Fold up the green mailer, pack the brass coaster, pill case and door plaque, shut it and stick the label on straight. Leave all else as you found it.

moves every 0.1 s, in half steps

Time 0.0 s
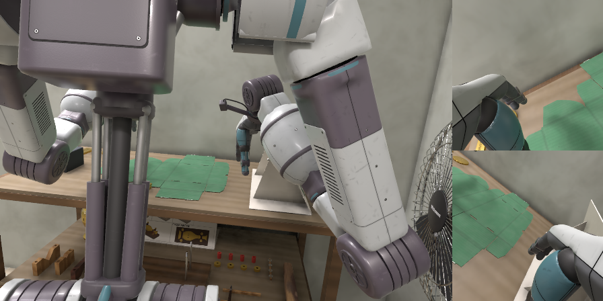C514 R517564476500600501497499600119t521486652i530630654m506630655e573572370 L402564562500600499502499400119t521514652i530370654m506370654e385558435

hold
R494478516500498503500t500503501i500497501m500496500 L504490493500510500500t500497501i500503501m500504500
R481444542500494506500t500507501i500493501m500493500 L510476480501524501500t500493501i500507501m500507500
R477416560499492507500t500510501i500490501m500490500 L514478467500534503500t500490501i500510501m500510500
R483408560499492507500t500510500i500490500m500490500 L521502457499538501500t500490500i500510500m500510500
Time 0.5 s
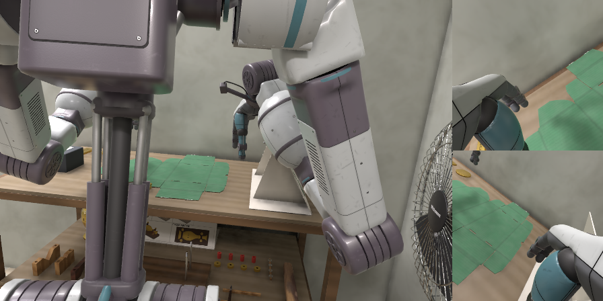C514 R514551484496600500493499600104t522496653i530620655m506621654e570572385 L404560557498600500484500401105t522504653i530380655m506379654e382557434

R501406552499492507500t500510500i500491500m500490500e498474618 L525516449499538501500t500490500i500509500m500511500
R519402542499492507500t500510500i500491500m500490500e547444606 L527516446500538500500t500490500i500509500m500511500
R541404527498492509500t500510500i500490500m500489500e601414576 L529514445500538500500t500490500i500510500m500511500
R563410512499494510500t500511500i500490500m500489500e633396538 L527516446500536500500t500489500i500510500m500510500
R579422497499494510500t500511500i500490500m500489500e639398497 L527520446500536500500t500489500i500510500m500510500
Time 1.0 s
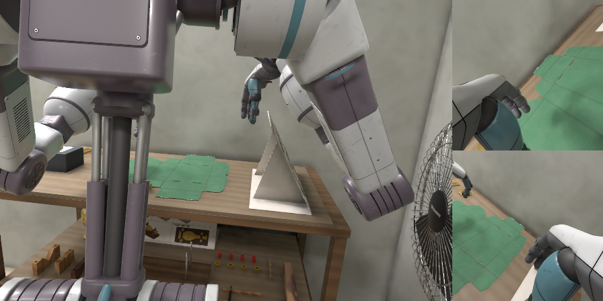C514 R523527492490599499486500599072t522512653i530604655m506604655e587555408 L411565543497600502453500412072t522488653i530396655m506396654e376561425

R588434484499492510500t500510500i500490500m500489500e615418467 L526520445500538500500t500491500i500504500m500505500
R594442475499492510500t500509500i500495500m500495500e604424440 L525514447500538500500t500497500i500504500m500505500
R596452469498492509500t500502500i500495500m500495500e581442430 L525516447499538501500t500498500i500503500
R603460470498492509500t500502500i500496500e552468431 L527516446499538501500t500496500i500505500
R606470473498492509500m500499500e527490438 L527518446500538500500t499500500i500501500
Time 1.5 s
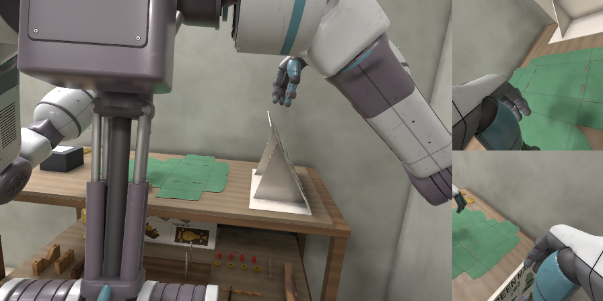C514 R548513485482598497478499598053t522521653i530594655m506594655e610538395 L417569529497600504426500433058t522480653i530403655m506403655e370563417

R608482477496494507500t500509499i500494499m500497499e537478428 L527520446500538500500t500498500i500502500m500501500
R611488480t500502500i500500499m500499500e541468426 L526516448500538500500t500501500i500499500m499500500
R614498485i500501500e524482438 L525514447500538500500m499500500
R610512490500500500500 L526520445500538500500i500499500m500499500
R608522498 L526516448500538500500m501500500
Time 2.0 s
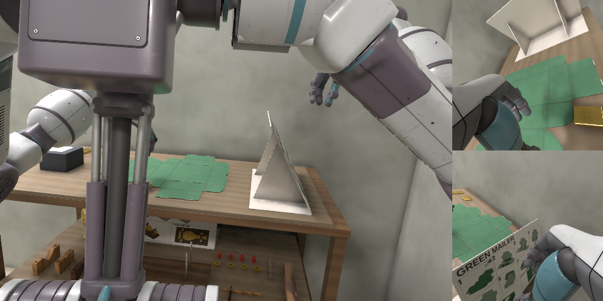C514 R576512481479598496476499597049t521523653i530593655m506593654e616536378 L424573516499600507407501462059t521481653i530403655m505403654e366564411

R606534503 L526518448500538500500
R605542507 L526518448500538500500
R602548510 L527516446500536500500e495504487
R575540507 L526516445500536500500e497504489
R536522503 L527518446500538500500e495502490
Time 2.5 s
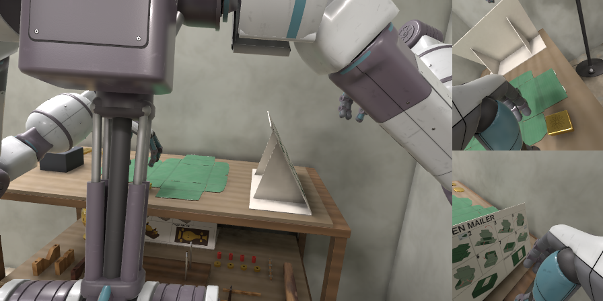C514 R599522483479598495476500597049t521523653i530593655m506593654e615538372 L431578502501600508400501495059t521481653i530403655m506403655e363565407

L525516449500538500500e494500492
R499500501 L523516448500538500500
L518514460500528500500
L509506481
hold
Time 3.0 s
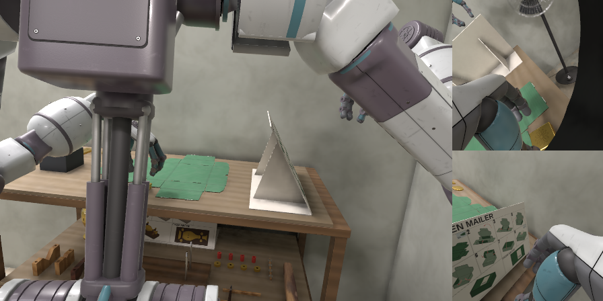C514 R599522483480598495476500597049t521523653i530593655m506593654e615538372 L435581493503600509402501518059t521481653i530403655m506403655e362565405

hold
hold
Le482488505
Le454468512
Le436454517
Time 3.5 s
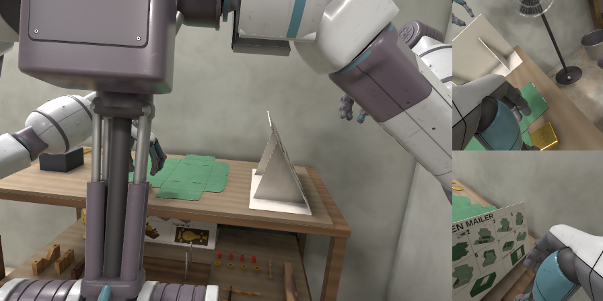C514 R599522483480598495476500597049t521523653i530593655m506593654e615538372 L435580493502600508402501517059t521481653i530403655m506403655e357562406

Le431446518
L501500499e434444518
L501498499500502497500e439442520
Le443442521
Le447440522
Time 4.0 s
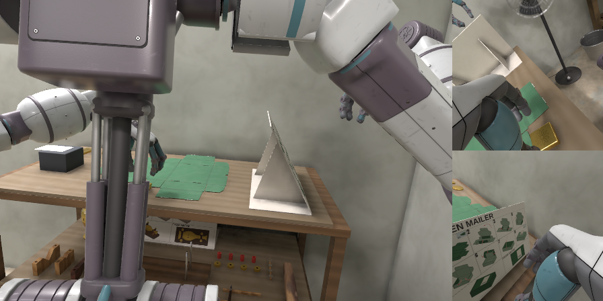C514 R599523483480598495476500597049t521523653i530593655m506593654e615538372 L435580493503600508402501518059t521481653i530403655m506403655e341547412

Le451440523
Le456438522
R501500499 Le460440523
Le464440524
Le468442523
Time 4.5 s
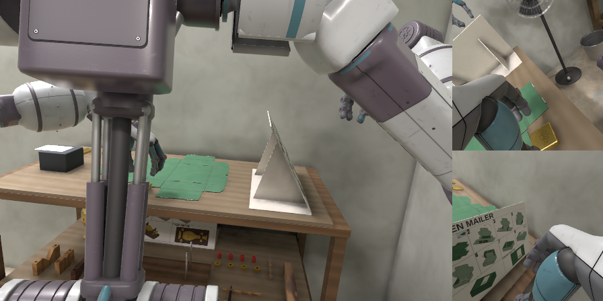C514 R599523483480598495476500597049t521523653i530593655m506593654e615538372 L435581493503600508402501518059t521481653i530403655m506403655e330532418

Le471440522
Le476440524
L501500499e478444524
Le483444522
Le485446522
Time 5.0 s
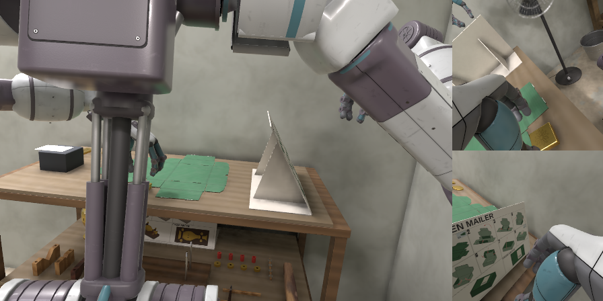C514 R599522483480598495476500597049t521523653i530593655m506593654e615538372 L435581493503600508402501518059t521481653i530403655m506403655e324516425

Le487446523
hold
hold
hold
hold
hold
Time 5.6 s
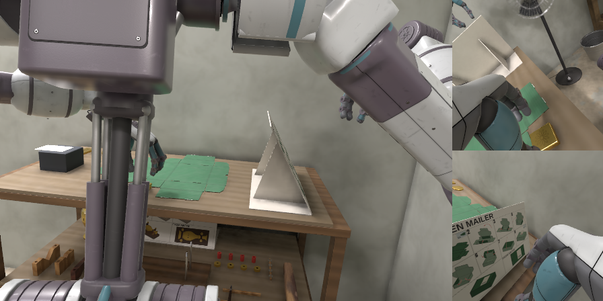C514 R599522483480598495476500597049t521523653i530593655m506593654e615538372 L435580493503600508402502518059t521481653i530403655m506403655e322510427

L504528498500504500500e507506504
L506556497500506500500e513518507
L506564497500506500500e516524504
L501554499t500498500i500502500m500502500
L500536500t500497500i500503500m500501500
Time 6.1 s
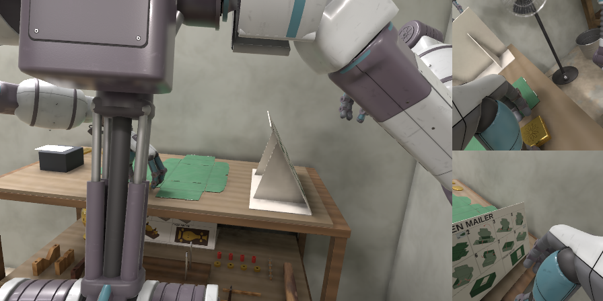C514 R599522483480598495476500597049t521523653i530593655m506593654e615538372 L436593492504600508402502522057t521480653i530404655m506404654e325514428

L500526497t500499500i500502500m500501500
L501512499t500499500
hold
Lt500497500i500505500m500503500
Lt500495500i500506500m500505500
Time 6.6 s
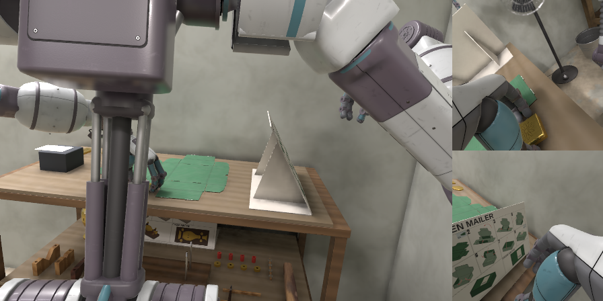C514 R599522483480598495476500597049t521523653i530593655m506593654e615538371 L436595492503600508402502522054t521479653i530406655m506406654e326515428

Lm500505500
Lt500495500i500507499m500505500
Lt500495500i500507500m500505500
Lt500494500i500506500m500505500
L501504499500500500500t500494500i500506500m500505500
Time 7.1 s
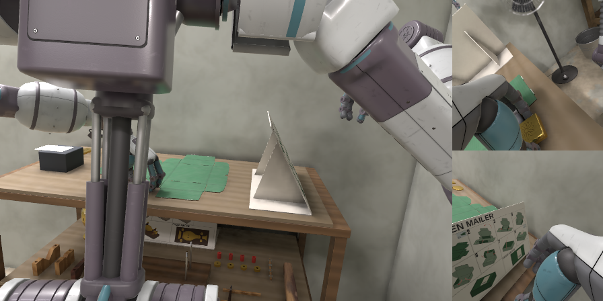C514 R599522483480598495476500597049t521523653i530593655m506593654e615538371 L436595492503600508402502522043t521476654i530413655m506414655e326515428

L500504500t500499500i500507500m500501500
Li500504499
Lt501491498i500506498m500502499
Lt501484497i500509497m500505498
Lt502480496i500511497m500506498
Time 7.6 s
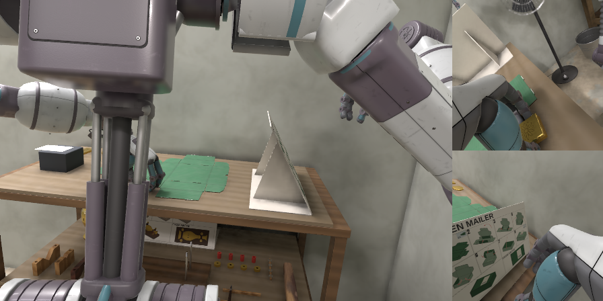C514 R599522483480598495476500597049t521523653i530593655m506593654e615538371 L436595492503600508402501521040t521475653i530416655m506415654e326515428

Li500512497
hold
hold
L501500499
L501494499
L501484499
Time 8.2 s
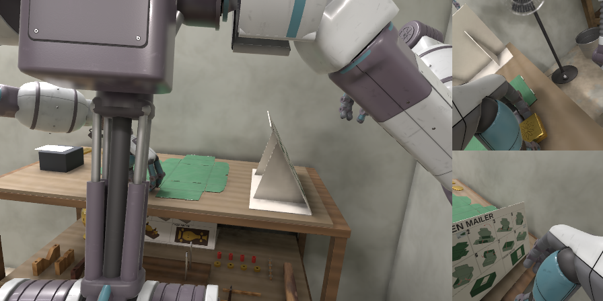C514 R599522483480598495476500597049t521523653i530593655m506593654e615538372 L436594492503600508402501522039t521474653i530416654m506415654e326515428

L500472500
L500454500
L500442500
L501458499
L500486497
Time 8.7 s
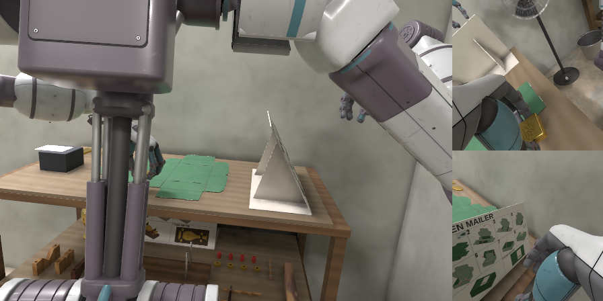C514 R599522483480598495476500597049t521523653i530593655m506593654e615538372 L436584492503600508402501521039t521474653i530416654m506415654e324511428

L500500497
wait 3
L501500499
hold
L501500499
hold
hold
L501500499
L503500497 B500501500
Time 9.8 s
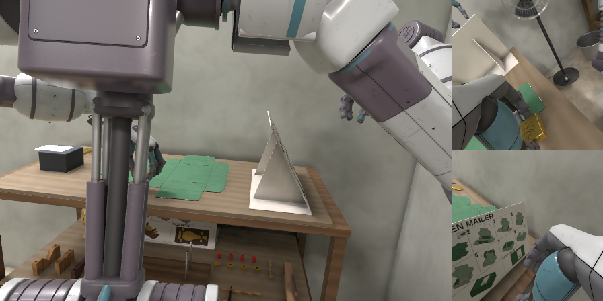C514 R599522483480598495476500597049t521523653i530593655m506593654e615538372 L436584492503600508402501522039t521474653i530416654m506415654e324511428

L504500498 B501502499
L506498497 B501503499
L506498497 B502504498
L507500495500498500500 B502505498
L508500494 B502506498
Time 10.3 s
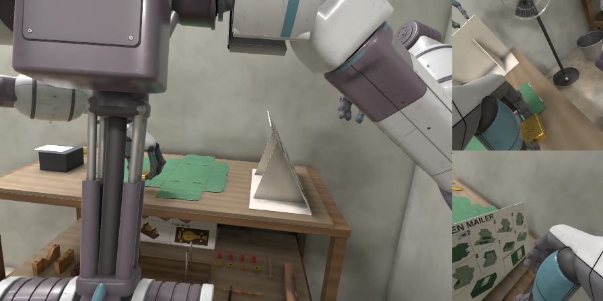C514 R598522483480598495477500597049t521523653i530593655m506593654e613538371 L436584492503600508402501521039t521474653i530416654m506415654e323512430

L510500493 B502507498
L510498493e500496506 B503508497
L512500492500498500500 B504509496
L515500492 B504510496
L517498491 B504511496
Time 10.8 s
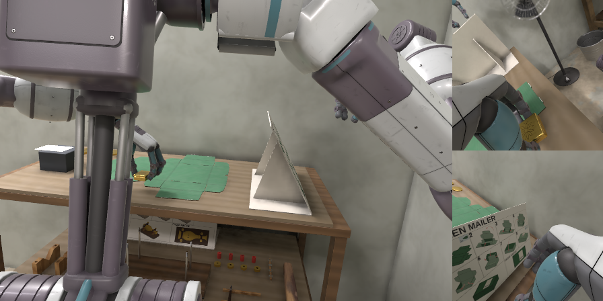C514 R595522483480598496478500598049t521523653i530593655m506593654e609538371 L436584492503600508402501521039t521474653i530416654m506415654e320512434

L515498489500498500500 B504512496
L516498488 B505513496
L516500488 B505513495
L518500489500498500500 B505513495
L521500489 B505514495
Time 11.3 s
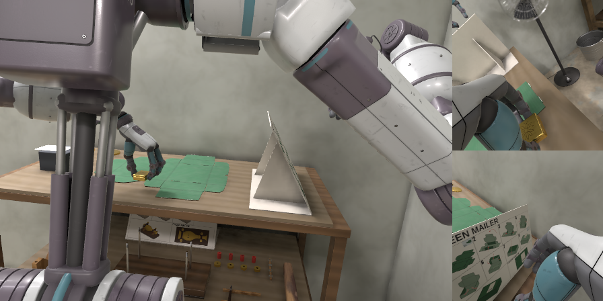C514 R590522483480598496480500598049t521523653i530593655m506593654e602538371 L436584492503600508402501521039t521474653i530416654m506415654e315513439

L523498486500498500500 B506515495
L521500486 B506515494
L519500485500498500500 B506516494
L521500486500496500500 B506516494
L523498486 B506516494
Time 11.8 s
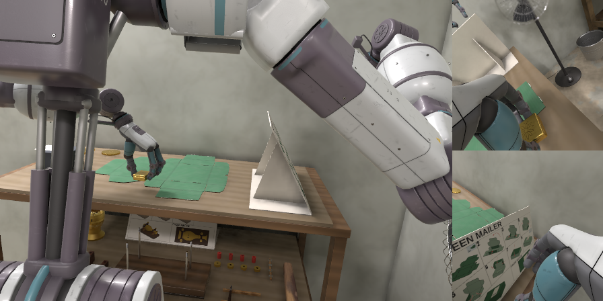C514 R584522483480598496482500598049t521523653i530593655m506593654e594538371 L436584492503600508402501521039t521474653i530416654m506415654e311515446

L523498486501498499500 B506516494
L525500485501498499500 B506517494
L522500485500498500500 B506517494
L522498485500498500500e510500509 B506516494
L522498488500498500500 B506516494
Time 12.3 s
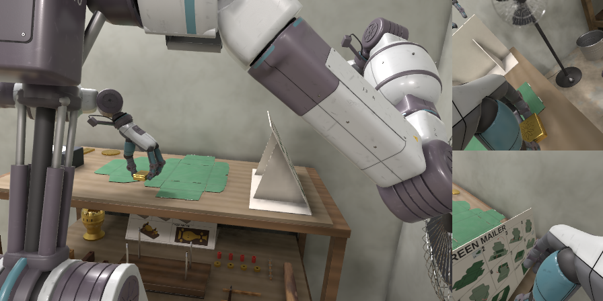C514 R578522484480598497484500599049t521523653i530593655m506593654e586538372 L436584492503600509402501522039t521474653i530416654m506415654e307516454

L523500486500498500500t500482497 B506516494
L522502485499498499500 B506516494
L521500486500498500500 B506516495
L521498486500496500500 B506516495
L521498486 B506515495
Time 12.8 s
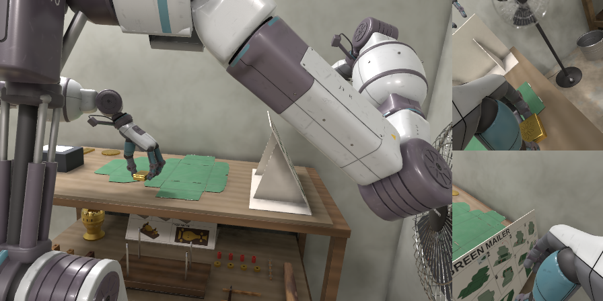C514 R572522484479598497486500599049t521523653i530593655m506593654e578538372 L436584492503600508402501521039t521474653i530416654m506415654e303518462

L519498488 B506515495
L521500489500498500500 B506514495
L519500491 B505514495
L517500491500498500500 B505513495
L515498489 B504512495
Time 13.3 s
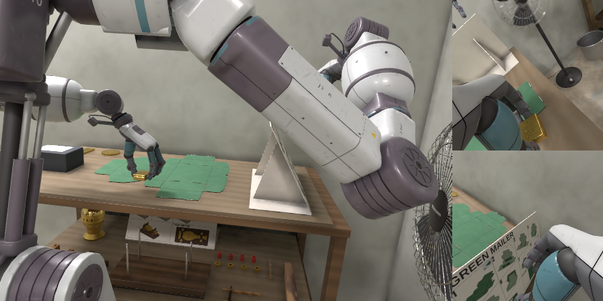C514 R567522485479598498488500599049t521523653i530593655m506593654e570538373 L436584492503600508402501521039t521474653i530416654m506415654e301520469

L515500489500498500500 B504511496
L517500491 B504510496
L514500491t502482496m500506498 B504510497
L512498492500498500500 B503509497
L508500494 B503508497
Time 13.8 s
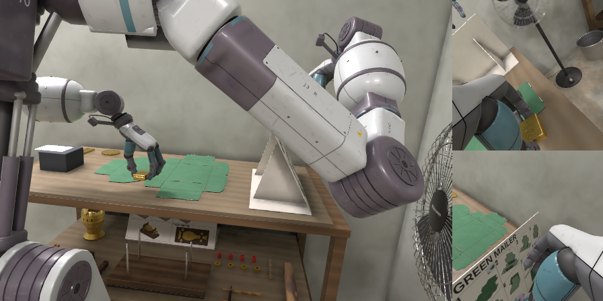C514 R564523486479598498489500599049t521523653i530593655m506593654e565538373 L436584492503600508402501521039t521474653i530416654m506415654e299522474

L508500494 B503507497
L508500494 B502506498
L508498497 B502505498
L506500497 B502504499
L506500497
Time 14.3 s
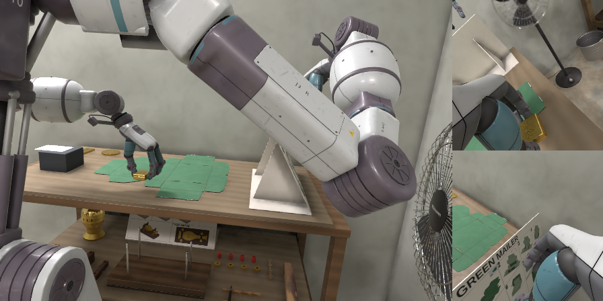C514 R562522486479598498490500599049t521523653i530593655m506593654e562538374 L436584492503600508402501522039t521474653i530416654m506415654e299523477

B500501499
hold
hold
hold
hold
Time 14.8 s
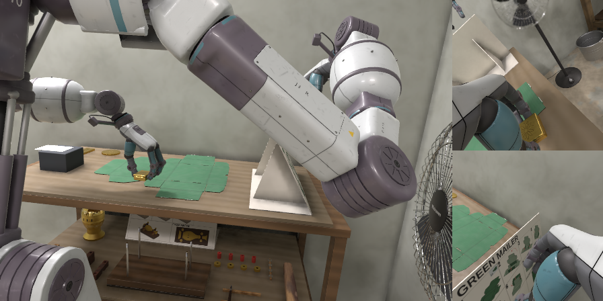C514 R562522485479598498490500599049t521523653i530593655m506593654e562538373 L436584492503600508402501522039t521474653i530416654m506415654e299523477

R472496498504490501500 L482496540500498500500
R445492495507480501500 L464492581500496500500
R429490494510476501500 L453490601500496500500
R429492494510476501500 L455494600500496500500
R429494494510476504500 L456492598500494500500
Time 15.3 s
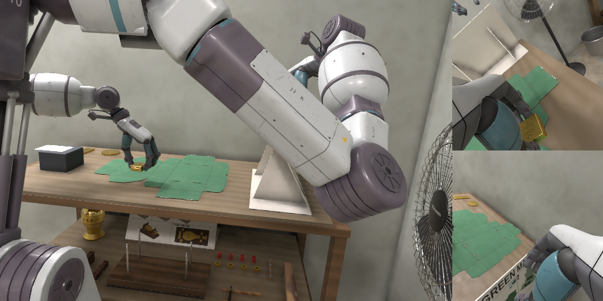C514 R547521485479598502472492596049t521523653i530593655m506593654e559541374 L427583513503600508402501519039t521474653i530416654m506415654e296519478

R432492494510476504500 L456492598500494500500
R433492493510476504500 L456490598500494500500e498478511
R433494493510478504500 L456492598501494501500e502480513
R432498494510478504500 L456492598e506484514
R430502493509476502500 L456492598501496501500e509488514
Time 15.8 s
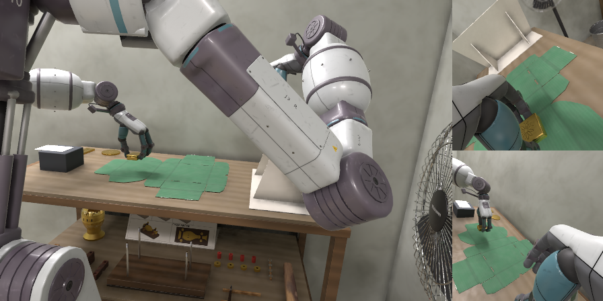C514 R529519483477597506453483587049t521523653i530593655m506593654e555546375 L415580539502600508401501515039t521474653i530416654m506415654e295514481

R432506492509476502500 L453492595500494500500e509488514
R433508490510476504500 L449494591500494500500
R434512489510476504500e472528507 L436494585501494501500
R434514489510476504500e471528505 L425496575503494500500
R433518487509476502500e472528501 L413500562503494500500
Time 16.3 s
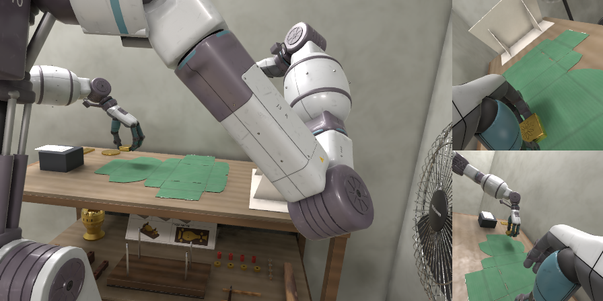C514 R511522481473596510436475572049t521523653i530593655m506593654e549552377 L399579562503600508400502509039t521474653i530416654m506415654e297511483

R434522486509476502500 L404502548501496501500
R437526486509476502500 L400504535501496501500
R440528486510476504500 L398504526500494500500e465488479
R443532485511478502500 L393508521500494500500e462486476
R443534483511478502500 L398514520501494501500
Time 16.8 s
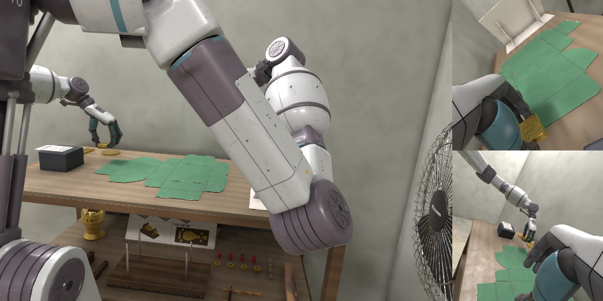C514 R495530477470594513423468555049t521523653i530593655m506593654e541559375 L372581570502600509400502505039t521474653i530416654m506415654e288509478

R445538482509476502500 L413542512
R447538484509476502500 L434562507499496501500
R448540485509476502500e466524490 L463562502
R450538487509478502500 L490542502
R468524490506486503500 L500524500
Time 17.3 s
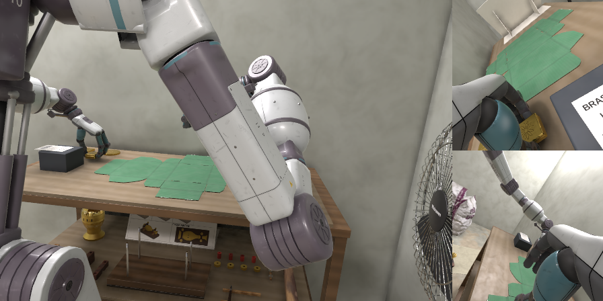C514 R480539473465593513414463535049t521523653i530593655m506593654e533565372 L360594572502600508400502503039t521474653i530416654m506415654e287513474

L501518499
R501500499 L500512500
Lt502486498i499508499m500505499
L500506500t500495500i500503500m500502500
Lt500501500i500499500m500499500
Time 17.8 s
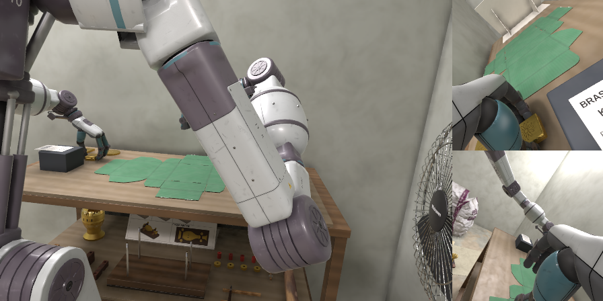C514 R480540473465593514414462534049t521523653i530593655m506593654e532565371 L360595572502600508400501503040t521475654i530416655m506415654e288514474

L500506500
Li500498500m500499500
Lt500501500m500499500
Lt500503500i500496500m500497500
Lt500506500i500489500m500493500
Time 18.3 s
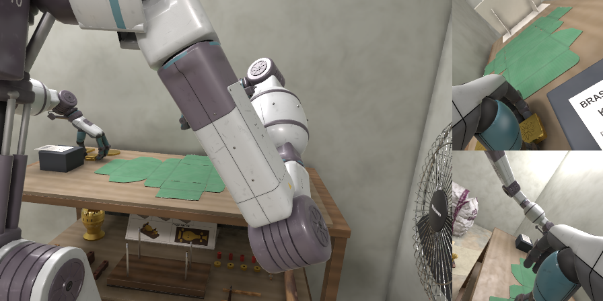C514 R480540473465593514414462534049t521523653i530593655m506593654e532565371 L360595572501600508400501503044t521476653i530414654m506411654e288514474

Li500488500
Lt500506500i500489500m500496500
R499500501 Li500493500
Lt501505500
L500502500
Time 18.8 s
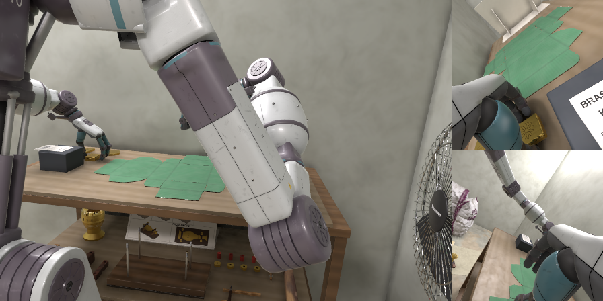C514 R480540473465593514414462534049t521523653i530593655m506593654e532565371 L360595572501600508400501503056t521480653i530402654m506406654e288514474

L500498500t501501500
L500492500t500497500i500504500m500501500
L500474500t500495500i500503500
L500460500t500489499i500506500m500503499e486478501
L500470500t500500501i500501500m500500501e489480500
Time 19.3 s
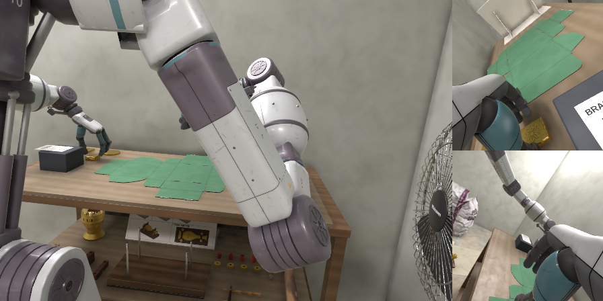C514 R480540473465593514414462534049t521523653i530593655m506593654e532566371 L360590572501600509400501503046t522474652i530406654m506408654e286512474

L499490499t500501500m500500501
Lt500503500i500500501m500499500
Lt500501500i500501500
hold
hold
R467514524 L528492493500496497500
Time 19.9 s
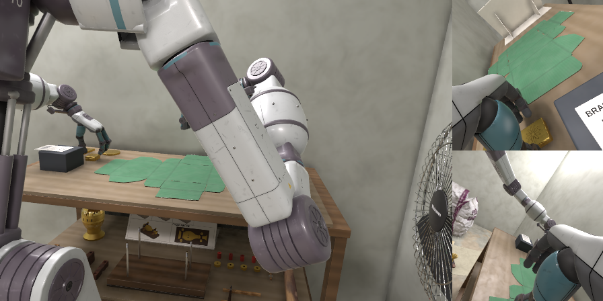C514 R480540473465593514414462534049t521523653i530593655m506593654e532566371 L360589571501600508400501503050t521477653i530407654m506407654e286511474

R433528550500502500500e471520544 L553484486498494496500
R421536566500504500500e461526557 L566482482498494496500
R425536573501504499500e459524560 L564482480498494496500
R435536579501504499500e459522565 L562486470500492494500
R444532584503504500500e459518568 L561482466498492493500
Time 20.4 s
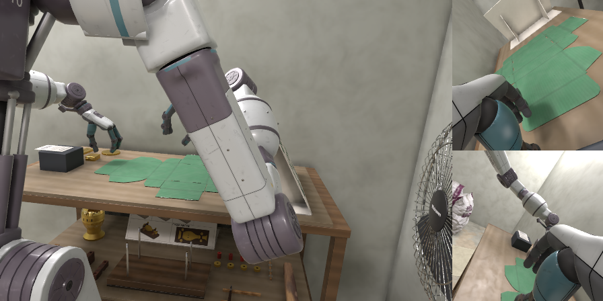C514 R463548490466593514414463536050t521523653i530593655m506593654e523571386 L376585566505600508400505496050t521477653i530407654m506407654e286511474

R454534591501506501500e460514570 L556492457498494493500
R463534596e462510571 L553492454498494493500
R473530600503504500500e466504572 L549494453500492494500
R480530601501504499500e469500572 L549496453500492494500
R486530604500506500500e470496571 L552498450498494493500
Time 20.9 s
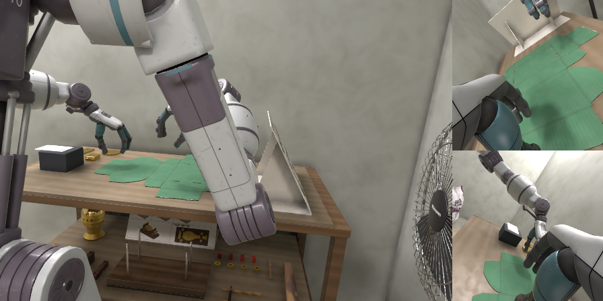C514 R454556515466593515416463539050t521523653i530593655m506593654e514573406 L390583554509599507401509489050t521477653i530407654m506407654e283512471

R490530605503506500500e472494572 L553498451498494493500
R490530605503504500500e470492571 L553500451497494494500
R492532604501504499500 L553504451497494494500
R490528605503506500500 L553498454500494494500
R492530604503506500500 L552502453500494494500
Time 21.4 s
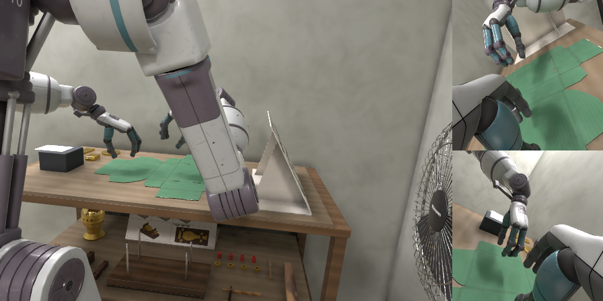C514 R451564542466593516417463542050t521523653i530593655m506593654e508569425 L404583542513599506402514483050t521477653i530407654m506407654e283514470

R490532602 L552504453498492493500
R490532605501506499500e465476574 L550504451498492493500
R490534605e462474571 L549506450500494494500
R489534604501506499500 L549506450500494494500
R489532604e483458571 L550506448500494494500
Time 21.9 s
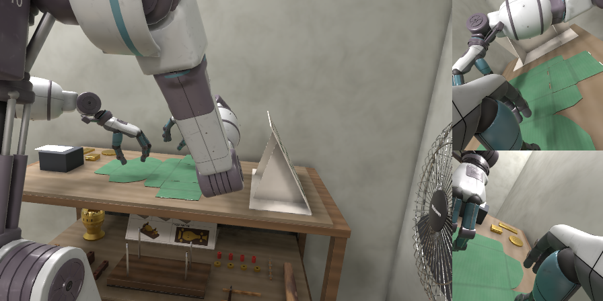C514 R448572570467593517419463545050t521523653i530593655m506593654e499562445 L418584528517598506404518477050t521477653i530407654m506407654e285519468

R489534601503504500500e495448574 L550506448500494494500
R490536602503506500500e497440574 L550506448500492494500
R490536602501506499500e488436578 L549506450500492494500
R490536602501506499500e468432582 L547508448500494494500
R491536595 L545506451500494494500
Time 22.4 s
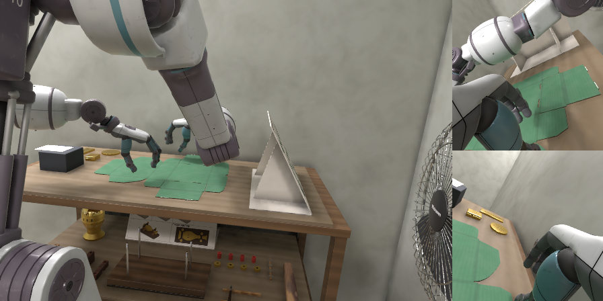C514 R446582596467593518420463547050t521523653i530593655m506593654e495546466 L431586515521598507407522471050t521477653i530407654m506407654e289528465

R493520561503504500500 L529502472
R498508523 L511502488
hold
hold
hold
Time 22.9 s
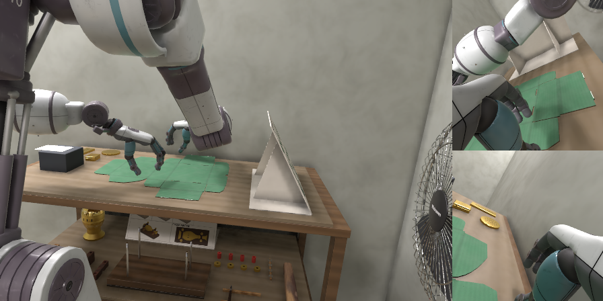C514 R445584604468593519421462548050t521523653i530593655m506593654e491540473 L435586511522597508408524469050t521477653i530407654m506407654e291532463

hold
L497502503
hold
R500500500
hold
hold
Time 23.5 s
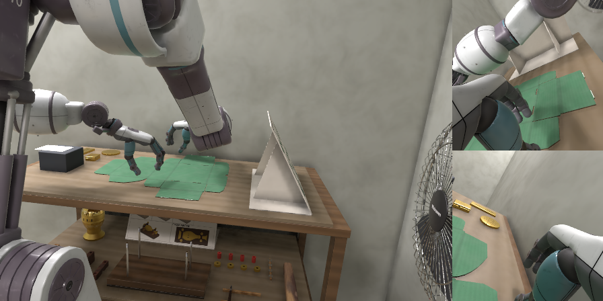C514 R445584604468593520421462548050t521523653i530593655m506593654e491540473 L434586511522597508408524469050t521477653i530407654m506407654e290532463

R500522500 L499526501
R500542497 L497546503
R500544497 L499544501
R499522501 L500522503501498499500
R499520501 L500516503
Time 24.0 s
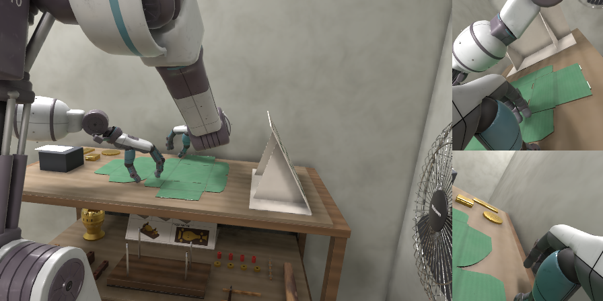C514 R445590604468593519421462548049t523524653i530593655m506593654e489540473 L434593511523597508408524469050t521477653i530407654m506407654e291534462

R497526500t498498500 L499520501
R497526500500498500500
R497526503
Rt499495501 L502518504t502503501
Rt499493502 Lt502504501
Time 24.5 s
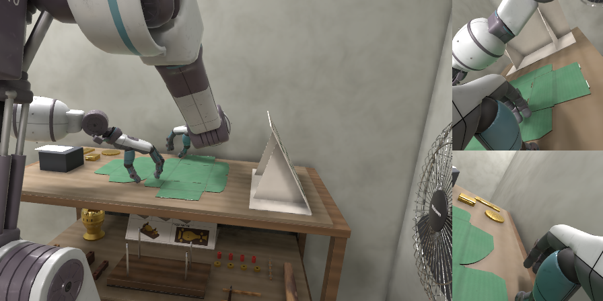C514 R445591603469593519420464548046t522527652i530593655m506593654e489538474 L434593511522597508408523468048t520475652i530407654m506407654e292534462

R496524502t498492502 L502518507
R504524496t498491502 L508514521t503505501
R512524487t498490502 L511510532e511496515
R515524484t499488502 L507510525t500504501
R515522484t501483502 L496512510t496501501
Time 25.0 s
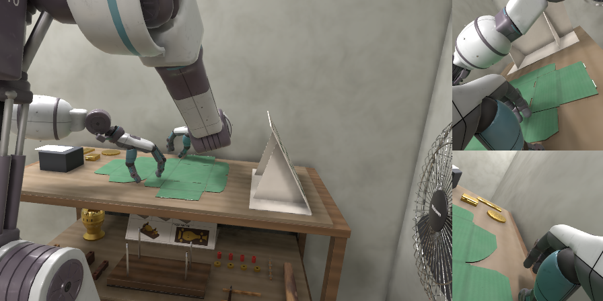C514 R446591601469593519420464548038t518535652i530593655m506593654e491542471 L435593514521597507408522468054t529481653i530407654m506407654e293533465

R519518474t503478502 L483512495t493498501
R524516462t504474502 L473512488t491499500
R530518449499502501500t505471502 L463512485t490502500
R534518445499504501500t506470502 L460508482t491508500
R524520459t507470502 L470508489t493511501
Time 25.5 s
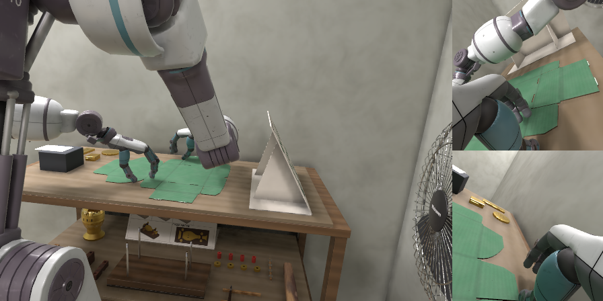C514 R452591592468593521421462548041t518531652i530593655m506593654e498550460 L428594511523597508408524468043t521470652i530407654m506407654e287531460

R510520480t508469502 L486508495t495513501
Rt508469501 Lt497513501
R504524496t509470501 Lt499514501
R507526490t509469500 L494508500t499516501
R517524464497502500500t509469500 L477510492t499517501
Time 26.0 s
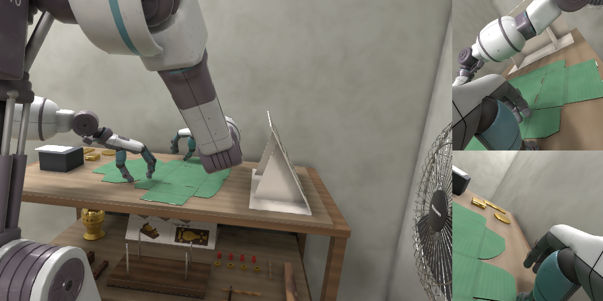C514 R453591591468593521421462548046t520527653i530593655m506593654e499552459 L427593510523597508408524468045t519472653i530407654m506407654e285530458

R530522438497506500500t509468500 L460510485t500517501
R535522424t509469500 L450510481t500517501
R534522422497506503500 L450510481t501518501
R531524422497506503500t508471499 L451510485t501518501
R528526422497506503500 L454512491t502518501
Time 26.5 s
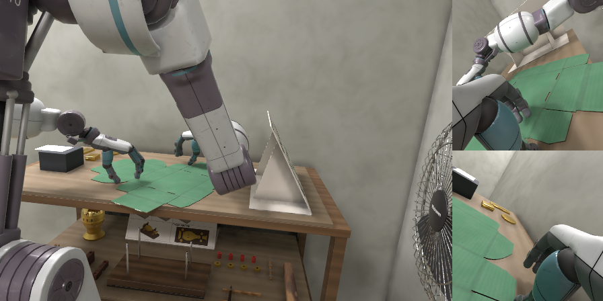C514 R460590574470593522423463552051t523521653i530593655m506593654e508561441 L416593506523597508408525468048t520475653i530407654m506407654e276525453

R526526421497506503500t507473499 L454512493
R522526420499506501500t506475499 L454512493
R519526417499506501500t506476499 L456512498t499518501
R518526419497506503500t506478499 L456512500
R515526419497506503500t507479499 L459512503
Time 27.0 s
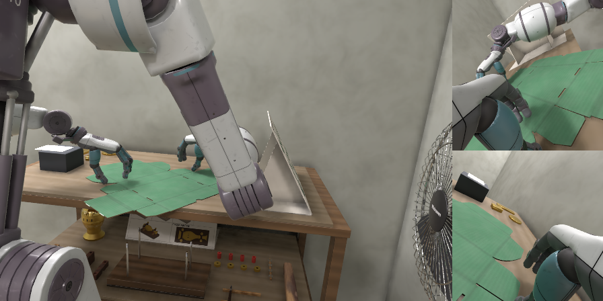C514 R466590555472593524426463557053t522520653i530593655m506593654e516567421 L406593504523597508408524468050t524477653i530407654m506407654e269518449

R512526419497506503500t507481499 L459514506t496517500
R507524419496506502500t507483500 L462514509t495517500
R502524418494506500500t508485500 L462514511t494517500
R498524419494506497500t508486500 L465512514t492517500
R495524420494506497500 L467512516t491517500
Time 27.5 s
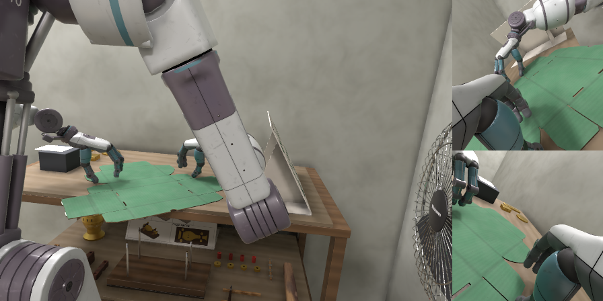C514 R468591535476594523429467562052t521521652i530593655m506593654e522570401 L398593506523597507409524468051t526478654i530407654m506407654e265512447

R491522421494506497500t508487501 L470514518t490516499
R490522420493506499500t508488501e499510421 L471514520t490515499
R485522421493508499500t508489501 L473514524t489514499
R483520421493508496500 L474514525t488512499
R478520423494506497500t508488502 L477514528
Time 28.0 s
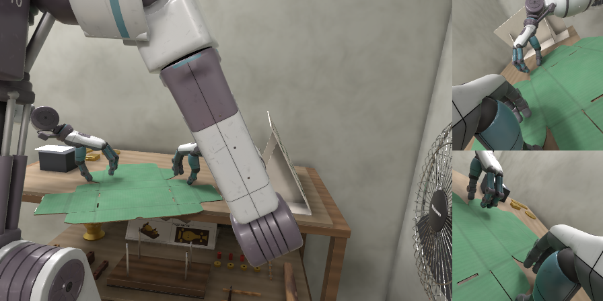C514 R467592516482596520431473567050t522523651i530593655m506593654e524571384 L392593511523597507408524467054t525481653i530407654m506407654e263508447

R477520425494506497500 L481514529t487510499e502490510
R473518426494506500500 L484514529t487508500e503494511
R472518430497506503500t508488502 L486514530t486507500
R473518440499506504500e473506429 L490514526t487505500
R475518453t509488502 L493514526t487504499
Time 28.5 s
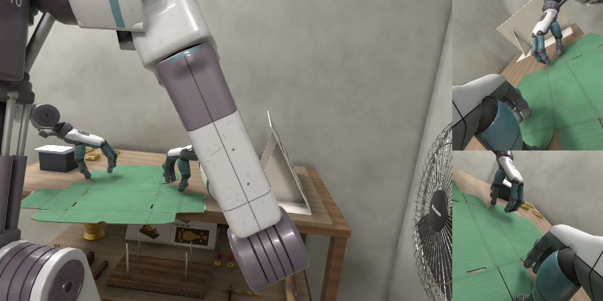C514 R461592499485597518434476571049t521524652i530593655m506593654e521571368 L389593516522597507408523467056t523483654i530407654m506407654e264507449

R480518465499504501500 L495516520t486502499
R486518477t509489502 L495514517t487501498
R497514492 L488510516t487500498
R506504503 L481500518t488499499
R507476507 L479470514t493500499
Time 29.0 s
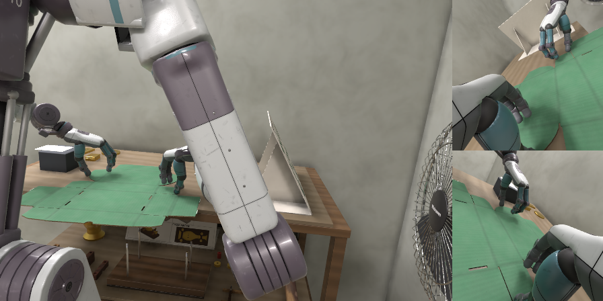C514 R460592495485597518435477572050t525522653i530593655m506593654e520571364 L386593520522597507408523467055t512482653i530407654m506407654e264506449

R509452505t505490501 L483444509t501498500
R507456504500500503500t498500500 L490454502t509496501
Rt493508499 L497486497t510496501
R500504497t493509499
Lt504499500
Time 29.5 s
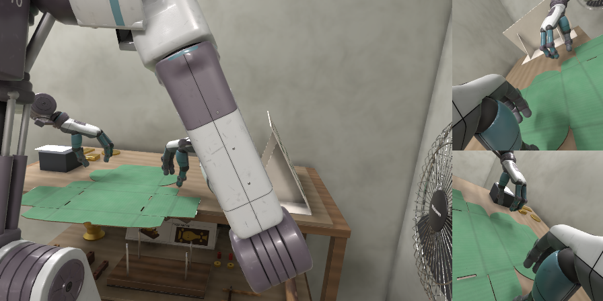C514 R461584496484597518435476572053t523520653i530593655m506593654e523570367 L384584522523597508408524468051t520478653i530407654m506407654e261502447

Rt498503500
Lt501500500
L501506496
R500504497 L501506496
hold
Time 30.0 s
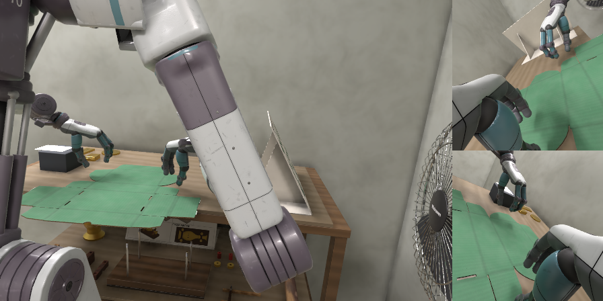C514 R461584496484597518435476572050t522523653i530593655m506593654e523570367 L384585521523597508408524468051t521477653i530407654m506407654e261502447

R499504499
hold
hold
R514522494e498498482 L505514483
R527538492 L509526467
R521536492 L510532460
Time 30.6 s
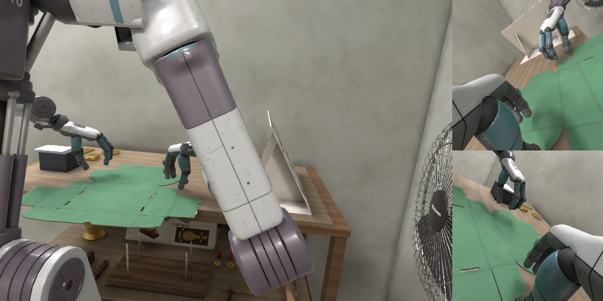C514 R463588495484597517435476572050t522523653i530593655m506593654e523570364 L385588518523597508408524468051t521477653i530407654m506407654e261503446

R508524497 L508528464
R500520500 L506526479
R499516501 L502524491
R500512500 L500520500
R500512500 L500518500
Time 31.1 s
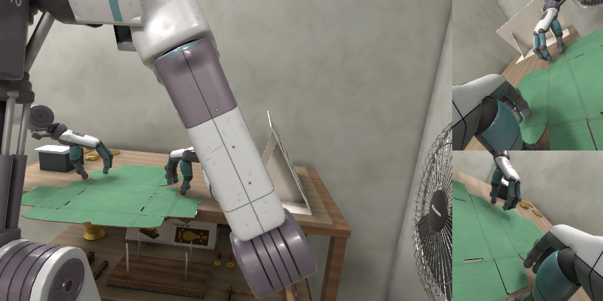C514 R465592495484597517435477572049t521523653i530593655m506593654e523569363 L386593513523597508408524468050t521477653i530407654m506407654e261505445

hold
Rt500499500 L500514500
Rt500498500 L501514501
hold
R497510503t500497501 L504512501
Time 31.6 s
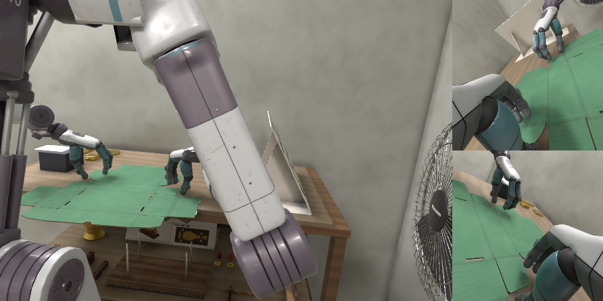C514 R465592494485597517435477572048t521524653i530593655m506593654e523569363 L386593513522597508408523468049t521476653i530407654m506407654e261505445

R490510496503502503500 L518512495t500502500
R483510489 L529512492t500503500e510512512
R483510489t503497501 L525512496t502500501
R484510496t507496501 L514514505
R483510501t511496501 L504514517t507493501
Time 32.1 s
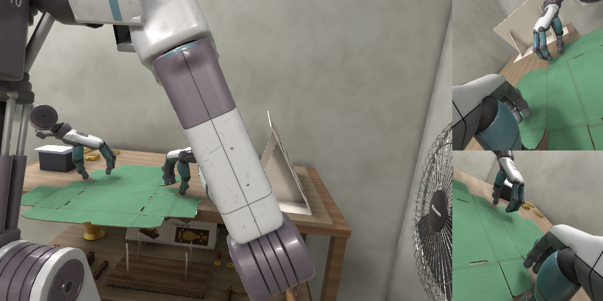C514 R462592493485597518435477572050t513523653i530593655m506593654e522570361 L389593513520598508408522468058t517485653i530407654m506407654e263506448

R480512504t512497501 L498516526t507490500
R476512505t514498501 L497516530t504488500
R476512505t516500501 L496516531t500487500
R479512505t517502501 L498514528t495486499
R485512505t516504501 L498514523t494487499
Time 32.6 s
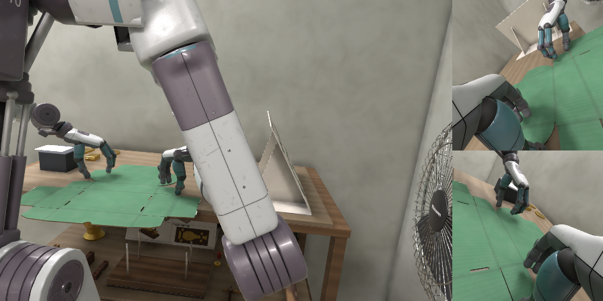C514 R459592494486597518435477572054t518518653i530593655m506593654e520571363 L387593518520598506408521468051t530478654i530407654m506407654e264506450

R495508509t515505501 L491506519t492491499
R503498511t513506500 L484496518t490494499
R508470512502500504500t508505500e503498511 L481466515t490498499
R507444510 L483442509t496504500
R507454504t493501500 L490452502t501507500
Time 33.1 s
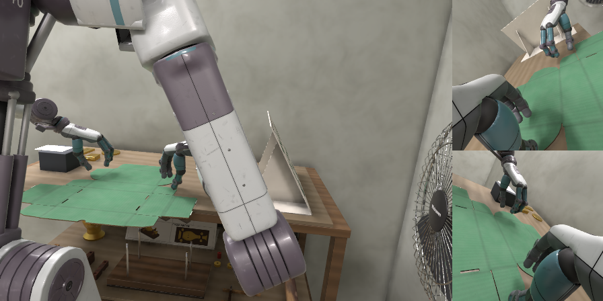C514 R460585496484597518435476572048t532524654i530593655m506593654e521571367 L384587523523597508408524468043t519470652i530407654m506407654e262503448

R503486497t490499500 Lt503507501
Rt491498500
hold
hold
hold
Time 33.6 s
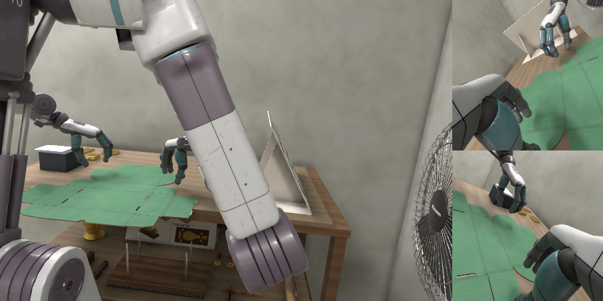C514 R460583496484597518435475572050t522523654i530593655m506593654e521571367 L383585522523597508408524468050t521477653i530407654m506407654e261502447

L500500500
hold
hold
hold
R500502500 B497501500
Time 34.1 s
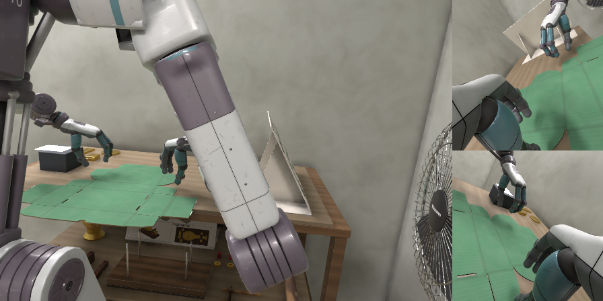C514 R460583496484597518435475572050t522523654i530593655m506593654e521571367 L383585522523597508408524468050t521477653i530407654m506407654e261502447

B487504500
B473509500
B460514501
R495494487501500499500 B449518501
B443521501
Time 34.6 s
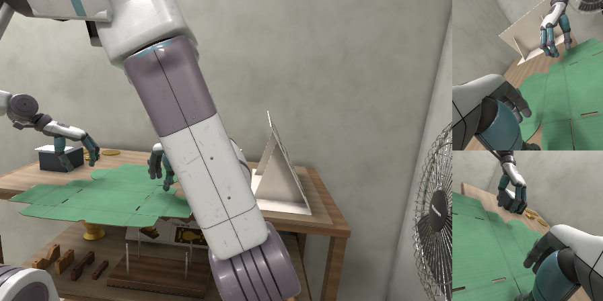C514 R451583478484597518435476572050t522523654i530593655m506593654e515571353 L375585505523597508408524468050t521477653i530407654m506407654e254502432

B441521501
R500502503 B444520501
B451517500
B461514500
B474509500
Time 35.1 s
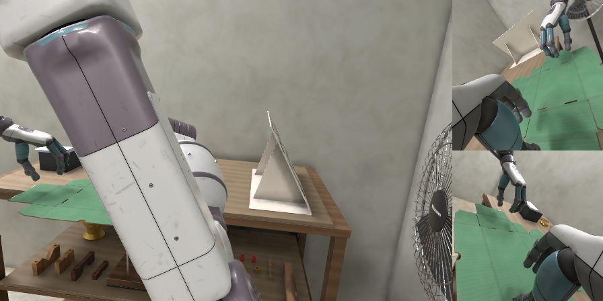C514 R439583453484597519435475572050t522523654i530593655m506593654e502571327 L362584479523597509409525468050t521477653i530407654m506407654e241502406

B488504501
hold
hold
hold
hold
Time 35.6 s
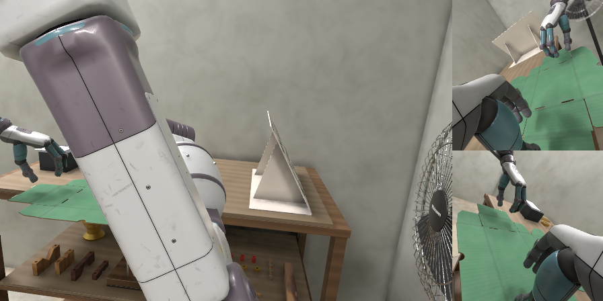C514 R439584453484597518435476572050t522523654i530593655m506593654e501571324 L362585479523597508408524468050t521477653i530407654m506407654e240502403

hold
hold
hold
hold
hold
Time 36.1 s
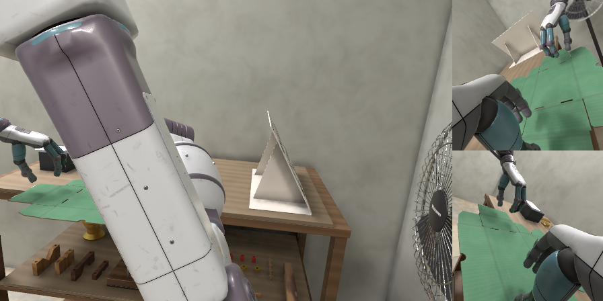C514 R438584453484597518435476572050t522523654i530593655m506593654e501571324 L362585478523597508408524468050t521477653i530407654m506407654e240502403

hold
Re513494501
Re544476508
Re571460514
Re581452518
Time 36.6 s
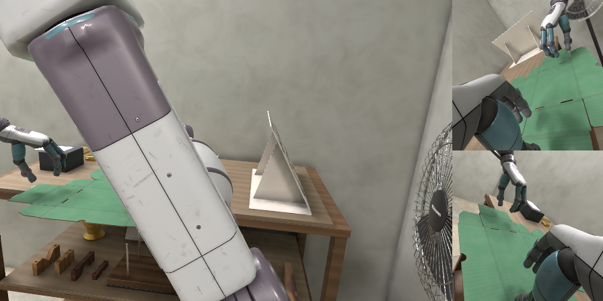C514 R438583453484597518435476572050t522523654i530593655m506593654e509567325 L362585478523597508409524468050t521477653i530407654m506407654e240502403

Re577450519
Re573448521
Re570446524
Re566446526
Re561444529
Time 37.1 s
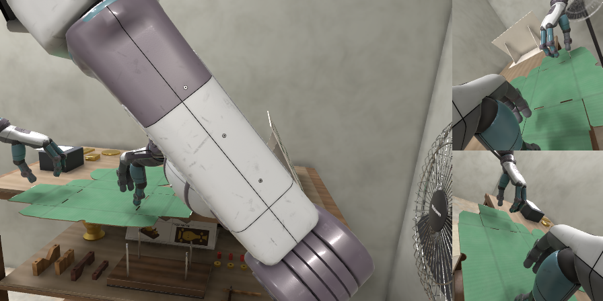C514 R438584452484597518435476572050t522523654i530593655m506593654e527553332 L362585478523597508408524468050t521477653i530407654m506407654e240502403

Re555444529
Re552446529
Re548446531
Re545448531
Re538450530
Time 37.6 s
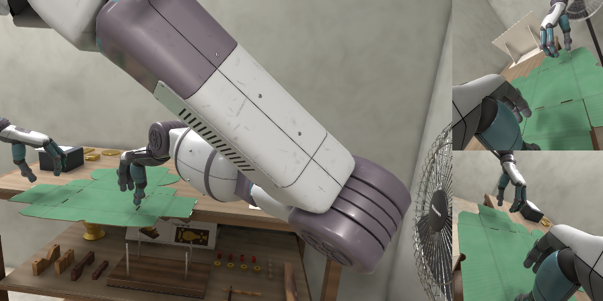C514 R438583453484597518435476572050t522523654i530593655m506593654e541539340 L362585478523597508408524468050t521477653i530407654m506407654e240502403

R501502499
Re512484508
hold
hold
hold
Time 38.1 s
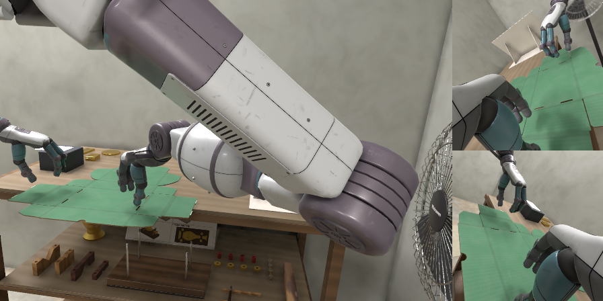C514 R438584452484597518435476572050t522523654i530593655m506593654e544535342 L362585478523597508408524468050t521477653i530407654m506407654e240502403

R500500503 L501500499500498500500
R495502514498492496500 L509502487501490499500
R491504527497482494500 L517500472506482497500
R490504534495478493500 L524500465507478495500e492516468
R489506533495478493500 L524500465505480494500e494538456
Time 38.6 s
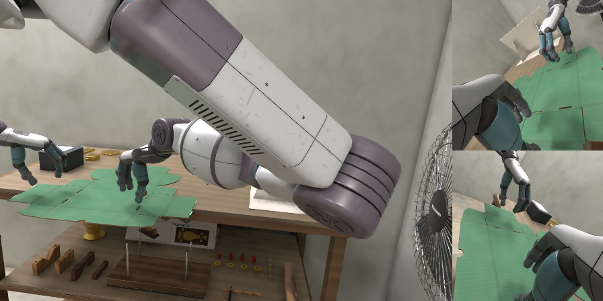C514 R437584458486598514425480564050t522523654i530593655m506593654e543534351 L365585473524596514414527457050t521477653i530407654m506407654e238503399

R489504530497478494500 L523500466505480494500
R490506529497480494500 L520502467507478495500
R491502533497480494500 L521496468507478495500
R489506533495478493500 L523500466507478495500
R487506535497478492500 L523500466507478495500
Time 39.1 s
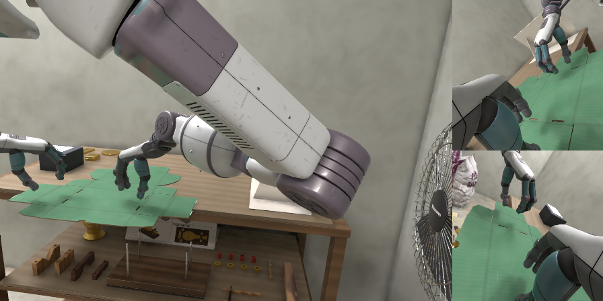C514 R434586466490599509413487548050t522523654i530593655m506593654e540535365 L371585465524594523425533443050t521477653i530407654m506407654e239518385

R486506536497476492500 L524502462507476495500
R487506537494474492500 L525500458507472495500
R486510542494472492500 L529502453510470495500
R486518542495468490500 L532502451510468495500
R487528537494466489500 L532502448510466495500e568600391
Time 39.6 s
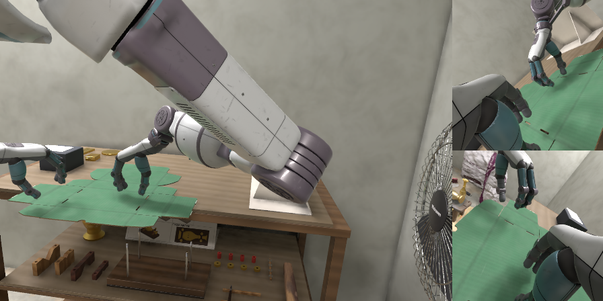C514 R431589476496600503403496524050t522523654i530593655m506593654e532537383 L378585453521591535444541428050t521477653i530407654m506407654e248540364

R490538526494466489500 L533500446511464494500e581596382
R493538513495472490500 L534500445511464494500e595592373
R497522503 L534502442508466494500
R501518499500496497500 L536506440508466494500
Rt498501499m500501500 L537512445510466495500
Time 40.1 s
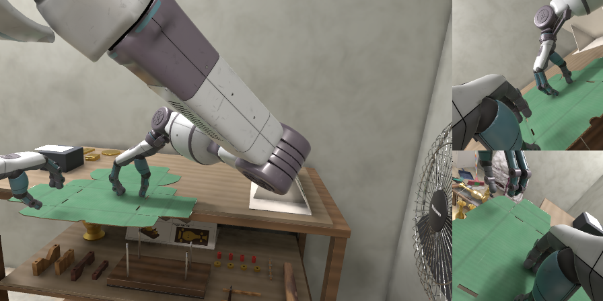C514 R429593479501600500400501508050t523522654i529592654m506592654e525537393 L386585439513587548472549418050t521477653i530407654m506407654e272561331

L536520452510466495500
Rt498502499i501502500 L533536467510466495500e629530380
Ri501502501m500502501 L528552482508470497500e611520412
L522562496504484498500
L518552516
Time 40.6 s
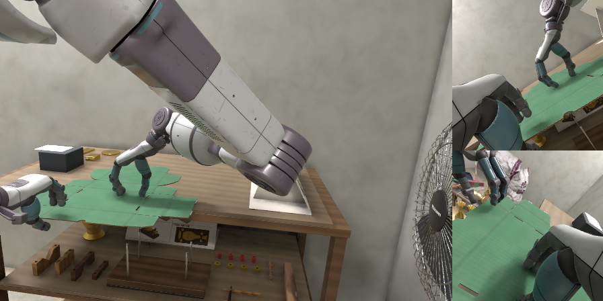C514 R430593479500600500400500508049t521523653i530593654m506593654e525537393 L392596433504584555493555417050t521477653i530407654m506407654e300568304

Rt500500501 L509524544500500500500
L505490554
L503468538e502516540
Rt501499500 L504456520e497510527
Ri501503501 L502450515e500508524
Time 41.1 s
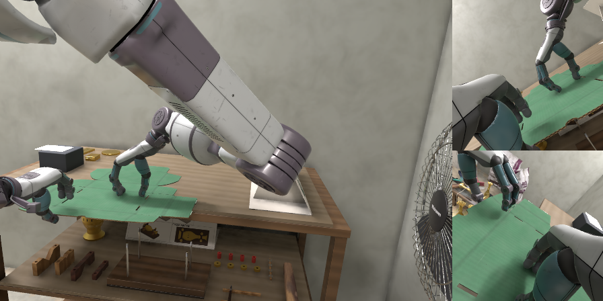C514 R430593479500600500400500508049t521523653i530592655m506593654e525537393 L393592441504584555493555417054t521481654i530407654m506407654e303573312

L502448524t500496499e504512531
Rm499502500 L503452535497500500500t501494499
L503458547489500500500t501492499
L504464558479500502500t501491499
L504472566470500503500t501490500e536532612
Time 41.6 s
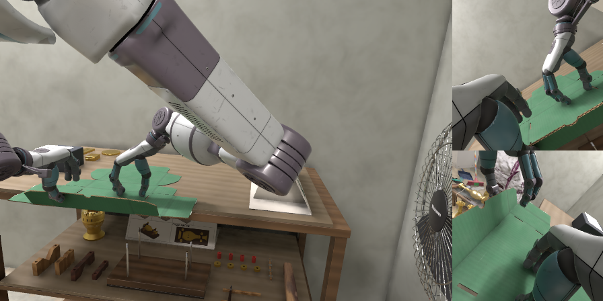C514 R430593479500600500400500508050t522523653i530592655m505595654e525537393 L394582451504589546493546412054t521481653i530407654m506407654e307578325

L506484571468500503500t501490500e542528620
Ri500504500m500499500 L506496571468500503500t501490500e545522617
L506508568468500503500e546516607
Rm501499500 L505516562472500501500e541510592
L504520552477500501500t500492499e533504574
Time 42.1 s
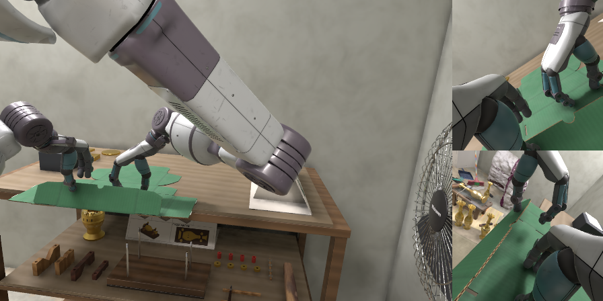C514 R430593479500600500400500508050t522523653i530593654m505594654e525537393 L395583466502598520492520402051t521478654i530407654m506407654e318583353

Rm501499501 L502522540482500502500e523502551
Rt499500500m501499501 L503516527e514500529
L499504507500502500500
Rm500498501 L494488480507510498500
L487478455513518498500t501492499
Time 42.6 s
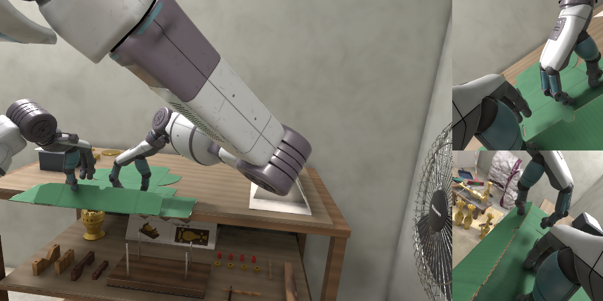C514 R430593479500600500400500508050t522523653i530593654m506594654e525537393 L395583467502599517487517402047t522474653i530407654m506407654e318583358

Ri501504501 L479482434515522498500
L464496426515524498500
L446514431514526497500t499500500e356448420
L430530446513528495500t500502500
L424548471513528495500t500504500
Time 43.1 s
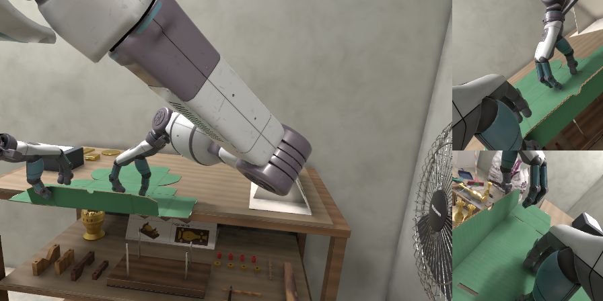C514 R430593479500600501400500508051t521522653i530594655m506593655e525537393 L382585451510595528467530411045t522472653i530407654m506407654e288572340

Rt499500501i500503501 L436552487511522494500t500505500
L464532497507512495500
L492512500501504499500
Rm501499500 L501502501t500502500
hold
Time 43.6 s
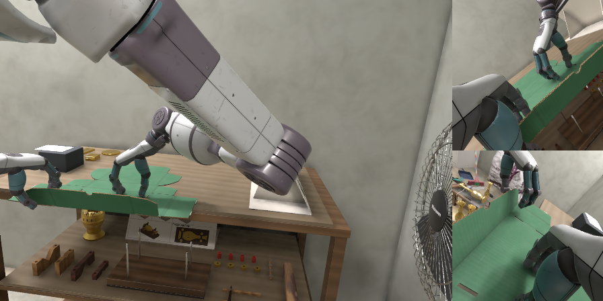C514 R430593479500600500400500508050t521523654i530594655m506593655e525537393 L376591450514594531461534415050t521477653i530407654m506407654e272562335

Rt500500499i500503500 L499498507500504500500
Rt500499499m500500499 L495492523500514500500
L494486536500526500500
L498484544500534500500
Ri500502500 L505484545499536499500
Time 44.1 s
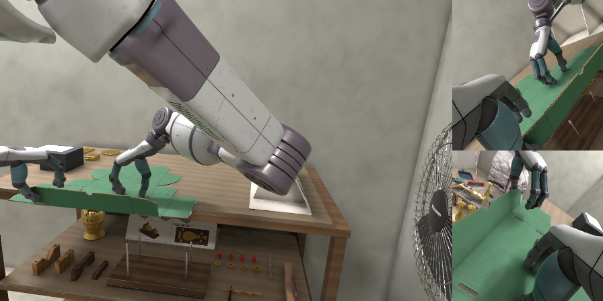C514 R430593479500600500400500508050t521523653i530594654m506593654e525537393 L376588457520594529445535424051t522478653i530407654m506407654e261554350

L516484545497538500500
L524484541497540500500t499499500
Ri500501501 L533486538500542500500t499498500
Rt501500500m499501500 L538488532499540499500t499497501e489456601
L546492524499540499500t499497501e507472587
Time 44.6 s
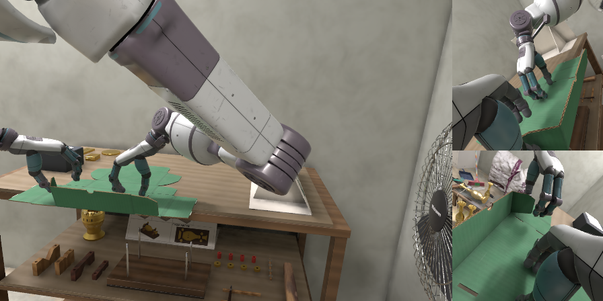C514 R429593479500600500400500508050t521522653i530593654m506593654e525537393 L384585465528594519422534448052t522479653i530407654m506407654e252539379

L554494512499542499500e512474587
Ri501501501 L555494502499542499500t499497500e516472586
L556500492499542499500
L553504484499540499500
L548508474499540499500
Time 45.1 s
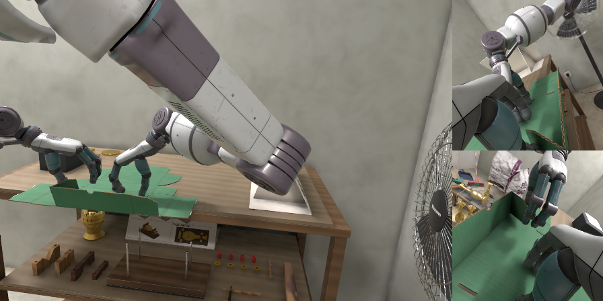C514 R429593479500600500400500508051t522522653i530593655m505593654e525537393 L398584463533594508408534479050t520477654i530407654m506407654e257534399

L541510464499538499500t501498499
L532510462497536500500
Rt500500501 L525510461499532501500
L516510468500526500500t502500500
L509506481499516499500
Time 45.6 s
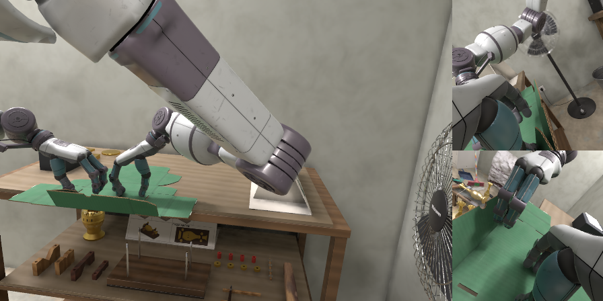C514 R430593479500600500400500508050t522523654i530594655m505593654e525537393 L405586453534594499406534506049t521476653i530407654m506407654e263536407

Rt499500500i500501500 L499500499
L488490519499498499500
L473484535500494497500t501501500
L452484543
R503508494500500500500i500500501 L438484546499498499500
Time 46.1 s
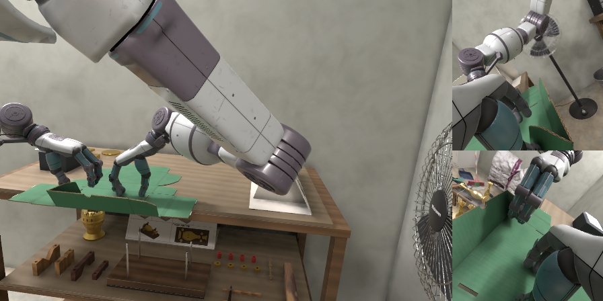C514 R430593479501600500400501508050t521523653i530594655m505593654e525537393 L397583460536593499407536505050t522477653i530407654m506407654e260533406

R498476485500500508500 L437480562498496493500t500501500
R494450468502502518500t500499500 L445480577500494489500
R488452442504502522500i500499500 L447484582501492487500
R485484421502500524500i500499499 L445490580501492487500t499500500
R485518419500500524500t501500500e529512424 L444504579501492487500e504508498
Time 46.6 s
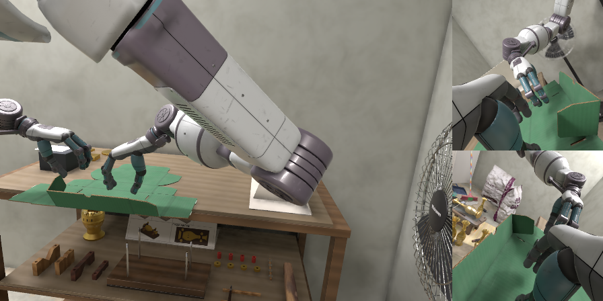C514 R426586466484599502402483508050t521523653i530593655m505594654e531537382 L383578480546589501411546499050t522477653i530407654m506407654e257532404

R490534437499502521500e521514433 L444514582501492487500e511512502
R496534466499502513500e508512459 L445524580500492489500
R498524490 L450532579501492487500
R500518500 L456550568501492487500
R499518499 L470558551500494489500
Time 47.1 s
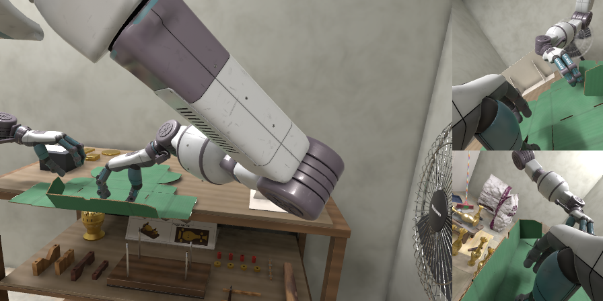C514 R425592460476597502403476508050t521523653i530593655m505594654e534540373 L370586500556582504418557494050t521477653i530407654m506407654e263538404

R500518497 L487540526500496494500
R501516499
L501502499
hold
R499504499
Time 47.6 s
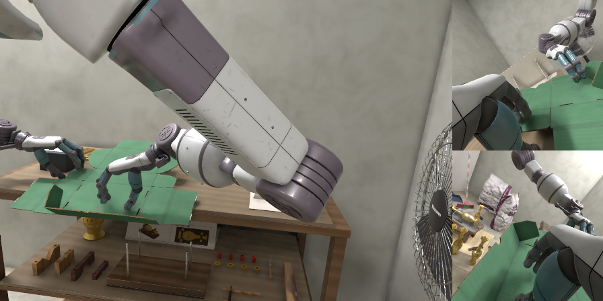C514 R425594460476597502403476508049t521524653i530593655m505594654e533540373 L369589502557582505419558493050t521477653i530407654m506407654e266541404

hold
Rt500499500
Rt500498500
L501502501
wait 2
Lm500500501
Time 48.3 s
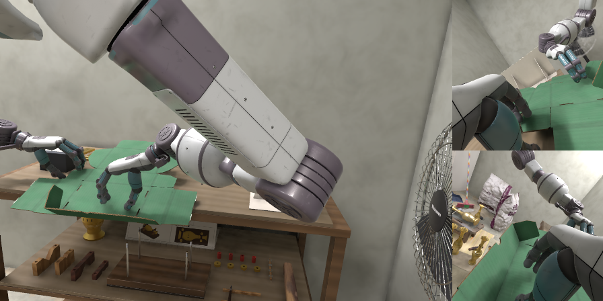C514 R425594460477597502403476509050t521523653i530593655m505594654e533540373 L370590502557582505419558493050t521477653i530407654m506407654e266541405

Rt501498500
hold
L511500500
L528500499
L540500498
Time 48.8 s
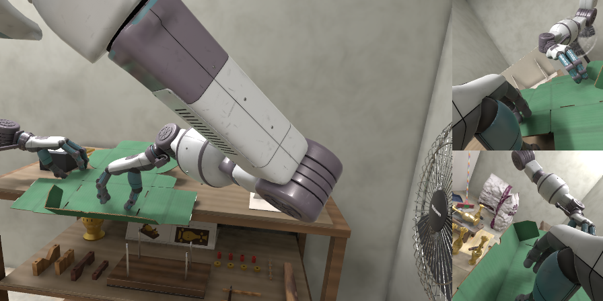C514 R425594460477597502403477509050t521523653i530593655m505594654e533540373 L373589502558582505419558493050t521477653i530407654m506407655e267542405

R500502500 L541502497e510502509
R500488500t501498501 L530502497
R499470501 Lm499499499
R504458522500500494500 Lm500500499
R512462549498500485500t500501500
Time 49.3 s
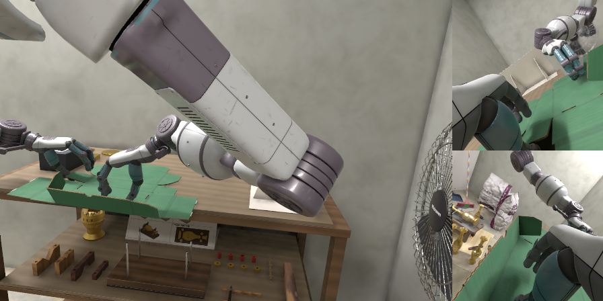C514 R426588462479598502403479508052t522521654i530593655m505594654e534539375 L378589501557582505419558493051t521477653i530407654m506407654e269542407

R516478572498500479500
R518498581498500476500
R517528567498500476500
R512556543498500476500
R506554520499500483500 L501494499499500504500
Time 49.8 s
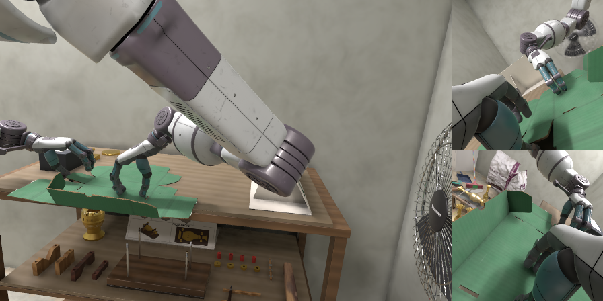C514 R430593478500600499400500509051t523522654i530593654m505593654e526537391 L378590502557582505418557493051t521478653i530407654m506407654e269542407

R503526506t499501500m500500501 L507488498499500510500t501500500
L516478501499500513500
R504518498501500499500 L528470499500500511500
Rt497501499 L538464500499500510500
L544466500499500510500t500498500
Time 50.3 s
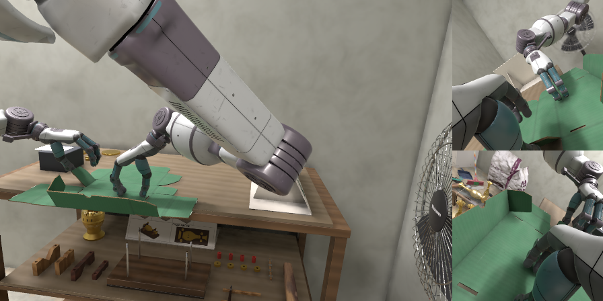C514 R430593479501600500400501509050t522523653i530593654m505593654e525537392 L384583501549587504413549492052t522478653i530407654m506407654e267537411

R503518500m501500501 L551472501499500510500
Ri499500501 L554480501498500511500e511478538
L555490499499500513500
L554498501501500514500
Rt500500501 L557506498498500514500
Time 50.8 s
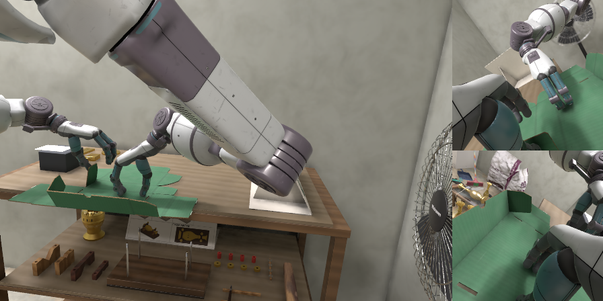C514 R430593479500600500400500509049t520523653i530593655m506593655e525537392 L397580500538592504408538492051t522478653i530407654m506407654e272532421

L555514499498500514500
Rt501500500 L550526499498500514500
Rm500501500 L545534501499500513500
Ri498501500 L537536501499500513500t500498500e529498524
Rt501499500 L527536500499500510500
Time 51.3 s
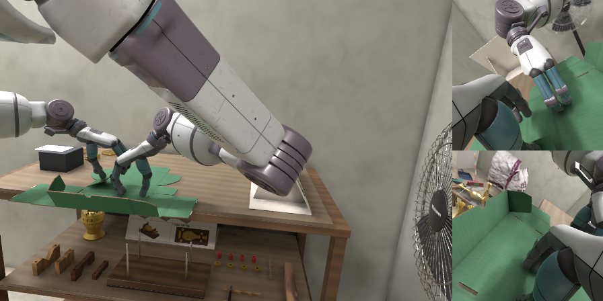C514 R430593479500600500400500508049t521523653i530593655m506593654e525537392 L408588499526597502404526492050t521477653i530407654m506407654e281532429

L503498503500498503500
Ri499501500 L478450504501498496500
Rt502499501 L451416509504498490500
L436420504502498489500t500501500
L425438496501498487500e433472463
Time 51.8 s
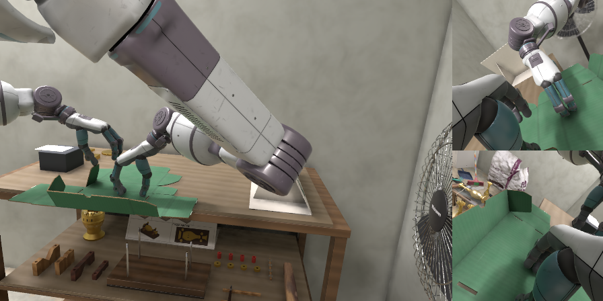C514 R430593479500600500400500508049t521523653i529593654m506593654e525537392 L399573500531595504406532490050t521476653i530407654m506407654e273528426

R503518497500500497500 L416458488500498489500
Ri500501501 L411484473500498489500
Rt501498501 L415504454500498489500
L418516444501498487500
Rt501497500 L420518443501498487500
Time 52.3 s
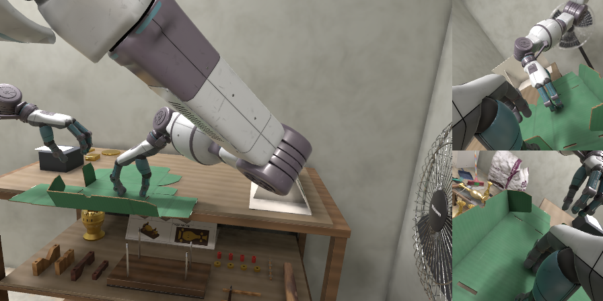C514 R430593479501600500400501508049t521524654i529593655m506594655e525537393 L377571489541591506410542489050t521477653i530407654m506407654e255524409

Ri501501500 L418520441500498489500e437482415
L418520441500498489500e441476416
R503518497 L420520443500498489500e447476416
L420520443501500487500e454474417
Rt500498500m499500500 L423524442502500489500e460474420
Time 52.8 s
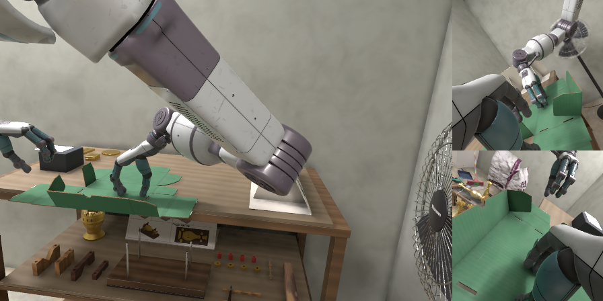C514 R430593479500600500400500509050t522523653i530593655m506594654e525537392 L356575474551586509415551488050t521477653i530407654m506407654e240518386

L424528444501498490500
L439550452500498489500
L456574468500498489500
Rt499499500 L480592484500498489500e521558471
L496596496501498490500e533568484
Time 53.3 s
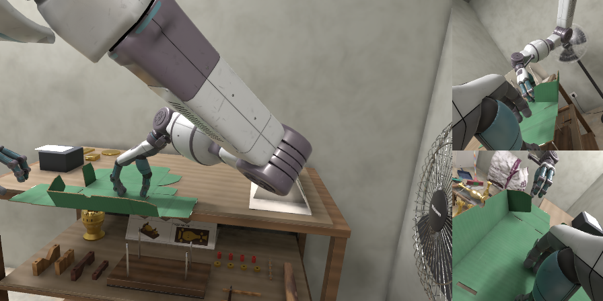C514 R430593479500600500400500509051t522522653i530593654m505593654e525537392 L344591464559580511421560486050t521477653i530407654m506407654e237521371

L503572500501500493500
Rm501499501 L503532503500500497500
hold
hold
Rt499500500 L517498499
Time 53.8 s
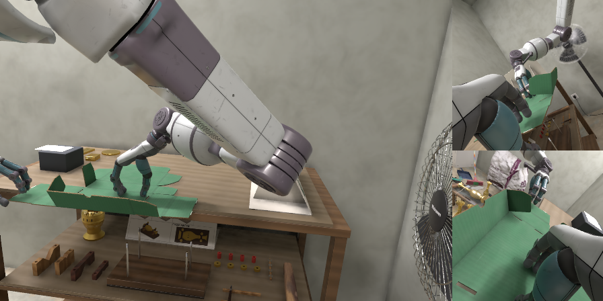C514 R430593479500600500400500509051t522522653i530593654m506593655e525537392 L345598464561578511423562486050t521477653i530407654m506407654e241528370

Rt498500500 L532496497
L542496495
Ri500501501 L538492497
L527470500499500504500
Rt499501500 L516448504499500507500e477456519
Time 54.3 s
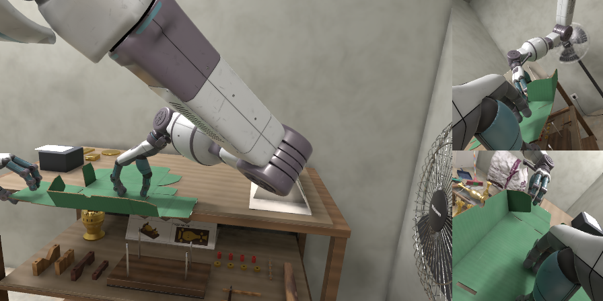C514 R430593479500600500400500509051t520522653i530593655m506593655e525537392 L353593464559580511421560486050t521477653i530407654m506407654e242529371

L517432508499500510500
Rt501501500i500501500m500500499 L526430510498500511500
L539428514498500514500
L550430513496500516500
L561432513496500516500
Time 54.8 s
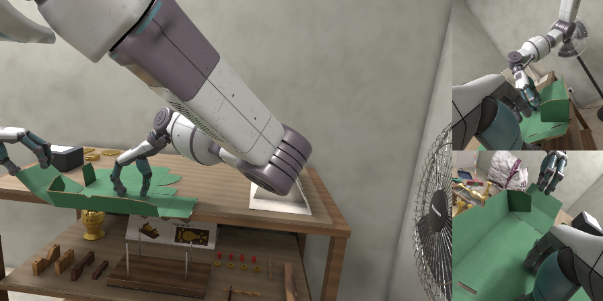C514 R430593479500600500400500509050t520523653i530593655m506593654e525537392 L362575466549587509414549485051t522478653i530407654m506407654e237515382

L566436511498500514500e508470565
Rt502500500 L570442507498500509500e514482559
L574448503499500504500
L579458497
L582468494t499498500
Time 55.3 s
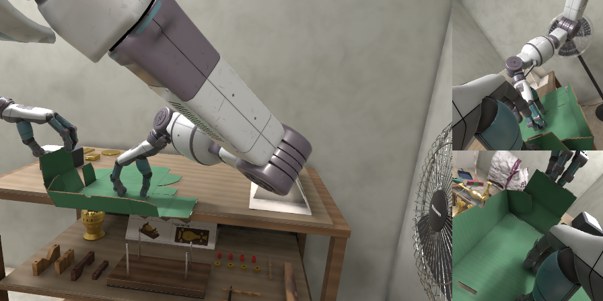C514 R430593479500600500400500509050t521523653i530593655m506593654e525537392 L381562466543590508411543485051t521478653i530407654m506407654e241512397

L579480494
L566490496t500498500
L513498501
L455502505
L414510508t501498500
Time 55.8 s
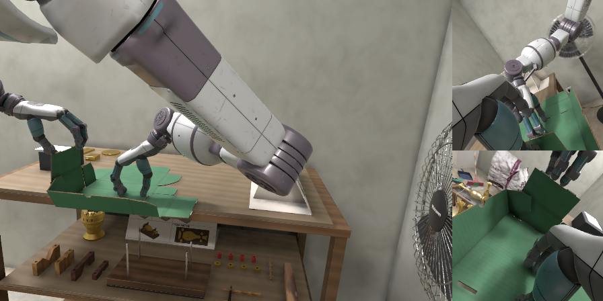C514 R431593479500600500400500508050t521523653i530594655m506593654e525537392 L385560466543590508411543485050t521477653i530407654m506407654e245515401

L406518508e457462449
Ri499500500 L413522509
R501512496 L425516510t500500499
R504482490 L445494507t500501500
R506446484500502497500i500500501e524474498 L468472506499500501500
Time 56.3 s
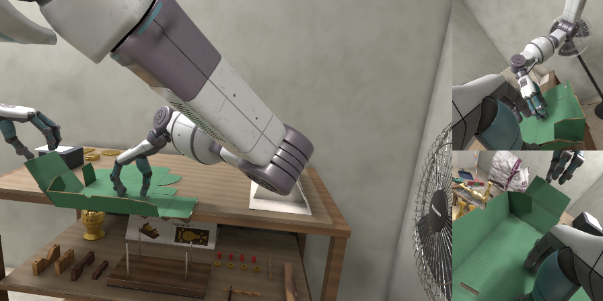C514 R431591478501600500400501509050t522523653i529594655m506593654e526537392 L365561468543590508412544484050t521477653i530407654m506407654e236507390

R506416484504514501500e538466486 L522470512499504510500
R508412483506528505500t499500500i501499500 L570486521498510517500
R513426471506536508500 L597504527498512523500
R519436458506538511500 L598516533498512523500e577542603
R523460440506536511500 L589536530499510521500e580540596
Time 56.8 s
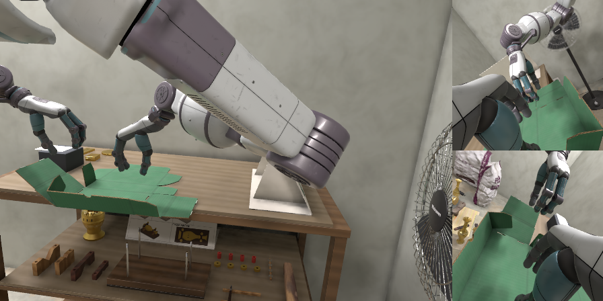C514 R434570470496600506407494535050t521523653i530593655m506593654e538529382 L384561474529596503405529492050t521477653i530407654m506407654e247513407

R524480424507536510500 L579556526499510521500e583540584
R523494418507536510500 L569570523499512521500
R526494418509536511500 L562574524501512523500
R528498420507536510500 L550588519501510523500
R528498420507536510500 L540594512499510521500
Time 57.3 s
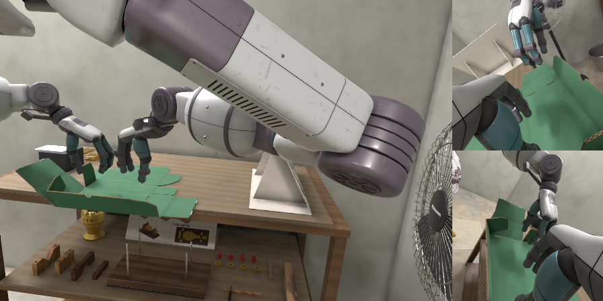C514 R441567450491598515424483563050t521523653i530593655m506593654e551521355 L399581480510600501401510502050t521477653i530407654m506407654e269523426

R526498418507536510500e540436403 L524598506499512521500
R526506421506536508500e538426418 L511594500501510520500
R523528445506534508500e517462429 L503562497501506514500
R520552472506532508500e494514432
R517572502506534508500e470566438 L499514499i500500501
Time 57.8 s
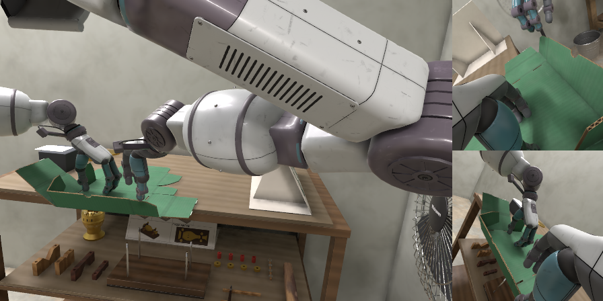C514 R447574436489596524449473582050t521523653i530593655m506593654e557511333 L401595480499600500400499509050t521477653i530408654m506407654e279528431

R517580526507536507500
R516580539509538508500
R514580540509536508500
R510556528504526504500 Li500498501
R503524514503512500500
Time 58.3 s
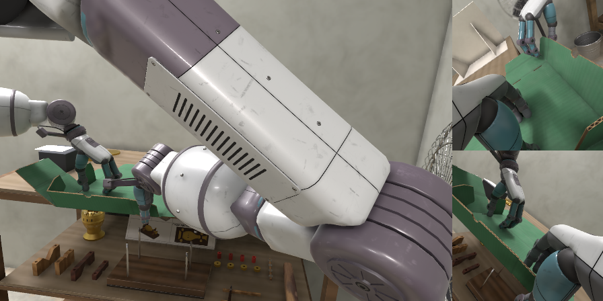C514 R450591444490594533475466591050t521523653i530593655m506593654e541535319 L401594480500600500400500509050t521477653i530408655m506407654e279528431

hold
Li500497501
R502502504
hold
hold
R502498507 Li501496500
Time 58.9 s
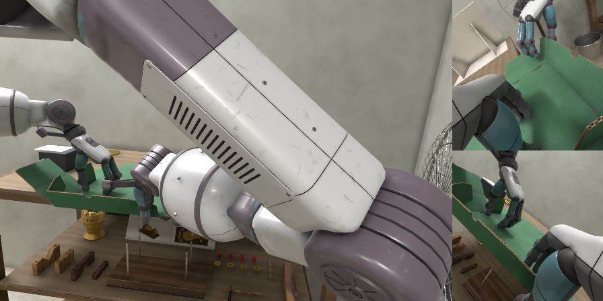C514 R450591444491594533475466591050t521523653i530593655m506593654e540537318 L401594480500600500400500509050t521477653i530408655m506407654e279528431

hold
hold
hold
R508490512500490500500
R512480525500478500500
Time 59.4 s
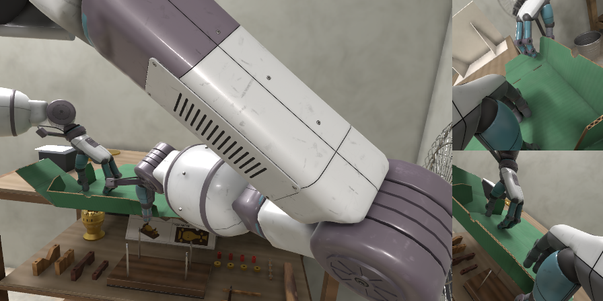C514 R451589446490594533471465589050t521523653i530593655m506593654e542535320 L401595480499600500400499508050t522477653i530407654m506407654e279528431

R511476535499468501500
R506478541499464501500 Li500497501
R499478543499464501500e540434580
R490480543499464501500e526452575 Lt499501500
R479482541499464501500e516466574
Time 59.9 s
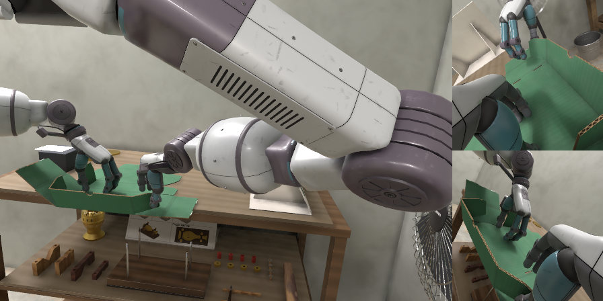C514 R450584456481594528445466576051t522521653i530593655m506593654e553519339 L401595480499600500400499509050t521477653i530407654m506407654e279528431

R473486541499464501500t500502500e508476578
R465490538500462503500e499488575
R456494533500460503500e492500574
R448496521499460501500t499502500e486506571
R442498510499460501500t499502500
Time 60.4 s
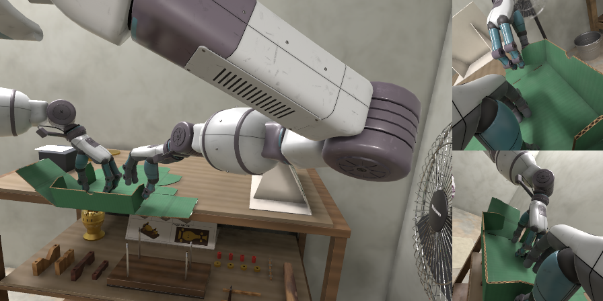C514 R439582462472594519422466553050t521522653i530593655m506593654e553517358 L401595480499600500400499509050t521477653i530407654m506407654e279528431

R443498500500458500500 Li500496502
R444504487499460501500t500502500
R450508478499462501500
R456510471499462501500t501502500
R466510469500466500500 Li500495500
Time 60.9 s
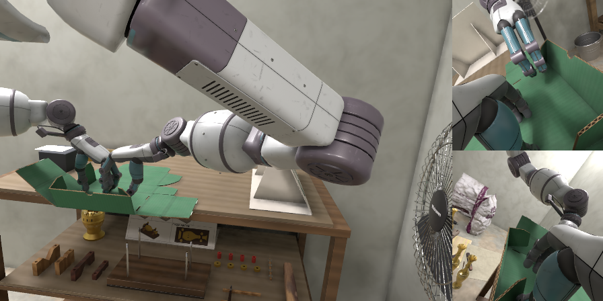C514 R425583457467594508409466522049t521523653i530593655m506593654e546523370 L401594480500600500400500509050t521478653i530407656m506407654e279528431

R474510466499468501500
R485508472499476501500
R492504488
R505498507
R519490523500504503500
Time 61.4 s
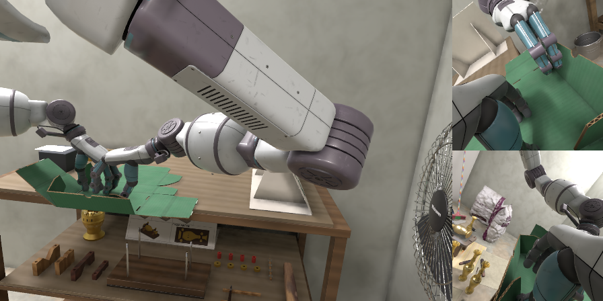C514 R423584453466594504407465510048t521524653i530593655m506593654e544526372 L401594480500600500400500509051t521478653i530407655m506407654e279528431

R540484534t501500500 Li500496500
R559484533
R571482541500506506500t501499500e518476487 L501496490500500497500
R572480558502516510500t500499500 L503462476500500489500
R571480571505522515500 L505444453499500480500t501500500i500501500
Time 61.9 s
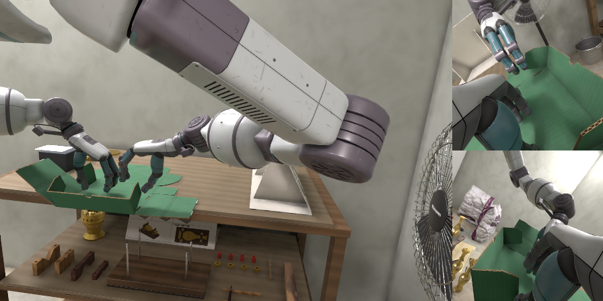C514 R439578465460591508410459517049t522523653i530593655m506593654e548521369 L402590477505600500401505509053t521478653i530403655m506407654e277528429

R567484572506522517500 L506456429499500477500i500503500
R569496569506522517500 L503496414498500476500i500503500e454512447
R570506572506524517500 L501524422498500476500i500502500
R571518573505524515500e487526491 L499536448496500480500
R568526571505524515500e481532494 L499532475
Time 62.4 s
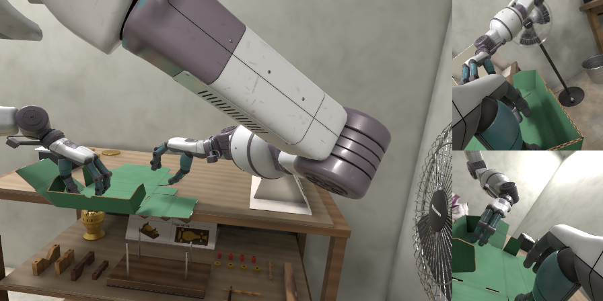C514 R457578485449583522423445531049t522523653i530593655m506593654e546526365 L403591460524597498403524508051t521478653i530406655m506407654e266531417

R564538567508524515500e473544494 L500520494
R552560556506524517500e461560492 L501518499
R534558537505518513500 L501518499
R515532516503510506500 L500516500
R502508504 L497512500t500499500
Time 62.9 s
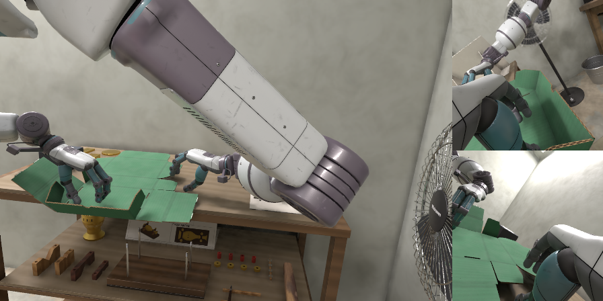C514 R467587496444576533434436539049t522523653i530593655m506593654e539537364 L404595460524597498403524508051t522477653i530407655m506407654e267533415

L499508499
hold
hold
hold
Lt500501500
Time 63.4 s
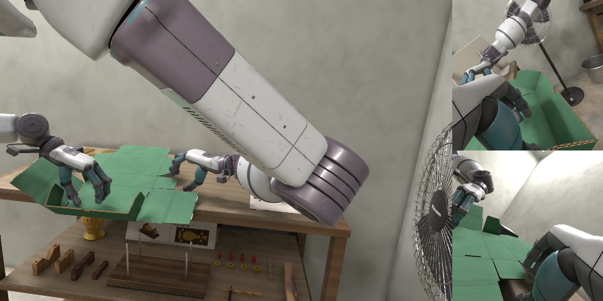C514 R467587495445577533434436540049t522523653i530593655m506593654e539537364 L403595459524597498403524508050t521477653i530407655m506407654e267533415

hold
R497500497
hold
hold
hold
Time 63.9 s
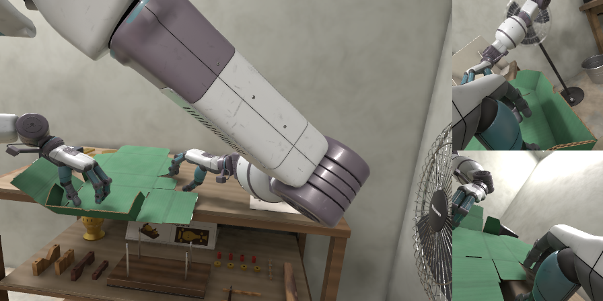C514 R466587495445577533434436540049t522523653i530593655m506593654e539537364 L403595459524597498403524508050t521477653i530407655m506407654e267533415

R483502501 Lt500501500
R468502503
R459500503
R462500503 L500498500
R475500501 L500482500
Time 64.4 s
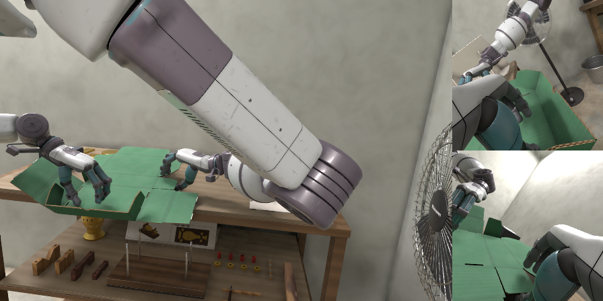C514 R458587496445577533434436540049t521523653i530593655m506593654e537539365 L403595459524597498403524508050t521477653i530407655m506407654e267533415

L500464506t500501500
L498458531500500508500
L497468557502500518500
L495484577502500524500
Rt500499500 L495504579501500525500
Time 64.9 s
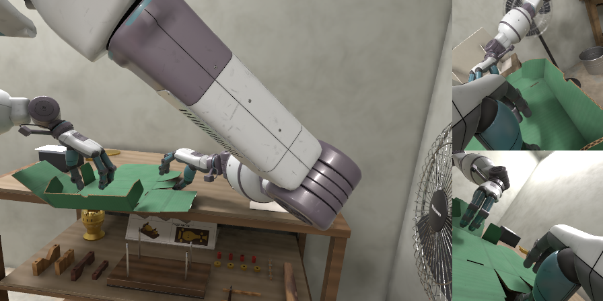C514 R458587496445577533434436540049t521523653i530593655m506593654e537539365 L402588472511599499401511509051t521478653i530407655m506407654e271528423

L494536563502500524500t500499500e544490546
R499500501499500499500 L497558538502500521500
R493494502492500488500 L496546516502500515500
R487486505486500477500e537434539 L499518504
R479474508488496478500t500501500
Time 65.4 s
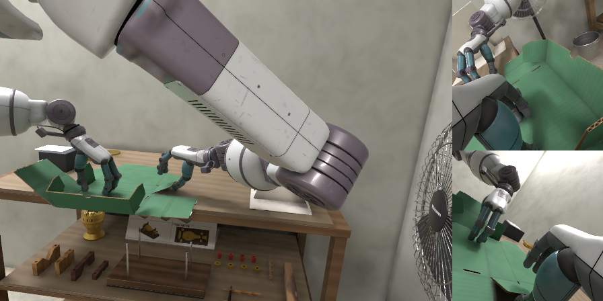C514 R457586496454584528428446543051t521521653i530593655m506593654e540533369 L401594479499600500400499509050t521477653i530407654m506407654e279527431

R471468505491494486500
R461466504494492492500t500502500
R456468506495492490500
R448476506494492489500
R444482508494492489500t501502500e494476551
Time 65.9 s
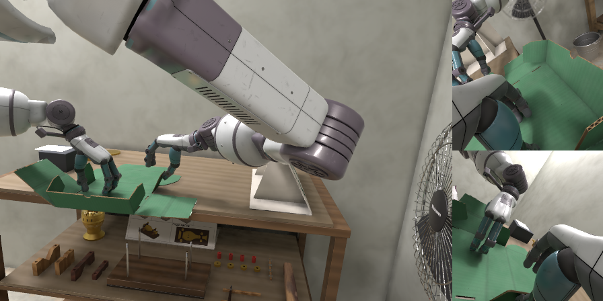C514 R446578497461590520420456541050t521522653i530593655m506593654e542524380 L401595479500600500400500509050t521477653i530407654m506407654e279528431

R444492508494490489500e488480551
R445500507495490487500t501502500
R445508507494492486500t501502499 Lt500501500i499500500
R446518505494492486500
R451526506494492489500
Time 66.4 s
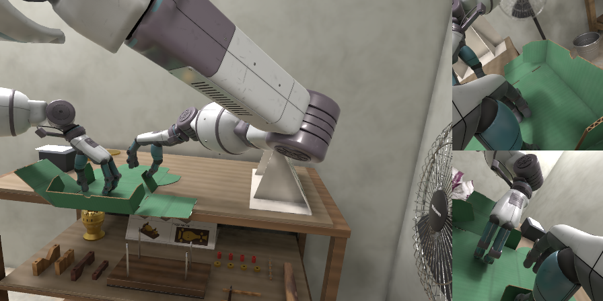C514 R432581498470595513412468536049t521523653i530593655m506593654e537521393 L401595479499600500400499509050t521477653i530407654m506407654e279528431

R459534506495492487500 Li499500501
R466538504495494487500
R478528504497496492500
R506486500500498500500t500500501e509488502
R532436497502500507500e533470482
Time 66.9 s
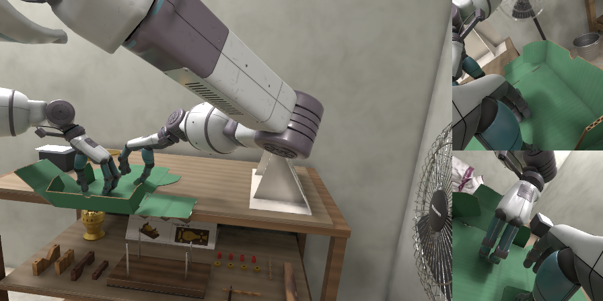C514 R427583498476597509409474533049t522524653i530593655m506593654e532522400 L401595479500600500400500509050t521477653i530407655m506407654e279528431

R555412496503500511500t500499501e545464466
R565420489503500511500t500499500
R574442473503500511500 Li499499500
R577460457503500511500
R571484438503500511500
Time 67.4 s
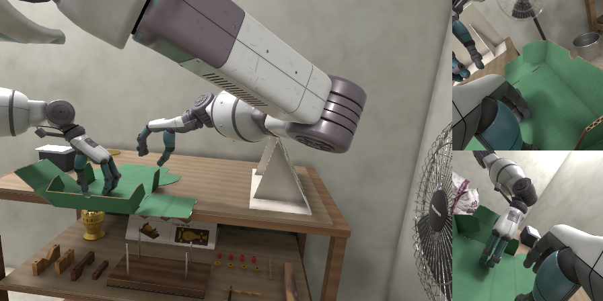C514 R445566490467593513412464532050t522523653i530593655m506593654e545514386 L401595479500600500400500509050t521477653i529407654m506407654e279528431

R560502422503500511500
R554512414502500513500e544478405
R554512414503500511500
R557514417503498511500 Li500498501
R560518420503498511500
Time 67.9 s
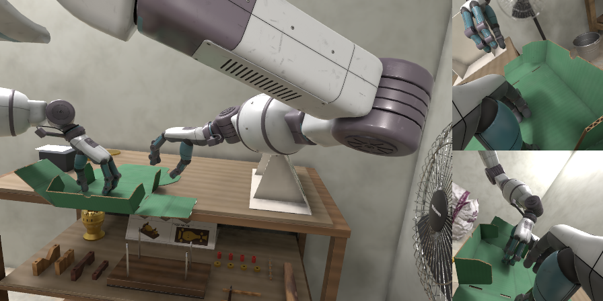C514 R459569468457589516416454530050t522523653i530593655m506593654e556508361 L401595479500600500400500509051t521478653i529407655m506407654e279528431

R571522429502500513500
R580528443502500513500
R586536454503500511500e513476447
R583544463502498510500e508482461
R568560473502498510500e495520471
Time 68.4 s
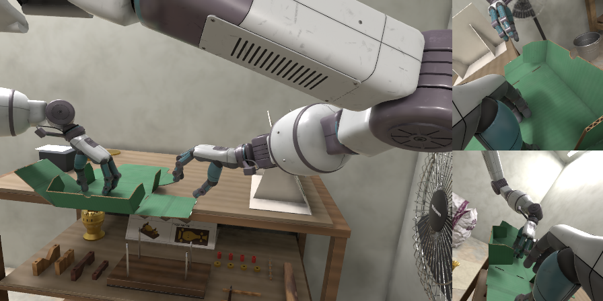C514 R480577454449584519421445528050t522523653i530593655m506593654e560502344 L401594479500600500400500509051t521478653i530407655m506407654e278528431

R546578482503500511500e476568473
R522598488502500510500e458608472
R507594495502500510500e445618477
R499564499e460580488 Li500498500
R497526503
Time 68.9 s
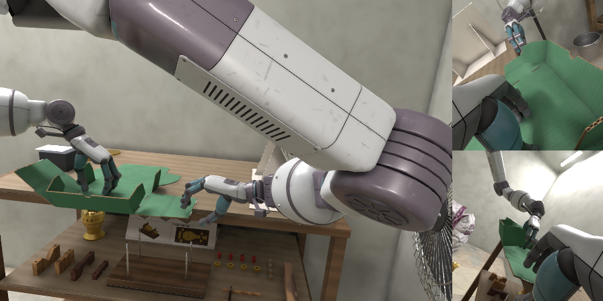C514 R484596452442578521426438527050t522523653i530593655m506593654e551524338 L401595479500600500400500509051t521478653i530407654m506407654e279528431

hold
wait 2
Li500499501
hold
R502502504
hold
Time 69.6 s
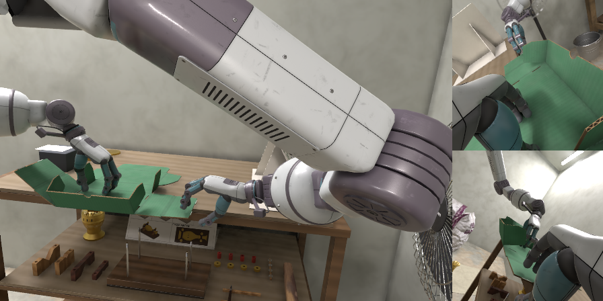C514 R484596452442579521426439527050t522523653i530593655m506593654e551524338 L401594479500600500400500509051t521478653i530407655m506407654e279528431

hold
hold
R485498502
R466496504
R458498505
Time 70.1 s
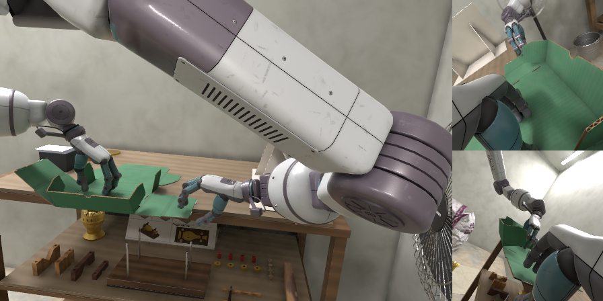C514 R480596453442579521426439527050t522523653i530593655m506593654e550525338 L401594480500600500400500509051t521478653i530407655m506407654e279528431

R462492506
R475472507500498497500
R485448508498498493500e523460508 Li501498500
R486434512495500490500e529444513
R477430517495500490500e526446519
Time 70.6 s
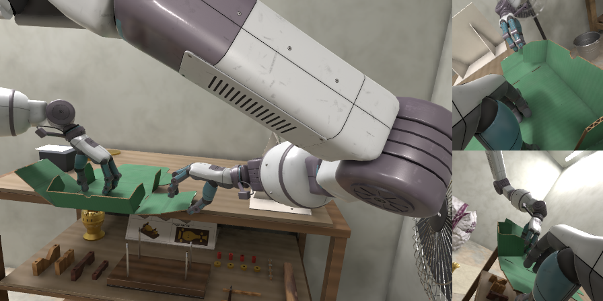C514 R474586454446582519423443528050t522522653i530593655m506593654e553519340 L401595480500600500400500509051t521478653i530407654m506407654e279528431

R464428521495500487500e521454525
R453430522494500486500t499501500e515462530 L498514496
R443430524495500485500e511470538 Li500498501
R436436523497500486500e506478544
R430444517497500492500t500502500e499492543 Li499498501
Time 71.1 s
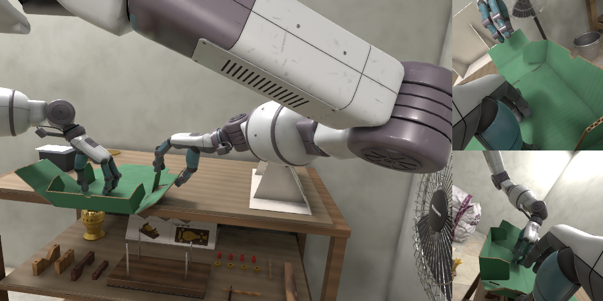C514 R461569459457589515416455530051t521521653i530593655m506593654e557509349 L401595480500600500400500509051t521478653i530407654m506407654e279528431

R427446514e495500538
R423458510t500503500
R420470508500500500500
R422482508
R435490506
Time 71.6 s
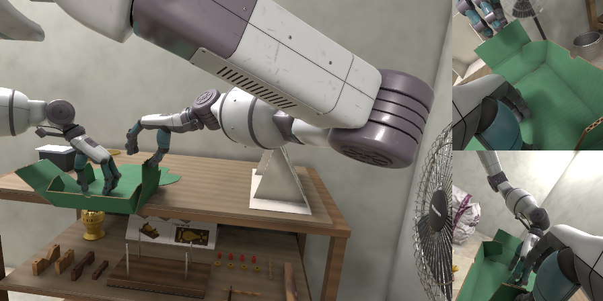C514 R441559462459590515415457530050t521523654i530593655m506593654e554513360 L401594479500600500400500509051t521478653i530407655m506407654e279528431

R489498503t500502499
R547502499
R586510495
R594518492t501500500e521466454
R589522495e520466461
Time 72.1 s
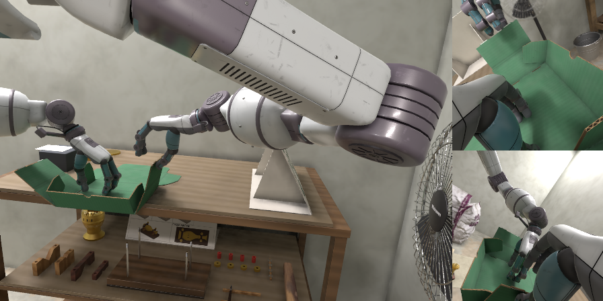C514 R452560461459590515415456530048t521524653i530593655m506593654e557509354 L401594479500600500400500509051t521478653i529407655m506407654e279528431

R576516497 L497508497497500503500t500498500i500501500m500501500
R557494498t500499501 L496474502489500503500t500495500i500505500m500504500
R537472504499498499500t500501501i500497500m500499501 L496432504478500504500t500492500i501508500m500508500
R503474527488492495500t500505500i500494500m500496501e485524537 L499400510472500504500t500491500m500509500
R474494552475486488500t500506500i500494500m500492501e460566591 L496402510468500503500t500497500i500506500m500504500
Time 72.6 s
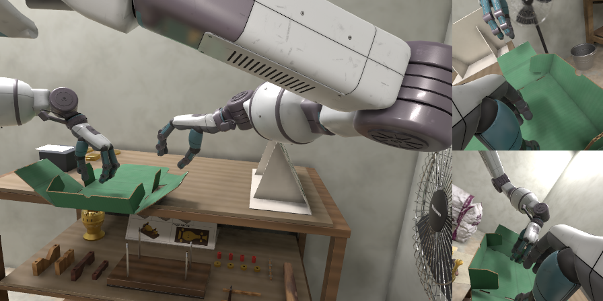C514 R464557462459591512414458529045t522525654i530590655m506592655e558505352 L400582480498599487400499509036t521470653i530414655m506415654e280523435

R458504570471484484500t500505500i500494500m500494500 L486416530468498503500t500497500m500503500
R455504575470484483500t500504500i500495500m500494500 L473434556468498503500t500499499m500500501
R455502573471482484500t500505500 L461458578469500501500t501492499i500505499m500503500
R458504570471482484500t500503499i500497499m500498499 L453488584469500501500t500499500i500500499m500501500e547482538
R462514568471484484500t500508498i500494498m500496498 L453530571469500501500t500498500i500502499m500502499e554498530
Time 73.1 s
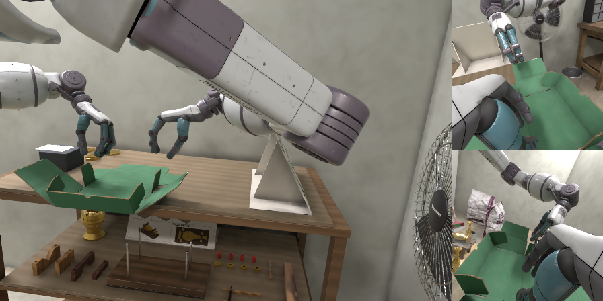C514 R454558479472594481406477524030t522533653i530582655m506583655e542519386 L393568494497591460400500508025t522464652i530420654m506418654e289517444

R466524567471484484500t499501500i499500500m500499500 L461558551470500503500t499502501i500498501m499500500e556512522
R474544561471482484500i500502501 L478550526482500502500m500500501
R481556556474482484500 L492522509
R485562549474484484500t500499500e413492597 L499500501501500501500
R489562539475484485500e416486588
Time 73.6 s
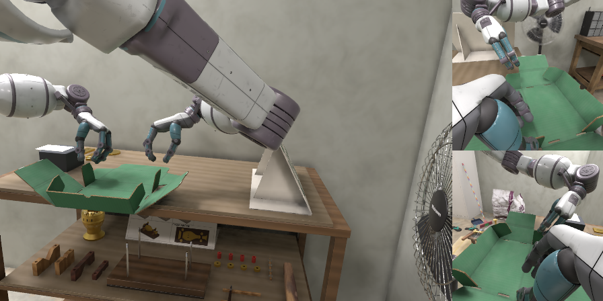C514 R449569494489588453401495513028t521534653i530582655m506582655e520520416 L387575500496585447400500508028t521466653i530418655m506418655e296518447

R495542523485490489500 L500502497
R499518510
R503504500501500499500
hold
hold
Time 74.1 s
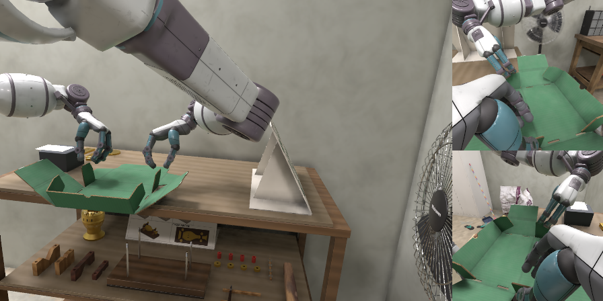C514 R448574496496585447400500508028t521534653i530582655m506582655e513519423 L387575500496585447400500508028t521466653i530418655m506418655e296519447

hold
hold
R500502500 L499502501
hold
hold
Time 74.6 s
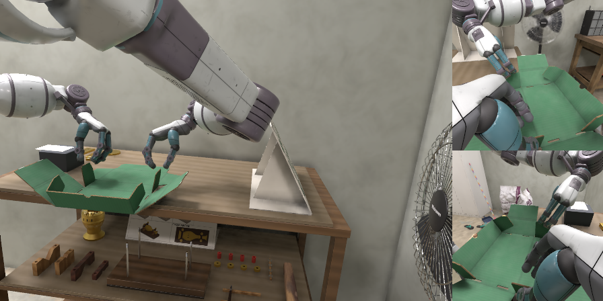C514 R448574496496585447400500508028t521534653i530582655m506582655e513519422 L387575500496585447400500508028t521466653i530418655m506418655e296519447

hold
L500502500
R499512501t500503500i500497500m500497500 L499512501t500498499i500502499m500502499
R499528501t500504499i500497499m500498499 L500530503t501494499i500504499m500503499
R497542503t500501500i500498500m500499500 L502546504t500498500i500502500
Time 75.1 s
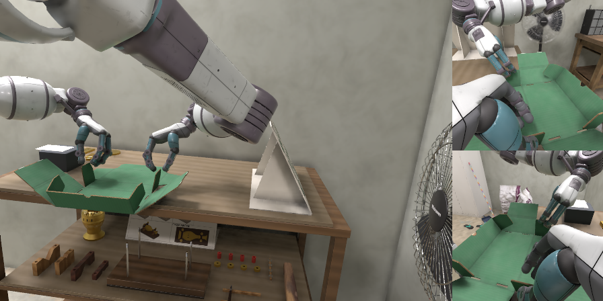C514 R448578497496585447400500508023t521536653i530579654m506580654e512520422 L387579500496585447400500508022t522463653i530421654m506420654e297520447

R497546506t500501500i500499500m500499500 L500550506t500499500i500501500m500501500
R500534506t501506499i500495499m500497499 L497538506t500494499i500504499m500502499
R500516503t500501500i500499500m500499500 L499520501t500501500i500500501m500500501
Rt500502500i500498500m500499500 Lt500502501i500499501m500500501
R499500499t499497501i500503501m500501501
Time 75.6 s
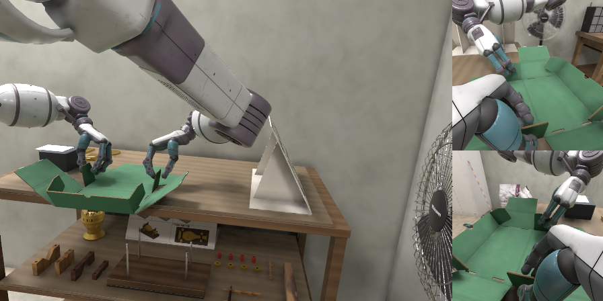C514 R448583498495585447400500508018t522539653i530577654m506578654e509522423 L387586501496585447400500508022t522463653i530421655m506421655e300523447

Rt500501500i500498500m500497500 Lt500498501i500504500m500503500
Rt500503500i500496500m500495500 Lt500494500i500507500m500506500
Rt500504500i500495500m500495500 Lt500494500i500507500m500506500
Rt500503500i500495500m500495500 Lt500494499i500507499m500506499
Rt500503500i500495500m500495500 Lt500495499i500507499m500506499
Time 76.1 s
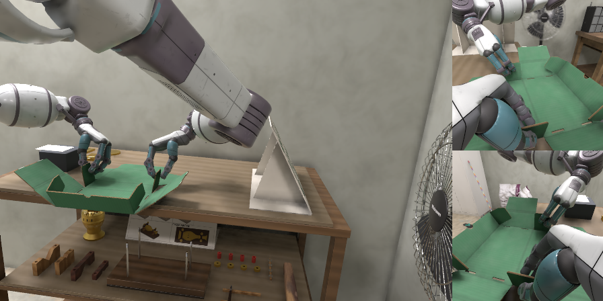C514 R448584498496585447400500508010t522542653i530572655m506572655e509522423 L387586501496585447400500508007t522456653i530430655m506429654e300523447

Rt500503500i500495500m500495500 Lt500495500i500506500m500506500
Rt500503500i500495500m500495500 Li500504500m500505500
Rt500503500i500495500m500495500 Lt500500499i500501500m500500499
Rt500504499i500497499m500498499 Lt501490496i500506497m500502498
Rt501515495i499492496m500496497 Lt502479492i499513494m500506497
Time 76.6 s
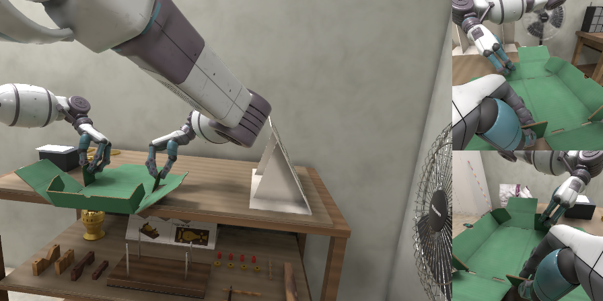C514 R448584498496585447400500508002t522544653i530565654m506568655e509522423 L387586501496585447400500508000t522453653i530435654m506432654e300523447

Rt502525490i499486493m500492495 Lt503472489i499517492m500509496
Rt503526490i499485493m501490495 Lt503474489
Rt503525490i500484493m501489495 Lt504474489i500518492m501509496
hold
hold
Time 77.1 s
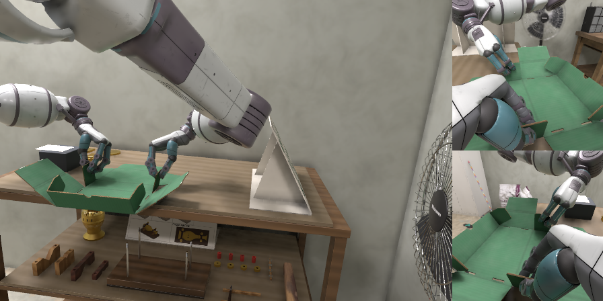C514 R448584498495585447400500508000t522547652i531564654m506568654e509522423 L387586501496585447400500508000t522452652i531435654m506433654e300523447

hold
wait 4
R501496501507500498500 L500496500507502501500
R500490503520500496500 L500488503520502499500
R500484511531502496500e541488476 L500482511530500497500e458484489
R502486524537502498500e537486477 L500486524535500497500e461482492
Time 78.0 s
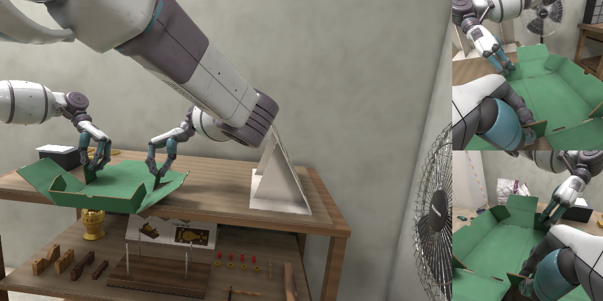C514 R448582499497591458400500509000t522547652i531564654m506568655e514521420 L387584503496591458400500509000t522452652i531435654m506433654e295521445

R503490538538500497500 L502490540538500497500
R505494551538500497500 L505494551539500496500
R504494558538500497500 L504494558541500497500
R505496559541500497500 L504494558541500497500
R502498551541500497500 L504496552541500497500
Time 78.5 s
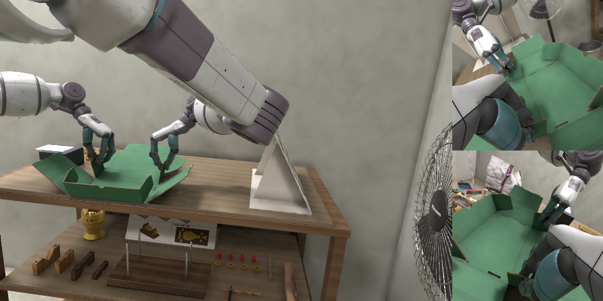C514 R449580513499600491400500509000t522547652i531564653m506567654e518520418 L389583517499600491400500508000t522452652i532435654m506433654e291519444

R503502541541500497500 L503500541541500497500
R501504523538500497500 L501504525538500497500e470502483
R500510506534500496500 L499508507534500499500
R500510489531500496500 L498508490531502499500
R496506478530500497500e539506452 L499502477530502497500
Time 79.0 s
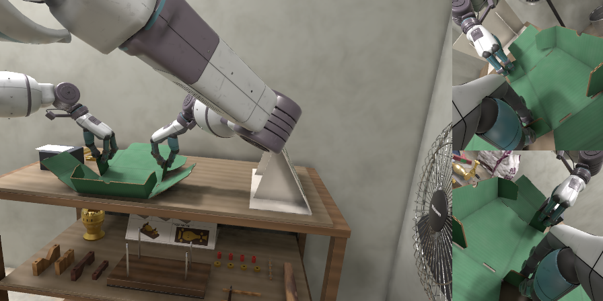C514 R449581520502598522400500509000t521547652i531564653m506565654e524522410 L389583523502598521400500508000t522452653i532435654m506434654e283520439

R496506469525500499500t504526489m500492496 L497502470527500497500
R494508465524498498500 L497506468525500499500
R494512465518498498500 L497508468520502499500
R493512466 L497510468
R496514475 L499510475
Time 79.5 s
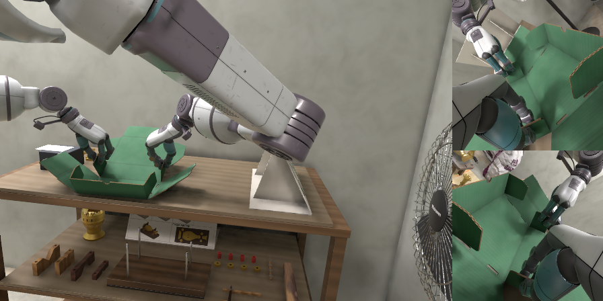C514 R448580513503592539400500509000t521547652i531564653m505565653e532523399 L389582516504592539400500509000t522452652i531435654m506434653e274521431

R495514487
hold
R500514497497500500500
hold
R498510493 L500508494499498501500
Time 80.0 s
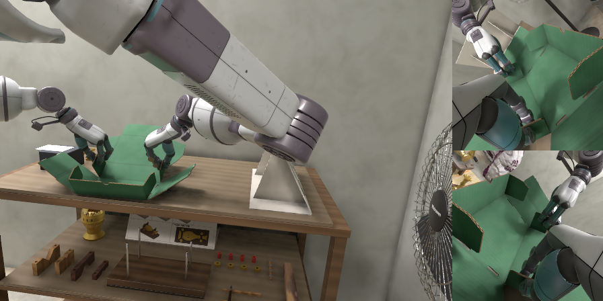C514 R447580512503592540400500508000t521547652i531564653m505565653e533523398 L389582515504592540400500509000t522452652i531435654m506435653e273522431

R495506487497498500500 L501506487
R496504480 L502504480497498500500
R498504476 L500506476
R499508475 L498508476
R498510476t505526489m501493496 L498512476
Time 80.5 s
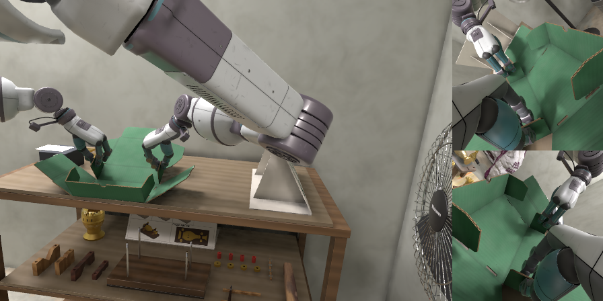C514 R446580507503592540400500508000t521547652i531564654m505565653e535523395 L389582511503592539400500508000t522452652i531435654m506434653e271522429

R498514476 L496516478
R498520476 L498520476
R499524475 L498524476t505473489i497519491
R499530475 L498528476
R499534477t504525490 L498532479
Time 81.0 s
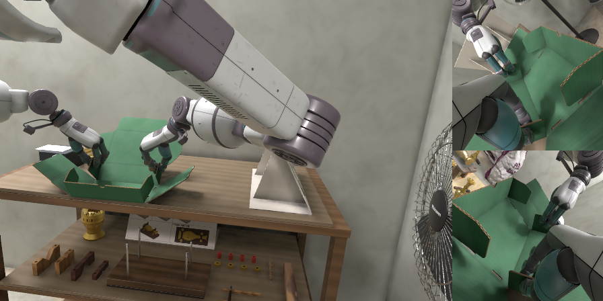C514 R446581502503591541400500508000t520547652i531564654m506565652e537523391 L388584505504592540400501508000t518452652i525435654m506434653e269523426

R499538480 L498534485t509474489i504517493
R501536487 L497534492t506474489i504518492
R501530496
hold
hold
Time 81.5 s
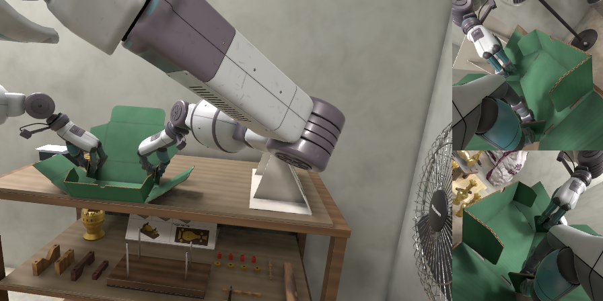C514 R445583498503591541400500507000t520547652i531564654m506565652e538524389 L388586502504592540400501508000t521452652i533435654m506434653e268524424

hold
R501520501 L497520500
R501518496 L497518494
R501520490 L497522489
R502522486 L498524485
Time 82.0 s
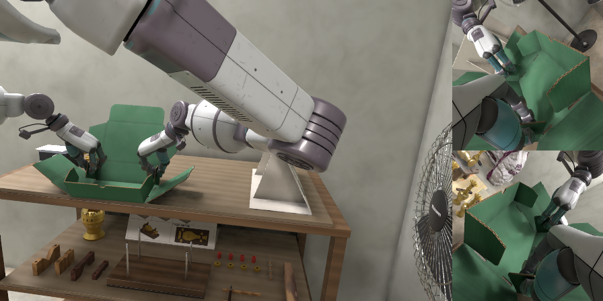C514 R445584497503591541400500507000t520547652i531564654m506565652e538524388 L388586501504592540400501508000t520452652i533435654m506434653e267524423

R501526484 L498526485
R500524492 L498524490
R502522507 L499522507e505498507
R502518524 L501518523
R504520537e484502526 L502518537
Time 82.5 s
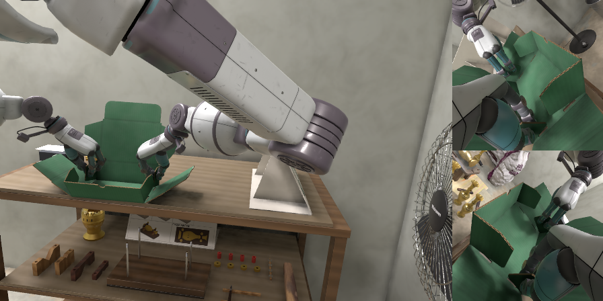C514 R445585496503591541400500507000t520548652i531564654m506566653e538525387 L388588500504592540400501508000t520452652i533436654m506434653e267524423

R505520542 L502520542
R504520537 L502520537
R503520527 L500520527
L498518517499500501500
hold
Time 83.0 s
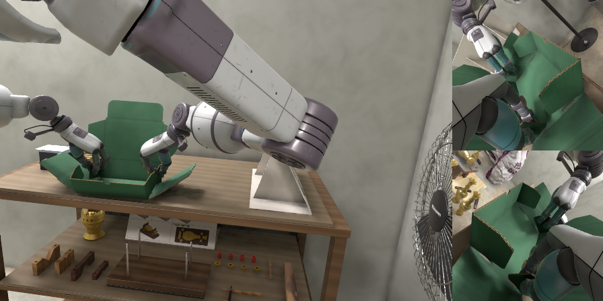C514 R446585502503591540400500507000t520548652i531564654m506566652e536525392 L389588506504592540400501508000t520452652i533436654m506434653e270524426

hold
L500518508
R503516506 L500516506
R503512500 L500514500
R504512496 L500514494496498502500
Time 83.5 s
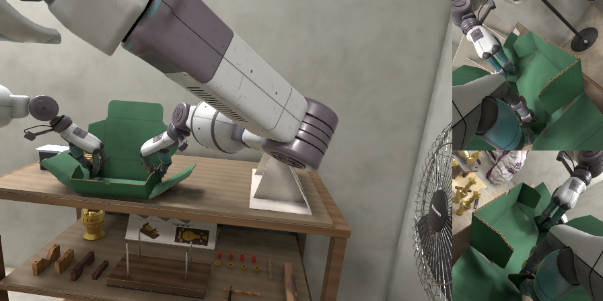C514 R446585502503591540400500507000t520548652i531564654m506566653e536524392 L389588506504591540400500508000t520452652i533436654m506434653e269524426

R501516493 L500518492
R501516493 L500518492t506474489i496517492
R501516496
hold
L500512497497500500500
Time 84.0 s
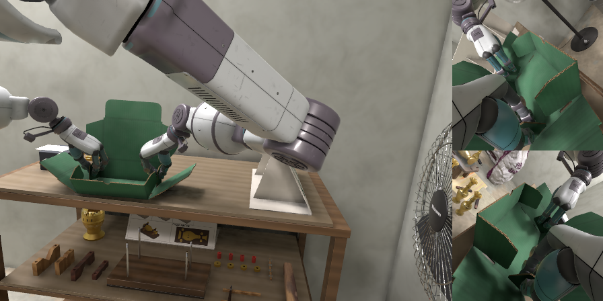C514 R446586501503591541400500507000t520548652i531564654m506566653e536525391 L389589505503592540400500507000t520452652i532435654m506434653e269524425

hold
hold
R501514496t502513496i499492497m500496499 L500514497
Rt501500500i500499500m500499500 L500516494
R501514496t500499500i500501500m500501500 L500518492
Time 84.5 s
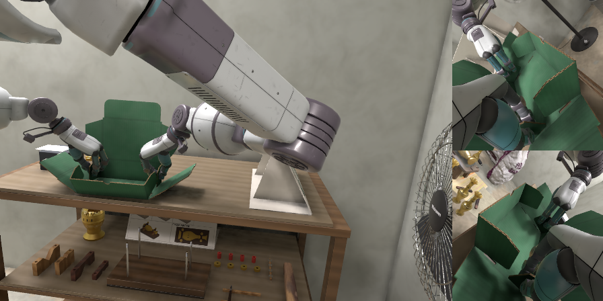C514 R446587501503591540400500507000t520547652i531565654m505566653e537525390 L389589504503591540400500507000t520452652i532435654m506434653e269524425

L498516493
R500508500497500500500t500500499i500501500m500501500
R500500500i500502500m500501500
R500470500t501496500i500506500m500505500
R499436501t501492501i500510500m500509500
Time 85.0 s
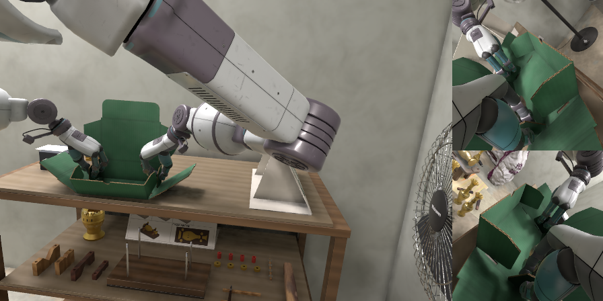C514 R446585500503592539400500507004t520544652i531568654m505570653e537524390 L389590504503591540400501507000t520452652i532435654m506434653e269525424

R499410501t501493501i499508500m500508501
R501408499499502501500t501498501m500503501
R513430495495514506500t501497501i499505501m500504501
R522460491492526512500t500494501i499507501m500507501
R529478489489534515500t500491500i500510500m500510500
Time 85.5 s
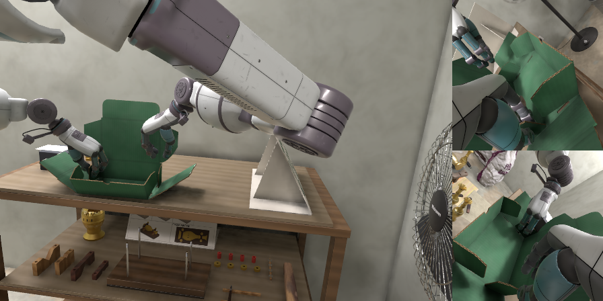C514 R448566499503593536402496517024t521536653i530580655m505580654e541517389 L388590504503591540400501507000t519452652i532435654m506434653e269525424

R532480489491536516500t500489500i500511500m501510500e527484465
R529478489491536516500t500489500i500511500m501510500
R531478487491534516500t500489500i500511500m500511500
R531480487491534516500t500489500i500510500m500511500
R530482485489534515500t500488500i500510500m500511500
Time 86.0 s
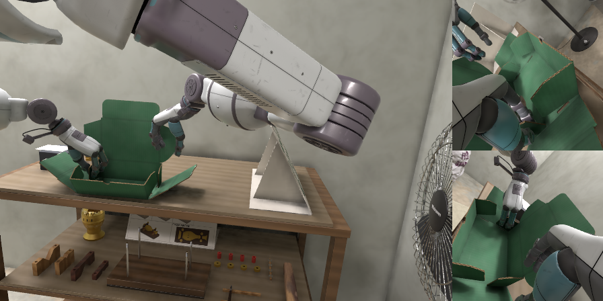C514 R456560496499596528413485548058t521519653i530597655m506598654e548513380 L389590504503591540400501507000t519452652i532435654m506434653e269525424

R530484485489534515500i500508500m500508500
R530486482491534516500
R530488479491536516500
R530492476489536515500t501500500 Lt508474490
R530496473489534515500
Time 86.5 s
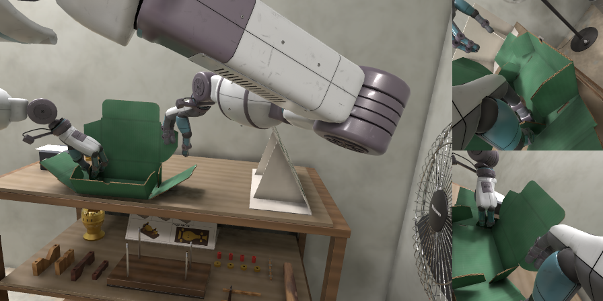C514 R464556490493598520436480574074t521510653i530605655m506605654e553510369 L389590504503591540400501507000t520452652i532435654m506434653e269525424

R529500472491534516500
R529504472492534514500
R526508472491536513500
R524510471489536515500
R523510469489534515500
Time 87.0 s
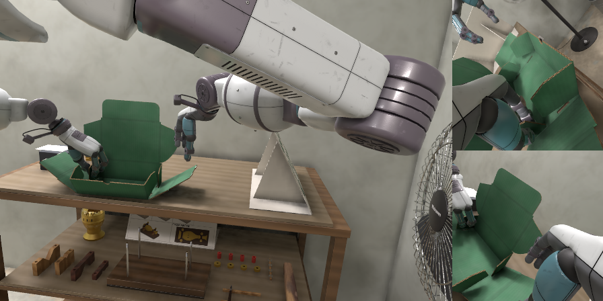C514 R471557482485598515466480592074t522511653i530605655m506605654e557507358 L389590504503591540400501507000t520452652i532435654m506434653e269525424

R523510469489534515500
R523512469489534515500
R523512469491536516500
R523512469491536513500
R523512466491534513500
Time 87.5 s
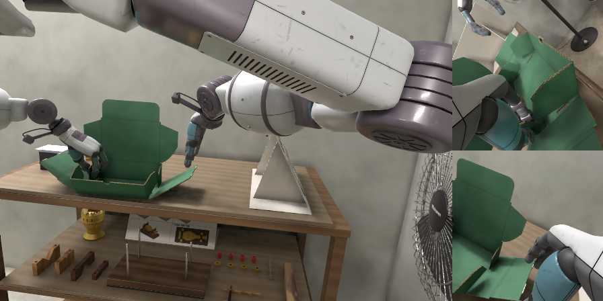C514 R477560473475596513500486599074t522511653i530605655m506605654e560503347 L389590504503591540400501507000t520452652i532435654m506434653e269525424

R521514471491534516500
R519530482498530520500
R517544494507524522500e500502467
R515552498511520524500e496512466
R514552499512520522500e490530464
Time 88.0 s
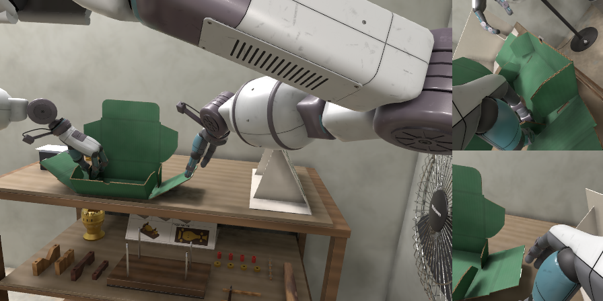C514 R481567470462590522526488596074t522511653i530605655m506605654e560502339 L389590504503591540400501507000t520452652i532435654m506434653e269525424

R513552498514520523500
R513550498512520522500
R507530498506512514500
R503512500
hold
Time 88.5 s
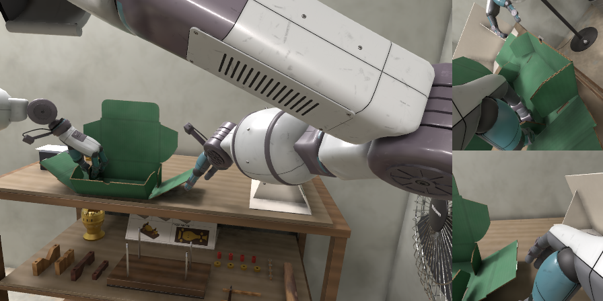C514 R483576470452581534540486591074t522511653i530605655m506605654e557511331 L389590504503591540400500507000t520452652i532435654m506434653e269525424

R499502501500500500500 L500512497
hold
R497506500
R487530502 L499510499
R472548504501500499500t500498500i500502500m500502500 L499508499
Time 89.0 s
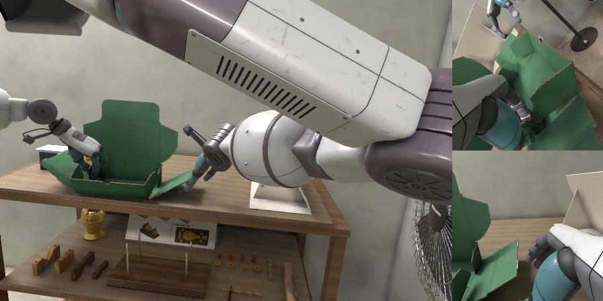C514 R482579470452581534540486591074t522511653i530605655m506605654e555514331 L389590504503591540400500507000t520452652i532435654m506434653e269525424

R459524503508500497500
R452486499514500494500e471552487
R449466496515500492500t500498500i500502500m500502500 L499508499
R447466495518500492500t500498500
R446476494522500491500t500497500i500503500m500503500
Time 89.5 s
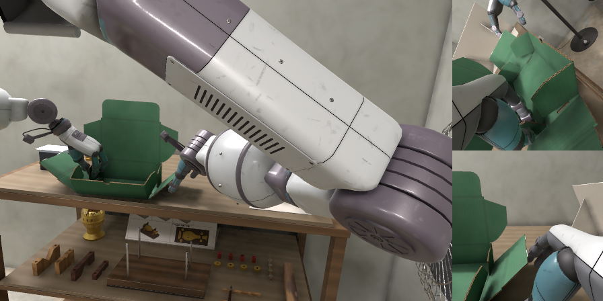C514 R470576470456579543539474588080t522508653i530608655m506608654e547529327 L389590504503592540400500507000t520452652i532435654m506434653e269525425

R446488491526500489500m500502500
R444496490531500487500t500497500i500503500m500502500e417592448
R440502488533500487500i500503500m500502500e404594442
R437504491531500487500e394592446
R437508494526500489500m500500501e390586454
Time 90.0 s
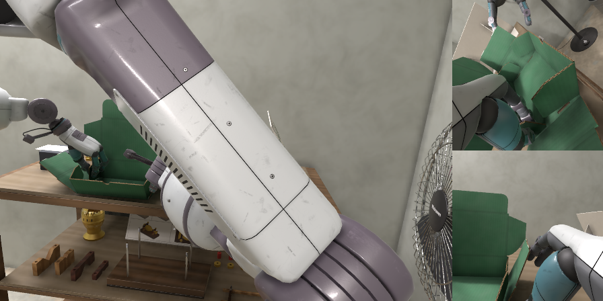C514 R456574469465570563535448578087t521505654i530613655m506611654e526552315 L389590504503592540400500507000t520452652i532435654m506434653e269524424

R439508498524498489500t500503500i500497500m500498500e395576463
R443508502521498492500t500508500i500493500m500496499e404562471
R456504509515498495500t501516500i500488500m500494499
R467500513511496497500t501518499i500487500m500493499
R472504515508494497500
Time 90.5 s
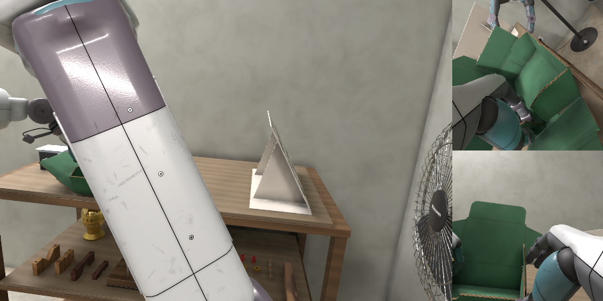C514 R443575470469561573529433568065t522519653i530603655m506605654e504566310 L389590504503592540400500507000t520452652i532435654m506433653e269524425

R472504515507494498500t500504499i500493499m500495500
R474502519503494500500t500499500i500496500m500494501
R474502522496490502500t500499500m500494501
R477502525493488502500t500498500i501500500m500498500
R480502525490488502500t500497500i501500500
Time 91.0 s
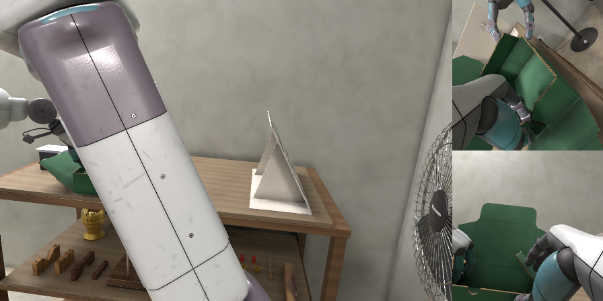C514 R437575475464560571524432569056t522521653i529598654m506597654e505567317 L389590504503592540400500507000t520452652i532435654m506434653e269525425

R480504525482488502500t500494500i501503500m500504500
R481504523476490502500
R489504517482494499500t500497501
Rt500499501
R499504501497498500500
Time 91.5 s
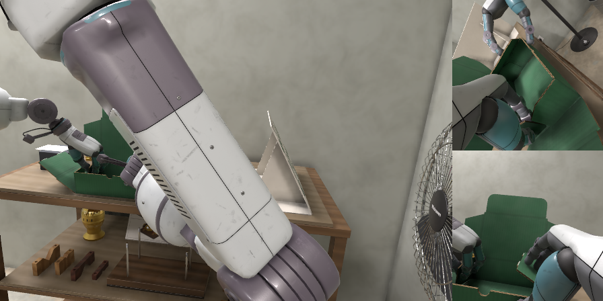C514 R433576479459568561520442579067t521514653i530601654m506601654e519560333 L389590504503592540400500507000t520452652i532435654m506434653e269524424

Rt501501500
Rm500499501
R499502504497498500500
R495502506483498498500t500501500m500499501
R492504512469496496500m500498500
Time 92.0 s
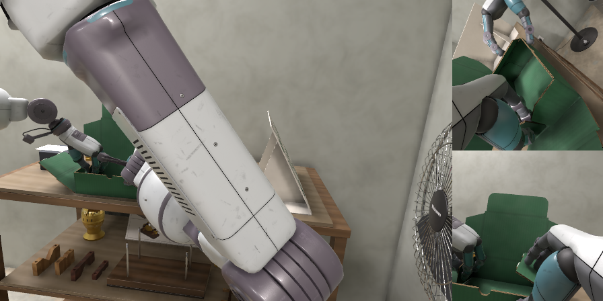C514 R432576479459571557519445581067t522514653i530601654m506602655e522558336 L389590504503592540400500507000t520452652i532435654m506434653e269525425

R492504514460494493500e567434608
R493506513459494492500e555434605
R498502511460492490500e542440599
R499502510460490490500
R502500510460490488500
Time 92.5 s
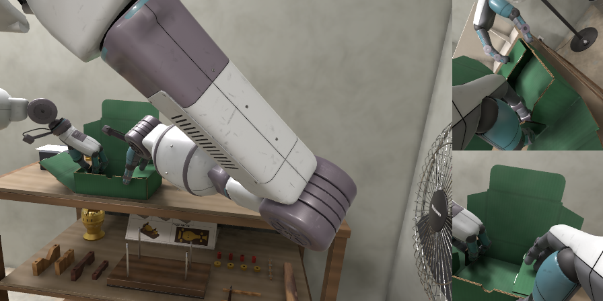C514 R431577480463589528511475596066t521515654i530601654m506601654e534543361 L389590504503592540400500507000t520452652i532435654m506434653e269525425

R500494511461488486500
R502494510464486486500
R502494510464486486500
R500494508464488483500m499500500
R500494508465486484500
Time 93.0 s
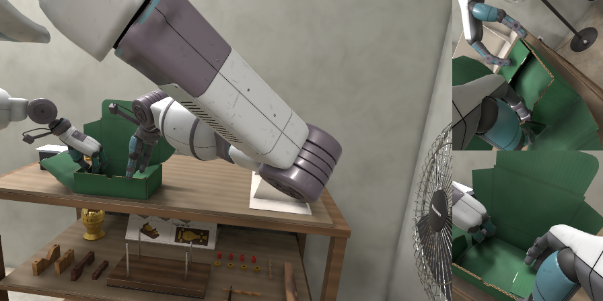C514 R432576481474596494499506600066t521515654i530601654m506601654e534534382 L389590504503592540400500507000t520452652i532435654m506434653e269525425

R503496508474480484500
R506498505484474485500
R509502502494468486500
R511502502498466487500
R511504502499464486500
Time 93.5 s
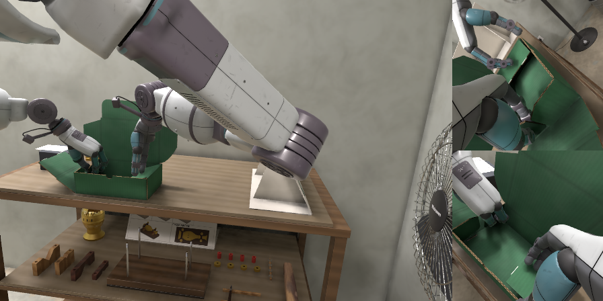C514 R434575481492597478476520595065t521515654i530601654m506600654e532529393 L388590504503592540400500507000t520452652i532435654m506434653e269525425

R510504504499464486500m499500501
R509504502501464487500e502476521
R510504501501464487500
R511506502500464489500
R513508504500464492500m500502501
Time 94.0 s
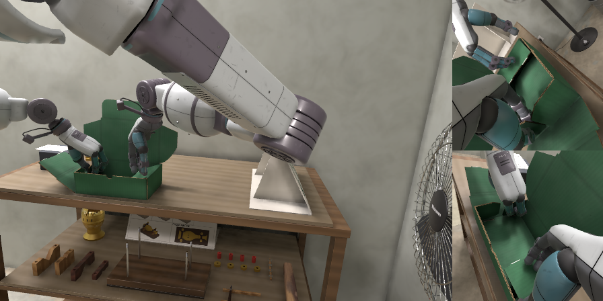C514 R437575481511597478449524582065t521515654i530601654m506599655e532523398 L388590504503592540400500507000t520452652i532435654m506434653e269525425

R514508508503462497500
R516508512503462503500
R518510513503462506500m499503500
R518510513504462504500
R518510513504462504500m499504501 Lt508474489i497516493m500508496
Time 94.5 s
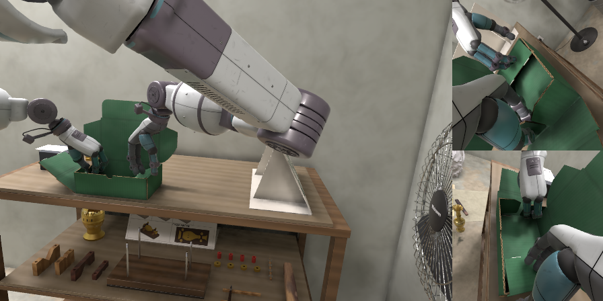C514 R441576484517598487423522560065t521515654i530601654m506600654e534520398 L389590504503592540400500507000t520452652i532435654m506434653e269525425

R518510513503462506500t500501500i500499501m500501501
R516512518503464508500t500503499i500497500m500499500
R515516522503466511500t500507500i500495500m500497500 Li500519492
R515518525503466514500t500512499i500492499m500495499
R515520528505468515500i500493499m500495500
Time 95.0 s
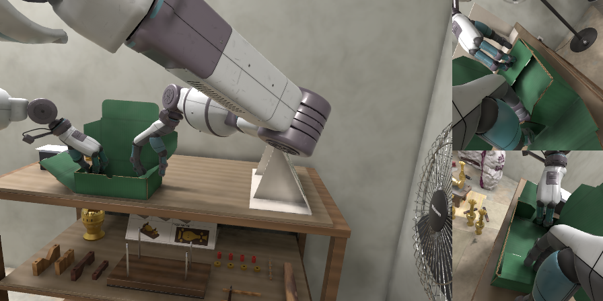C514 R444578488511599495406512530054t522522653i530595654m506598654e534520399 L389590503503592540400500507000t519451652i528435654m505434653e269525425

R515522528505468518500t500497500i500501500m499498501
R515524528505470518500t500496501i500501501m499500501
R514526523503480511500m499497501
R509528519502492504500t500501500m500499500
R506526517t500502500i500498500
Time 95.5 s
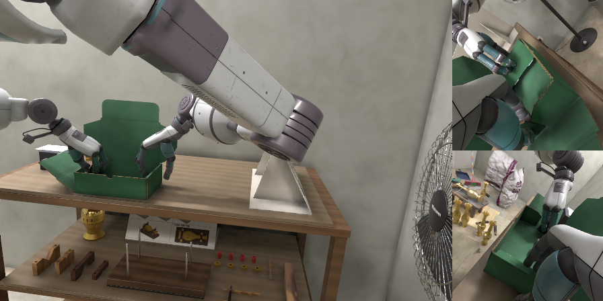C514 R446583494499600500400499509053t521522653i530595655m506596655e531524400 L389590503503592540400500507000t519452652i528435654m505434653e269525425

R508526515t500506499i500495499m500499499
R511528515t500506499 Lt508475490i501519491m501507497
R511526515
R507518510501500499500t500503500i499496500m500498500
Rt500503500i499495500
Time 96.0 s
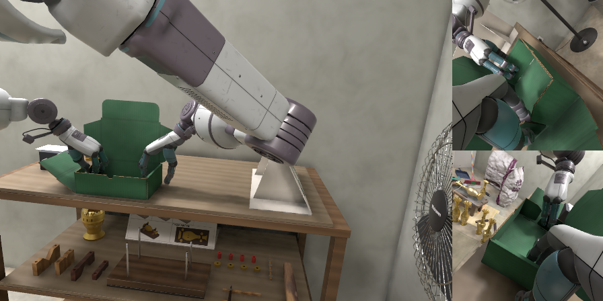C514 R447588497499600500400499509045t522529652i530594654m506595654e529525402 L389590504503592540400500507000t519452652i529435654m505433653e269525425

Rt500503500i499494500m500498500
Rt500503499i500494499m500498500
Rt500503499i500493499
Rt500503499m500498500
Rt500503500i500493499
Rt500506500i500490499m500496500
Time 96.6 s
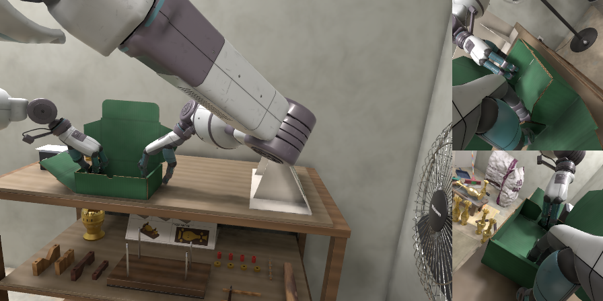C514 R447588497499600500400499509038t522534652i530592654m506594654e528525402 L388590504503592540400501507000t519452652i529435654m505433653e269525425

R506506503t500506499i499489498m500495499
R503508506t500506499i499488498m500494499 Lt507475490i500518492
R499512507500500497500t500506498i500488498m500494499e495496509 Lt506479492i500515494m501507497
R497514506t500506499i500489499 L499508501t502491497i499506498m500503499
R500512506t501506499i500489499m500496500 L500506500t499500500i497500500m499500500
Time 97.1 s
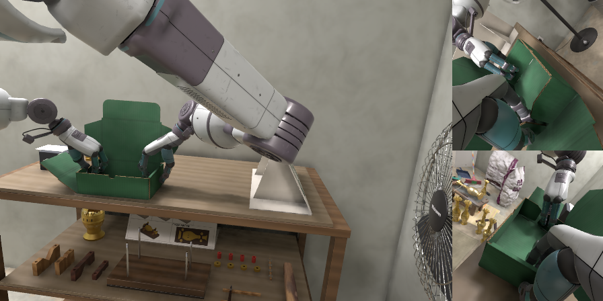C514 R446588498500600500400500508021t522543650i530584653m506586653e528525403 L389590504503592540400501507000t520452652i531435655m505432654e269524425

R500512503t501506499i499490499m500496500 Li499499500m499500500
R499512501t501508498i500489498m500496500 Lt501500500i499499500m500499500
R497512503t501511497i500488497m500495499 Lt501500500i499499500
R497512503t501513496i500488497 L500502503t501502499i499497499m501498499
R497512503500500500500t501514496i499488497m500496499 L500476503t501506499i500490500m501494499
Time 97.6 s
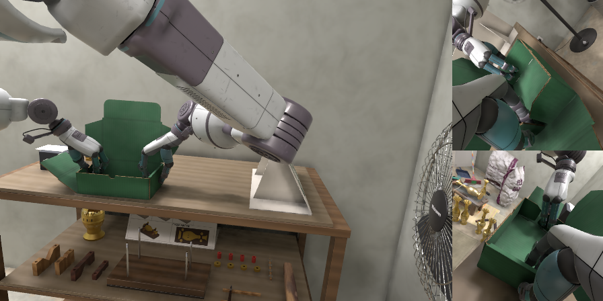C514 R445589498500600500400500508019t523542651i530581654m506583653e527525403 L389590503503592539400500507003t519455653i529433654m505431654e269525425

R499512501500500503500t501516495i499487497 L501442501t502502500i501496500m501498500
R499510501502500504500t501517495m500496499 L504416493493498502500t502503501i501496500m500497501
R499510501502502507500 L509410484486494503500t501505501i500495500m500495501
R499510501502502507500t501519494i499486496 L536428473482492502500t501508501i500491500m500491501
R500510500500500506500 L565456462480492504500t500508500i500491500m500491500
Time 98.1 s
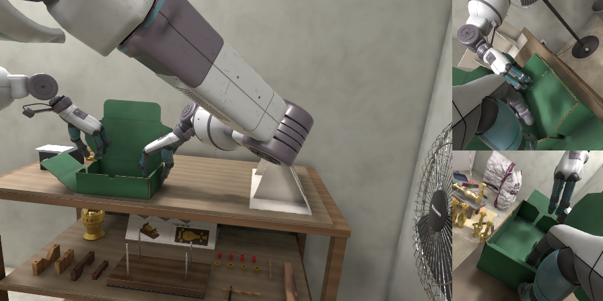C514 R445588498495600501401495509017t522543651i530580654m506582653e527526402 L392571500501595532400500504020t521462653i530422654m506422654e269518429

R501510501500500506500t502521493i500484495m500494499 L584482455480492504500m500495500e556508543
R501510501502500507500t502522492i500483495 L590492455482492502500t500502500
R501510501500500508500 L590498455482492502500
R503508500500500508500 L591500454480492504500
R503508500500502506500 L592502457480492504500
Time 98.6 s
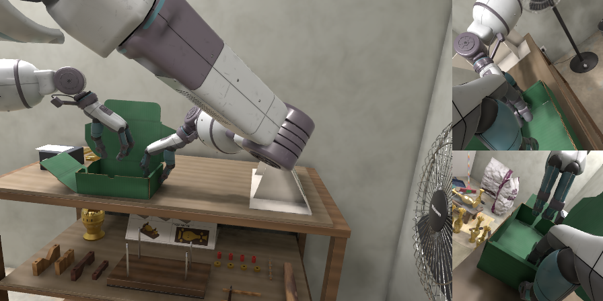C514 R446588498488599501401488508015t522545651i530579654m505581654e528528400 L414568486496599515400496496030t521467653i530417654m506417654e286523439

R501508501502502504500 L592504459482492502500
R501508501500500506500 L594516469482494502500
L593528482483494501500e587520526
R500506500500500503500t502521493i499482494m501493498 L565526492489494500500
R500506500
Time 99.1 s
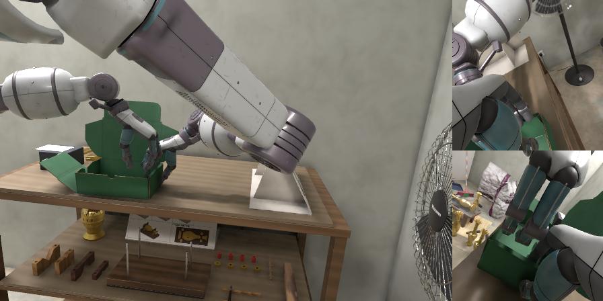C514 R446589498484599501402484508012t522547650i530579654m506580654e528529399 L437573479493600500401493491030t521467653i530417654m506417654e307528446

hold
hold
Rt502519492i500482494m500493497
L501502501
hold
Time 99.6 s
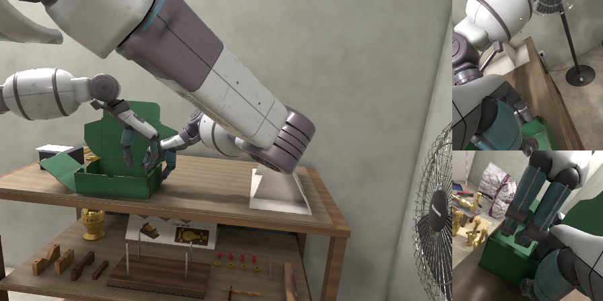C514 R446589498484599501402484508005t522550650i530574653m506576653e528529399 L437573479493600500401493491030t521467653i530417654m506417654e307528446

L503500500
L503500500
hold
hold
hold
L497506500
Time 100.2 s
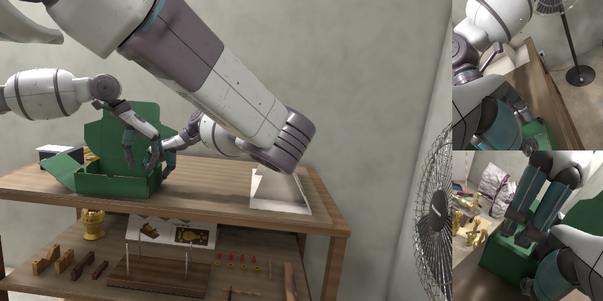C514 R446589498484599501402484508004t522551650i530574653m506576653e528529399 L438573479493600500401493491030t521467653i530417654m506417654e308528446

L494512500
L496518502
L499518501
L500514500
hold
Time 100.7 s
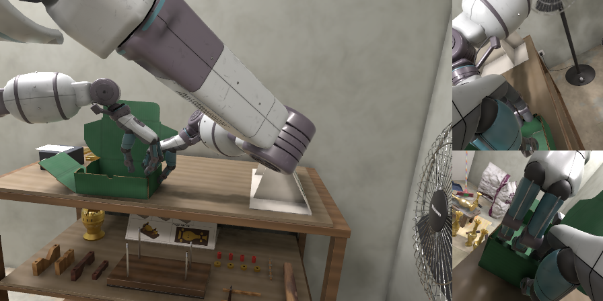C514 R446589498484599501402484508004t522551650i530574653m506576653e528529399 L437576479493600500401493491030t521467653i530418654m506417654e307529445

Li500499501
Li500498501
hold
L500508500499500501500i500497501
Rt502515494i499485495m500496499 L500512500
R499504499500500494500t501509498i499490497m500499501 L499516499i500496501
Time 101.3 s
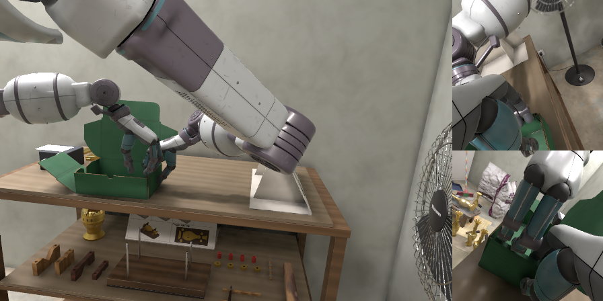C514 R446589498485599501402485508004t522551650i530574654m506576653e528529399 L437576479493600499401493491029t521467653i530420654m506417654e307529445

R497504500500500489500t501505499i500492498m500500501 L499520499i500494501
R497504500499500486500t501501500i500494498m500501500 L497524500i501493502m500499501
R497504500498500485500t501499501i500496499m500501500 L497526500
R497504500498500485500t500497501i500498499m500502500 L496532499i501491502
R496502502498500487500t500498501i500501500m500501500 L500526500m500497501
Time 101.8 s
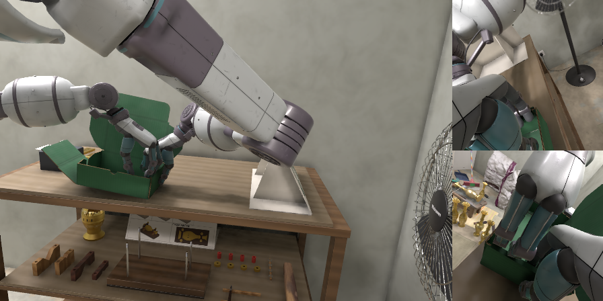C514 R446589498498600500400498508010t521545652i530573653m506578654e527526402 L437579479495600500401495491030t521467653i530416655m506418654e307531444

R497500503500500492500t500498501 L497522500
Li500496501m500498501
Rt500496501i500502501m500498501
Rt500496500i500502501 Li499499500m500500501
Lm500501501
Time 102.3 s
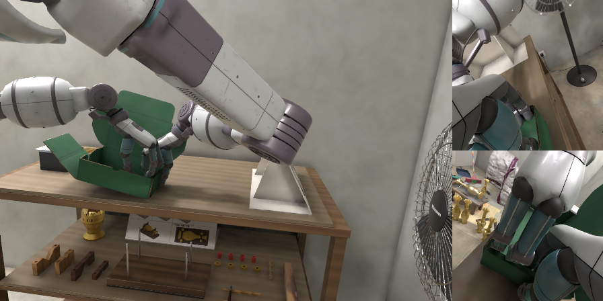C514 R446589498500600500400500508016t521540653i530576654m506576655e527526403 L437579479496600501401496491033t521467653i530413656m506415654e306531443

Rt500499500 Li500501499
Lm500501501
Li500502500m500501501
Li500502500m500501501
Li500502500
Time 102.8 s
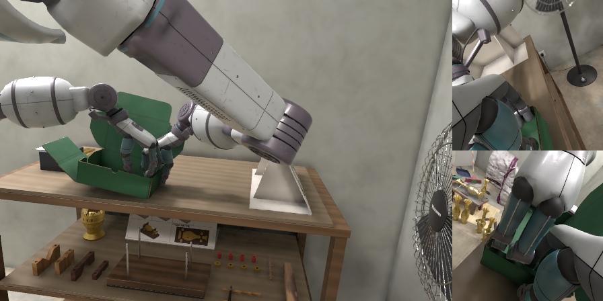C514 R446589498500600500400500508016t521539653i530576654m506576655e527526403 L437579479496600501401496491030t521467653i530416655m506418655e306531443

hold
hold
Lm500498501
Lm500497501
R500500503t500504500i500497500m500496500 L497516500
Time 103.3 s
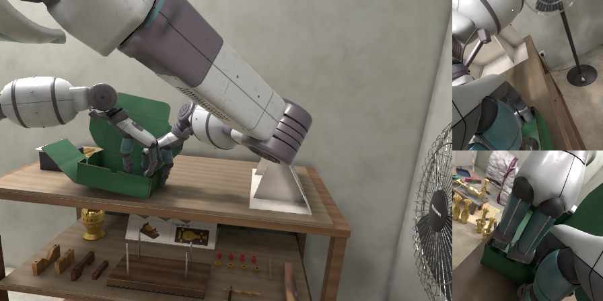C514 R446589498500600500400500508016t521540653i530576654m506576655e527526403 L437579479496600501401496491030t521467653i530417655m506419654e306531443

Rt500505500i500496500m500495500 L497510500m500497501
R497500503t500505500i500495500m500495500 L497502500m500497501
Rt500505500i500495500m500500499 L499496499m500497501
R499502501t500501500i500499500m500499499 L500486500
R499502501t501511496i500494497m500495498 L503476500
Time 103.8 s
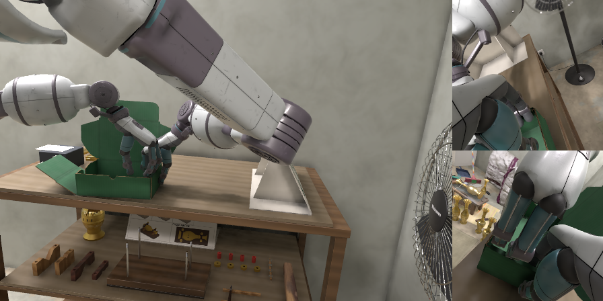C514 R445589499500600500400500508008t521544654i530571655m506573655e527526403 L436577479493600500401493491031t521467653i530417655m506415655e306530444

Rt503521492i499487495m500491497 L503474500
R499502499t504528488i499483493m501489495 L506482497m500501499
L507488498
hold
Rm500489496
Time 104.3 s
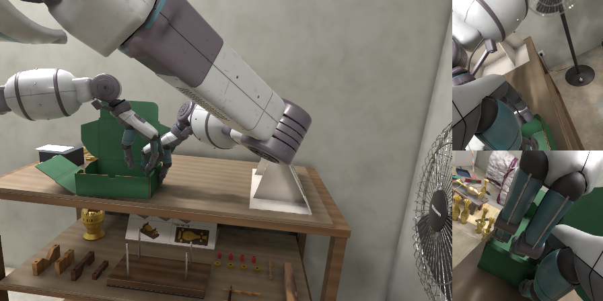C514 R445589498500600500400500508004t521546652i529569654m506572654e527526403 L437573479493600499401493491031t521467653i530417655m506416654e308528446

hold
hold
hold
hold
R500502497 L499502499
hold
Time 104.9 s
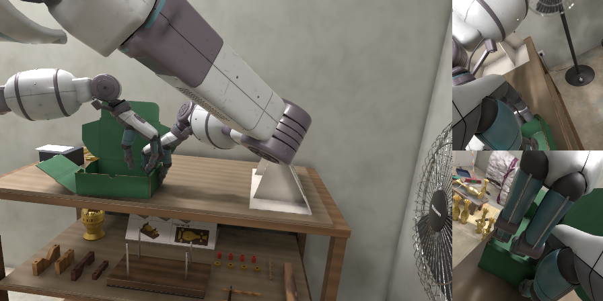C514 R445589498500600500400500508004t521546652i529569654m505571655e527526403 L437573479493600499401493491031t521467653i530417655m506416654e308528446

hold
L499500499
hold
L500502500
L509504502500496500500
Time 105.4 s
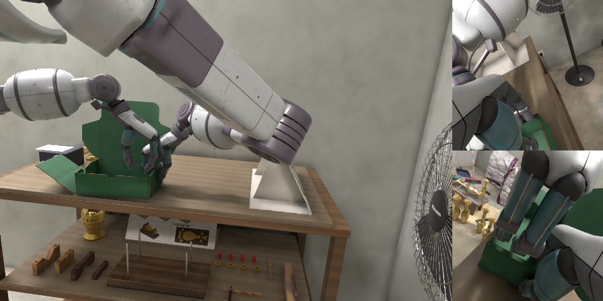C514 R445589498500600500400500508004t521546652i529569654m505571655e527526403 L437573479493600499401493490031t521467653i530417655m506416654e307528446

L513508504500490500500
L510514501
L503520500
L500516500
hold
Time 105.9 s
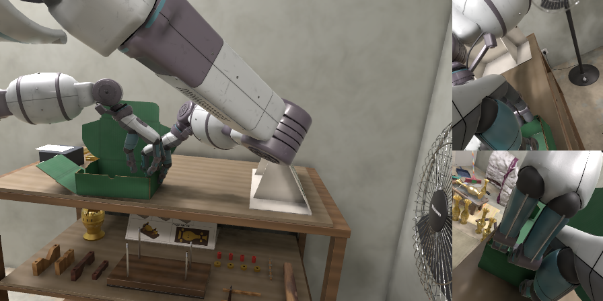C514 R445589498500600500400500508004t521546653i529569654m505571655e527526403 L439576479493600499401493486030t521467653i530417655m506416654e309530445

hold
L497508500
Rt502520492i500488495m501492496 L497514500
Rt501507498i500496499m500497499 L496518499
R500500500500496500500t500499500i500501500m500501500 L494522500i500498500
L494526500
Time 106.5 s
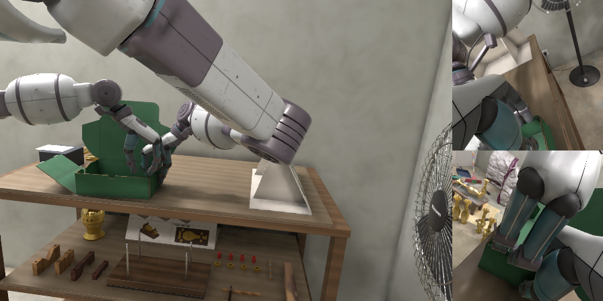C514 R445589498500600500400500507006t521544653i529570654m505572655e527526403 L439576479495600499401494486030t521467653i530418654m506416654e309531444

R500502500500496500500i500501500m500501500 L493530499i500497501
R501502501499496499500t501500500m500501500 L492534500
R501500501499494499500t501498500i500503500m500503500 L492538500i500496502
Rt501497500 Li500495502
L490538499i500494503
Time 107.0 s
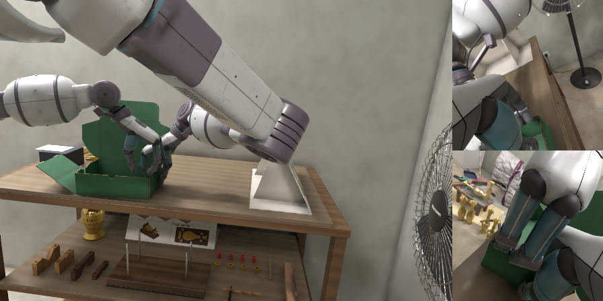C514 R445589497500600500400500503012t521542653i529574654m505575655e526526404 L439577479497600499401497486029t521467653i530420653m506417654e308531444

L490538499500500508500i500493503m500499501
Rt500499500i500501500
Li501492503
Li501491503
R502498507
R502498510 Li501490503
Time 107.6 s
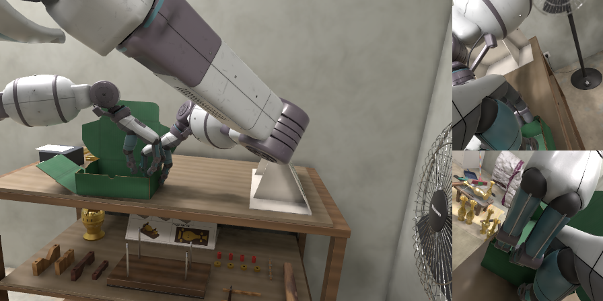C514 R445589497501600500400501503014t522541653i529575654m505576655e526526404 L439576479497600499401497486029t521467653i530419654m506417654e308532444

R502498510
hold
Li500489504
hold
Ri500499500m500498499 L493536499i500488503
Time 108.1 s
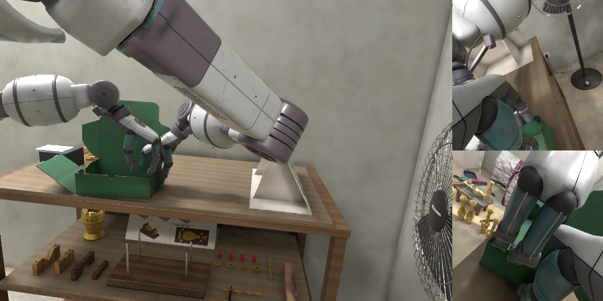C514 R445589498501600500400501503014t522541653i529575654m505576655e526526405 L439576479497600499401497486029t521467653i530419655m506416655e308532444

Rt500503500i500496500m500494499 L496512502
Rm500495500 L496482502i501487502e504478517
Rt500503500i500495500m500496500 L469462507502498504500t501504500i501486501m500497500e473470508
R500498503t500498500i500495500m500501500 L434448513504496498500t501505500i500494500m500495500
Ri500495500 L404460513503494494500t500504500i500504498
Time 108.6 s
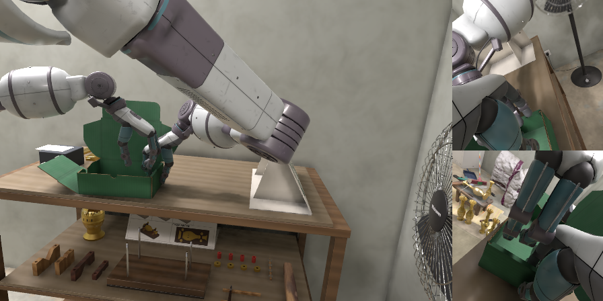C514 R446589499500600500400500503009t522542653i529570655m505571655e526525405 L432569481496600500401496484042t522470653i530404657m506414655e301527444

Rt501510498i500495498m501496499 L397474511501494493500i500507498
Rt502522493i500491495m501492497 L396486516500494494500i500506499
Rt503531489i500485493m501490496 L399492516500496494500
R503508500t503527489i499484493 L399496516500494494500i500501500
R501510499i499483493m500491496 L397496514501494493500
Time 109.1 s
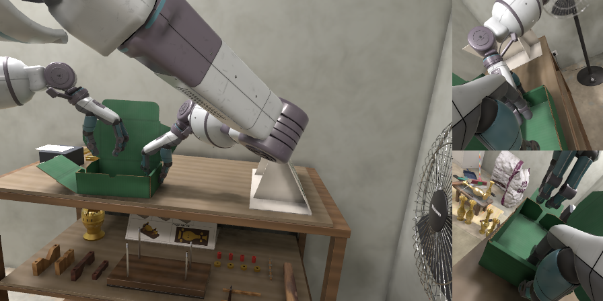C514 R446589499500600500400500503004t522545652i530569654m506569654e526526405 L406564485502600501402502479040t521472653i530412655m506412655e277523433

L396494516501494493500e417470448
L396494516501496493500
L397494517501496493500
L399496516500494494500
L397496514500494494500
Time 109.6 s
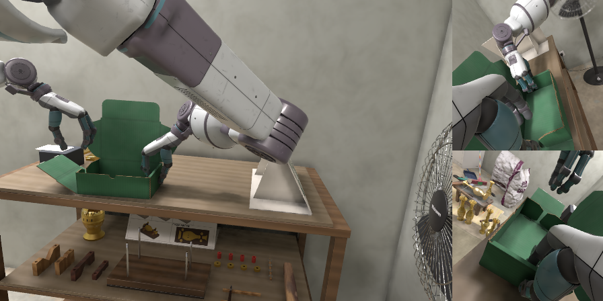C514 R445589499500600500400500503003t522545652i530569654m505569654e525526405 L379562489509600503404509475040t521472653i530412655m506412655e256515418

L397498514501494493500
L397506511501494493500
L398516507501494493500e447466440
Re504496501 L402532503501494493500
L409550501501494493500
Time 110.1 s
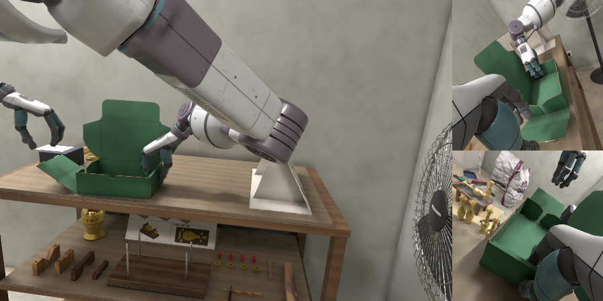C514 R445589499500600500400500503003t522545652i530569654m505569654e526525405 L352564492516599506406517469040t521472653i530412655m506412655e241506402

L426572500501494493500
L445582501501496496500
R500504500 L470562500500498497500
L489524500
hold
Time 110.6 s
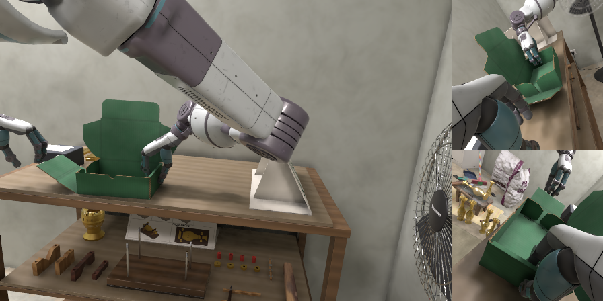C514 R445589499500600500400500503003t522545652i530569654m505569654e526525405 L340579492520598507408521467040t521472653i530412655m506412655e238508395

hold
hold
hold
L523516510500504500500
L543526515500506500500
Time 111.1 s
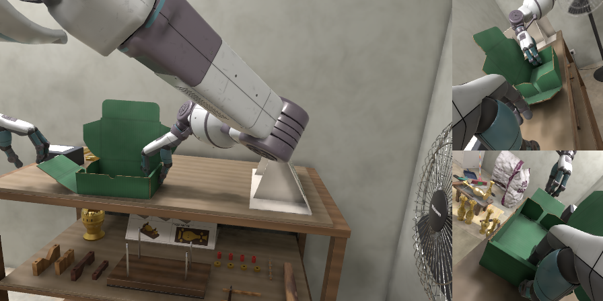C514 R445589499500600500400500503003t522545652i530569654m505569654e526525405 L343581493520598507407521468040t521472653i530412655m506412655e239510396

L549522512500506500500
L538504505
L534486499500506500500i500496500e511500521
L532470497499514501500i500493501m500493502
L543466501500522500500i500492501m500492502
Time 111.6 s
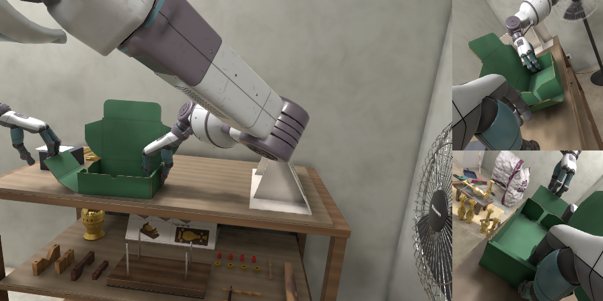C514 R446589499501600500400501503003t522544652i530568654m505568653e526525405 L351576494522597506406522475038t521472653i530413654m505414654e244513401

L555468505501528496500i500494501
L574472505500532492500m501494501
L585478505500534489500i500501500
L589486506501528484500
L585496505499522480500i500503500
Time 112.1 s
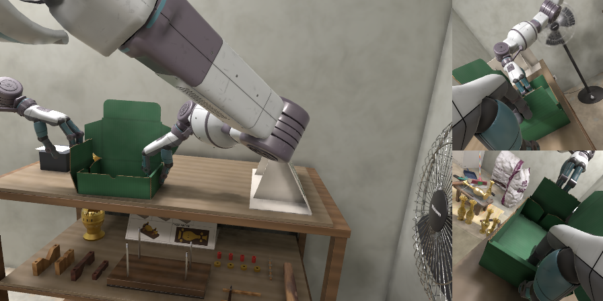C514 R446589499501600500400501503003t522544652i530568654m505568653e526525405 L372570495533594500406533500042t521472653i530411655m506409655e256522413

L578506501499512480500m500501500e551540525
L568512500499504486500e539532517
L557518498m500501500e530520514
L548522498499500504500
L538524503501500517500i500499500m500501500
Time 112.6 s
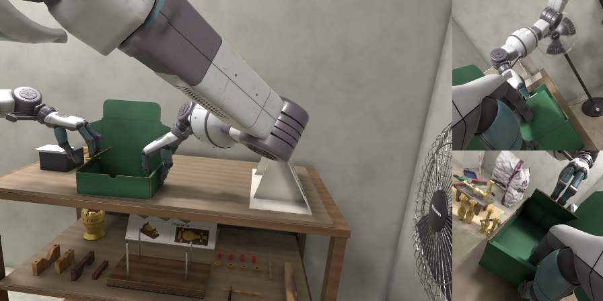C514 R446589499501600500400501503003t522544652i530568654m505568654e526525405 L387573495539592498408539503039t521472653i530415655m506411655e266529418

L531530507501500525500
L520532510501500531500i500496500m499501500
L513534512503500532500i500496500
L505534515501498534500i500498500m499500500
L501534517501498534500i500501500
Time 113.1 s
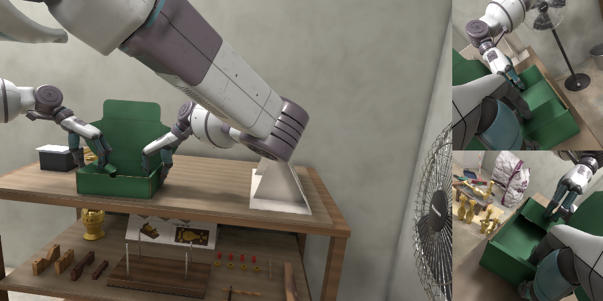C514 R446589499501600500400501503003t522544652i530568654m505568654e526525405 L391582498512599499401512504041t521472653i530411655m505411655e274525429

L494534516503498527500
L488536513502500518500i500501500
L481534509m500502500
L479530508499500504500
L483520504
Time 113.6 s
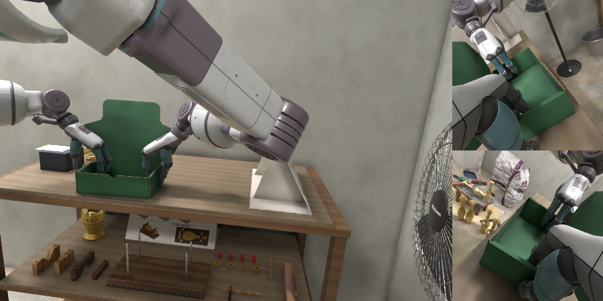C514 R445589499500600500400500503003t522544652i530568654m505568654e526525405 L387589501501600500400501504043t521472653i530410655m505410655e277524432

Li500502500m501503499
L493508502i500503500m501504499
Li500504500m501505499
Lt500498500i500502500m500502500
R501504501500500500500 L496510502t500495500m500501500
Rt501520493i500488495m501493497 L499512504499502501500i500501499
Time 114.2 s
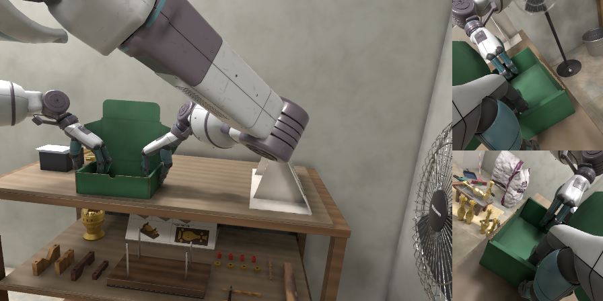C514 R445589499500600500400500503003t522544652i530568654m505568654e526525405 L387590501501600500400501504041t521470653i530409655m506409655e277524432

R501502501t500507498i500496499m500498499 L502512504t500496500m500501500
R501500501t500499500i499500500m500501500 L502508504t500496500m500501500
Ri500501500 L503506500501500501500i499500500
Rm500501500 L504504498t500497500i500499500
Rt500499500i500501500 L506502500t500497500
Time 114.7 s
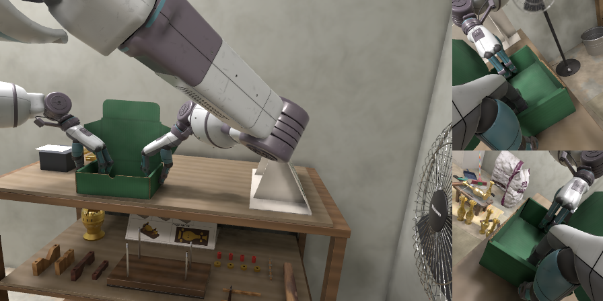C514 R445589499500600500400500503007t522542653i530570654m505570654e526525405 L388591501500600500400500505036t522464653i530408654m506408655e278525433

R500494500t500497500i500503500m500503500
R500466500t500496500i500504500m500504500 L503500500499500499500t500497500
R497434500t500499499i500502499m500501499 L501502499498500496500t500497500
R493412493500504500500t500497500i500504500m500505500 L500500500500500494500t500497500e494498497
R482414481499508499500t500493500i500508500m500508500 L499502499500500494500t500497500
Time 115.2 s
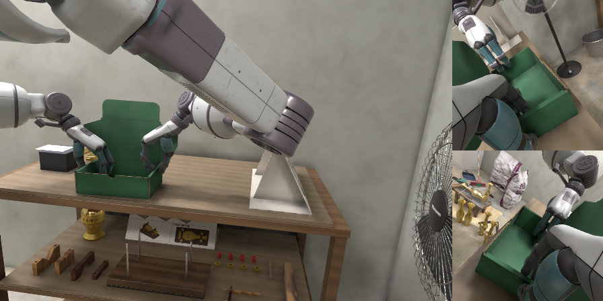C514 R445577498500600500400500504015t522539652i530575654m505574653e529521405 L389591501502600500400502505032t522460653i530408654m506409655e279525432

R456436474498508496500t500493501i500508501m500509501 L499500499500500492500t499497500
R427460471498508496500t500496501e494490516 L499502499500500492500t500501500
R407484469497508497500 L497502500498500493500t501491497i500506499m500504499
R403492473499508499500i500501500 L496500502500500494500t502480493i500514498m500508498
R403498473499508499500 L496500502501500493500t503473489i499518496m500511497
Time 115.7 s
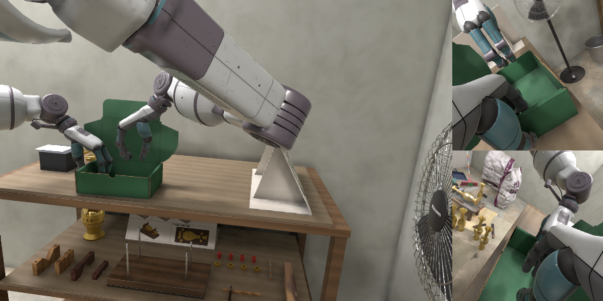C514 R427567491504600499401504512030t521533653i530582655m505583654e526520409 L388591501509600499401509505022t522453652i530412654m506411654e277526431

R402498470500508497500 L497500500501500493500t502479492
R401498472500508497500 L497500500500500494500i499515496m500509497
R403504476500508497500 L497500500500500494500
R405520486500508497500e446520532 L496500502500500494500t503480492i500516496
R411530494501508499500e445522531 L494500500498500496500
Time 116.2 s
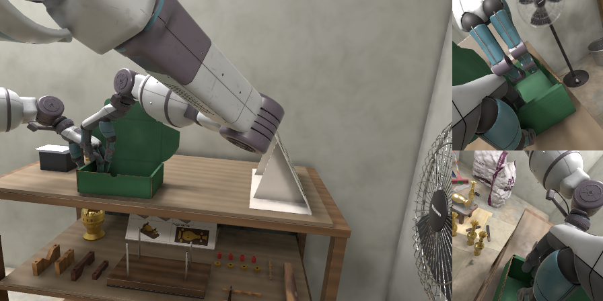C514 R401568485507600498402507520030t521533653i530583655m505583654e514525418 L388591501514599500401514505016t522450651i529414654m506414653e276528428

R443522500500506500500
R480510498
R503500500 Li500514496m501507498
hold
hold
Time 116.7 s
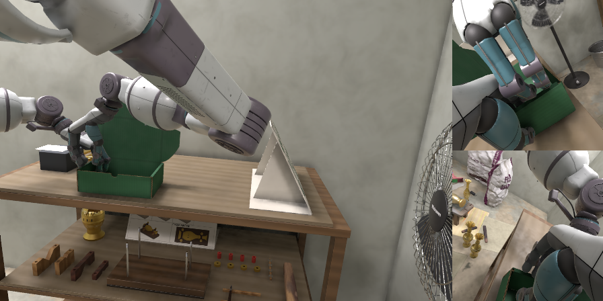C514 R394571484507600498403507522030t521533653i530583655m505583654e509527420 L388590501515599499401515505012t522448650i530417653m506416653e276528428

hold
R499502499
R498502496
hold
hold
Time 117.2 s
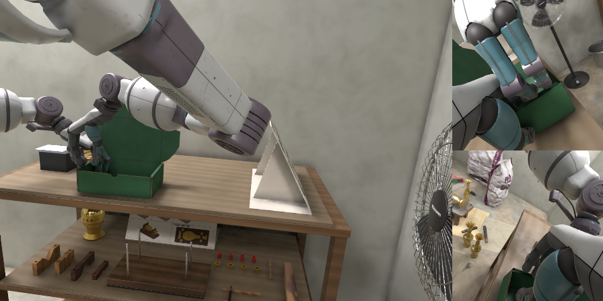C514 R394571484507600498403507522030t521533653i530583655m505583654e509527420 L388591501515599499401515505011t522448650i530417653m506417653e276528428

R500502500
hold
L500502500501500499500t501483494i500513497m500506499
L500500500501500496500
L497500500500500494500i499514497m500507498
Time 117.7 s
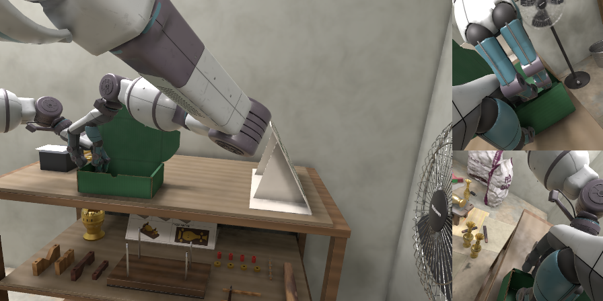C514 R394571484507600498403507522030t521533653i530583655m505583654e509527420 L388591501516599499402517505010t522447650i530418653m506417653e275528428

L497500500498500493500t502482493i499515496m500508497
L497500500498500493500
hold
hold
hold
Li500513496m500507498
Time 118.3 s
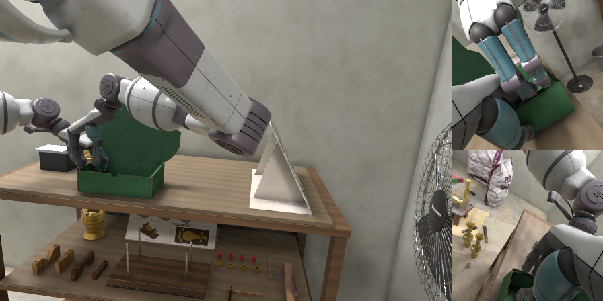C514 R394571484507600498403507522030t521533653i530583655m505583654e509527420 L387591501520598499402520505004t522445650i530421653m506420653e275529426

hold
L501498499
hold
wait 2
R508504500
R514508499
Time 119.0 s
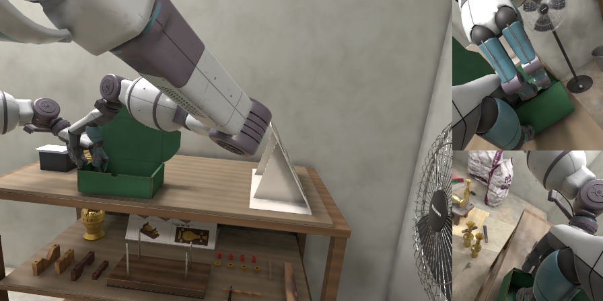C514 R395572484507600498403507522030t521533653i530583655m505583654e510527419 L387590501520598499402520505004t522445650i530421653m506420653e275529426

R511516500
R504518498
R500516500
hold
Lt502483494i500514496
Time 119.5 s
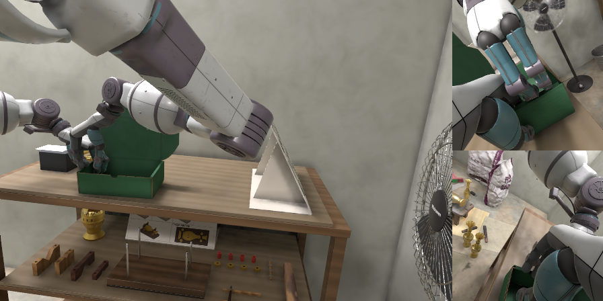C514 R395574484506600498403506522029t521533653i530582654m505582654e510528418 L387591501520598499402520505004t522445650i530421653m506420653e275529426

Ri500501500
Rm501502500
R503512500 Lt502482493i499515495m500508498
R504518498 Lt502486494i500512496m500506498
R506522500m500502501 L503496500500500506500t501495498i500504499m500502499
R506526500i500502501 L504496501501500514500t501500500i501500500m500500499
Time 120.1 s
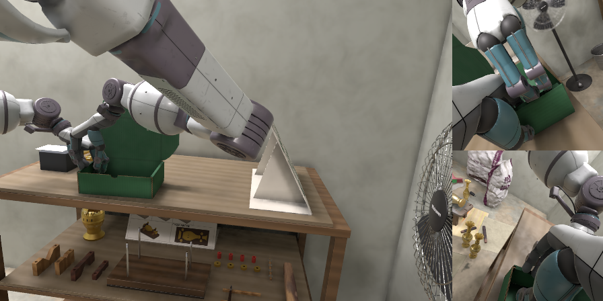C514 R395574484505600499403505522029t521533653i530582654m506583654e510528418 L388591501517598499402517505006t521446651i530420654m505420653e275529427

R507530498 L506494500502500518500t501500500
R506534497 L504494501501500520500
R507538495i501503502m500502501 L503496503501500520500t500498499i500501500
R507540493i501504502 L503496503501500517500m500501500
R508540494m499502501 L502498504500500511500t500497499
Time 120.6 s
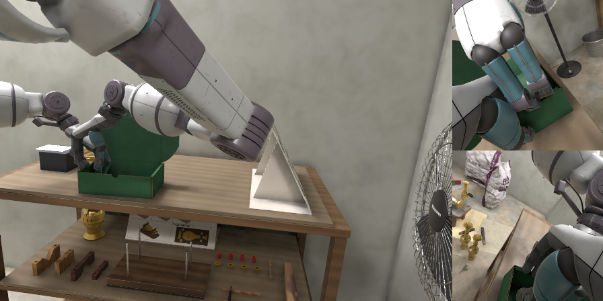C514 R395575485503600499403503523029t521533653i529581653m506583654e510529417 L388590501501600500400501505008t521447652i531420654m505419653e278525432

R507540493i501505503m499502501 Li499502499
Ri501506503 Lt500496499m501501500
Ri501507503
Ri502508503m500502501
Ri502509503 Lt501496499
L500496506i500503499
Ri502510503 L500496508t501496498m500502499
hold
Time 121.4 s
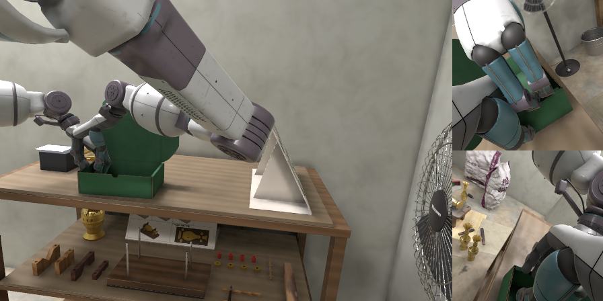C514 R395575485502600499403503523029t521533653i530580654m506584655e511529417 L388590501500600500400500505007t522446652i530420654m506419653e278524433

Ri502511503 L500496508t500495498m499502499
hold
Li500503499
R504536493i502512502m500501500 L500496506t499497498i500501500m500499500
R503510494 L500484506t499500498i500498500m500497500
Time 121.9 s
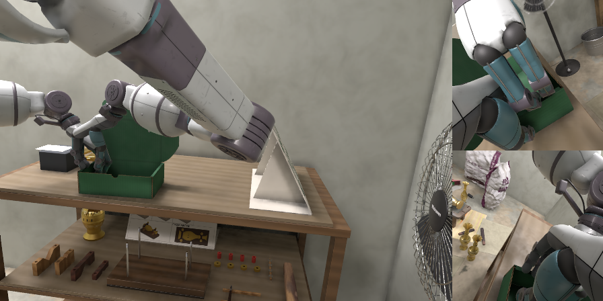C514 R395575485503600499403503523030t521533653i530581654m506584655e511529417 L388590501500600500400500505007t522447651i530420654m505419653e278524433

R505480494 L500466506t499500498m500496500e493480507
R539466496i501510502m500499499 L500436506t499501499i500498500e489466512
R580460495i499498500 L499414501m500499500e486460512
R606468491i498492499 L501408496t500502501i500499500m500501500e488464510
R603476491i499491498 L504418493t500506502i500499500e492468512
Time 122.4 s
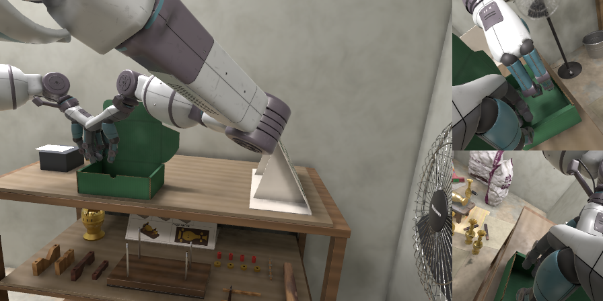C514 R409567483506600499403507522033t521533653i530588656m506584654e521523413 L388573502500600501400500505012t521448650i530417654m505416653e275517436

R565486497 L501448499t500511503m500501501
R523498502 Lt500513502i500499501
L496508502t500510501i500500501
Li500501501m500502501
Lt500503501i500502500
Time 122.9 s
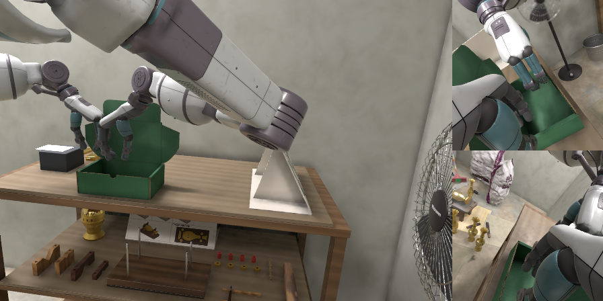C514 R418565483507600498403507522030t521533653i530583655m506584654e526520409 L387566502500600500400500505026t521463653i530416655m505417654e275514437

Li500503500m500502500
L503504497i500503500
R501504499 L501506496
R500506497 L500508494
hold
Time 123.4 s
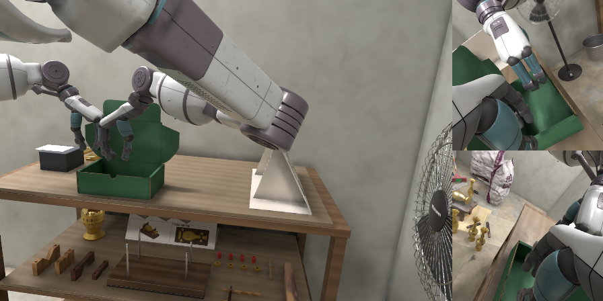C514 R418565483507600498403507522030t521533653i530583655m506584654e526520409 L388566501500600500400500505025t521464654i530420655m505419654e275514436

R501502499
L501502499
hold
hold
R500502497 L500502497
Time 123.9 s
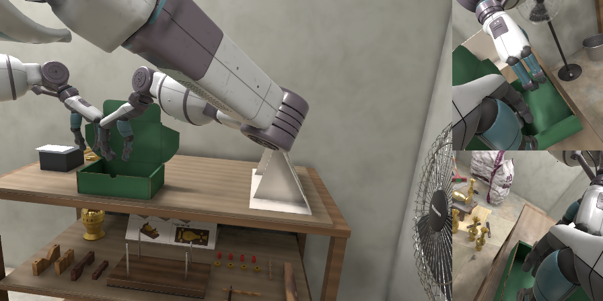C514 R418565482507600498403507522030t521533653i530583655m506584654e526520409 L388566501500600500400500505025t521464654i530420655m505419654e274514436

R501502496 L501502496 B502501500
R503502494 L503502494 B503502500
R504502493 L504502493 B504502500
R504502490 L505504491 B504503500
R507502487 L507502487 B506504500
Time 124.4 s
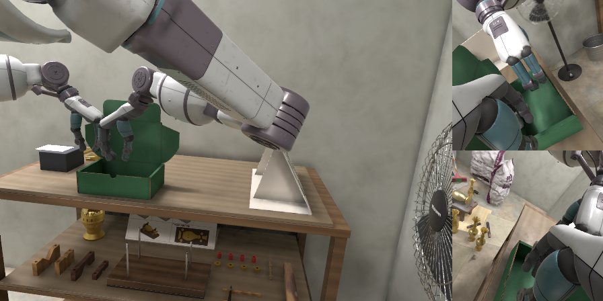C514 R418565482507600498403507522030t521533653i530583655m506584654e527520409 L388566501500600500400500505025t521464654i530420655m505419654e273514438

R508502486 L508502486 B507504500
R508502486 L506502484 B507505500
R508502483 L509502484 B508505500
R509502478 L510500480 B509506500
R512500478 L512502478 B510506500
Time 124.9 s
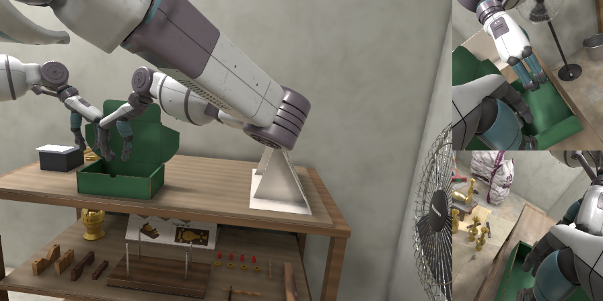C514 R418566482507600498403507522030t521533653i530583655m506584654e528520410 L388566501500600500400500505025t521464654i530420655m505419654e271515441

R512500478 L512504475 B511507500
R513500477 L512502475 B512507500
R512502475 L512500475 B512508500
R513502474 L513500474 B512508500
R514500473 L514500473 B513509500
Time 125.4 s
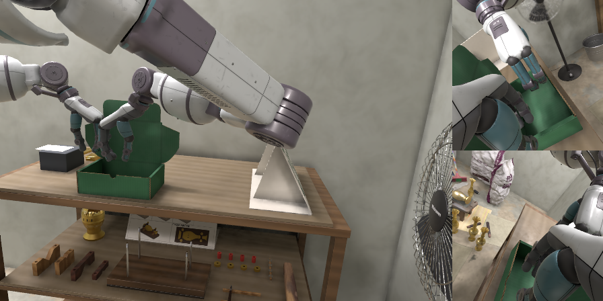C514 R418566482507600498403507522030t521533653i530583655m506584654e529519411 L388567501500600500400500505025t521464654i530420655m505419654e267516446

R514498470 L516500471 B514509500
R516500471 L516502471 B514509500
R516502471e522486476 L516502471 B514509500
R517502470 L517500470 B515509500
R516500468 L517498467 B515509500
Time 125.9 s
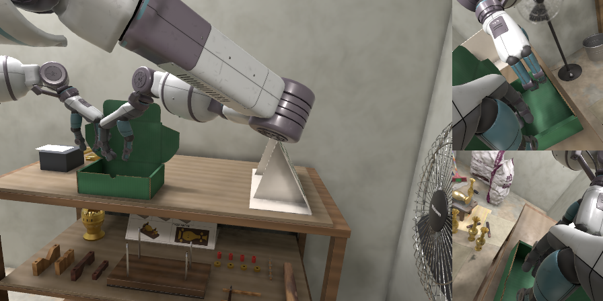C514 R418565482507600499403507522030t521533653i530583655m506584654e530516412 L388566501500600500400500505025t521464654i530420655m505419654e263517454

R516502468 L516502468 B515510500
R516500468 L516502468e499500501 B515510500
R516498468 L516500468 B515509500
R516500468 L514500470 B514509500
R517500470 L517500470 B514509500
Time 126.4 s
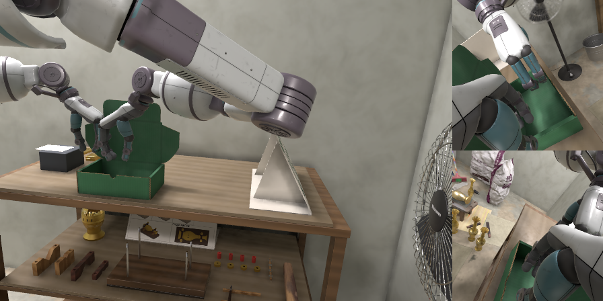C514 R419566482507600498403507522030t521533653i530583655m506584654e531514413 L388567501500600500400500505025t521464654i530420655m505419654e259518462

R516500468 L517500470 B514509500
R514500473 L514500470 B514509500
R514502473 L514500473 B514509500
R514502473 L513502474 B513509500
R514502473 L513502474 B512508500
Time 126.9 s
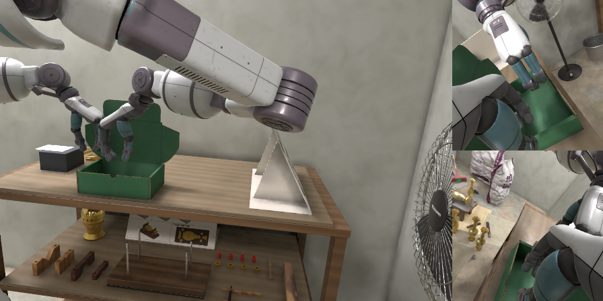C514 R418566482507600498403507522030t521533653i530583655m506584654e532511414 L388567501500600500400500505025t521464654i530420655m505419654e256520469

R512500475 L513500474 B512507500
R512498475 L512498475 B511507500
R512500478 L512500478 B510507500
R510500480 L510502480 B510506500
R509500481 L509500481 B509506500
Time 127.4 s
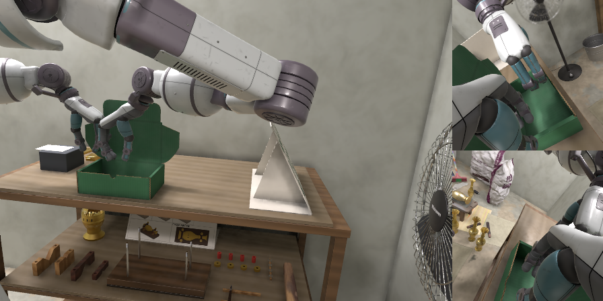C514 R418565482507600498403507522030t521533653i530583655m506584654e532508414 L388567501500600500400500505025t521464654i530420655m505419654e254522475

R508500483 L508500483 B508505500
R509500484 L509500484 B507505500
R508500486 L508500486 B506504500
R505500488 L505500488 B505503500
R502500491 L504500490 B504502500
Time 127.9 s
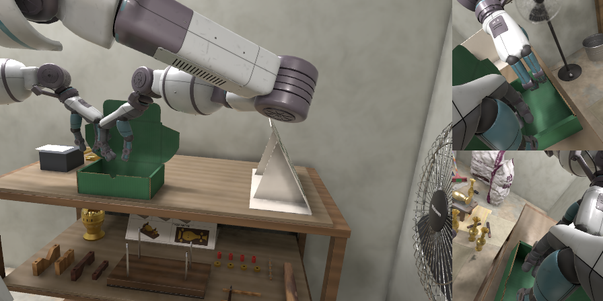C514 R418566482507600498403507522030t521533653i530583655m506584654e532506414 L388567501500600500400500505025t521464654i530420655m505419654e253523479

R504500493 L504500493 B504502500
L504500496
R501500499
R501500499
hold
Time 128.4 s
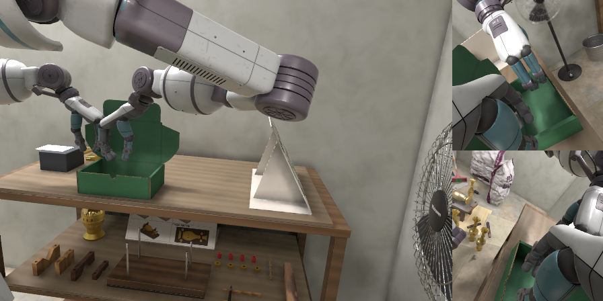C514 R419566482507600498403507522030t521533653i530583655m506584654e532505414 L388567501500600500400500505025t521464654i530420655m505419654e253523480

hold
hold
hold
R538484494500498497500 L470474515501500499500t500503500i500497500m500498500
R577470490500496494500 L437452527503500500500t500506500i500494500m500494500
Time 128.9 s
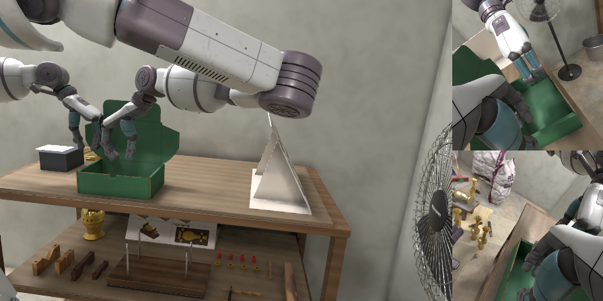C514 R424564482508600498403508521030t521533653i530583655m506584654e533503412 L384563503500600501400500505028t521466654i530418655m505418654e251522479

R596460487498494493500 L411448526506500500500t500509500i500491500m500491500
R596464485497494492500 L399468516t501511500i500490500m500490500
R594462486497494492500 L395478526503500500500t501511500i500489500m500490500
R596462487497496492500 L403484544503500500500
R597464489498496493500 L424496568503502500500
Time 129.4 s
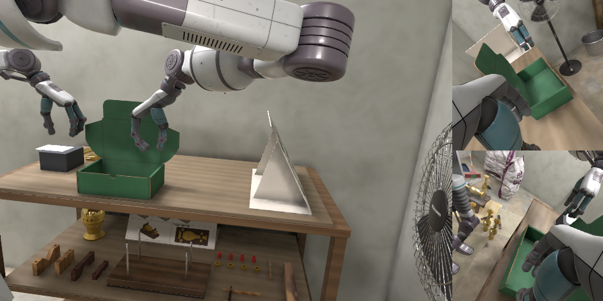C514 R449554477514599497402515517030t521533653i530583655m506584654e540484397 L359556512501600505400501505057t522480654i530403655m505404654e232510468

R597464489500494492500 L449504589503502500500
R597464489498494490500 L475514602503500500500e515496522
R596464487497494492500 L493518608504500501500e531504534
R596464487497496492500 L500522609504500501500e541510541
R596464487498496490500 L503522609504500501500
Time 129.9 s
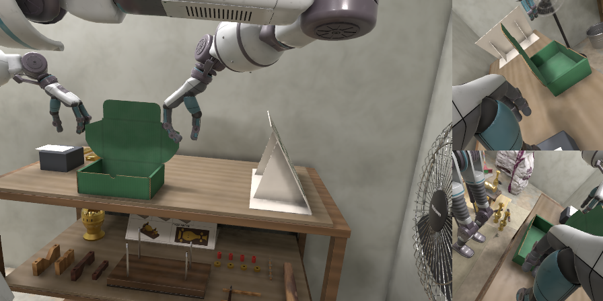C514 R475544474521598498403522512030t521533653i530583655m506584654e542466382 L354560539502600507400502506058t522481654i530403655m505403654e236509473

R594464486500494492500 L503528606
R587464488498494493500 L506528606
R555478493 L511540600
L517556594
R501502501 L525572582e565524535
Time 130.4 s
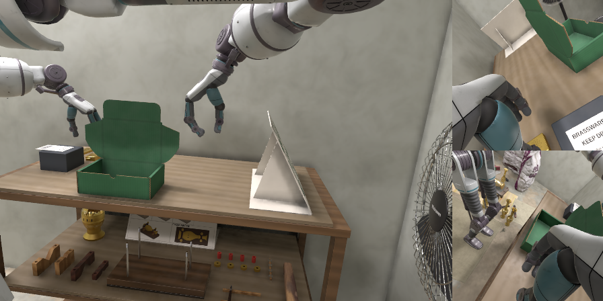C514 R489538472525597498404525508030t521533653i530583655m506584654e542457374 L357571565502600507400501506058t522481654i530403655m505403654e252515484

L525574567e562522530
L517550537
R500500497501500499500 L508518512
hold
hold
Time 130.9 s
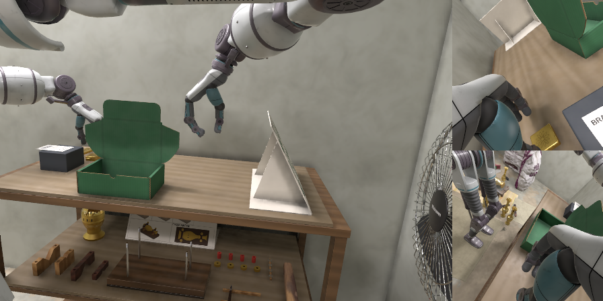C514 R489538472526597498404526509030t521533653i530583655m506584654e542457374 L360579572502600508400501506058t522481654i530403655m505403654e261518489

hold
hold
R500500503 L500500503
R499498504 L499498504
hold
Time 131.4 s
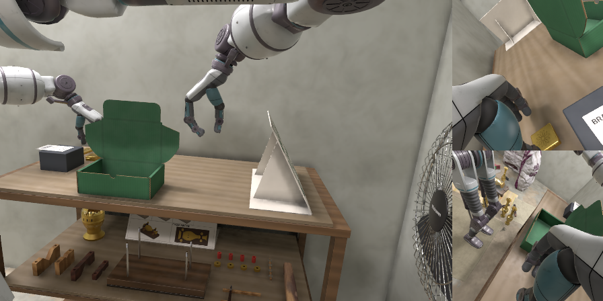C514 R489538472526597498404526509030t521533653i530583655m506584654e542458374 L360579572501600508400501506058t522481654i530403655m505403654e261518489

hold
hold
L500528500501498499500
L501556501
L500568500500498500500
L500552503t500499500i500502500m500502500
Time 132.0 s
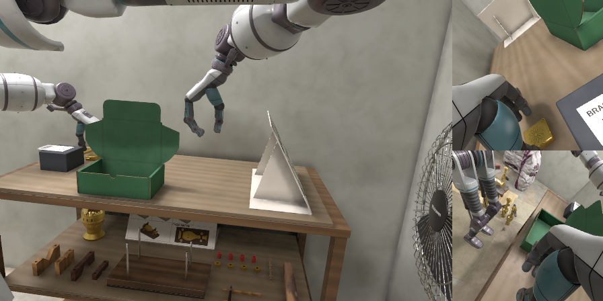C514 R489538472526597498404526509030t521533653i530583655m506584654e542458374 L360588572502600508400502505058t522481654i530403655m505403654e263522487

L500536500
L500526497
L499514499
L500504500
hold
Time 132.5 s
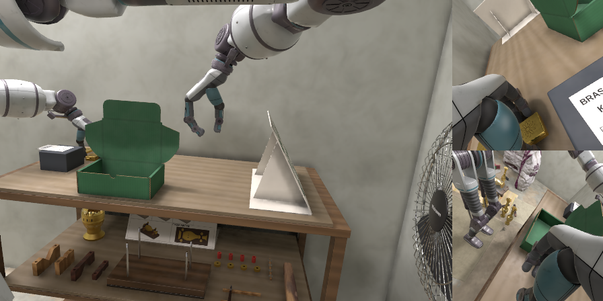C514 R489538472526597498404526509030t521533653i530583655m506584654e542458374 L360594572502600509400501505055t522480654i530405655m505405654e264525486

Lt500498500i500503500m500502500
Lt500495500i500506500m500505500
Lt500495500i500506500
Lt500495500i500506500m500505500
Lt500495500i500506500m500505500
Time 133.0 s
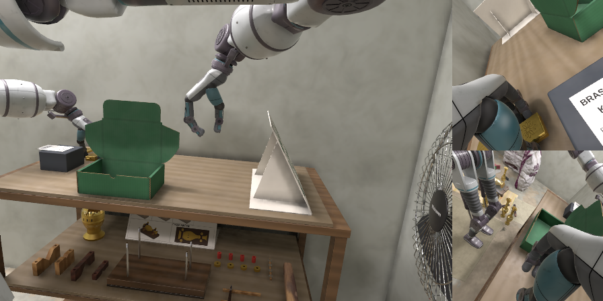C514 R489538472526597498404526509030t521533653i530583655m506584654e542458374 L360594572502600509400501505043t522474654i530412655m505411654e264525486

Lt500495500i500506500m500505500
Lt500498499i500502499m501500500
Lt500492498i500505498m500501499
Lt501485497i500509498m500503499
Lt501482496i500512497m500505498
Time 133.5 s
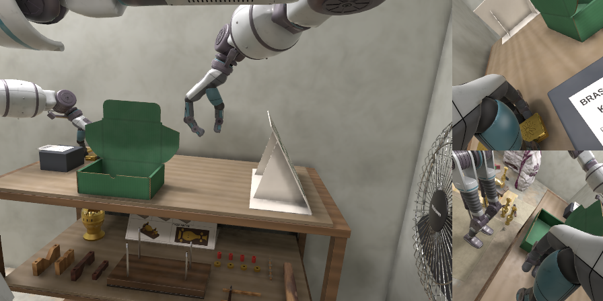C514 R489538472526597498404526509030t521533653i530583655m506584654e542458374 L360594573502600509400501505040t522473653i530414655m506413654e264525486

hold
Lm500506499
hold
Lt502483497
hold
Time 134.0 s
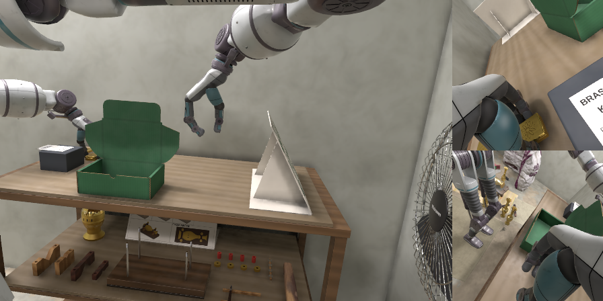C514 R489538472526597498404526509030t521533653i530583655m506584654e542458374 L360594572502600509400501505039t521473653i530414654m505413655e264525486

hold
hold
hold
L499498499
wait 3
L500496500
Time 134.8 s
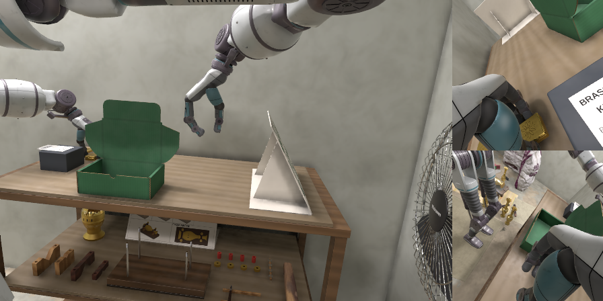C514 R489538472526597498404526509030t521533653i530583655m506584654e542458374 L360594572502600509400501505039t522473653i530414654m505413655e264525486

L500490500
L500482500
L500472500e492482506
L500456500
L500444500
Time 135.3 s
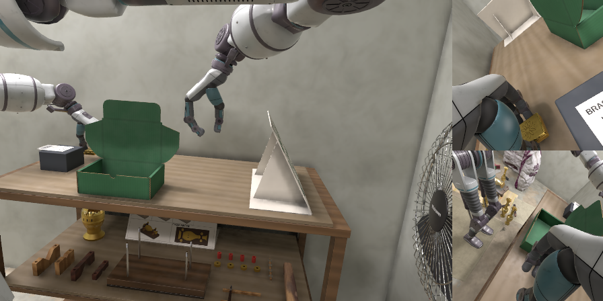C514 R489538472526597498404526509030t521533653i530583655m506584654e542458374 L360586572502600509400501504039t522473653i530414654m505413655e262521487

L501460499
hold
hold
hold
L498456490
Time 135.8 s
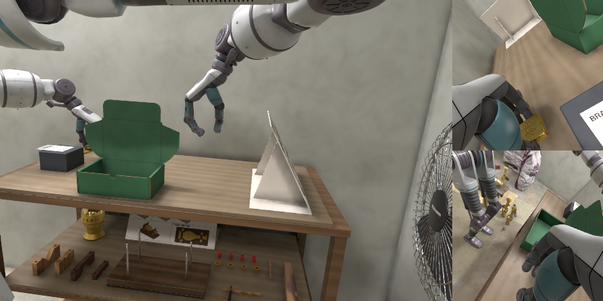C514 R489538472526597498404526509030t521533653i530583655m506584654e542458374 L360583572502600509400501505039t522473653i530414654m505413655e261520488

L496414478
L497394462e457456496
L499408445e456460492
L501420431497502500500
L501430419
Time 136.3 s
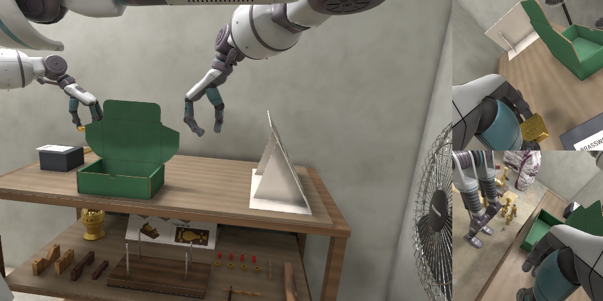C514 R489538472526597498404526509030t521533653i530583655m506584654e542458374 L360558559502600509400501505039t522473653i530414654m505413655e251511486

L503440411
L505444406500502500500
L506448402
L506448402e462476476
L509452402497502500500e467474480
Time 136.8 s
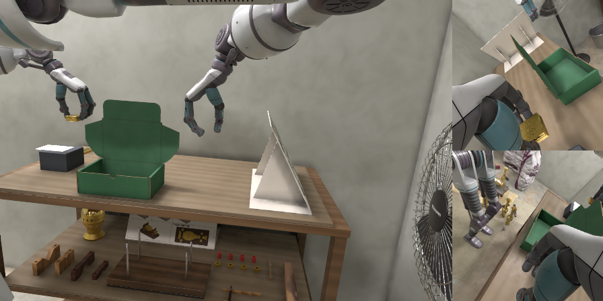C514 R489538472526597498404526509030t521533653i530583655m506584654e542458374 L361544534501600510400501506039t522473653i530414654m505413655e239506478

L513456403
L523464401
L531474401
L544488405
L556504410497502500500
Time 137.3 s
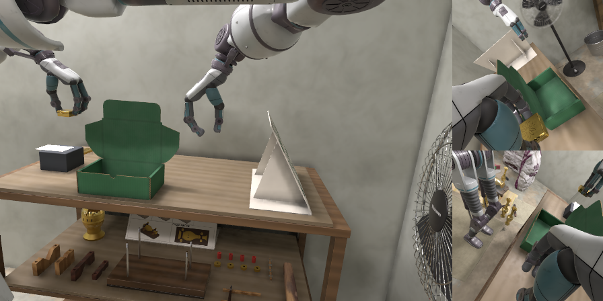C514 R489538472526597498404526509030t521533653i530583655m506584654e542458374 L369537509501600509400500507039t522473653i530414654m505413655e236504476

L567520421
L575534433e549534529
L580546446499502499500
L580554457
L581560463500502500500
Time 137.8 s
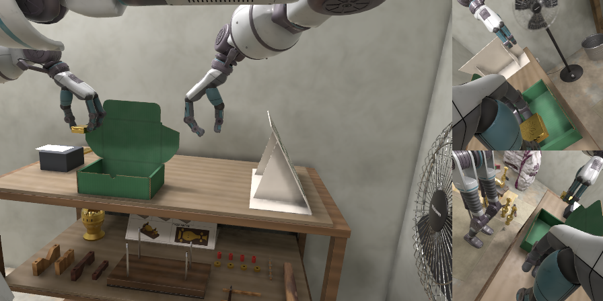C514 R489538472526597498404526508030t521533653i530583655m506584654e542458374 L389549493501600508400500508039t522473653i530414654m505413655e250514483

L582562470t503482497i499511498m501506498
L582564472
L577568476
L548570490
L516574504
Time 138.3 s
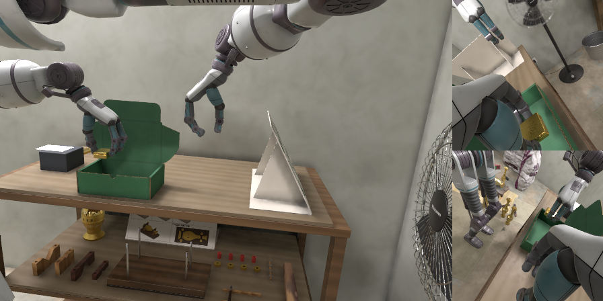C514 R489538472526597498404526508030t521533653i530583655m506584654e542458374 L406566488500600508400499508039t523473654i530413655m506414654e268528486

L498578511
L498580511t500483496i500512497
L499580507e495524479
L500578503
L500564500
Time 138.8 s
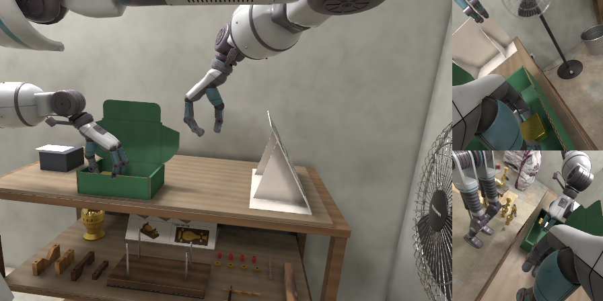C514 R489538472526597498404526508030t521533653i530583655m506584654e542458374 L406587489501600508400500509039t523473653i530414655m506413654e267536480

L500546500
L499530501
L499518499
L500510500
Lt501487497i500509498m500504498
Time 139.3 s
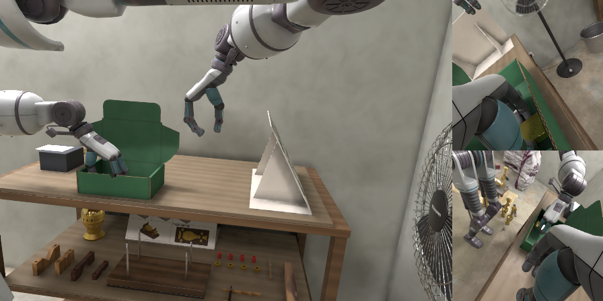C514 R489538472526597498404526509030t521533653i530583655m506584654e542458374 L406593489501600508400500508039t522473653i530414655m506414654e267538477

L500500500t500496499i500503499m500501499
L500496500t500501500i500499500m500499500
hold
L500494500i500499500m500499500
L500494500t500501500i500499500m500499500
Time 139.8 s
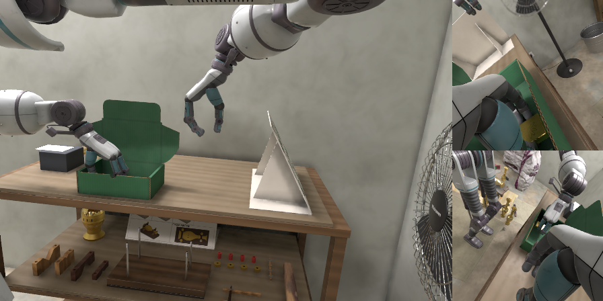C514 R489538472526597498404526509030t521533653i530583655m506584654e542458374 L406592489501600508400500508043t522475653i530412655m506412654e267538477

L500494500t500502500i500497500m500497500
L500496500t500505500i500494500m500495500
Lt499503500i500495500
Lt499501500
hold
L500494500
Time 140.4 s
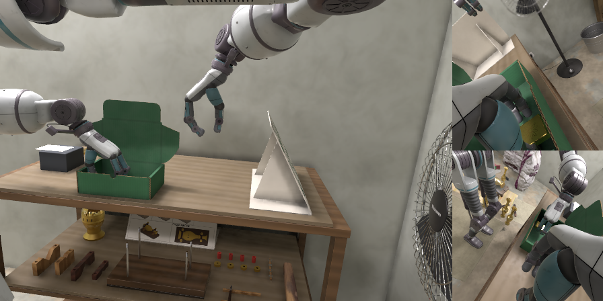C514 R489538472526597498404526509030t521533653i530583655m506584654e542458374 L406592489501600508400500508052t522479653i530406655m506407654e267538478

L500468500t500499500
L500438500
L500420497
L498420493
L498420490
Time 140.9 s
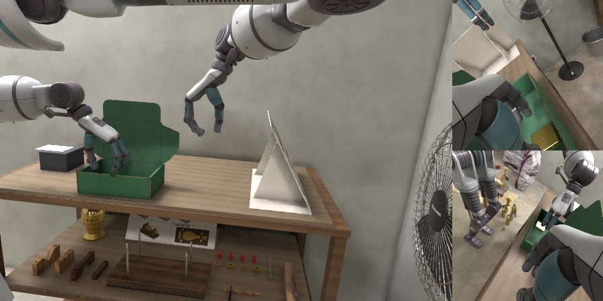C514 R489538472526597498404526509030t521533653i530583655m506584654e542458374 L406577489501600509400500508051t522478653i530406655m506407654e267533482

L494424489t500501500i500499500m500498500
L464438510t500505500i500495500m500495500e466458510
L429454533497496500500t500508500i500492500m500492500e433448493
L410458545497494500500t500511500i500490500m500490500
L405456541497492500500t500511500i500490500m500489500
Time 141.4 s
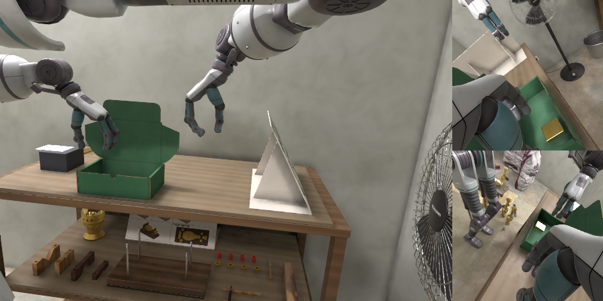C514 R489538472526597498404526509030t521533653i530583655m506584654e542458374 L393561493501600508400500506067t522485654i530398655m506398654e255522482

L410448536497492500500t500511500i500490500m500489500
L414446532497494500500t500511500i500490500m500489500
L413446529499494501500
L411446529499494501500
L411450538497494500500
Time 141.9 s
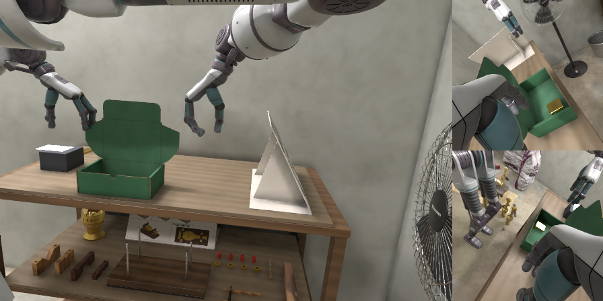C514 R489538472526597498404526509030t521533653i530583655m506584654e542458374 L370547502501600507400501500095t521500654i530385655m506384654e235508473

L417458552497494500500
L435480571497494500500
L453502587499494501500e490482499
L474524599497492503500e512500516
L493536602499492501500e530514530
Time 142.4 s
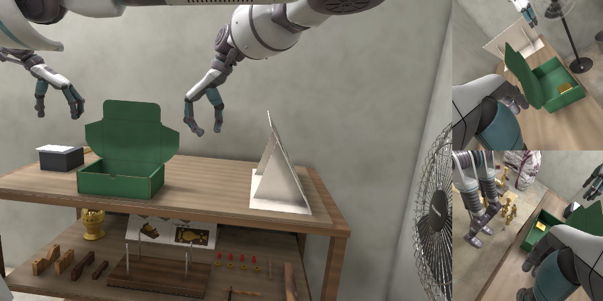C514 R489538472526597498404526508030t521533653i530583655m506584654e542458374 L354543521501600505400501494096t521500653i530385655m506384654e228501469

L507542602499494501500e541522535
L513546599500494500500e547526538
L515546598500492500500e550526538
L517550597500492500500e553526540
L520548597500494500500
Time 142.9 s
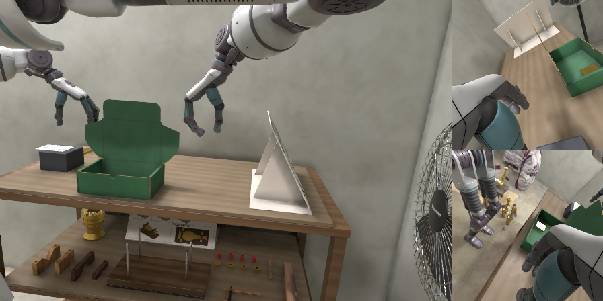C514 R489538472526597498404526508030t521533653i530583655m506584654e542458374 L357555547501600502401501488096t521500653i530385655m506384654e241508479

L522546597500494500500
L525548597501494501500
L525546597501492501500
L525546597501492499500
L525546597501494499500e575510542
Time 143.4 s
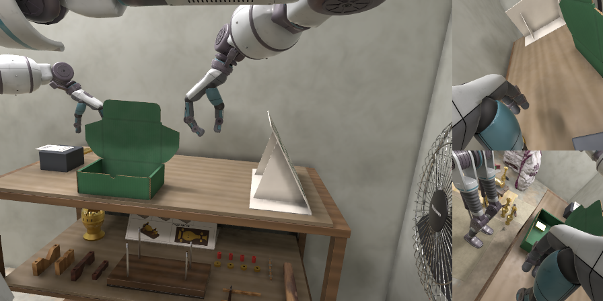C514 R489538472526597498404526509030t521533653i530583655m506584654e542458374 L363567572501600500402501482096t521500653i530385655m506384654e259514490

L525548597501494501500
L527546598501494501500
L527546598501492501500
L525544591501492501500
L517528556
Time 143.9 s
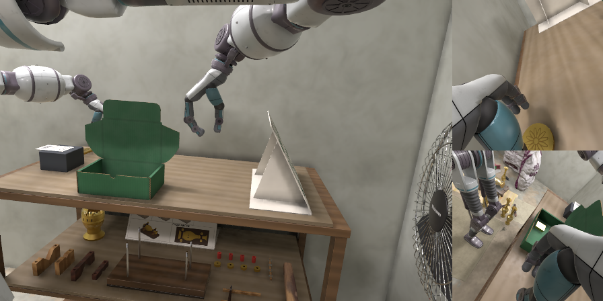C514 R489538472526597498404526508030t521533653i530583655m506584654e542458374 L369579597502600499403501477096t521500653i530385655m506384654e284515501

L509510519
L501500501
L500500497503500500500
L500506500
L501530501
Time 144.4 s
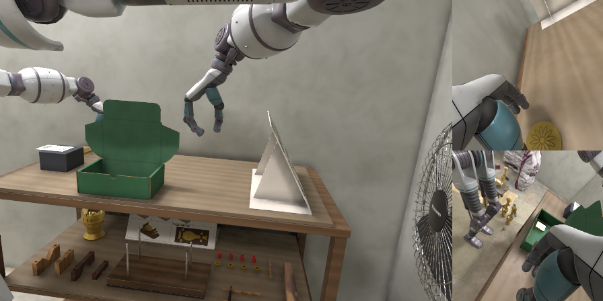C514 R489538472526597498404526509030t521533653i530583655m506584654e542458374 L369581600501600500403501476096t521500653i530385655m506384654e287515501

L503554503
L501560501e520518496
L500544500t500499500m500502500e513510498
L497528500m500501500
L500522497t500493500i499504500m500503500
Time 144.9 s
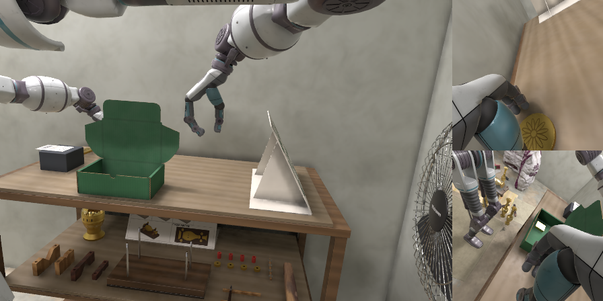C514 R489538472526597498404526509030t521533653i530583655m506584654e542458374 L370593600501600500403501476095t522500653i530385655m506385654e291519501

Lt500499500i500501500m500501500
Lt500496500i500502500m500502500
Lt499500500m500502500
Lt500497500i500504500m500505500
Lt500497500m500505500
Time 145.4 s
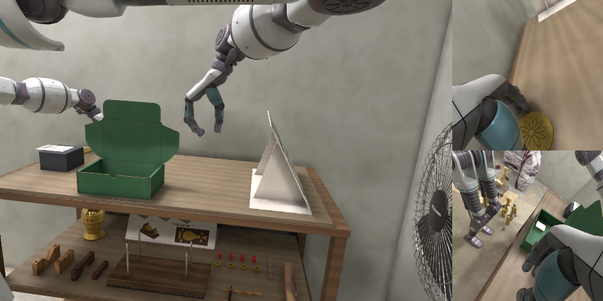C514 R489538472526597498404526509030t521533653i530583655m506584654e542458374 L370594600501600500403501476087t521495654i530388655m506388654e291519501

Li500504500
Lt500497500i500501500m500501500
Lt500501500
L500502500t500499500i500501500m500501500
L500510500t500494500i500504500m500503500
L500518500t500500499i500499500m500501500
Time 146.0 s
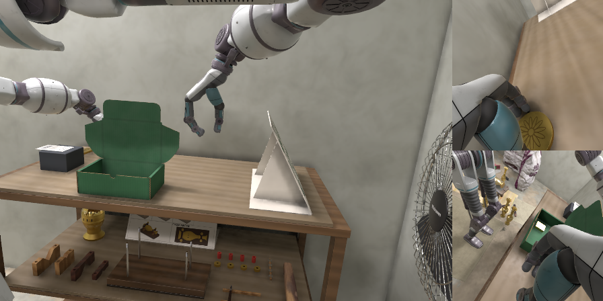C514 R489538472526597498404526509030t521533653i530583655m506584654e542458374 L370594600501600500403501476079t522491654i530393655m506393654e292520500

L500522500t500501500i500499500m500499500
L500520500t500501500
L499520499t500499500m500502500
L497520500i500504500m500505500
hold
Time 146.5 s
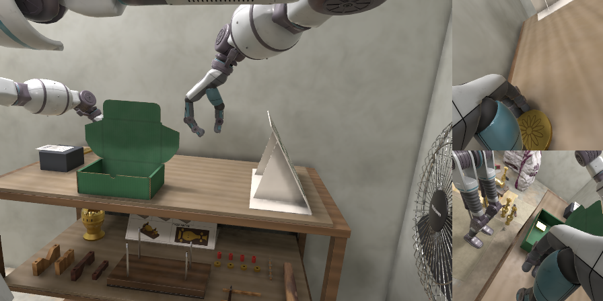C514 R489538472526597498404526509030t521533653i530583655m506584654e542458374 L370596600501600500403501476081t521494653i530393655m506394654e293520501

Li500504500m500505500
Li500504500m500505500
Li500505500
Lm500505500
hold
L493520499i500505500
Lm500505500
Lm500501500
Li500505500
Li500501500
Lt500491501i500504500m500502500
Lt501484501i500508500m500505500
Lt501480500i500512500m500507500
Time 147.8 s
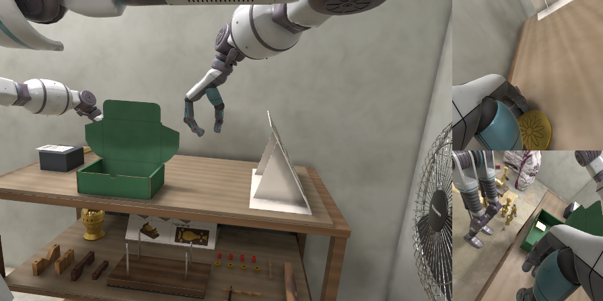C514 R489538472526597498404526509030t521533653i530583655m506584654e542458374 L370596600501600500403501476077t521493653i530395655m506396654e293520501

hold
L497518500t501481499m500505499
L497514500i500512499m500505499
L497512500
L497510500
hold
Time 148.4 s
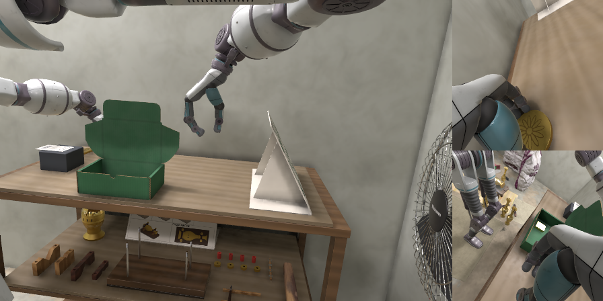C514 R489538472526597498404526509030t521533653i530583655m506584654e542458374 L370596600501600500403501476075t522492653i530395655m506398654e293520501

hold
L500504500
L500498500
L500494500
L499488499
L499482499
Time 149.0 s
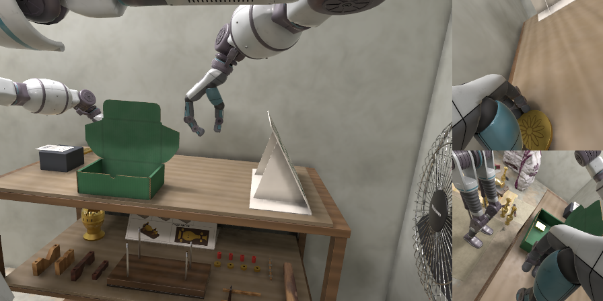C514 R489538472526597498404526509030t521533653i530583655m506584654e542458374 L370594600501600500403501476075t521492653i530395655m506398654e291520501

L499476499
L501460499
L501450499
L500464500
hold
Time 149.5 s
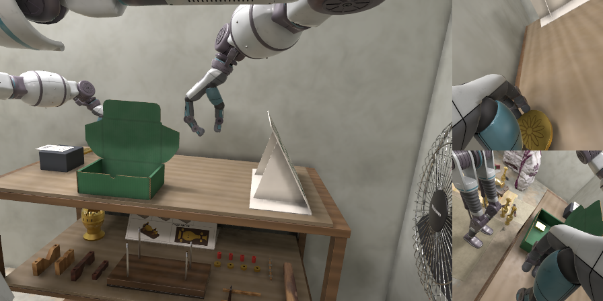C514 R489538472526597498404526509030t521533653i530583655m506584654e542458374 L370584600501600501403501476075t521492653i530395655m506398654e288516501

hold
hold
L510468471e464490494
L520436440e437484488
L524418424500502500500e433480484
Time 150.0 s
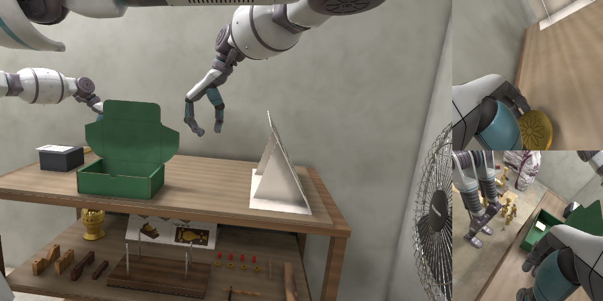C514 R489538473526597498404526508030t521533653i530583655m506584654e542458374 L372578595501600501403501476075t521491653i530395655m506398654e281515500

L524420424e444480487
L525424425e450480489
L528424428e459478492
L527424430499502499500e464478494
L525422428e469476496
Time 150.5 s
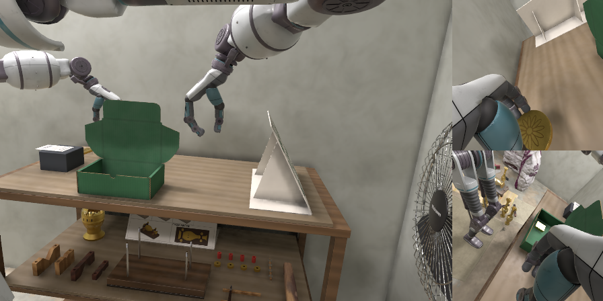C514 R489538472526597498404526509030t521533653i530583655m506584654e542458374 L378557576501600501403501477075t521491653i530395655m506398654e268509497

L527422427497502500500e477476498
L530418429e486472503
L537418433e493472507
L541422437497502500500e502472513
L544418443e512470516
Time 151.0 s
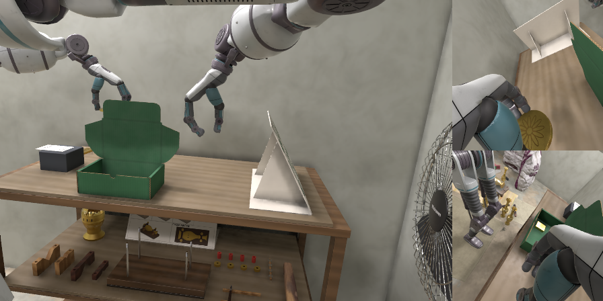C514 R489538472526597498404526509030t521533653i530583655m506584654e542458374 L387537557501600501402501478075t521491653i530395655m506398654e265502498

L546420444e518468519
L550422443e522470520
L550426437499502499500e524470522
L547432429
L539442419
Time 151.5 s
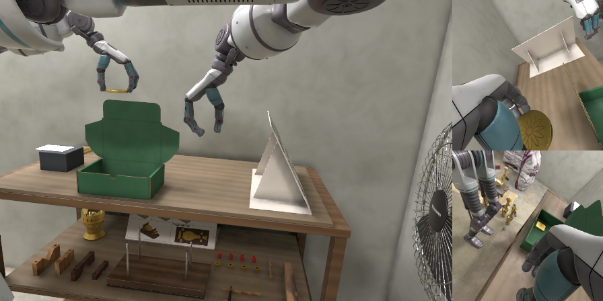C514 R489538472526597498404526508030t521533653i530583655m506584654e542458374 L399517541501600500402501479075t521491653i530395655m506398654e270494503

L530454408499502501500
L524462403
L520474399
L517486396499502499500e503494503
L518504397
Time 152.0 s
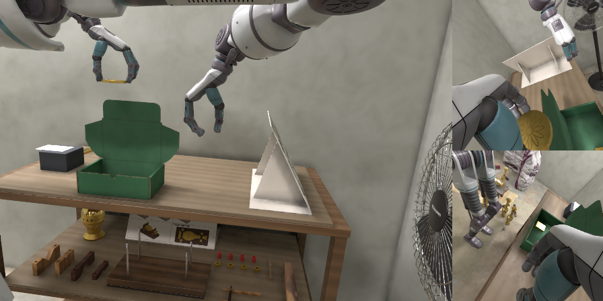C514 R489538472526597498404526509030t521533653i530583655m506584654e542458374 L406508515500600500402501480075t521491653i530395655m506398654e272491505

L523522401
L526550415
L526566434
L517550464499502501500
L507516487
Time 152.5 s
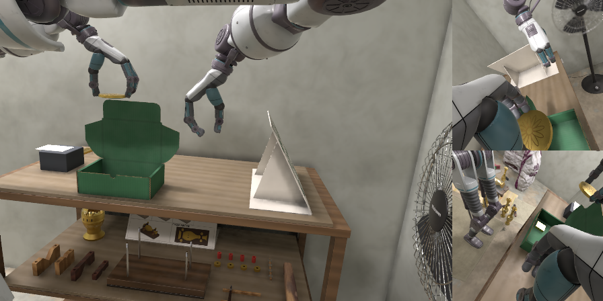C514 R489538472526597498404526508030t521533653i530583655m506584654e542458374 L411519496500600500402500481075t521491653i530395655m506398654e277498505

L500498500
hold
L501508499
L512542492
L523580486
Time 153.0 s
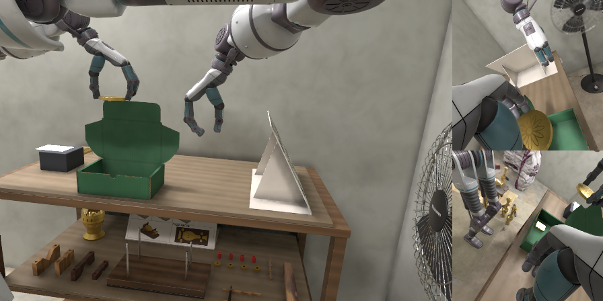C514 R489538472526597498404526509030t521533653i530583655m506584654e542458374 L412522495500600500402500481075t521491653i530395655m506398654e277500504

L529600486500502500500e514556485
L529602492e513554482
L527602500e513554480
L527604506e515556481
L529602513500502500500
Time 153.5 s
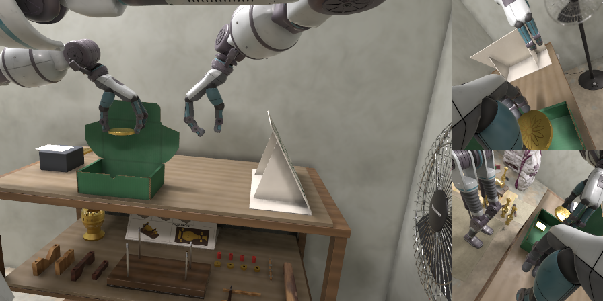C514 R489538472526597498404526509030t521533653i530583655m506584654e542458374 L420549494500600500402500482075t521491653i530395655m506398654e282515500

L529600519
L518592525
L507584525
L499578521
L501578514e496528480
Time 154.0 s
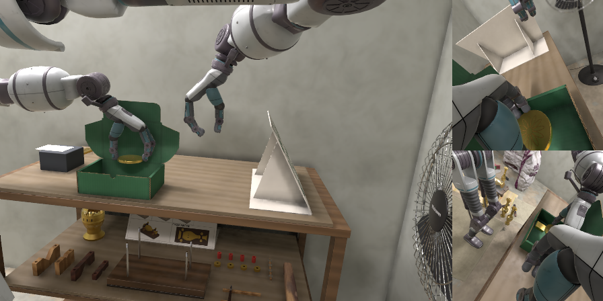C514 R489538472526597498404526509030t521533653i530583655m506584654e542458374 L424573499499600500401499483075t521491653i530395655m506398654e284526495

L500580506e498528479
L500574503e498530479
L500564500e498528482
L500546500e501520487
L500528500e500512492
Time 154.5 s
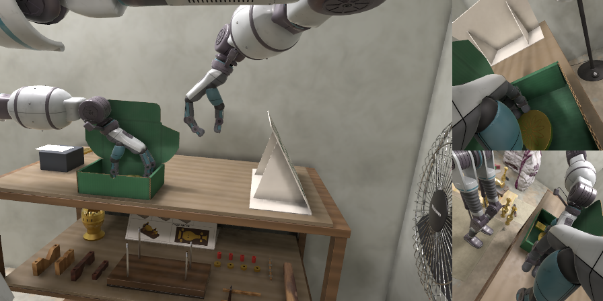C514 R489538472526597498404526509030t521533653i530583655m506584654e542458374 L424591500500600500401500483075t521491653i530395655m506398654e284533490

L499518499e500508494
L500510500e498504496
L501504501t501486500i499509500e499500499
L500500500t500495500i500503500m500501500
Lt500501500i500499500m500499500
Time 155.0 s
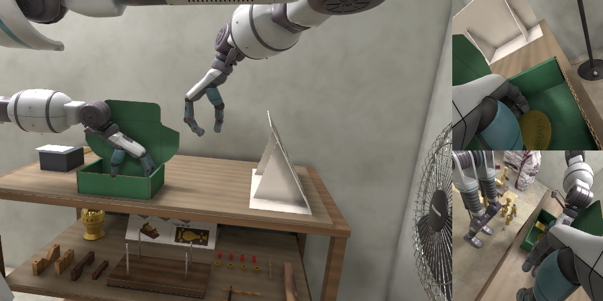C514 R489538472526597498404526509030t521533653i530583655m506584654e542458374 L424594500500600500401500483076t521492653i530395655m506397654e284533489

L500496500
Lt500501500i500499500m500499500
L500500500m500498500
Lt500503500i500497500m500497500
Lt500504500i500495500m500493500
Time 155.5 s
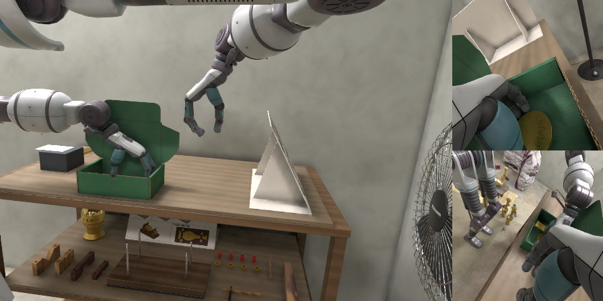C514 R489538472526597498404526509030t521533653i530583655m506584654e542458374 L424594500500600500401500483081t521495653i530392655m505394654e284533490

Lt500502500
hold
hold
L500498500
L500494500
L500494500
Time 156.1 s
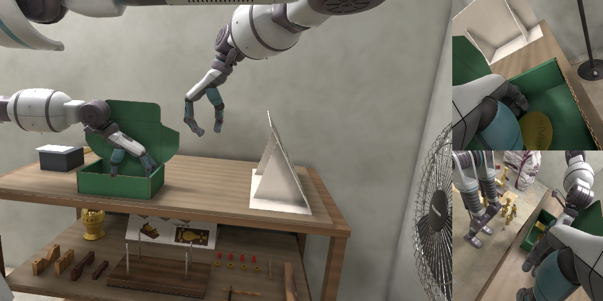C514 R489538472526597498404526509030t521533653i530583655m506584654e542458374 L424593500500600500401500483087t521496653i530389655m505389654e284533490

L500494500
hold
hold
hold
L500458500
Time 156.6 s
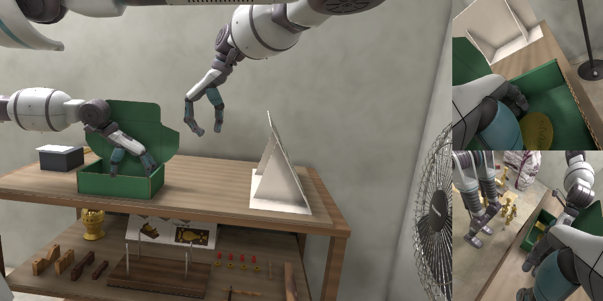C514 R489538472526597498404526509030t521533653i530583655m506584654e542458374 L424592500500600500401500483087t521496653i530389655m505389654e284533490

L500416497
L499398480t500499500
L497412456
L494426435e498482511
L494442427e500490508
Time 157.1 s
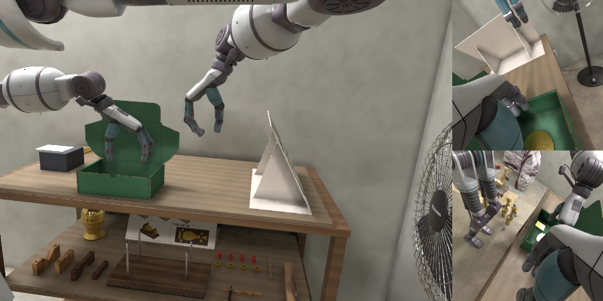C514 R489538472526597498404526509030t521533653i530583655m506584654e542458374 L423569490500600500401500483086t521495653i530389655m505389654e283526494

L495470449e502496504
L499490480
hold
hold
hold
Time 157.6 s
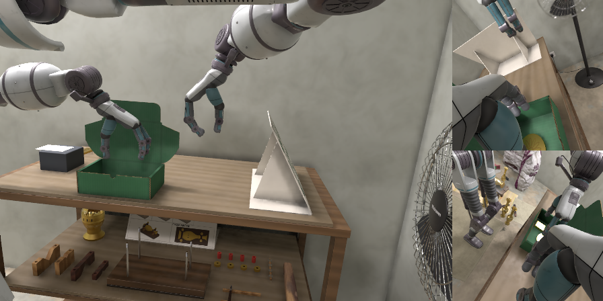C514 R489538472526597498404526508030t521533653i530583655m506584654e542458374 L422567486500600500401500483086t521495653i530389655m505389654e284526494

hold
Lt500501500i499499500m500501500
Lt500505501i497494501m500514498
Lt501511500i495490500m501541478
Lt501514499i494485498m502548456
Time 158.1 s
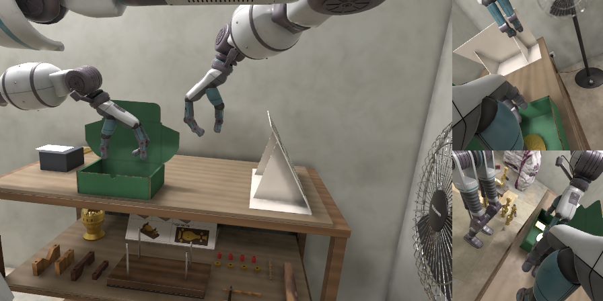C514 R489538472526597498404526509030t521533653i530583655m506584654e542458374 L422567486500600500401500483083t521504654i526380655m506422640e284526494

Lt501513498i495490498m503536451
Li497493498m502515468
Lt500503499
Lm500501493
Lm500500495
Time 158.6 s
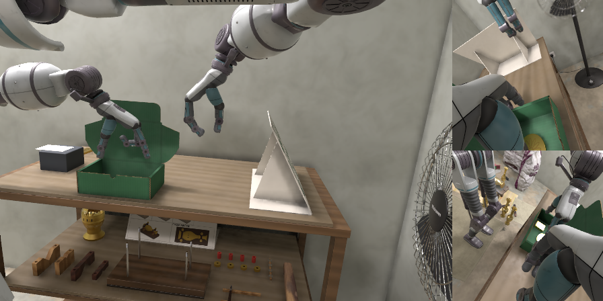C514 R489538472526597498404526509030t521533653i530583655m506584654e542458374 L422567486500600500401500483085t522514652i522370653m508446596e284526494

Lm500500496
hold
hold
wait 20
L462476509t499491502i499510502
L424454517501502499500t499487502i499514502
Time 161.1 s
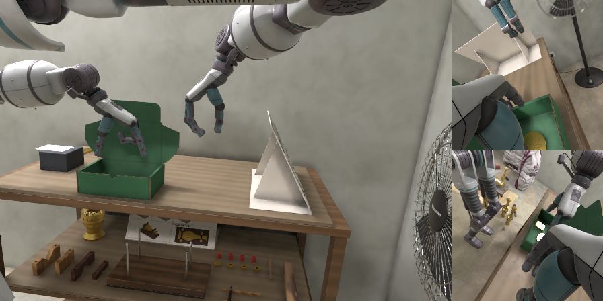C514 R489538472526597498404526508030t521533653i530583655m506584654e542458374 L418563487500600500401500483077t521509653i521377654m509446593e281525494

L399454521t500486501i500514501
L390472519500502500500t500488500i500511500
L388480519500504503500t500490500i500510500
L392480520t500491499i500510496e392446458
L392478520500502500500t500491495i501511490e393442451
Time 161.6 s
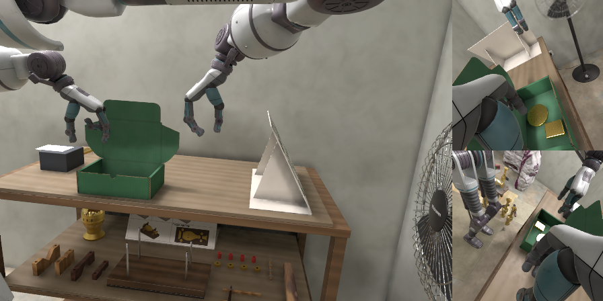C514 R489538472526597498404526509030t521533653i530583655m506584654e542458374 L390556492500600502401501486048t522490653i522398652m509446593e253513486

L391480522500502500500t501490489i500505494
L391482522501504501500t500497496i501503494
L391480527
L395484537t501498496
L402490548499502501500t501494495i500501501m500500499
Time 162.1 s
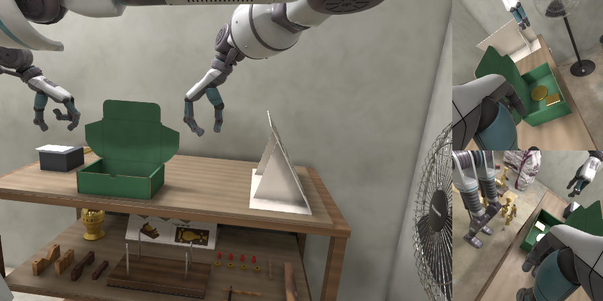C514 R489538472526597498404526509030t521533653i530583655m506584654e542458374 L362551500501600503401501488038t523482644i523403644m509446593e228499469

L412496563t500499497i500500499m500499500
L423502578501504501500t500500498i500500499m500500501e473468473
L442510593t500501499m500500501e491482495
L459516601501502501500e509498514
L477524604e525512531
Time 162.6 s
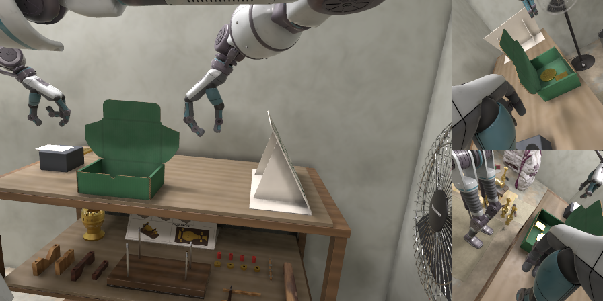C514 R489538472526597498404526509030t521533653i530583655m506584654e542458374 L345553522501600503400501491036t523481642i523403643m509446593e221493463

L492524609501502501500
L503528609
L509532606503504500500
L509534606
L506534606504502501500e556518551
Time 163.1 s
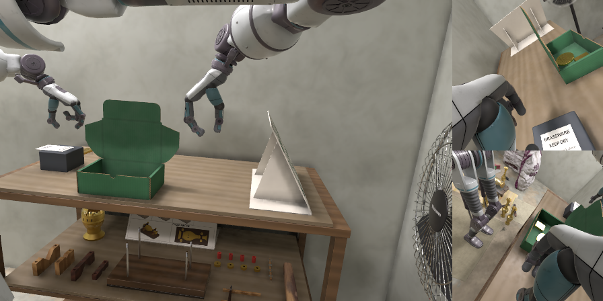C514 R489538472526597498404526509030t521533653i530583655m506584654e542458374 L346561551502600504400502493037t523481642i523403643m509446593e233500476

L502538605e557516550
L497540603504502501500e559518546
L492548601e561524543
L487548600504502501500e563522541
L480552596e565522538
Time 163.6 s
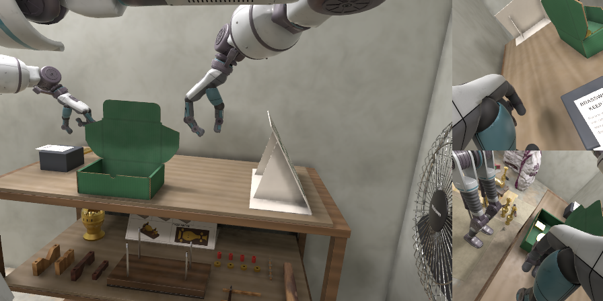C514 R489538472526597498404526508030t521533653i530583655m506584654e542458374 L344573578502600505400502496037t523481642i523403643m509446593e249505487

L474552596504502501500e570520540
L469554593e574518538
L467556583503502503500e575516536
L480536552e549510523
L494514519e516504509
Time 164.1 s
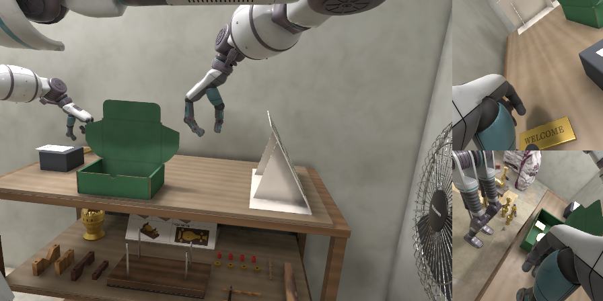C514 R489538473526597498404526508030t521533653i530583655m506584654e542458374 L338584597502600506400502497037t523481642i523403643m509446593e268509496

L500500500501500501500e499500501
hold
hold
L501516501500512500500
L503532503500524500500
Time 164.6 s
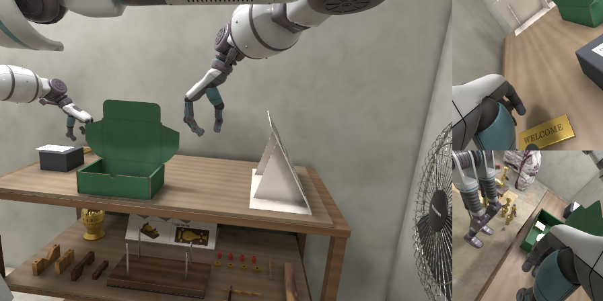C514 R489538472526597498404526509030t521533653i530583655m506584654e542458374 L338586597502600507400502503037t523481642i523403643m509446593e269510497

L504538501500530500500
L504536501501528501500
L503532500500518503500
L501532499
L500528500
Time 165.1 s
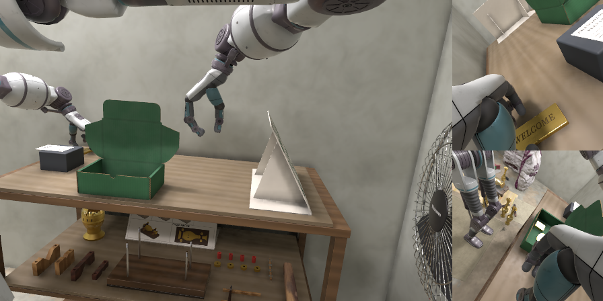C514 R489538472526597498404526509030t521533653i530583655m506584654e542458374 L339595597503600506402501520037t523481642i523403643m509446593e281512501

L500524500500500500500t500499497i500501497
L500520500t502496492i502505492
L500518500t502495493
L500516500t500497500i500502500m500500499
L500512500t499500500i500500499
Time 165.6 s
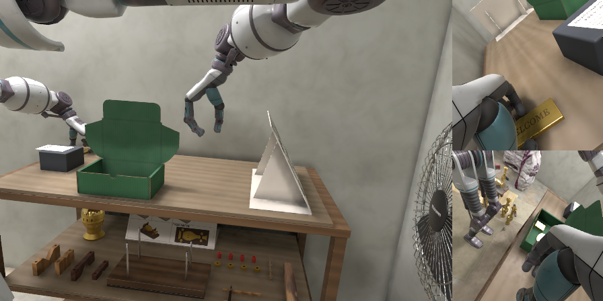C514 R489538472526597498404526509030t521533653i530583655m506584654e542458374 L339600597503600506402502520030t524476636i524408637m509446593e284515501

L500510500t500500501i500501499
L500512500t500497500i501505498m500500498
L500512500t501492499i501508497m500501496
Lt501490496i501510496
Lt501490496i501508497m500500496
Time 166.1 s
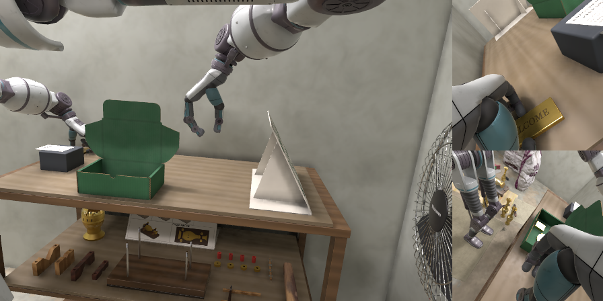C514 R489538472526597498404526508030t521533653i530583655m506584654e542458374 L338601597502600506402501520024t523474633i525414633m509446589e285515501

L504506498m500500496
Lt502489498i501507499m500500496
Lm500500496
Lm500500496
Li501508498m500500496
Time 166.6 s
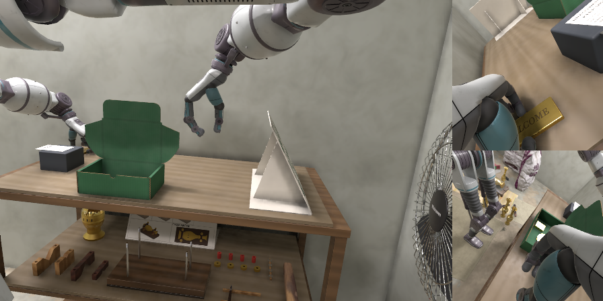C514 R489538472526597498404526509030t521533653i530583655m506584654e542458374 L338601597502600506402501520023t524473633i525413634m509446582e284515501

hold
L503500500m500499498
L503496500
L503492500
L501488501
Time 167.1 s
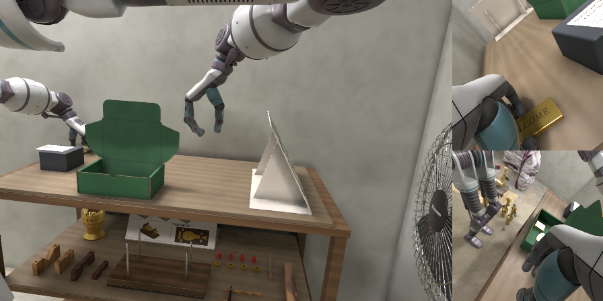C514 R489538472526597498404526509030t521533653i530583655m506584654e542458374 L339600597503600506402501520024t524473634i525413634m509445579e284515501

L500480500e490486502
L500472500
L499450499
L500440497
L500454500
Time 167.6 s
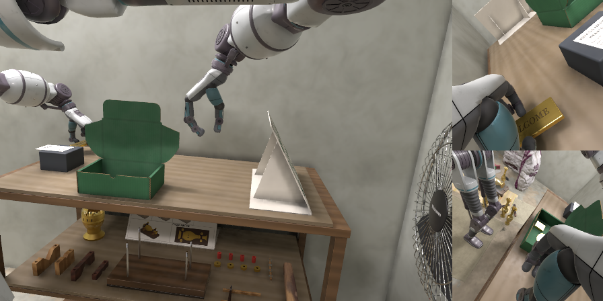C514 R489538472526597498404526509030t521533653i530583655m506584654e542458374 L339589597503600507402501520024t524472634i525413635m509445579e278511501

L500482500
hold
hold
L522468476
L540436450500498500500e437482480
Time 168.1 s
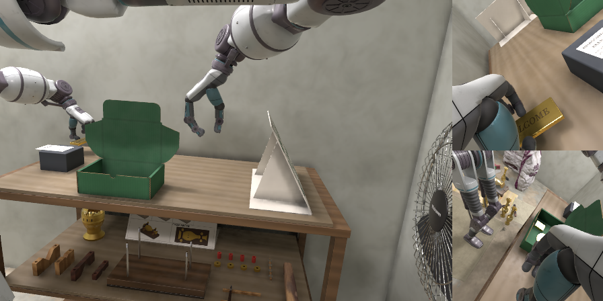C514 R489538473526597498404526508030t521533653i530583655m506584654e542458374 L342584594502600506402501520024t524472634i525413635m509445579e276510500

L547418434e425476475
L544422429500498500500e434478477
L542432422499498499500e438482476
L538434421499498499500e442480474
L532434418499498499500e444478473
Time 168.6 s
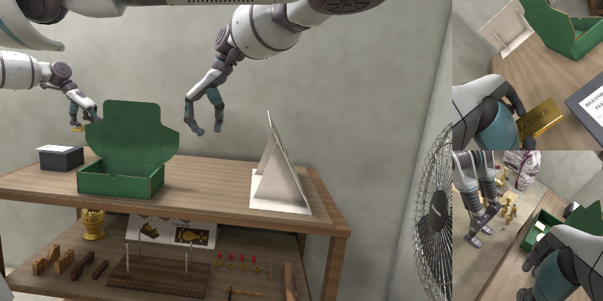C514 R489538472526597498404526509030t521533653i530583655m506584654e542458374 L352565575501600507402500517024t524472634i525413635m509445579e258504494

L527438411497498497500e446480473
L522442406497498497500e448480471
L520444404499498499500t500492498i502509497m500499499e451480468
L519448403499498499500e453480471
L519450403499498499500e458480472
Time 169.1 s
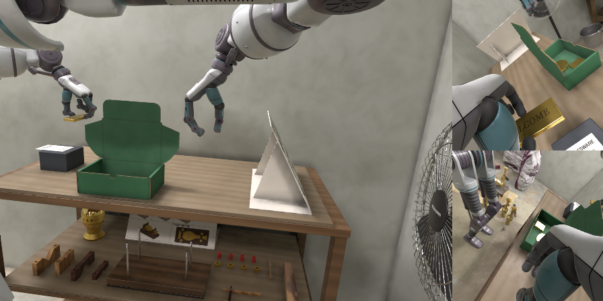C514 R489538472526597498404526509030t521533653i530583655m506584654e542458374 L358551550502600508401500515024t524472634i526413635m509444578e244498486

L517450402497498500500e461480475
L517448404499498499500e465478476
L517450402499498499500
L519448403499498499500
L520452401497498500500
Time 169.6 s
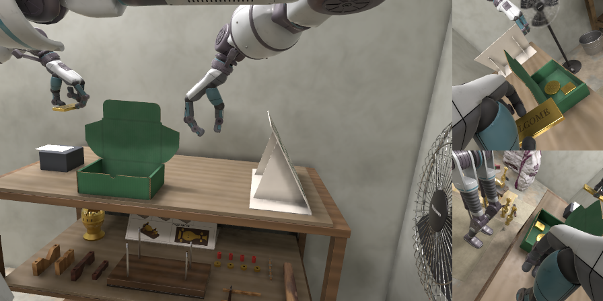C514 R489538472526597498404526509030t521533653i530583655m506584654e542458374 L362538524502600508401501513024t524472634i526413635m509444578e235493480

L523458401497498500500
L533472402497498500500e494488497
L544488405497498500500e506496508
L556512413499498499500e522514517
L562536424499498499500e536532525
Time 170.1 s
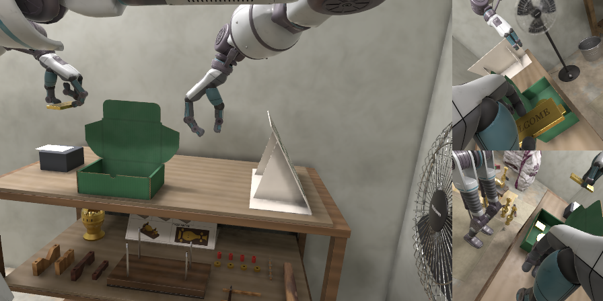C514 R489538472526597498404526509030t521533653i530583655m506584654e542458374 L373535500501600507401500510024t524472634i526413635m509444578e236492480

L568554438499498499500e548544531
L573562450e558550532
L576564461500498500500
L575560469500498500500
L549538482
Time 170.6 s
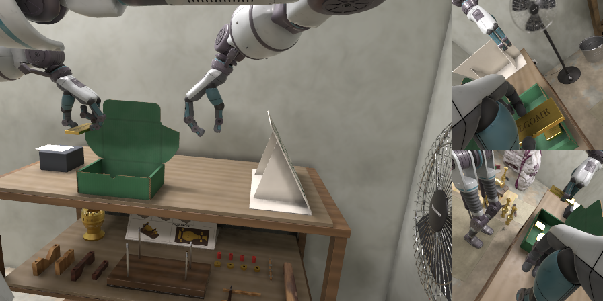C514 R489538472526597498404526508030t521533653i530583655m506584654e542458374 L392551488500600506400500509024t524472634i526413635m509444578e251505489

L518512495
hold
hold
hold
hold
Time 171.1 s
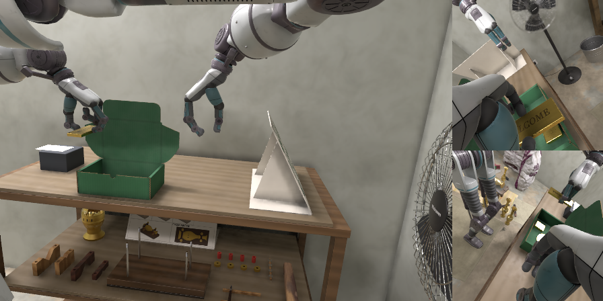C514 R489538472526597498404526509030t521533653i530583655m506584654e542458374 L392551488501600507400500509024t524472634i526413635m509444578e253507489

L541522494500498500500
L579544488
L600552489500498500500
L602542499500496500500e602542531
L603538503e603534530
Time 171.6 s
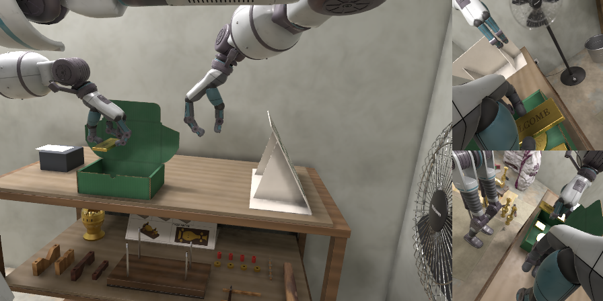C514 R489538472526597498404526508030t521533653i530583655m506584654e542458374 L413562486500600506400500506024t524472634i526413635m509444578e272516495

L598538511501498499500
L565550535
L529566557
L505578551
L500580527
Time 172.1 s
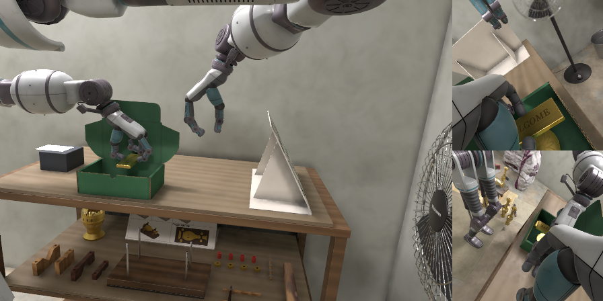C514 R489538472526597498404526508030t521533653i530583655m506584654e542458374 L425578496500600506400500506024t524472634i526413635m509444578e286524497

L498580509
L500576503
L500564500e501522484
L500546500
L499530501
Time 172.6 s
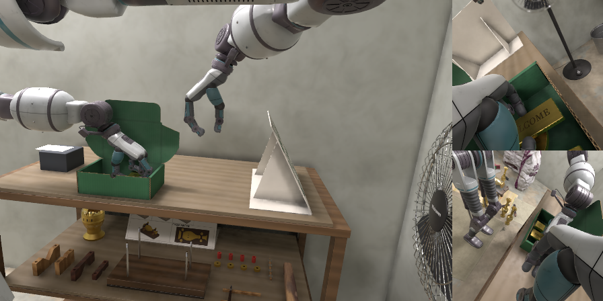C514 R489538472526597498404526509030t521533653i530583655m506584654e542458374 L425595496501600507400500506024t524472634i526413635m509444578e286531492

L499520499
L500508500
L500502500t501494498i500507497
Lt500498499i500503499
L500498500t500501500i501500500
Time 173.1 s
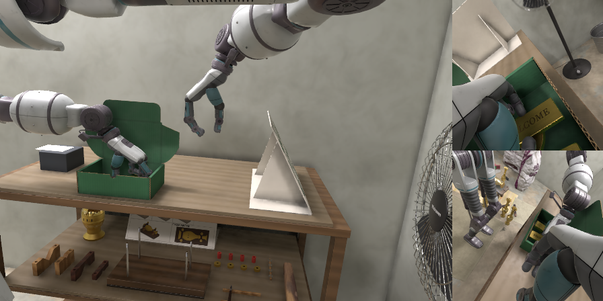C514 R489538472526597498404526509030t521533653i530583655m506584654e542458374 L425597496501600507400500506025t524473634i525412635m509444578e286532491

L500496500i501500500
L500494500t500501500i500499500
L500494500t500501500
L500494500t500503500i500497500
Lt500505503i499495503m500501506
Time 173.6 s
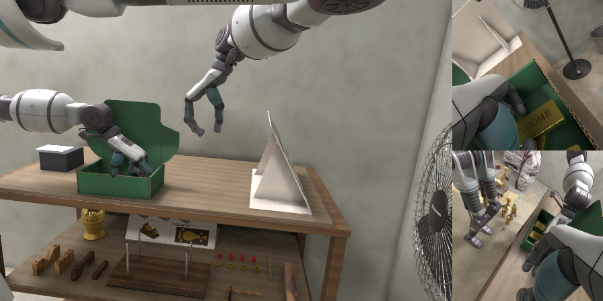C514 R489538472526597498404526509030t521533653i530583655m506584654e542458374 L425595496501600507400500506029t524476634i526409635m509444579e286532491

Lm500502509
Lt500502502i499497503m500502509
Li499499501m500500507
L500492500m500499505
L500456500
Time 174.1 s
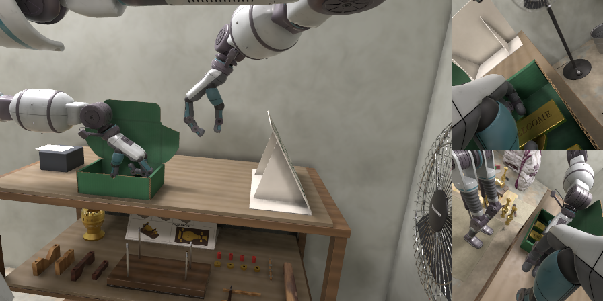C514 R489538472526597498404526509030t521533653i530583655m506584654e542458374 L425594496501600507400500506033t524479637i524406638m509446591e286531492

L500418497m500500502
L500400489
L499404475e500460524
L497414453e501468520
L496430439e502480513
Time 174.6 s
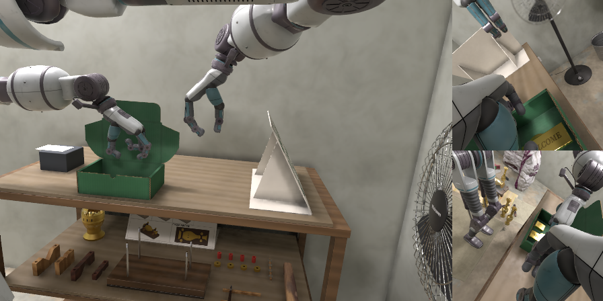C514 R489538472526597498404526509030t521533653i530583655m506584654e542458374 L424570489501600507400501506033t524479637i524406638m509446593e285523497

L495462455
L499486483
hold
hold
hold
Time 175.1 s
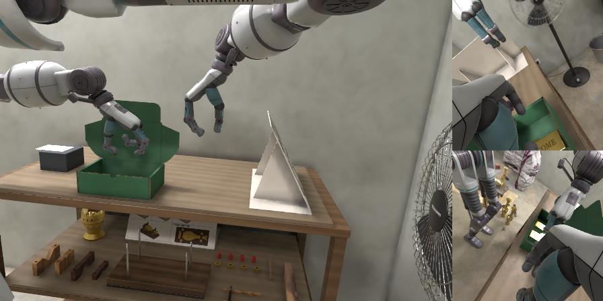C514 R489538472526597498404526508030t521533653i530583655m506584654e542458374 L424567485501600507400500506033t524479637i524406638m509446593e285522497

hold
Lt500500501i500499502m500500501
Lt501506508i500491510m499498514
Lt501518515i502478515m498487538
Lt498528513i504471511m497452555
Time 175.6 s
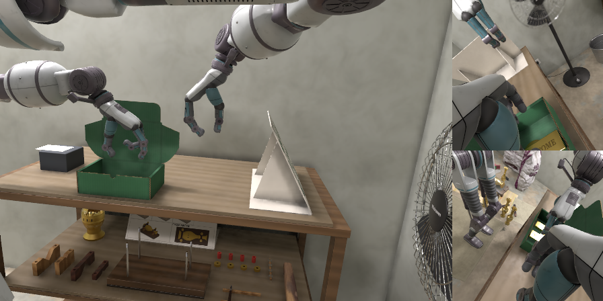C514 R489538472526597498404526509030t521533653i530583655m506584654e542458374 L424567485501600507400500506059t525492650i525387653m507439623e285522497

Lt500525506i506479504m498430543
Lt499516500m499441519
Lt498507499i502497499
Lm500490499
hold
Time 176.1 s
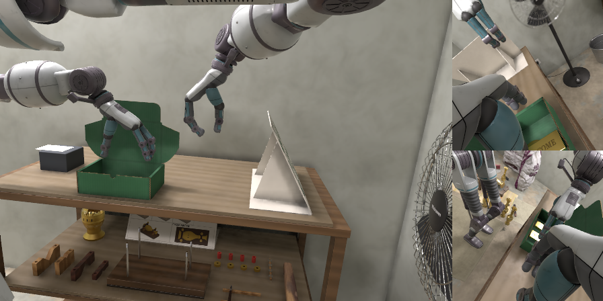C514 R489538472526597498404526509030t521533653i530583655m506584654e542458374 L424567485501600507400500506119t521513652i530371653m505370654e285522497

Li500499500
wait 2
B498499500
B491496500
B479490499
B466483499
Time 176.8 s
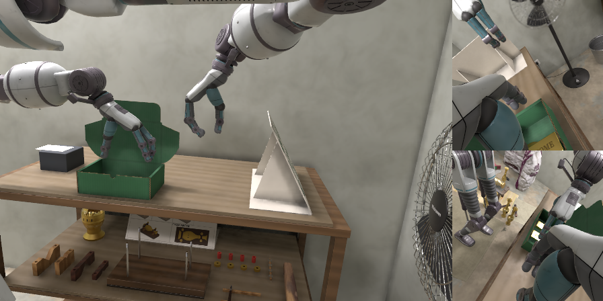C514 R490538470526596497404526508030t521533653i530583655m506584654e543458370 L425567483501600506400501506119t521513652i530370653m505370654e286522493

B455477499
B447474498
B445473498
B447474498
L496500504 B452477499
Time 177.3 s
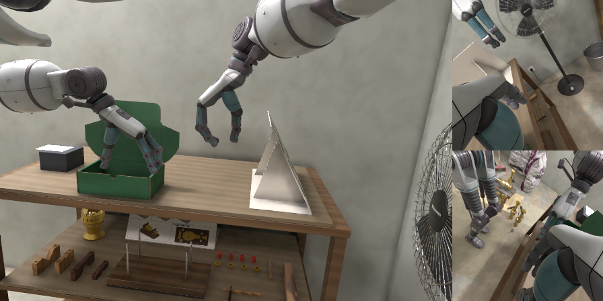C514 R502538439526597498404526509030t521533653i530583655m506584654e553458341 L437566453501600507400500506119t521513652i530370653m505370654e298522466

B460481499
B472486500
B486493500
hold
hold
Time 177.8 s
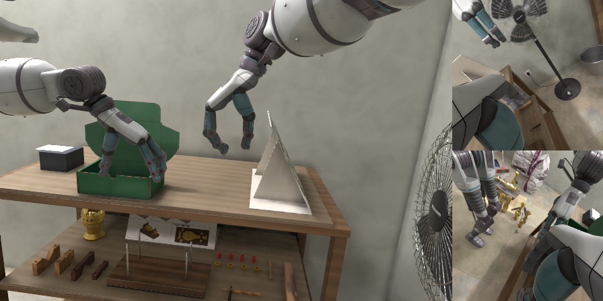C514 R507538425526597498404526509030t521533653i530583655m506584654e558458327 L442566439501600507400500507119t521513652i530370653m505370654e302522453

hold
hold
hold
hold
hold
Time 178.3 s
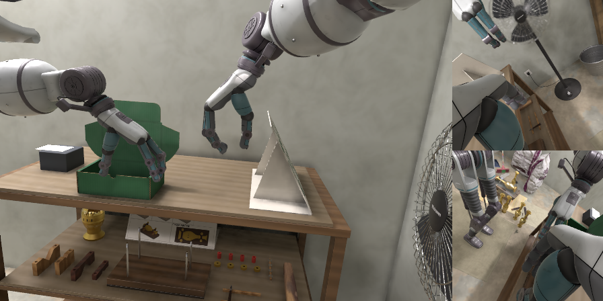C514 R506538426526597498404526509030t521533653i530583655m506584654e558458328 L441566440501600507400500507119t521513652i530370653m505370654e302522453

hold
hold
hold
hold
hold
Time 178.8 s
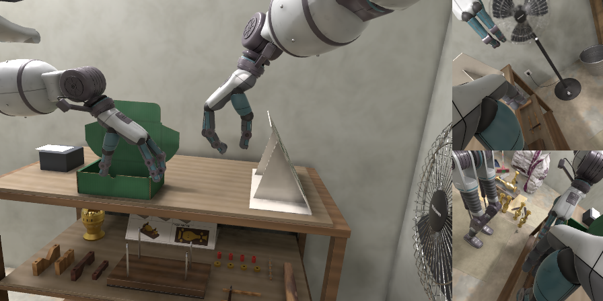C514 R506538426526597498404526509030t521533653i530583655m506584654e558458328 L441567440501600507400500507119t521513652i530370653m505370654e302522453

hold
hold
hold
hold
hold
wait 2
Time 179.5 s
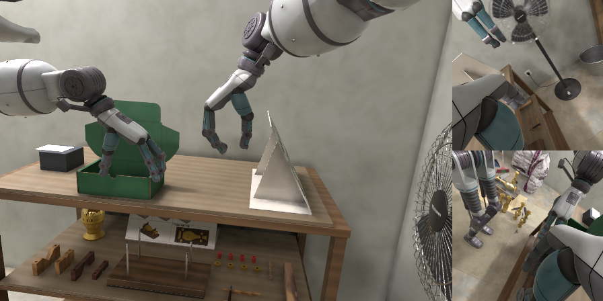C514 R506538426526597498404526509030t521533653i530583655m506584654e558458328 L441567440501600507400500507119t521513652i530370653m505370654e302522453

hold
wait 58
R482506535505490507500t500496500i500504500m500504500 L461494521503510497500t500492501i500508501m501504500
R463512569509480511500t500492500i500508500m500507500 L423488543505518494500t500488501i500511501m501507500
R453514587509476514500t500491500i500509500m500508500 L403486558507522493500t500487501i500512501m500510500
R453514590509478514500 L403488561507522493500t500489500i500510500m500510500
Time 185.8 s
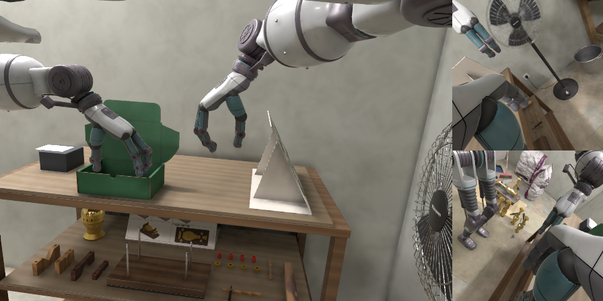C514 R500540438519598505402519499044t521526653i530591655m506590654e559469339 L429565447505599510402503517102t522502653i530382655m506377654e288516451

R456514587509478514500 L406486561507524493500t500490500i500510500m500511500
R458514584511476515500 L411486562504524493500t500489500i500510500m500511500
R458514584511476515500 L415484569504522493500t500489500i500510500m500511500
R457516585508476515500 L418486574504522493500t500489500i500511500m500510500
R456516587508476515500e470562589 L423486578504522493500t500490500i500511500m500510500
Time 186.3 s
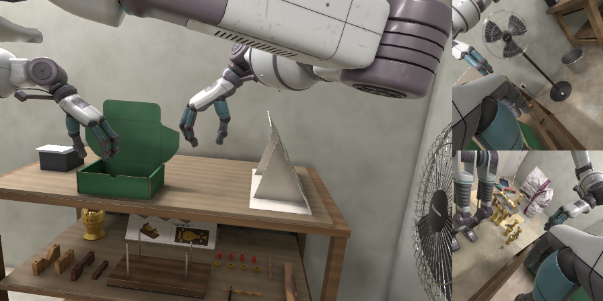C514 R488544461503599515402506479049t521523653i530593655m506593654e554490361 L406561464515598513408509538068t522485653i530399655m506394654e266506443

R456514587506478517500 L427486582504522493500t500492500i500505500m500511500
R457514585505478515500 L431486586504522493500t500498500i500505500m500505500
R457516585505476515500 L436488588504524493500t500498500m500505500e490492496
R457516588505476515500 L443486592502524491500t500501500i500501500m500501500e503494506
R457516588504478517500 L449486597502522491500t500494500i500504500m500503500e515498514
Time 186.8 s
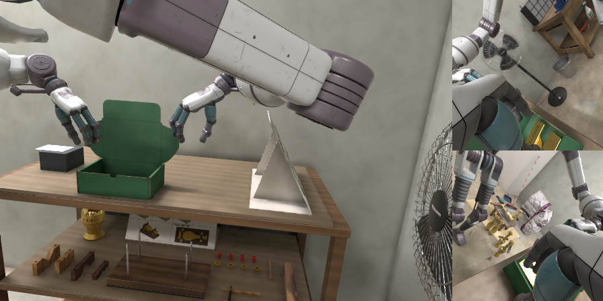C514 R475547484484597518410492458049t521523653i530593655m506593654e542505386 L389556487527596512419515557052t522478653i530407655m506405654e261504440

R457516588504478517500 L453488598502522491500t500499500i500501500e529502521
R457516588502478515500 L457488599502522491500t500496500i500503500e538500530
R457514588502478515500 L460486602502522491500t500502500i500498500e548496536
R460516582501478514500 L464490595503520494500e554494539
R474510552500486508500 L478494559503514497500
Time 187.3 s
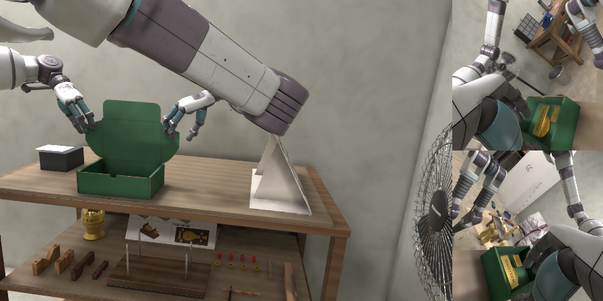C514 R463551507465593513423479440049t521523653i530593655m506593654e523512412 L378553513538592507434522572049t522476653i530407655m506407654e272504448

R491502519 L494498521
hold
hold
hold
hold
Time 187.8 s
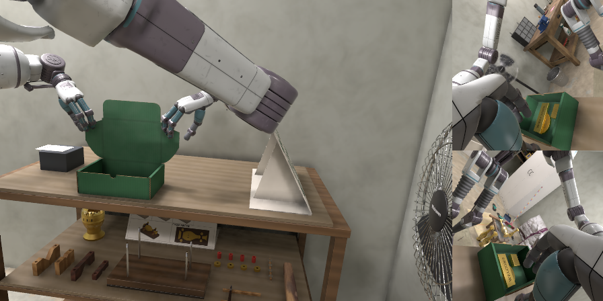C514 R462551509464592513424479438049t521523653i530593655m506593654e520512415 L378552515538592507436521573050t522477653i530407655m506407654e274503449

R499504504 L497506506
L497504506
R500500500
L501500499
hold
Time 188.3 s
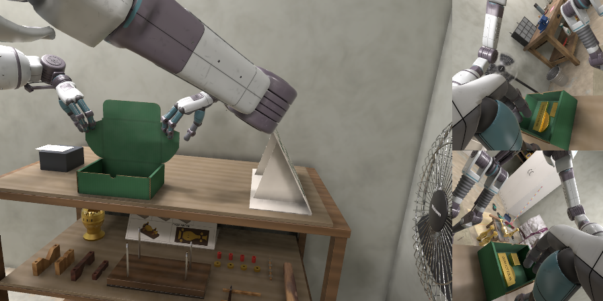C514 R462551510464592513424479439049t521523653i530593655m506593654e520512415 L377553516538592507435521573050t522477653i530407655m506407654e274503449

hold
R483504501499512501500 L518504498497488500500
R463508502497524500500m500501500 L537506496496478502500
R455510499496528499500 L546506494496474502500
R457506499493528499500 L545504492494472500500
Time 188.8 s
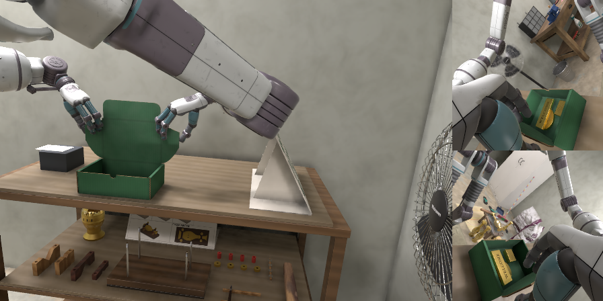C514 R456553510466593515416478450050t521523653i530593655m506593654e521514413 L383554515536593509427522564050t522477653i530407655m506407654e274505448

R472504496493532499500e521506471 L528504490493468502500e481500488
R484504491492536500500t500501500i500499500m500499500 L511502488490464502500t500499500i500501500m500501500e465494482
R495498487492540500500t500504500i500498500 L504496487492462500500t500496500i500502500e459492476
R494498486490540502500t501508499i499496500m500498500 L504498484492462500500t501491499i500505499m500502500e461494475
R494498486490538502500t502514498i499493499m500496499 L504498484490460499500t502484497i500509498m500504499e464490475
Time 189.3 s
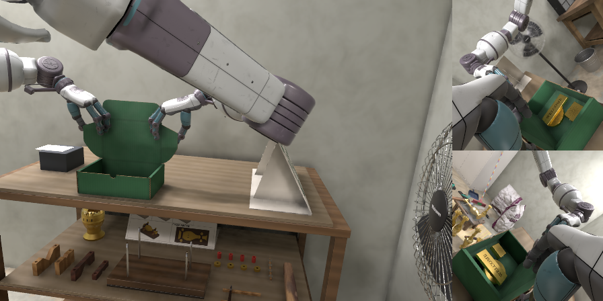C514 R452553508473595517405476481048t520524653i530591655m506593654e528515403 L387555513530595512410524536048t520476653i529409654m506407654e267504444

R494500486490538502500t503520496i500489498m500494499 L504498484489460498500t503478496i500512498m500507499
R491498486489538503500t503521495i500489497m500493498 L505498486489462498500t503479495i500510498m500507498
R488500486489538503500t503518496i500492498m500494499 L509500484489464498500t502483495i500507498m500506498
R484500485490534505500t502511497m500497499 L513500482490466496500t501491497i500502499m500502499
R480500484492530506500t502513496i500493499m500493499 L518498481490470496500t502488497i500507499m500507499
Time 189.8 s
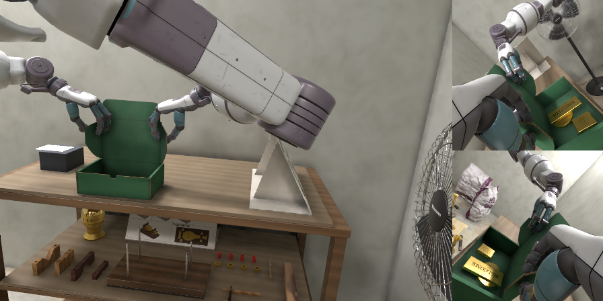C514 R450553505476596516405474516017t522544650i530577652m506585653e534515394 L389555509527596512404527501017t522456649i529423651m506415652e260501439

R475502485495524506500t501511497 L522498482493476496500t502488497i500507499
R473502488496518504500t501512497i500493499m500493500 L528500485496482496500t502488497i500507499m500506500
R471500493i500496499m500496500 L528502488m500502500e505494507
R472502496500500503500i500496500m500495500 L528502490501500499500t501490497i500506499m500506499
R469502498504488501500t501506499 L529500495503512500500t501491498m500504500
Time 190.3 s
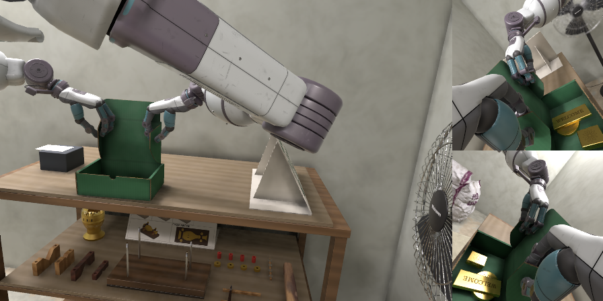C514 R443554502475596516409471529002t522551649i530571651m506576652e535516391 L395555505527595512405529488003t522450649i529429651m506423651e259500440

R472502501506482497500t501505500m500499501 L528500496504518501500t501492498i500505499
R497500500501492499500t501503500i500497500m500502502e498496509 L503500500503508500500t501493498i500504499m499498502
R527500497499504501500t500501500i500499500m499505502e515490487 L475500501499496499500t500496499i500501500m499495502
R539502496501496501500t500499500i500501500e511494488 L461500504501504501500t499500500i500499500m499496502
R538500500506478497500t499499501i500501500m500499500 L462500506507522504500t499502501i500498501m500500501
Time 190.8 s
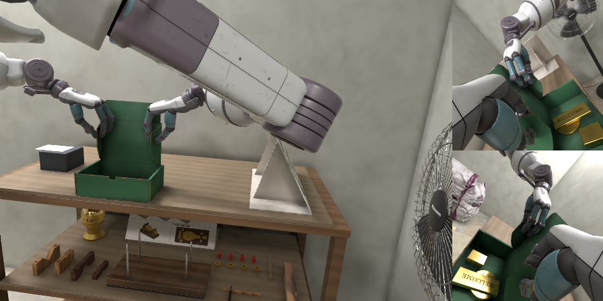C514 R445554501475595517407471523006t523548651i530572653m506578654e536515391 L393555505528595512404528494005t523451650i529429652m506423653e259501439

R530490506508470494500t500500501 L472492510510530504500t500501500i500499500m500502499
R522484509508468494500t500500499i500501500m501499499 L479486511509532502500
R513468507507474495500t500500499m500501500 L488468508507526504500t501500499m500500499
R509452502506480497500t500501499i500499500m500499500 L493450505506518503500t501500500e506476514
R504440498504488498500t500501500i500499500m500499500 L497438500504512501500i500499500e502470513
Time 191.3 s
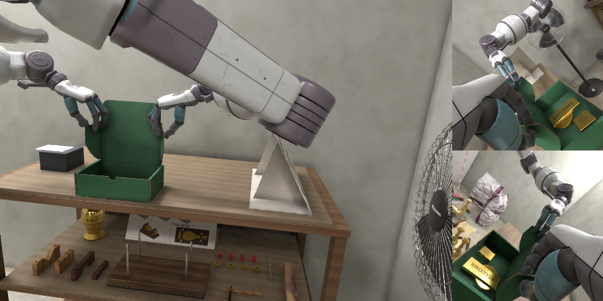C514 R450548503474595517403474499008t522547651i530573653m506577654e534513396 L388549507528595513405526518008t523453650i529428652m506422653e260500441

R500440497501492499500t500499500i500502500m500502500 L497440497501508501500t500502500i500497500m500499499e499474510
R499462499t500493501i500507501m500506500 L499462499501504501500t500507501i500495501m500496500e500484506
Rt500489501i500508501 Lt499510502i500494502m500495501
R500500503t500490502i500506501m500504501 Lt499510503i500494502m500496502
Rt499493502i500504501 Lt499507502i500495501
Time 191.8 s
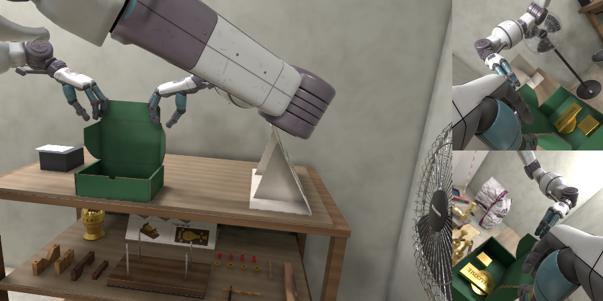C514 R450540502474595517403475495023t522538652i530580654m506582654e534510398 L388541507528595513406525522023t522462652i529421654m506418654e260496442

hold
Rt500498500 Lt500502500i500498500
R500498497t500499500i500501500 L500498497
R500496497t500499500 L500496497t500501500
L501494499
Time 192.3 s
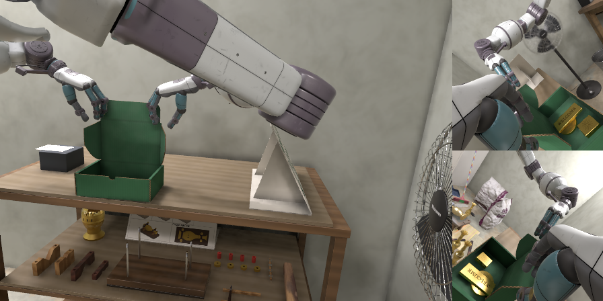C514 R450539502474595517403475495029t521533653i530583654m506583654e534510398 L388540506528595513406525522029t522466653i530417654m506417654e260496442

hold
R500500500
Lt500501500
Rt500499500m500501500
R505498494497510497500t500496500i500504500m500504500 L498474493
R514496488493524496500 L498432482i500499500
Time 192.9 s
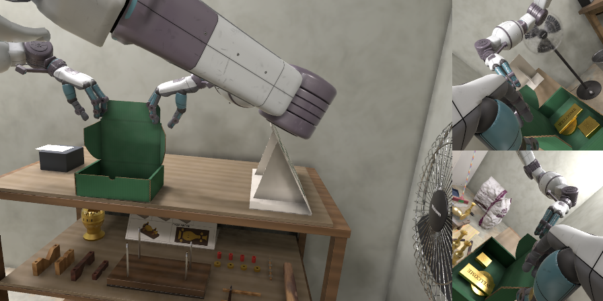C514 R450539502475595517403475498032t521532653i530584654m506584654e535510397 L388538506528595513406525522030t521467653i530417654m506417654e259495442

R522494482488534495500t500497500 L505420477500492500500t500497500i500502500m500504500e483458498
R523494481487536493500 L518450481496476502500t500496500i500504500m500505500
R525496482486536495500 L524478489496466502500t500496500
R523496486487536496500 L525484493496462502500t500496500i500504500m500502500
R522498488486538498500e528472466 L524482495497462500500i500501500
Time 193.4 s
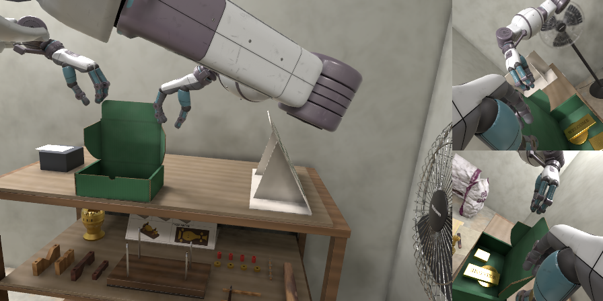C514 R457538497485598512407482531037t521529653i530587654m506587654e542504388 L392526502523596516403524501021t522463653i529421654m506422654e256486441

R523498486486538498500e526470469 L525482493496462499500t501491498i500505499m500504499
R524502492486536501500 L527482492496462499500t500499500i500501500m500501500
R523506502486536501500 L527480495497462500500t500497500i500502500m500501500
R516518512486536501500 L527484497496462499500t499504501i500498501m500498501
R507520522487536502500 L526486502496460499500
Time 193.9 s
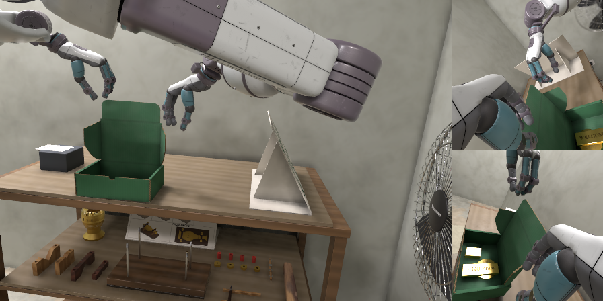C514 R463539496487599503423488563037t521529653i530587654m506587654e546499382 L398521501517597519409523466015t522459653i529424654m506424654e258482444

R498520526486536503500 L526484505496460499500m500499500e526498522
R495518526486536503500 L527484506496462499500
R494516524487536505500 L526484507496462499500
R494518524487538505500 L526488507499462499500
R497520524489538506500 L526488510499462499500
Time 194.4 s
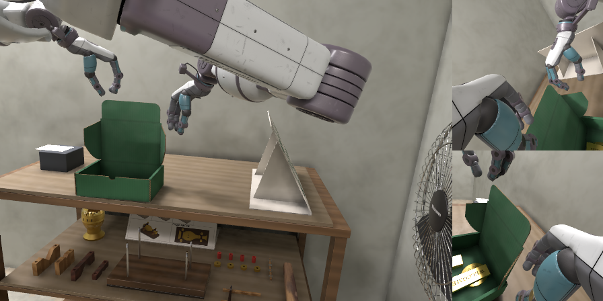C514 R461544502483598495449496586037t521529653i530587654m506587654e544501386 L405517503511597520426522436019t521461653i529423655m506423654e267483450

R497520524490536507500 L527492512496462499500
R498524520489536509500 L527494514496460499500e557502533
R499526516489536509500 L527496514497460497500e559500533
R500520508493528507500 L527496514497462497500
R500510503 L526500513497462497500
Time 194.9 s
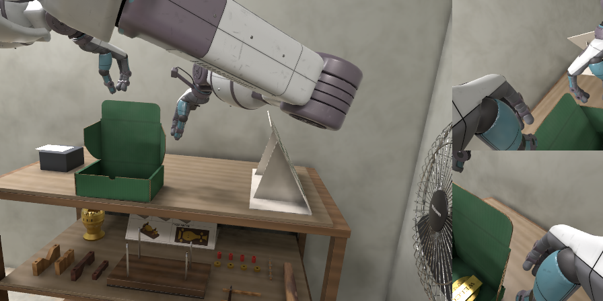C514 R461550507473596492478502597037t521529653i530587654m506587654e542505388 L412516506507598520454521414019t521461653i529423655m506423654e281484459

L526500513499462499500
R500498500501500499500 L526502513499462499500
L527504514497462497500
L526504516497462497500e572500525
L520502510499472499500
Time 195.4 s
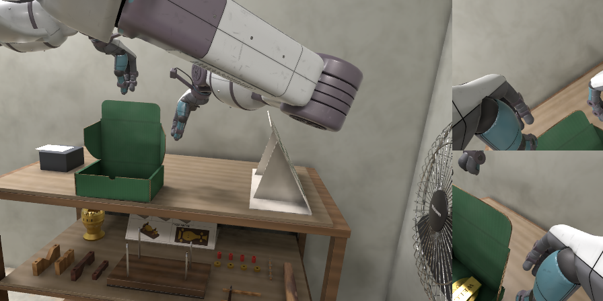C514 R461550507473596493479501598037t521529653i530587654m506587654e542505388 L418516510503598519487519403019t521461653i529423655m506423654e299486465

L509502505499486501500
hold
hold
L499500499
hold
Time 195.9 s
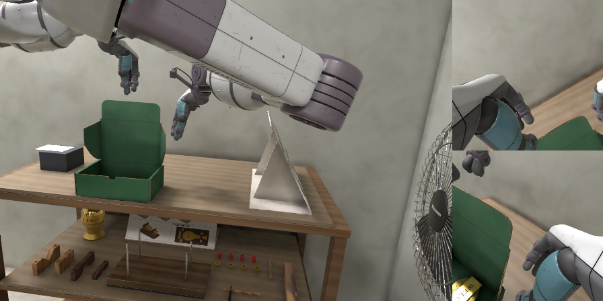C514 R460550507473596493479501598037t521529653i530587654m506587654e542505388 L419516511501598519493519402019t521461653i529423655m506423654e302486466

L503502500
R501504501
L501502501
R500502500
hold
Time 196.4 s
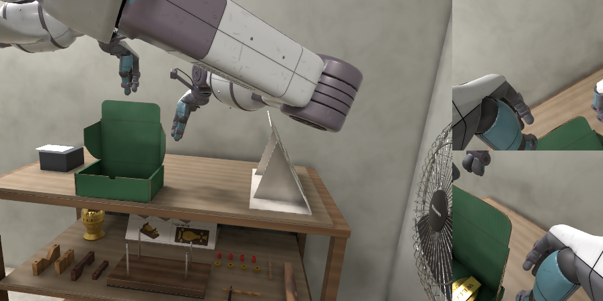C514 R461550507473596493479501598037t521529653i530587654m506587654e542505388 L420516511501598519493519402019t521461653i529423655m506423654e302486466

hold
L500524503503500500500
L500544506t500498500i500502500m500502500
L500550503m500501500
L501532501t501493498i500505498m500502499
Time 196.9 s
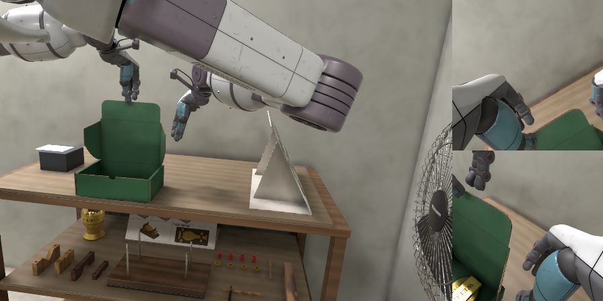C514 R461550507473596493479501598037t521529653i530587654m506587654e542505387 L420524512501598520493520402015t522460653i529424655m506424654e302490465

L500520500t500498500i500503500m500503500
Lt500497500i500504500m500504500
L499504499t499499501m500504501
Lt499497500i500504500m500505500e499494499
L500504500t500497500i500504500m500505500
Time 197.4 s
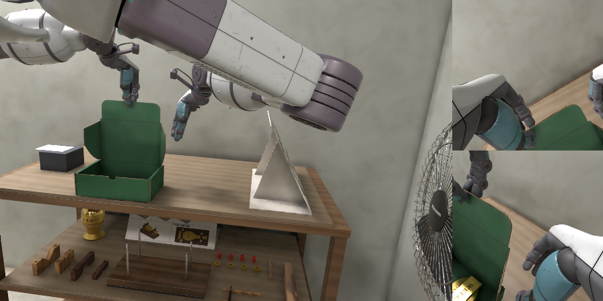C514 R461550507473596493479501598037t521529653i530587654m506587654e542505387 L420526511501598520493520402005t521455653i529430654m506430655e302492465

L500504497503500500500t500496500i500504500m500506500
L499512483517500499500i500505500
L497512470531500499500t501496499i500503499m500502499
L497512468538500497500t502485494i500509495m501505496
L498512476538500497500t503475490i500515493m501508495e494518495
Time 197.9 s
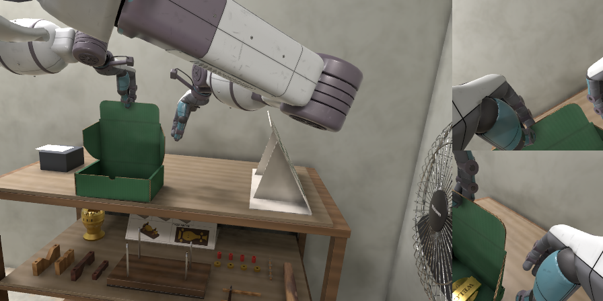C514 R461550507473596493479501598037t521529653i530587654m506587654e542505387 L419528507503591541493541409000t522451652i530433654m506433654e300495463

L499510480538500497500t503475489i499517492m501509495e498514496
L501510482538500497500i499518492m501510495e501516496
L499512483540500498500e504522496
L498514482538500497500m500511495e507524495
L501516482530500497500e507522495
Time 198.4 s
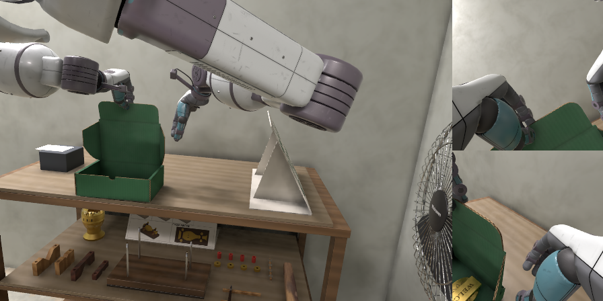C514 R461550507473596493479501598037t521529653i530587654m506587654e542505387 L419529503505573568495569427000t522450651i531432654m506432655e300499462

L501516484517500499500e507516495
L500518489501500501500e506510497
L500518492489500500500e501506499
L500522492476498502500e499504499
L500526492468498503500t503479492i498520492m502512494e499504499
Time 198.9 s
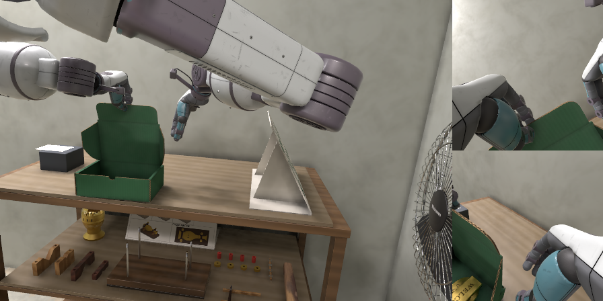C514 R461550507473596493479501598037t521529653i530587654m506587654e542505387 L419530499505577564495564423000t522448651i531432654m505431655e300501462

L500532489463500504500t503478491i498519492m501511495
L500540489461500504500
L500546489459500503500
L498548490459500503500e496510496
L500536489462500503500
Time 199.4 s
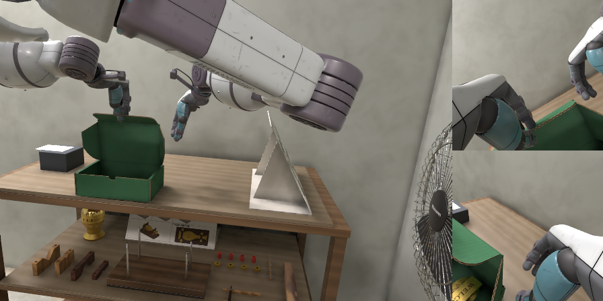C514 R461550507473596493479501598037t521529653i530587654m506587654e542505387 L419536493502593537493537407006t521458654i530435653m505431654e300502462

L498530490463500502500
L499538501467500500500
L499546516470498500500
L501554531469498501500t503464487i499511495m502508497
L502552542468500503500t503465489i500508497m501506499e503506500
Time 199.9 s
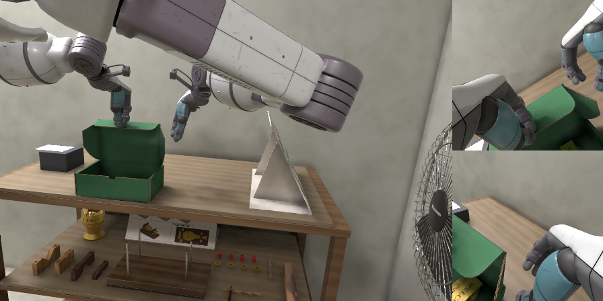C514 R461551507473596493479501598037t521529653i530587654m506587654e542505387 L419544493501599514493514401000t520451652i529440651m506440651e300504461

L502528548472500501500t503481493m500501500e504494504
L502518545476500500500t504480493i500507498m500501500e509494502
L502528537485500502500t504479492i499508497m500502499e508504500
L503524530497500500500t504478491i499509496m500502499e506506497
L501506490508500500500t504477491i499511496m500502500e494506495
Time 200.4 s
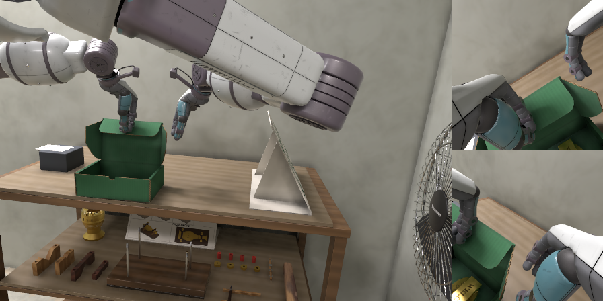C514 R461550507473596493479501598037t521529653i530587654m506587654e542505387 L419549502500600501493501400000t520451652i530439652m506441651e302503462

L497480451518500498500i499511495e487502496
L496470445521500498500e489498498
L497482470t503484494i501506498m500501500
Lt502491497i502501500m500498501
Lt501499499i502496502m500496502
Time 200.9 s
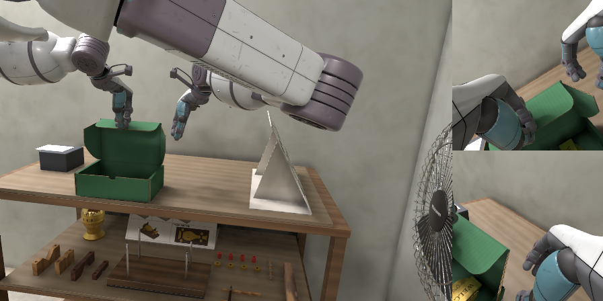C514 R461550507473596493479501598037t521529653i530587654m506587654e542505387 L419544495501599512493512401000t520451652i530439653m506439652e300503461

Lt501500500i500495502
Lt501500499i500496501
hold
L500498497t502491497i500503499m500502499
R500500500 L499488486508500500500t503481493i500510496m501506497
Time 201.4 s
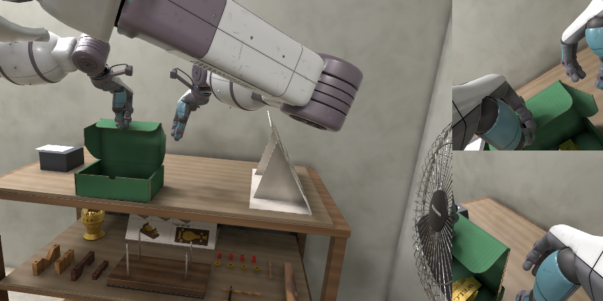C514 R461550507473596493479501598037t521529653i530587654m506587654e542505387 L419543494501599512493512401000t520449651i531436654m506437653e300503461

L496476472518500498500t503476490i499514493m501508496
L496462478520500499500t502485494i499509496m500504498
L498452493514500499500t501494497i499504498m500501499e503478508
L500462503t500501500i499499501m500499501e503478508
Lt500504501i500497501m500498501
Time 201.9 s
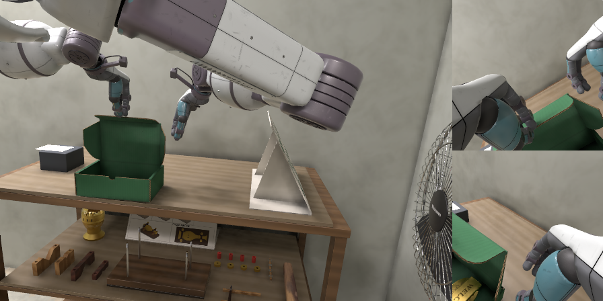C514 R461550507473596493479501598037t521529653i530587654m506587654e542505387 L418534492502597524493524403000t520449651i531435654m506438654e300500462

Lt500504501
hold
Lt501498500i500502500m500501500
Lt501495499i499503499
Lt501494499i499504499
Lt501496499
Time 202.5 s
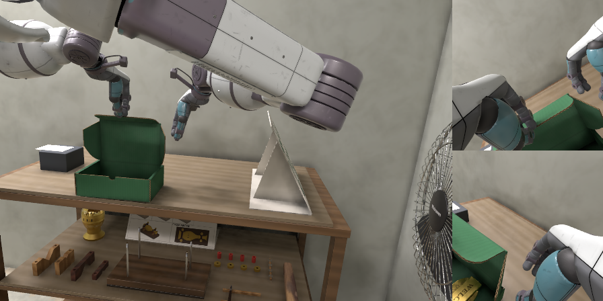C514 R461550507473596493479501598037t521529653i530587654m506587654e542505387 L418534492502597524493524403000t521449651i531435654m506437654e300500462

Lt500501501i499500500m500499500
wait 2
R486500501500490497500 L477488528496508496500t501501500m500499500
R473500503503478494500 L456474554490518493500t501507501i501493501m500491501
R463498504504474493500 L436472564487522491500t501517501i501483501m500486501e398468469
R466496504503476494500 L430482555487524491500t500519501i500483501m500484500e398472460
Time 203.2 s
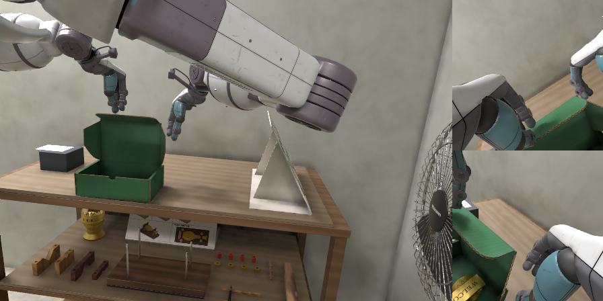C514 R457550507477597491467501594037t521529653i530587654m506587654e540506391 L411530500507598518484519403010t521458653i531427655m506428655e287496459

R482498502501484496500 L424496547487524491500t500513500i499486499m500486500e397480452
L421506542487524491500m500489500e402486448
L421522539486522492500m500494500e411492446
R500500500 L426532536486522492500e424494449
L438548530486522492500
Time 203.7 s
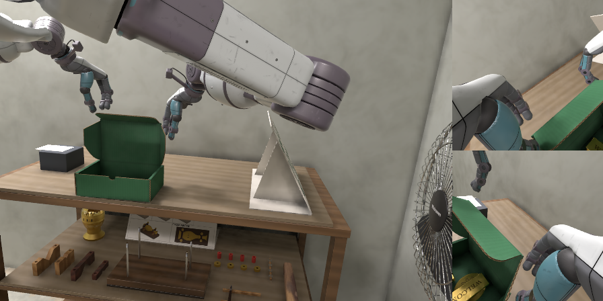C514 R455549508479597491461500592037t521529653i530587654m506587654e539506393 L392533510516599503465508407038t521471653i530413654m506413654e264492446

L451572520484522494500
L471580511486522495500
L489578503487522496500
L499552499491514498500
hold
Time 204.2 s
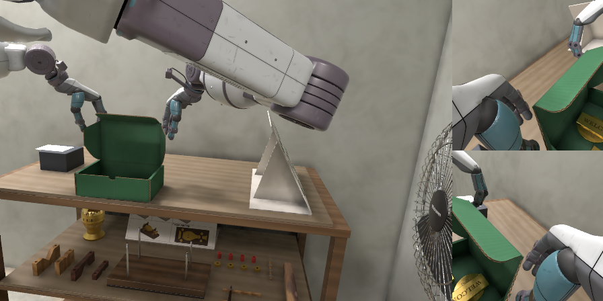C514 R454550508480597490461501592037t521529653i530587654m506587654e538506393 L385552512519597488449499414038t521471653i530413654m506413654e260497441

hold
hold
hold
hold
R496500496499514504500 L504500496497486497500
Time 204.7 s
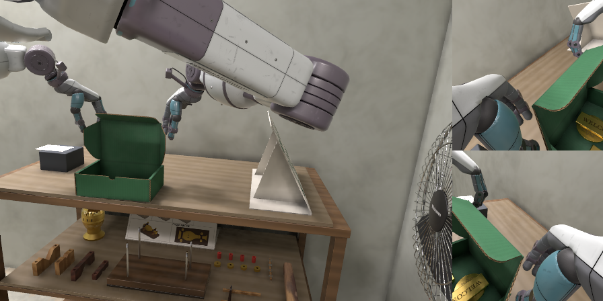C514 R454550508479597490461501592037t521529653i530587654m506587654e538506393 L385551512519597488449499414038t521471653i530413654m506413654e260497441

R491500489496526507500 L507500490495474493500e498508496
R487502482496532507500 L512502484495468493500e501512496
R482504481499532507500 L515504481498468493500e504518496
R478510480506526505500 L520510475504474493500
R478518474512516505500 L519518471511482494500
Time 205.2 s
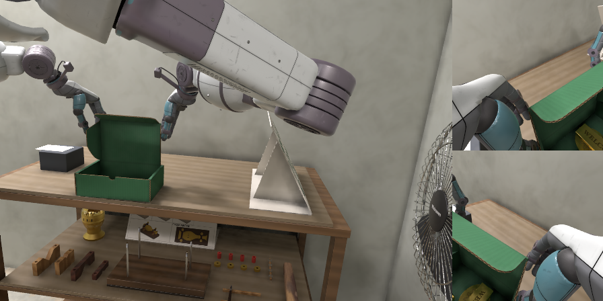C514 R450551504471596496485500599038t521529653i530587655m506587654e540508388 L389552508528596492472500404038t521471653i530413654m506413654e260501440

R479520470520506505500 L516522465520492494500t501500500
R482522464527500503500 L513524463527502495500
R484526461528492502500t501499500 L510528460529510495500
R489526462527486500500 L510526463528514496500
R493520478517488499500 L505518477518510498500
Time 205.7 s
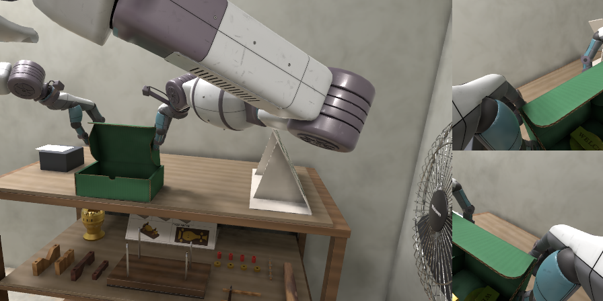C514 R446556496469594516484478596038t521529653i530588655m506587654e544511375 L392558500533594512471522407039t521471653i530413654m506413654e256511432

hold
R499504501t502500501i500498500
R499504501500500500500 L501504501t502500501i501500501
hold
Rt501501500i501497500 Li500501500
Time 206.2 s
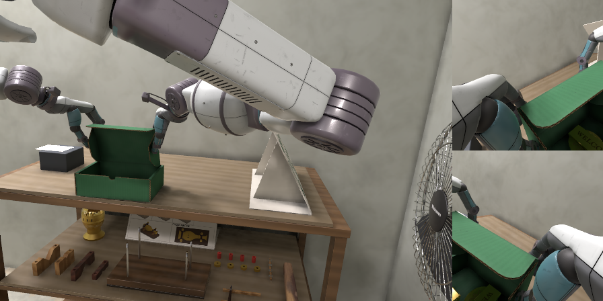C514 R445557496469593519481475595039t522528654i530588655m506587654e544512374 L392559499533593514469525408039t521472654i530412655m506413654e255512430

hold
R498504496500498500500 L500502497501502501500
R498514485506494497500 L502512486506506503500
R499526472511490497500i500497499 L503526473511510502500t501500499e491510486
R500536465511494497500t501502499 L499534466511506502500
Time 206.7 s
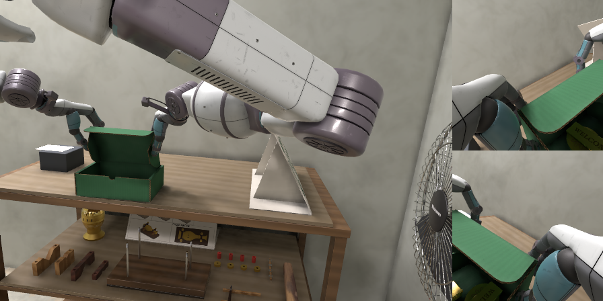C514 R445560493469593521477471593039t522528654i531588655m506587654e545512371 L393562496533593517465528411039t522472654i530413655m506413654e254513429

R504536466508500497500i499497499 L493532466509500502500t501499499
R509532473506500497500 L490530475
R510530480503494497500t500501500i499499500 L488528484503504503500t500498500m500501500
R511522488501484496500t500504500i500497500m500499500 L488520492503516506500t500497500i500503500
R511514494500474494500t500506499i500496499m500498499e516450515 L490506496503526506500t500496500
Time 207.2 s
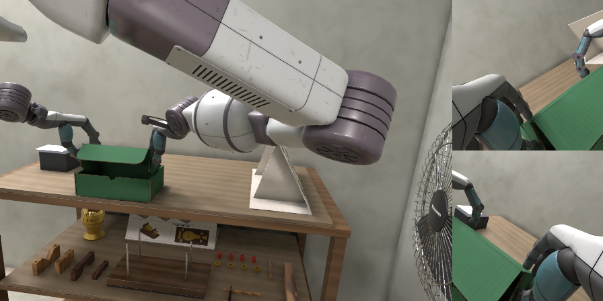C514 R447567487471592524471467590037t522530653i530588655m506587654e547512364 L390569490531593520460532414038t522471653i530413655m506413654e251516424

R508504500500480494500i500496499e513458518 L483470501500520503500t500502500i500499500m500496500
Rt500497500i500498500m500501500 L476436502t500511500i500490500m500489500
L483414501t500517500i500484500m500485500e478442507
L497410497499498501500t500514500i500487500e491448516
L525446488493488502500m500494500e521486530
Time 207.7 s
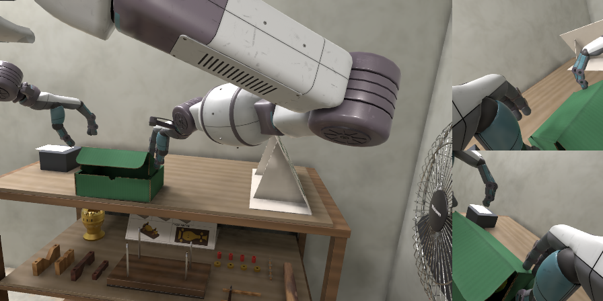C514 R448567486471593522463468587037t522530653i530588655m506587654e548506367 L386553490531593518453532418065t522484653i530399655m506399654e246502425

Ri500498500 L549490480486476503500e551528545
Ri500497500 L560508476483470504500e574546555
L560508476483468504500e583546557
L560508473485468505500e590546556
Ri500498499 L561506472485468505500e599544555
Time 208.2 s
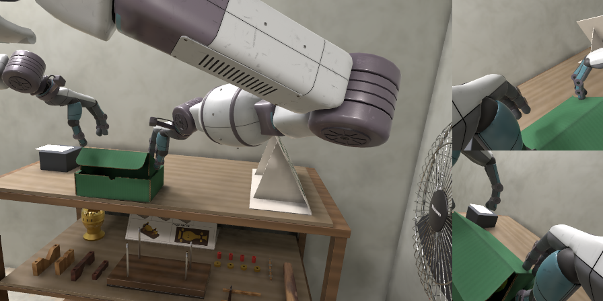C514 R448568486471593522463468587037t522530653i530587655m506587654e548507367 L400553484525596512474518405070t521487653i530398655m506397654e264512438

L561506475485466505500e604540552
L557514476485470505500e601538544
L538528486490480505500e566532520
L515542492e527526500
Ri499497500 L501530499
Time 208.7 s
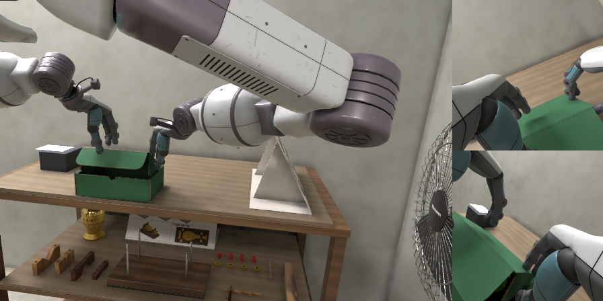C514 R448568486471593522463468587037t522530653i530587654m506587654e548506367 L411558478520598506494508400070t522487653i530398655m506397654e282521445

hold
hold
L500500500
L500502500t500497500i500501500m500502500
Ri501498500 L500504500504500498500t500495500m500501500
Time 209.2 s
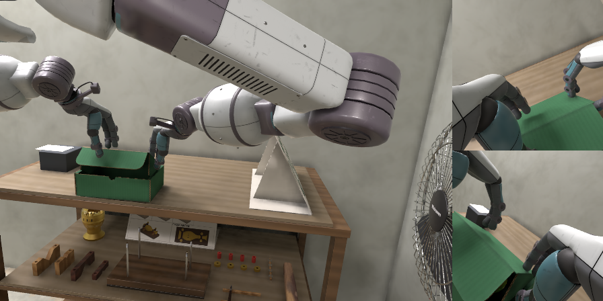C514 R448568486471593522463468587036t522530653i529586655m506587654e548506367 L411560478520598507494508401069t522486653i530398655m506398654e282521445

L501508499507500498500t500491500i500504500m500502500
L500512497508500500500t500497500i500502500m500503500
L501512499510500501500t500498500i500505500m500505500
Ri500498499 L500514500514500499500i500501500m500501500
L500516500521500501500t500494500i500504500m500501500
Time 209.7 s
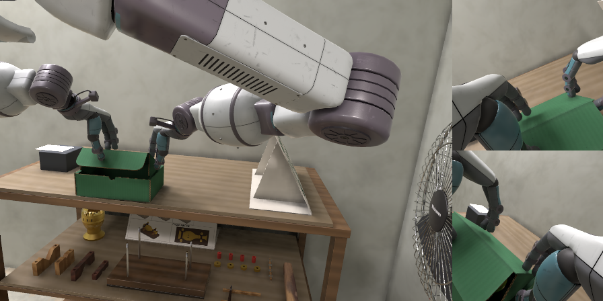C514 R448568486471593522463468587036t522530653i530586655m506587654e548506367 L411562479520597515494517402058t521481653i530402655m506402654e282524443

Ri500499499 L500522500528500499500t501485498i500509499m500503499e499520486
R503496500i500499500 L501524501534498499500t500489499i500507499e501522484
R520470499 L502526504535498500500t500495500i500503500m500503500
R537448498499498499500i500501500m500499500 L502526507535500500500t500499500m500502500
R542458490498488493500i500501500m499500500 L500532503531500499500
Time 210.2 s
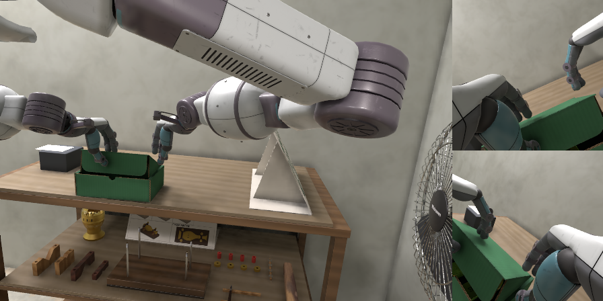C514 R452562486471593522462468587036t522530653i530585654m506587654e550501365 L411567480521589542495544410045t522472653i530409654m506405654e282530439

R536480482495476487500t500505500i500497500m500499500 L498532496527500497500t500497500i500502500m500502500
R533492479494468483500t500500501i500500501 L500524494517500499500m500502500
R532494480494466480500t500502500i500498500m500497500 L501518496t500497500i500503499m500502500e503508497
R533494479494468480500t500508499i500495499m500497500 L501514496497500500500m500503500
R532496477492468482500t500501500i500498500m500500501 L500512494490500499500i500502500m500502500
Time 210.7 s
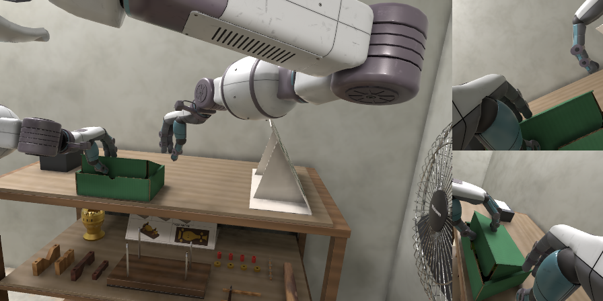C514 R461559480482598511437480575029t522534653i530583654m506584654e554490365 L411572479521583552495554416043t522472653i530411654m506406654e282534436

R530494476492466482500t500501500i500499500m500499500 L500502497480500501500t500499500i500500501m500501500
R530494476492466482500t499497500i500502500 L500498500472500501500t500500499i500499501m500500499
R530494476492468482500t500498500i500501500m500499500 L500494500466500501500t500501500i500498500e498476517
R531496475492468482500 L500496497466500501500t500499500i500499500m500502500
R531494475492466482500 L500500494470500500500t500500501m500502500
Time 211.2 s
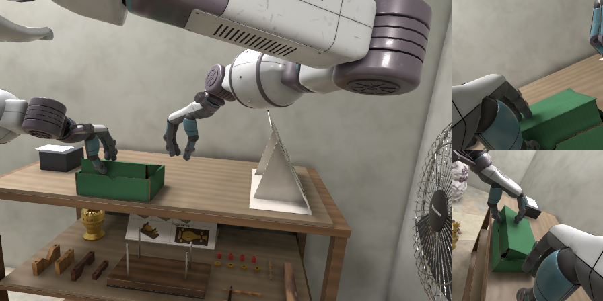C514 R470558473496600503416495554030t521533653i530583654m506583655e554487365 L411572478520593531495533406046t522472653i530409655m506403654e282530438

R531496475494466480500 L500510492475500501500t500502500i500498500m500501500
R530494476494468480500 L500516494475502501500e498490509
R530494476494468480500 L499520499473500500500t500501500i500499500m500502500e496488507
R530496476492468479500 L499524501474500498500t500501500i500499500e496492504
R533496476492468479500 L499524501477500498500m500503499
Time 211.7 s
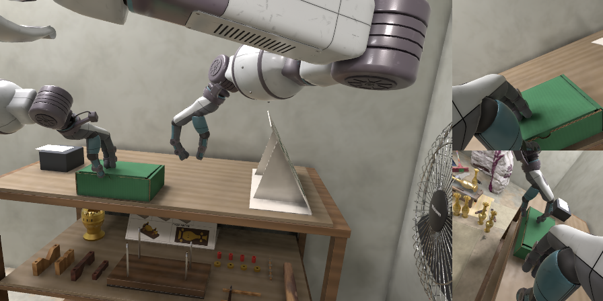C514 R479556466513599499404513527030t522533653i530583654m506583655e554485367 L411576476520598509494510401049t522474653i530407655m506403654e281528440

R531498475492468479500e498490514 L499516501
R529496478492470482500 L500510500494500500500
R518498487495480487500
R507502495 Lm500502501
hold
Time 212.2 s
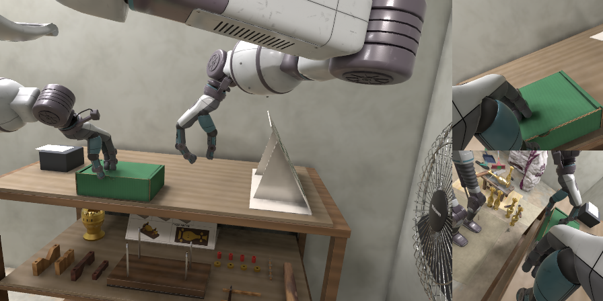C514 R485556461525597499403526506030t522533653i530583654m506583655e554484369 L411577476520598504494506400049t521474653i530407655m506403653e282527440

hold
Lm499502502
hold
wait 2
L499488499
L499460499
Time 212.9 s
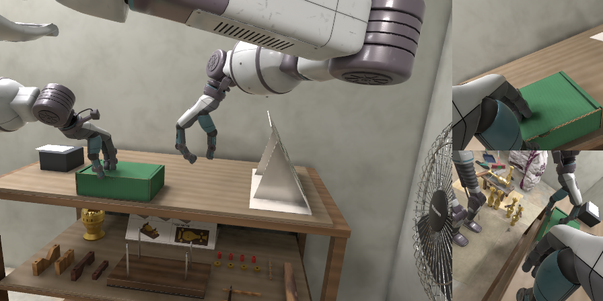C514 R485556461526597498404526506030t522533653i530583654m506583655e553484370 L411577475520598504494505400049t521474653i530407655m506404654e282527440

R499498501 L500428500t500501500m500501500e499472521
L500416500t500502500m500499500e503464527
L500444500t500503500m501500500
Lm500501500
L500500500
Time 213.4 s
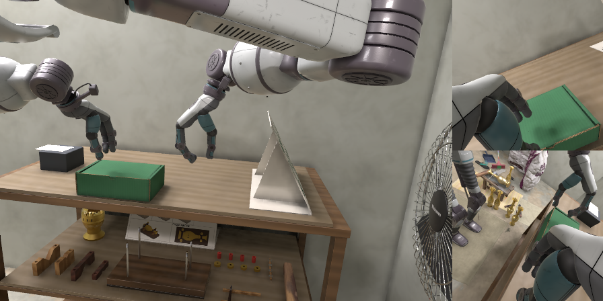C514 R485555461526597499404526506030t522533653i530583654m506583655e554484370 L411562475521598503494505400051t521477653i530407655m506405655e282522444

hold
Li500499500
Lt500504501i499494501m500505498
Lt500515502i497483502m501521485
Lt500527501i494474500m502536462
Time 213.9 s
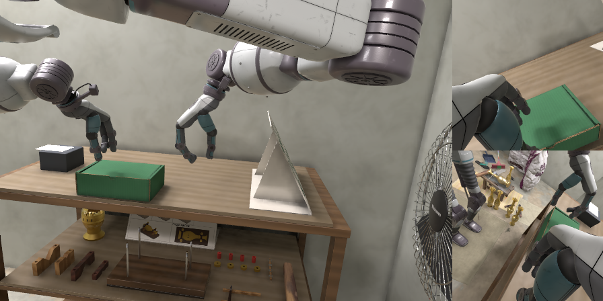C514 R485555461526597498404526506030t522533653i530583654m506583655e554484370 L410562475521598503494504400060t521488655i528393657m506423644e282522445

Lt500529498i493476497m502530451
Lt500521497i495482496m502515463
Lm501503479
Lm500501490
Lm500500495
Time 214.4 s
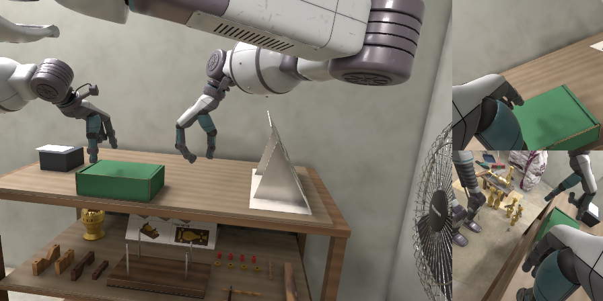C514 R485555461526597498404526506030t522533653i530583654m506583655e554484370 L410562475521598503494504400086t521514652i522370653m508446594e282522445

L497500503500502500500t500494502i500502501
L475488521499512504500t500491502i500505502
L454476542498522509500t501488501i500508502
L437468551498528509500t500489500i499510501
L431470548498530509500t500491500i500509500e427430485
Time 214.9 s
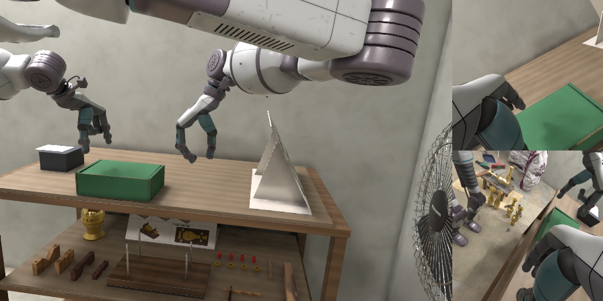C514 R485555461526597498404526506030t522533653i530583654m506583655e554484370 L400558483515599499478502403065t522499654i521383656m508446593e273514444

L428468545500532506500t500491500i500507499e424430476
L428468543500532503500t500490500i500507499e425438469
R501502499 L425472540501532501500t500490500i500509500e425448461
L424474539504530498500t500490500i500510500e429450456
L424474539506530497500t500491500i500510500
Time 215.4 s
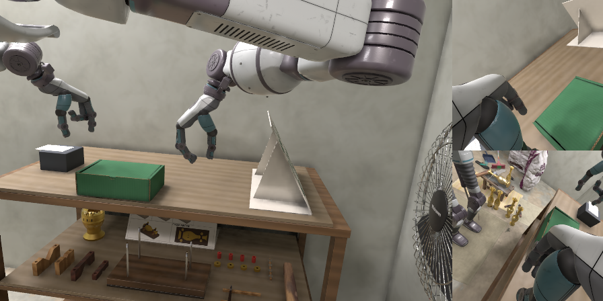C514 R485555461526597499404526506030t522533653i530583654m506583655e554484370 L381550494512599498451504413043t521484654i521397655m508446593e253498435

L422480534504530496500t500491500i500510500
L422484534507530493500t500492500i500510500
L425488534510530493500t500491500i501511500
L426492533511528491500t500491500i501511500
L428496534511526491500t500499499i500504499
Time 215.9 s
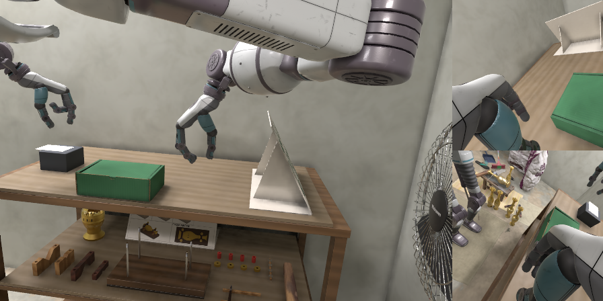C514 R485555461526597499404526506030t522533653i530583654m506583655e554484370 L362546504518598502430514430021t521471654i522413655m508446593e239489422

L431502534512526490500t501489497i502513497m500500497
L435506535512526490500t500499500i500503500m501500500
L436510534515526489500t500498501m500500501
L439514537516524488500t500498500i500501500m500500501
L442520536518522489500t501485497i502514497m500500496
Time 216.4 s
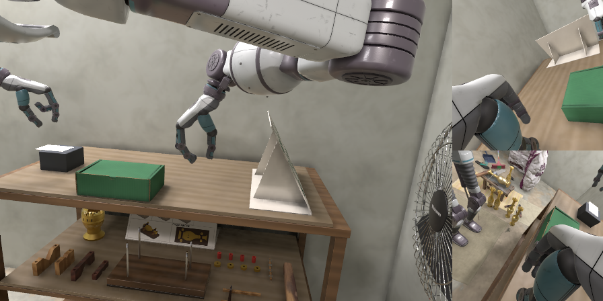C514 R485555461526597498404526506030t522533653i530583654m506583655e554484370 L345548513529595509419530450013t522465653i523420654m509446592e233489414

L446522538519522488500t499500500i500499500m500500501e501530487
L449528538519524488500t499505501m500500502
L449532540519522488500
L455538540521522489500i499497501
L458538543521520489500
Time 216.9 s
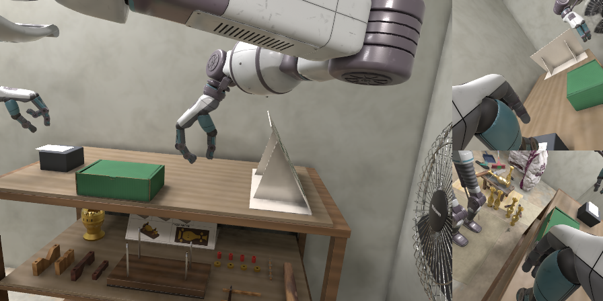C514 R485555461526597498404526506030t522533653i530583654m506583655e553484370 L333556524542589519415546474016t521467653i523417655m509446593e236500412

L459542544521520489500
L461546546522518491500
L465550547524518489500e545552531
L468550549524518489500
L470554551524518492500
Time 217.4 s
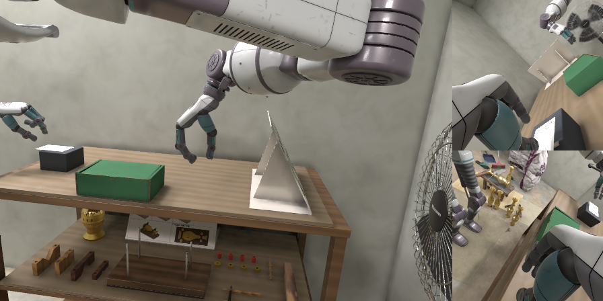C514 R485555461526597498404526506030t522533653i530583654m506583655e554484370 L323567537556578528419558499016t521467653i523417655m509446593e247515419

L474554549522514493500
L484536532515508495500
hold
hold
hold
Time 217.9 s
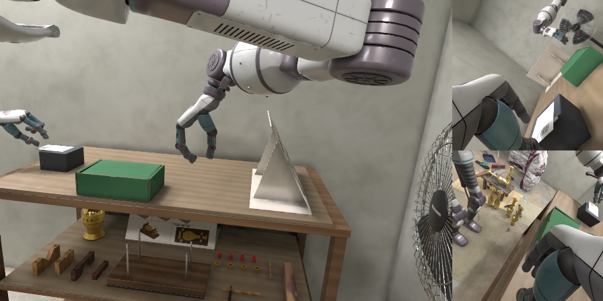C514 R485555461526597498404526506030t522533653i530583654m506583655e554484370 L321573542560573532421561509016t521467653i523417655m509446593e257522425

L501502499499500501500
hold
L501512501
L501532501500498500500
L507536501
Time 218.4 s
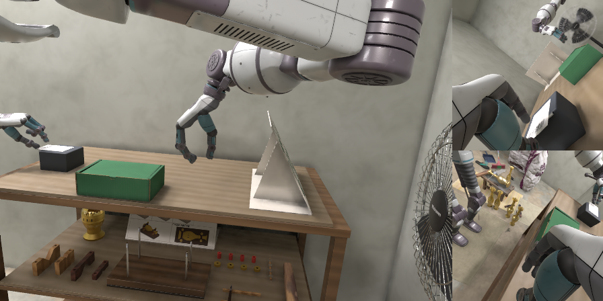C514 R485555461526597498404526506030t522533653i530583654m506583655e554484370 L321578542560574532421561508016t521467653i523417655m509446593e258523425

L516522501
L521504501
L524502498
L518502498t500498500i500502500
L506500500t501495499i501505499m500500498
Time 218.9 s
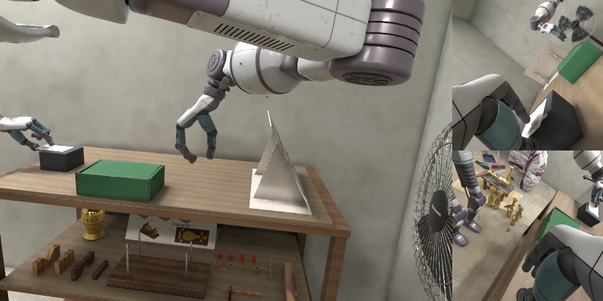C514 R485555461526597498404526506030t522533653i530583654m506583655e554484370 L326579542559574532421560508015t521466653i523418655m509446593e260525425

L497498500t500498500i500502500m499500500
L494498500t500497500i500503500
L494496500t500496499i500504499m500500499
L494496500t500501500i500501500m501500500
Lt500499501i500502501
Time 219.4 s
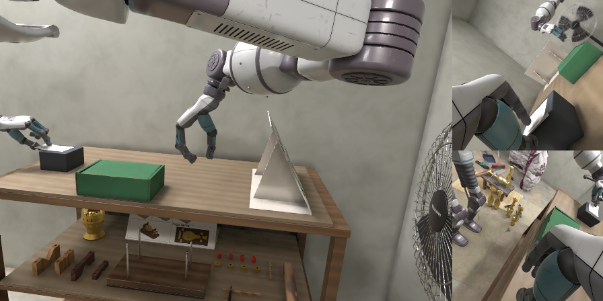C514 R485555461526597498404526506030t522533653i530583654m506583655e553484370 L325579542559574532421560508009t521463653i523422655m509446592e259525425

L496498502t500499501i500502501m500500501
L496498502t500496500i501505500
L494498500t500495500i501506500
L494498500t500495500i501506500
Lt500496500i501506500
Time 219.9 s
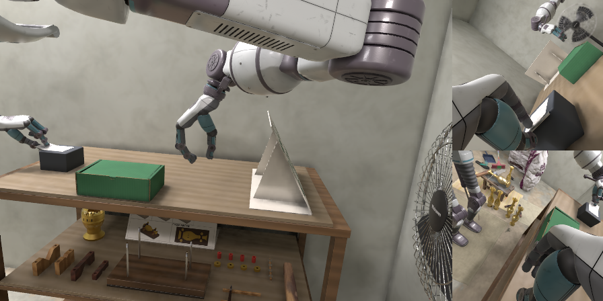C514 R485555461526597498404526506030t522533653i530583654m506583655e554484370 L323578543559574532421560508000t522457653i524429655m509446593e259525425

L497498500t500496500i501506500
Lt500495500i500501500
L500500500t500495500i500501499
Lt500494500
L501498501t501492497i502513496m500500499
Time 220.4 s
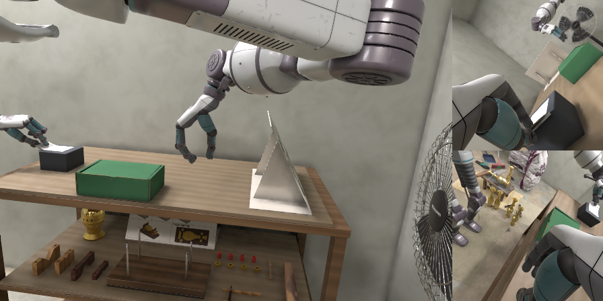C514 R485555461526597498404526506030t522533653i530583654m506583655e554484370 L323578542559574532421561508000t521453654i524429656m509446593e259524425

L503490500t502484494i504522493m500500496
L503482500t503478491i505529489
L503476500t502480492m500500496
L504464498m500500496
L513450498t503482493m500500496
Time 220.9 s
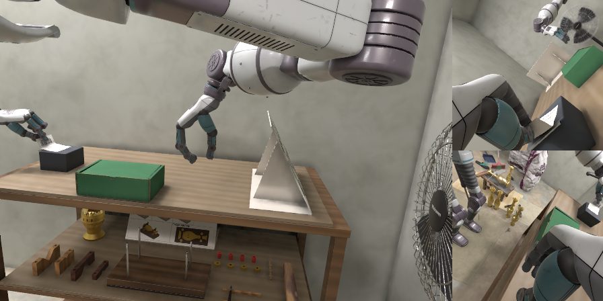C514 R485555461526597498404526506030t522533653i530583654m506583655e554484370 L325571542559574532421560508000t520449652i525435655m509446586e257523425

L522434496t503488496i503517493m500500496e477474495
L530418497t503495498i502510496m500500496e474466495
L530408497m500500496e474464498
L524406498m500500496e479466499
L515426498i501510497m500499497e484474499
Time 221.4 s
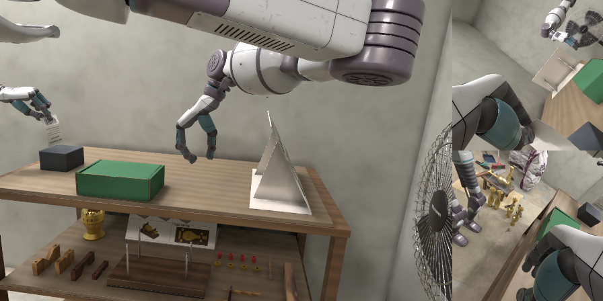C514 R485555461526597498404526506030t522533653i530583654m506583655e554484370 L331549542559574532420560508000t521450652i525435655m509445580e251515424

L506462500
Lt503492498i502511496m500499499
Lt503493498i502510496
Lt503492498
L501500499i501509497
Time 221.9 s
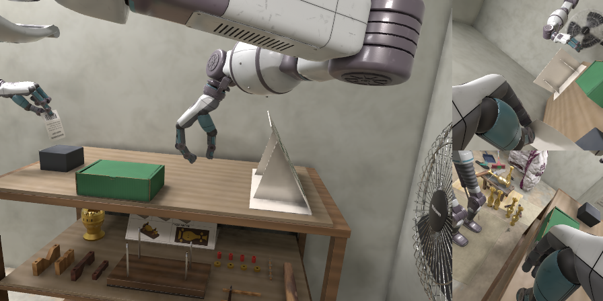C514 R485555461526597498404526506030t522533653i530583654m506583655e554484370 L332546542559574532421560508000t521450652i526435655m509444579e250513424

L504494493500500503500
L519470474500498511500
L536444452499494521500
L554430441500490527500t504492498i502511496
L564430445501488528500t504489497i502514495e458424483
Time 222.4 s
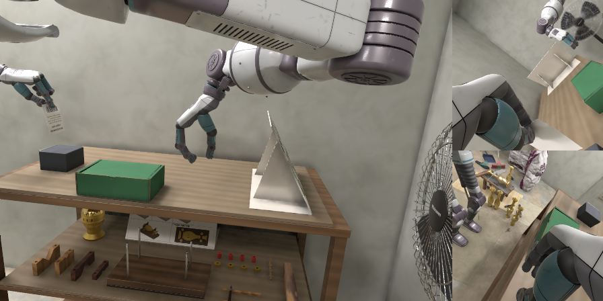C514 R485555461526597498404526506030t522533653i530583654m506583655e554484370 L340536532545582535412547503000t521450652i525435655m509444579e242504419

L575438454504484525500t504487496i502516494e472428496
L582444467506480520500t504485495i503518493e483438506
L584460477509478514500t505483493i504520491
L580468484512478511500t505480492i504522490
L576474488512476508500e511466526
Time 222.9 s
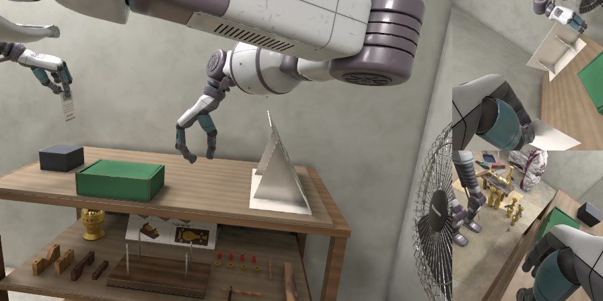C514 R485555461526597498404526506030t522533653i530583654m506583655e554484370 L359524526524585547406532489000t521449652i526436655m509444579e239490422

L570484491511476502500t505481493e517476529
L568490494511478500500e522500529
L568498494511478500500e532542527
L569500496513474498500e546584524
R495502509i500501500m500501500 L568506494514470494500e557610520
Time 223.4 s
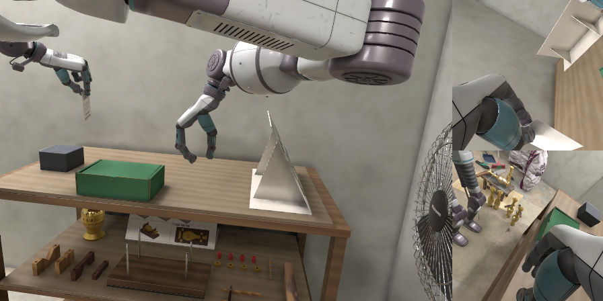C514 R485555461526597498404526506030t522533653i530583654m506583655e553484370 L377522524512580559411535472000t521449652i527436655m509444579e247495429

R484504526500500503500 L568510494515468492500e567614518
R476506541 L565516494514466491500
R474504549502502504500 L563516493514466491500
R472508548 L560524488512466490500
R474506546502500504500 L557524485514466488500t506481492
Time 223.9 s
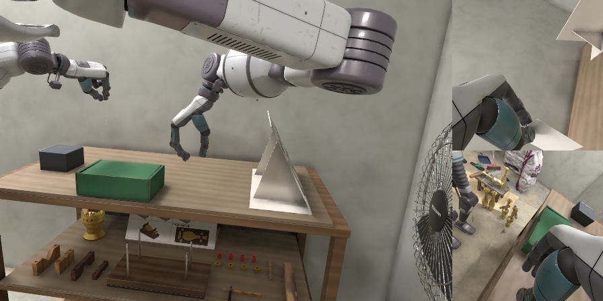C514 R478557472523597498403523507031t522533653i530584654m506584655e550488379 L393526522500572569426546452000t521449652i527436655m509444579e266522433

R474504546502500504500 L554526482512466487500
R474506546 L552528479511466488500e594590492
R472506545500500503500 L549532477511466488500e596582487
R474506546500500506500 L546532477509466487500
R474506546e479508541 L544536473507466487500
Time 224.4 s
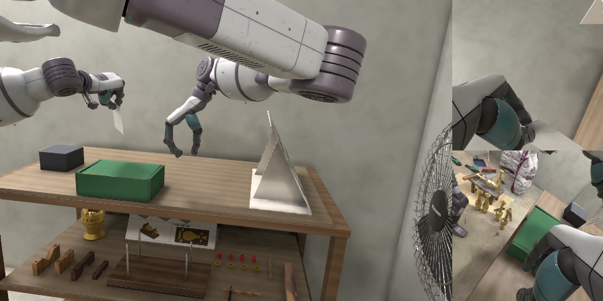C514 R471559485519598498402519507031t522533653i530584654m506584655e544493391 L406532516488567574449560438000t522449652i527436655m509444579e290545430

R474506546502502504500 L543536471507466487500
R474506546 L541536467507466487500
R474508546502500504500 L538538464508466486500
R474506546 L538538462506468484500e590548464
R475506545502502504500 L534540460505468486500e586540465
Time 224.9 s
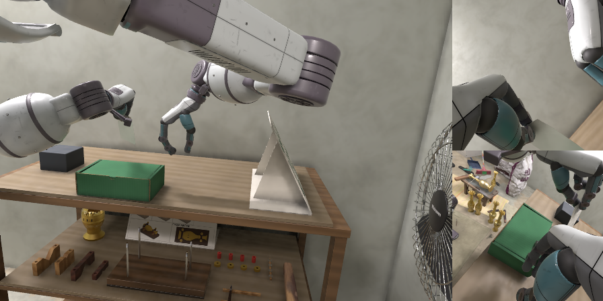C514 R464560497516599498402516508031t522533653i530584654m506584655e537496402 L416540507477565573478569431000t522449652i527436655m509444579e314561422

R474506546 L532540459504468487500e586536462
R474508546502500504500 L532542456502466486500t507481493e586534460
R477506536 L531540455504468484500
R488502519 L529540453502468483500
L522534458501474487500
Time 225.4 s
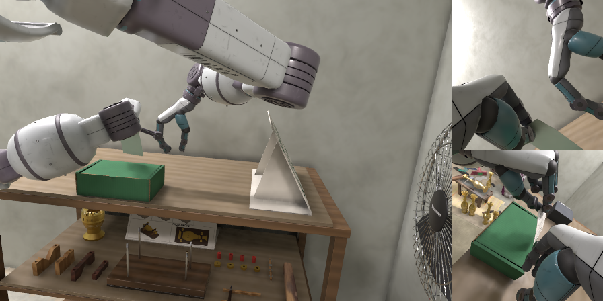C514 R459562506513599499401514508031t522533653i530584654m506584655e530498410 L423550495467567567508572431000t522449652i527436655m509444579e335569411

L513518477500484494500
Lt507483494i502520492
L499504501t506490497i500513495
Lt505494498i500509497
hold
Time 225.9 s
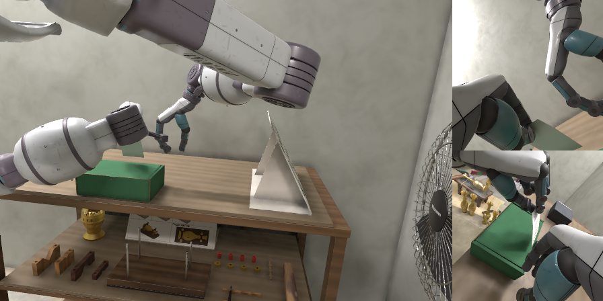C514 R459562506514599499401514508031t522533653i530584654m506584655e531498410 L424551493465567565512572432000t521450652i525436655m509444579e341571409

L501500499
R501498499 Lt506492498
hold
hold
hold
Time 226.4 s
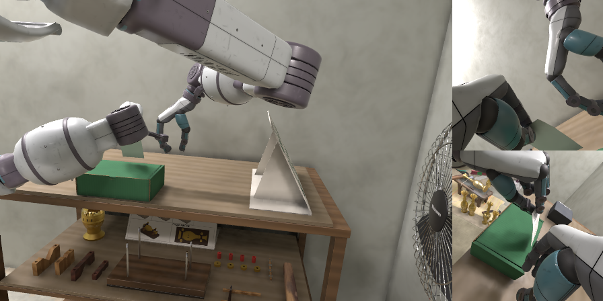C514 R459561505514599499401514508031t522533653i530584654m506584655e531498410 L424551493465567565512572432000t522451653i525436655m509444579e341571409

L501514499501502499500
L506526497501504499500
L504530496e490504493
L503524494e493504496
L499530475e489510482
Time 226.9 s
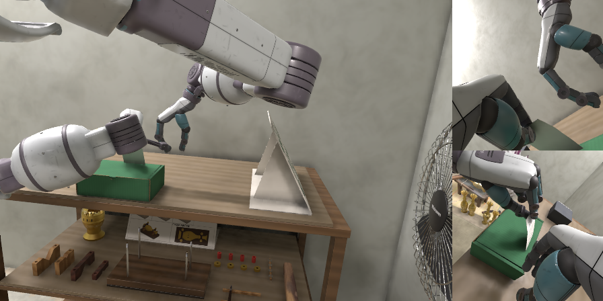C514 R459561506514599499401514508031t522533653i530584654m506584655e531498410 L425557492467567566511573432000t522451653i525436655m509444579e339572407

L497540453e486518468
L495538455t506490497i502510496e485516470
L496534469t505492497
L498530479i502509497
L498532482i501509497
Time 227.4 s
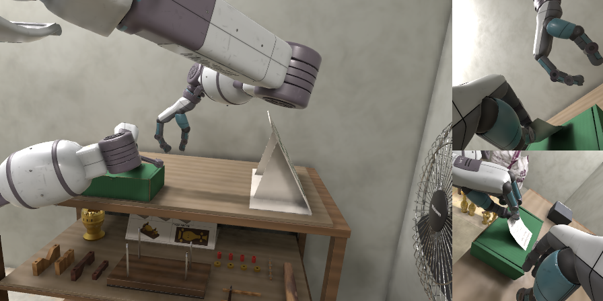C514 R459561505514599499401514508031t522533653i530584654m506584655e531498410 L424566482467567566511573432000t523451652i526436655m509444579e336575400

L499532486
L501532487
L500526489
L498520493
L499512499
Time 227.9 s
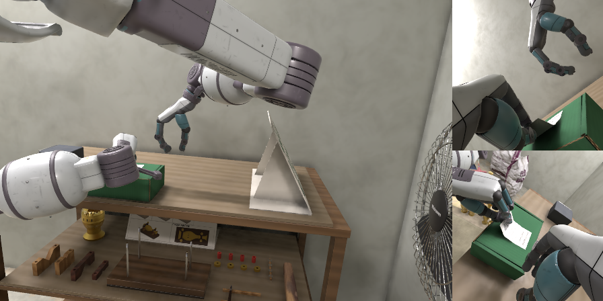C514 R459561505513599499401514508031t522533653i530584654m506584655e531498410 L424573480467567566511573432000t523451652i525436655m509444579e334577396

hold
L500500500
hold
hold
hold
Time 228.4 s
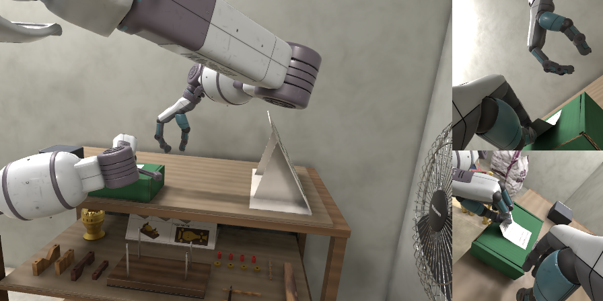C514 R459561505513599499401514508031t522533653i530584654m506584655e531498410 L424573480467567566511573432000t523451652i525436655m509444579e334577396

R473506491 L497500503500504500500e488496508
R444512481 L496500507500508500500e479494511
R428516478 L495500512500510500500e476496511
R430514479 L495500512499508499500t503492498e479496508
R431516480500502500500 L496500507t503489497i502511496e487498505
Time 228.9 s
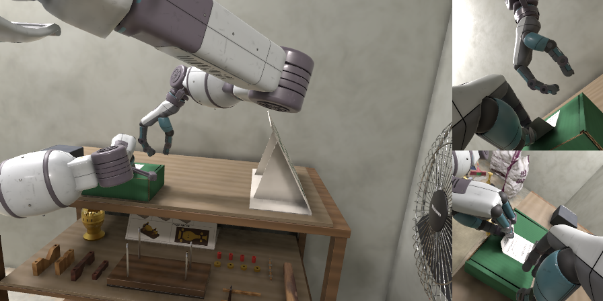C514 R444564501514599499401514508031t522533653i530584654m506584655e528501412 L423573482471568568507572431000t523451652i525436655m509444579e330576398

R431518483 L499498504500502500500t503491498i502510497e493498502
R436532487 Li501509497
R443534494
R464522497 Lt503489496i501509496
R486508501 Lt503489496i501507497
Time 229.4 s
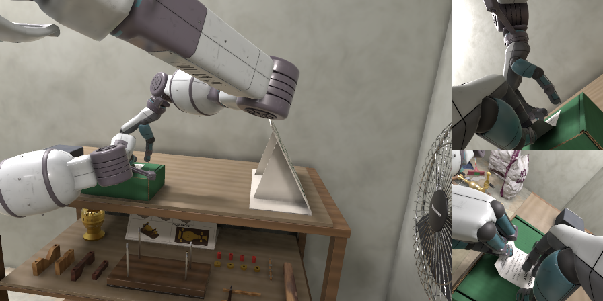C514 R431571499514599499401514509031t522533653i530584654m506584655e522505416 L423574482471568568507572431000t523453653i525438654m509444579e329576398

Li501506498
R503500500 L500500500
hold
hold
hold
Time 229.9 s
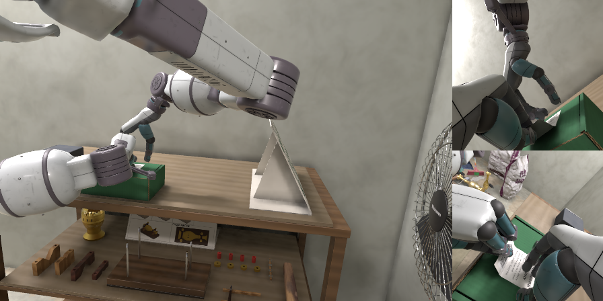C514 R431571499514599499401514509031t522533653i530584654m506584655e523506416 L423573482471568568507572431000t523453653i525438654m509444579e329576398

L500500503
hold
hold
Lt503487496i501506498
Lt503488496i501505498
R516494506 L500496503t502488496
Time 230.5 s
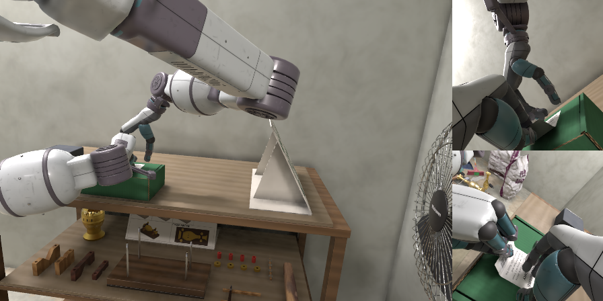C514 R431571499514599499401514509031t522533653i530584654m506584655e523506416 L423573482471568568507572431000t523453653i526438654m509444579e329576398

R545484519500502500500 L500490503
R566474531500504500500e519476491 L500484506t502486495i501508497
R574472532500504500500 L502484507t503487496i501506498
R556478525500504500500 L502486504t503488496i501505498
R527490512
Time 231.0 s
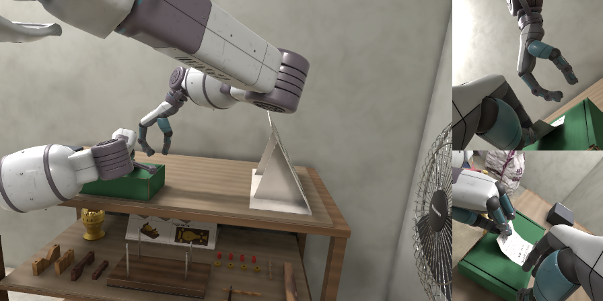C514 R446565505513599499402513512031t522533653i530584654m506584655e527501414 L423570483471568568507572431000t523453653i526438654m509444579e330575399

Lt502488496
hold
hold
hold
hold
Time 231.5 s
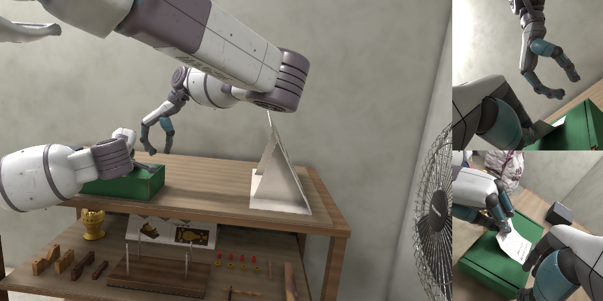C514 R446565505513599499402514512031t522533653i530584654m506584655e527501414 L423570483471568568507572431000t523453653i526438654m509444579e330575399

hold
hold
R468504484 L499498501500502500500
R438510470 L497498503500504500500
R424524473 L496498504500506500500
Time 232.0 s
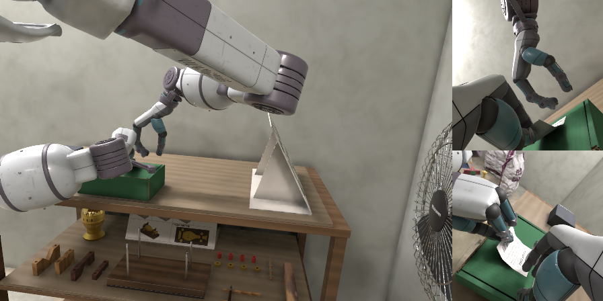C514 R438566502513599499402514512031t522533653i530584654m506584655e526502414 L423569484472567568505572431000t523453653i526438654m509444579e329575400

R430530485e474516519 L496498504
R454524493 L497498503500502500500
R484508499
hold
hold
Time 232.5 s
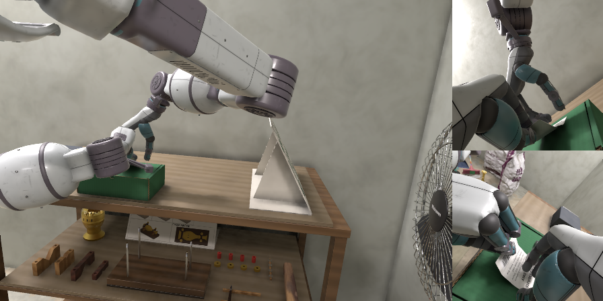C514 R431570500514599499402514512031t522533653i530584654m506584655e522505417 L422569484473567569504572431000t523453653i526438654m509444579e328575400

R500508500
R499518501 L500500500
R499524501
R501520501 L501502501
R501518501 L500508500
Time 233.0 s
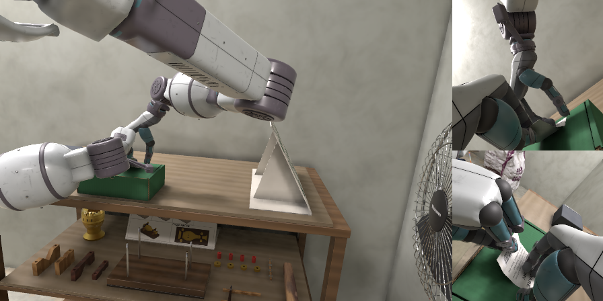C514 R430574501513599499402513512031t522533653i530584654m506584655e521507417 L423569484473567569504572431000t523453653i526438654m509444579e328575400

R501518499 L500516497
L499522499
L501520501
Ri500502501 L500512503t502486496
R504514498 Lt503484495i501508497
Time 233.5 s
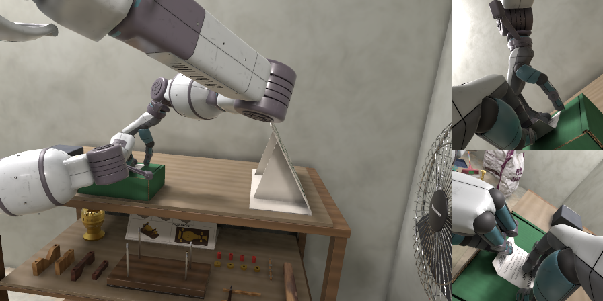C514 R430574501512599499402512512029t522533653i530582654m506582654e521507417 L422574483473568569504572431000t523453653i526438654m509444579e327575398

Rm500502501 Lt503481493i502510496
Ri500503501 Lt503479492i502512495
Rm500503501 Lt502483494i501510496
Ri500504501 L500498506t501494498i500503499
Ri500504502 L502496507t500501500i500499500
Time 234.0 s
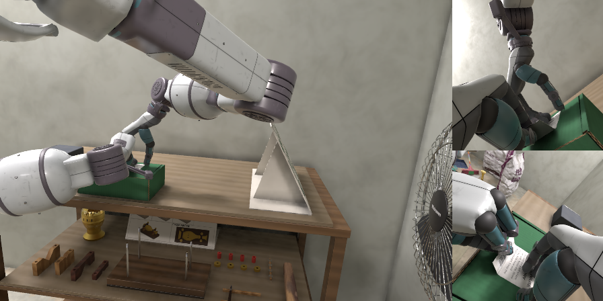C514 R430574501512599499402512512030t522533653i530582654m506583654e521507416 L422573483473568569504572431000t522454653i526439654m509444579e327575398

Ri500504502m500503502 Li500498501
L500498506t501500500
Ri500505501 L500500506t501500500i500497501
Rm500503501 L500498506t500502500i499496501
Ri500506501 L500498506t500506500i498487502m500501504e496498510
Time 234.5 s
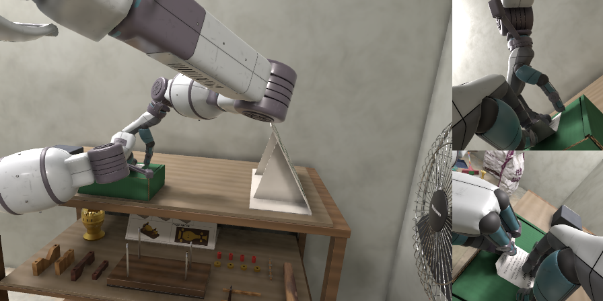C514 R430574501512599499401512512030t522533653i530582655m506583654e521507416 L423573484473567569504572431000t522457653i525436655m509444579e328575399

Lt499511500i497483502m500500507
Ri501506501 L500502500t499512499i498488500m500500507
L500504494t499511499i499492499m500500508
Ri501507501 L499504486m500501506
L498500479i500499499m500500503
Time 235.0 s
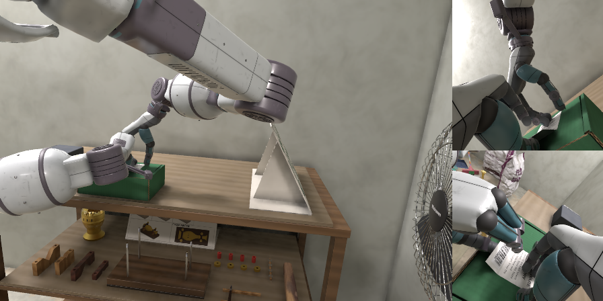C514 R430574501512599499401512512030t522533653i530582654m506583654e521507416 L422573483473567569504572431015t523468652i523422655m509445590e327575399

L499496466t499502500m500500502
L495488455t497502501m500500502
Ri499507502 L484468447e480504484
L471450446t494500500e473502488
Ri498507502 L477458463
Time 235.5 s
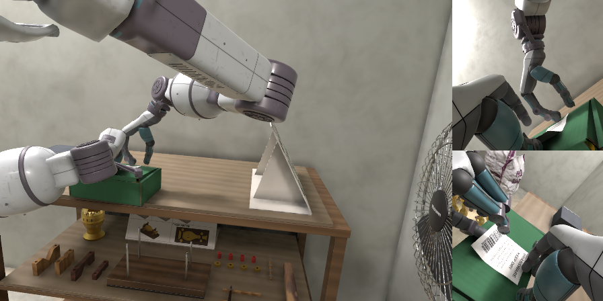C514 R430573501511599498401512512031t522533653i531583654m506586655e521507416 L418567473474567570504573432017t525471654i523423655m509445592e323576395

Rm500499500 Lt492496499
Rm500498499 L498494496t493496499
hold
Lt499497500
R503518503 Lt501498500
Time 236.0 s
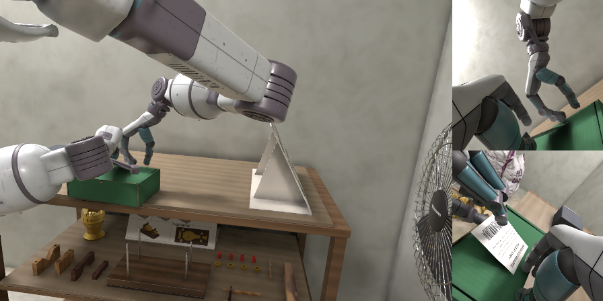C514 R430574500512599498401512512031t522533653i530583655m506584655e521507417 L417566471473567569504572431012t517466653i523423655m509445592e322577395

L500502506
L500502508t502499500
Lt503499500
Lt503500500
hold
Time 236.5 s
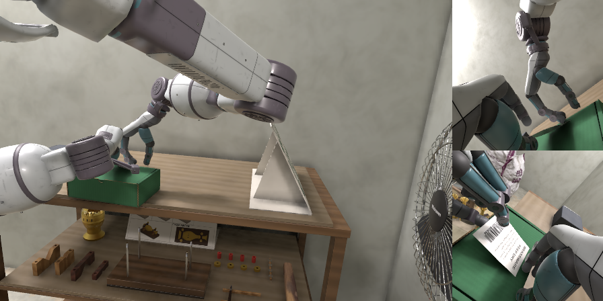C514 R430574500512599498401512512031t522533653i530583655m506584654e521507417 L417566472473567569504572431011t521465653i523423655m509445592e322577395

Ri500508501
Lt501501501
hold
L502504507
L500506511
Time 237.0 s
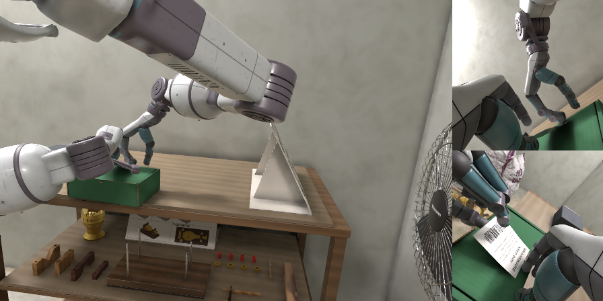C514 R430574500512599498401512512031t522533653i530584654m506584654e521507417 L417566473473567569504572431012t522466654i523423655m509445592e322577395

L501508514
L502506513
Lt500500499
hold
hold
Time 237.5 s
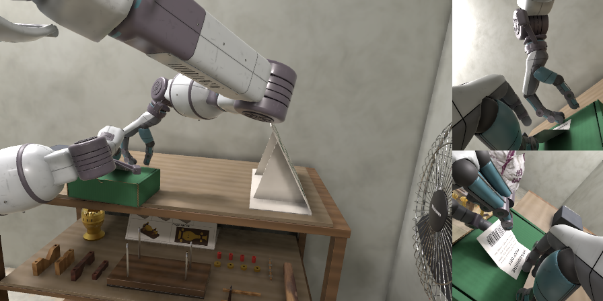C514 R430574500512599498401512512031t522533653i530584654m506584654e521507417 L417567474473567569504572431012t522466653i523423655m509445592e322576395

Ri499508502
L500502503
hold
L500502500
Lt499500500
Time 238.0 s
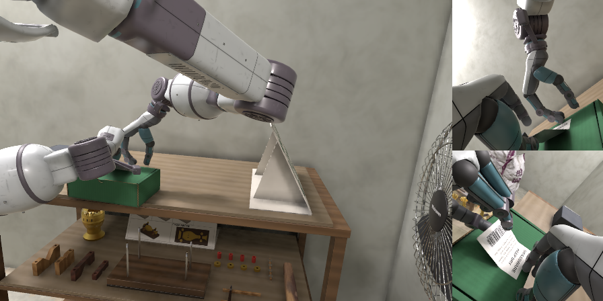C514 R430574500512599498401512512031t522533653i530583655m506584654e521507417 L417567474473567569504572431012t522466653i523423655m509445592e322576395

hold
hold
R505516513 L503500511
R505516524i500509502 L505500518t499499500
R506516532 L505500524
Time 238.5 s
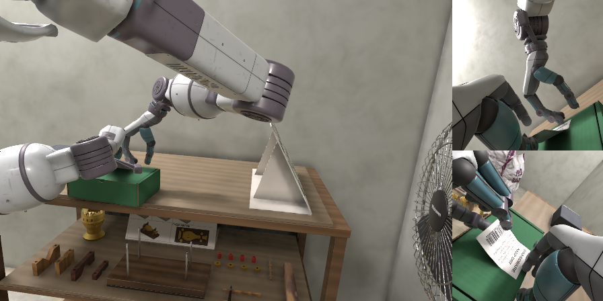C514 R430574503512599498401512512031t522533653i530584655m506584654e520508418 L418567476473567569504572431012t521466653i523423655m509445592e323576396

R504518534 L505500527
R506518532i499507501 L505500527t500500501
R505518529 L505500524e504494517
R504516528 L507498522t501500500
R504514528e485494516 L505498524t501500500
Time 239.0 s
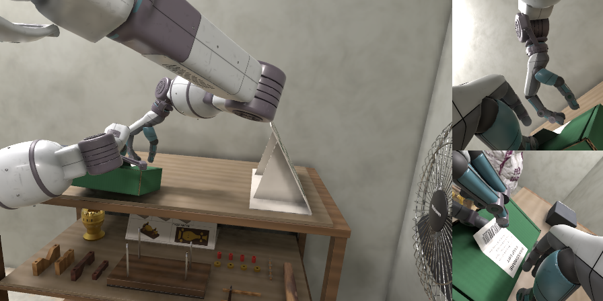C514 R431575510512599498401512512033t522533653i530588655m506584654e516508421 L419566482473567569504572431011t521465653i523423655m509445592e325575400

R504512528 L505500524
R504500528i500497499 L505498521
Ri500494499 L503498511
R500502503i500494499 Lt501499500
hold
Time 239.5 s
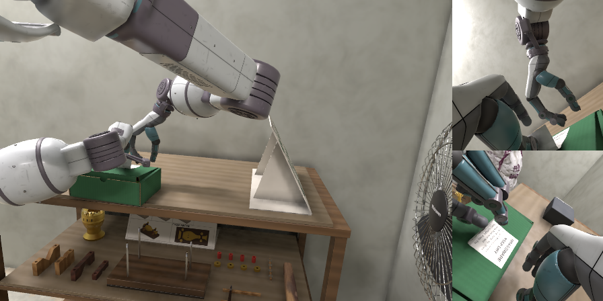C514 R432575515513599499402513512032t522533653i529585655m506584654e514507424 L420566486473567569504572431012t521466654i523423655m509445592e326574401

hold
Lt500501500
hold
R500504500 L500502497
hold
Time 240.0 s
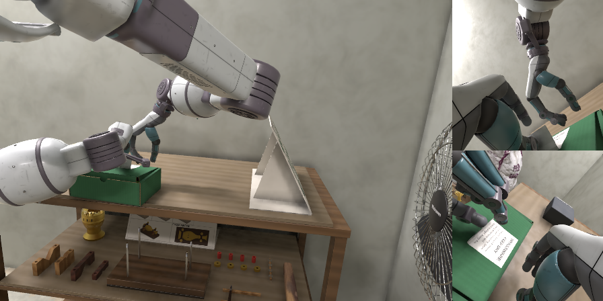C514 R432576515513599499402514512031t522533653i529584655m506584654e514507424 L420566485473567569504572431013t521467654i523423655m509445592e326574401

R499504499
L499502499
Lt500500499
hold
R500502500
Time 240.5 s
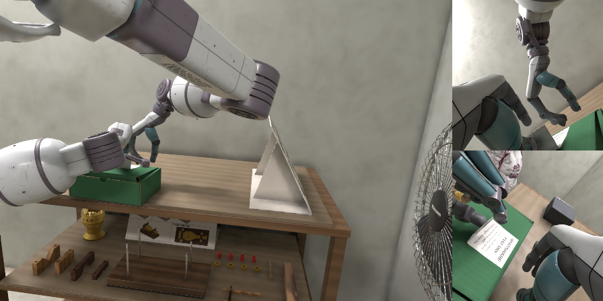C514 R432576515513599499402514512031t522533653i529584655m506584654e513507424 L420566485473567569504572431012t521467653i523423655m509445592e326574401

hold
R500486500 L500504500
R500458500 L500508500
R518444484500502500500 L500510500
R549458453500504500500 L500510500t500499501
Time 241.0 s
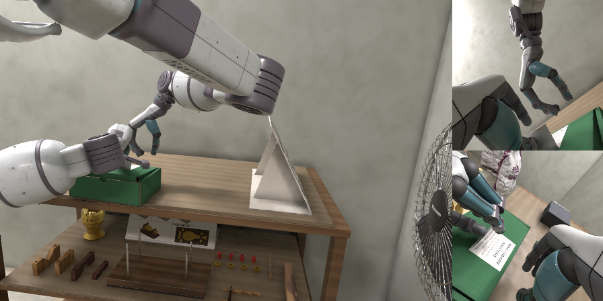C514 R434568512514599499402514513031t522533653i529584655m506584654e516504423 L420567485474567569504572431012t522466653i523423655m509445592e326574401

R575474430500508500500e579478432 L501510499
R583476421499510501500e582474420 L503510497
R564480439 L501510499
R530490470 L500510500t499504501
L497512500t500502500
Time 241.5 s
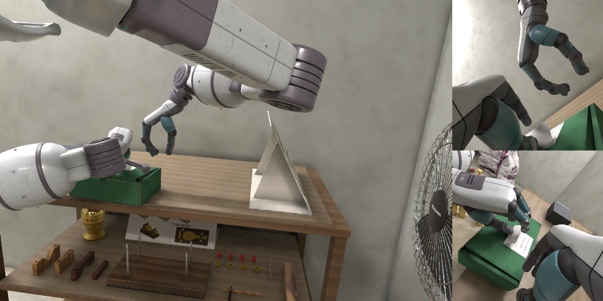C514 R449563498513599498402513518031t522533653i529584655m506584654e532500407 L420570485473567569504572431011t521466654i523423655m509445592e325575400

L497506503
hold
hold
hold
hold
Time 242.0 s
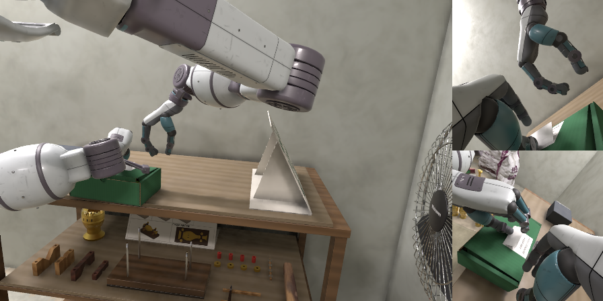C514 R449563498513599498403513518031t522533653i529584655m506584654e532500407 L420570485473567569504572431011t520465653i523423655m509445592e325575400

hold
R501500501 Lt502501500
R501498501
Lt502501500
Lt502502500
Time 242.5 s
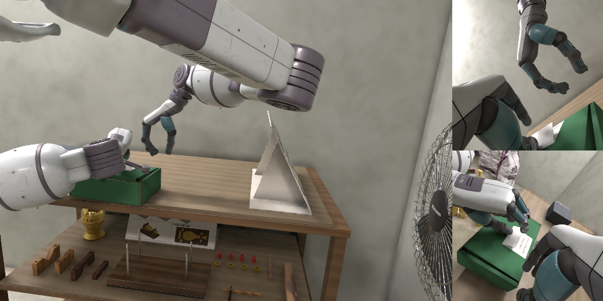C514 R449563499513599498403513518031t522533653i529584655m506584654e532500407 L420570485473567569504572431011t521465653i523423655m509445592e325575400

hold
hold
L500496494
L498490490
L499492486
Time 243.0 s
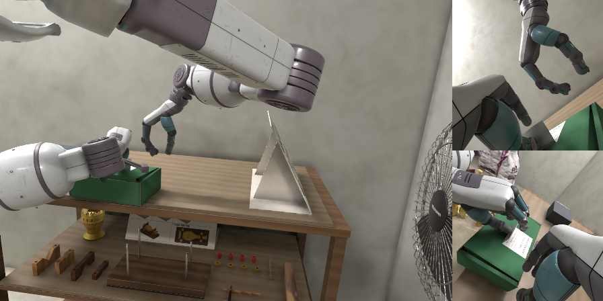C514 R449563499513599498402513518031t522533653i529584655m506584654e532500407 L420569484473567569504572431013t522467653i523423655m509445592e325575399

L499498486
L498504487e493502499
L498506490t501499500
hold
hold
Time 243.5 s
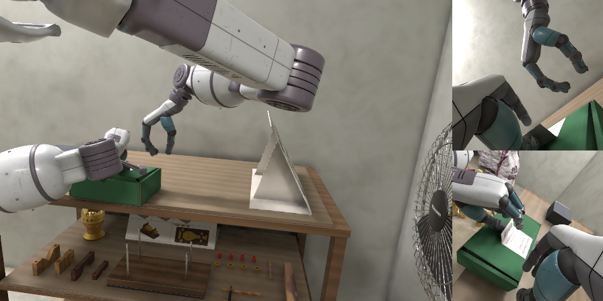C514 R449563499513599498402513518031t522533653i529584655m506584654e532500407 L419570481474567569504572431012t522466653i523423655m509445592e324575399

hold
hold
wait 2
Lt500499501
hold
hold
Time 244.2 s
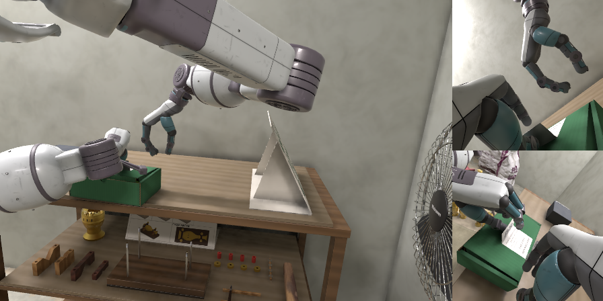C514 R449563499513599498403513518031t522533653i529584655m506584654e532500408 L419569481473567569504572431011t522465654i523423655m509445592e324575399

L500500500
hold
Lt499498500i500502500
L500502497t499498499i500505500
L501502496
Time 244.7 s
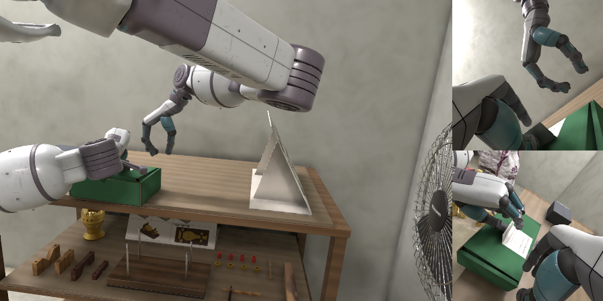C514 R449563499513599498403513518031t522533653i529584655m506584654e532500408 L419570481473567569504572431009t522464654i524425655m509445592e324575398

L500502494i501506500
L500502494i501506500
L500504494i501506500
L500504494i500503500
L500504494t501496499i501503498m500500499
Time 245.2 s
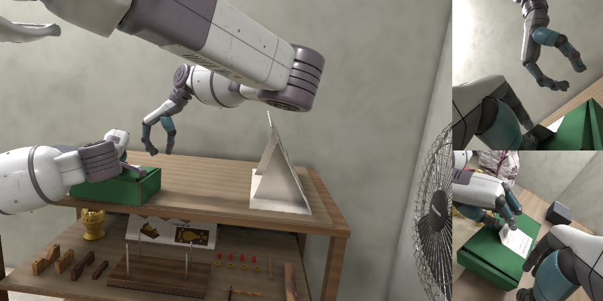C514 R449563499513599498403513518031t522533653i529584655m506584654e532500408 L419570480473567569504572431004t521463653i525433655m509445592e324576397

L500504494t501492498i501506497m500501496
L501504493t501489497i501508496
L501502493t501492498m500500496
L501502496i501505498m500500496
Lm500500496
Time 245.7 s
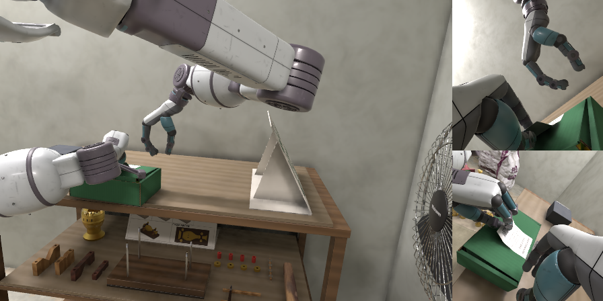C514 R449563499513599498403513518031t522533653i529584655m506584654e532500408 L419571478473567569504572431000t521456651i526438652m509446587e324576396

Lt501495499m500500496
Lm500500496
Li501506498m500500496
hold
R498502496 Lt502495499m500499498
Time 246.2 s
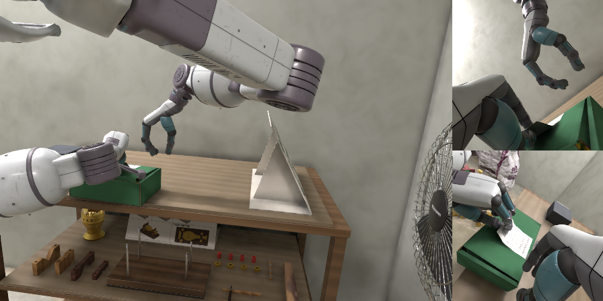C514 R449563499513599498403513518031t522533653i529584655m506584654e532500408 L419571478473567569504572431000t521455651i526439653m509446581e324576396

R491514478 Lm500499498
R484528458 Lt501494498i501506498m500499498
R482534448 Lm500499499
R482532451
R487530469
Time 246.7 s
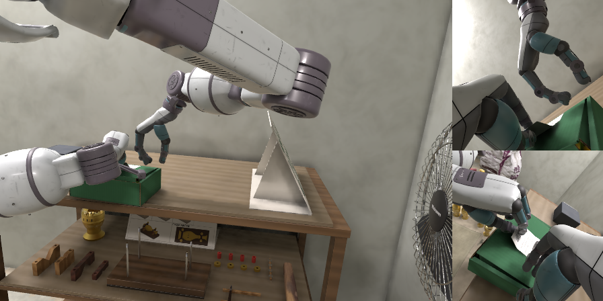C514 R445570489513599498403513518031t522533653i529584655m506584654e534502403 L419571478473567569504572431000t521455651i526439653m509444578e324576396

R495526487 L500498500
R500524500 L501492501i501507498
R500522500e499502501 L501488501t501494499
R503516500 L501492499500502500500
R503508500 L501496493500504500500t501492498
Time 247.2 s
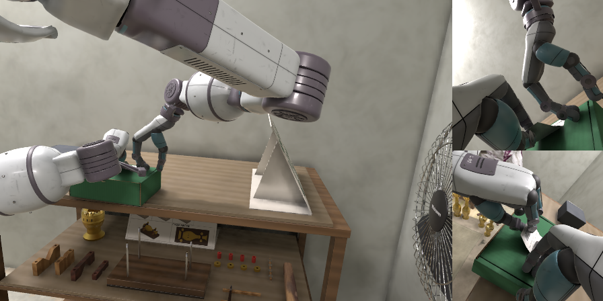C514 R444575488513599498402513518030t522533653i530583654m506584654e534504402 L419570479474567569504572431000t521456652i526440653m509444578e324576397

L501498487t501491498i501507498
Ri500502501 L501498487500504500500
R504506501500502497500 L502498489i502509497
L501498490500502500500t501488497i502511496
Rm500500501 L501496493500502500500
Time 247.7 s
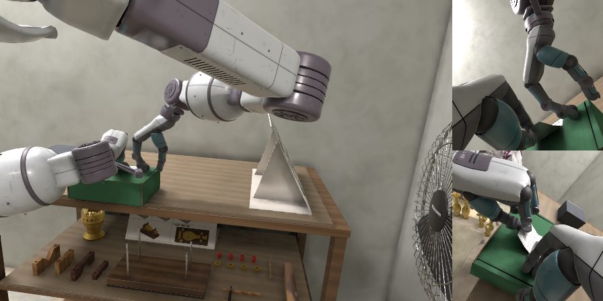C514 R444575487513599498403513518030t522533653i530582655m506584654e534504402 L420570476476567570502572431000t522456653i526440654m509444578e322576396

Ri500503500
L500498497
Ri500504501
Ri500503501 L501496499
R504510501m499501501 L502488510e501494514
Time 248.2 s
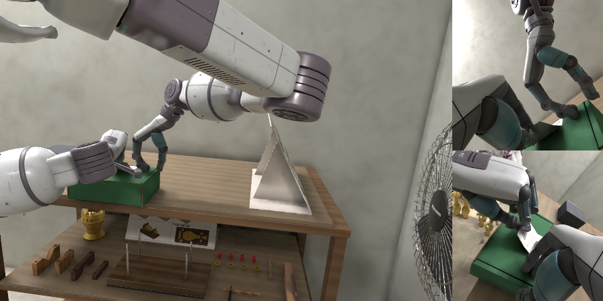C514 R444574487513599498403513518030t522533653i530583654m506583654e534504402 L420570476476567570502572431000t522455653i526440654m509444578e322576396

R503514503i500503501 L504480520
R503516503 L503476527
Ri500504501m500502501 L504478528
R504514501 L503476527
Ri500505501m500503501 L504476522
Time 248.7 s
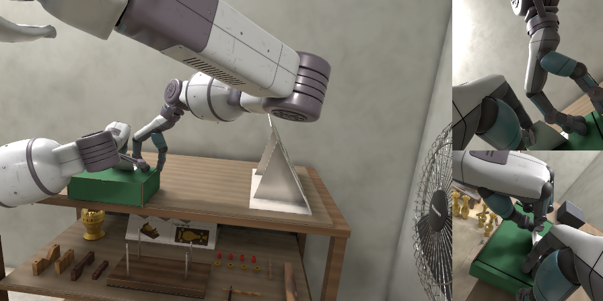C514 R444575487512599498402513518029t522533653i530582654m506582654e534504402 L420565482476568570502572431000t521455653i526440654m509444578e324575400

L504474517
Ri499506501m500504501 L503478511t501492498i501506498
L500478508t501495499i500503499m500500501e502494515
L500480506m500500502
L500488506m500501502
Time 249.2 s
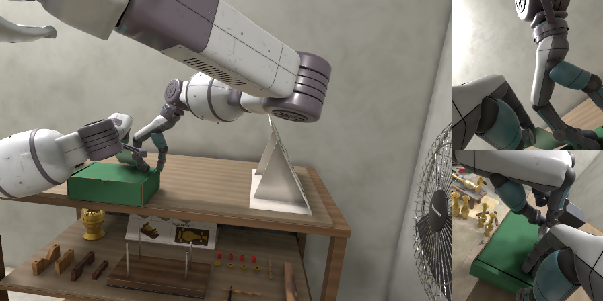C514 R444575487512599498403513518030t522533653i530583654m506583654e534504402 L421558484476567570501572431000t521455653i526439654m509444579e325573404

Ri500506501 Lm500501502
Rm500504502
L500500503
Ri500506502
hold
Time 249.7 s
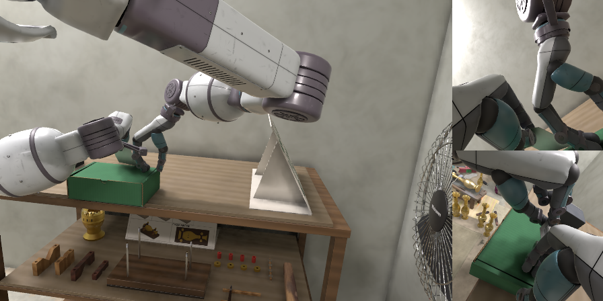C514 R444575487512599498403513518030t522533653i530583654m506583654e534504402 L421558485476567570501572431000t521455653i526439654m509445581e325573404

Rm500504502
Ri499507501 L500502506
Rm500504502
hold
Rm500505502
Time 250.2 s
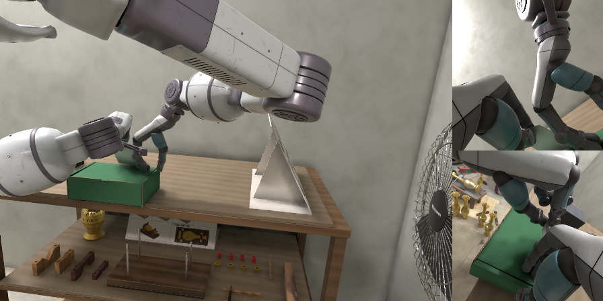C514 R444574487512599498403513518030t522533653i530583654m506583654e534504402 L421558485476567570501572431000t521455653i526439654m509445581e325573404

Ri500507502
L501492501
L500476503
R502516507 L500472506
R504516517 L502484510
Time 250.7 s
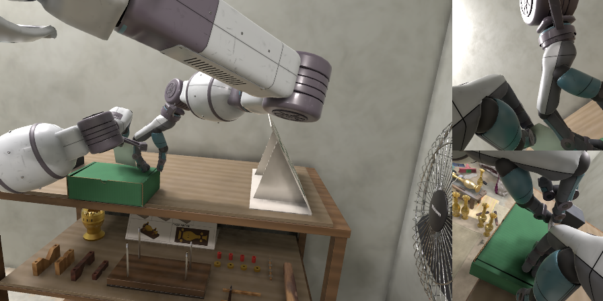C514 R444574488512599498403513518031t522533653i530583655m506584655e534504402 L421554485476567570501572431000t521455653i526439654m509445581e326573405

R504516525i500507501 L502498513
R505516529 L501502517
R506516532 L502502518
R506516532i499506501 L502502515e499494510
R507518531 L503504514e499494510
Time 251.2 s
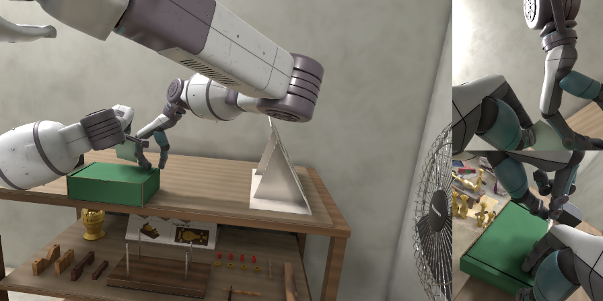C514 R444574493512599498402512518031t522533653i530585655m506584655e531505406 L421553488476567570501572431000t521455653i526439654m509445581e327572406

R507518531 L502502515
R507518525i499505501 L502504513
hold
Ri499504501 L500502506
Rm500502501
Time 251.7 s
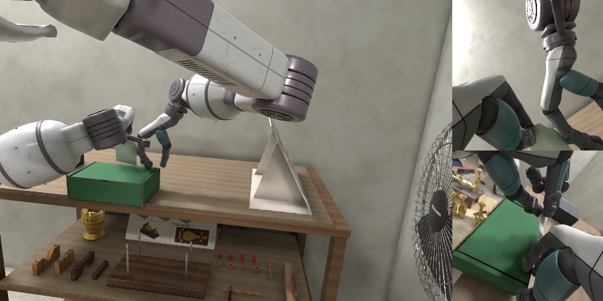C514 R445574497512599497402512518033t522533653i530585655m506587656e530505408 L421553490476567570501572431000t521455653i526439654m509445581e327571407

Rm500500499
R504506504i499504501m500499499 L504500490
R504482504m500498499 L507500466
R516462501500498497500 L508498459
R532448494501494499500i500499500m500498500 L505498474
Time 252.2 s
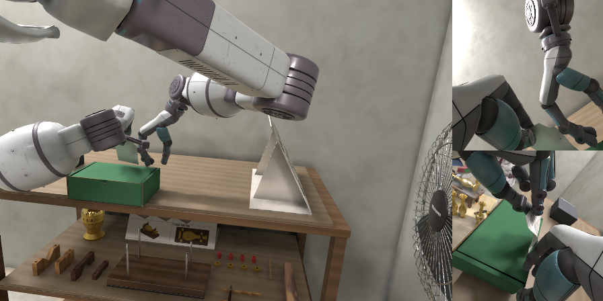C514 R446570498513599497402513518034t522533653i529588656m506585655e531503408 L422553485476567570501572431000t521455653i526439654m509445581e328573405

R546452488501492499500i500496499e526468481
R552458488500492500500i501496499e525470479
R542468493500494500500
hold
hold
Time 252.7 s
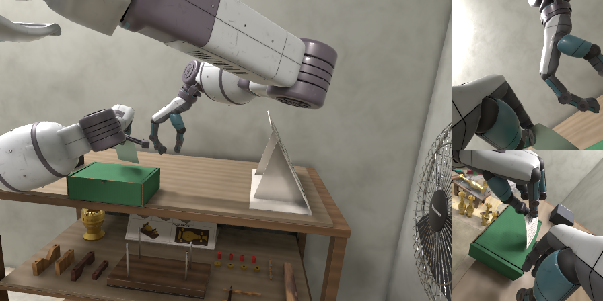C514 R457560496513599499402513512031t522533653i530584655m506584655e536497403 L422553484476567570501572431000t521455653i526439654m509445581e328573404

hold
R500500500
hold
hold
R501504499 L501502496
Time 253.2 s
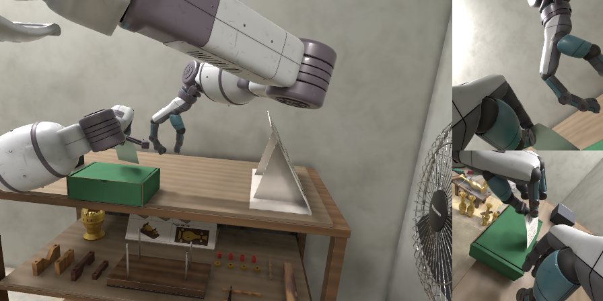C514 R456561495513599499402513512031t522533653i530584655m506584655e536497403 L422553484476567570501572431000t521455653i526439654m509445581e328573404

hold
hold
hold
L500510500500492492500e511504497
L501518501501486484500
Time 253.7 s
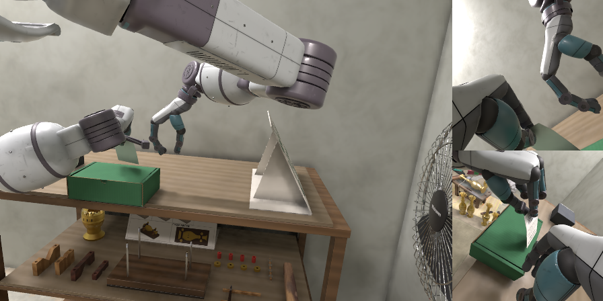C514 R456561495513599499402514512031t522533653i530584655m506584655e536498403 L422553483476568569504572431000t521455653i526439654m509445581e329573404

L501520501501488487500
L500518497
L496524480
L494532465
L494534462
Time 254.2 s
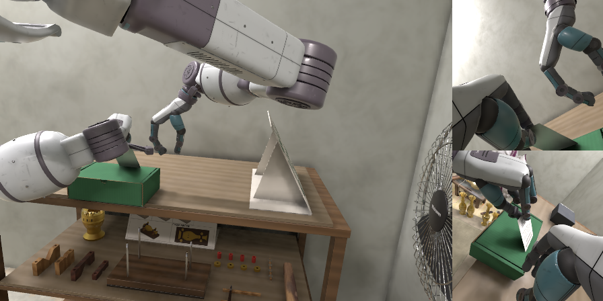C514 R457561495513599499402513512031t522533653i530584655m506584655e536498403 L422560480477569568512572432000t521455653i526439654m509445581e330576399

L495530471e484506479
L498520485e488502492
hold
hold
L500500500
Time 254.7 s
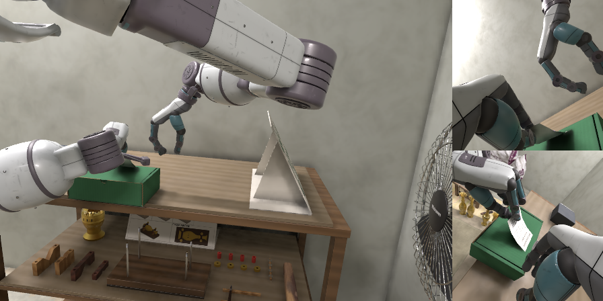C514 R457561495513599499402513512031t522533653i530584655m506584655e536498403 L421564476476569569512572432000t521455653i526439654m509445581e328577396

hold
hold
R471506493 L500506497500498500500t503494499
R444512487 L501512496500496500500
R431516483499498499500 L501516493
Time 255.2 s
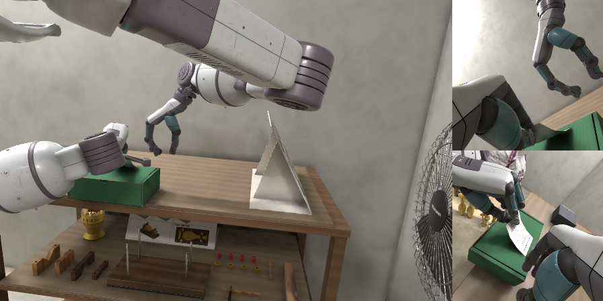C514 R451562494513599499402513512031t522533653i530584655m506584655e534499404 L421565475476569568513572432000t521455653i526439654m509445581e329577395

R433514484 L498518493
R431516486e480510522 L498520493
R431520486e480512522 L498518493
R436522493e476516524
R442528495e474522522
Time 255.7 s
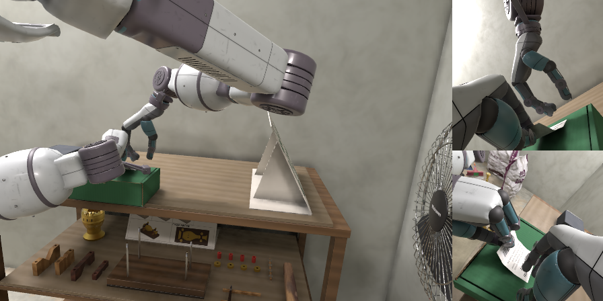C514 R433567491514599498402514512031t522533653i530584655m506584655e528503411 L421569473475569568513572432000t521455653i526439654m509445581e328578393

R465518500e482514513
R487510499e494506503
Re501500499
L501502499
hold
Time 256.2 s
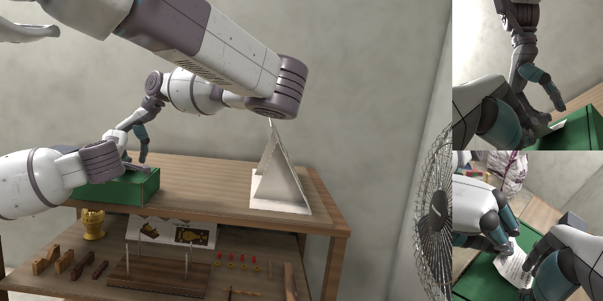C514 R429570490514599498402514512031t522533653i530584655m506584655e526505413 L421569473475569568513572432000t521455653i526439654m509445581e328578393

R499498501
R499498501
R497496503 L499498501
hold
hold
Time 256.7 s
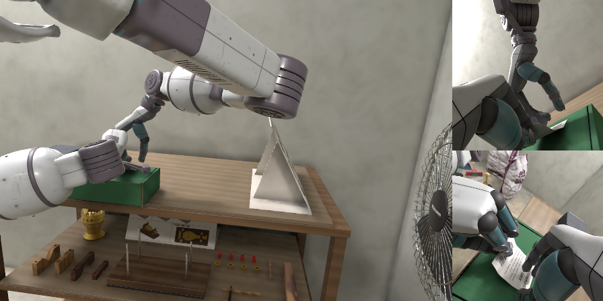C514 R428569491514599498402514512031t522533653i530584655m506584655e526504413 L421569474475569568513572432000t521455653i526439654m509445581e328578393

hold
R497512500
R496522502
R497526500
R500522500 L500502500
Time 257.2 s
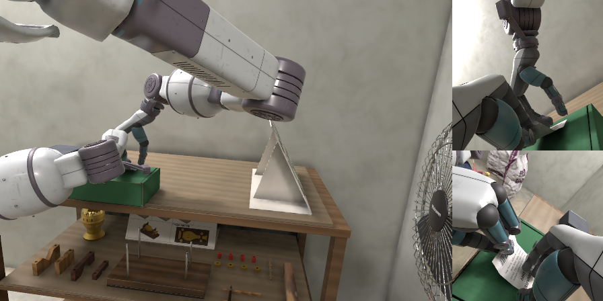C514 R428572491514599498402514511031t522533653i530584655m506584655e525506413 L421569474475569568513572432000t521455653i526439654m509445581e328578393

R501522499 L500508497
R501520499 L500516492t501496499i500503499
R503518500500500500500 L498512496t500499500i500501500
L499502501t500501500i500499500
Ri499503501 L500496506
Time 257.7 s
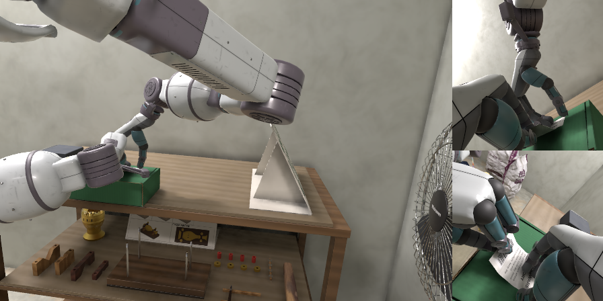C514 R427575491513599499401513511029t522533653i530582654m506582654e525508413 L421571473475569568513572432000t521456654i526439654m509445581e327578392

Rm500502501 L500496506
Rm500503501 L500496506t500500499i499497501
Ri500504501 L499494507t500502500i499494502
L500496508t500506500i498486502m500500503
Ri500505501m500504501 L500496508t500510500i497482502m500500507
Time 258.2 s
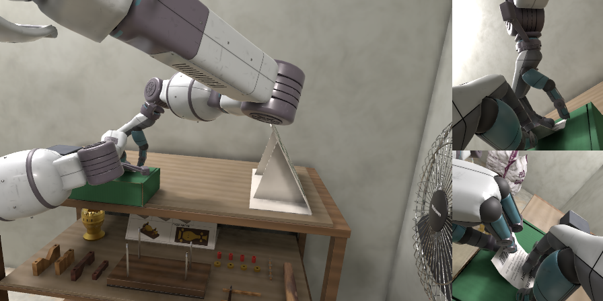C514 R427575491512599499401512511029t522533653i530582654m506582654e525508413 L420570474475569568513572432000t521460654i525434655m509445582e328578393

Lt500510499i498488499m500500507
Ri500505502m500504502 L501498501t501508499m500500507
L500500494i500498499m500500503
Ri500505502 L500502489m500500502e499500499
Ri500506501m499504502 L501502484t500500499m500500502e497500497
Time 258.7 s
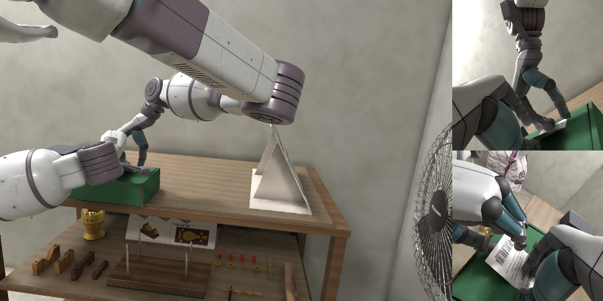C514 R427574491512599498401512511029t522533653i530582654m506583654e525508413 L420570473475569568513572432016t523470653i523422655m509445591e327578393

Ri499507501 L502500483t499499500
L502498486t498498500
Lt497498500
Ri500507502m500505502 Lt497498500
Lt497498500
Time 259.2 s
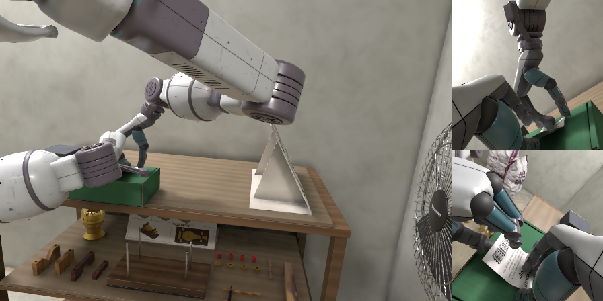C514 R427574491512599499401512511030t522533653i530583654m505583654e525508412 L420570471475569568513572432014t523468653i523422655m509445593e327578392

Lt497498500
hold
L499500501t497499500
L500498511
Rm501504502 L502496521
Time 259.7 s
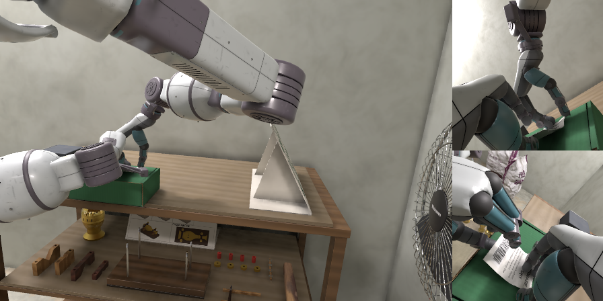C514 R428574491512599499401512511031t522533653i530583655m505584655e525507412 L420570471475569568513572432012t521466653i523422655m509445593e327578392

L501494528
L501496525
L499500521
Ri499507501 L501506514t498500500
L500512508
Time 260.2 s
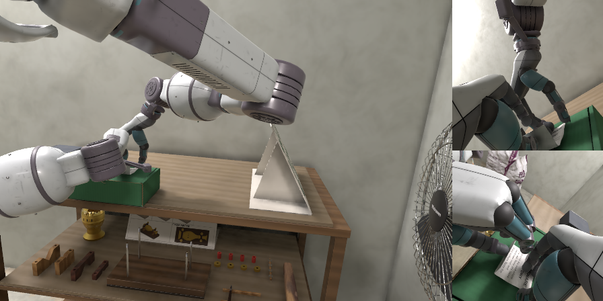C514 R428574491512599499401512511031t522533653i530584655m506584655e525507412 L421569477475569568513572432012t521466653i523422655m509445593e328577394

Rm500504501 L500516506
L499512504t499501500e497498503
Rm499504501 Le497498506
Lt500503500
hold
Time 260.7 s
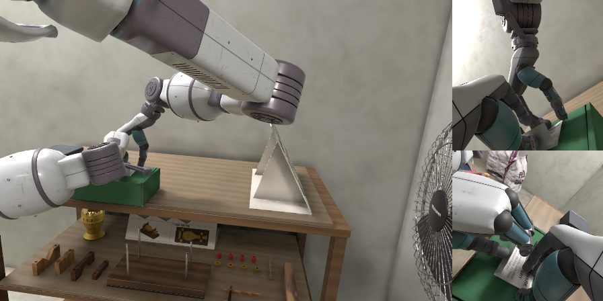C514 R428574491512599499401512511031t522533653i529584655m506584654e525508412 L421571477475569568513572432010t521464653i523422655m509445593e328577395

Ri500506501 L500502503497500500500t500504501
R501520501m500503502 L500498503492500500500
R501522501i501506501 L501492501485500502500t500504501
R503526500 L501492499476500502500
R503528500 L500496497469500504500
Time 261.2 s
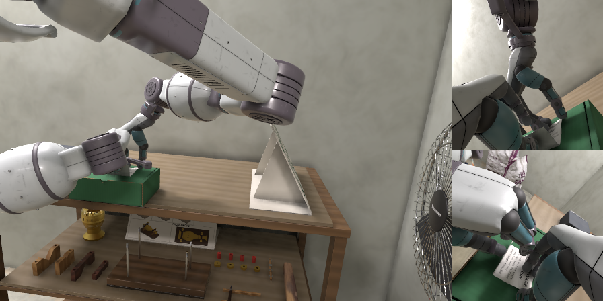C514 R427574491512599499401512511030t522533653i530583654m506583654e525508412 L421570476474575561513565425015t520468654i523422655m509445593e330577394

L500502494466500504500e528500502
Rm499505502 L500504494466500504500t501498500
R506528500i500508502 L501508496468500503500t501497499
Ri500509502m499506502 L501510499468500503500t500497499
L501510499465500503500t500497499
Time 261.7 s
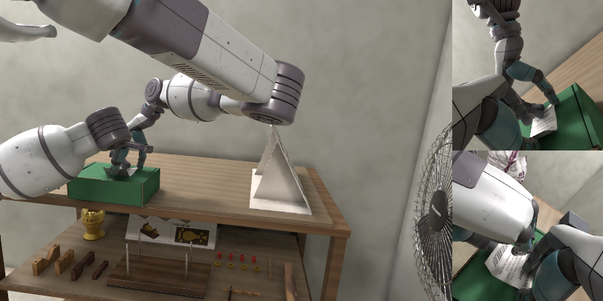C514 R427575491511599499401511511029t522533653i530582654m506582654e525508412 L420573473471589536510540409013t522467653i523422655m509445593e338578394

L503510500468498503500e534494510
Ri501509502m499507503 L501508499479498502500
Ri501509502 L500506497t500499500
Lt500498500
Ri500510503 L500500500t500498500
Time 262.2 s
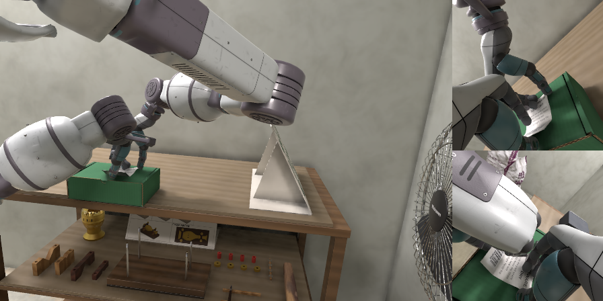C514 R427575491511599499401511511030t522533653i530583654m506583654e525508412 L420574471470593521511526404011t522465653i523422655m509445593e342577394

Lt500497500
hold
Rm500507503
Lt499499500
Ri500511502 L499502507
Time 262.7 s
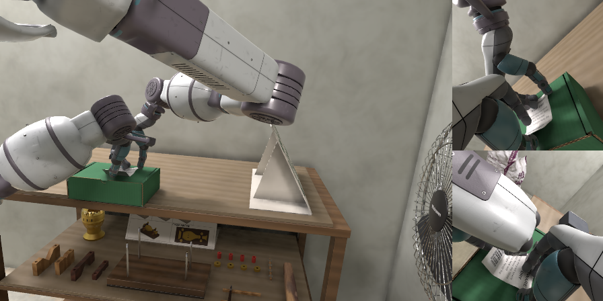C514 R427574491511599499401511511030t522533653i530583655m506584655e525508412 L420574471470593522511526404008t522462653i523422655m509445593e342577394

L500504508
hold
hold
hold
L500502500
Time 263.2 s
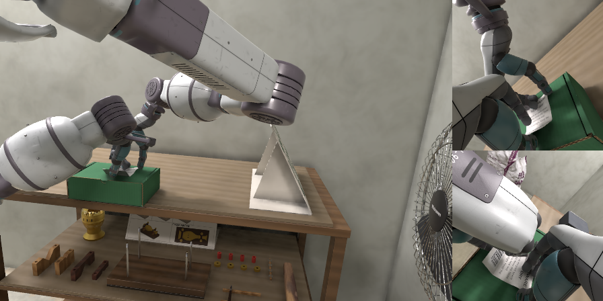C514 R427574491511599499401511511030t522533653i530583655m506584655e525508412 L420574471470593522511526404008t521462653i523422655m509445593e342577394

L498502496
L498504493
Ri500512501 L498504493
L498504493
L500504494
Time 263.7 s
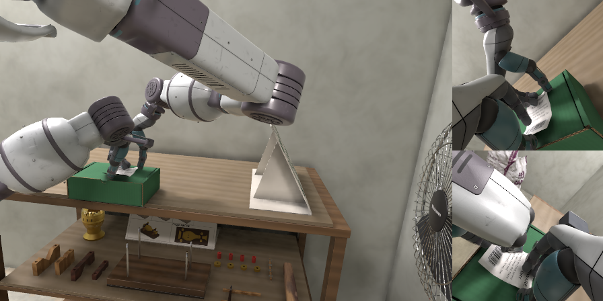C514 R427574491511599499401511511031t522533653i530583654m506584654e525508412 L420575469470593522511526404008t521462653i523422655m509445593e341578393

Ri500512502m500507503 L500504497
hold
hold
hold
R503524500 L495506482511500500500
R503518500 L488508459524500498500
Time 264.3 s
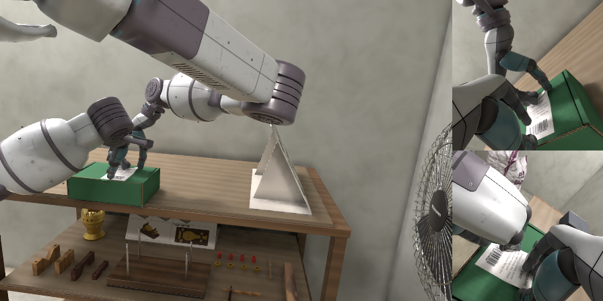C514 R428574491511599499401511511031t522533653i530584654m506584654e525508412 L419575467470592524511529405008t521461653i523422655m509445593e340578391

R501512499m500506503 L484508447530500497500e442514463
R501508499i500511502 L485506448531500496500e442510468
R500504500i500508502 L485514451530500497500
R500502500i500505501 L485526457530500497500
R499502499i500503501m500503501 L489540471530500497500
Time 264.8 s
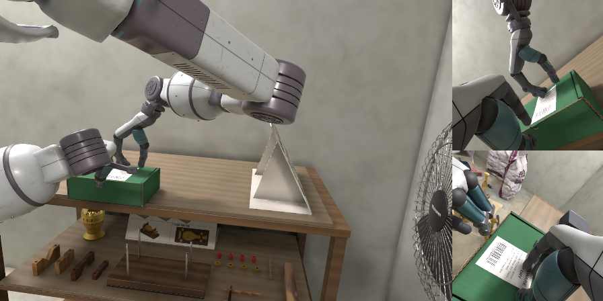C514 R428574491513599499401513511037t522533653i530592656m506588656e525507412 L416577455473583549512553416008t521461653i523422655m509445593e326581382

Ri500499500m500501500 L492552488530500497500
Ri500497500m500500499 L494556500530500497500
Ri500495499m500498499 L497554506530500497500
R501504501i500495499m500497499 L499538510518500498500e488500486
Ri500495499m500496499 L501518514
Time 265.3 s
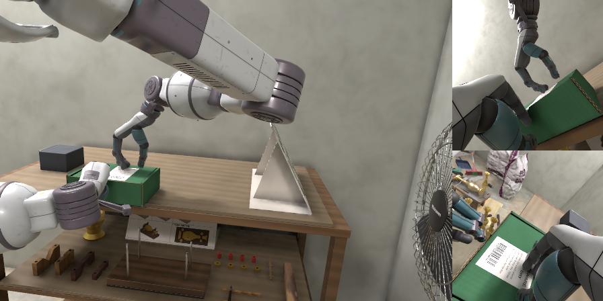C514 R428574491514599499402514511034t522532653i530588656m506587656e525507413 L414589455475569568514572432008t521461653i523422655m509445593e318581377

R500502508i500496499 L502504518
R502504518 L502504521
R504504525 L503502527
R503504527 L503502530
R502504524 L503502527
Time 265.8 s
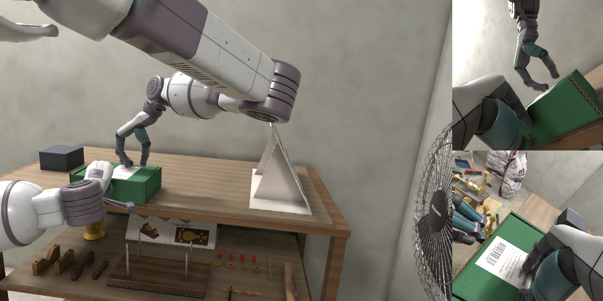C514 R428574496514599498402514511031t522532653i530584655m506584655e523507415 L415589461475569568514572432006t521461653i524425654m509445593e320581379

R502504524e491496513 L502504524i499496501
R502502524 L503502527
R502502524 L503502527i499496501
R502504524 L503502527
R504504522 L502502521i499496500e502496518
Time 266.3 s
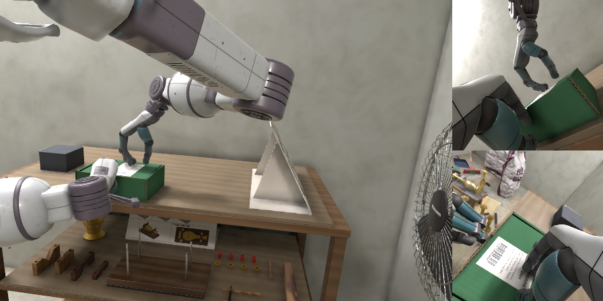C514 R429574502513599498402514511031t522532653i530584655m506584655e520507418 L416589468475569568514572432007t521462653i523423655m509445593e321580382

R501502514 L502502513
hold
hold
L500500500
Li500499501
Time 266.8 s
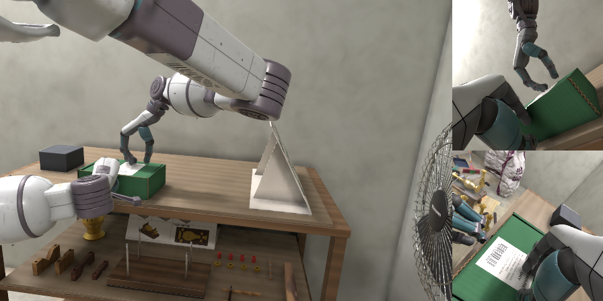C514 R429574504514599498402514511031t522532653i530584655m506584655e519507419 L416589469475569568514572432008t521462653i523421655m509445593e322580384

hold
R503504500
R503506500 L500502497
Li500499500
R501504499
Li500501499
hold
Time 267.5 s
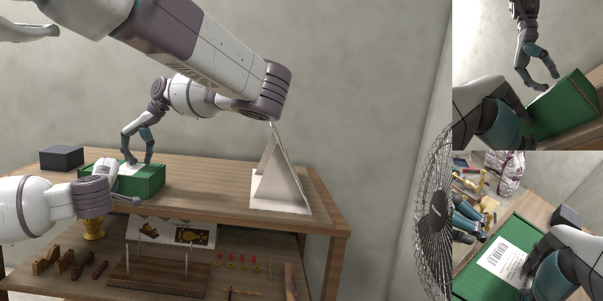C514 R430574504513599499402513511031t522532653i530584655m506584655e519507419 L416589469475569568514572432008t521462653i523422655m509445593e321580384

R501504496500502500500 Li500501500
R501508484500506500500
R502510472500508500500
R498510460m500501500
R495510458
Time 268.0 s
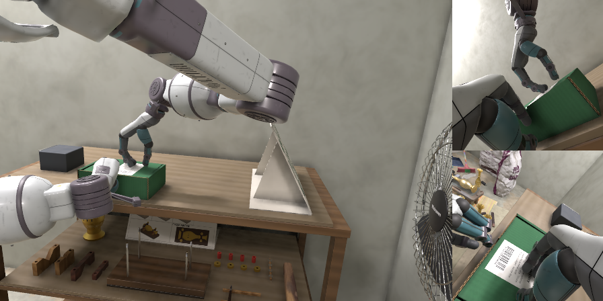C514 R429575498513599499402513516029t522533653i530582654m506583654e522507415 L416589469475569568514572432008t521462653i523422655m509445593e321580384

R494510459i500502500
R494510459i500503500e515496484
R495508458
R495508458i500504501m500502501
R493508458
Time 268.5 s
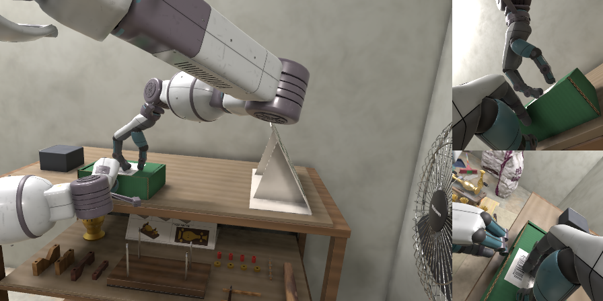C514 R428575488513599499402513516030t522533653i529583654m506583654e527507410 L416589469475569568514572432008t521462653i523422655m509445593e321580384

R491506462499500501500i501504501m500502501
R486498477499500510500i501504501m500502501
R478496491502498518500i501503501
R475508501502498521500i500500501
R478520507502500518500i500498500m500499500
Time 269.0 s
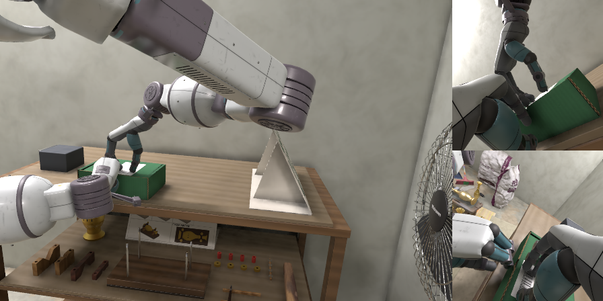C514 R423576484500600500401500515031t522533653i530585655m506583654e529510406 L416589469475569568514572432008t521462653i523422655m509445593e321580384

R488516519500500511500
R500512530
R503512538t497502500
R506512541501500501500t495501500
R507512539e488502516
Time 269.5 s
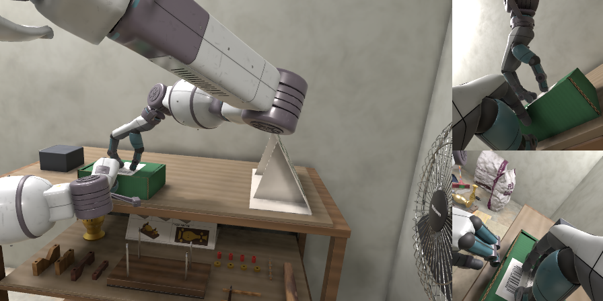C514 R422575492498600500401498515029t525534653i530584655m506583654e526512409 L416589469475569568514572432008t521462653i523422655m509445593e321580384

R507512539t493499501m500501500e488500516
R509512541t492498501
R509512541
R509514541t492496500
R507514536t491495500
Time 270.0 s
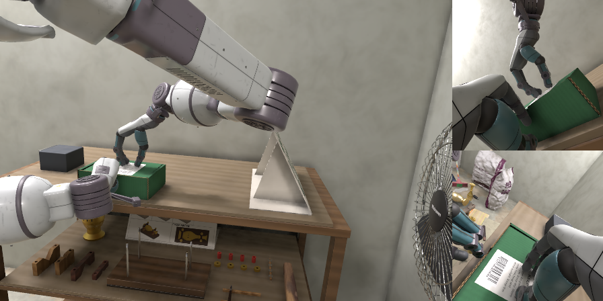C514 R424575501498600500401498515028t524535653i530584655m506584654e522511414 L416589469475569568514572432008t521462653i523422655m509445593e322580384

R507514522t491494500
Rt491494500
hold
Rt492494501
R503516506t493494501i499499500 L500500497
R503516511t494493501 L496496475
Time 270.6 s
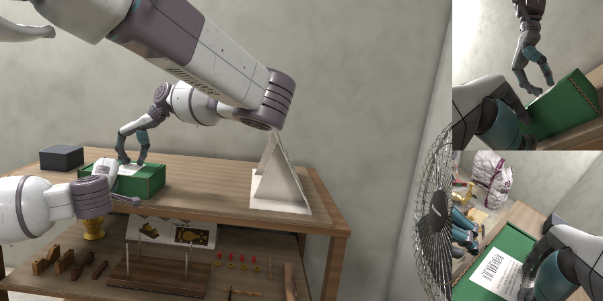C514 R424575503498600500401498516030t520533653i530584655m506584654e521512415 L416589468475569568514572432008t521462653i523422655m509445593e321580384

R505508513 L487488458t500503500i499497500
R505484510t495494501 L467470467t500506500i499494500
R511456500t495492500i500503500m500502500 L450456484t500509501i499491500e452494496
R527434473t502495500i500506500m500505500 L443448491t501510500i499490499e446490505
R546432447t505495500i500509500m500508500e559460454 L440448488t501511500i499489500
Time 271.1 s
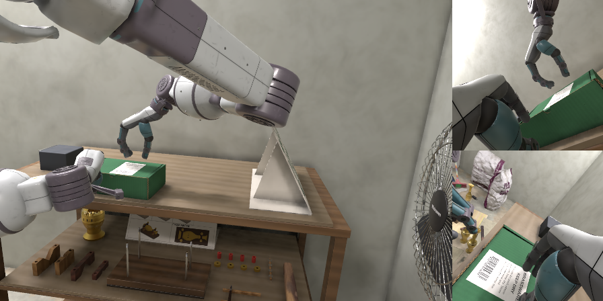C514 R427567503498600501401497515041t516525654i529586655m506586654e524508413 L407580462476569568514572432021t521470653i522413655m509445593e312580381

R557436435t505494500i500510500m500510500e564460442 L443450485t500511500i499489500
R560434435t503492500i500511500m500511500e558460440 L444448487t500511500i499489500
R558436437t502490500i500511500m500511500e555460437 L444452490t500510500i500491500e458492478
R555438440t501489500i500511500m500511500e553460437 L442452490e466500455
R554438438t500489500i500510500m500511500e550460437 L441452487e463498461
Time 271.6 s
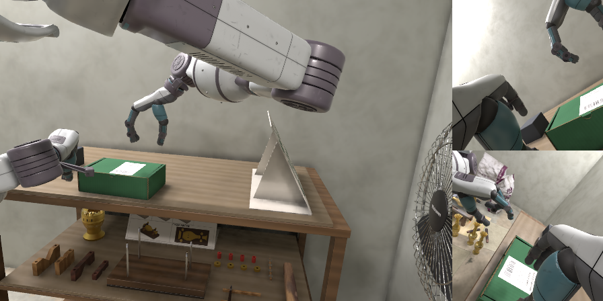C514 R442550486497600502401497515070t521513654i529604655m506603655e539497397 L391567458476570567514571431045t521486653i522398655m509445593e300578376

R550442443t500490500i500509500m500510500 L443448488
R530466468 L443448488
R509492490 L450460489
L470478497
hold
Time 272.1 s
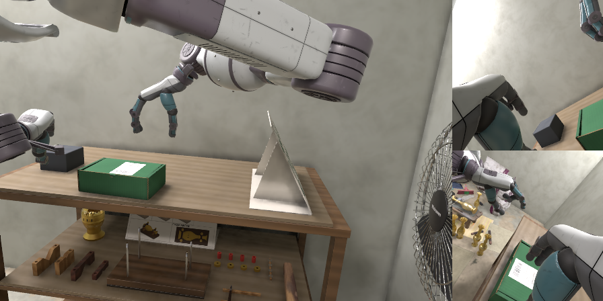C514 R448542478497600501401497515090t521503654i530612655m506613655e545492389 L379555456476570568514571431046t522487653i522397655m509445593e290575373

R501502501
hold
hold
hold
R497500500
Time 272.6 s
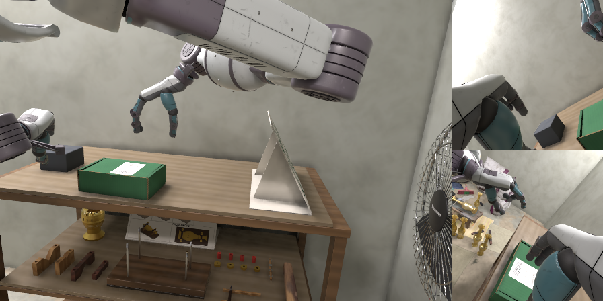C514 R448542478497600501401497515090t521503654i530612655m506613655e545493389 L379555456475569568514572432046t522487653i522397655m509445593e290575373

hold
R500500500
hold
hold
hold
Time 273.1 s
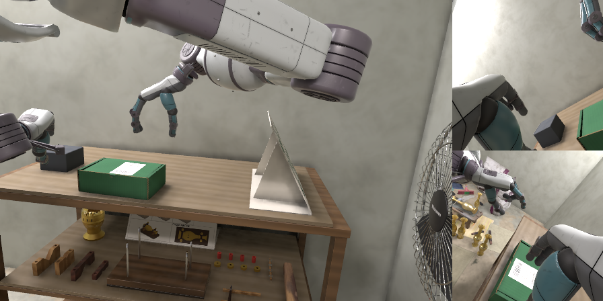C514 R448542478497600501401497515090t521503654i530612655m506613655e545493389 L379555456475569568514572432046t522487653i522397655m509445593e290575373

hold
hold
hold
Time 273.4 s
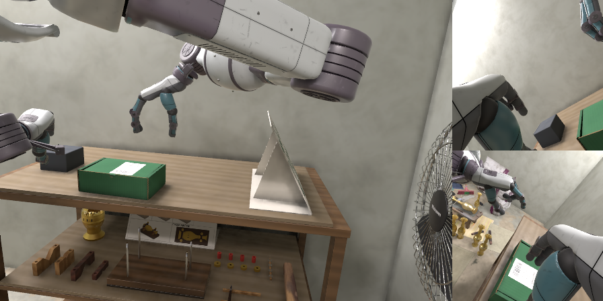C514 R448542478497600501401497515090t521503654i530612655m506613655e545493389 L379555456475569568514572432046t522487653i522397655m509445593e290575373

hold
hold
R500500500
done
